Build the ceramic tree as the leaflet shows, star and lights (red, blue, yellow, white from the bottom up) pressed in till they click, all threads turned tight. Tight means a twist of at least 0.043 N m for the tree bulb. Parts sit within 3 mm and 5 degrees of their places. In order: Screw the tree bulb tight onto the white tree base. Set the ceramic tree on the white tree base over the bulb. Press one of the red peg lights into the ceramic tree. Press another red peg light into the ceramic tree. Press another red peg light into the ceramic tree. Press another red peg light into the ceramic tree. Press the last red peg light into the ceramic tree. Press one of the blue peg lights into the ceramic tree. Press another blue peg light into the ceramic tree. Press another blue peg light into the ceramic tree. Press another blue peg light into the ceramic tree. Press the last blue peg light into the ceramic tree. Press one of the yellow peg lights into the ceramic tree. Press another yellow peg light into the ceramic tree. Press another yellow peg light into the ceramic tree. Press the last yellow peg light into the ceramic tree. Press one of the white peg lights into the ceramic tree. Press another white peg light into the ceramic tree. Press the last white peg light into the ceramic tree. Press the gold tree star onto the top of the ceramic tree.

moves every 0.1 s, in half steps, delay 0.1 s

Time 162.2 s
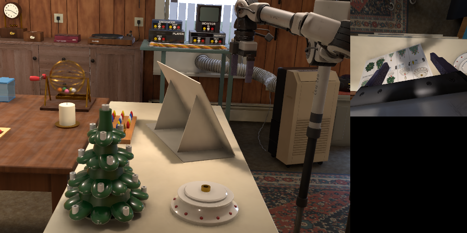C517 R561569607501600500527500404110e622527542

hold
R500494500
R500480500e500482500
R500464500e500464500
R500456500e500454500
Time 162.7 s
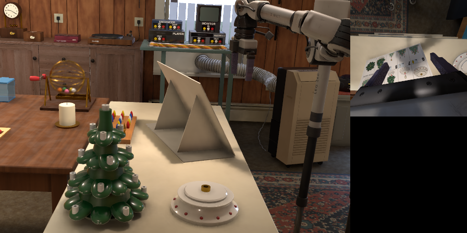C517 R561567607501600500527500404110e622526543

R500462500e500458500
R500474500e500470500
R500488500
hold
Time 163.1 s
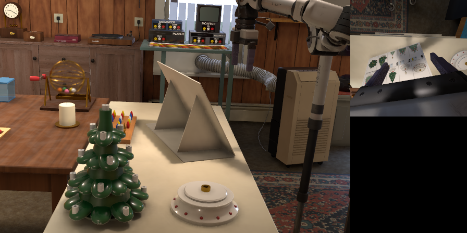C517 R561560607501600500527500404110e622517543

hold
hold
hold
B505503501
B516509504
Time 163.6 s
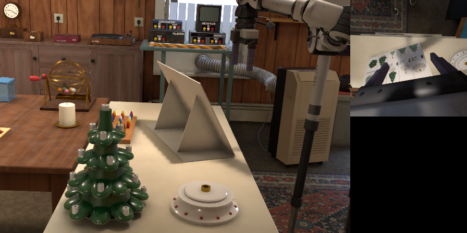C517 R561560607501600500527500404110e622517543

B529517508
B541524511
B550528513
B554531515
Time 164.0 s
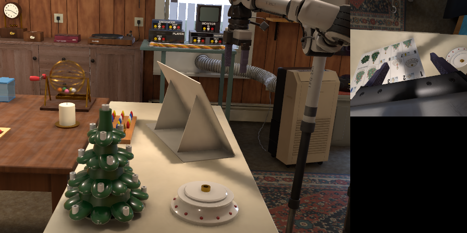C517 R552560593501600500530500405110e616517533

B554531515
B550529514
B543525511
B532519509
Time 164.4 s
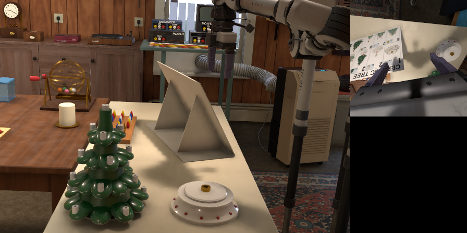C517 R536560569501600500534500406110e603517512

B519511505
hold
hold
hold
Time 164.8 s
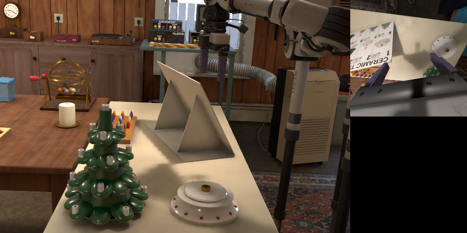C517 R532560562501600500535500406110e597517502

hold
hold
hold
hold
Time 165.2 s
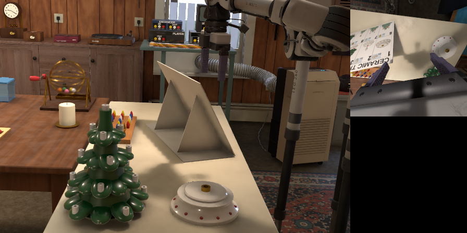C517 R532560562501600500535500406110e598517503

R489496503500496500500
R473496506500488500500
R448498514500472500500
R430502519501456502460
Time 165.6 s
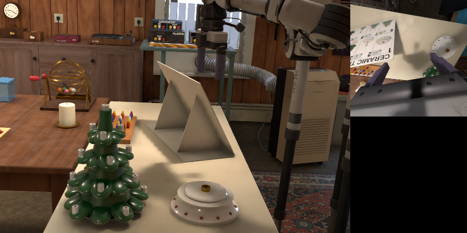C517 R529559563501600500540500408110e595516503

R421506522499444502460
R423512523499436502460
R428514524499432502500
R434516522499432502500
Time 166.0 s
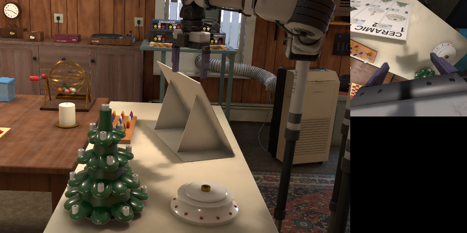C517 R513561567500600499573499432110e582510507

R440516522499432502500
R444518521499432502500e447496524
R448518522499434502500e446514521
R451520523501434502460
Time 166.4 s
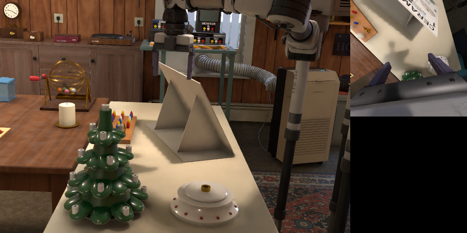C517 R501564572500600498597499474092e570506513

R453522523501432502461
R454522522500432500500
R457522523500432500500
R457522525499432502500
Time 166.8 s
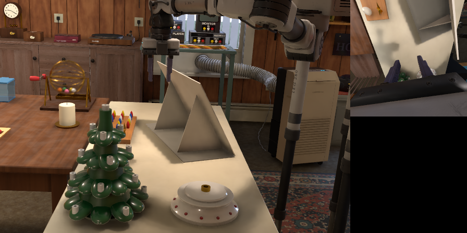C517 R491568577501600498598499522046e560507518

R457522525499432502500
R459522525501432502500
R461524524500432500500
R463526524500432500500
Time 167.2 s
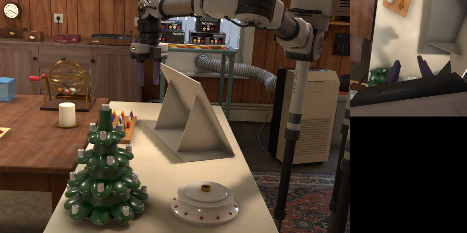C517 R483573582502600498576500565046e551506525

R462526526501432502500
R464526527501432502500
R464526527501434502500
R464528527501434502500
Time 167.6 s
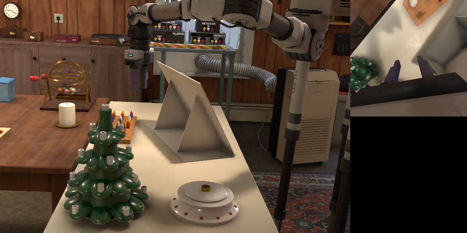C517 R475578587503600499537500593046e544507531

R465528529501432502500
R465528529501432502500
R466530531501432502500
R466530531501432502500
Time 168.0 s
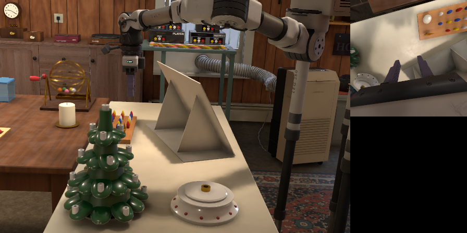C517 R468584593503600500490500599046e537509538

R466532533501432502500
R466534533501432502500
R465536536501434502500
R465536536499434502500
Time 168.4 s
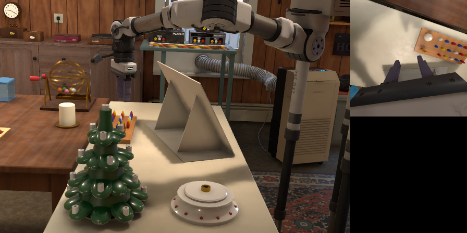C517 R461591600502600501445500583046e531512545

R463540538499432502500
R462544541499432502500
R461550543499434502500
R461552545499436502500
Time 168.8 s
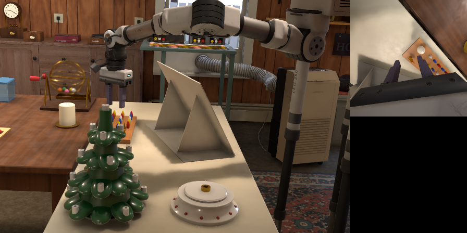C517 R453600608501600501412501548046e524517555

R466554539499446502500
R474550531499460502500
R482540518501476502500
R490526509501488502500
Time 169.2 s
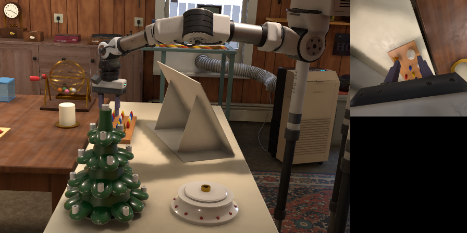C517 R447610616500600500401500515046e519525567

R497514503
hold
R502500499500500500500
hold
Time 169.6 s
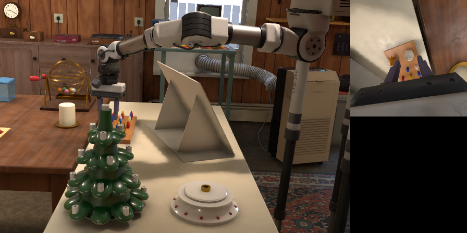C517 R446613616500600500401500512046e518527569

R500502500
R499514502
R499530504
R499542504
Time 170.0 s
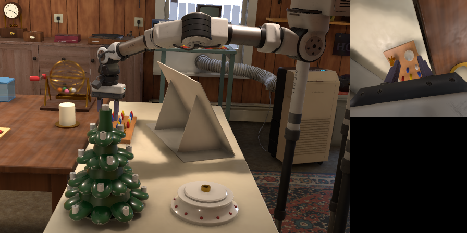C517 R446615617500600500401500512046e518528569

R501546504
R501544502
R500538500
R500526500
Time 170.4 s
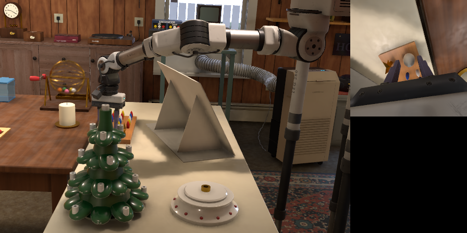C517 R446624617500600500401500512046e517533571

R500514500
hold
hold
R500500500500500500494
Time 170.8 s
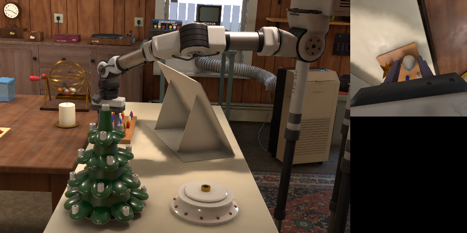C517 R446627617500600500401500512046e517536572

hold
hold
hold
R500500500500500500494
hold
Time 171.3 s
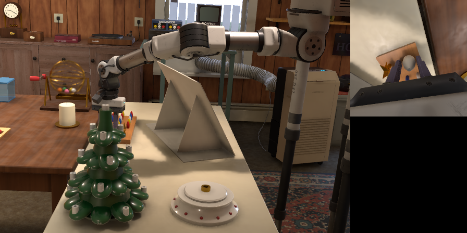C517 R446627617500600500401500512034e517536572

R500500500500500500494
hold
R500500500500500500494
hold
R500500500500500500494
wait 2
R500496500
R500490500
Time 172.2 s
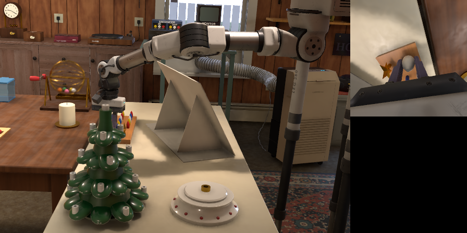C517 R446627617500600500401500512031e517536572

R500484500
R501478498
R505472488
R511466474
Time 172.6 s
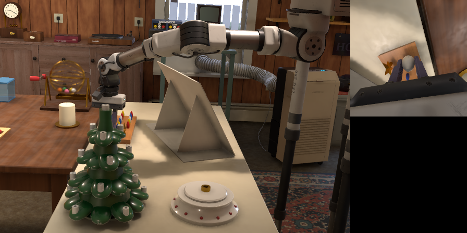C517 R446623617500600500401500512031e517534571

R522458447500496500500
R532452426500492500500
R541448400499484498500
R548450383499476498500e552434409
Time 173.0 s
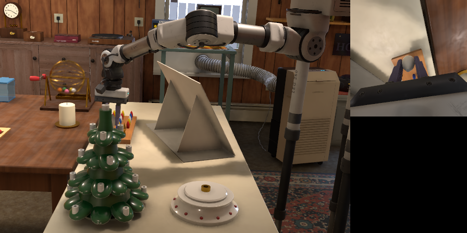C517 R451614605499600500400499508031e521526560

R553454371499466498500
R556460368498462499500
R556468368498456499500e571460416
R559474370499454498500e575478415
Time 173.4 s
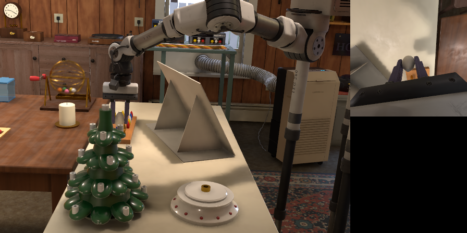C517 R462605579499600498401499485031e533513542

R561480369499450498500e580482419
R565484370499450498500e581482430
R568490373499448498500e588494430
R571492374500448500500e589496436
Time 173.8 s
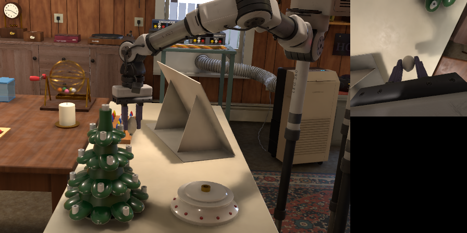C517 R474601553501600498412500452031e549508526

R576498377500448500500e590490446
R578500378500450500500
R584504385502452499500
R589506387502454499500
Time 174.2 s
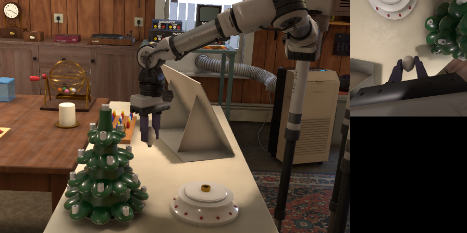C517 R490601528501600498436500423031e568506514

R596510396501458502500e606510462
R599512405501462502500e609516465
R597516419501468502500
R587514434500476500500
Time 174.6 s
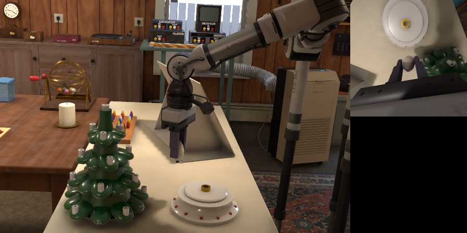C517 R510603507501600500461500408031e589506507

R574514453500482500500
R561512465500488500500
R543512477500492500500
R528512488
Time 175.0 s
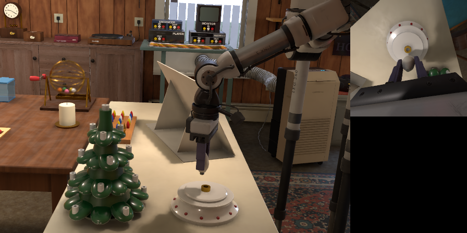C517 R524606497500600500472500404031e603505506

R513508496
hold
hold
hold
R498508501500498500500
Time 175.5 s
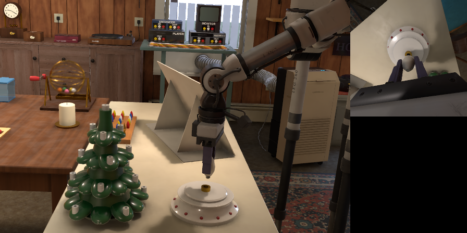C517 R527607496500600500473500404031e605505506

R496518501500496500500
R497522503500494500500
R497522503501494502500
R497520503501494502500
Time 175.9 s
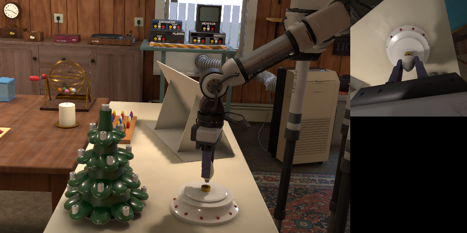C517 R526610496500600500476500403031e604507505

R498518501
R500514500
R500510500
R500506500
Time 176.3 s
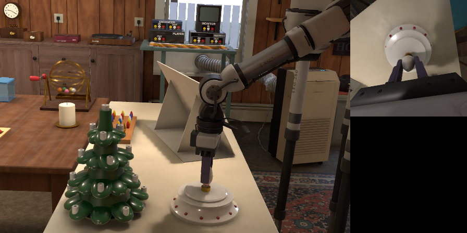C517 R526614497500600500478500402031e603509504

hold
hold
R501504502500546500500
R501504502499592498500
R501504502499616498500
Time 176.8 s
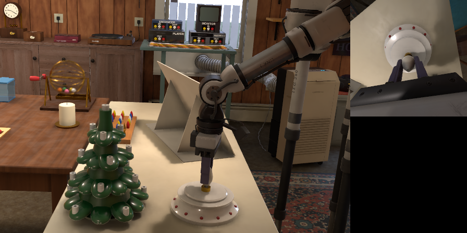C517 R526614497500600500468500405031e604510504

R498502501500618500500
R498502501500620500500e515526493
R498502501500620500500
R498502501500620500500
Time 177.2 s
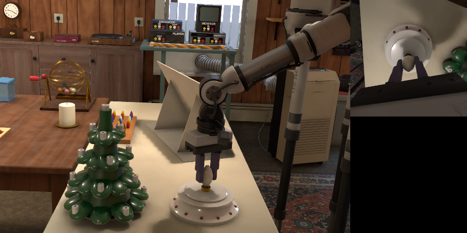C517 R526614497500600500409500459031e606514503

R498502501500620500500
R496502501500620500500
R496502499499620498500
R496502499498620499500
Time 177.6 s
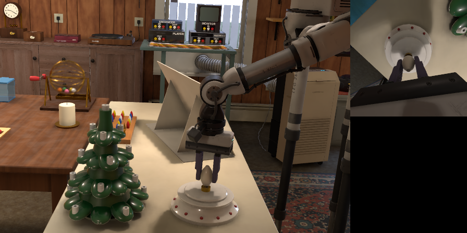C517 R526614497500600500408500540031e608517502

R494502500500620500500
R494502502500620500500
R494500502500620500500
R494500502501620502500
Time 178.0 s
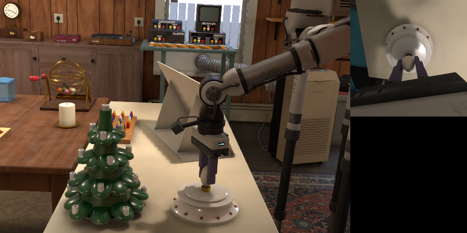C517 R527614496501600500468500595031e609520502

R492500502501620502500
R492500502500620500500e505520496
R493500504500620500500
R493500504500620500500
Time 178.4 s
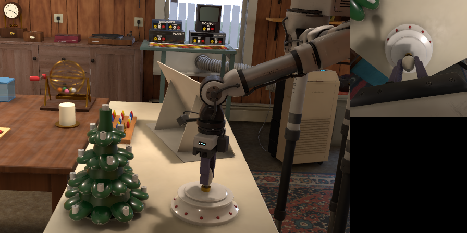C517 R527614496501600500549500587031e610522501

R493500504502622499500
R493500506502622499500
R495500506502620499500
R495500506500620500500
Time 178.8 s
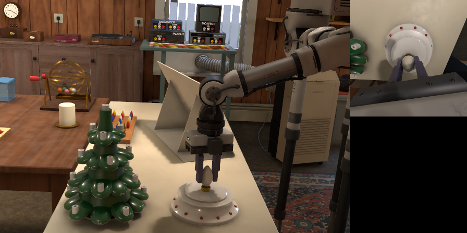C517 R526614496501600500598500522031e611524501

R495500506500620500500
R495498506500620500500
R495498506501620498500
R497498505499620498500e498514499
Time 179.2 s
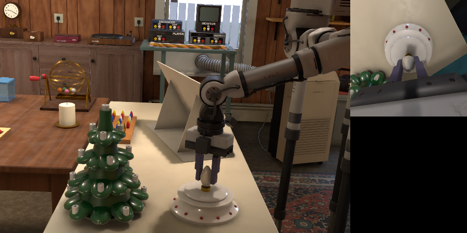C517 R526614496500600499582500442031e611526501

R497498505499612498500
R497498505500574500500
hold
hold
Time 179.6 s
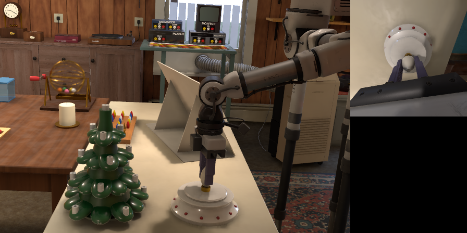C517 R526615496500600500524500403031e612528501

R497498503500502500500
hold
hold
R497498503500500500511
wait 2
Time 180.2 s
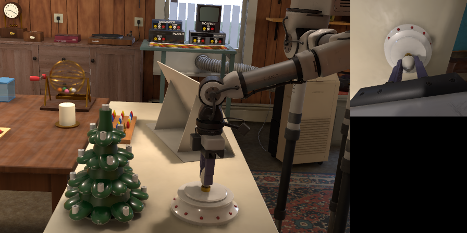C517 R526615496501600500521500402031e611528501

hold
R500500500500494500500
R500500500501458502500
R500500500501416502500
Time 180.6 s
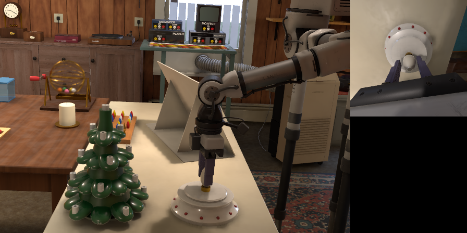C517 R526614497500600500525500403042e611528501

R502500499500394500500
R500500500500390500500
R500500500501390502500
R500500500501390502500
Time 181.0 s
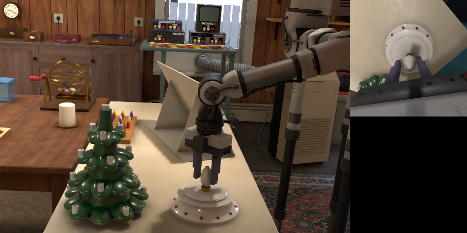C517 R526614497500600500583500445042e611527501

R502500499500390500500
R500500500500390500500
R500500500501390502500
R500500500501390502500
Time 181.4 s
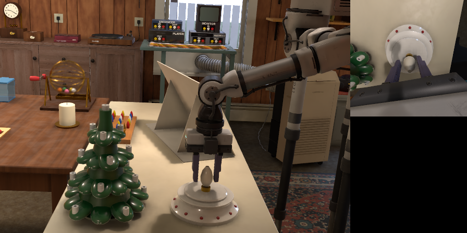C517 R526614497500600500598500519042e610525501

R500500500501390502500
R500500500501390502500
R500500500501390502500
R500500500502390499500
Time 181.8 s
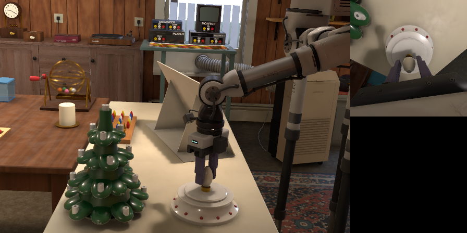C517 R526614497500600500557500582042e610524501

R500500500502390499500
R500500500500390500500
R500498500499390502500
R500498500501392502500
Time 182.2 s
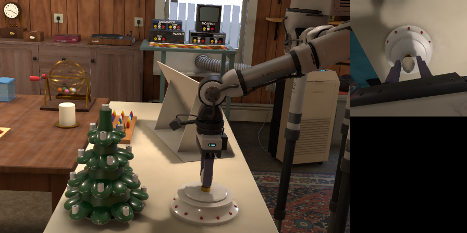C517 R526614497500600500482500598042e609522501

R502500499501390502500
R500500500500390500500
R500500500500390500500
R500500500500390500500
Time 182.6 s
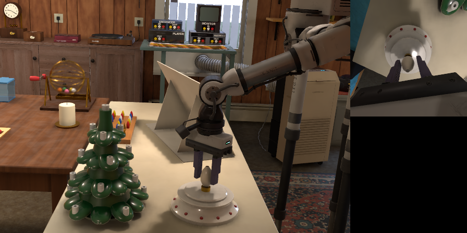C517 R526614497500600500418500558042e609520502

R500500500501390502500
R500500500501390502500
R500500500500390500500
R500500500500390500497
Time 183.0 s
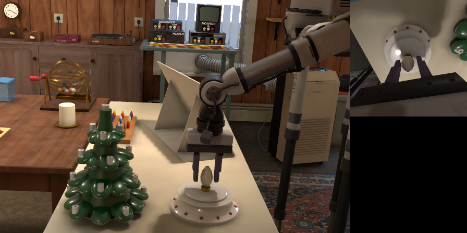C517 R526614497500600500401500484042e607517502

R500500500501390502500e489478505
R502500499501398502500
R500500500500434500500
R500500500502480499497
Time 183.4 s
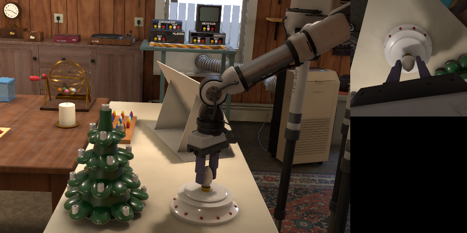C517 R526614497500600499437499422039e605513503

R501500502502538499500
R500500500500584500497
R500500500498606501500
R500500500499610498497
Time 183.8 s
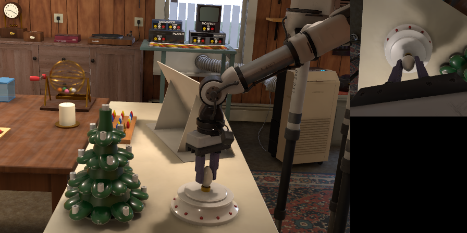C517 R526614497500600500415500447033e606514503

R500500500499610498500
R498500499500610500497
R498500499500610500500
R496500499498610501497
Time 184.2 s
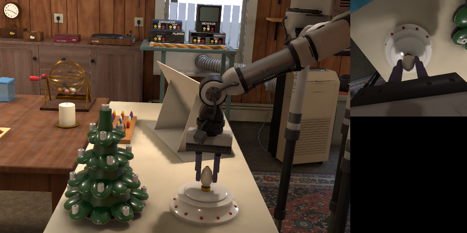C517 R526614497500600500402500521031e607516502

R496500499498610501500
R496500499501610502500e511520497
R494500500500610500500
R494500500500610500500
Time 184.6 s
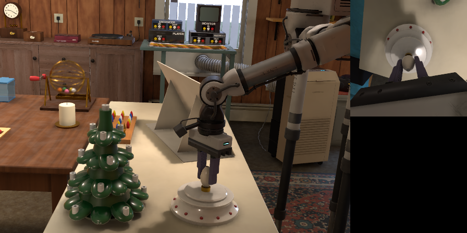C517 R527614497500600500445500584031e609519502

R494502500500612500500
R494502502501610502500
R494502502501610502500
R492502502500610500500
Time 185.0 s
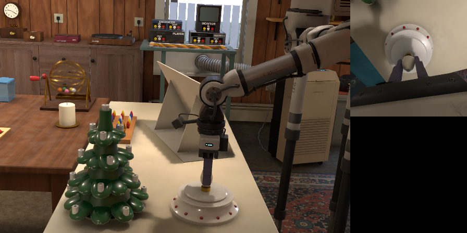C517 R527615496500600500520500598031e609522501

R493502504500612500500
R493502504500610500500
R495502504502610499500e506514498
R495502504502610499500
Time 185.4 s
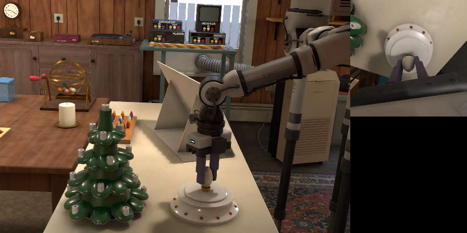C517 R526615496501600499583500556031e610523501

R495502504500610500500
R495502504500610500500
R495502504500612500500
R495502504502612499500
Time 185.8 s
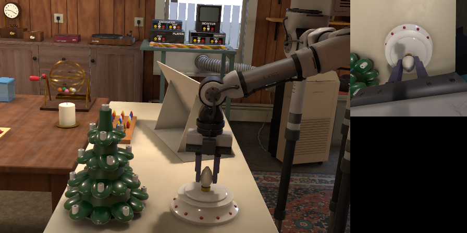C517 R526615496501600499598499482031e611525501

R495502504502610499500
R495502504500610500500
R495502504500610500500
R497500503500604500500e504512499
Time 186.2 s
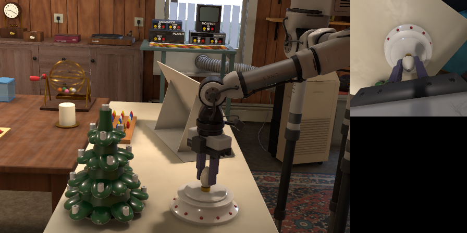C517 R526615496501600499557499418031e611526501

R497500503501568502500
hold
hold
hold
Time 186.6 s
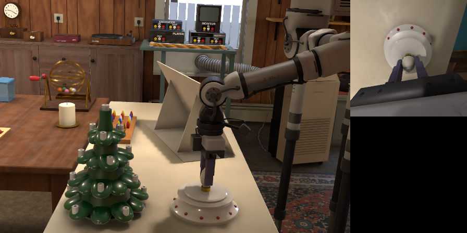C517 R526615496500600499521499402031e612528501

R495500504502500499510
hold
hold
hold
hold
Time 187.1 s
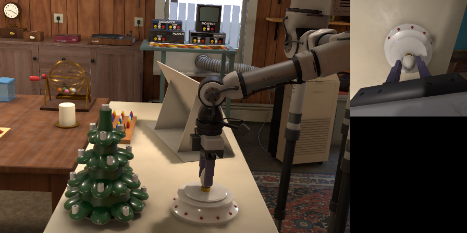C517 R526615497500600500520500402041e611528501

hold
R502500499500476500500
R502500499500434500500
R500500500500402500500
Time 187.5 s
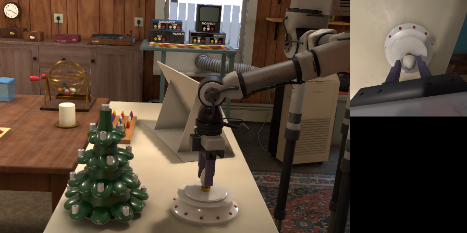C517 R526615497500600500531500405041e611528501

R500500500501392502500
R500500500501390502500
R502500499500390500500
R500500500500390500500
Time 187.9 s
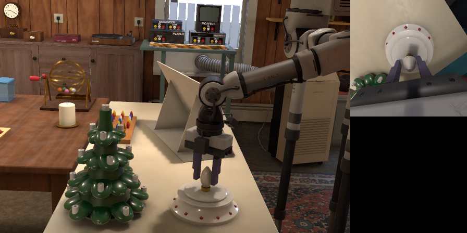C517 R526615497500600500588500453041e611527501

R500500500500390500500
R500500500501390502500
R500500500501390502500
R500500500501390502500
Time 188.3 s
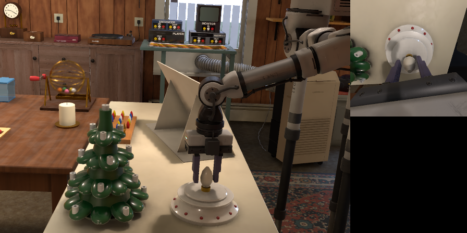C517 R526615497500600500596500528041e610525501

R500500500500390500500
R500500500500390500500
R500500500501390502500
R500500500501390502500
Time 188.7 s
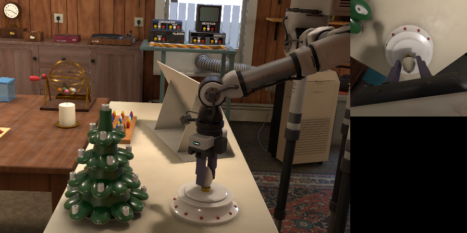C517 R526615497500600500548500588041e610524501

R500500500501390502500
R498500501500392500500
R500500500500392500500
R500500500501390502500
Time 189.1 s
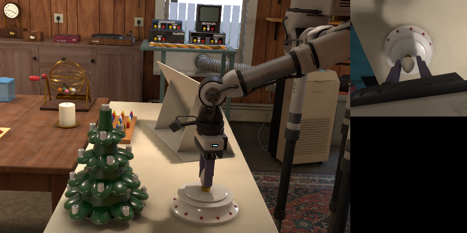C517 R526615497500600500474500596041e609522501

R502500499501388502500
R502500499501390502500
R500500500500390500500
R500500500502390499500
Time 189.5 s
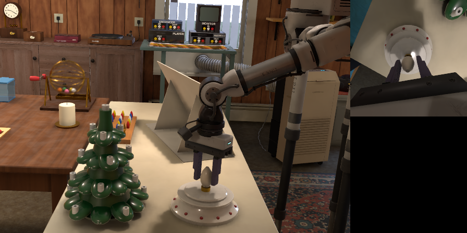C517 R526615497500600500413500550041e608520502

R500500500501390502500
R500500500501390502500
R500500500500390500500
R500500500500390500497
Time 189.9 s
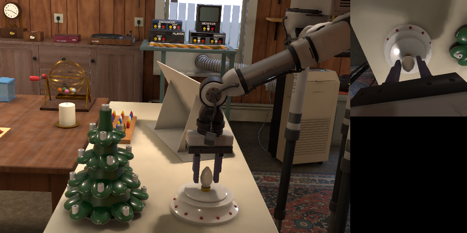C517 R526615497500600500403500474041e607517502

R500500500500390500500
R500500500500414500500
R500500500500456500500
R500500500500510500497
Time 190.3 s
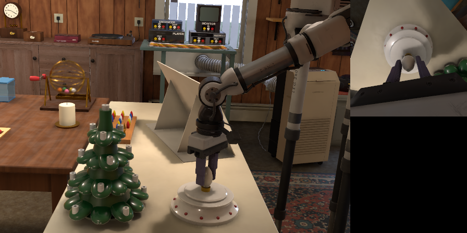C517 R526615497500600500440500420038e605514503

R500500500500564500500
R500500500500598500497
R500500500500608500500
R500500500500610500497
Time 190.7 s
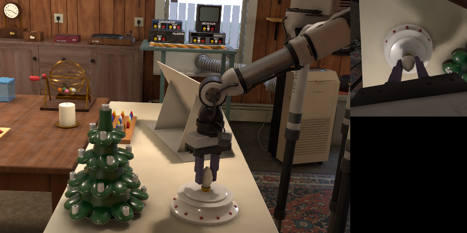C517 R526615497500600500411500455032e606515503

R500500500500610500500
R498500499500610500497
R498500499499610498500
R496500499498610501497
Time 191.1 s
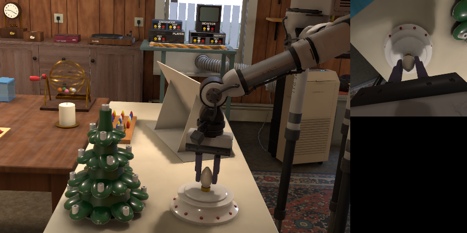C517 R526615497500600501405500531031e608518502

R496500499498610501500
R496500499500610500500
R494500500500610500500
R494500500500610500500e508516498
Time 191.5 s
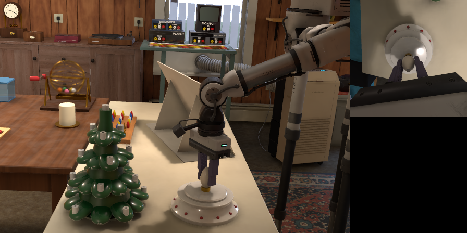C517 R527615497501600500454500589031e608520502

R494500502501612502500
R494500502501612502500
R494500502500610500500
R495500504500610500500
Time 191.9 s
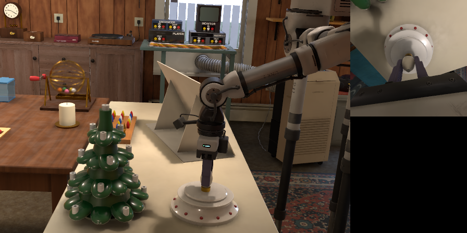C517 R526615496500600500530500596031e610523501

R495498504500610500500
R495498504500610500500
R495498504500610500500
R495498504502610499500
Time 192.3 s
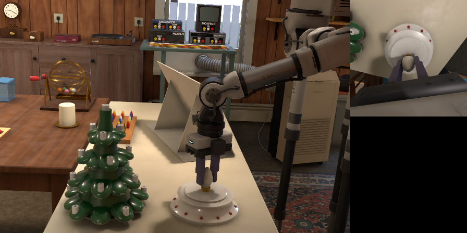C517 R526615496500600499588500548031e610524501

R495498506502612499500
R495498506500612500500e504512499
R495498506500610500500
R495498506500610500500
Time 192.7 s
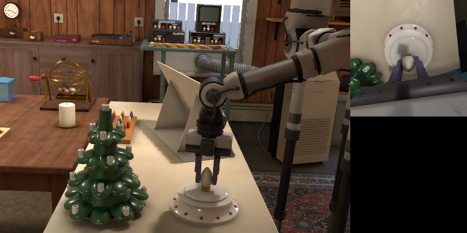C517 R526615496500600499596500472031e611526501

R497498505500610500500
R497498505500610500500
R497498503499610498500
R497498503499588498500
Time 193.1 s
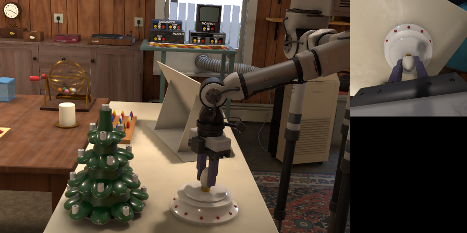C517 R526615496500600500549500413032e611527501

R497498503500548500500
hold
hold
hold
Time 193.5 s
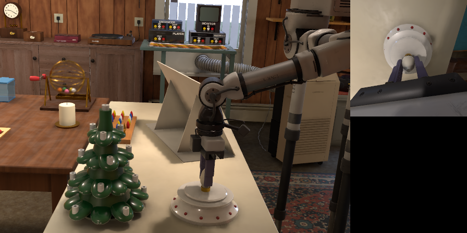C517 R526615496500600499521499402031e611527501

R497500503502500499519
hold
hold
hold
hold
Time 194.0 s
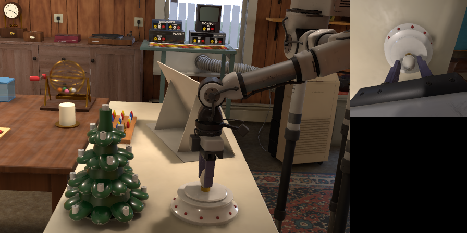C517 R526615497500600500520500402049e611527501

hold
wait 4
R502500501
hold
hold
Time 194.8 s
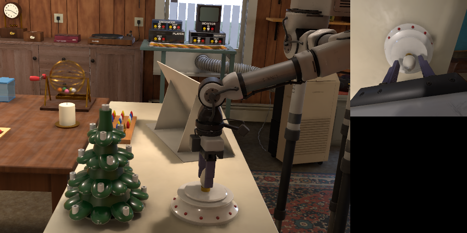C517 R526615497500600500521500402050e611528501

hold
R491490497
R477480494
R459466489499496498500
R443456486499494498500
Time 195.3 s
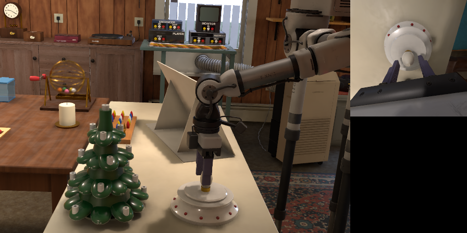C517 R523613496500600500521500402050e610527501

R429442486501490496500
R423434486500486494500
R419424489500482494500
R424422491501482496500
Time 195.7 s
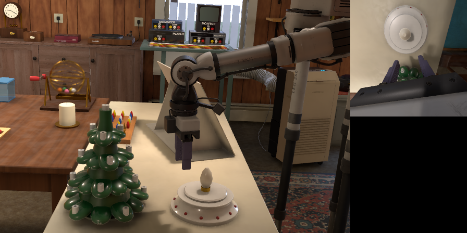C517 R509601493504600501529500404050e596523502

R426418497501482498500
R429416499499480498500
R427414501498478501500
R428416503499480502500
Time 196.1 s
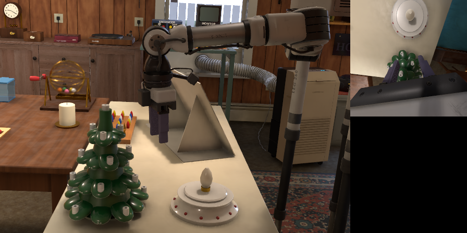C517 R494583493506600503541500409050e581518506

R425418502497480505500
R423424500495482506500
R422434498495484504500
R424444496495488504500
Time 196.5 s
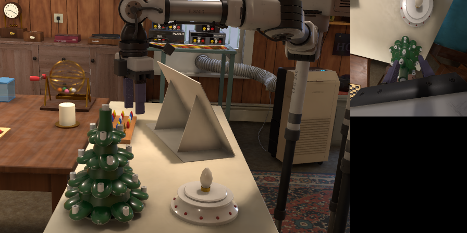C517 R478567493503600502553500415050e567513512

R433460493497492503500
R446474493497494503500
R463490494
R476500497499498502500
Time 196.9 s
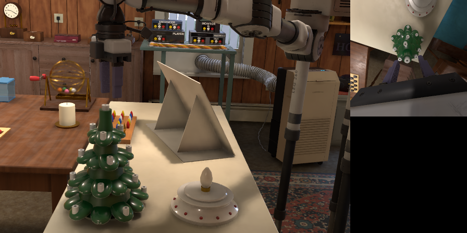C517 R466560493501600500558500419050e550513523

hold
hold
hold
hold
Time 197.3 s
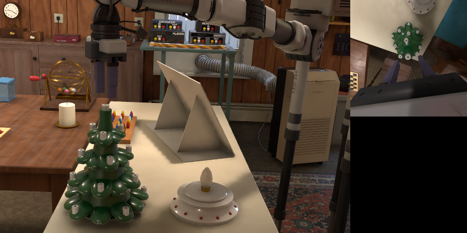C517 R464560492500600500559500419050e546514526

hold
R498500499
R498498499
hold
hold
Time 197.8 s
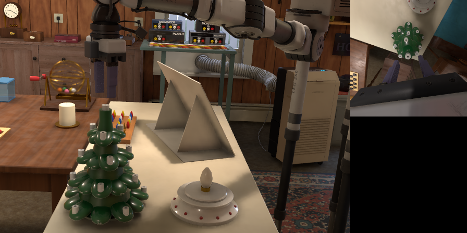C517 R463560492500600500559500419050e546514526

hold
R499516502
R499532504
R501546504
R501550502
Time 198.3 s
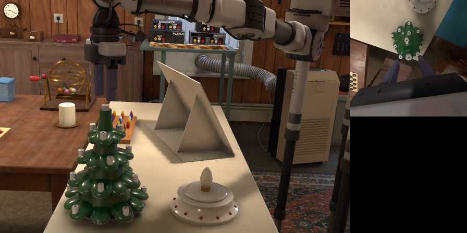C517 R463563493500600500559500419050e547515525

R500550500
R500544500
R501532502
R500518500
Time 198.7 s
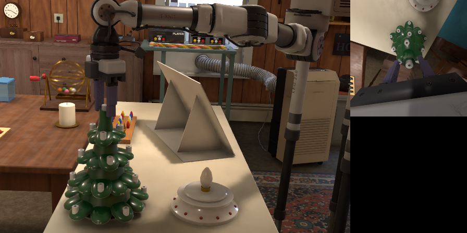C517 R463572493500600500559500419050e548519523

R500506500
hold
R500500500500500500460
R500500500500500500460
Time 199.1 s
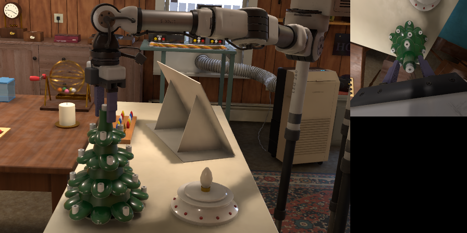C517 R463575493500600500559500419050e549520522

R500500500500500500460
hold
R500500500500500500460
R501500502500500500470
hold
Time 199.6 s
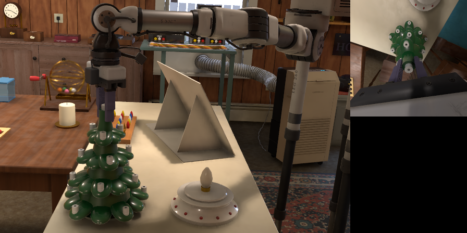C517 R463575493500600500559500419030e549520522

hold
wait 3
R500496500
R500490500
R500480500
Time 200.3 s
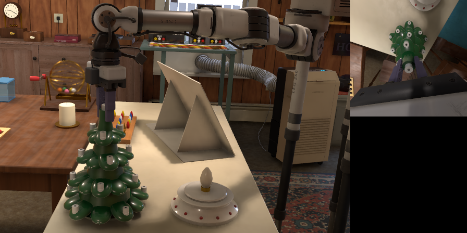C517 R463575493500600500559500419030e549520522

R502468499
R510456499
R521442500
R540432501500496500500
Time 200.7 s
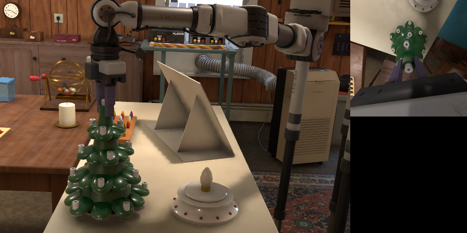C517 R464571493500600500559500419030e549518522

R555422502500492500500
R570420502500490500500
R578420502501486502500
R583424504499484502500
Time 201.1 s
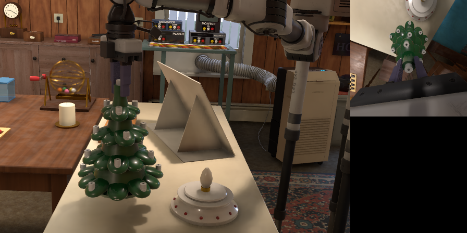C517 R474557493501600500562500422030e560509517

R588430507500482500500
R592438508500482500500e591470477
R597446509500482500500e596476479
R600460507501482502500
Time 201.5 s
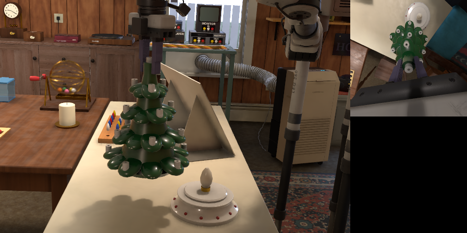C517 R491544494500600500571500430030e579500512

R604470506502482499500e602496484
R600482505502486499500e595508484
R591492504500488500500e587506491
R576500504500492500500e577500498
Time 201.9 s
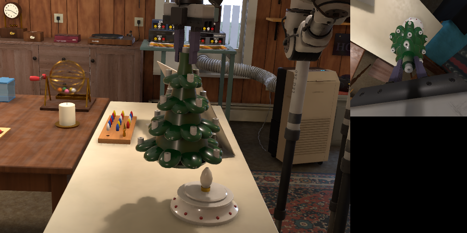C517 R512539495500600500579500439030e599499508

R561502502500494500500e561502501
R542502502502496501500e542502502
R525500501e528502502
R513498502e513500502
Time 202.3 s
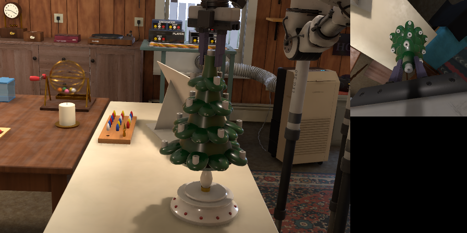C517 R525540496500600500582500443030e612500508

R504494501e502498501
Re498498501
hold
R501496502
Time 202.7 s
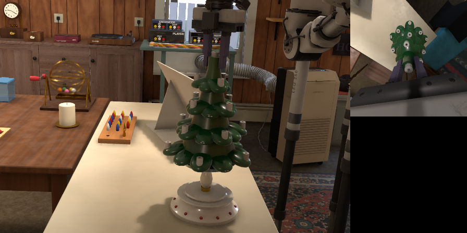C517 R526541496500600500582500443030e614500508

R503504503
R504516505
R504534505499498498500
R502546506
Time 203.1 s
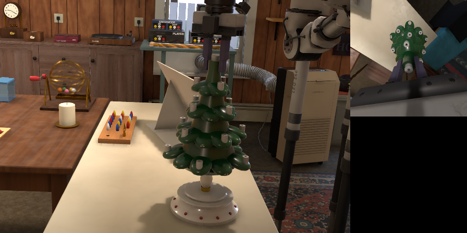C517 R527544496500600500582500443030e615501508

R502554506
R501550504
R503542503
R502534501502500499500
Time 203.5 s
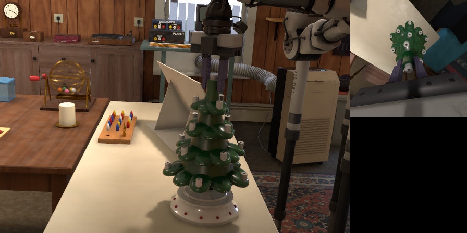C517 R527556497500600499583499444030e616506506

R502524501
R500518500
R500512500
R501508502
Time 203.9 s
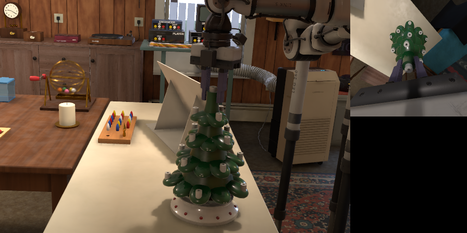C517 R527562497500600500583500444030e616509505

R502502501
hold
hold
R500502500500500500516
hold
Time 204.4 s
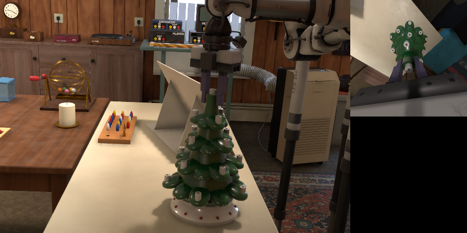C517 R527563497500600500583500444030e617510505

R500502500
hold
hold
hold
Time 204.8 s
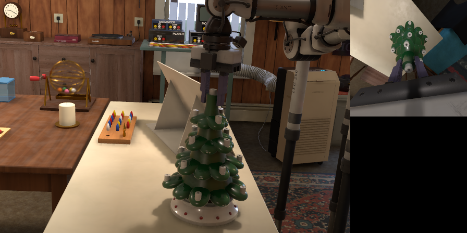C517 R527563497500600500583500444039e617510505

hold
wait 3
R507490508
R513480523e515480508
R522470546
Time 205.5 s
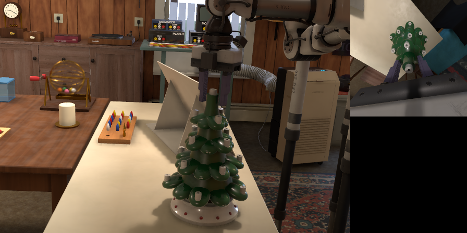C517 R528562498500600500583500444046e617510505

R525462570500500500476
R521460596500502500500
R509460619500506500500e499494502
R490468633500514500500e473502494
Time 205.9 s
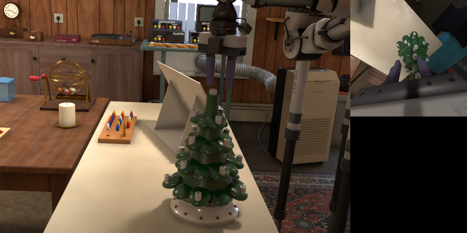C517 R532555514500600499582500443035e622504508

R473478638501524502500
R457488636500532500500
R446498633501538502500
R434508628499544502500e374518496
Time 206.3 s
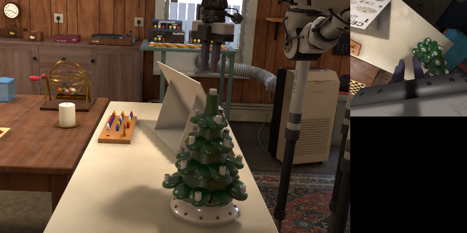C517 R526551541499600498571499429022e612503507

R429516626497548505500e363526504
R424524623497550505500
R423530619498552507500
R422538615498556509500
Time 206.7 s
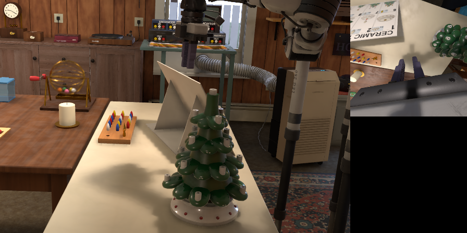C517 R511555566496600497543499410022e585505508

R421544613498558509500
R421550612499558511500
R422554609500560513500
R423560607502560514500
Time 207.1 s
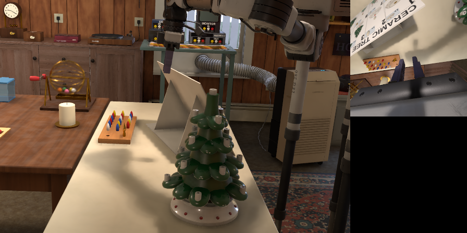C517 R495564589489599499504500400022e560509517

R425566606502558514500
R427572603504558513500e424536560
R429576603504556513500e432536560
R433582597506552513500
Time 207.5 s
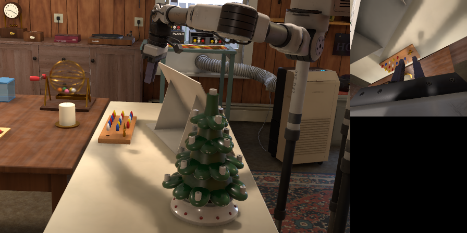C517 R480578611482598507464500407022e542518529

R437590596508550512500
R444596590508546512500
R449598582508540512500
R458594569507532508500
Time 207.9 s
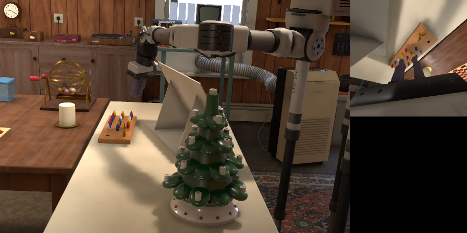C517 R468596630479596519435500424022e529530542

R468588553506526507500
R477578536504518505500
R485566521504512505500
R493548511503508503500
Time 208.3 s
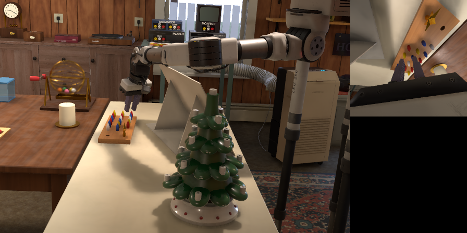C517 R462613641479595525423500436022e524542551

R497532503
hold
R499506498
hold
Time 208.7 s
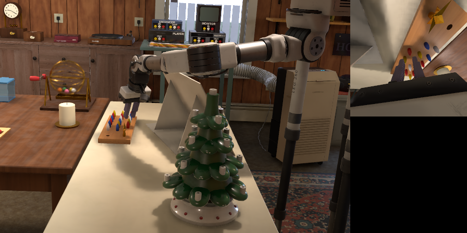C517 R462619642479594527421500438022e524546553

hold
R499504496
R498508494
R496518493
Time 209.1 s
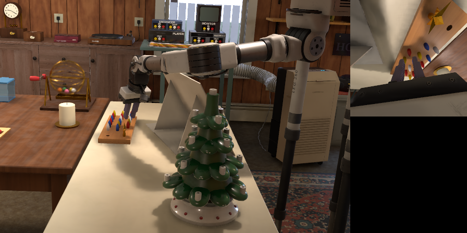C517 R461619641479594527421500438022e524546552

R496528493
R499536496
R501536498
R500526500
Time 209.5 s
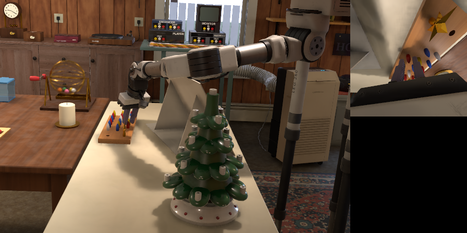C517 R461625640479594527422500438022e524549553

R500516500
hold
hold
hold
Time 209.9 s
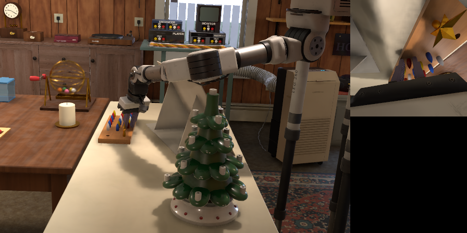C517 R461628640479594527422500438022e524551553

R500500500500500500478
hold
hold
hold
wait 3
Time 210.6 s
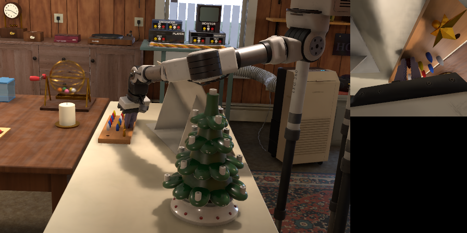C517 R461628640479594527422500438011e524551553

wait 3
R500494500
R500490500
R500484500
R500478500
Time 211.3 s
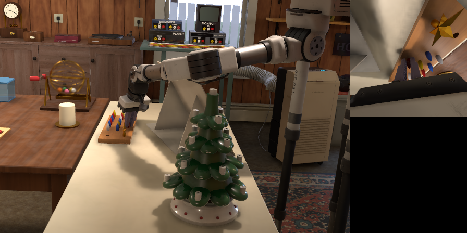C517 R461627640479594527422500438011e524550553

R499464498500498500500
R501446496500496500500e503480489
R502422487499490498500e506462479
R507400475499484498500e507444475
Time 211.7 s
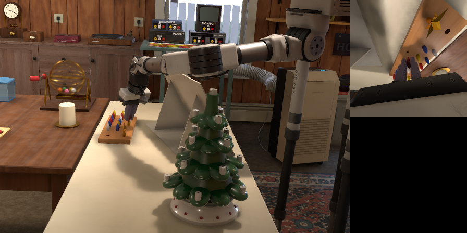C517 R461618639478594527423500436011e525547551

R515388454498478499500e518432457
R524388432498474499500
R533398409499468496500
R541412394499466496500
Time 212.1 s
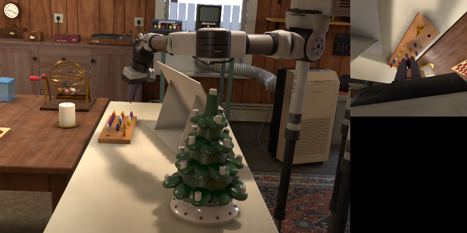C517 R465596629475594522434500425011e528535543

R548428383499462496500
R553442378499460496500
R558454372499458498500
R561464371499456498500
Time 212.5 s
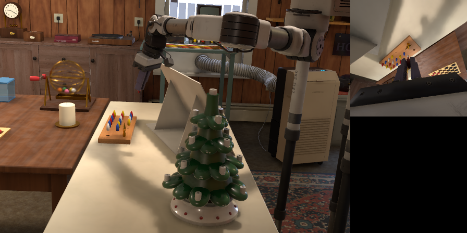C517 R475581605471595514457500410011e543523526

R568472371499454498500e606480430
R572480372501454498500e615486436
R575488373501454498500
R579496374499454498500
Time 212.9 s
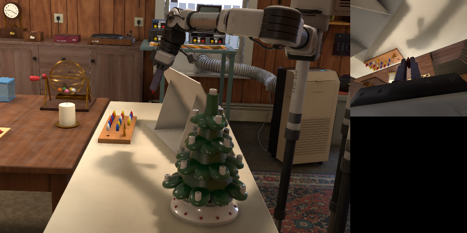C517 R489576579469595504487500401011e565518512

R584504377500454500500
R587512380500454500500
R590522383500456500500
R594528388500458500500
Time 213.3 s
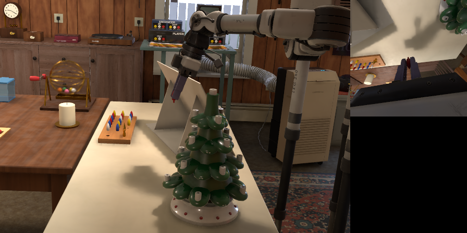C517 R506577554469595494519500402011e593516503

R596538394501460502500
R597544400499462502500e635530512
R595554407498466501500
R591558414498468501500
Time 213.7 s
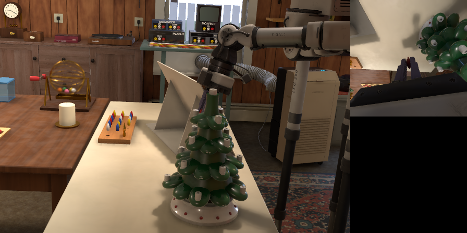C517 R526585532470594485546500411011e622520503

R583560427498474501500
R574558440498480501500
R557554454498486501500
R542546465500490500500
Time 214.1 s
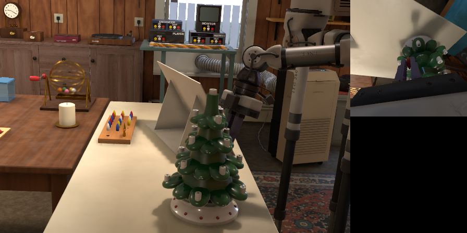C517 R543598518473594479560500420011e643526509

R524536474500494500500
R512526484
R504514493
hold
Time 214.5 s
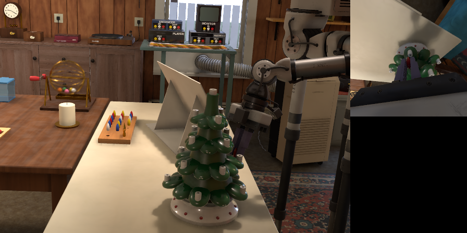C517 R547605513474594478563500422011e650530512

hold
hold
R499500496
R498500492
R498506492
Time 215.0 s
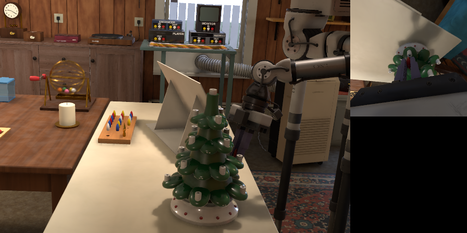C517 R547605513474594478563500422011e650530512

R498512492
R498516494e498518499
R499514496
R499512498
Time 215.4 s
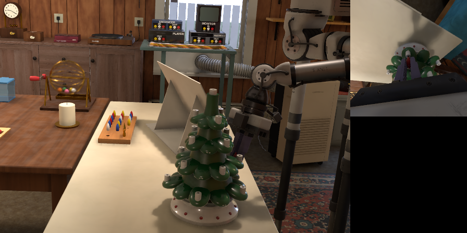C517 R547607511474594479563500422011e649532512

R500510500
R500508500
hold
hold
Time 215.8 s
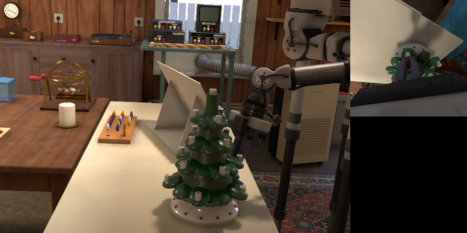C517 R547608511473594478563500422011e649534512

R500510500
R500514500
R500516500
R500516500
hold
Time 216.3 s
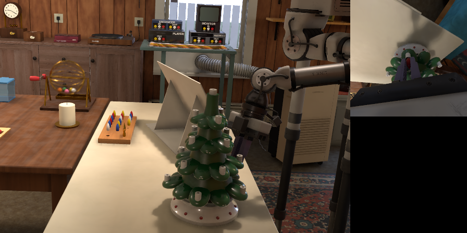C517 R547609511473594478563500422011e649534512

hold
R500502500
R500498500
hold
hold
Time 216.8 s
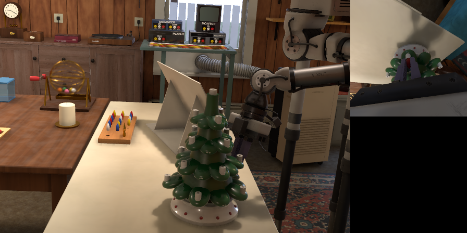C517 R547610511474594478563500422011e649534511

hold
hold
R500498500500500500510
hold
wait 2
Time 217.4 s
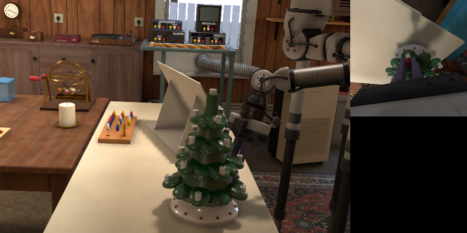C517 R546610511474594478563500422021e649534511

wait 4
R501486504500498500500
R500468506500496500500
R489444512500486500500
R475426520500476500500
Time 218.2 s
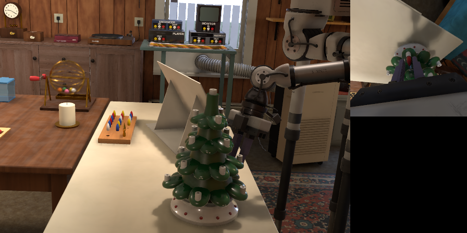C517 R547607512474594478564500423021e649532511

R457410538502462499500
R445404554502450499500
R435410570502440499500
R432422581501436498500
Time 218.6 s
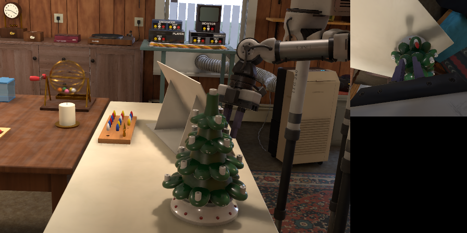C517 R539589519480594473581500442021e636523506

R433436589502432499500
R436448592502430499500
R440460591502430499500
R444470590500430500500
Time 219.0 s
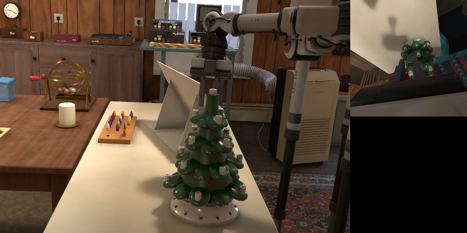C517 R525575537495594467599500485021e602512503

R447478589500430500500
R449484588501430502500
R449490588502430501500
R451494588502432501500
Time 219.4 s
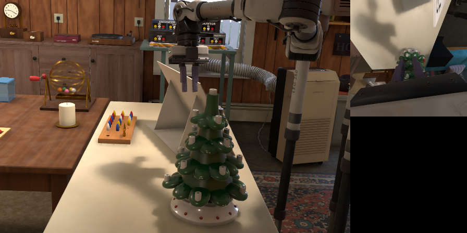C517 R514570555511594469594500533021e573506512

R453498585501432502500
R454502585501430502500
R454504585501430502500
R454508585501430502500
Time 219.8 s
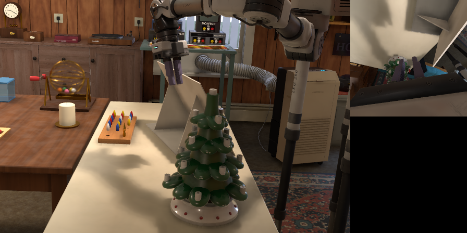C517 R504569573524595478568500574021e554505523

R454512585501430502500
R456514582501430502500
R458518582500432500500
R456520584502432501500
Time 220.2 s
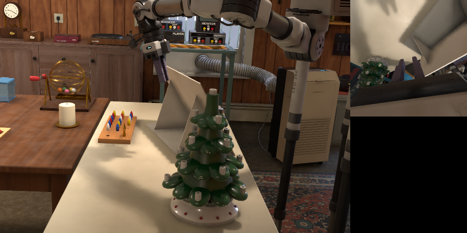C517 R495571591531595492524500597021e542507533

R456524584502432501500
R456524584501430502500
R454528585501430502500
R454532585501430502500
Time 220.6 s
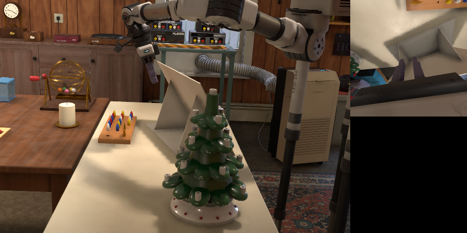C517 R486575608532595508476500597021e533510543

R454536585502432501500
R453538587502432501500
R451544588502432501500
R450548590502430501500
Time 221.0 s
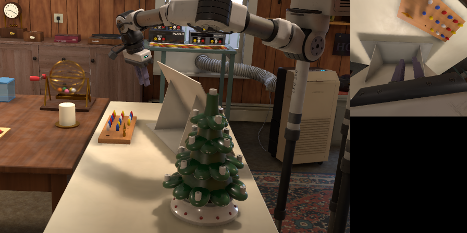C517 R477582626525594522433500574021e527514552

R446554591501430502500
R445562594501432502500
R443572596502434501500
R442578593503438503500
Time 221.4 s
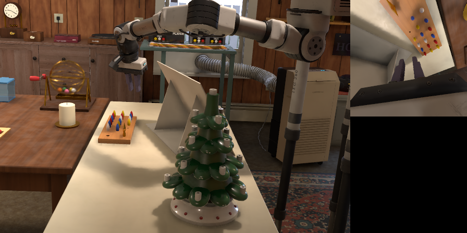C517 R466593645512594531406501534021e521518564

R447578581501448504500
R454574568501458504500
R465566550501468502500
R473558535501478502500
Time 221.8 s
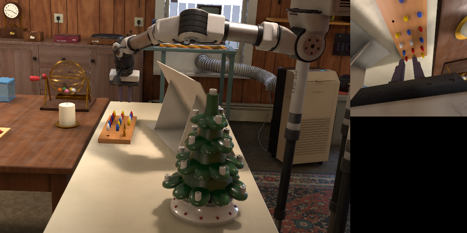C517 R455609662499594534400501496021e516527580

R483542520501488502500
R492530509
R496514501
hold
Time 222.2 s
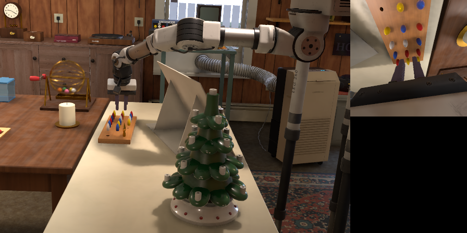C517 R451618667496594534401501486021e515533588

hold
R500500500
hold
R503504503
R506508505
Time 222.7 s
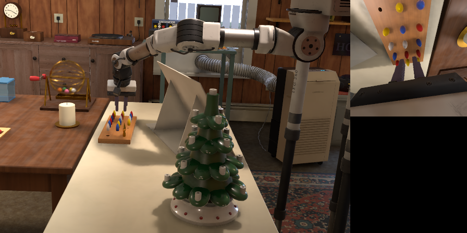C517 R451619667495594534401500486021e515534588

R506518507
R504526505
R503534503
R502534499
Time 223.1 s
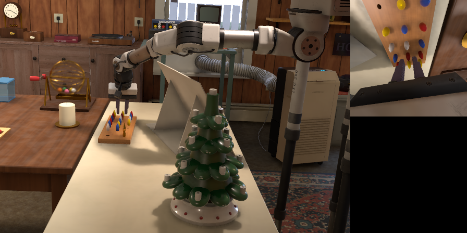C517 R452623668495594534401500486021e515535589

R500526500
R500514500
R500506500
hold
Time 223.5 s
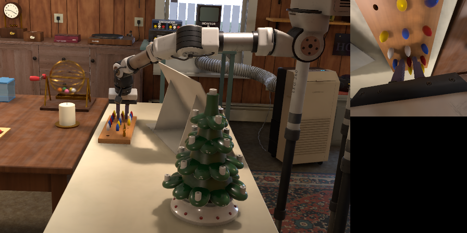C517 R452628668495594534401500486021e515539590

R500500500500500500479
hold
R500500500
hold
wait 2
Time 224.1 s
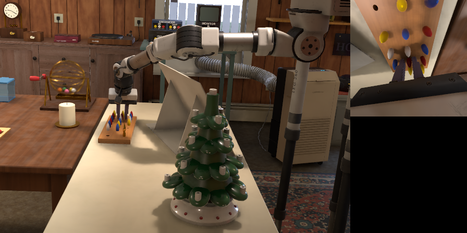C517 R452628668495594534401500486012e515539590

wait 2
R500496500
R500490500
R500484500
R500478500
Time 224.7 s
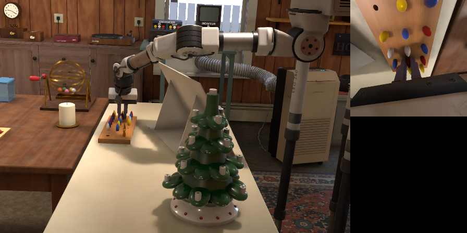C517 R452627668495594534401500486011e515538590

R501464496500502500500
R502448487500508500500
R506434465500518500500
R511426440500528500500
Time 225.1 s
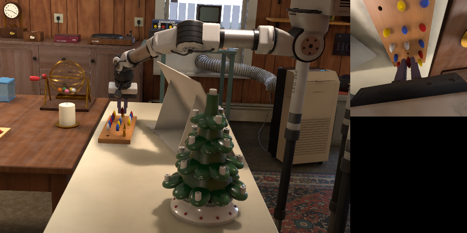C517 R452620667496594534401500488011e515534587

R517424409499540498500
R525428388499550498500
R529440374499558498500
R534450369498564499500
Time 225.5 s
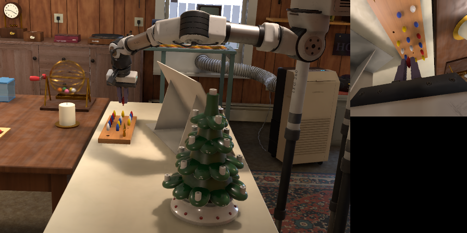C517 R456605650504594534401499514011e518526572

R534458371497568497500
R535462375497570497500
R537468380499570496500
R538472384499570498500
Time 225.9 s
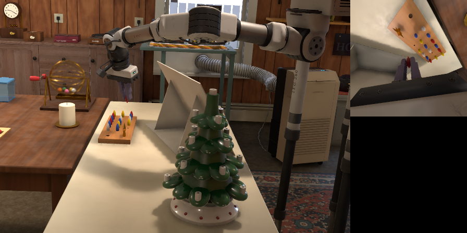C517 R463595624519594528418500557011e523522556

R541476387499570498500
R542476389498572499500
R542478391498572499500
R545478393499570498500
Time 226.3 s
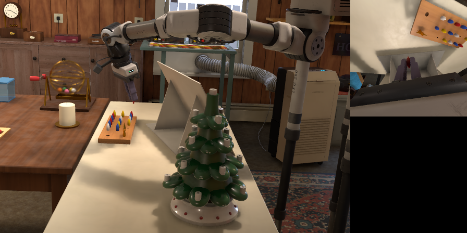C517 R471590601530594516455499589011e529519545

R547482392499570496500
R549482393499570498500
R554486394499570498500
R558488393499570498500
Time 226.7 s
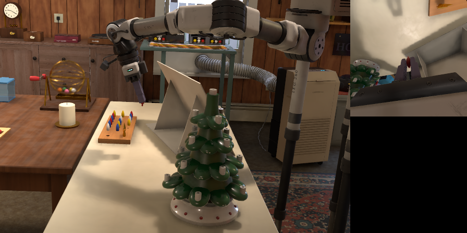C517 R480586580534594500503499600011e537515535

R561492392498570499500
R567496390498570499500
R573504388499568498500
R577514387499566498500
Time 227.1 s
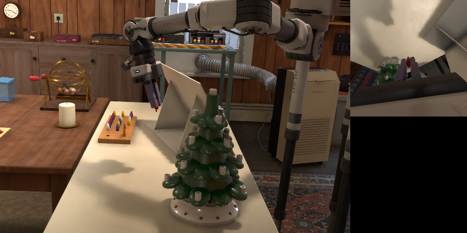C517 R493584557529594483550500587011e552510522

R577532389499562498500
R573546395499556498500
R561556411499546498500
R549560427500538500500
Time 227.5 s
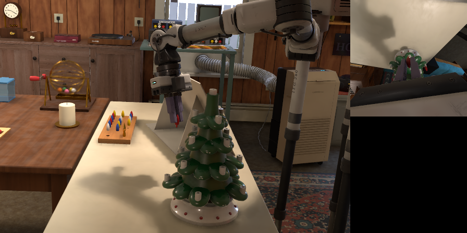C517 R508590534519594472582500557011e573509510

R535556443500528500500
R524548455500518500500
R514536471500510500500
R507524481
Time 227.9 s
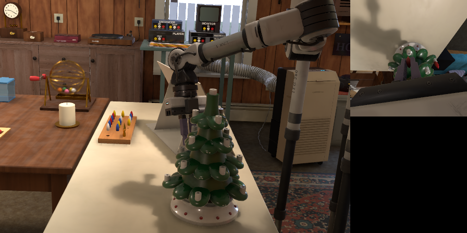C517 R516602522513594468592500539011e585513506

R503512491
R501504498500500500500
hold
hold
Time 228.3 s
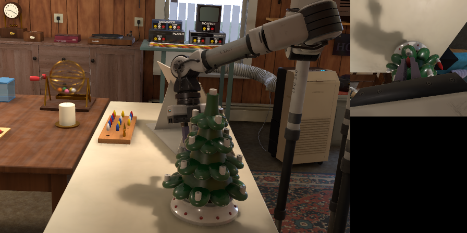C517 R517605519513594468593500537011e586514505

R501504502
R501506504
R501510504
R501510502
R500512500
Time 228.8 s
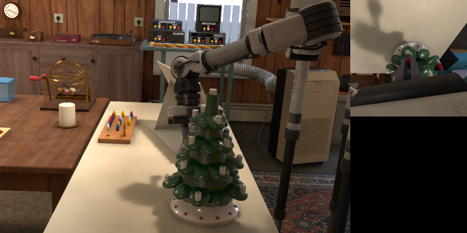C517 R518606520513594468593500537011e586515505

R500512500
hold
R500506500
hold
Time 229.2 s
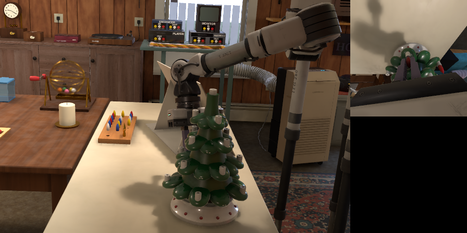C517 R518608520513594468593500537011e586516505

hold
R500510500
R500514500
R500516500
R500516500
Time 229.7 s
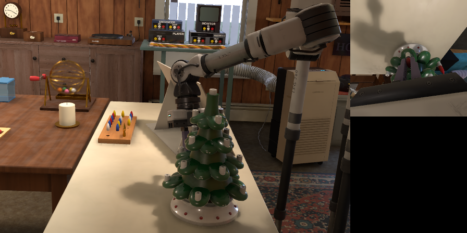C517 R518608520513594468593500537011e585516505

hold
hold
R500504500
R500498500
hold
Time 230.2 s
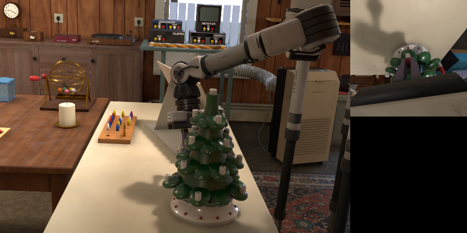C517 R518609520513594468593500537011e585517505

hold
hold
hold
R500498500500500500510
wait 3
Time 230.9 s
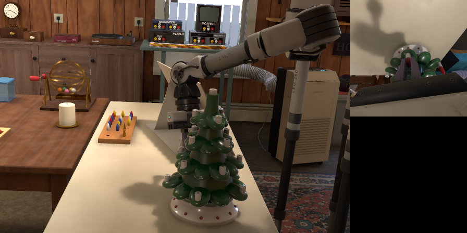C517 R518609519513594468593500537012e585517504

hold
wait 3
R497490509500498500500
R490478524500494500500
R484462543498486499500
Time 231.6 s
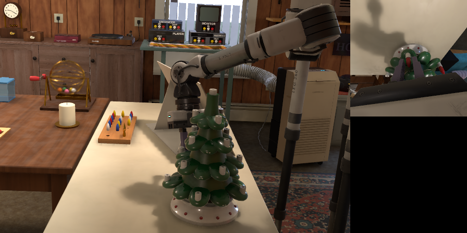C517 R517608520513594468593500537021e585516505

R476450557495474497500
R465436577495458497500
R457432592494446495500
R453434600494438493500
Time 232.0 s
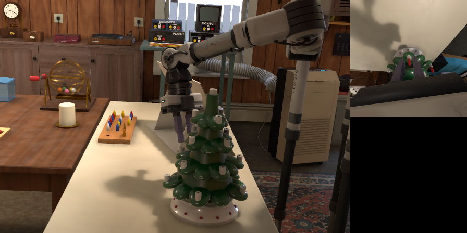C517 R513599532519593469585500553021e575513509

R450440598494434493500
R451448594494432493500
R452454590496432495500
R453464587498432494500
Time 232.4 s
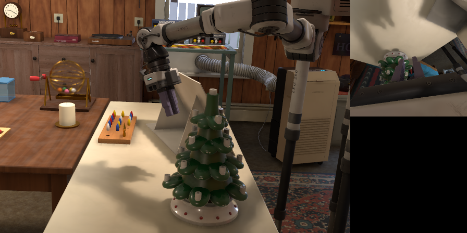C517 R503586552536591478553500585021e556510519

R453470585499432496500
R454476583499432496500
R453480581499432496500
R453486581501432496500
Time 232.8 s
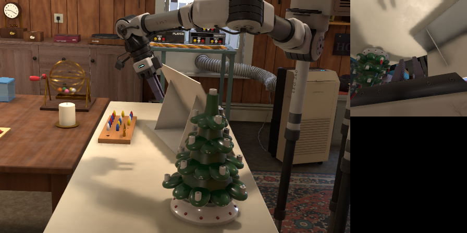C517 R493579570546589497508500600021e544511529

R451490580501432498500
R451494580502432499500
R451498580502432499500
R451504580502432501500
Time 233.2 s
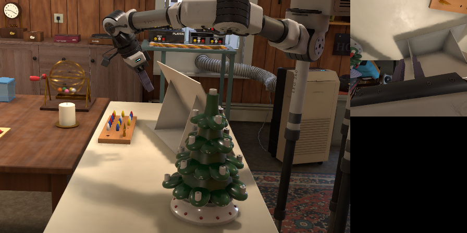C517 R483576586545587519461500592021e537513536

R450510578501432502500
R450514578501430502500e490494516
R449518580501432502500
R448524578499432502500
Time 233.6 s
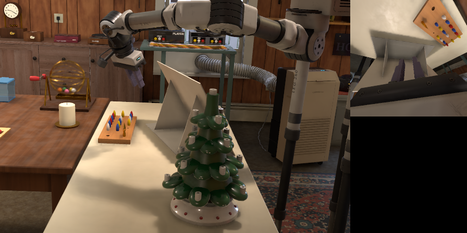C517 R473578602531587538422500563021e534514539

R449530580499432504500
R448536578497432505500
R449542580497432503500
R449550580497432503500
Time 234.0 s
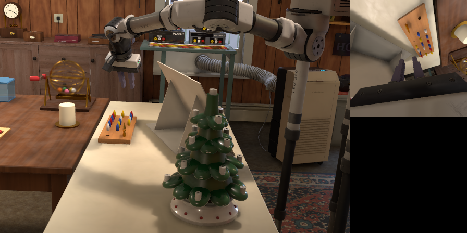C517 R462583619510588546402501520021e531512545

R450558584497432503500
R450570584494434502500
R449578582494438502500
R457582571496448501500
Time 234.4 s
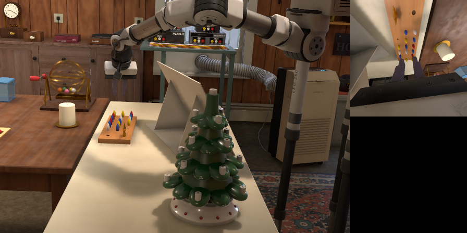C517 R452595636488590543404501472021e525510559

R467580558496458501500
R479572540496468499500
R487562527496478501500
R493546512498488501500
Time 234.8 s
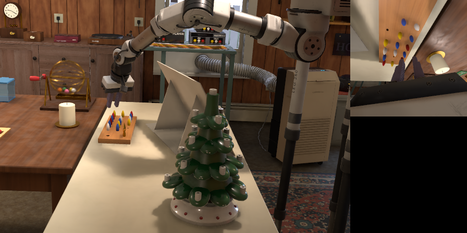C517 R445611649477591534418501443021e519514578

R499532504498494501500
R498516501
hold
R499500498
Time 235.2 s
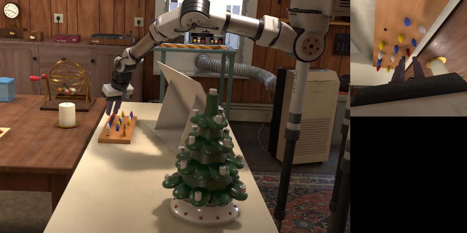C517 R444619650475591532422500438021e517517583

hold
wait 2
R498518501
R498534501
R498544501
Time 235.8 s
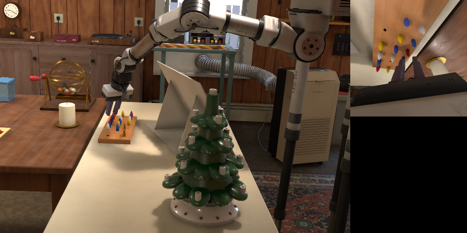C517 R443619650475591531422500438021e517518583

R499538502
R501528502
R500516500
hold
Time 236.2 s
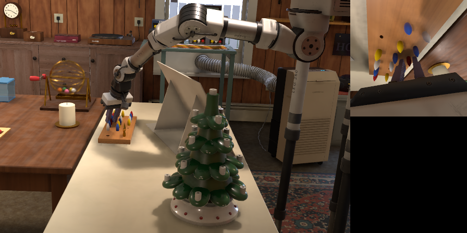C517 R443627650475592532422500438021e516523585

hold
hold
R500500500500500500479
hold
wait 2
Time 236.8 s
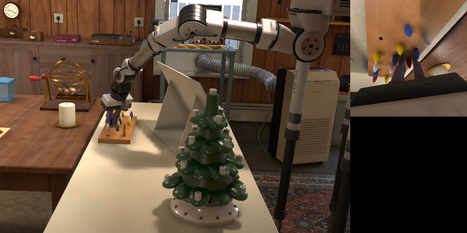C517 R443628650475592531422500438021e516524585

hold
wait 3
R500496500
R500490500
R500484500
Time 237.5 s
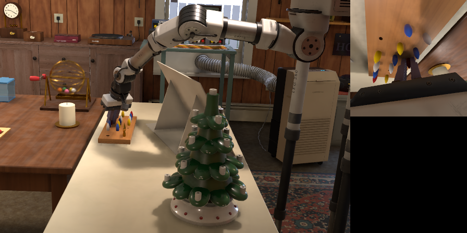C517 R443628650475592531422500438011e516524585

R501478498
R504466493500504500500
R507452481500508500500
R518440457500516500500
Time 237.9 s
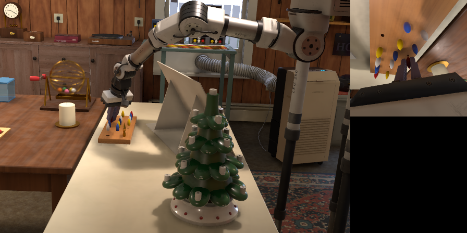C517 R443623650475591532421500439011e517520583

R527436429499524498500
R537440401499534498500
R542448383499544498500
R542458370499552498500
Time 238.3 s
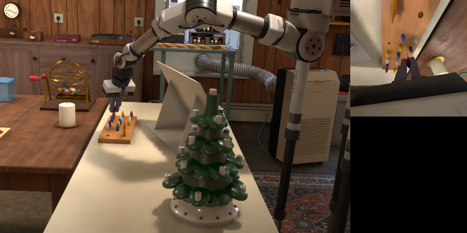C517 R448611637480592535412499452011e521512568

R542464368499558496500
R541470365499562496500
R538474361499566498500
R534478362499568498500
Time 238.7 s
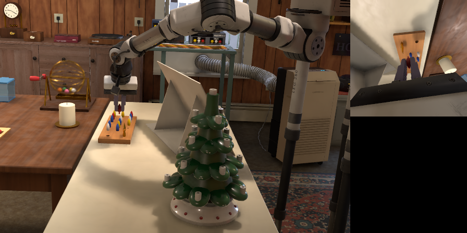C517 R457602610495592539401500489011e531513544

R532480365499570498500
R531480366498570499500
R529480366498570499500
R527480369499570496500
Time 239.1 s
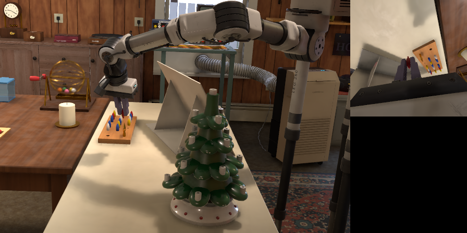C517 R464598582514592537407499537011e538518533

R527482369499570496500
R529482366499570498500
R532480363498572499500
R535480360497572497500
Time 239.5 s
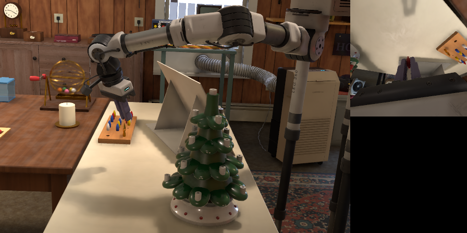C517 R469594556530592526435499576011e540521530

R539482359499570496500
R545488357499568496500
R552494359499564498500
R562506366499558498500
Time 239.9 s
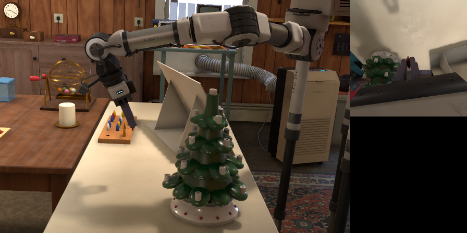C517 R477590527539592509479499598011e543520527

R568520377499552498500
R568536400499542498500
R565546426499532498500
R555550452499524498500
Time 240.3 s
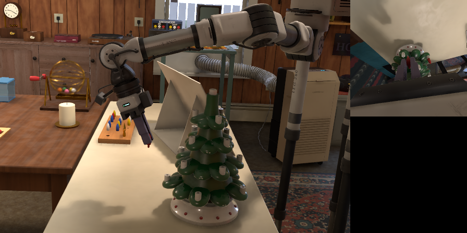C517 R491594503540592495515499599011e554519518

R543546470500518500500
R531536484500510500500
R520524492
R510512497
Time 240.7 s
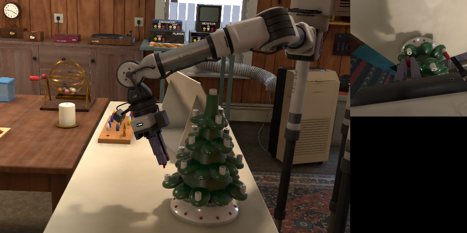C517 R500603495539592489528500596011e562520513

hold
hold
hold
R501504504
R500508508
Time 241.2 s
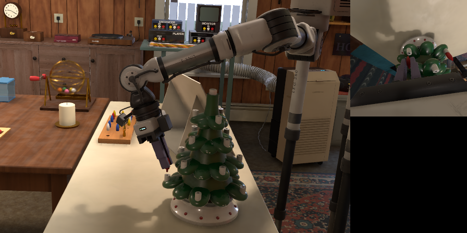C517 R501604495539591489528500596011e563521512

R502512508
R501512504
R500512500
R500512500
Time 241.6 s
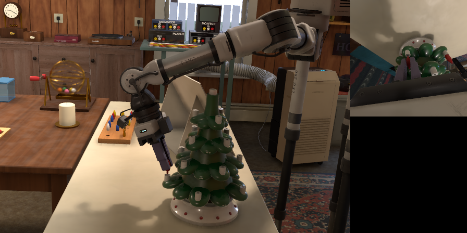C517 R502607496539591489528500596011e563522512

hold
R500506500
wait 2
R500510500
R500514500
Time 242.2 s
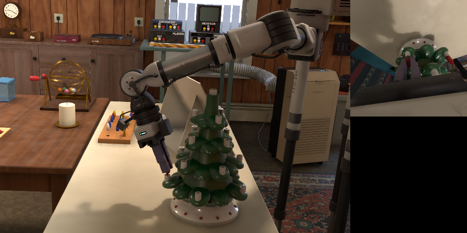C517 R502608496539591489528500596011e563522512

R500516500
R500516500
R500516500
hold
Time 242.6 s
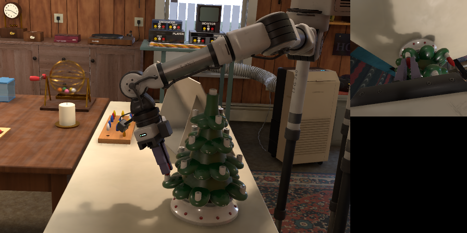C517 R502609496539591489528500596011e562523512

hold
R500504500
R500498500
hold
hold
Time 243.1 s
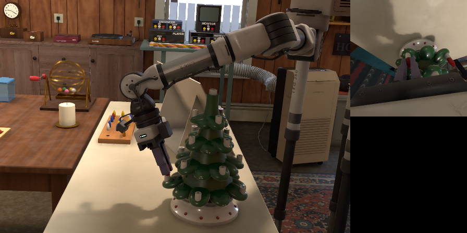C517 R502609496539591489528500596011e562523512

R500498500500500500510
hold
hold
hold
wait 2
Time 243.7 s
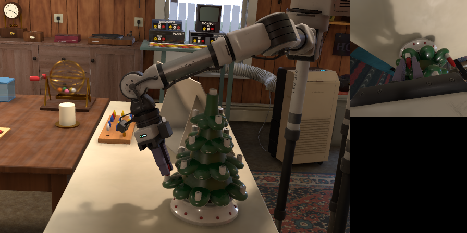C517 R502609496539591489528500596021e563523512

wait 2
R491490505
R478476511
R460464527
R446460543
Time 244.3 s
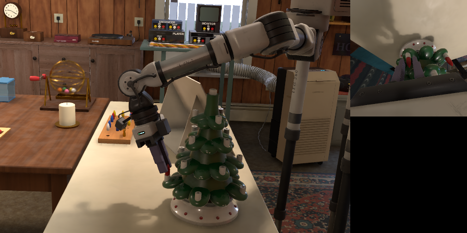C517 R500607497539591489528500596021e561522513

R431466571499492502500
R425478598499482502500
R427492618501472502500
R434502628501466504500
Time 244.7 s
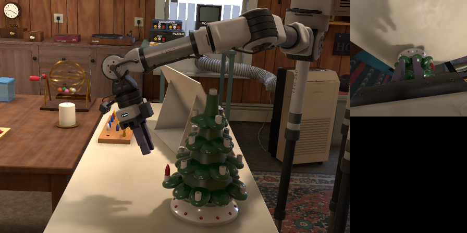C517 R487600510539592491522500597021e551522520

R442508634501458504500
R448512639499454504500
R455512641499448504500e459508544
R460512644500444506500
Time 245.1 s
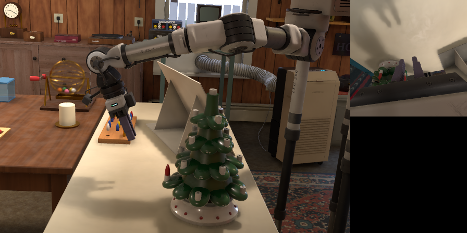C517 R474601537538592502495500600021e539525530

R466512644502442506500
R468512645501440504500
R473512646499436504500
R476510649499436504500
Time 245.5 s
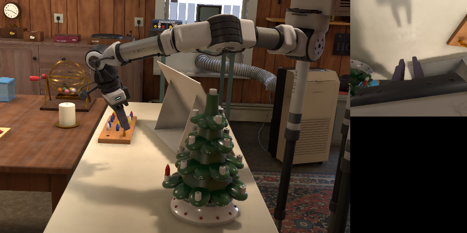C517 R467603567532593516456500590021e533527537

R481510646501436504500
R483510645501436504500
R485510644501436502500
R487510646501436502500e475482549
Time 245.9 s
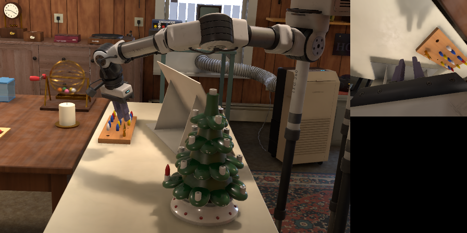C517 R463606597521594527421500561021e529526544

R491512645501438502500e474478558
R493512644501442502500
R495514643502446501500
R496516641502450501500
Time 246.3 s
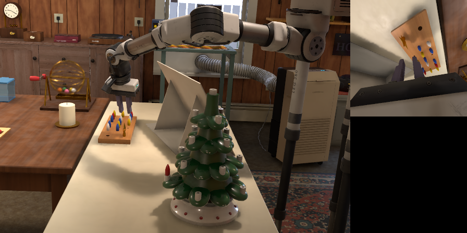C517 R460608627508594532403501523021e523522556

R498518640501454502500
R499520636501458502500
R501522623501466502500
R503522606502472501500
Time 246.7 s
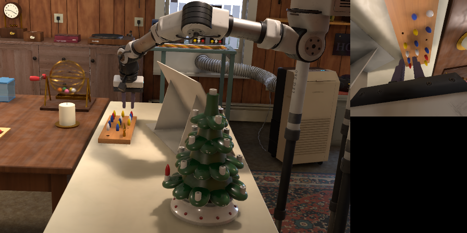C517 R460612656497594533401500490021e518520575

R500522584502480501500
R501522566501486502500
R503520543
R502516527
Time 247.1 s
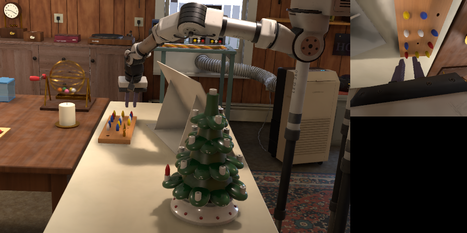C517 R460617674491594533403500474021e516522591

R498510509500498500500
hold
R500500500
hold
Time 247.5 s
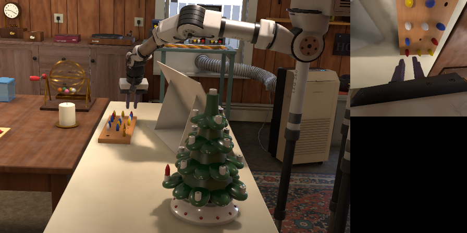C517 R461619678491594533404500472021e516524594

R500502500
R501516498
R503532497
R506540498
R504538499
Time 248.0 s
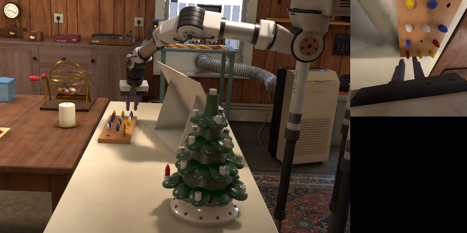C517 R461622677491594533404500472021e516526595

R500528500
R500516500
R500506500
hold
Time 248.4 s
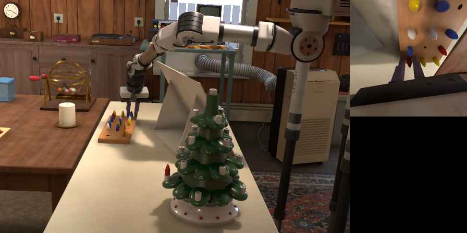C517 R461628677491594533404500472021e515529596

R500500500500500500479
hold
hold
hold
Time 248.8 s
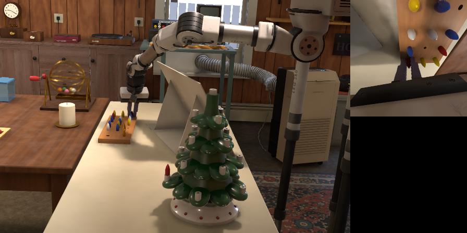C517 R461628677490594533404500472012e515529596

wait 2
R500496500
R500490500
R500484500
R499478498
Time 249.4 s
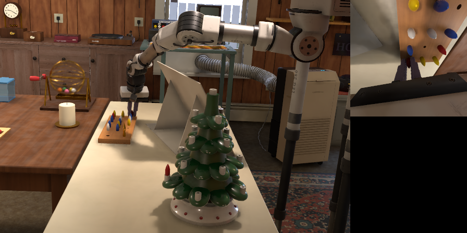C517 R461627677490594533404500472011e515529595

R500466492
R499452482
R495442456
R495442428
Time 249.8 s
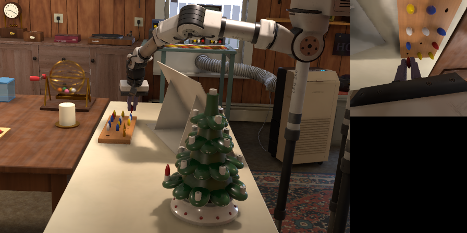C517 R461619675490594532404500472011e516524593

R493448393499502498500
R495456372499504498500
R495464359499506498500
R497472357499506498500
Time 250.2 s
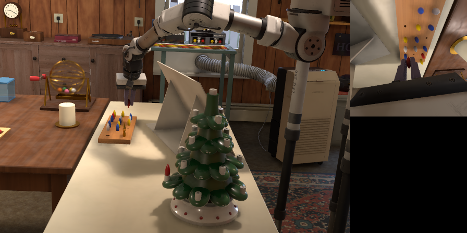C517 R460609652491594533403499474011e519514576

R500478356499508498500
R502480353499508498500
R504482355498510499500
R506484354498510499500
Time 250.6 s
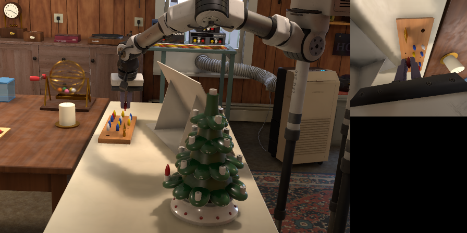C517 R460604623493594533402500480011e527511554

R509484355498512501500
R513486354500512500500e554510417
R517486355499512498500e555512425
R519484356498512499500e555510433
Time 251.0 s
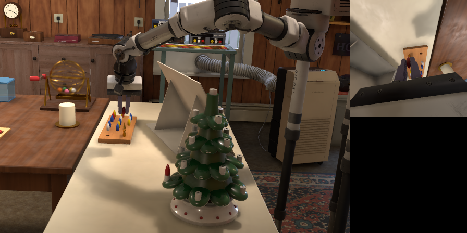C517 R462600593496594533401500488011e537511537

R522482358498512499500e556506442
R526484357498514499500
R530484357499514498500
R533484359500514500500
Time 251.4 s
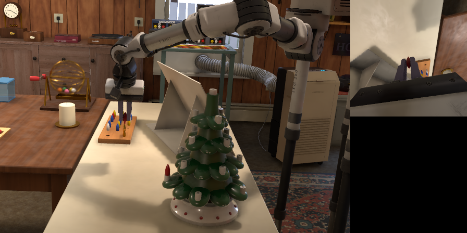C517 R467597563499595532400500498011e549512524

R537484359500512500500
R541484360499512498500
R546482363499514498500
R551484364499514498500
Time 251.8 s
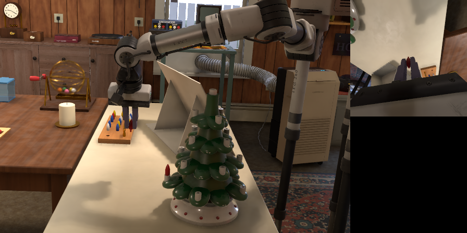C517 R475593534502595533400500507011e560514515

R555486364499512498500
R560486365499512498500
R563488368500512500500
R568492371500512500500
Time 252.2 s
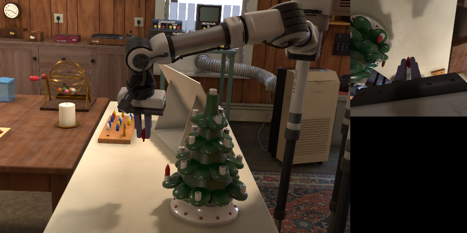C517 R487590507505594533401500516011e568516510

R575498373499510498500
R578502376499508498500
R578510391499508498500
R577520410499508498500
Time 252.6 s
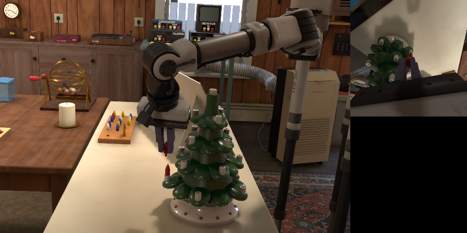C517 R502590481507594533403499522011e574520507

R570532435499506498500
R561540459
R546548486500502500500
R533548507500502500500
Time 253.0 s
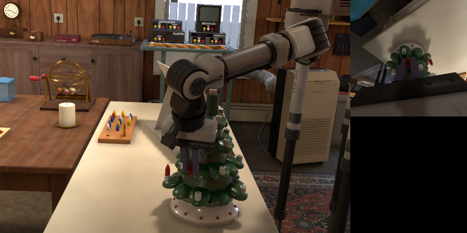C517 R515597469509594533403500526011e580525504

R520540517
R509526516
R503514510
hold
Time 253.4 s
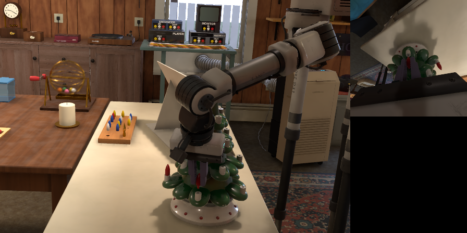C517 R519604472509594533404500526011e586526503

hold
hold
R501504504
R502510506
R501512504
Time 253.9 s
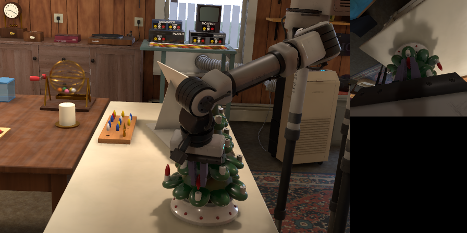C517 R519605473509594533404500526011e586527503

R501512502
R501512502
R501512502
R500508500
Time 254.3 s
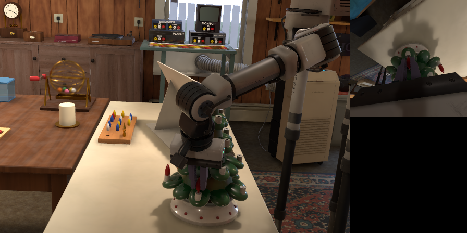C517 R519607473509594532404500526011e586528502

hold
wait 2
R500510500
R500514500
R500516500
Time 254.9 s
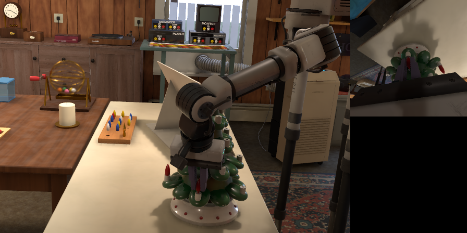C517 R519608473509594533404500526011e586528502

R500516500
R500516500
hold
hold
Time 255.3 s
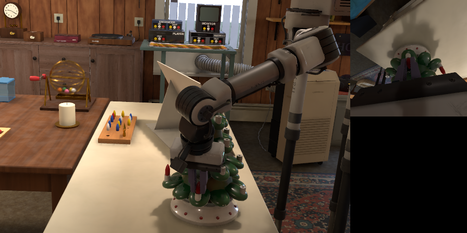C517 R519609473509594533404500526011e586529502

R500502500
R500498500
hold
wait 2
R500496500500502500510
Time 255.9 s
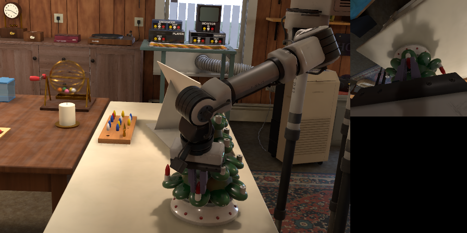C517 R519609473509594533404500526011e586529502

hold
hold
hold
R500502500
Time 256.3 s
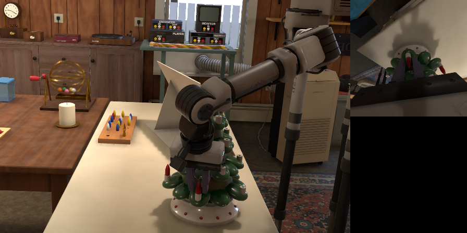C517 R519608473509594532404500527021e586529502

hold
hold
hold
R498488492
R491472484
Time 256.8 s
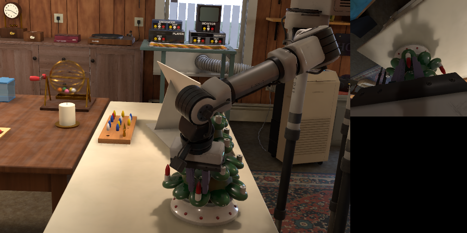C517 R519609473509594532404500527021e586529502

R478454482
R466444489
R450442507500498500500
R436446530
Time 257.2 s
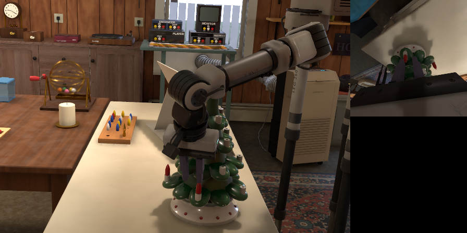C517 R514599470509594533404500527021e581527504

R420454562500496500500
R414464589498494501500
R413476606498492501500
R418486617499490502500
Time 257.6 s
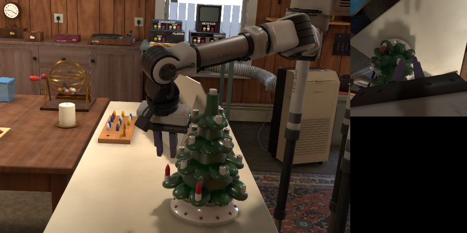C517 R498590484508594532403500524021e573523507

R422496622501490502500e468474520
R427502624501488502500e466478521
R432508629500486500500
R437510630498486501500
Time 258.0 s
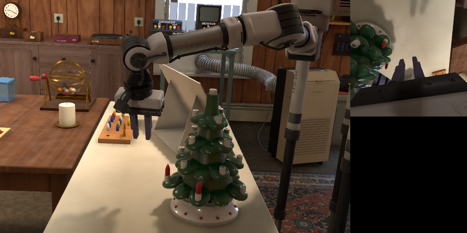C517 R482590509505595532401500516021e566518511

R439514631499486502500
R444516632501484502500
R449518635501484502500
R450520634501484502500
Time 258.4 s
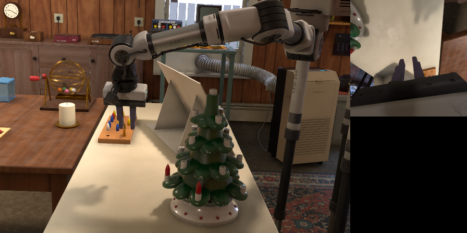C517 R470593536502595532400500505021e558516516

R453522635501484502500
R457524636500484500500
R460524637500484500500
R462524637501482502500
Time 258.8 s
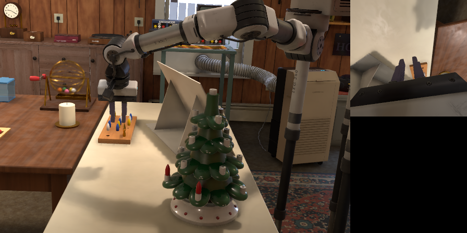C517 R461597564499595531400500494021e548515524

R464524638502482501500
R468524637502484501500
R471526638501484502500
R473526638501484502500
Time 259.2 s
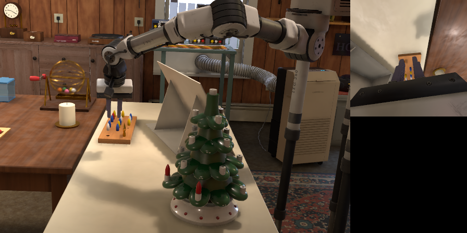C517 R454602592495595531402500482021e536516537

R475526639502486501500
R475524639502486501500
R477524640502486501500
R480524642501488502500
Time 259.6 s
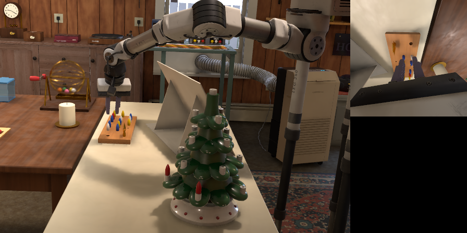C517 R449608621491595531404500471021e525518553

R483526639501488502500
R484524634501490502500
R486524621502492501500
R489522608502494501500
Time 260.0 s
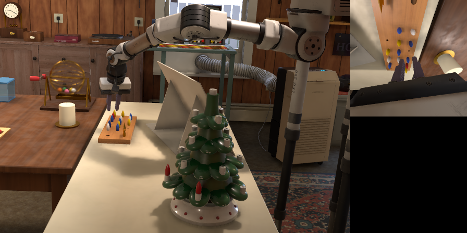C517 R445613649488594531407500464021e517523575

R491520588501494502500
R492516569501496502500
R495516545
R497514526
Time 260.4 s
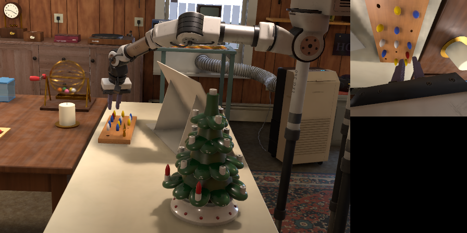C517 R443617666487594531408500461021e515529591

R499510511
hold
R500500500
hold
R500502500
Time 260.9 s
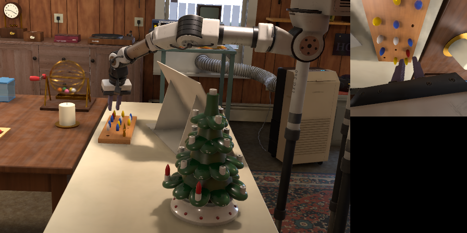C517 R443619668487594531408500461021e515531595

R500516500
R500532500
R500542500
R500538500
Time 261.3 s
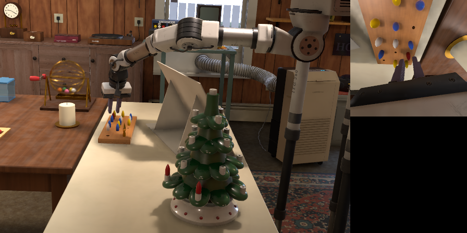C517 R443623668487594531408500461021e515533595

R500526500
R500514500
R500506500
hold
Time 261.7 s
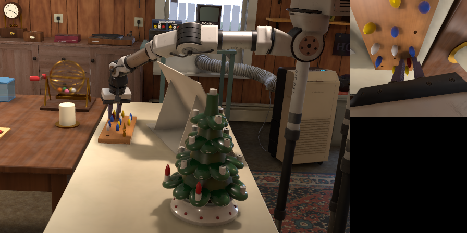C517 R443628668487594531408500461021e515538596

hold
R500500500500500500479
hold
hold
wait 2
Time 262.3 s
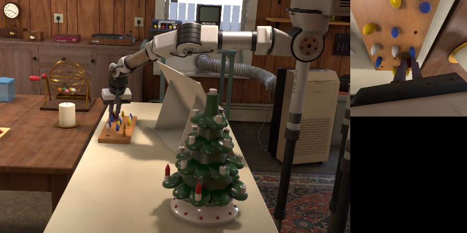C517 R443628668487594531408500461012e515538596

hold
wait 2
R500494500
R500490500
R500484500
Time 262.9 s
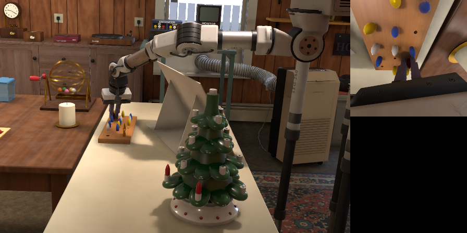C517 R443628668487594531408500461011e515537596

R499480498
R505474488
R511470474
R520456450
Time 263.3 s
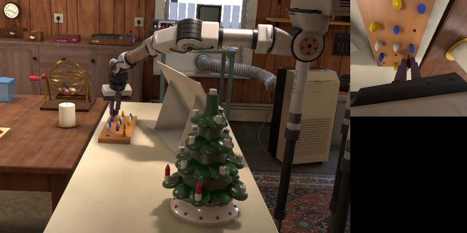C517 R444623667487594531408500461011e515534595

R529444431
R539432407
R546426394
R551424384
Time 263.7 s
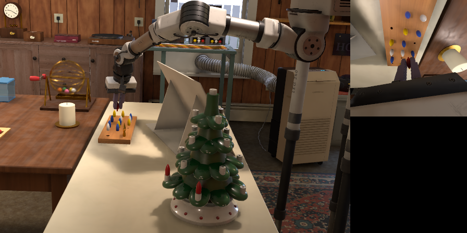C517 R450611651486594531408499460011e517520579

R555424383501500498500
R557428383
R559430384e573450388
R559434384502498499500e582478375
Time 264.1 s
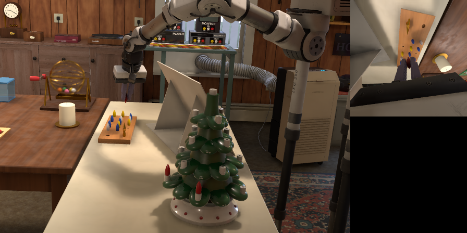C517 R461596628486594532408499460011e528503557

R561436383506496500500e594498367
R561436383511492503500e608504372
R563438383514490504500e621520374
R565442382514488506500e632520389
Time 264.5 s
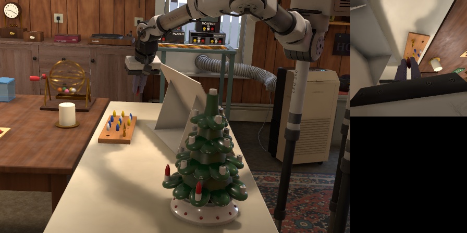C517 R474583604482592535410500456011e547500532

R565446382514486506500e639512408
R567448384512484507500e647506427
R569450383512484505500
R573456380510484505500
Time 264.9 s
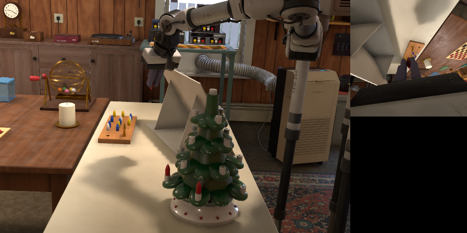C517 R488572580474587541415499447011e575502512

R574458379507482504500
R576462379505480503500
R578464378504480501500e637516496
R580470378502482499500e627518506
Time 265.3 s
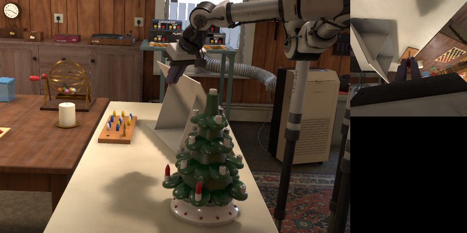C517 R503563556466585541423500437011e606503507

R582476375497482497500e617512515
R584482377494480495500
R586486376493480492500
R588494375493482490500
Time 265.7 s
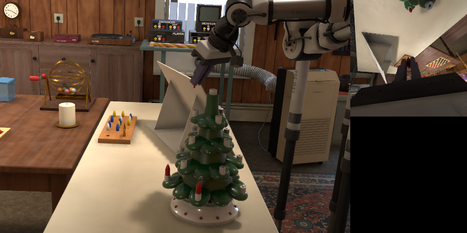C517 R520559531462586535432500427011e630505509

R590502375490484488500
R592512376490484486500e556502525
R592522376490486486500e544506520
R589538379490488486500e533514513
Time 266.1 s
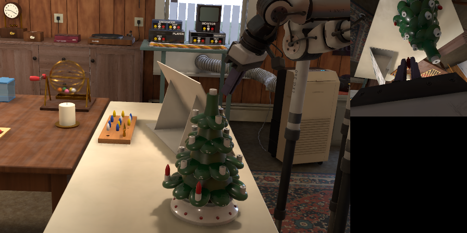C517 R539560506466591525441500420011e644504515

R583554387492490488500
R567568405495492491500
R550580422496496495500
R526592446
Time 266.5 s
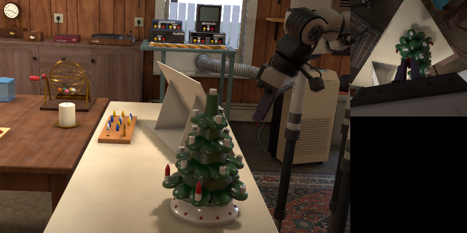C517 R554571485471594520446501416011e650509517

R507598469
R486602489
R473598506
R465582515
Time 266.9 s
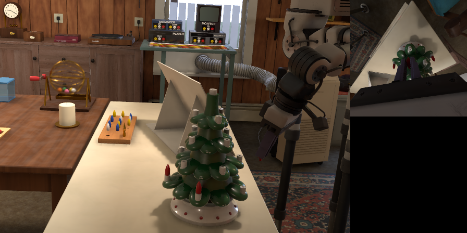C517 R554591480471594519446500416011e649518513

R468564518
R475544516
R484528511e494522493
R491512505e497514497
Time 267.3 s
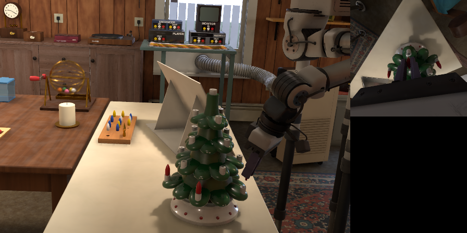C517 R548603483471594518446500416011e644525510

hold
R500500500
hold
hold
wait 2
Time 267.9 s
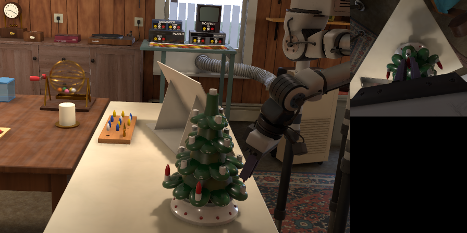C517 R548604483471594518446500416011e644526509

R502500499
hold
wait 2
R498506499
R497512497
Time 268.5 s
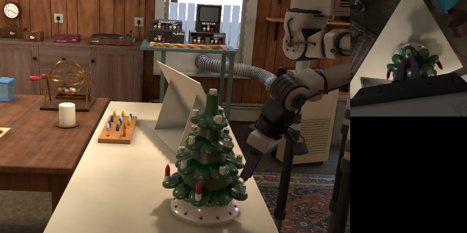C517 R548604483471594518446500416011e644526509

R497514497
R498512499
R498512501
R498512501
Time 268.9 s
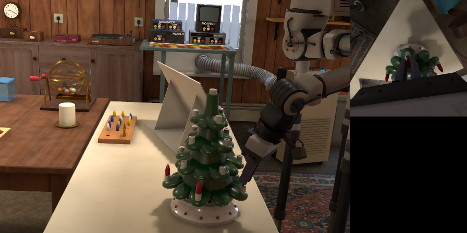C517 R547607482471594518446500416011e643528509

R500508500
R500506500
hold
hold
R500510500
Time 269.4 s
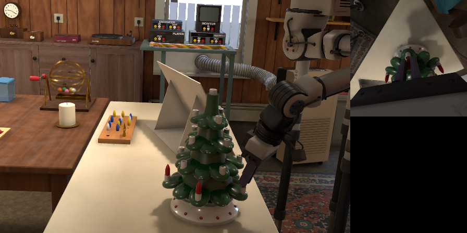C517 R547608482471594518446500416011e643528509

R500514500
R500516500
R500516500
R500514500
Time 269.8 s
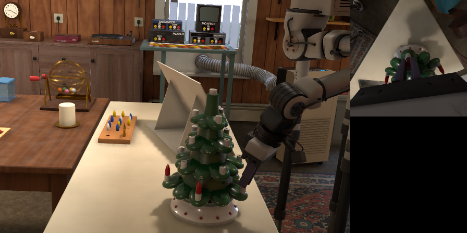C517 R547609482471594518446500416011e643529509

hold
hold
R500504500
R500500500
R500498500
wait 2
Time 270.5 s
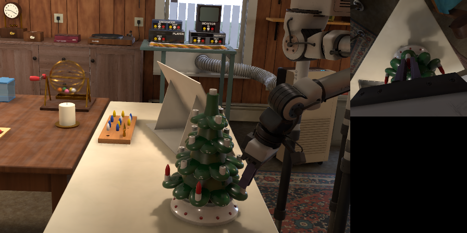C517 R547609482471594518446500416011e643529509

R500498500500502500510
hold
hold
hold
hold
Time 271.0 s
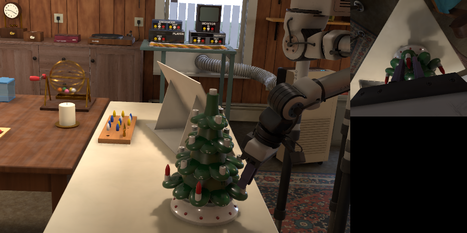C517 R547609483472594519446500416021e643529508

hold
R507488496
R517472493
R526450496
R529434506500502500500
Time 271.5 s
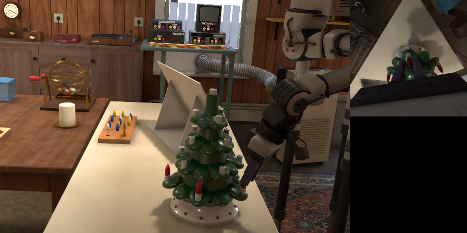C517 R549605482471594519446500416021e644527509

R525422526500504500500
R514416548500506500500
R496416576500508500500
R477420599502510501500e512454519
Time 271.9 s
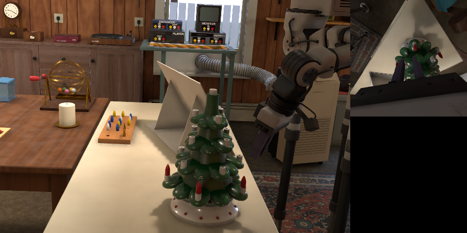C517 R554589488472594519443499418021e650518514

R461430614502512501500e497458511
R450440619502512501500e482460503
R441454622502512499500e464464492
R433462625502514501500e453496475
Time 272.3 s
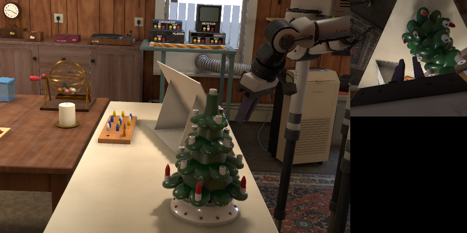C517 R546575512473594521437500423021e650508517

R429472624502514501500e438504467
R426482622502514501500e421492467
R422490622502514501500e402480471
R419496620502516501500
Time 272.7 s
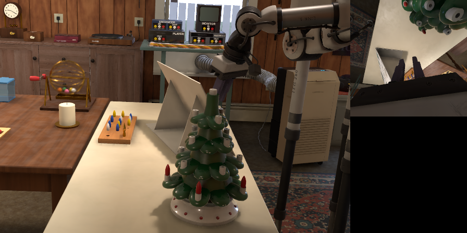C517 R531570537475594524429500429021e637506511

R416504617503516503500
R416510615503516503500
R414516616502516501500
R413522614502516501500e351498505
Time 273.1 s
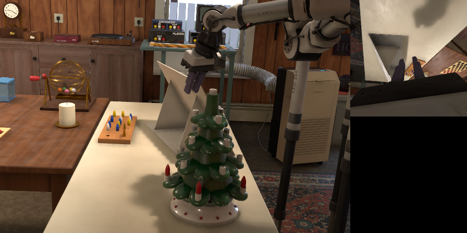C517 R514571561477593528422500437021e612501507

R412530610503514503500e352510515
R413536606503514503500e357516524
R413542606501514502500e357522537
R412546604501514502500
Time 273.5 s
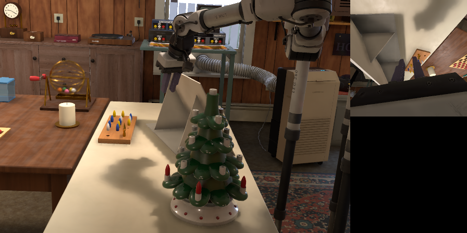C517 R496578583480593532416501446021e582502510

R412554602501512504500
R412558597503510503500
R414566595502510501500e385544570
R414572590501510502500e393550576
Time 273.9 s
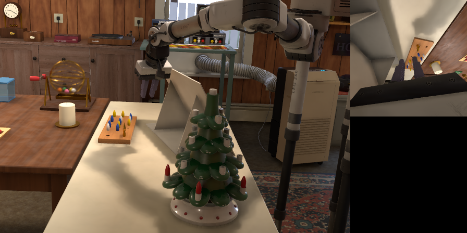C517 R479588604482592535411501454021e554509521

R418578587501510504500e405558579
R422580582501508504500e415568580
R431578571501506502500
R443572559
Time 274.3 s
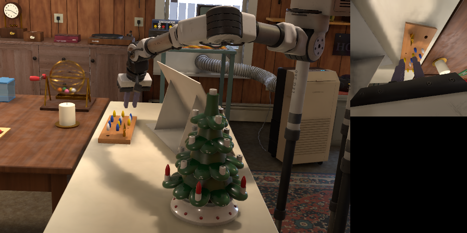C517 R463604623484591537409501460021e534521537

R454566543
R466554531499500502500
R476542518
R486530508
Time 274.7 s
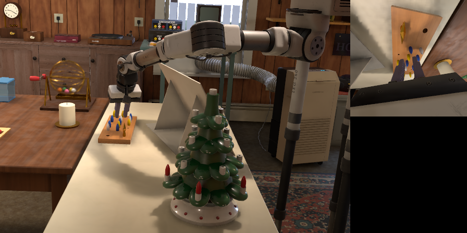C517 R454616632484591537408500461021e525532549

R494516502
hold
hold
hold
R495516497
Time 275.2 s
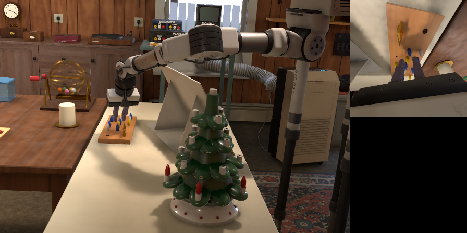C517 R453619632484591537408500460021e524534552

R492532494
R494542495
R497538497
R498528501
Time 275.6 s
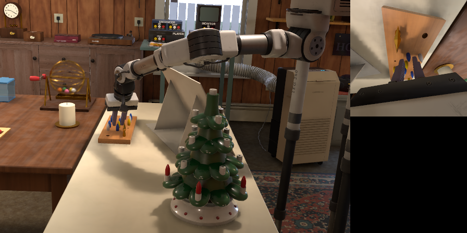C517 R452624631484591537408500460021e523538552

R498516501
hold
hold
hold
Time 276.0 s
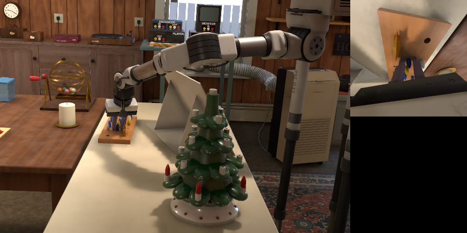C517 R452628632484591537408500460021e523540553

R500500500500500500479
hold
hold
hold
hold
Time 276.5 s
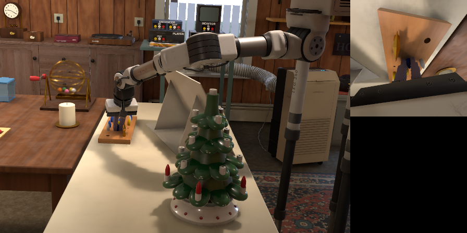C517 R452628632484591537408500460012e523540553

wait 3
R500496500
R500490500
R500484500
R501478498
R501464496
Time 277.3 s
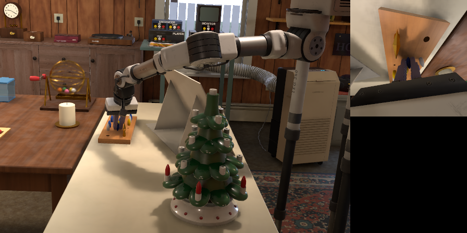C517 R452626632484591537408500460012e523539553

R503446491
R510424476
R520406456
R533396436
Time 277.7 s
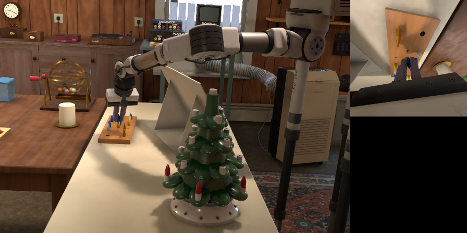C517 R453616629484591537408500460012e525532549

R543394422
R553398413
R560404409e582448419
R567412405501500498500
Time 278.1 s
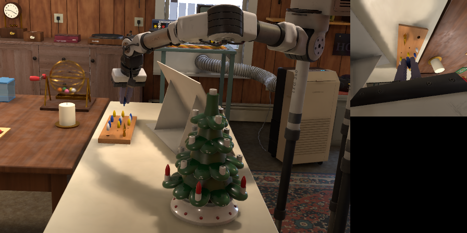C517 R461595614483591537408499460012e537518535

R571420403501498498500
R575426402501492498500
R578430399502484499500
R583438396502476499500
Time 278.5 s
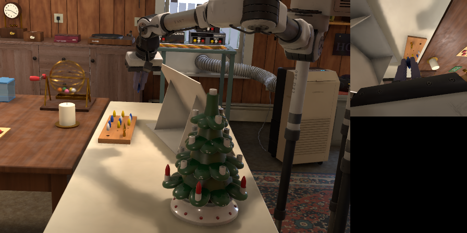C517 R476578595483591537409500458012e557508520

R585444395502472499500e641464454
R587452394502468499500e648472464
R589458394502464499500e653482473
R591468391502460499500e654508477
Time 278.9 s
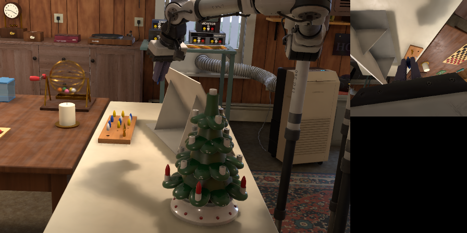C517 R493566574475591534419499442012e585500510

R592474389502458499500e655516489
R593484386502458499500e654510506
R593492386500456500500e649500524
R593504384500456500500e639504533
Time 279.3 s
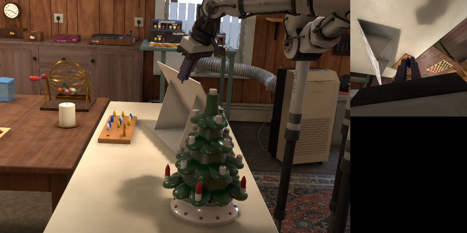C517 R512560551466590526439500421012e617501508

R591516385499456498500e627510539
R588530384499458498500
R584542385499460498500
R579554388499464498500
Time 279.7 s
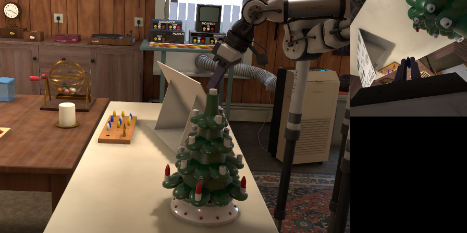C517 R530563528460591514465500406011e644503516

R571564395499466498500
R554572409499472498500
R540574423499478498500e519532501
R523568443499486498500e506530492
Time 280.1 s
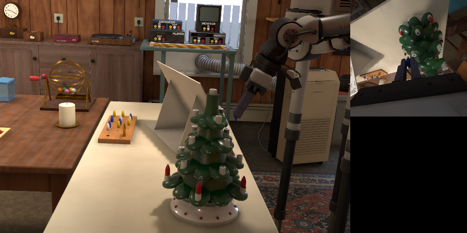C517 R545576507459591505489501401011e656508522

R509558460498490499500e491510490
R497544478498494499500e482498489
R495528489
R495514497
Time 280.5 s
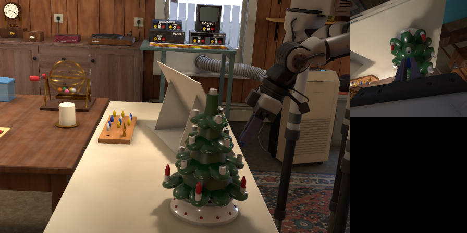C517 R547588498459591501497500400011e656511520

R498504499
hold
hold
R498506501
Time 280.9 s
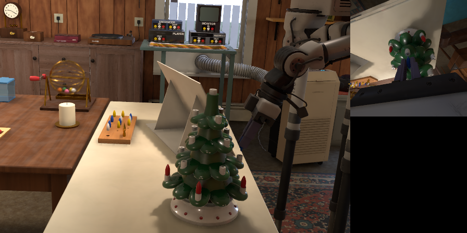C517 R547590497459591501497500400011e655512519

R496512501
R496514499
R498512499
R500512500
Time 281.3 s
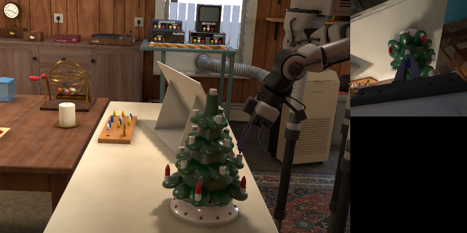C517 R546592497459591501497500400011e654512518

R501512502
R500508500
R500506500
hold
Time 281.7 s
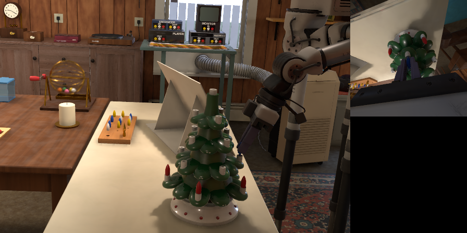C517 R546593497459591501497500400011e654513518

hold
R500510500
R500514500
R500516500
R500516500
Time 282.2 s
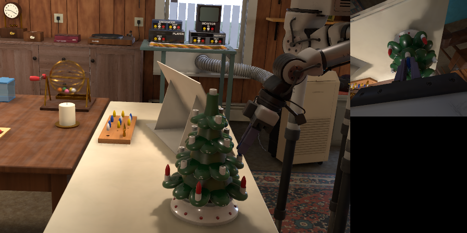C517 R546594497459591501497499400011e654513518

hold
hold
R500504500
R500498500
hold
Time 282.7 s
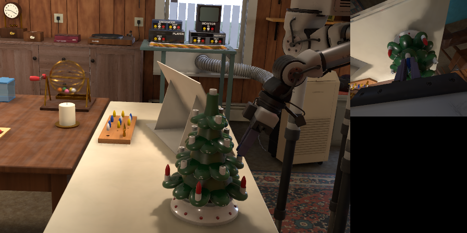C517 R546595497459591501497500400011e654514517

hold
hold
hold
R500498500500500500510
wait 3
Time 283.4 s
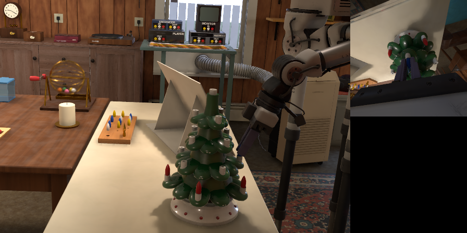C517 R546595497460592501497500400011e653514517

hold
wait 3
R509488502
R516472504500502500500
R519450513499506498500
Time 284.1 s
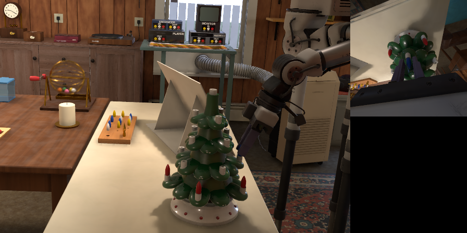C517 R547594497460591501497500400021e654513518

R514434525501512496500
R495422547500518494500
R476418568500524492500
R453420587500532492500e465486481
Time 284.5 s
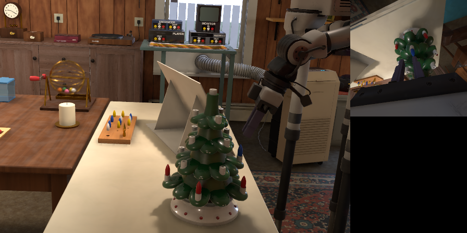C517 R549581502462592504489500401021e656507522

R438428598500536492500e445500464
R428440607498540492500e425492458
R425450610498544494500
R419460614499546496500e393492457
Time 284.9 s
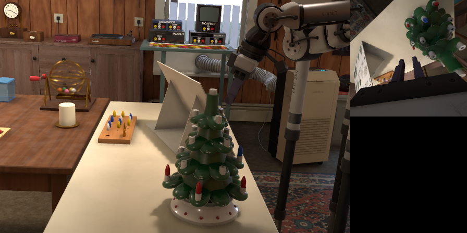C517 R538566522469595511465500406021e646503517

R418468615499546498500e383514452
R416476617501546502500e372520457
R417484619503546503500
R417492619506546505500
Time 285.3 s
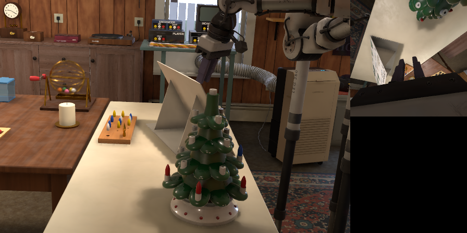C517 R521559545476595519437500422021e622503508

R417500619506544505500
R417508619508540506500
R419514620508534506500e364524514
R421522618508528506500
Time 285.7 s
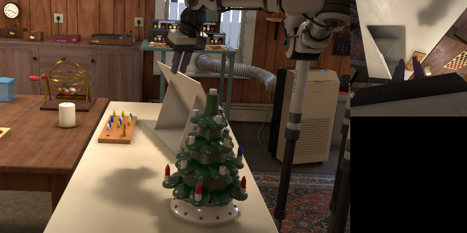C517 R504559570481594530416500446021e593504507

R421530618507522504500
R422536615505514503500
R425544612
R427550610
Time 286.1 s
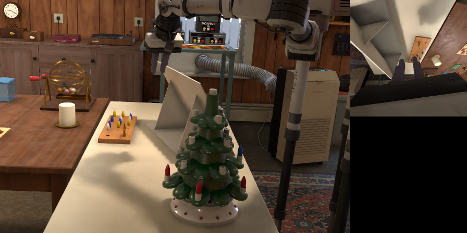C517 R488564594485592537408501461021e566508514

R428558607
R429566605
R432574602
R436580599
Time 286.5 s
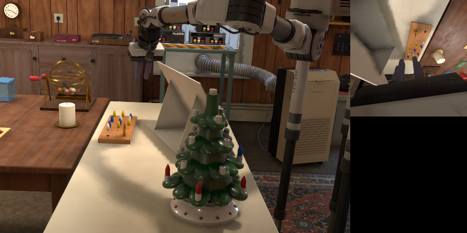C517 R473576617485592537408501461021e543512529

R438588594
R442594586
R446598577
R454596564501500504500
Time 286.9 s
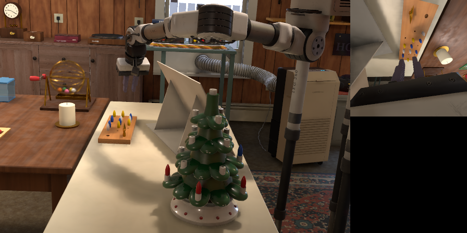C517 R461593637485592537408501461021e527522548

R465590550
R474578533
R483566520
R490548507
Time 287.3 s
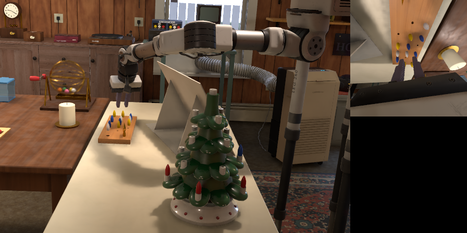C517 R453611648485591538408501461021e520534561

R494532502
R498516499
hold
hold
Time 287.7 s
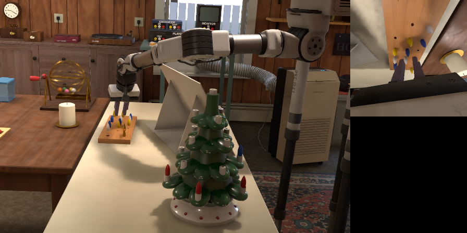C517 R452619650484591538408500461021e519538563

hold
hold
R500516500
R500534500
R500542500
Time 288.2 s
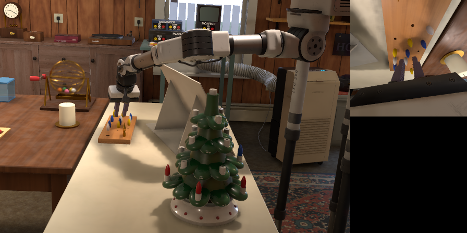C517 R452621649484591538408500461021e519538563

R500540500
R500528500
R500516500
hold
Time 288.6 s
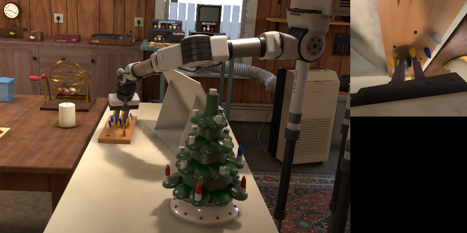C517 R452628650484591538408500461021e519543565

hold
R500500500500500500479
hold
hold
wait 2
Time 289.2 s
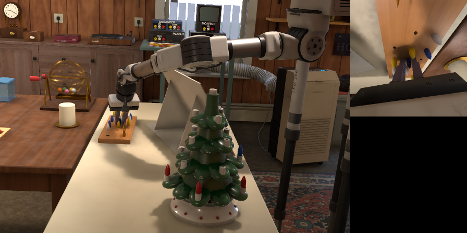C517 R452628650484591538408500461012e519543565

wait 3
R500496500
R500490500
R500482500
R500476500
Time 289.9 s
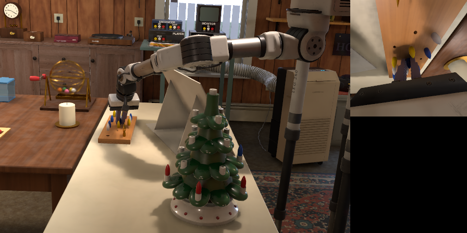C517 R452627650484591538408500461011e519543565

R501464496
R502450487
R504430465
R511418445
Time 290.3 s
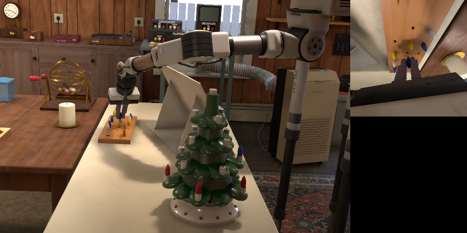C517 R452620648484591538408500461011e519538563

R514412414499500498500
R520418394
R522426379
R525436374
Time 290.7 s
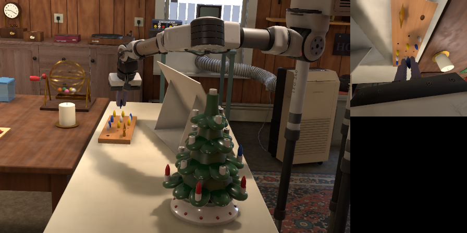C517 R455603633484591537408500461011e526528548

R527444369499502498500
R529448368499504498500
R531452367500504500500e578488420
R533456367500504500500e582494425
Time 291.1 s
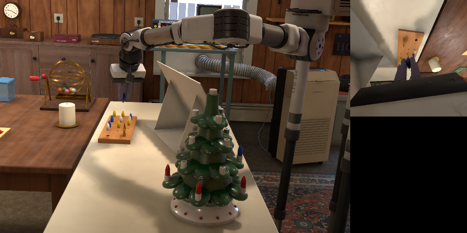C517 R460591607484591538408500462011e540521530

R534458364499504498500e582498433
R537460366499506498500e579492445
R539462365499506498500e581498449
R541464365e579498456
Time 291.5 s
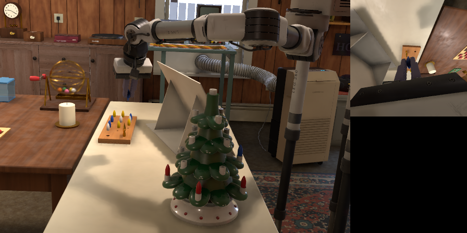C517 R468582579485591538406500465011e557520516

R543466366499504498500
R546470367499506498500
R548468367500506500500
R552472367500506500500
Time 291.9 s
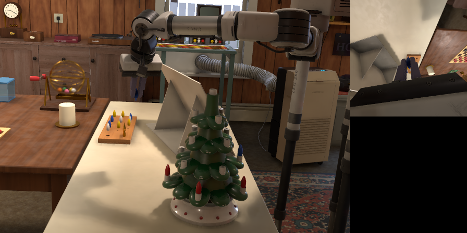C517 R477574552487591539405500468011e572519508

R555474369499506498500
R557476370499506498500
R559480371499506498500
R564482372
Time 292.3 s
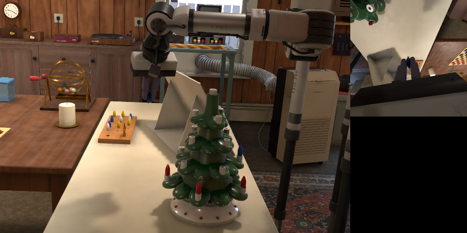C517 R488568525489591540404500472011e585519504

R568486373499504498500
R573490376498506499500
R578498378
R584506383500504500500
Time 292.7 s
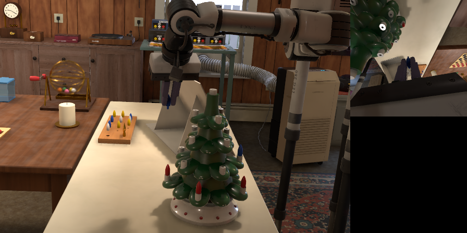C517 R502565499490591540403500476011e594519503

R591516391500504500500
R591528406499504498500
R585540428
R573552451499502498500
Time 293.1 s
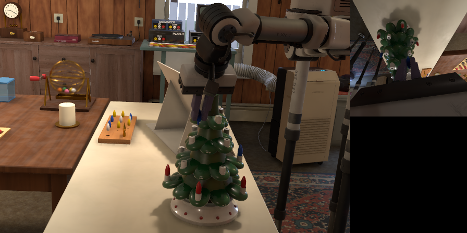C517 R520568477491591540402500479011e602522501

R558562478e544540495
R542568502500502500500e545542497
R525566520500502500500e540530501
R512558526e527526500
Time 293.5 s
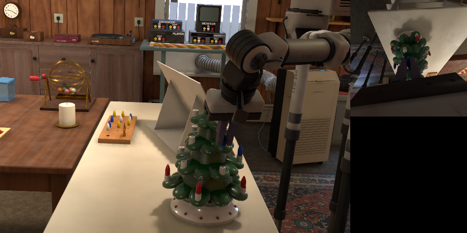C517 R533580471492591540402500480011e611529501

R503542524e517518501
R499528519
R499512511
hold
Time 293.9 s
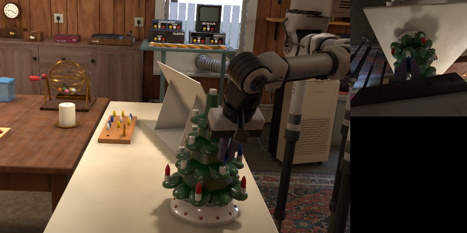C517 R534590476492591540402500480011e615533501

hold
hold
R497502505
R496502507
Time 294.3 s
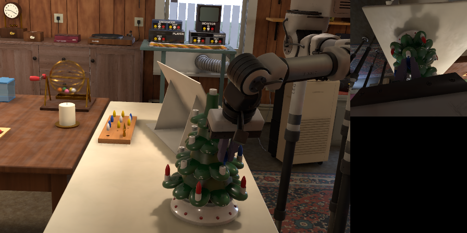C517 R534590476492591540402500480011e615533501

R498504509
R498506507
R500508506
R499510504
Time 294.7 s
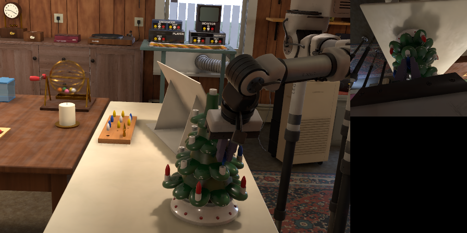C517 R533591478492591540402500480011e615533501

R501512502
R498512501
R498508501
hold
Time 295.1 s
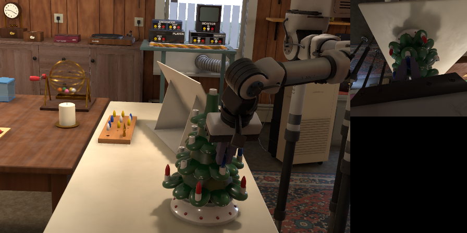C517 R533593478492591541402500480011e615534501

hold
R500510500
R500516500
R500518500
R500518500
hold
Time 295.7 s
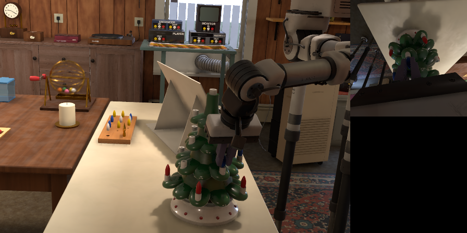C517 R533594478492591541402500480011e615535501

hold
R498504501
R498500501
hold
hold
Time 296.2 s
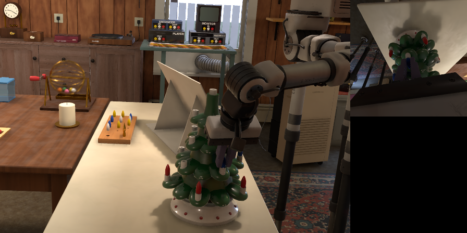C517 R533594478492591541402500480011e615535501

R500500500501500502510
hold
hold
hold
hold
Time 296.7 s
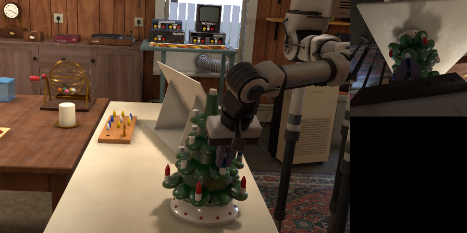C517 R533594478492591541402500480015e616535501

hold
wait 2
R502488491
R502472480
R499446469
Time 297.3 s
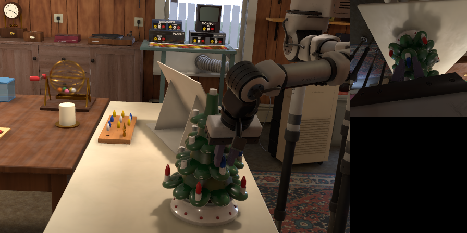C517 R533593477491591541402500480021e616535501

R495428464
R486416473
R474412489499500498500
R456414513
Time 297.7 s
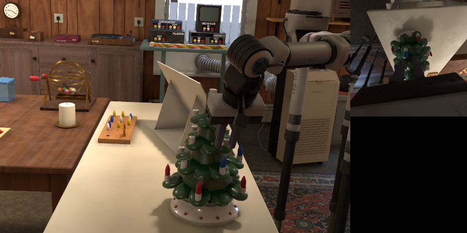C517 R532578472491591541402499480021e611528501

R442420536
R430428565
R422438586
R417452604501498502500
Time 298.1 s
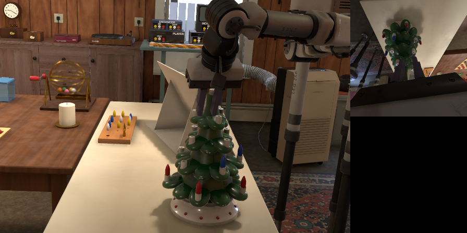C517 R519562481492591541402500480021e603520502

R419464612
R423474619
R424482623
R427492626
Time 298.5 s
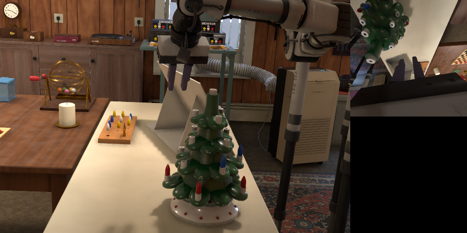C517 R503555504492591540402500480021e595514504

R431498625502498501500
R436502628
R439508629
R442514632501498502500
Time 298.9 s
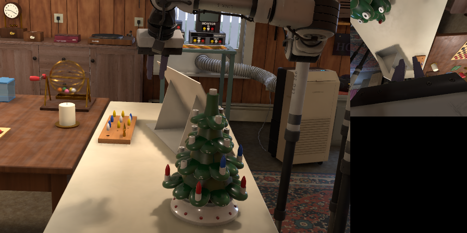C517 R489555530492591541402500479021e585512506

R445520631
R450524632502498501500
R452528631502498501500
R456532632
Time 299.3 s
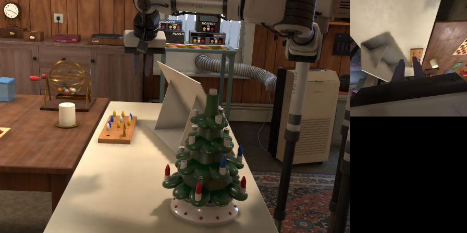C517 R478559557491591541403500477021e573510511

R461536633e429506536
R463540632501498502500e429508540
R466546631e426512545
R471548632
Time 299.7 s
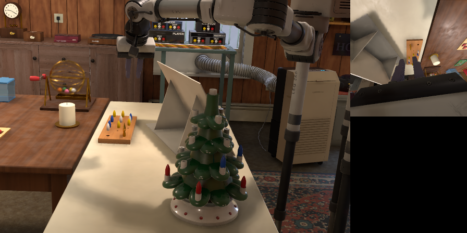C517 R470567584490591541403500476021e558511518

R475552631500498500500
R477556630
R478558628501498502500
R482562627499498502500
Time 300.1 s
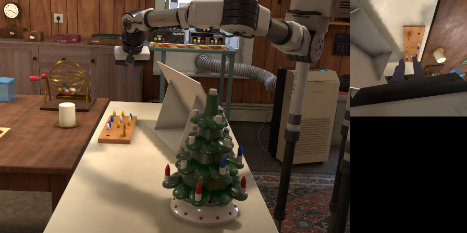C517 R465578611490591541403501475021e543513530

R486566625
R489570624500498500500
R490572620
R493576617
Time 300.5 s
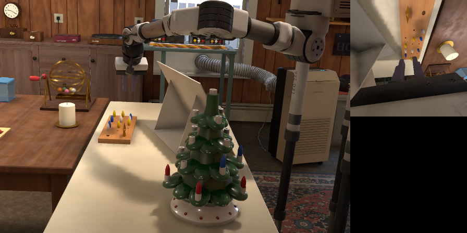C517 R462592637490591540403501474021e529518546

R494578612
R496578599499498502500
R498572582
R499562561
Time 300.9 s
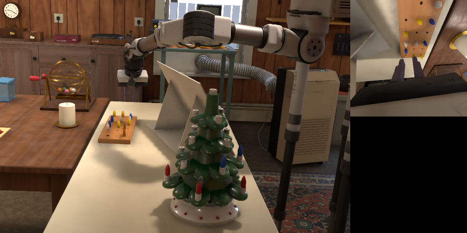C517 R461607659489591539404500473021e519526565

R499552544e489540539
R499540525
R500528513
R501516504
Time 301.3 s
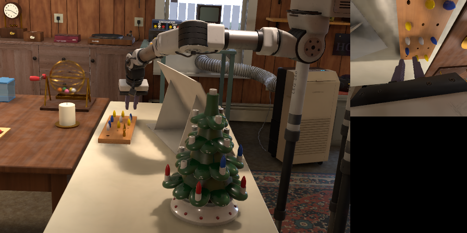C517 R461617667489591539404500473021e516533574

hold
hold
hold
R498516501
R500532500
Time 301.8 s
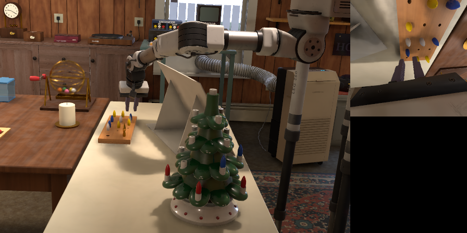C517 R461619668488591539404500473021e516534575

R500542500
R500538500
R500528500
R500516500
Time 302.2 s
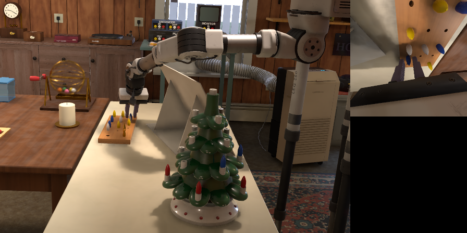C517 R461627668489591539404500473021e516539576

hold
hold
R500500500500500500479
hold
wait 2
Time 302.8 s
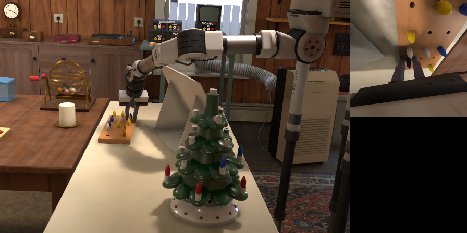C517 R461628668489591539404500473021e516540577

hold
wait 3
R500496500
R500490500
R500484500
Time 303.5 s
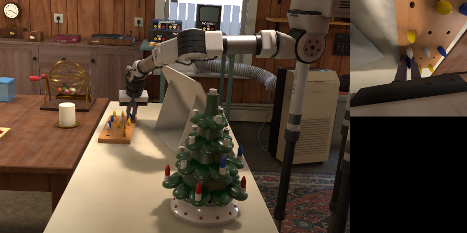C517 R461628668489591539404500473011e516540577

R502476499
R502464493
R502452485
R506446463
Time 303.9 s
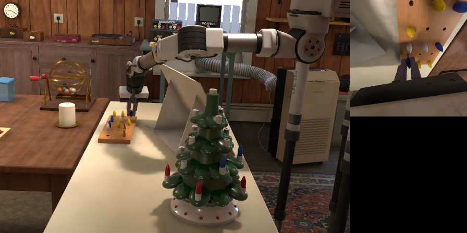C517 R461623667488591539404500473011e516537576

R515448439
R521456404
R528464379499502498500
R534474362499510498500
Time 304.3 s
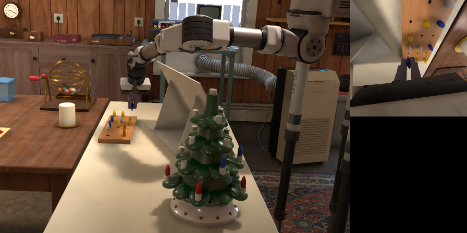C517 R464612656488591539404499472011e520528563

R536482357499518496500
R536486356497526497500
R536486356498532499500
R536486356498538499500e569518410
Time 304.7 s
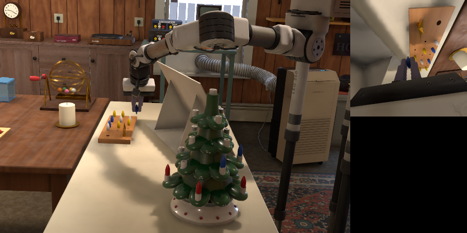C517 R471608627493592539401500483011e531525540

R535486354498542499500e568522421
R533484354498546499500e567518432
R533482352498548499500
R533480352498550499500
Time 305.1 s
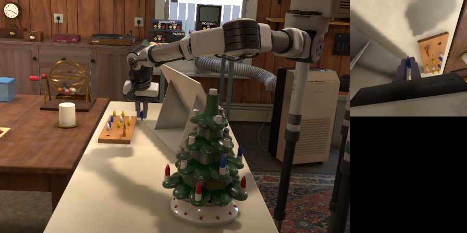C517 R478604597504592539401500512011e546528523

R531480353498550499500
R531478353499550498500
R528474352499550498500
R528470352499548498500
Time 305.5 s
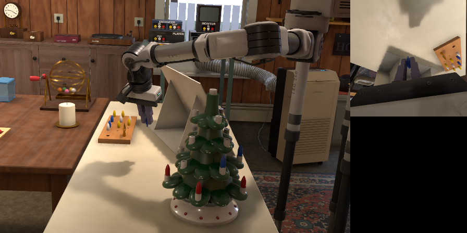C517 R485600568517592534411500545011e557528515

R528468352501546496500
R528468352501542496500
R527466352501538496500
R527462352499532498500
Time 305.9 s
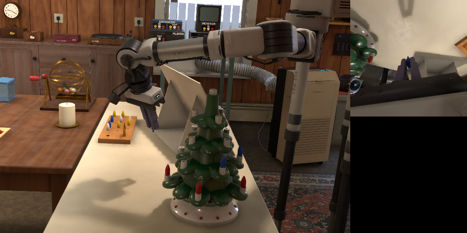C517 R491593538528592529429500570011e563526511

R525462355499526498500
R526462357499516498500
R527466362499508498500
R529472374
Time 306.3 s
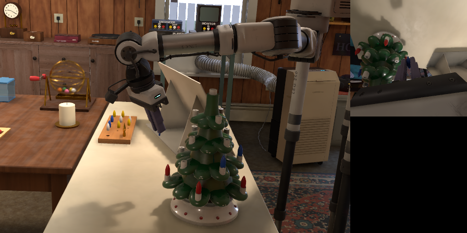C517 R496586509533591524443499582011e565524511

R530480393498502499500
R533494417
R535510442
R536528468
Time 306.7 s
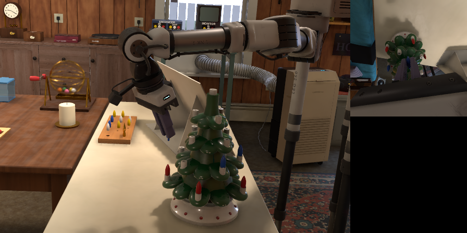C517 R502581487534591523444500583011e565524511

R536538489
R530536502
R519526507
R510512505
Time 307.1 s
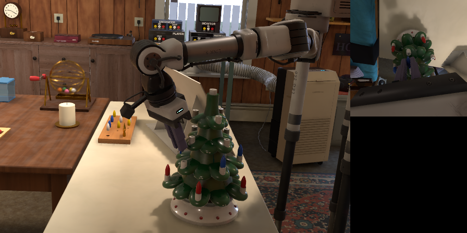C517 R509588483534591523444500583011e571526508

hold
R500500500
hold
hold
hold
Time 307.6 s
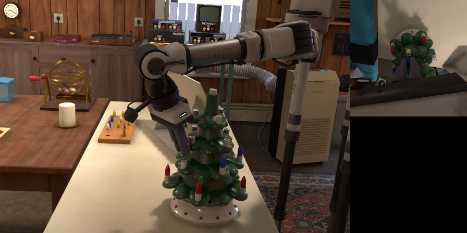C517 R510589484534591523444500583011e573526507

R501508504
R504514507
R504516507
R503512503
R501512502
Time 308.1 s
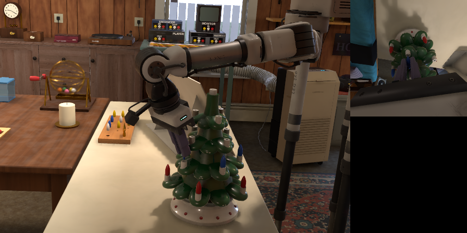C517 R511592485534591523444500583011e574527506

R500512500
hold
hold
R500506500
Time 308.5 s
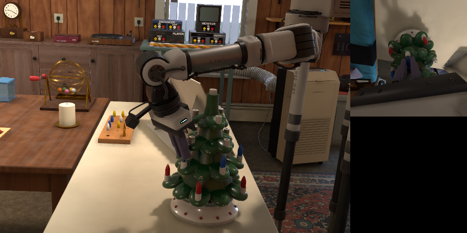C517 R511593485534591523444500583011e574528506

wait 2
R500510500
R500516500
R500518500
R500518500
hold
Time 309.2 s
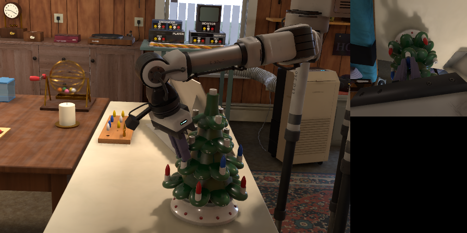C517 R511594485534591523444500583011e573529506

R500510500
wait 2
R500504500
R500500500
R500498500
hold
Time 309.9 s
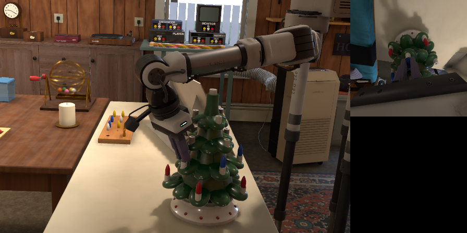C517 R511595485534591523444500583011e574529506

hold
R500498500500500500510
hold
hold
hold
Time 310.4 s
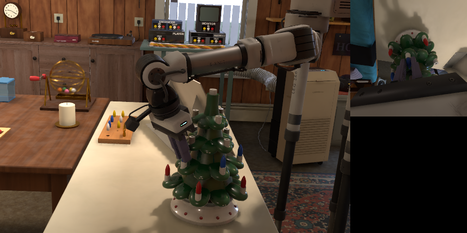C517 R511594485534591523444500583021e574529506

hold
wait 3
R491490497
R481476493500498500500
R465464496500496500500
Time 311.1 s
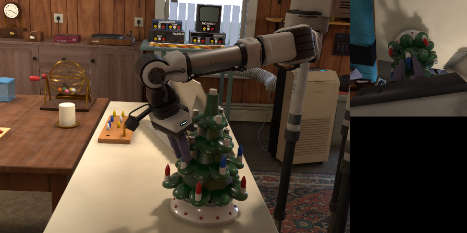C517 R511594485534591523444500583021e573528507

R457460503500492500500
R447468524499490502500
R443482546499486502500
R438500577497482503500
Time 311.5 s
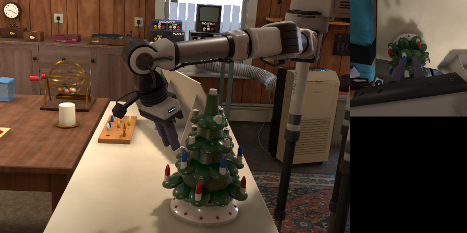C517 R502587486532591525440500580021e565527510

R435512603497476503500
R436522620497472505500
R440526627499468504500
R443530630499464504500
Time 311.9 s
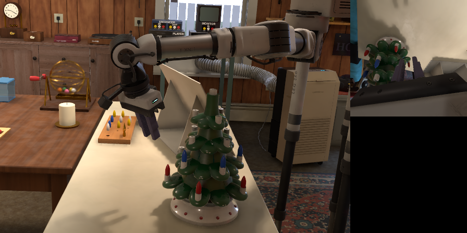C517 R489588505526593527428500569021e561527513

R446530633499462502500
R448530633499460502500
R450528632499460502500
R452528631501458502500
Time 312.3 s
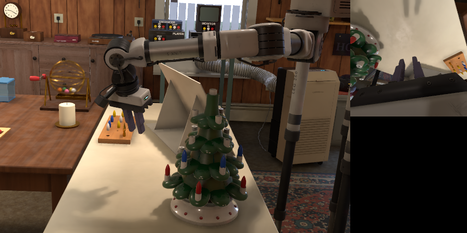C517 R478594532518593531413501548021e557529515

R452526633501458502500
R452526633501458502500
R453524635501458504500
R455524635503460503500
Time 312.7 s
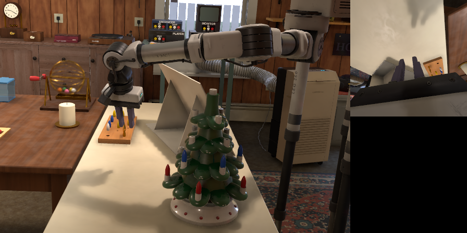C517 R468599559508594534402501521021e550530519

R456522632504460501500
R456522632504462501500
R457522634504464501500
R457522634505466503500
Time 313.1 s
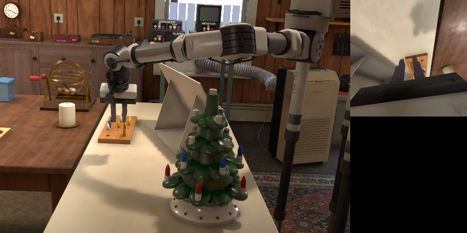C517 R459604586498593537400500493021e540530528

R459522634505468503500
R460524631503472503500
R463526628503476503500
R468526614503480503500
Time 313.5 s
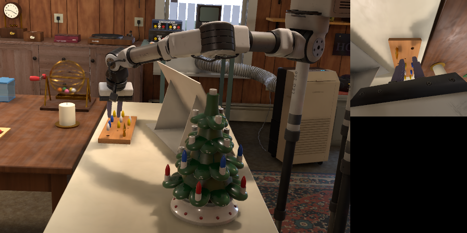C517 R450609614489592537404500471021e529531543

R474526600502486501500
R479526577502492501500
R485526561
R491524538
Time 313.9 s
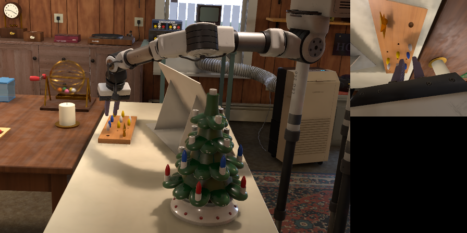C517 R445615635485591538408501461021e521534558

R496520522
R498512507
hold
hold
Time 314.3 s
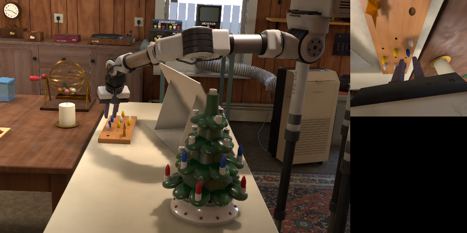C517 R444619640484591538408500460021e519537563

hold
R498516501
R497534503
R499544502
R498538501
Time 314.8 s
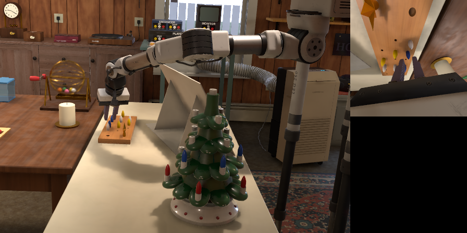C517 R443622641484591538408500461021e519539564

R500526500
R500516500
hold
hold
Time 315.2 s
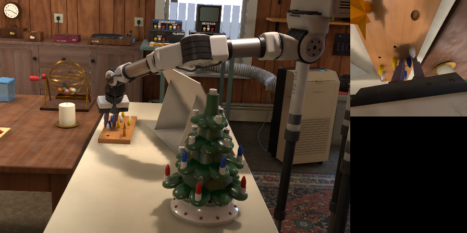C517 R443628641484591538408500460021e519543566

hold
R500500500500500500479
hold
hold
hold
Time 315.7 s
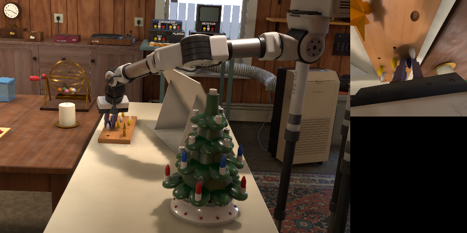C517 R443628641484591538408500460012e519543566

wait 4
R500494500
R500490500
R500484500
R500478500
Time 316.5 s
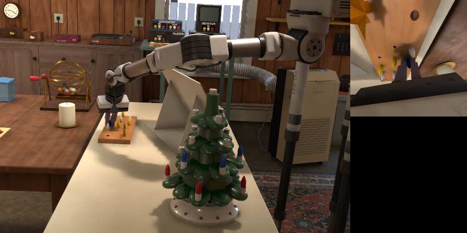C517 R443627641484591538408500460012e519542565

R500464494498504501500
R502450485498508499500
R507440460498516499500
R512436436498524499500
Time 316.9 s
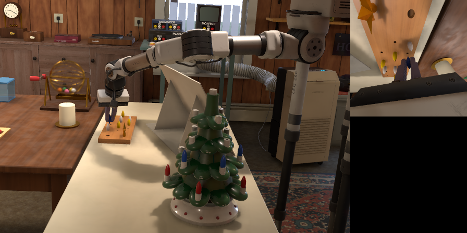C517 R443620639485592537407500463012e519538564

R521440404495534497500e527484431
R529446383495544497500
R537452368493554498500
R543456364493562498500
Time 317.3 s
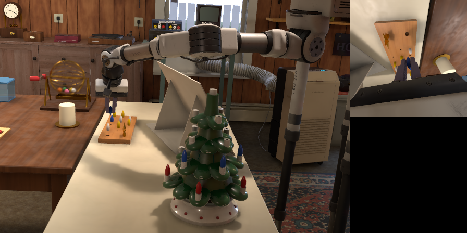C517 R447608622494593537401499485012e524534551

R548458367493568498500
R548458369495570497500
R549458372496570499500
R551458378496570499500
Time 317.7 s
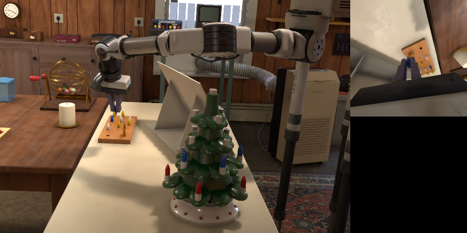C517 R457598595510594533405499530012e532531538

R554458381496572499500
R555458383497572497500
R555458385499572496500
R555456385501572496500
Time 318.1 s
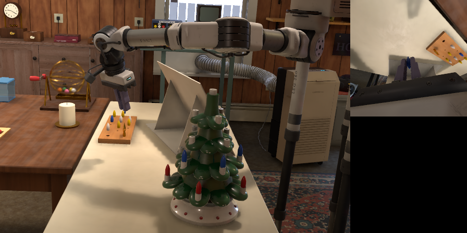C517 R467590570523594523431499572012e540526530

R559456382501572496500
R564458379500570494500
R568462373498570492500e553458467
R572468372500568492500e560450470
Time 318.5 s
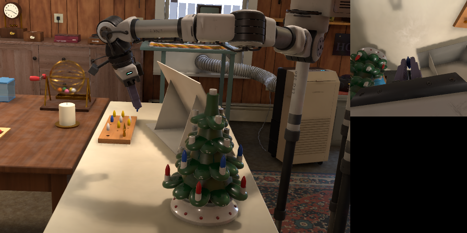C517 R480581546533594510474499597012e548521522

R576484377500562492500e567464465
R576504385500554492500
R574526405498544494500
R567540425498534494500
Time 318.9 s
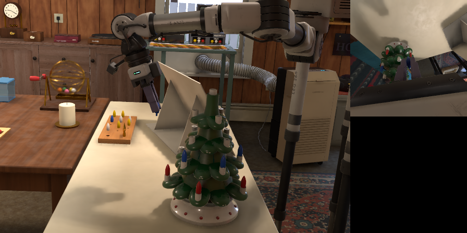C517 R495577522538592494518500598012e562514515

R556548450499526496500
R544546466499518498500
R532538480499510498500
R520524490500504500500
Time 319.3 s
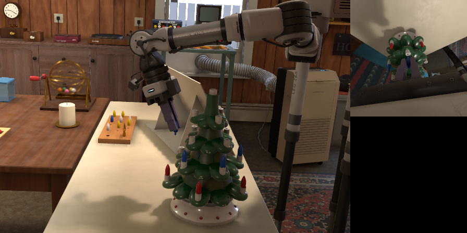C517 R507586510538591485537500593012e572515509

R510512497500502500500
hold
hold
hold
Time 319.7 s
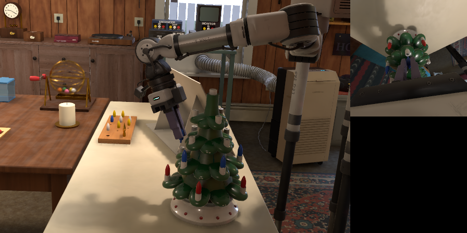C517 R509590508538591484539500592012e575516508

R501506498
R505512496
R505514496
R501512498
R500512500
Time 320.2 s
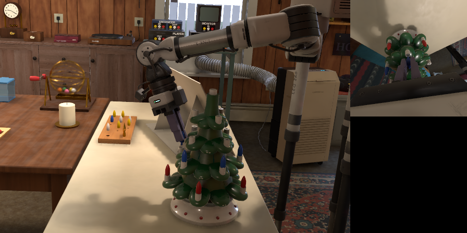C517 R510591508538591484539500592012e575517508

R500512500
R500510500
hold
hold
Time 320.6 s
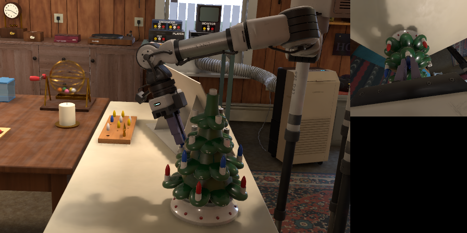C517 R510593508538591484539500592012e575518508

R500510500
R500516500
R500518500
R500516500
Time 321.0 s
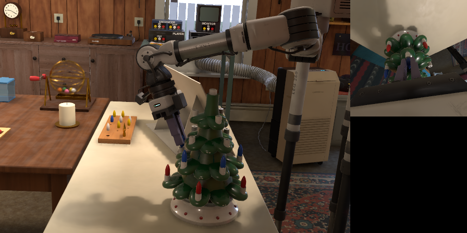C517 R510594508538591484539500592012e575519508

R500512500
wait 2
R500504500
R500500500
R500498500
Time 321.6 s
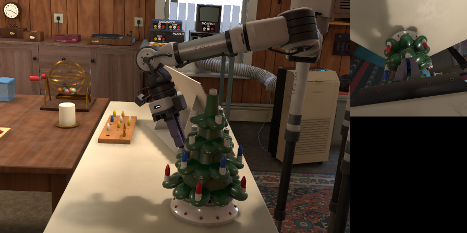C517 R510595508538591484539500592011e574519508

hold
hold
hold
R500498500500500500510
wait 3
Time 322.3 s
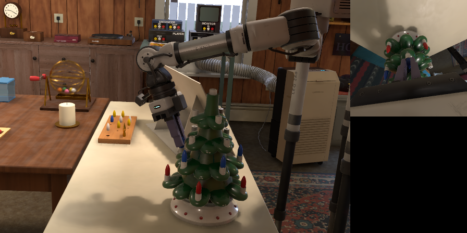C517 R510595508538591484539500592014e575519507

hold
hold
R489494503
R474486512500496500500
R454480528500490500500
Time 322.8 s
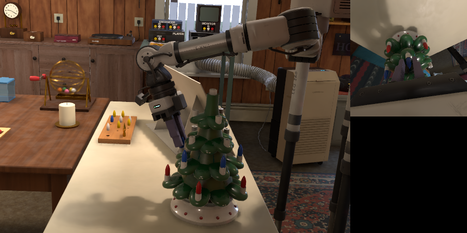C517 R509594508538591484539500592021e574519508

R439482548500482500500
R427484578500472500500
R424488602498462501500
R432492621498452501500
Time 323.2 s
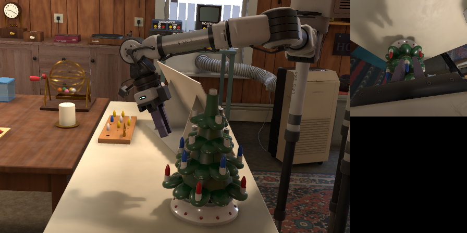C517 R498590517540591489527499596021e563520513

R439498629500446500500
R447500635502440499500
R452502638500438500500
R457506636500434500500
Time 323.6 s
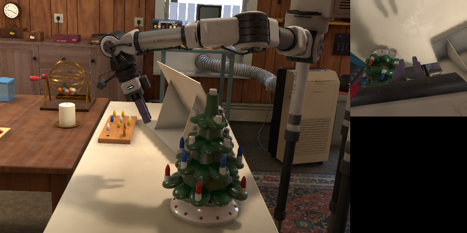C517 R485589543542591504490500600021e548523522

R461510635501432502500
R462510630502432501500
R464512630502432501500
R463514628501432502500
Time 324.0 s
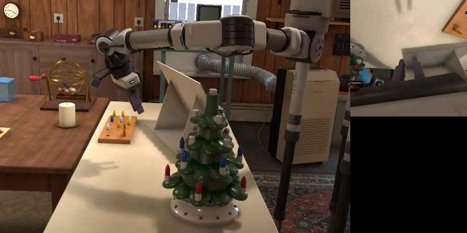C517 R476591571536591522447500585021e540526529

R465518627501432502500
R463520628501432504500
R463524628501432504500
R460526631501432504500
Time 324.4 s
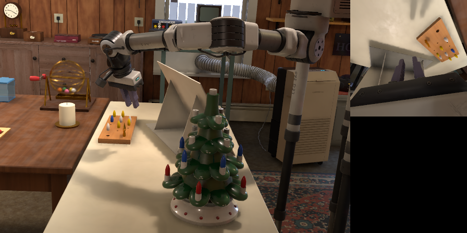C517 R469594597522591536414501550021e535527534

R458530630501434502500
R455536628501436502500
R452540625501440502500
R449544622501446504500
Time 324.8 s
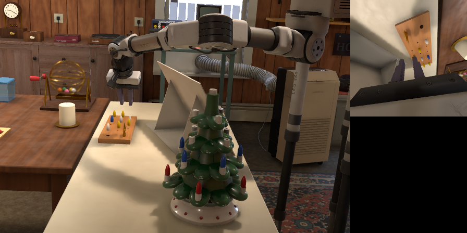C517 R461600624504591541400501506021e528526545

R449546614499454502500
R450548598499462502500
R454546583499470502500
R460542562499478502500
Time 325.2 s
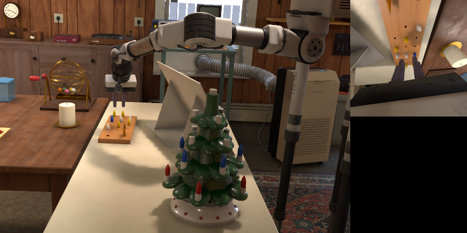C517 R451609647490591540404501473021e519528565

R466536546499484502500
R477530528499490502500
R486520517
R493512506
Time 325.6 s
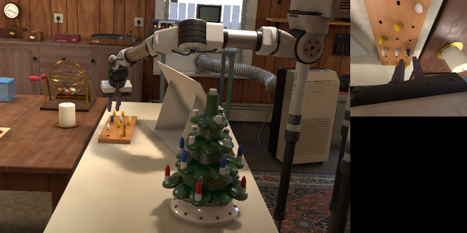C517 R444617658485592537408501461021e516533578

hold
R498500499
hold
R500502500
R500516500
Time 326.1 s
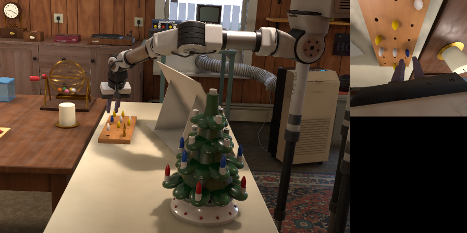C517 R443619658484591537408500460021e516535580

R501532502
R501540502
R501540502
R500528500
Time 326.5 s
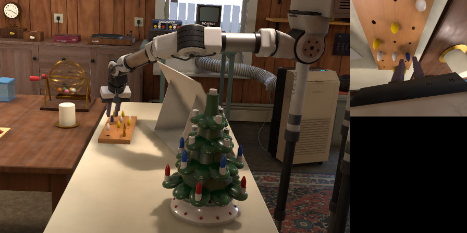C517 R443624659484591537408500461021e515538581

R500514500
R500504500
hold
R500500500500500500479
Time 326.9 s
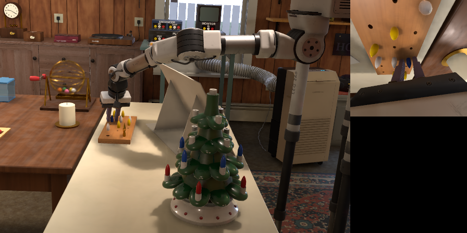C517 R443628659484591537408500460021e515540582

hold
hold
hold
hold
hold
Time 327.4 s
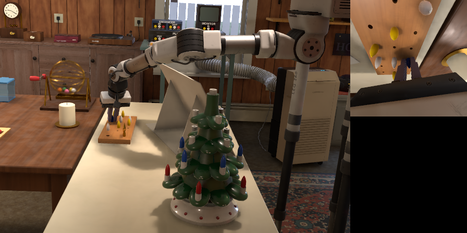C517 R443628659484591537408500460012e515540582

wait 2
R500496500
R500492500
R500484500
R500478500
R501464496500504500500
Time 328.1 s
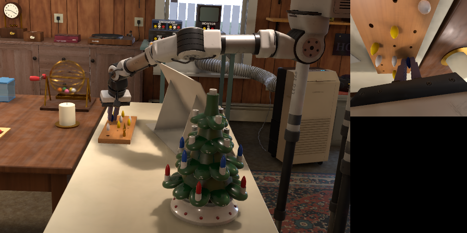C517 R443626659484591537408500460011e515539581

R503450489500510500500
R509432468500522500500
R518424449499534498500
R528422419499548498500
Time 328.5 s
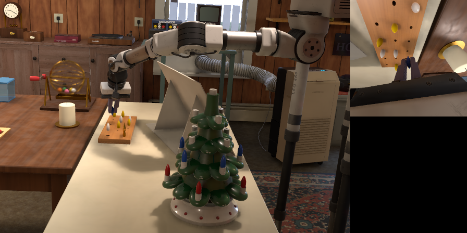C517 R444616656486591538405500468011e516534577

R537430399498560499500
R542442389498566499500
R544456391497568497500
R544466397499570496500
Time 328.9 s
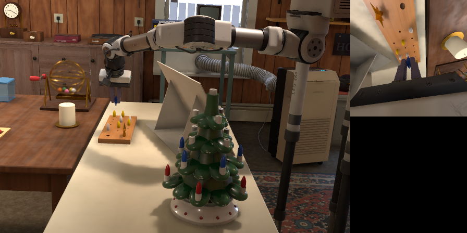C517 R451602637501592540400499506011e520529561

R543470401499570496500
R545474405499570498500
R546476409498570499500
R547478413498572499500
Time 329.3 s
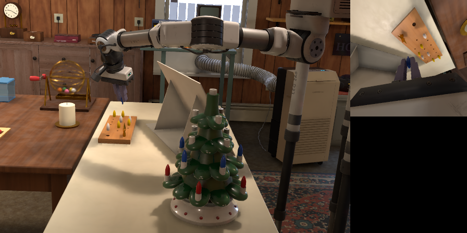C517 R460595617520592534414499552011e525528551

R547478415498572499500
R548480417499572498500
R549480420499570498500
R552480424498570499500
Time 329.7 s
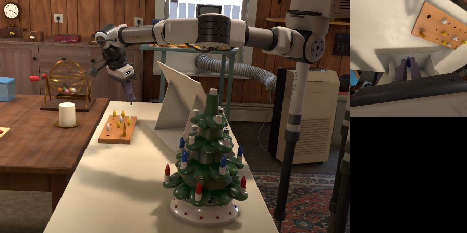C517 R469590600533592520450499586011e528526545

R552478424498570499500
R553478426499570498500
R555480427499570498500
R558480428499570498500
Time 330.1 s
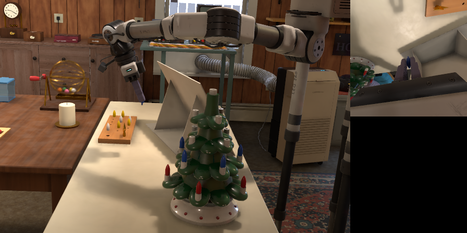C517 R480586585539592502497499600011e534521537

R558480430499570498500
R560478430499570498500
R563478431499570498500
R567480430499568498500
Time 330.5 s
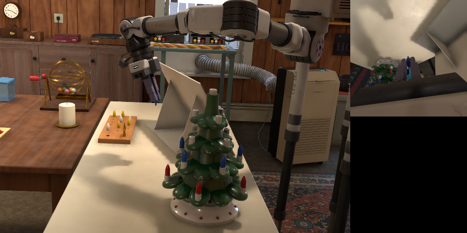C517 R492582570535592483545500589011e544515528

R569480431499568498500
R572480428498568499500
R574482428499570498500e607482445
R579486424499570498500e623490444
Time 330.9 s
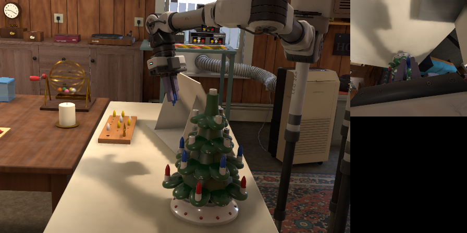C517 R506578555522592468582500558011e561509517

R582492419499568498500
R584502410498566499500
R581514407498562499500
R563528412499552498500
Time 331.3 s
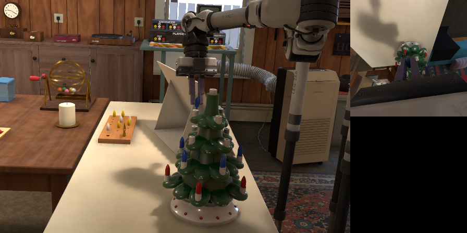C517 R523576538505592460599500513011e590507507

R543540420499542498500
R522548435500532500500
R510546449498524501500e555536496
R500536466500514500500
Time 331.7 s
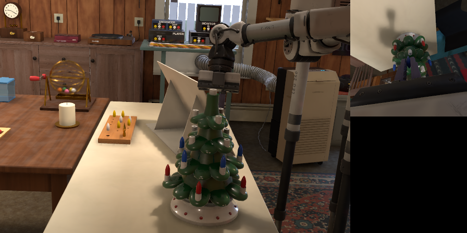C517 R533584522493592460598500481011e615513504

R498524480500506500500
R499512490
hold
hold
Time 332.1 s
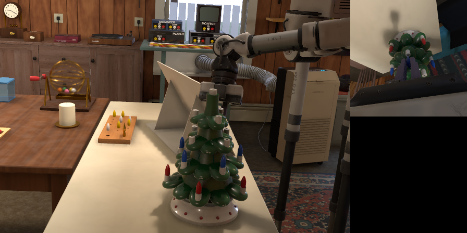C517 R533590517490591461597500475011e619517504

hold
hold
hold
R498498501
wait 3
R498508494
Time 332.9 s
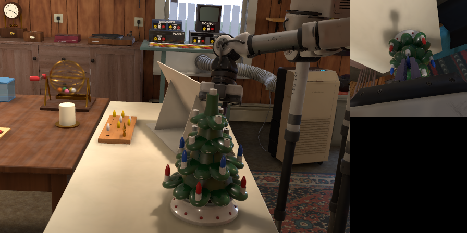C517 R532589517490591461597500475011e619517504

R497514490
R497516490
R498514494
R499512498
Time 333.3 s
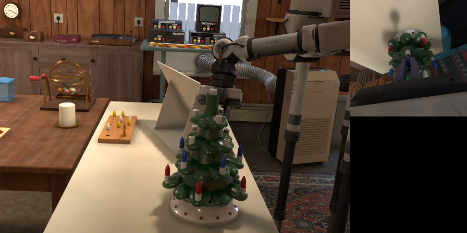C517 R532592515490592461597500475011e619518503

R500512500
R501508502500502500500
hold
hold
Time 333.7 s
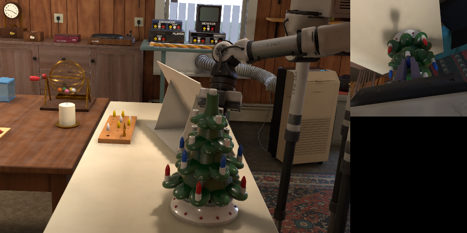C517 R532593515490591460597500475011e618519503

R500510500
R500516500
R500518500
R500516500
hold
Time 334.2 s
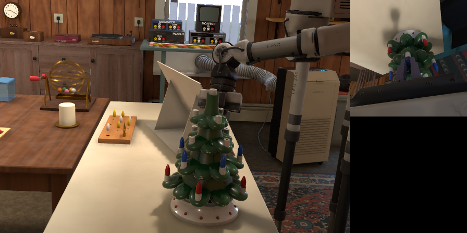C517 R532595515490591460597500474011e618519503

hold
R500504500
R500500500
R500498500
hold
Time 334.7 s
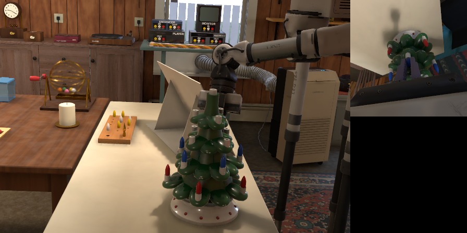C517 R532595515490591461597500474011e618520503

hold
R500498500500500500510
hold
hold
hold
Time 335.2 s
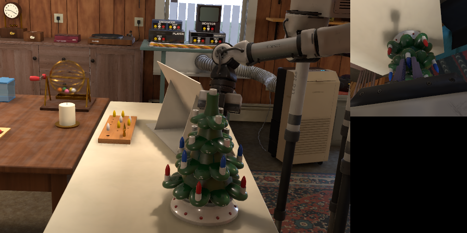C517 R532595515490592461597500474021e618519503

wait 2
R503490510500496500500
R504476522500492500500
R502456541500484500500
R497444559502472499500
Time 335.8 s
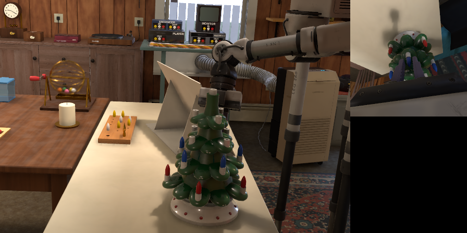C517 R532592517491591461597500477021e618518503

R485438582502456499500
R473440598504442499500
R461452606504434499500
R454468604504430501500
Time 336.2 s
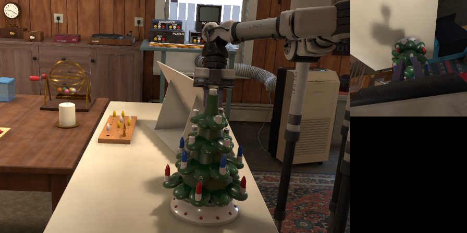C517 R530580532502592461600500505021e601511504

R450484598502430501500
R450496592502430501500
R451504586502432501500
R449510582503432503500
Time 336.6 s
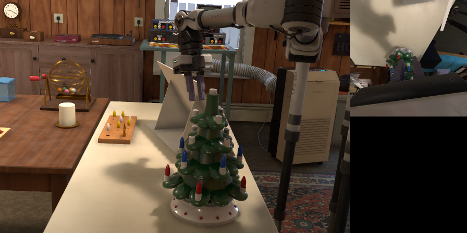C517 R520576553519593468586500551021e574509511

R451514580503430503500
R452518577503430503500
R453522573503432503500
R455524572501432504500
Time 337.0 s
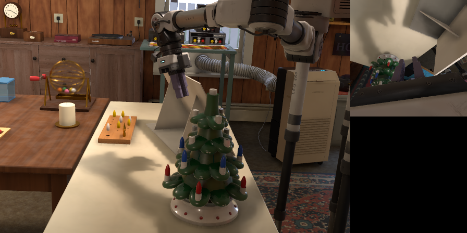C517 R510578570531593482552500586021e557511519

R454524570501430504500
R454526570501430504500
R454528570501432504500
R457528571501432504500
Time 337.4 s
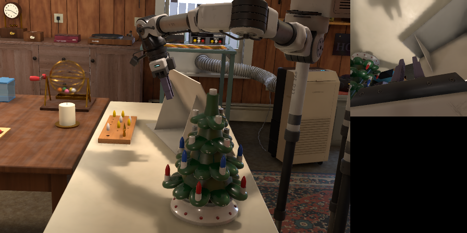C517 R500583584534594498505500600021e547515526

R457530571499430504500
R454532570499430504500
R455534572499432504500
R455534572501432504500
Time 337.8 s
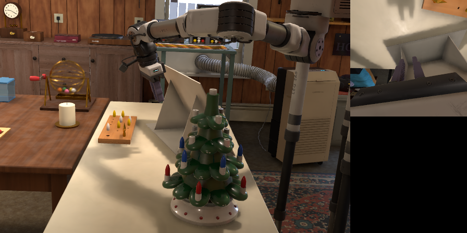C517 R491589599529595513457501590021e540518532

R453536575499432504500
R452538577499432504500
R453542581499432502500
R450544584499430502500
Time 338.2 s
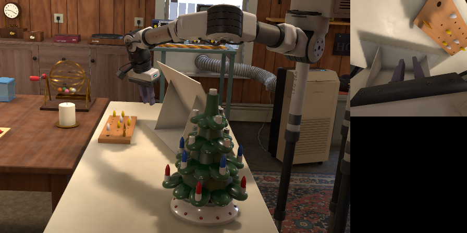C517 R481597614518595524420500560021e533520539

R447548589499432502500
R447552593499434502500
R448552591499442502500
R454550583499452502500
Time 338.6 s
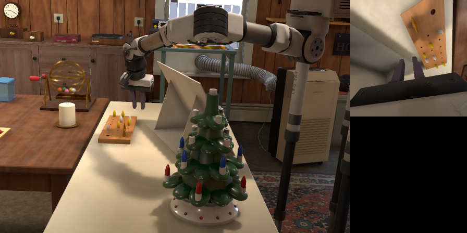C517 R471607632505596528401501516021e525522552

R462542568501464502500
R471536555501474502500
R479528535499486502500
R488520522499494502500
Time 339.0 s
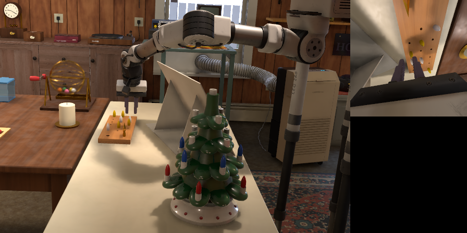C517 R463616647498596528401501488021e519527567

R494510508
R499504502
hold
hold
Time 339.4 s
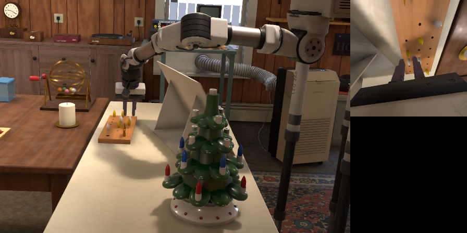C517 R461619650496596527401500485021e518528570

R500516500
R500532500
R500542500
R500540500
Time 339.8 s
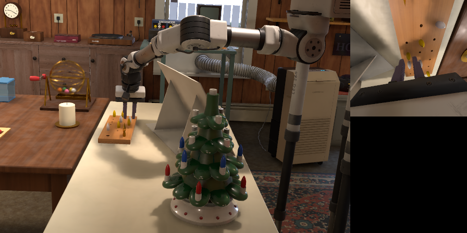C517 R461623650496596527401500486021e518530571

R502528499
R500514500
R500506500
hold
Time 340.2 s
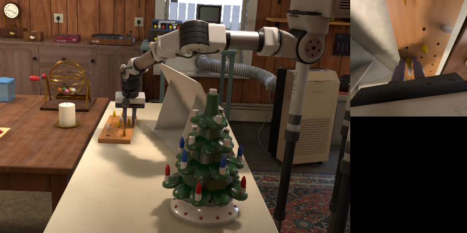C517 R461628650496596527401500486021e517534572

hold
R500500500500500500479
hold
hold
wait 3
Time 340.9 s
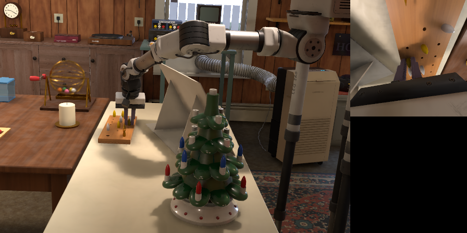C517 R461628650496596527401500486012e517534572

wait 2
R500496500
R500490500
R500482500
R499478498
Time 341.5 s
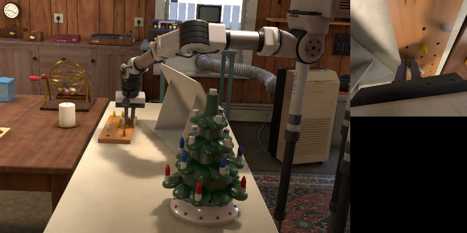C517 R461627650496596527401500486012e517533571

R505470490500504500500
R512462478500510500500
R525450457500524500500
R535442437499540498500
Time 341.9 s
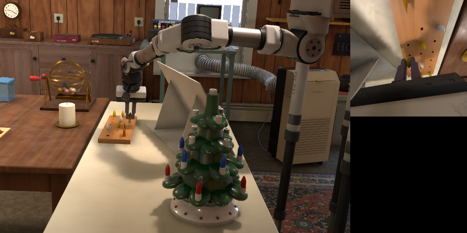C517 R463620647497596527400499490012e518529568

R542436423499554498500
R546436415499562498500
R546440417499566498500
R543448420499568498500
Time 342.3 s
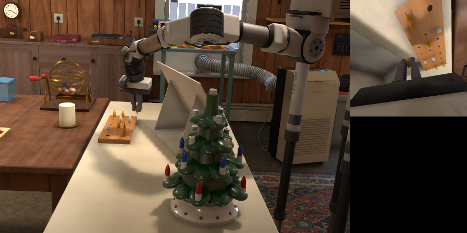C517 R472607631507596526404499528012e524523554

R540454425498570499500
R539458428498570499500
R538460430499570498500
R538464430499568498500
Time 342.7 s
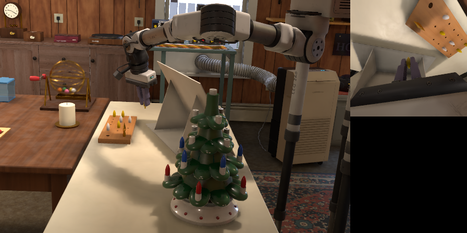C517 R480598616518596520429499570012e530520543

R536466433498568499500
R535468435498570499500
R535470435499570498500
R535472435499568498500
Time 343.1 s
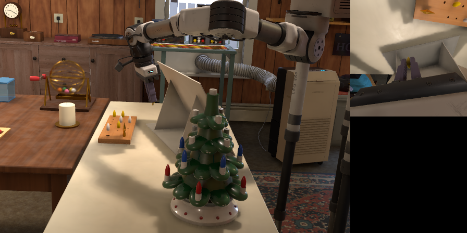C517 R487591602526596508470500595012e536517537

R533472436500568500500
R533472438498568501500
R533474438498568499500e533490469
R533476438499568498500
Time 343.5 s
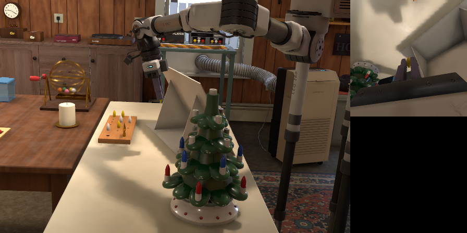C517 R494585589526596495518500598012e542513531

R533478438499568498500
R533480438499568498500
R533480438499568498500
R533480436500568500500
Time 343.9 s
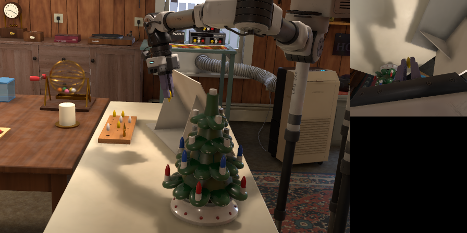C517 R501580576522596484562500579012e551511524

R534480433500568500500
R537482435498568499500
R537484435498568499500
R536484433500570500500
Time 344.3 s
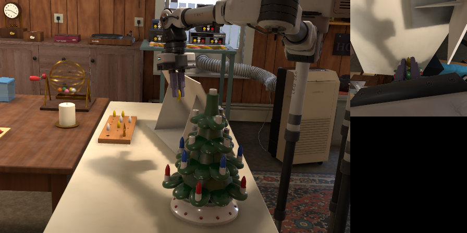C517 R509577563511596475591500541012e564509515

R538486430500568500500
R539488428499568498500
R538488426498568499500e611518467
R540488423498568501500e624530469
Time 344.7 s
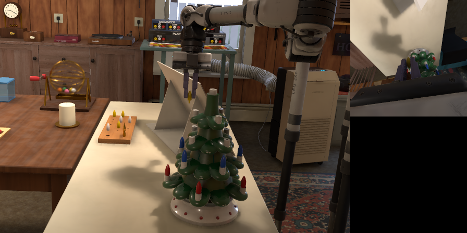C517 R516574548498596473600500493012e584509507

R543490420500568500500
R547494415499568498500
R550496410498568499500
R553498405498566501500
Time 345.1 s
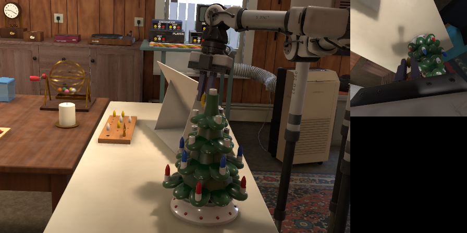C517 R526572531486596477585500448012e610516503

R551502405498560501500
R547506413498550501500
R538510426498538499500e570542519
R530514441499528498500
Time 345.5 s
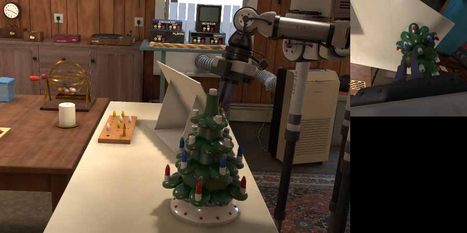C517 R536573513477596484559501419012e636525506

R519514459499516498500
R509512474498508501500
R502508487
hold
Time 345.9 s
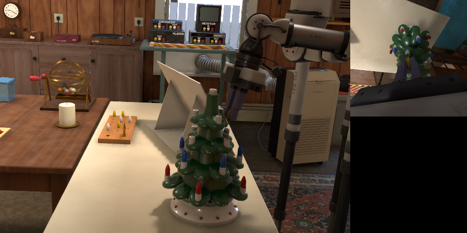C517 R539575505476596486550500413012e643531508

R500500500
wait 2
R497506503
R495510504
R495514504
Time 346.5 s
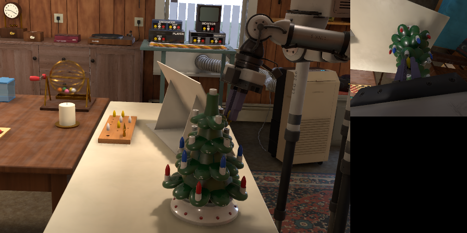C517 R539576505476596486550500413012e643531508

R496512501
R498512501
R500512500
hold
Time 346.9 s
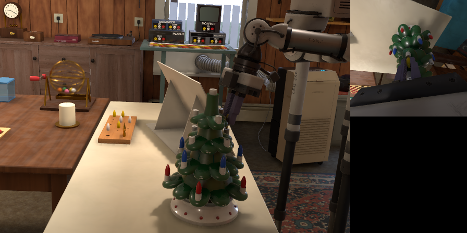C517 R538578505476596486550500413012e642532508

hold
hold
R500510500
R500514500
R500516500
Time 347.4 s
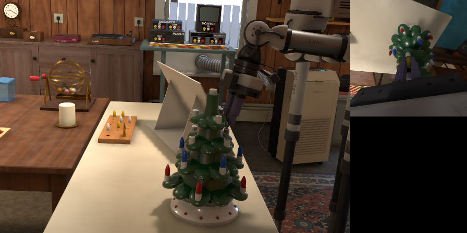C517 R538579505475596486550500413012e642533508

R500516500
hold
R501508502
R501508502501500498500
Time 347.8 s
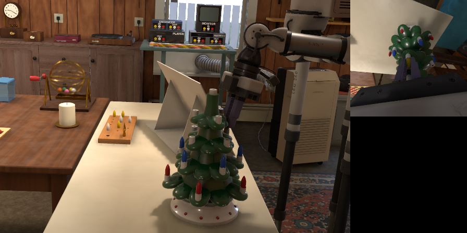C517 R538581505475596485550500413012e642533508

hold
hold
R500502500
R500498500
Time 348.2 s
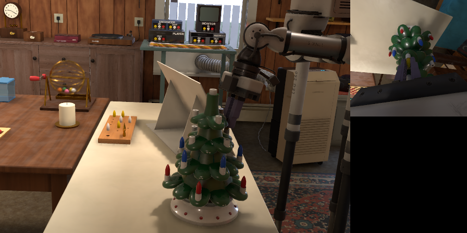C517 R538581505476596485550499413011e642533508

hold
hold
R501498502500500500510
hold
hold
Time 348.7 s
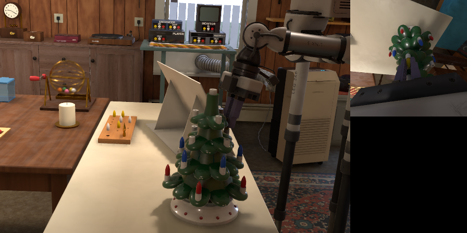C517 R538581505477596486550500413011e642533508

R500498500
hold
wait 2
R507488504500498500500
R514472511500494500500
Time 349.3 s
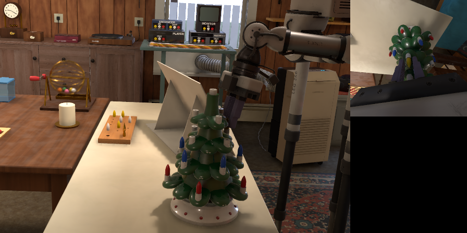C517 R538580505476596486550500413021e642533508

R520452523500486500500
R517442537500478500500
R504444549501470502500
R489452562500464500500
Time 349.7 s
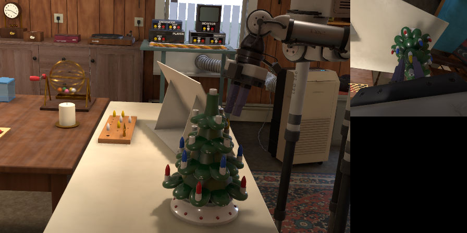C517 R541572510478596484557500418021e644527509

R468468581502454499500
R452482596502444499500
R441496601500438500500
R441506601500434500500
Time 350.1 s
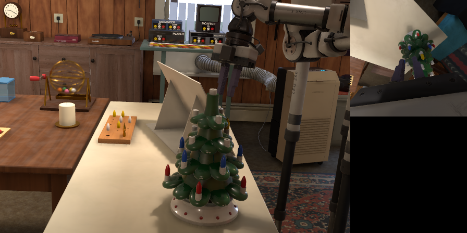C517 R536564525484596478580500440022e630515506

R443512594501430502500e344460501
R445516589502430501500e345488507
R448518585502430501500e355492518
R451520581501430502500
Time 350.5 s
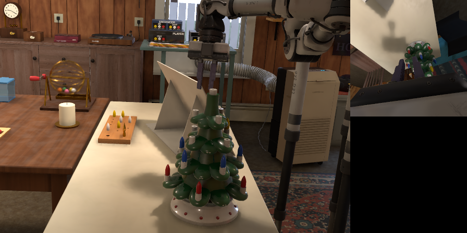C517 R524566545496596472599499484022e598505506

R453520579500430500500
R455520578500432500500
R454522576500432500500
R455524574499430502500
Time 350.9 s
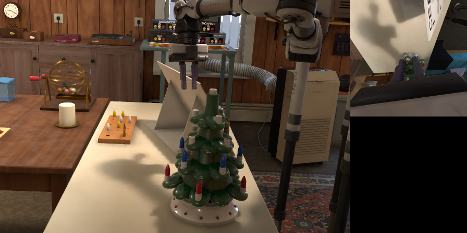C517 R514570562510596473595499532022e572502514

R457524571501430502500
R459522571501432502500
R459522571500432500500
R459524571500430500500
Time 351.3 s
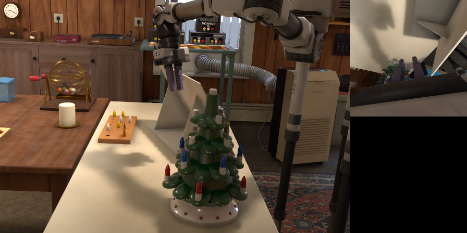C517 R505575577522596480568500573022e554504524

R459526571500430500500
R461526570500432500500
R461526572501432502500
R461524572501432502500
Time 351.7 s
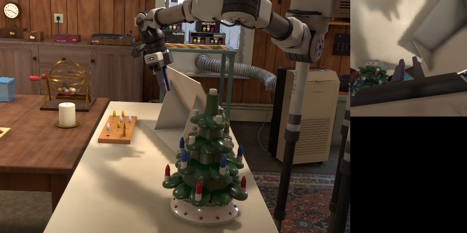C517 R497580592529595492526500597022e542507533

R461526572500430500500
R461526572502430499500
R459528573502432499500
R459528573502432501500
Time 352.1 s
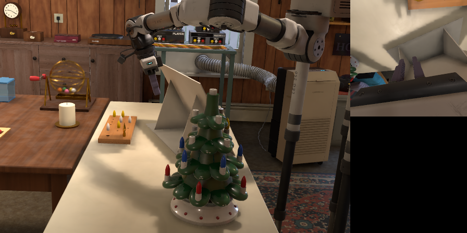C517 R489585607530595507477500597022e534511541

R460528575501432502500
R460528575500430500500
R459530579502430499500
R457532580502432501500
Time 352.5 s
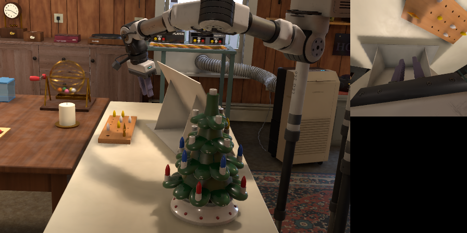C517 R480591622524595520434501575022e529514548

R456532584502432501500
R455534587502432501500
R454538591502432501500
R451540594503432503500
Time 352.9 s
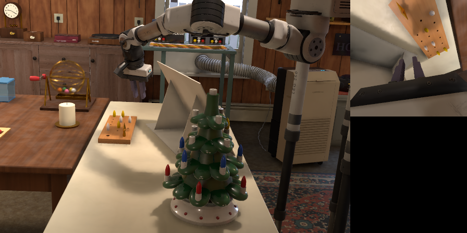C517 R471598639512595530407501535022e524516558

R448544599503432503500
R447546602502436501500
R448548599502444501500
R453546587501454504500
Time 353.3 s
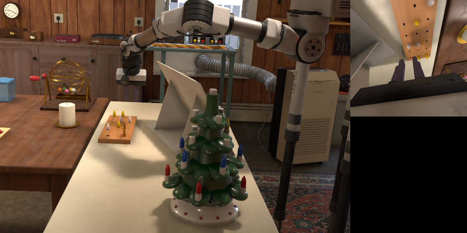C517 R461607659497594533401501489022e518519576

R464542569501466504500
R472536554501476502500
R481530535501486502500
R489522518
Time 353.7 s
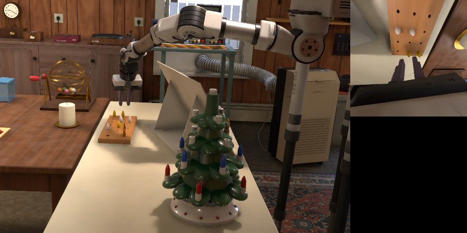C517 R453616674488594532407500463021e516525593

R495512506
hold
R500500500500500500500
hold
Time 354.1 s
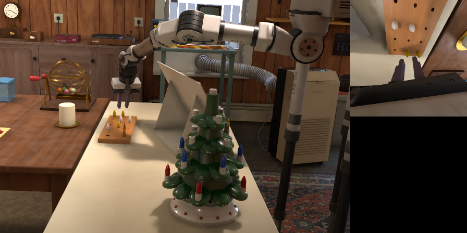C517 R452619677486594531408500460021e516528597

R500502500
R502518501
R503534503
R503542503
R501538502
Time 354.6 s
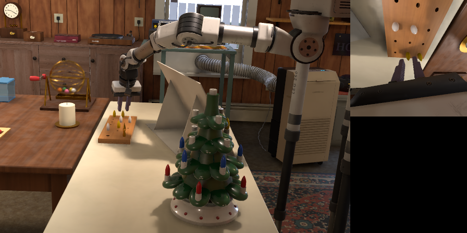C517 R452623677487594531408500461021e516530597

R502528499
R502516499
hold
hold
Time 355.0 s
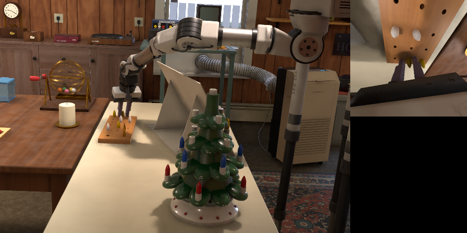C517 R452628677486594531408500460021e515534599

R501500502500500500479
hold
hold
hold
hold
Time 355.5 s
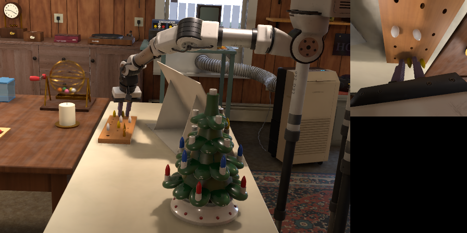C517 R452628677486594531408500460021e515534599

hold
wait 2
R500496500
R500490500
R500484500
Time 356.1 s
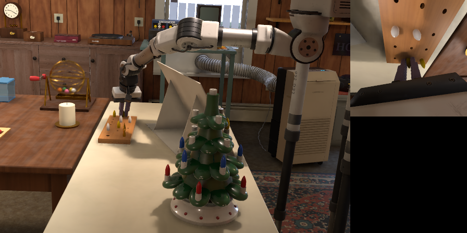C517 R452628677486594531408500460011e515534599

R499478498
R503466489500504500500
R511454474500508500500
R523444445500518500500
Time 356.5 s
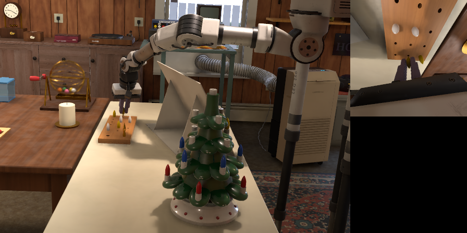C517 R453623677487594531408500461011e515530597

R534440419499528498500
R546438394499538498500
R552442380497548497500
R555446371497556497500
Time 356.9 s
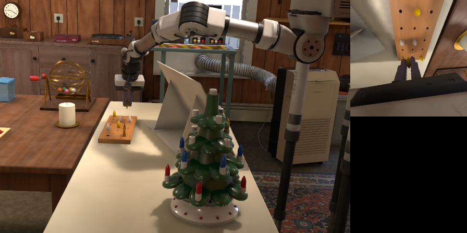C517 R459611662492594533402499478011e517520579

R556448368497562497500
R556450368498568499500
R553452371499572498500
R552454374499572498500
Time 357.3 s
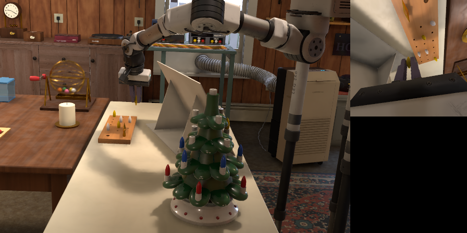C517 R470600635506595532402499520011e526514555

R549454377498572499500
R547454379498572499500
R544454382497574497500
R542454383499574496500
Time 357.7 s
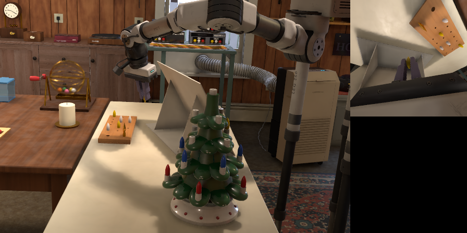C517 R480591610520595525424499565011e535512539

R540452384499574498500
R540452384499572498500
R540450384498572499500
R539450380497574497500
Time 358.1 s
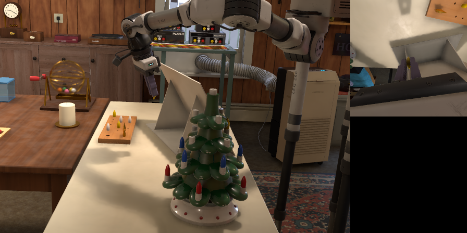C517 R489581587530595512466499594011e545508530

R538450378497574497500
R539450373499572496500
R539452367499572498500
R542456362499570498500
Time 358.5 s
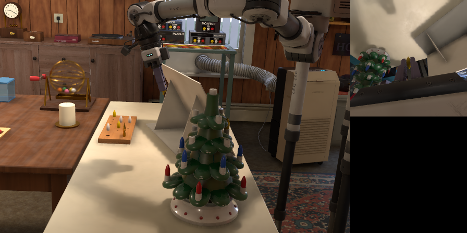C517 R497571562532595495516500599011e557504522

R543464360499568496500
R545480359497562497500
R546496363497556497500
R545518378498546499500
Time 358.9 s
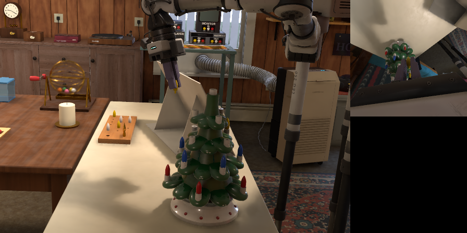C517 R506564534527594480560500580011e574501514

R543534399499538498500
R534546427499528498500
R526546448500520500500
R517538468498510501500
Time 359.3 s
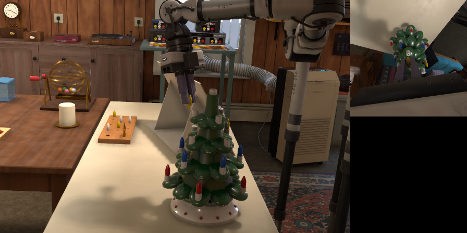C517 R515570512521594473579499561011e590504508

R513526481
R506512492500502500500
R501504498
R500500500500500500500
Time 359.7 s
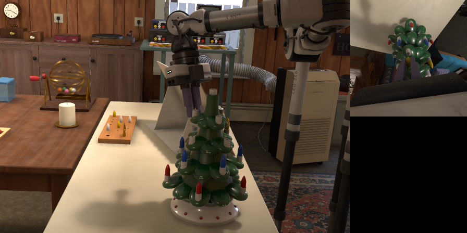C517 R517575507520594472582500557011e593507506

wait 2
R501504502
R501508504
R501512504
R501512504
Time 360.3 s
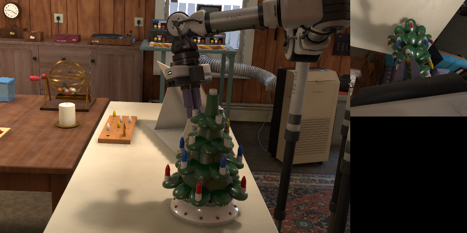C517 R518576508520594472582500557011e593507506

R501512502
R501512502
R500508500
hold
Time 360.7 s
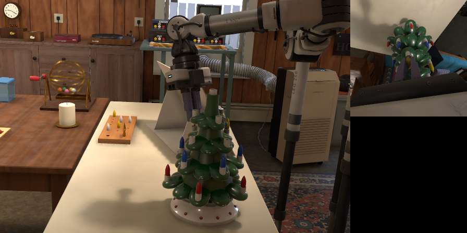C517 R518578508520594471582500557011e593508506

hold
R500508500
R500514500
R500516500
R500516500
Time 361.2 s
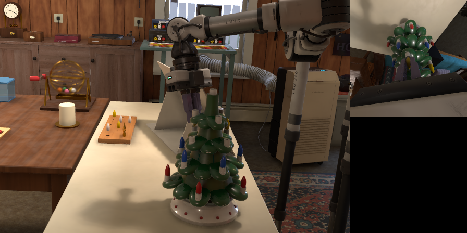C517 R518579508520594471582500557011e593508506

hold
hold
hold
R500502500
R500498500
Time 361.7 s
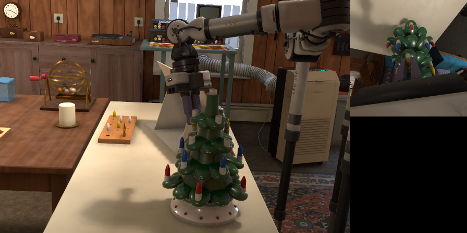C517 R518580508520594471582500557011e593509506

hold
hold
R500498500500500500510
hold
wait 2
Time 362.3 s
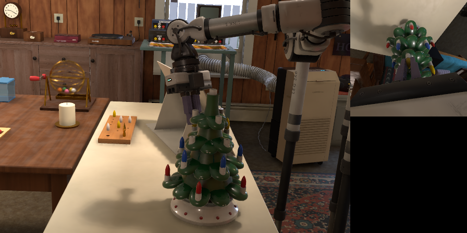C517 R518580508520594472582500557011e593509506

hold
hold
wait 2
R491496513500498500500
R481494529500496500500
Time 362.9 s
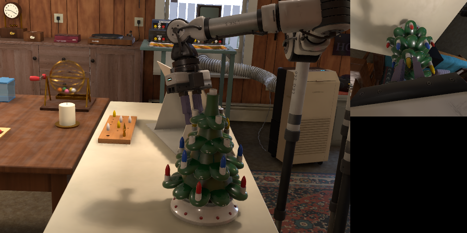C517 R518580508520594472582500557021e593509506

R470492553500488500500
R460494575500478500500
R450494598498466501500
R443496617498456499500
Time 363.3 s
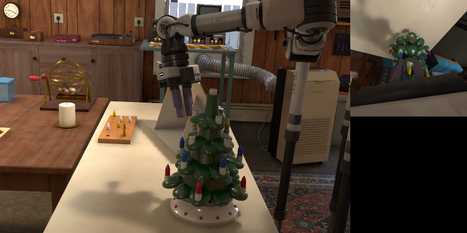C517 R511578520523594474575500566021e584508507

R443498630499446498500
R444500634499440498500
R448502633499434498500
R449504630499432498500
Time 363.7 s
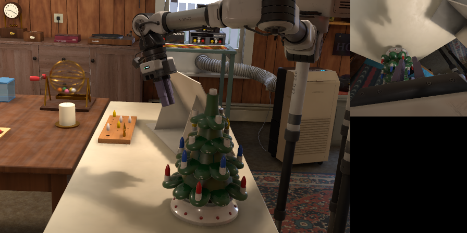C517 R499578547533593484545500589021e563510516

R454506625500430500500
R457508620500430500500
R457510615500430500500
R459512613502430499500
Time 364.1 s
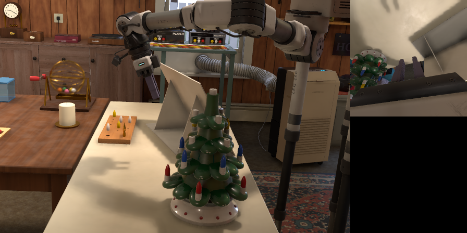C517 R490579572538592501498500600021e547513526

R461514612502430501500
R460516610501430502500
R459518608501430502500
R459520608501430502500
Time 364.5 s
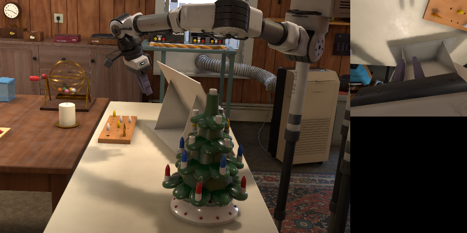C517 R481582595534592519451501587021e538516535

R459522608501430502500
R459524608501430504500
R457528607501430504500
R456532609501432504500
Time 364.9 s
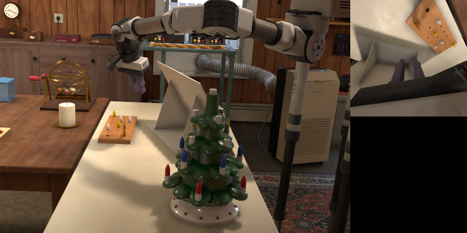C517 R473587617521592532415501553021e532517543

R452536611501432502500
R450540613499432502500
R447546614499432502500
R443550617499434502500
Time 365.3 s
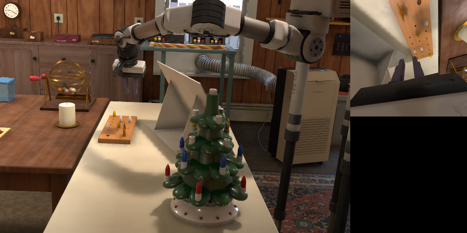C517 R463594640504593537400501507021e525517555

R441556616497438503500
R441560610497444503500
R445558596497454503500
R451556580499464502500
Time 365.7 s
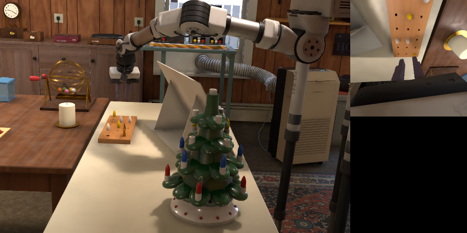C517 R452606663489594533406501466021e517520579

R460550562499474502500
R470544545499482502500
R479534527499490502500
R488526514
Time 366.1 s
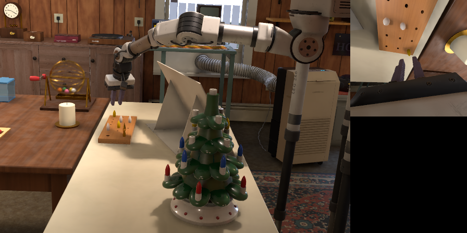C517 R445616676484594530413501450021e516529598

R493514504501498502500
R498506501
hold
hold
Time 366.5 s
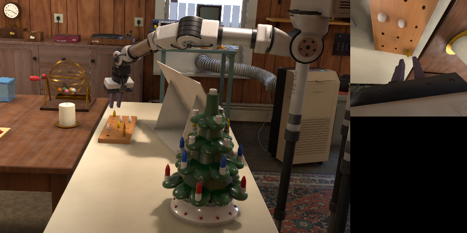C517 R443619677483594530414500449021e516533601

R498516501
R499532502
R501544502
R501540502
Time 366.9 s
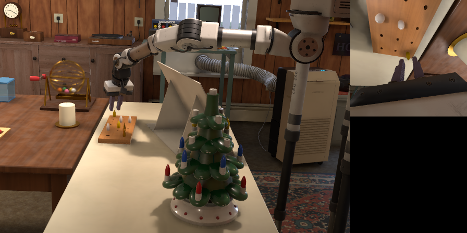C517 R443623677483594530414500449021e516535602

R500528500
R500516500
hold
hold
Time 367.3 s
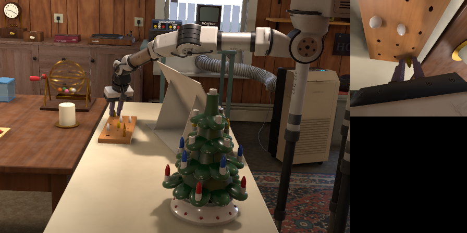C517 R443628677482594530414500449021e516539604

R500500500500500500479
hold
hold
hold
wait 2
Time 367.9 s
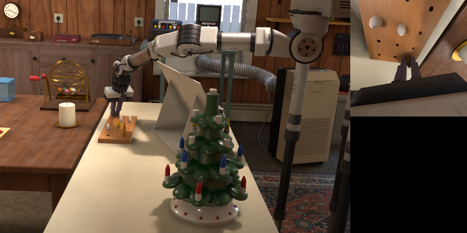C517 R443628677482594530414500449012e516539604

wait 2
R500496500
R500490500
R500482500
R499476498
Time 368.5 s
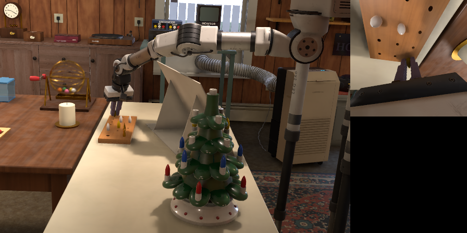C517 R443627677482594530414500449012e516539603

R501466489500502500500
R505456475
R513446446500506500500
R518444415499512498500
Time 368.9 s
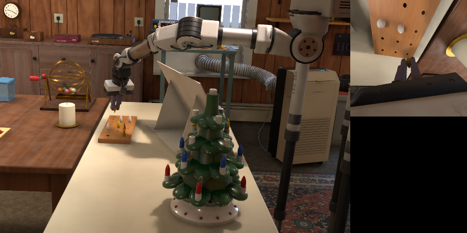C517 R444619674482594530414500450012e516533600

R523446389499516498500
R527450373497518497500
R529454366498522499500
R529458362499524498500
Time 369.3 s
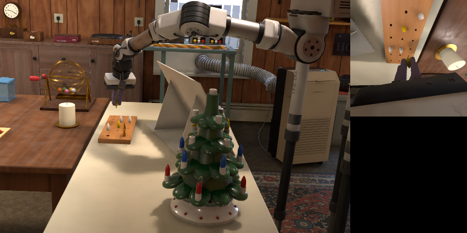C517 R449608651486594530409499460012e517520579

R529460362499526498500
R529462360497528497500
R529464362497530497500
R529464362499530498500
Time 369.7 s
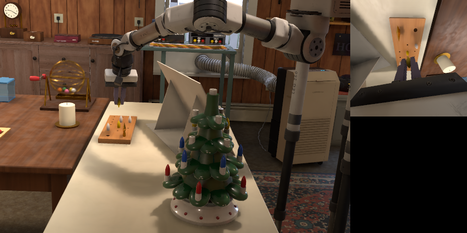C517 R455600623492595532403499477012e526514555

R531464361499532498500
R531464359499532498500
R533466361499534498500
R533464361499534498500
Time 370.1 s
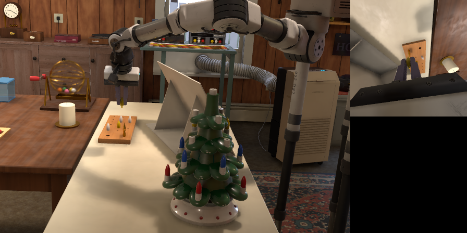C517 R461592595499595533400499499012e537512537

R534464362499534498500
R536462362499534498500
R536462364499534498500
R538462363499534498500
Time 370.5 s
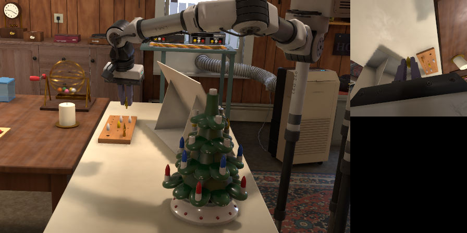C517 R468585567507594532403499523012e548512525

R541462365499534498500
R545462363499534498500
R547460365499532498500
R550460366499530498500
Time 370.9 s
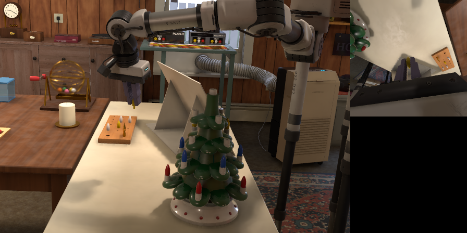C517 R477576539515594530411499546012e557512519

R552462367499530498500
R557462370499528498500
R561466371499526498500
R567470375499524498500
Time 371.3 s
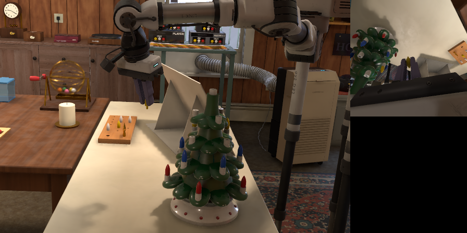C517 R488569512521594527422499563012e564511515

R572480386499522498500
R575492402499518496500
R572508426501514498500
R565522451501510498500
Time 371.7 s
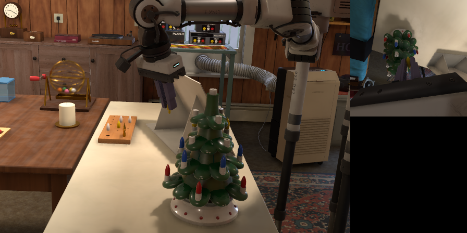C517 R503565490525594523432500573012e571511511

R556536477500508500500
R544542495500508500500
R531536505
R517526509
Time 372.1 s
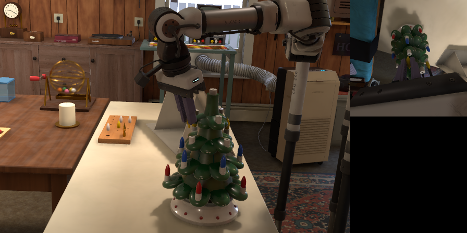C517 R514572486526594522436500577012e581512507

R508514506
hold
hold
hold
R500506506
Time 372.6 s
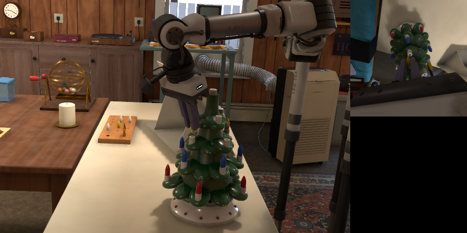C517 R515575487527594522436500577012e583513506

R499510511
R498512509
R499512504
R501512502
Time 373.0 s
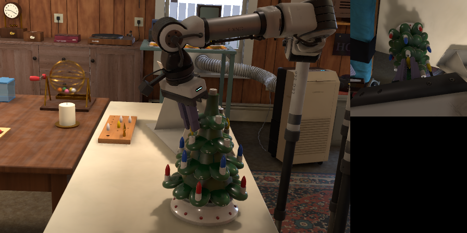C517 R515577488527594522436500577012e584513506

R500512500
R500508500
hold
hold
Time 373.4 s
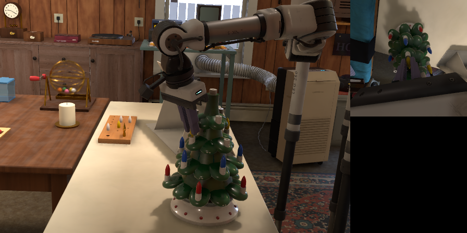C517 R515578488527594522436500577012e584514506

R500510500
R500514500
R500518500
R500516500
R500516500
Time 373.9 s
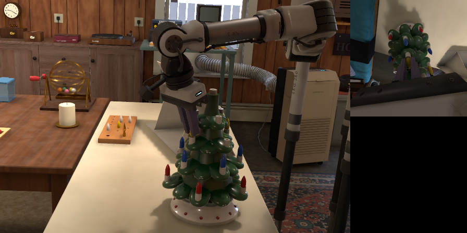C517 R515580488527594522436500577012e584514506

hold
hold
R500502500
R500498500
hold
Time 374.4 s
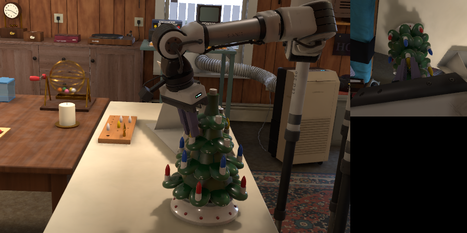C517 R515580488527594522436500577012e584515506

hold
R500498500500500500510
hold
hold
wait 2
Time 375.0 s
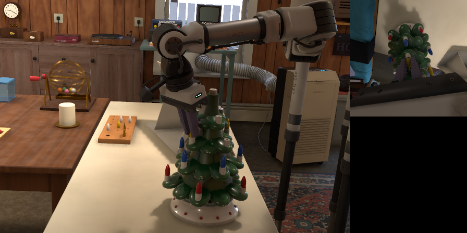C517 R515580488527594522436500577020e584515506

hold
R500500500
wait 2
R493488496
R485474492
R474456495
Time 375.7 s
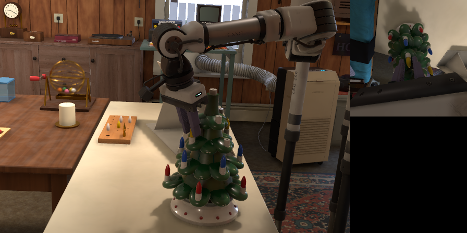C517 R515579488527594523436500577022e583514506

R466448504
R460450527498498501500
R459464552498494501500
R458482584498490501500
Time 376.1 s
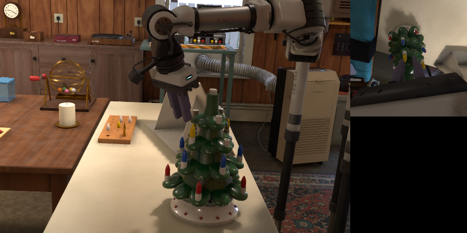C517 R508569489526594522436500577022e577511509

R457496607501486502500
R456508626501484502500
R456520632499480502500e484486511
R455528637499478502500e477490513
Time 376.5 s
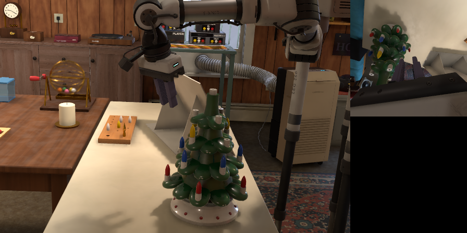C517 R500568509524594524429500571022e575508511

R455534637499476502500e471500513
R455538635501476504500e464524507
R454540633501474504500e459526510
R454542631499472502500e451520519
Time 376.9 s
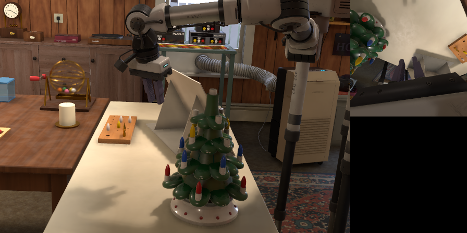C517 R491574537519595525419500559022e569508513

R454544631499472502500e444512527
R454544631499472502500
R453546629499472502500
R451548628499472502500
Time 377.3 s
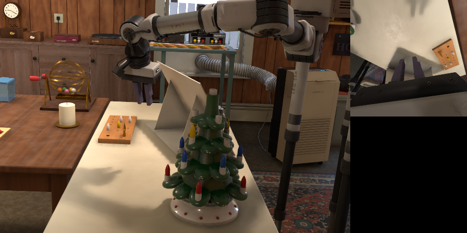C517 R481583564513595527409500542022e557511518

R451550628501474502500
R452550625501474502500
R452552625499474502500
R452554625499476502500
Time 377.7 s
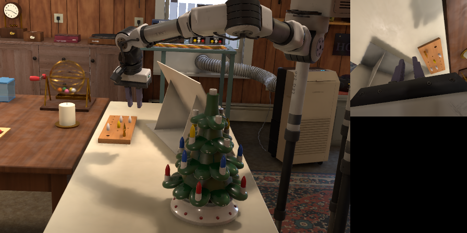C517 R471593590507596529403500524022e543515529

R452554625499478502500
R453554621499480502500
R456556618499482502500
R461552606499486502500
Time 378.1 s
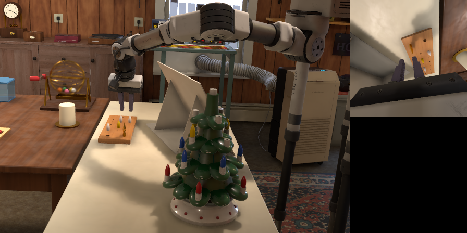C517 R462604616503596528400500508022e528520547

R467548591500488500500
R474542573
R479536556501496502500
R486528538
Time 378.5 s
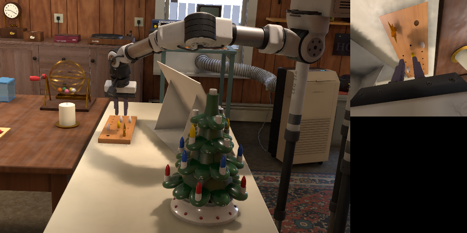C517 R455614635501596528400501499022e520528564

R492520521
R497510509
hold
R498500501
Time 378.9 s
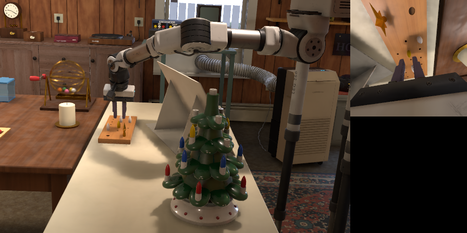C517 R453619641500596528400500499022e518532569

hold
hold
R498516501
R498532499
R498542499
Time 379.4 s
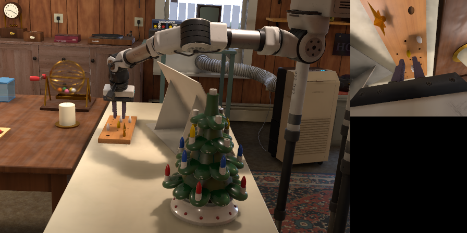C517 R453620641499596528400500499022e518532569

R498538501
R500526500
R500516500
hold
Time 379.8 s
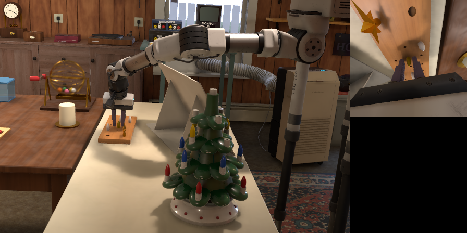C517 R452627641500596528400500499022e517537571

hold
hold
R500500500500500500479
hold
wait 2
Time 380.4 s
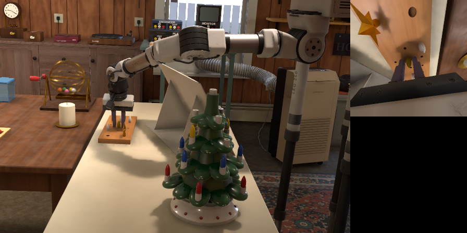C517 R452628641499596528400500499022e517538571

hold
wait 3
R500496500
R500490500
R500482500
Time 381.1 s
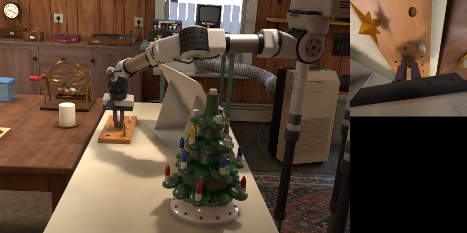C517 R452628641500596528400500499011e517538571

R501478498
R508474491
R515466481
R529450464
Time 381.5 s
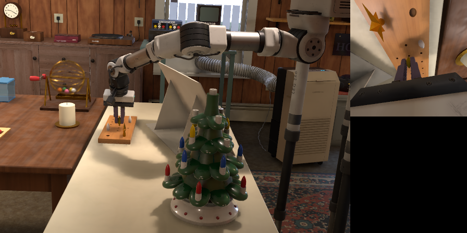C517 R453623640499596528400500499011e517535569

R541434448
R553418432
R560408421
R565404411
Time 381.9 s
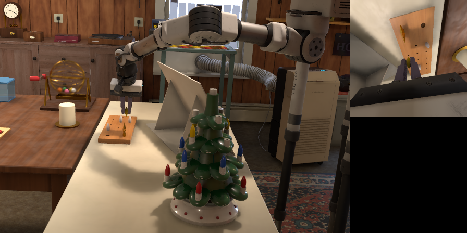C517 R462609628498596528400499499011e523522557

R567406409
R566410407e583454406
R566412407501500496500e587486401
R565414403503496497500e595500400
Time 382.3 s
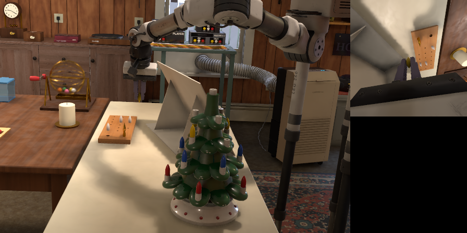C517 R475590610498596528400499499011e538508538

R566416401506492498500e603510404
R565418397508486500500e615506411
R564422395510480499500e624496425
R566428392510474499500e632486439
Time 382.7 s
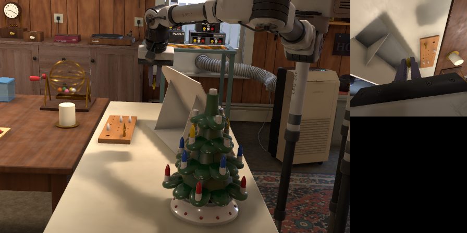C517 R489573589496595531400499491011e559508518

R566432392510472499500e638488450
R567436388511468501500e641490462
R565440384509466502500e643494474
R567444382506464500500e638494486
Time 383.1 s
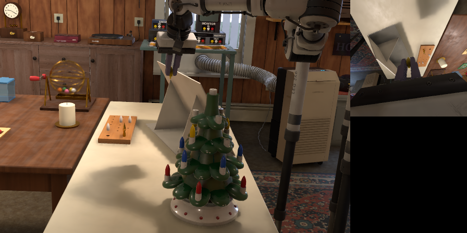C517 R503559567488592536404499471011e587505508

R566450380504464499500
R567456375502464499500
R566464372499464498500
R567472369495464497500e596508515
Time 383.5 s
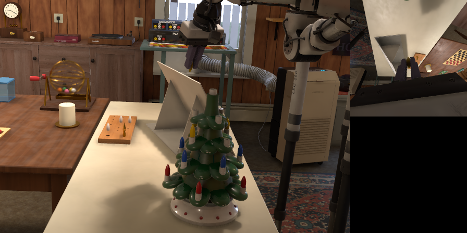C517 R516549543479592534415500448011e614504507

R567482367494464493500e578528508
R566494365493466492500e565528508
R564504364491470492500
R560520365491474492500
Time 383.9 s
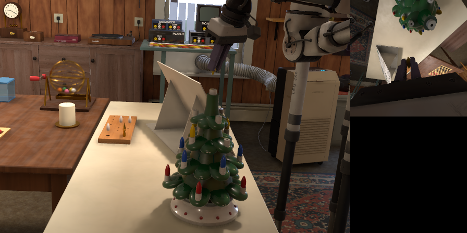C517 R530546516475594525430500429011e632508509

R555536369491478492500
R543554385494484493500
R530566405496490495500
R512576436
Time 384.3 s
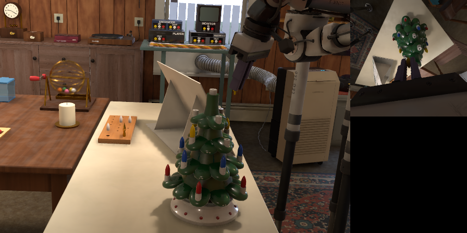C517 R540554491476596518441500420011e638510511

R496580459
R483574484
R479564500
R480546508
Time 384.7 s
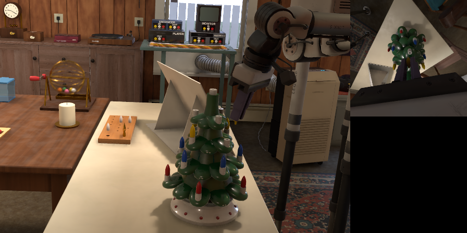C517 R539569484477596517441500419011e637517508

R486530508e494520493
R493514504
hold
hold
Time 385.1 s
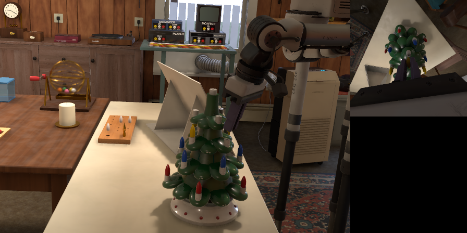C517 R537575485477596517442500419011e635521507

hold
R496506501
R494512502
R494514502
R498512501
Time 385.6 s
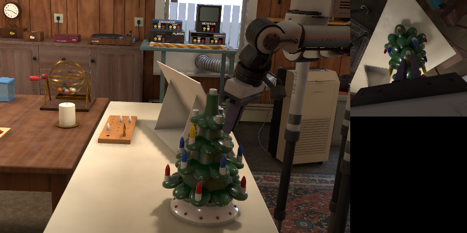C517 R536577486477596517442500419011e634521506

R498512501
R500512500
hold
hold
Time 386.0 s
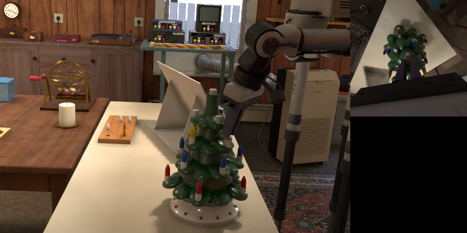C517 R536579485477596517442500419011e634522506

hold
R501510502
R500514500
R500518500
R500516500
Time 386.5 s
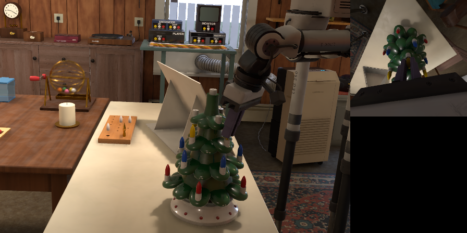C517 R536579485477596516442500419011e634523506

R501516502
hold
hold
R500502500
R500498500
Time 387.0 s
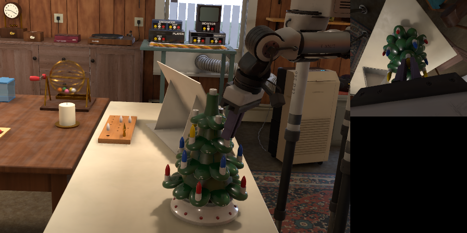C517 R536580485476596516442500419011e634523506

hold
hold
R501496502500500500510
hold
hold
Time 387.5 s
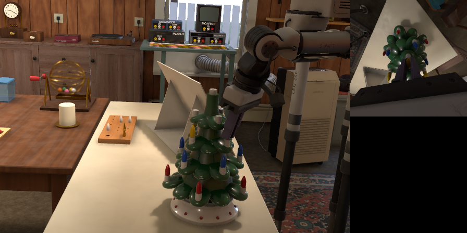C517 R536580485477596517442500419011e634523506

R500498500
hold
hold
hold
hold
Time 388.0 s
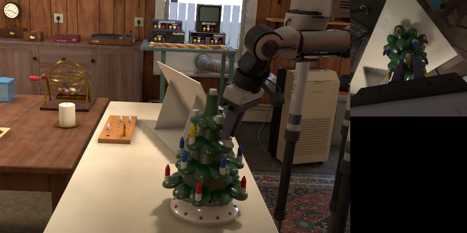C517 R536580485477596517442500419021e634523506

hold
R507486496
R515472493
R524450497
R530436508
R526430532500502500500
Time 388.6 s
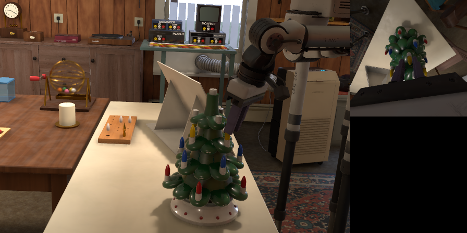C517 R538575485477596517441500419021e636520507

R515432558501504502500
R501438587501508502500
R487444610502510501500e510472514
R472456630502514501500e495476506
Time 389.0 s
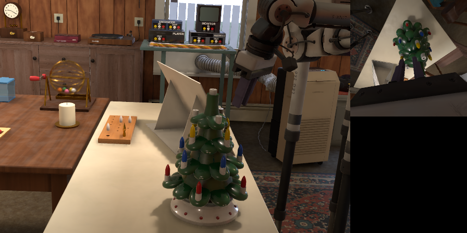C517 R542561496477596517439499421021e642513511

R464468636505514503500
R454478637505516503500
R447484637505518503500
R443492636502518501500
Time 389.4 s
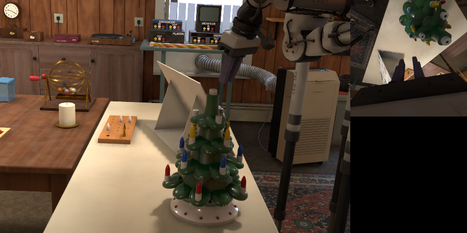C517 R535553522477595521432500427021e638507512

R440500635502518501500e416476484
R438506634502520501500e401480484
R435510632502520501500e388478490
R432514629502520501500e372490492
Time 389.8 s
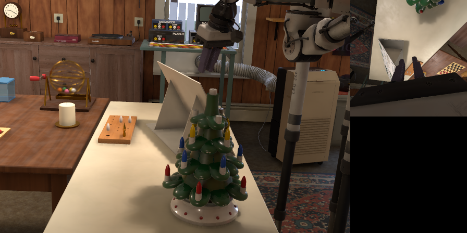C517 R523553550480595524423500436021e621502509

R430518630501520502500e358512493
R430524628501520502500e351514505
R429530626500520500500
R428534622500520500500
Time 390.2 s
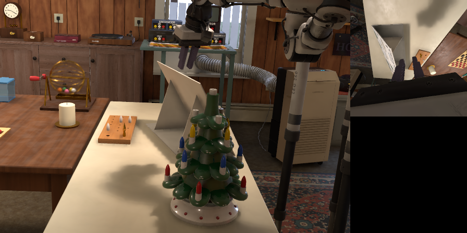C517 R510557576483595527415500448021e594501508

R427538620498520501500
R427544618498518501500
R429550617498516501500e365518572
R428554616498514501500e373528578
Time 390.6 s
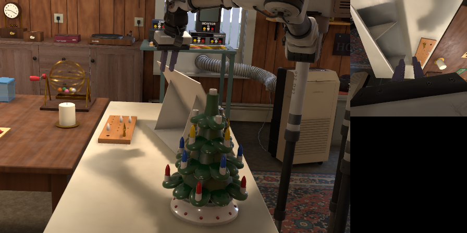C517 R495564600488595528408500460021e564500519

R430560613498514501500e382536586
R431566611496512501500
R432572608496510501500
R436578605498506501500
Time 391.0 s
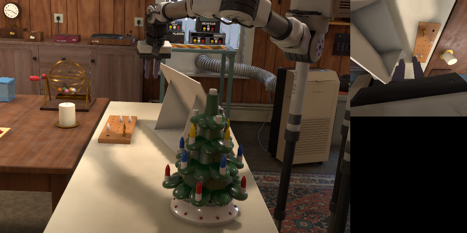C517 R481576623492596527405501469021e540507536

R438588600498504501500e426548602
R443594594
R449596586
R459596573501500504500
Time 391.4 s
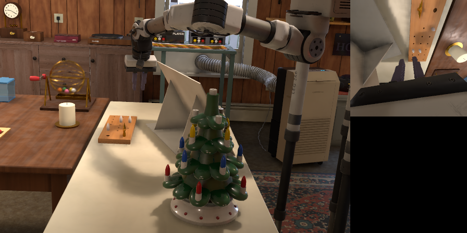C517 R469593644494596526404501473021e524517557

R467592558
R477580540
R485568525
R491550513
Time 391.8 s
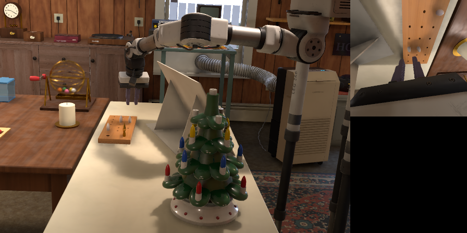C517 R463611657493596527404500473021e517529571

R495534506
R496516501
R498506501500500500500
hold
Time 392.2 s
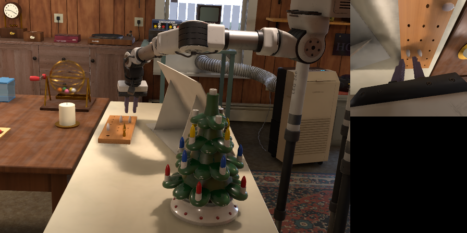C517 R461618659492596527404500473021e517534574

hold
R502516499
R502534499
R502544499
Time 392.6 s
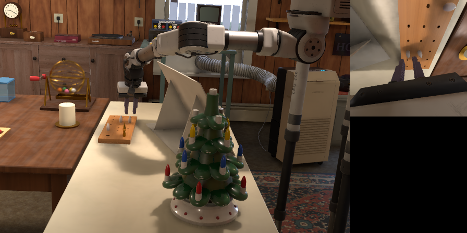C517 R461620659492596527404500473021e516534574

R500540500
R499528498
R499516498
hold
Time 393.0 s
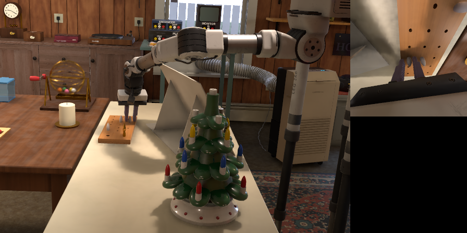C517 R461628659492596527404500473021e516539575

hold
R500500500500500500479
hold
hold
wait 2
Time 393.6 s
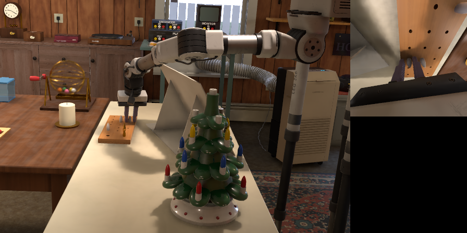C517 R461628659492596527404500473016e516539576

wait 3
R500496500
R500490500
R500484500
R500478500
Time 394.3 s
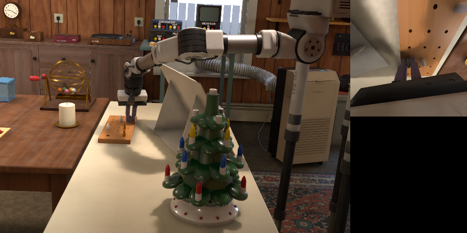C517 R461627659492596527404500473011e516539575

R501464498
R503448489
R510428470
R516414449
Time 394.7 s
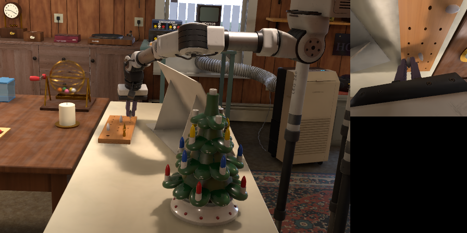C517 R462620658492596527404500473011e517534573

R524406426502498499500
R531408407
R534414392
R535418387501498498500
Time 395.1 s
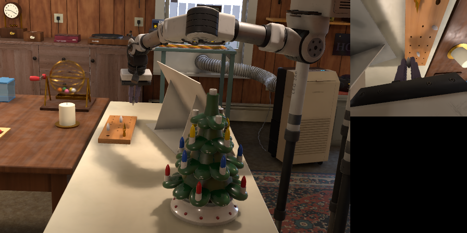C517 R466602644491596527404499472011e523521558

R536424385
R536426383
R535428379500498500500e584468410
R537430378
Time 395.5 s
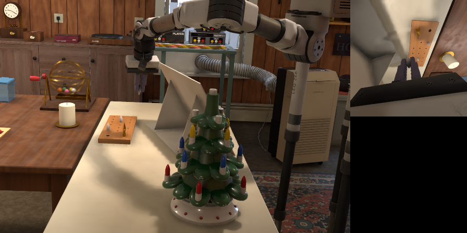C517 R474586621491596528404500471011e537510538

R537434378502498499500
R537434378501498498500
R538436376
R538438376499498498500e593506441
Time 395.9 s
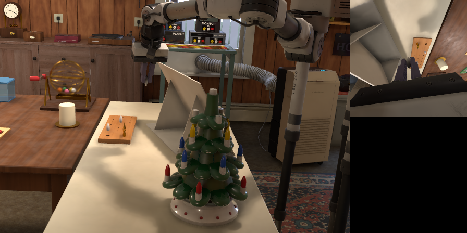C517 R481572596490595529405500469011e556505522

R537440374500498500500e590524444
R537440374500496500500e586520453
R541442373
R543444372499498498500
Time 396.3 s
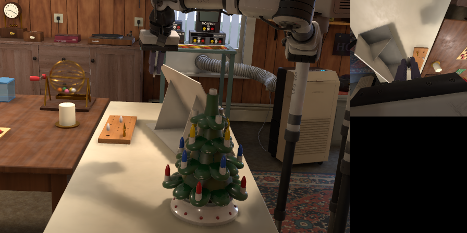C517 R489559571490595528405499468011e575507511

R544450370499498498500
R544454370499498498500
R547458371499498498500e567504488
R551462370498498499500e560506490
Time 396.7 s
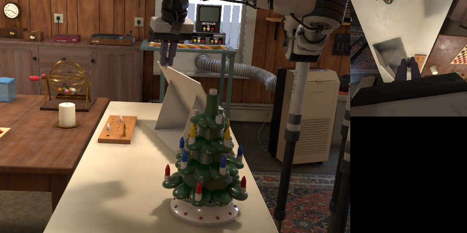C517 R498548545490595528406500466011e591506507

R555468369498498499500e557506493
R556476368498498499500e553506495
R561488371498498499500e549510496
R566502372498498499500e547510496
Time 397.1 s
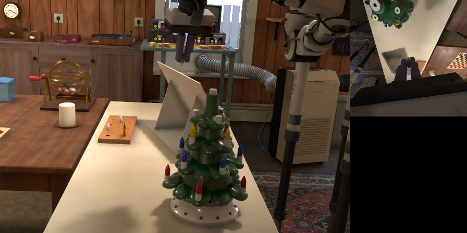C517 R510542518490596527406500465011e603507505

R568522379e548510498
R566536392499498498500
R558554416
R547564440
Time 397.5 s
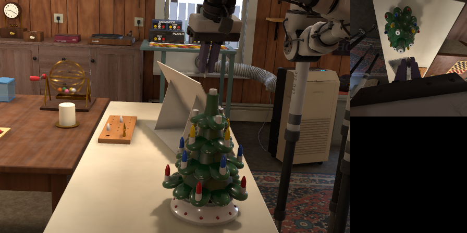C517 R523545494490596527407500464011e613510505

R532566467
R519560488
R507548502
R500532506498500501500
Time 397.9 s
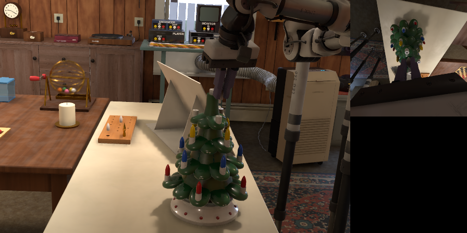C517 R530557486490596527407500464011e619516504

hold
R501504502
hold
hold
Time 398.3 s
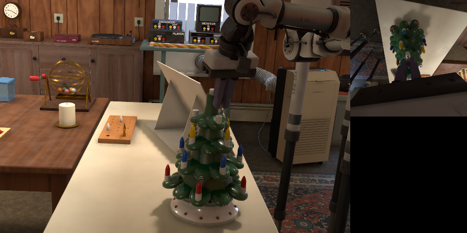C517 R530562486490596526407500464011e620518503

R497504505
R497510509
R498512509
R501512504
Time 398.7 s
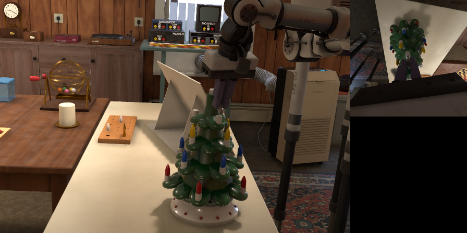C517 R530563487490596526407500464011e620519503

R501512502
R501512502
hold
R498506501
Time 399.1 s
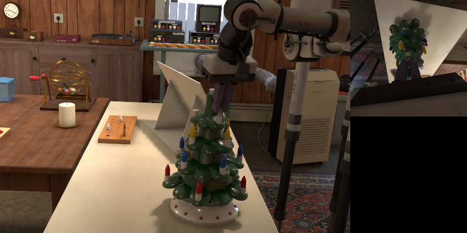C517 R530565488490596526407500464011e621519503

hold
hold
R499510502
R499516502
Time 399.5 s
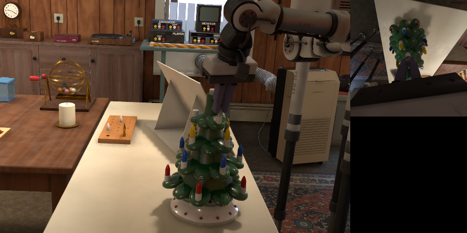C517 R530565488490596526407500464011e620520503

R500518500
R500516500
R498514501
hold
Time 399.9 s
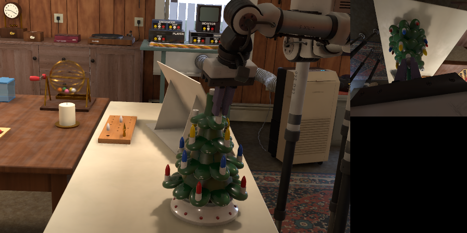C517 R530567488490596526407500464011e621520503

hold
R499504502
R501498502
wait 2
R498498501500500500510
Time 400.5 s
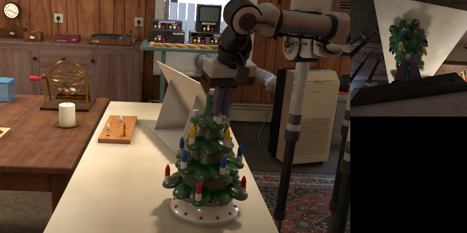C517 R530567488490596526407500464011e621520503

hold
hold
R501498502
hold
hold
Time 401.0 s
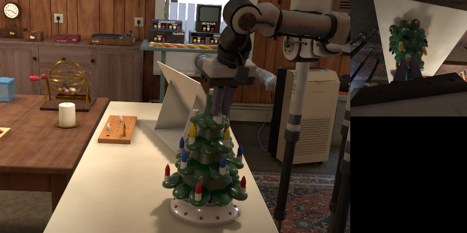C517 R530566488490596525407500464021e621520503

hold
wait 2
R501486496
R502470491
R500448494
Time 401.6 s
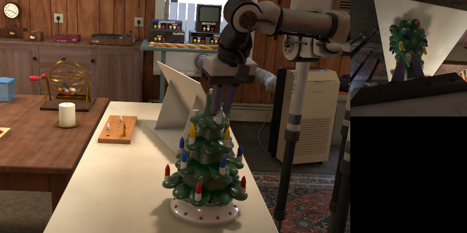C517 R530565487490596526407500464021e621520503

R494432502
R482424522
R468426545
R451434573502498499500
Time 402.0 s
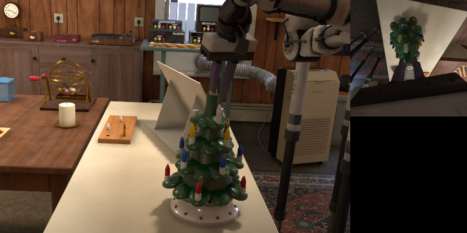C517 R528551490490596526407500464021e618513504

R438444594
R430460609502498501500
R426476616502498501500
R426490621502496501500
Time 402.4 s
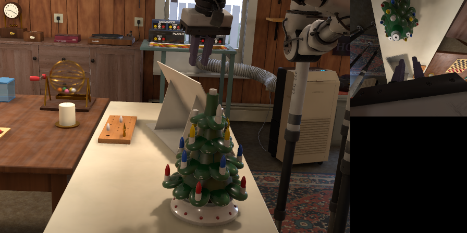C517 R515541509489596526407500463021e610506506

R426502621502496501500e433506499
R426512621503496503500e425526495
R425522619503496503500e423518502
R427530618502496501500e420506512
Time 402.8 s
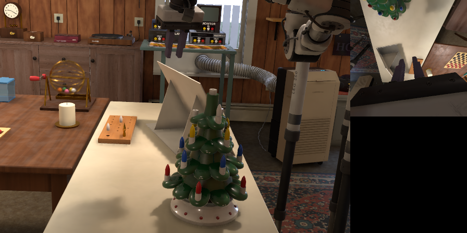C517 R500542534488595527408500460021e596505506

R429536617502496501500e418498518
R430542615502496501500e415500523
R431548612501494502500e414502528
R433554610
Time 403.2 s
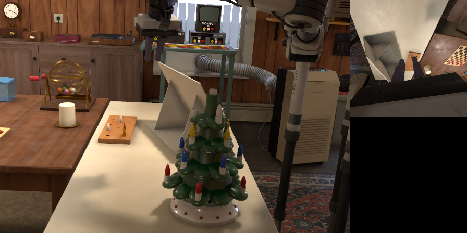C517 R486549558487595528410501457021e579506510

R435558609501496502500
R434564608501496502500
R436568605500494500500
R439572602498494501500
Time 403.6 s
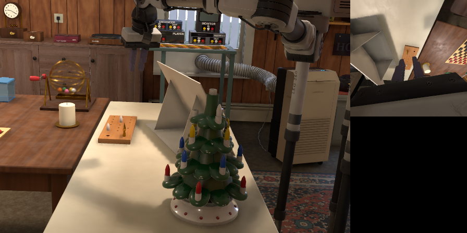C517 R472562580486595527411500454021e561507518

R441576601
R442582599498496501500
R443586596498496501500
R446590591498496501500
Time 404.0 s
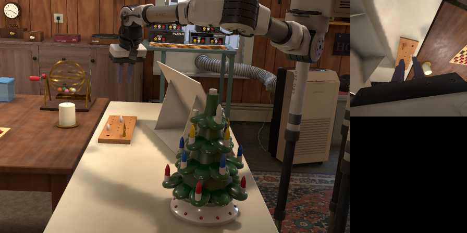C517 R460577601487596526413501451021e542513531

R449594588498496501500
R452598583
R457598578498498501500
R464594567
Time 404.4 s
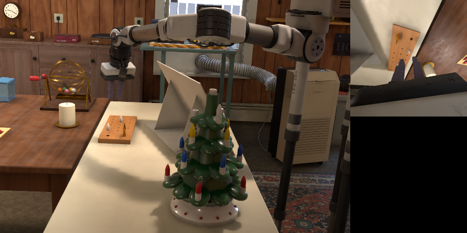C517 R450597619487596524414501449021e528522547

R471586555
R480574537
R486562523
R491544511
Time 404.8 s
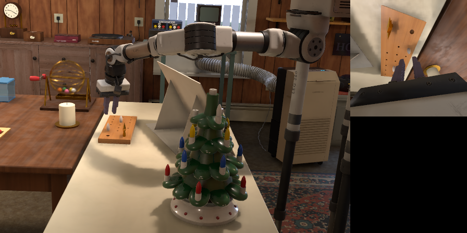C517 R445613630487596524414501449021e520533560

R495530506
R498514501
R500506500
hold
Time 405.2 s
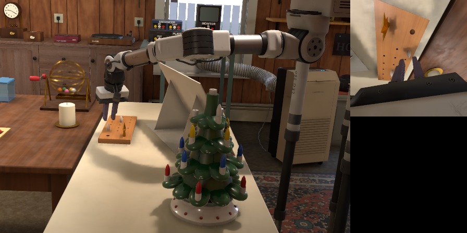C517 R444619631486596524414500449021e519538563

hold
R498518501
R498534501
R498544501
R498538501
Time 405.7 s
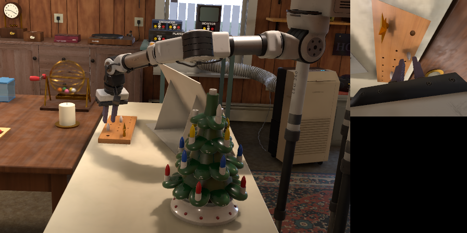C517 R444622631486596524414500449021e519540563

R501528502
R500514500
R499506498
hold
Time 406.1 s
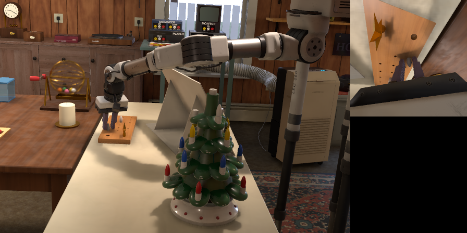C517 R443628632486596524414500449021e519543565

hold
R500500500500500500479
hold
hold
hold
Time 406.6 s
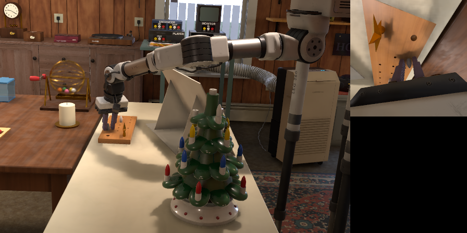C517 R443628631486596524414500449021e519543565

hold
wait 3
R500496500
R500490500
R500482500
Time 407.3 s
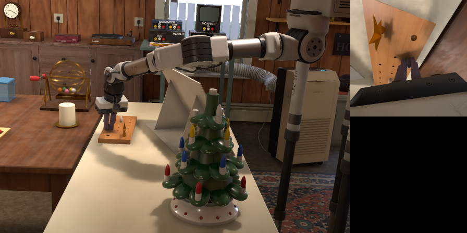C517 R443628631486596524414500449011e519543564

R500478500
R502466493500502500500
R507454483498506501500
R518440461498514499500
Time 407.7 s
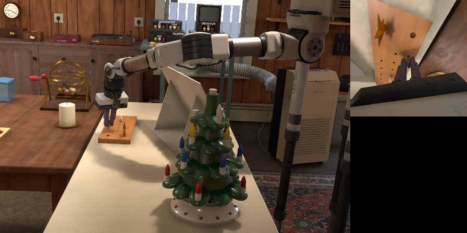C517 R444623631486596524414500449011e519540563

R527432436495522497500
R537430409494532495500
R545434393493540496500
R547440379493548496500
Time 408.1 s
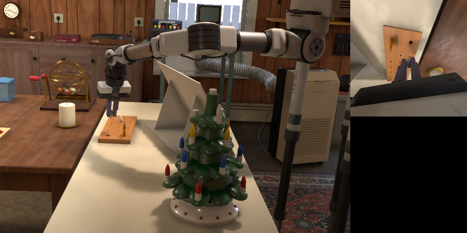C517 R449610619490597523407499462011e524532552

R548446375493552496500
R548450375493556496500
R548452375491560498500
R548450375493564498500
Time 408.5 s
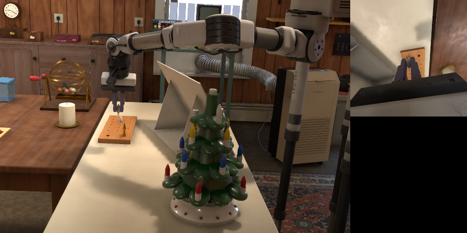C517 R458598594499598520400499497011e535525536

R547448373494566500500
R548446375496566499500
R549444377498568499500
R549438379499568498500
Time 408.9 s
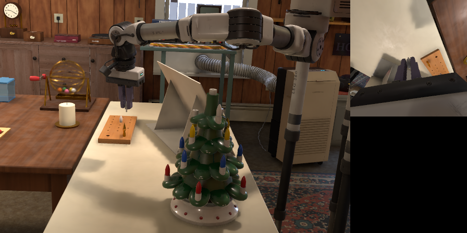C517 R468588569506599515409499542011e547520524

R550436381499568496500
R551434384501566496500
R553432386500564494500
R556430389502562493500e547484477
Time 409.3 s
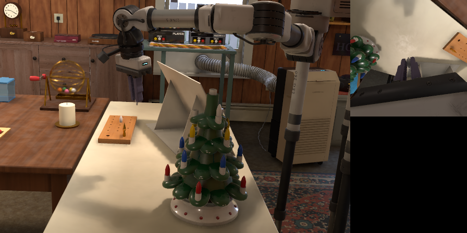C517 R479575545513599511439500579011e558515516

R559428390502562493500
R565432391502558491500
R570436393499554490500
R573450403500546492500
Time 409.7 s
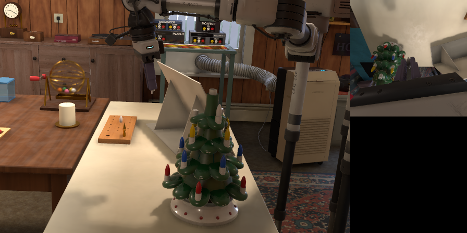C517 R491560523520598505477500597011e569511512

R572466412500538492500
R568492427500530494500
R563512446500524494500
R554530463499518496500
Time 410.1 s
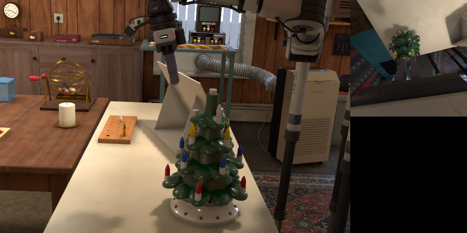C517 R506553505525597499506500600011e580508509

R543536477499512496500
R528534489499508498500
R517526495
R508514498
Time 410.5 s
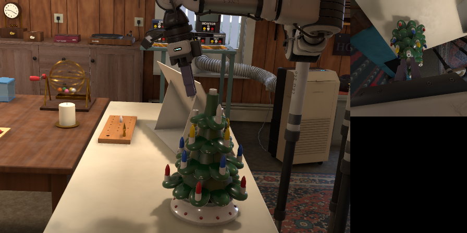C517 R515560499527596496515500599011e589510506

hold
hold
R502506501
R505512503
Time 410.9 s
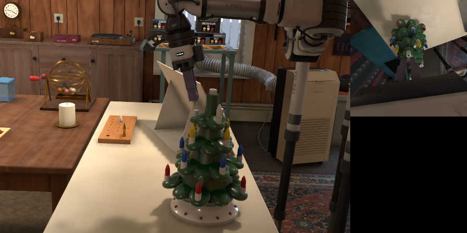C517 R516561499527596496516500599011e590511505

R505516503
R502514501
R502512499
R502512499e501494502
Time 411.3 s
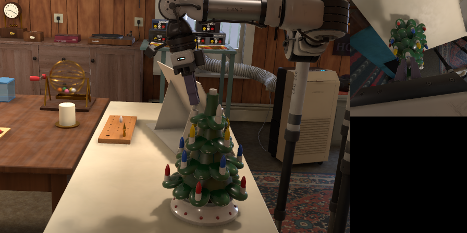C517 R517564499527596496516500599011e591512505

hold
hold
hold
R500510500
R500514500
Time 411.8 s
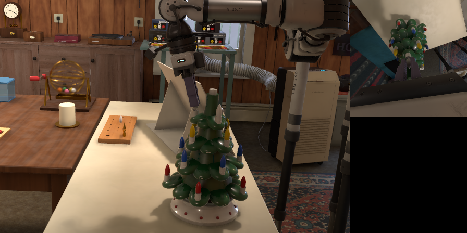C517 R517565499527596495516500599011e591511505

R500516500
R501516502
R501516502
hold
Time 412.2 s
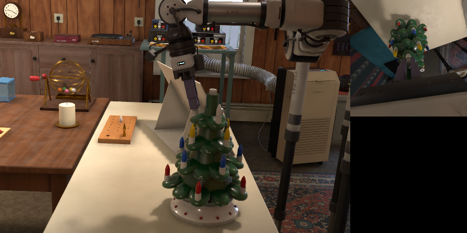C517 R517567499527596495516501599011e591512505

hold
R500504500
R500498500
hold
hold
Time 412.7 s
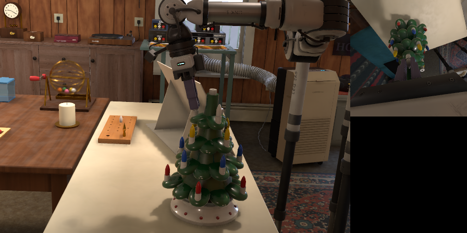C517 R517567499527596496516500599011e591512505

R501498502500500500510
hold
hold
hold
hold
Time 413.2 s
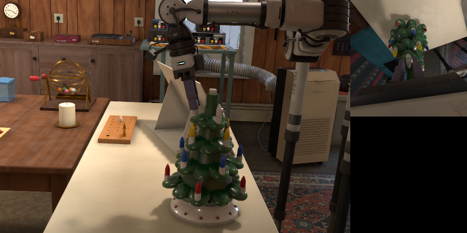C517 R517567499527596496516500599022e591512505

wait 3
R485502505
R467504510
R445514525500496500500
R429526542500490500500
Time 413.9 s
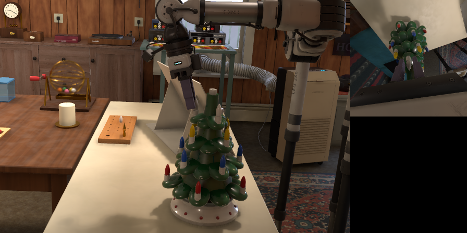C517 R514567500527596496516500599021e588512506

R413538566500480500500
R404544585501470502500
R403548602499462502500
R411548613499456502500
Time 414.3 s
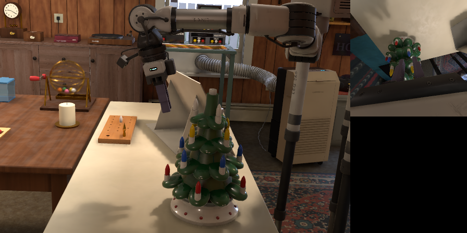C517 R497574512528596500502500600021e571517510

R419546618499452502500
R424546623501446502500
R430544628501442502500
R435542630501440504500
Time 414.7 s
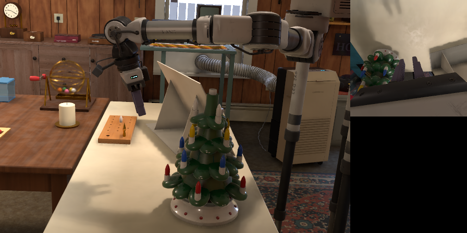C517 R480583536526596508469501595021e554523518

R440540633501436504500
R445540636501434502500
R450540638501434502500
R455540641501434502500
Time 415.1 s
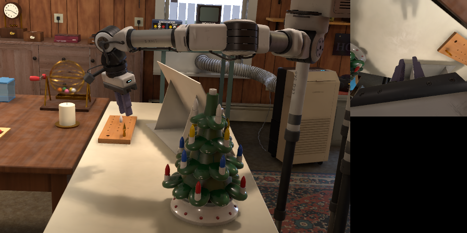C517 R467592563520596518431500572021e542528527

R459536642501434504500
R464536643503436503500
R467536641502438501500
R472536642502440501500
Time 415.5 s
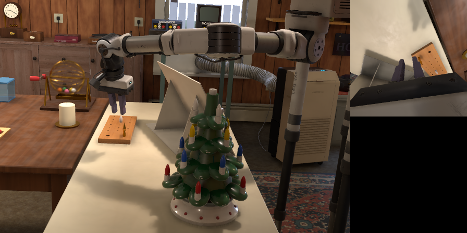C517 R458599592509596525406500534021e533531537

R476534643501442502500
R480534642501446502500
R484534643501450502500
R487534638503456503500
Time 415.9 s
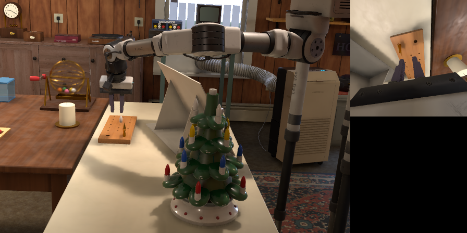C517 R453607621499596527400501494021e524533551

R494532627503464503500
R497530609501472502500
R500526590501478502500
R502524570501484502500
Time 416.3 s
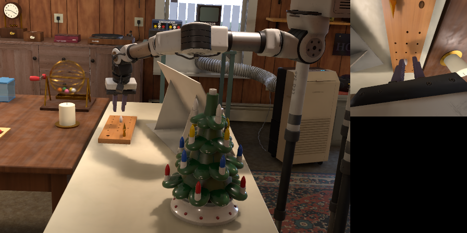C517 R452614647491596526405500468021e518534569

R504520547
R502516529500498500500
hold
R501502504
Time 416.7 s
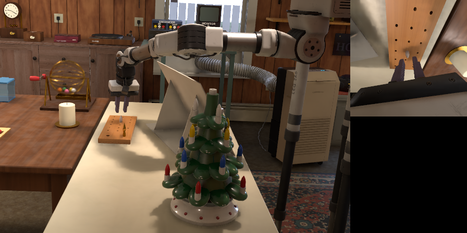C517 R452618658489596525408500461021e516536578

hold
R500500500
R499504498
R500518500
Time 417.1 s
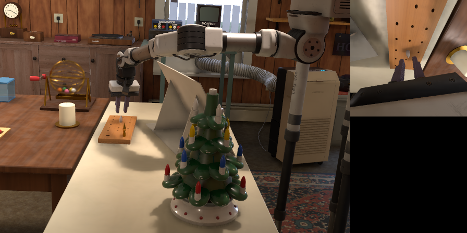C517 R452619659489596525408500461021e516537579

R500532500
R502540501
R502538499
R501528502
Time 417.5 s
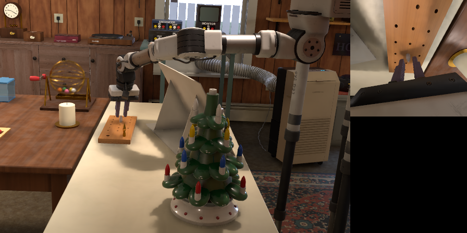C517 R452624658489596525408500461021e516540579

R500516500
hold
R500502500
R500500500500500500479
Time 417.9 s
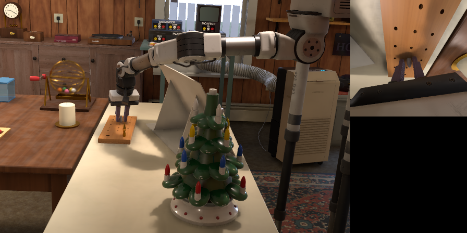C517 R452628659489596525408500461021e516542580

hold
hold
hold
hold
hold
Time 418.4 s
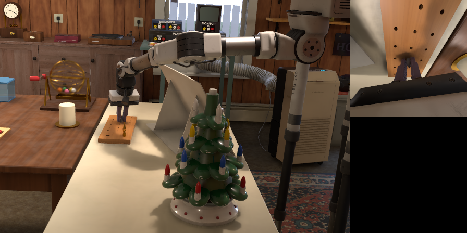C517 R452628659489596525408500461012e516542580

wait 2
R500496500
R500492500
R500484500
R502478499
R503464495500504500500
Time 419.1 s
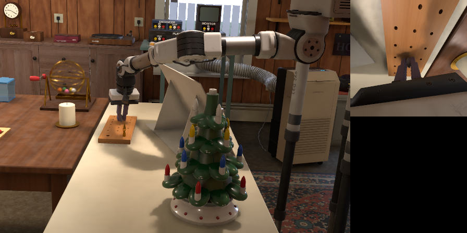C517 R452626659489596525408500461012e516541580

R507450488500510500500
R519434467500522500500
R534426446499536498500
R548424423499550498500
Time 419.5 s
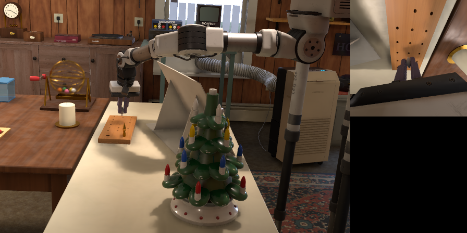C517 R454617656491596526405499468012e516535575

R556428408498562499500
R559440403498568499500
R557448406497570497500
R554458409497570497500
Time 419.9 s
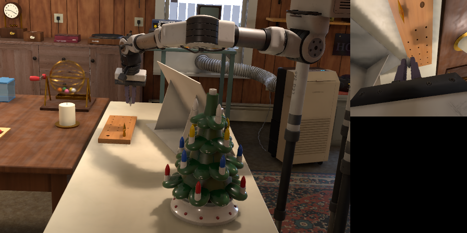C517 R465602638501596527400499508012e522528556

R551462412498570499500
R547466415499568498500
R546468417499568498500e531498451
R545470422498570499500e530500455
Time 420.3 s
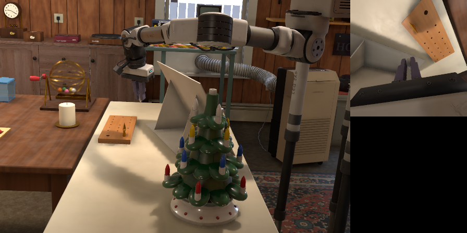C517 R475594620513597522415499553012e530525543

R544470424498570499500e532492459
R544470424499570498500e531486464
R542472425499570498500e533488463
R543472427498570499500e530488468
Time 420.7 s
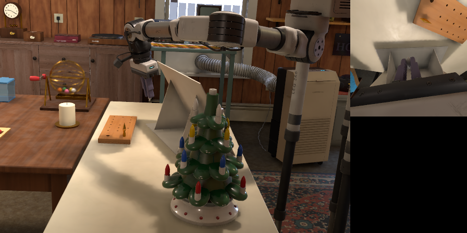C517 R484587605522597513450499587012e536523534

R541470427498570499500
R541470429499570498500
R539468430499568498500
R541468429499568498500
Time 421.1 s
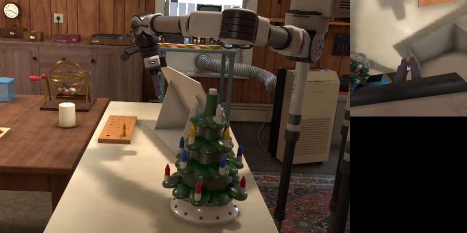C517 R493581590526597501498500600012e543521527

R542466431500568500500
R542466431500570500500e559456468
R542466431498570499500e562452471
R542466431498568499500
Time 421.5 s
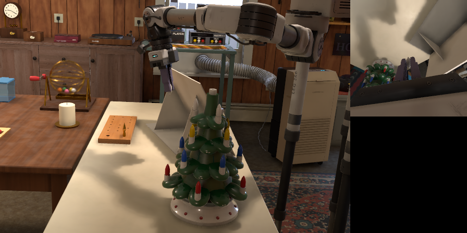C517 R502575575522597489545500589012e554515520

R542464431499568498500
R543462429499568498500
R545462428499568498500
R545460426498568499500
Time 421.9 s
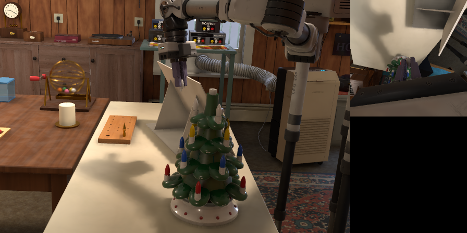C517 R510567561515597479582500558012e569511512

R546460424498568499500e607476474
R547460421498568499500e618480477
R550460416498570499500e623500480
R552462409499570498500e631518484
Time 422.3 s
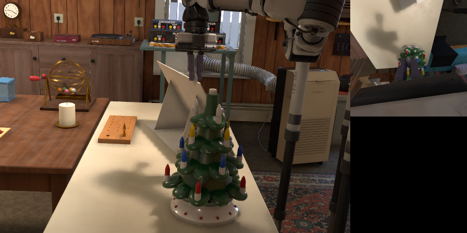C517 R520559545503596474599500513012e590507506

R552464403498568499500e639510496
R551472399498562499500e630522503
R545484401498556499500
R533504407498546499500
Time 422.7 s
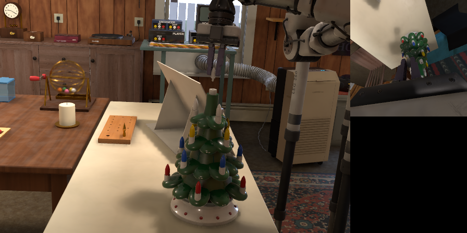C517 R531552526491596475594500466012e618511505

R518522421498538501500
R505538440498528501500
R495544456498522501500
R491538471498514499500
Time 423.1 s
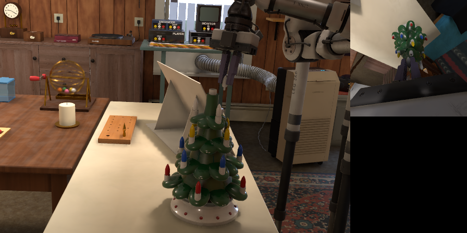C517 R536556510484596478581500442012e631522505

R493526485
R496514495500502500500
R498504499
hold
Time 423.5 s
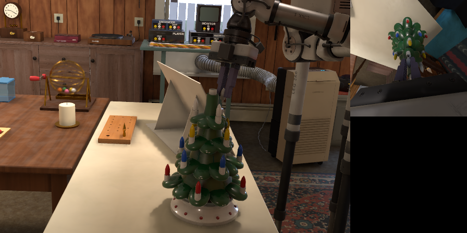C517 R534562505483596478577500437012e631526505

hold
R497506497
R496514493
R496516493
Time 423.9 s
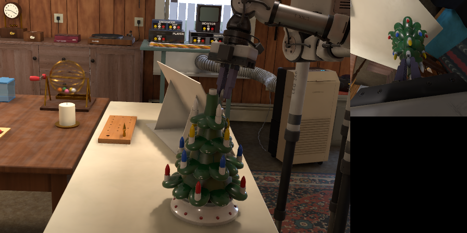C517 R534562505483596479577500436012e631526505

R497512497
R498510499
R500512500
hold
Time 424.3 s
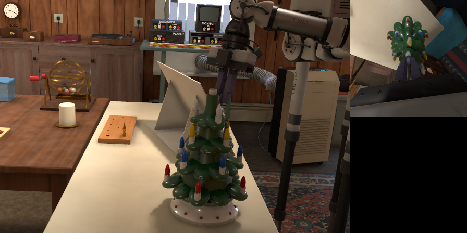C517 R533565504483596479577500437012e631528504

hold
hold
R500510500
R500514500
R500516500
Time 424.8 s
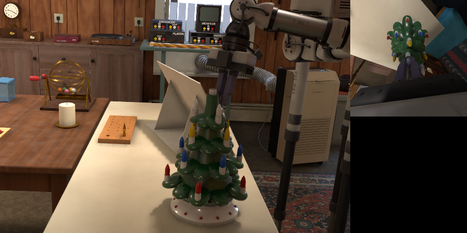C517 R533566504482596478577500437011e631528504

R500516500
hold
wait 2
R500502500
R500498500
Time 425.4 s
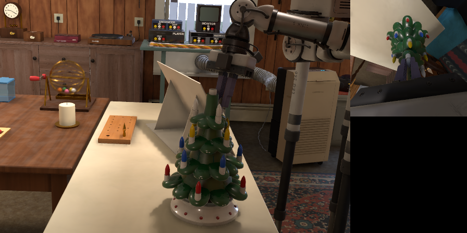C517 R533567504482596478577500437011e631529504

hold
hold
R500498500500500500510
hold
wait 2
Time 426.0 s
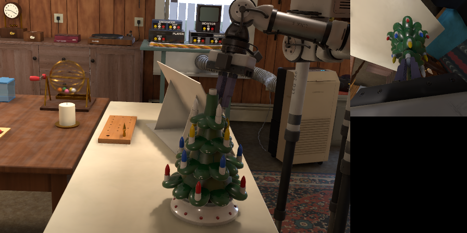C517 R533567504483596479577500437011e631529504

hold
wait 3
R504488507500496500500
R509474516500492500500
R510460534500482500500
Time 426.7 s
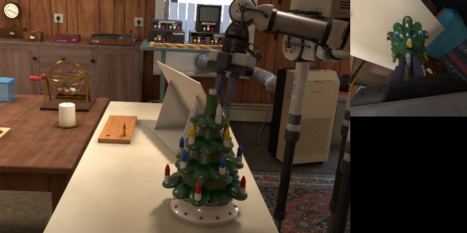C517 R533566505483596479578500437021e631528504

R509458552500472500500
R499470573502460499500
R489488587502450499500
R474508594502442499500
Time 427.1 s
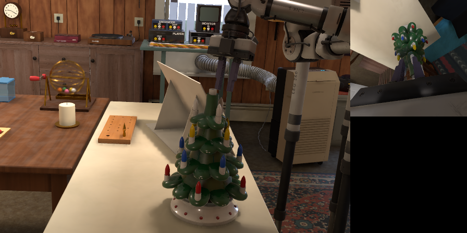C517 R535558515487596476588500453021e627520504

R465520592502436499500
R461526587502432501500
R459528579502430501500
R459530573502430501500
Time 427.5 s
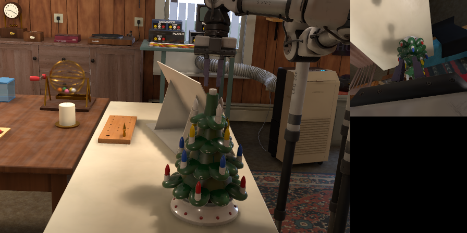C517 R528561533499596473600500495021e607511504

R458530567502430501500
R456530563502430501500
R458530561502430501500
R457530559502430501500
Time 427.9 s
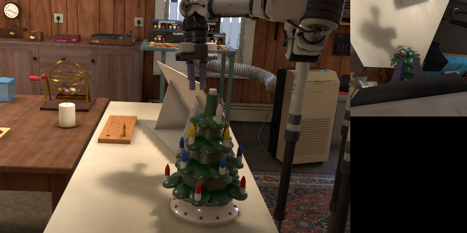C517 R520567547511596476590500543021e586507508

R457530557502430501500
R456530555501430502500
R457530553501430502500
R455530553501430504500
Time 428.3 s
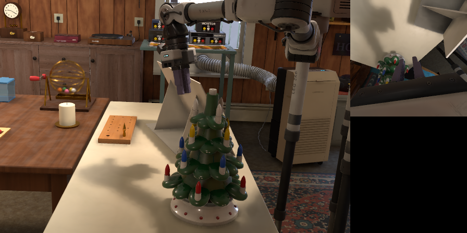C517 R511573559521597485559500581021e569507513

R455530553501430504500
R455530553501430502500
R455530553501432502500
R455530551501432502500
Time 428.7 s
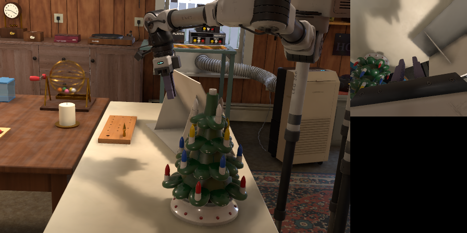C517 R502580570525597497513500599021e558510518

R455530553501430502500
R453532554501430502500
R452534554501430502500
R452534554501432502500
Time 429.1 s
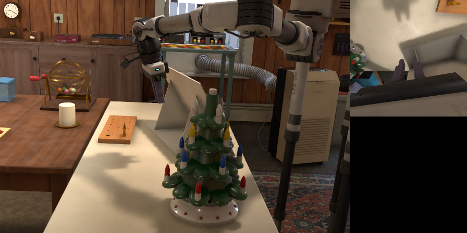C517 R492586581523597509464500593021e550513523

R450534557499432502500
R449538561499430502500
R446540562501430504500
R442544565501432502500
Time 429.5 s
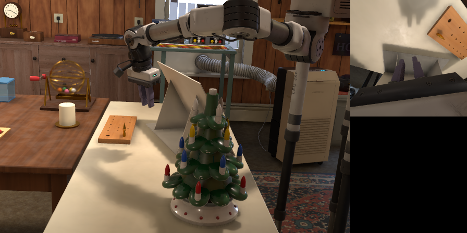C517 R482593593516597517424501566021e542516529

R442548570501432502500
R442552572499436502500
R444552569499444502500
R453548560501456502500
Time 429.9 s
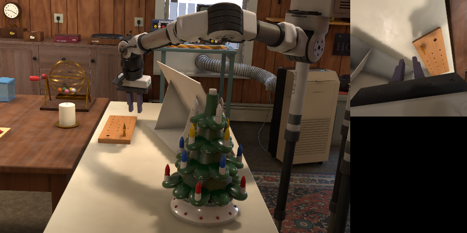C517 R470603607506597522403501523021e533519539

R464542548501468502500
R478532530501482502500
R487520519501492502500
R493512506
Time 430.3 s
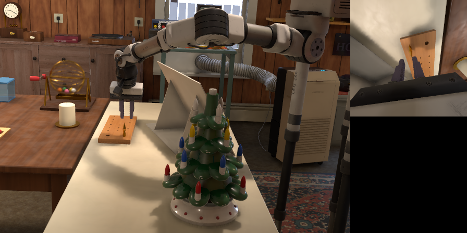C517 R462612617500597523400500499021e526524549

hold
hold
hold
R498514501
R497532503
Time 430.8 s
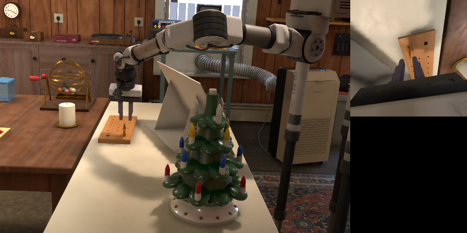C517 R461613618499597523400500498021e526525549

R497546503
R497548503
R500546500
R500538500
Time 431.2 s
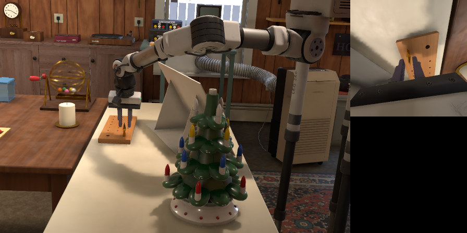C517 R461621618499597523400500498021e524530551

R500526500
R500516500
hold
hold
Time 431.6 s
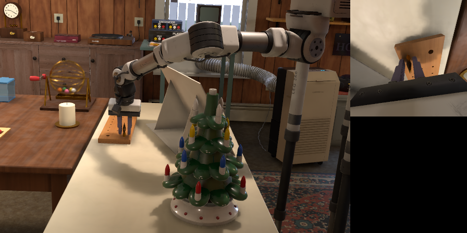C517 R460627618499597523400500498021e524533552

hold
R500500500500500500479
hold
hold
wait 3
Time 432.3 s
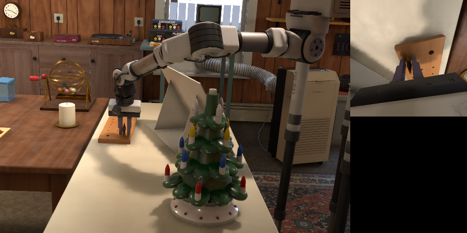C517 R460628618499597523400500498012e524533552

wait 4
R500496500
R500490500
R500484500
R501478498
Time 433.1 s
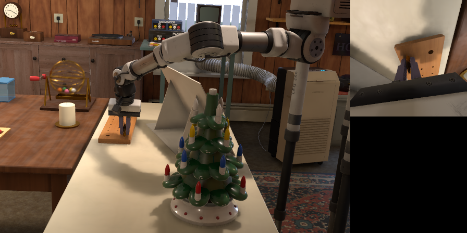C517 R460627618499597523400500498011e524533552

R507468488
R513458473
R526446446500496500500
R540438423501494498500
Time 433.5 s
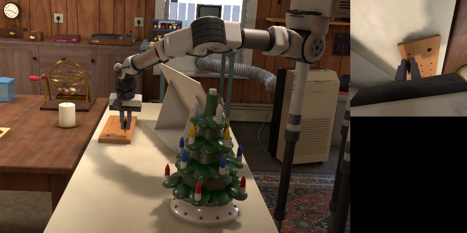C517 R462621616499597523400499498011e526528549

R554432402501492498500
R560428394502490499500
R563426389502488499500
R565428389501488498500e602452421
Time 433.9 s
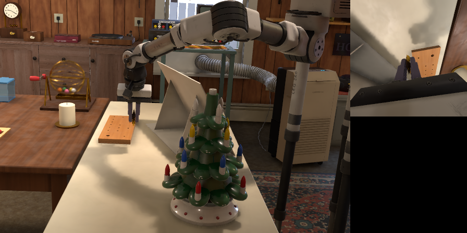C517 R472607598497597523400499492011e539516533

R564428387501488498500e611478419
R564428387502488499500e615488426
R564428387502486499500e620498433
R563428389501486498500e615496446
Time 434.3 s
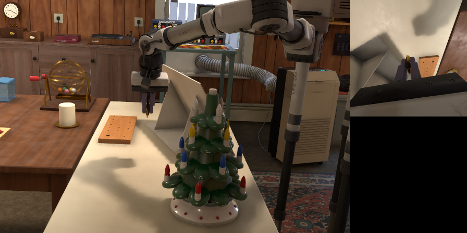C517 R485592575495597524401499484011e562509517

R562430387499486498500e613510453
R562430385499486498500e612504464
R563430383499486498500e608492478
R563430383499488498500e602480490
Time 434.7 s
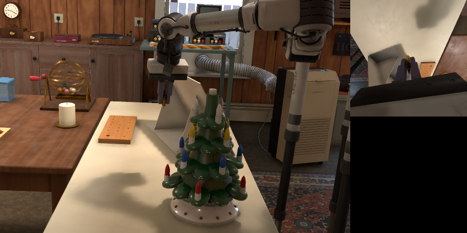C517 R498578552493597523403500474011e586509507

R561432383498488499500e593506489
R561432383498490499500e583514492
R560436382499492498500e573504499
R559438384499494498500e560492505
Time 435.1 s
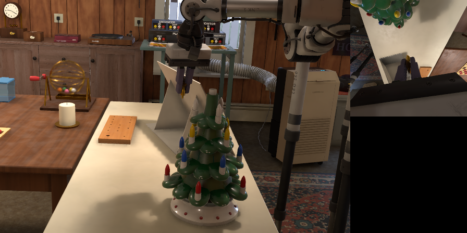C517 R511563528492597522406499466011e605509505

R553444392e545492505
R546454405e533494505
R537464422e522496504
R530474439
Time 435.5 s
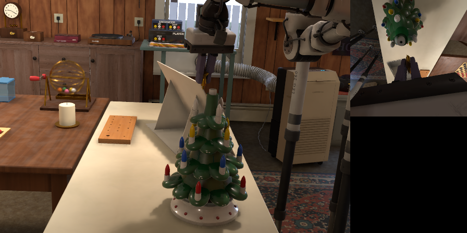C517 R522552507491597522407500464011e616508506

R520484456
R512492471
R506498486
hold
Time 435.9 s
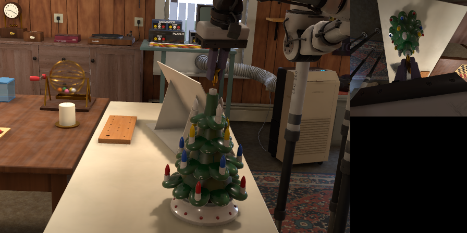C517 R527548497491597522407500464011e618507506

hold
hold
R497500505
R495500510
R495502512
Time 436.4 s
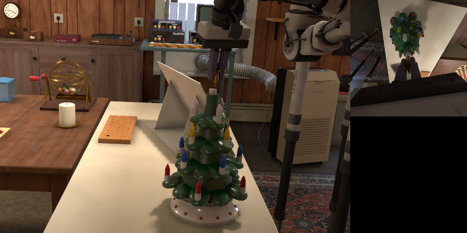C517 R527548497492597522407500464011e618507506

R497506509500498500500
R498510507
R497512505
R499512502
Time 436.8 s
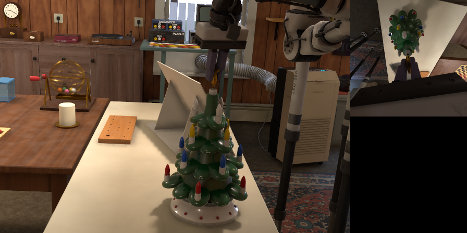C517 R526549499491597521407500463011e618507506

R500512500
hold
R500504500
R500502500
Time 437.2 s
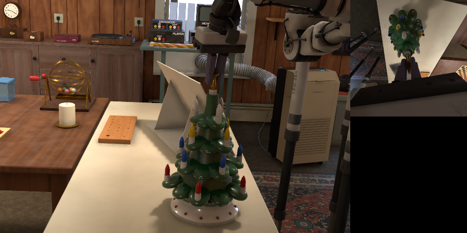C517 R526551499491597522407500463011e618508506

hold
hold
hold
R500508500
R500516500
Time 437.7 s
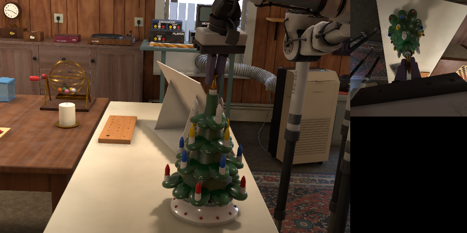C517 R526551499491597521407500463011e618508506

R500518500
R500518500
hold
hold
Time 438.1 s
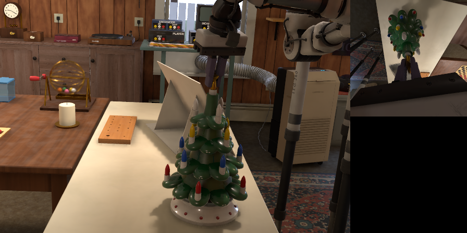C517 R526552499491597521407499463011e618509506

R501506502
R499498502
R499496502
hold
R500496500
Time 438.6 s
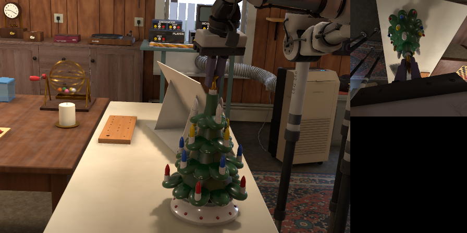C517 R526552499492597522407500463011e618509506

R500496500
R500496500500500500513
hold
hold
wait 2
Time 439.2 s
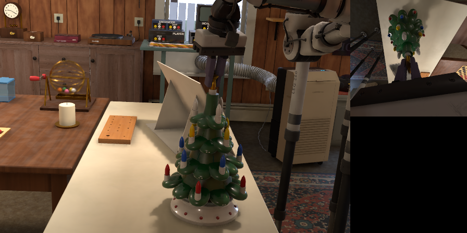C517 R526552499492597522407500463018e618509506

hold
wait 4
R501490498
R501474496500500500540
R502452493500500500540
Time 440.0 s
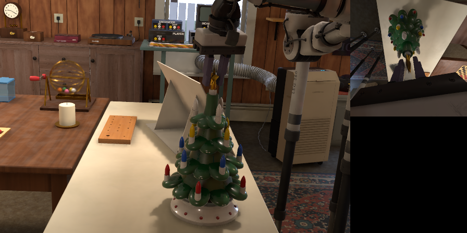C517 R526551499492597522407500463024e618508506

R504436493500500500540
R503420489500500500540
R503412489500500500540
R503414489500500500538e480476508
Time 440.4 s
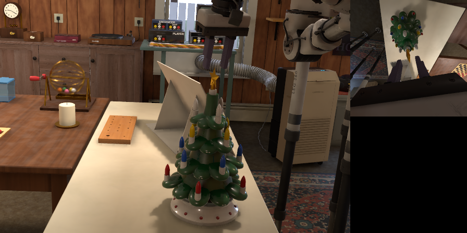C517 R527539497491597522407500463042e616503508

R503428491e477496501
R502450493e480502498
R501470496e487498500
R501484498
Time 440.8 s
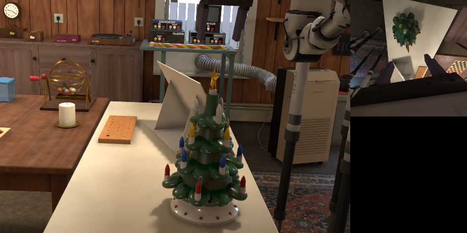C517 R527524495491597522407500463080e612500509

hold
hold
hold
hold
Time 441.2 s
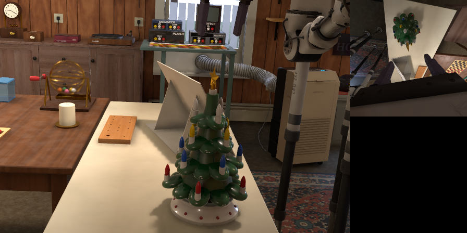C517 R528522495491597522407500463080e612499509

hold
hold
hold
hold
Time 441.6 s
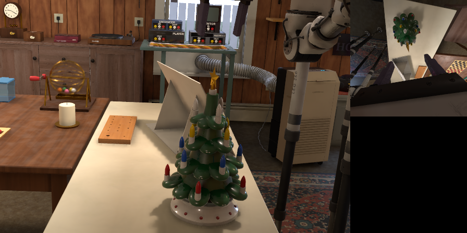C517 R528522495491597522407500463080e612499509

hold
hold
hold
hold
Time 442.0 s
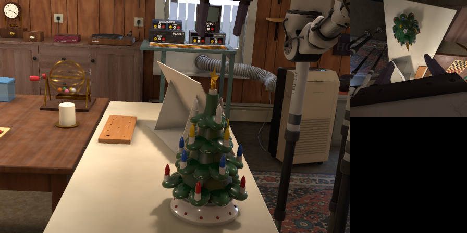C517 R528522495491597522407500463080e612499509

done
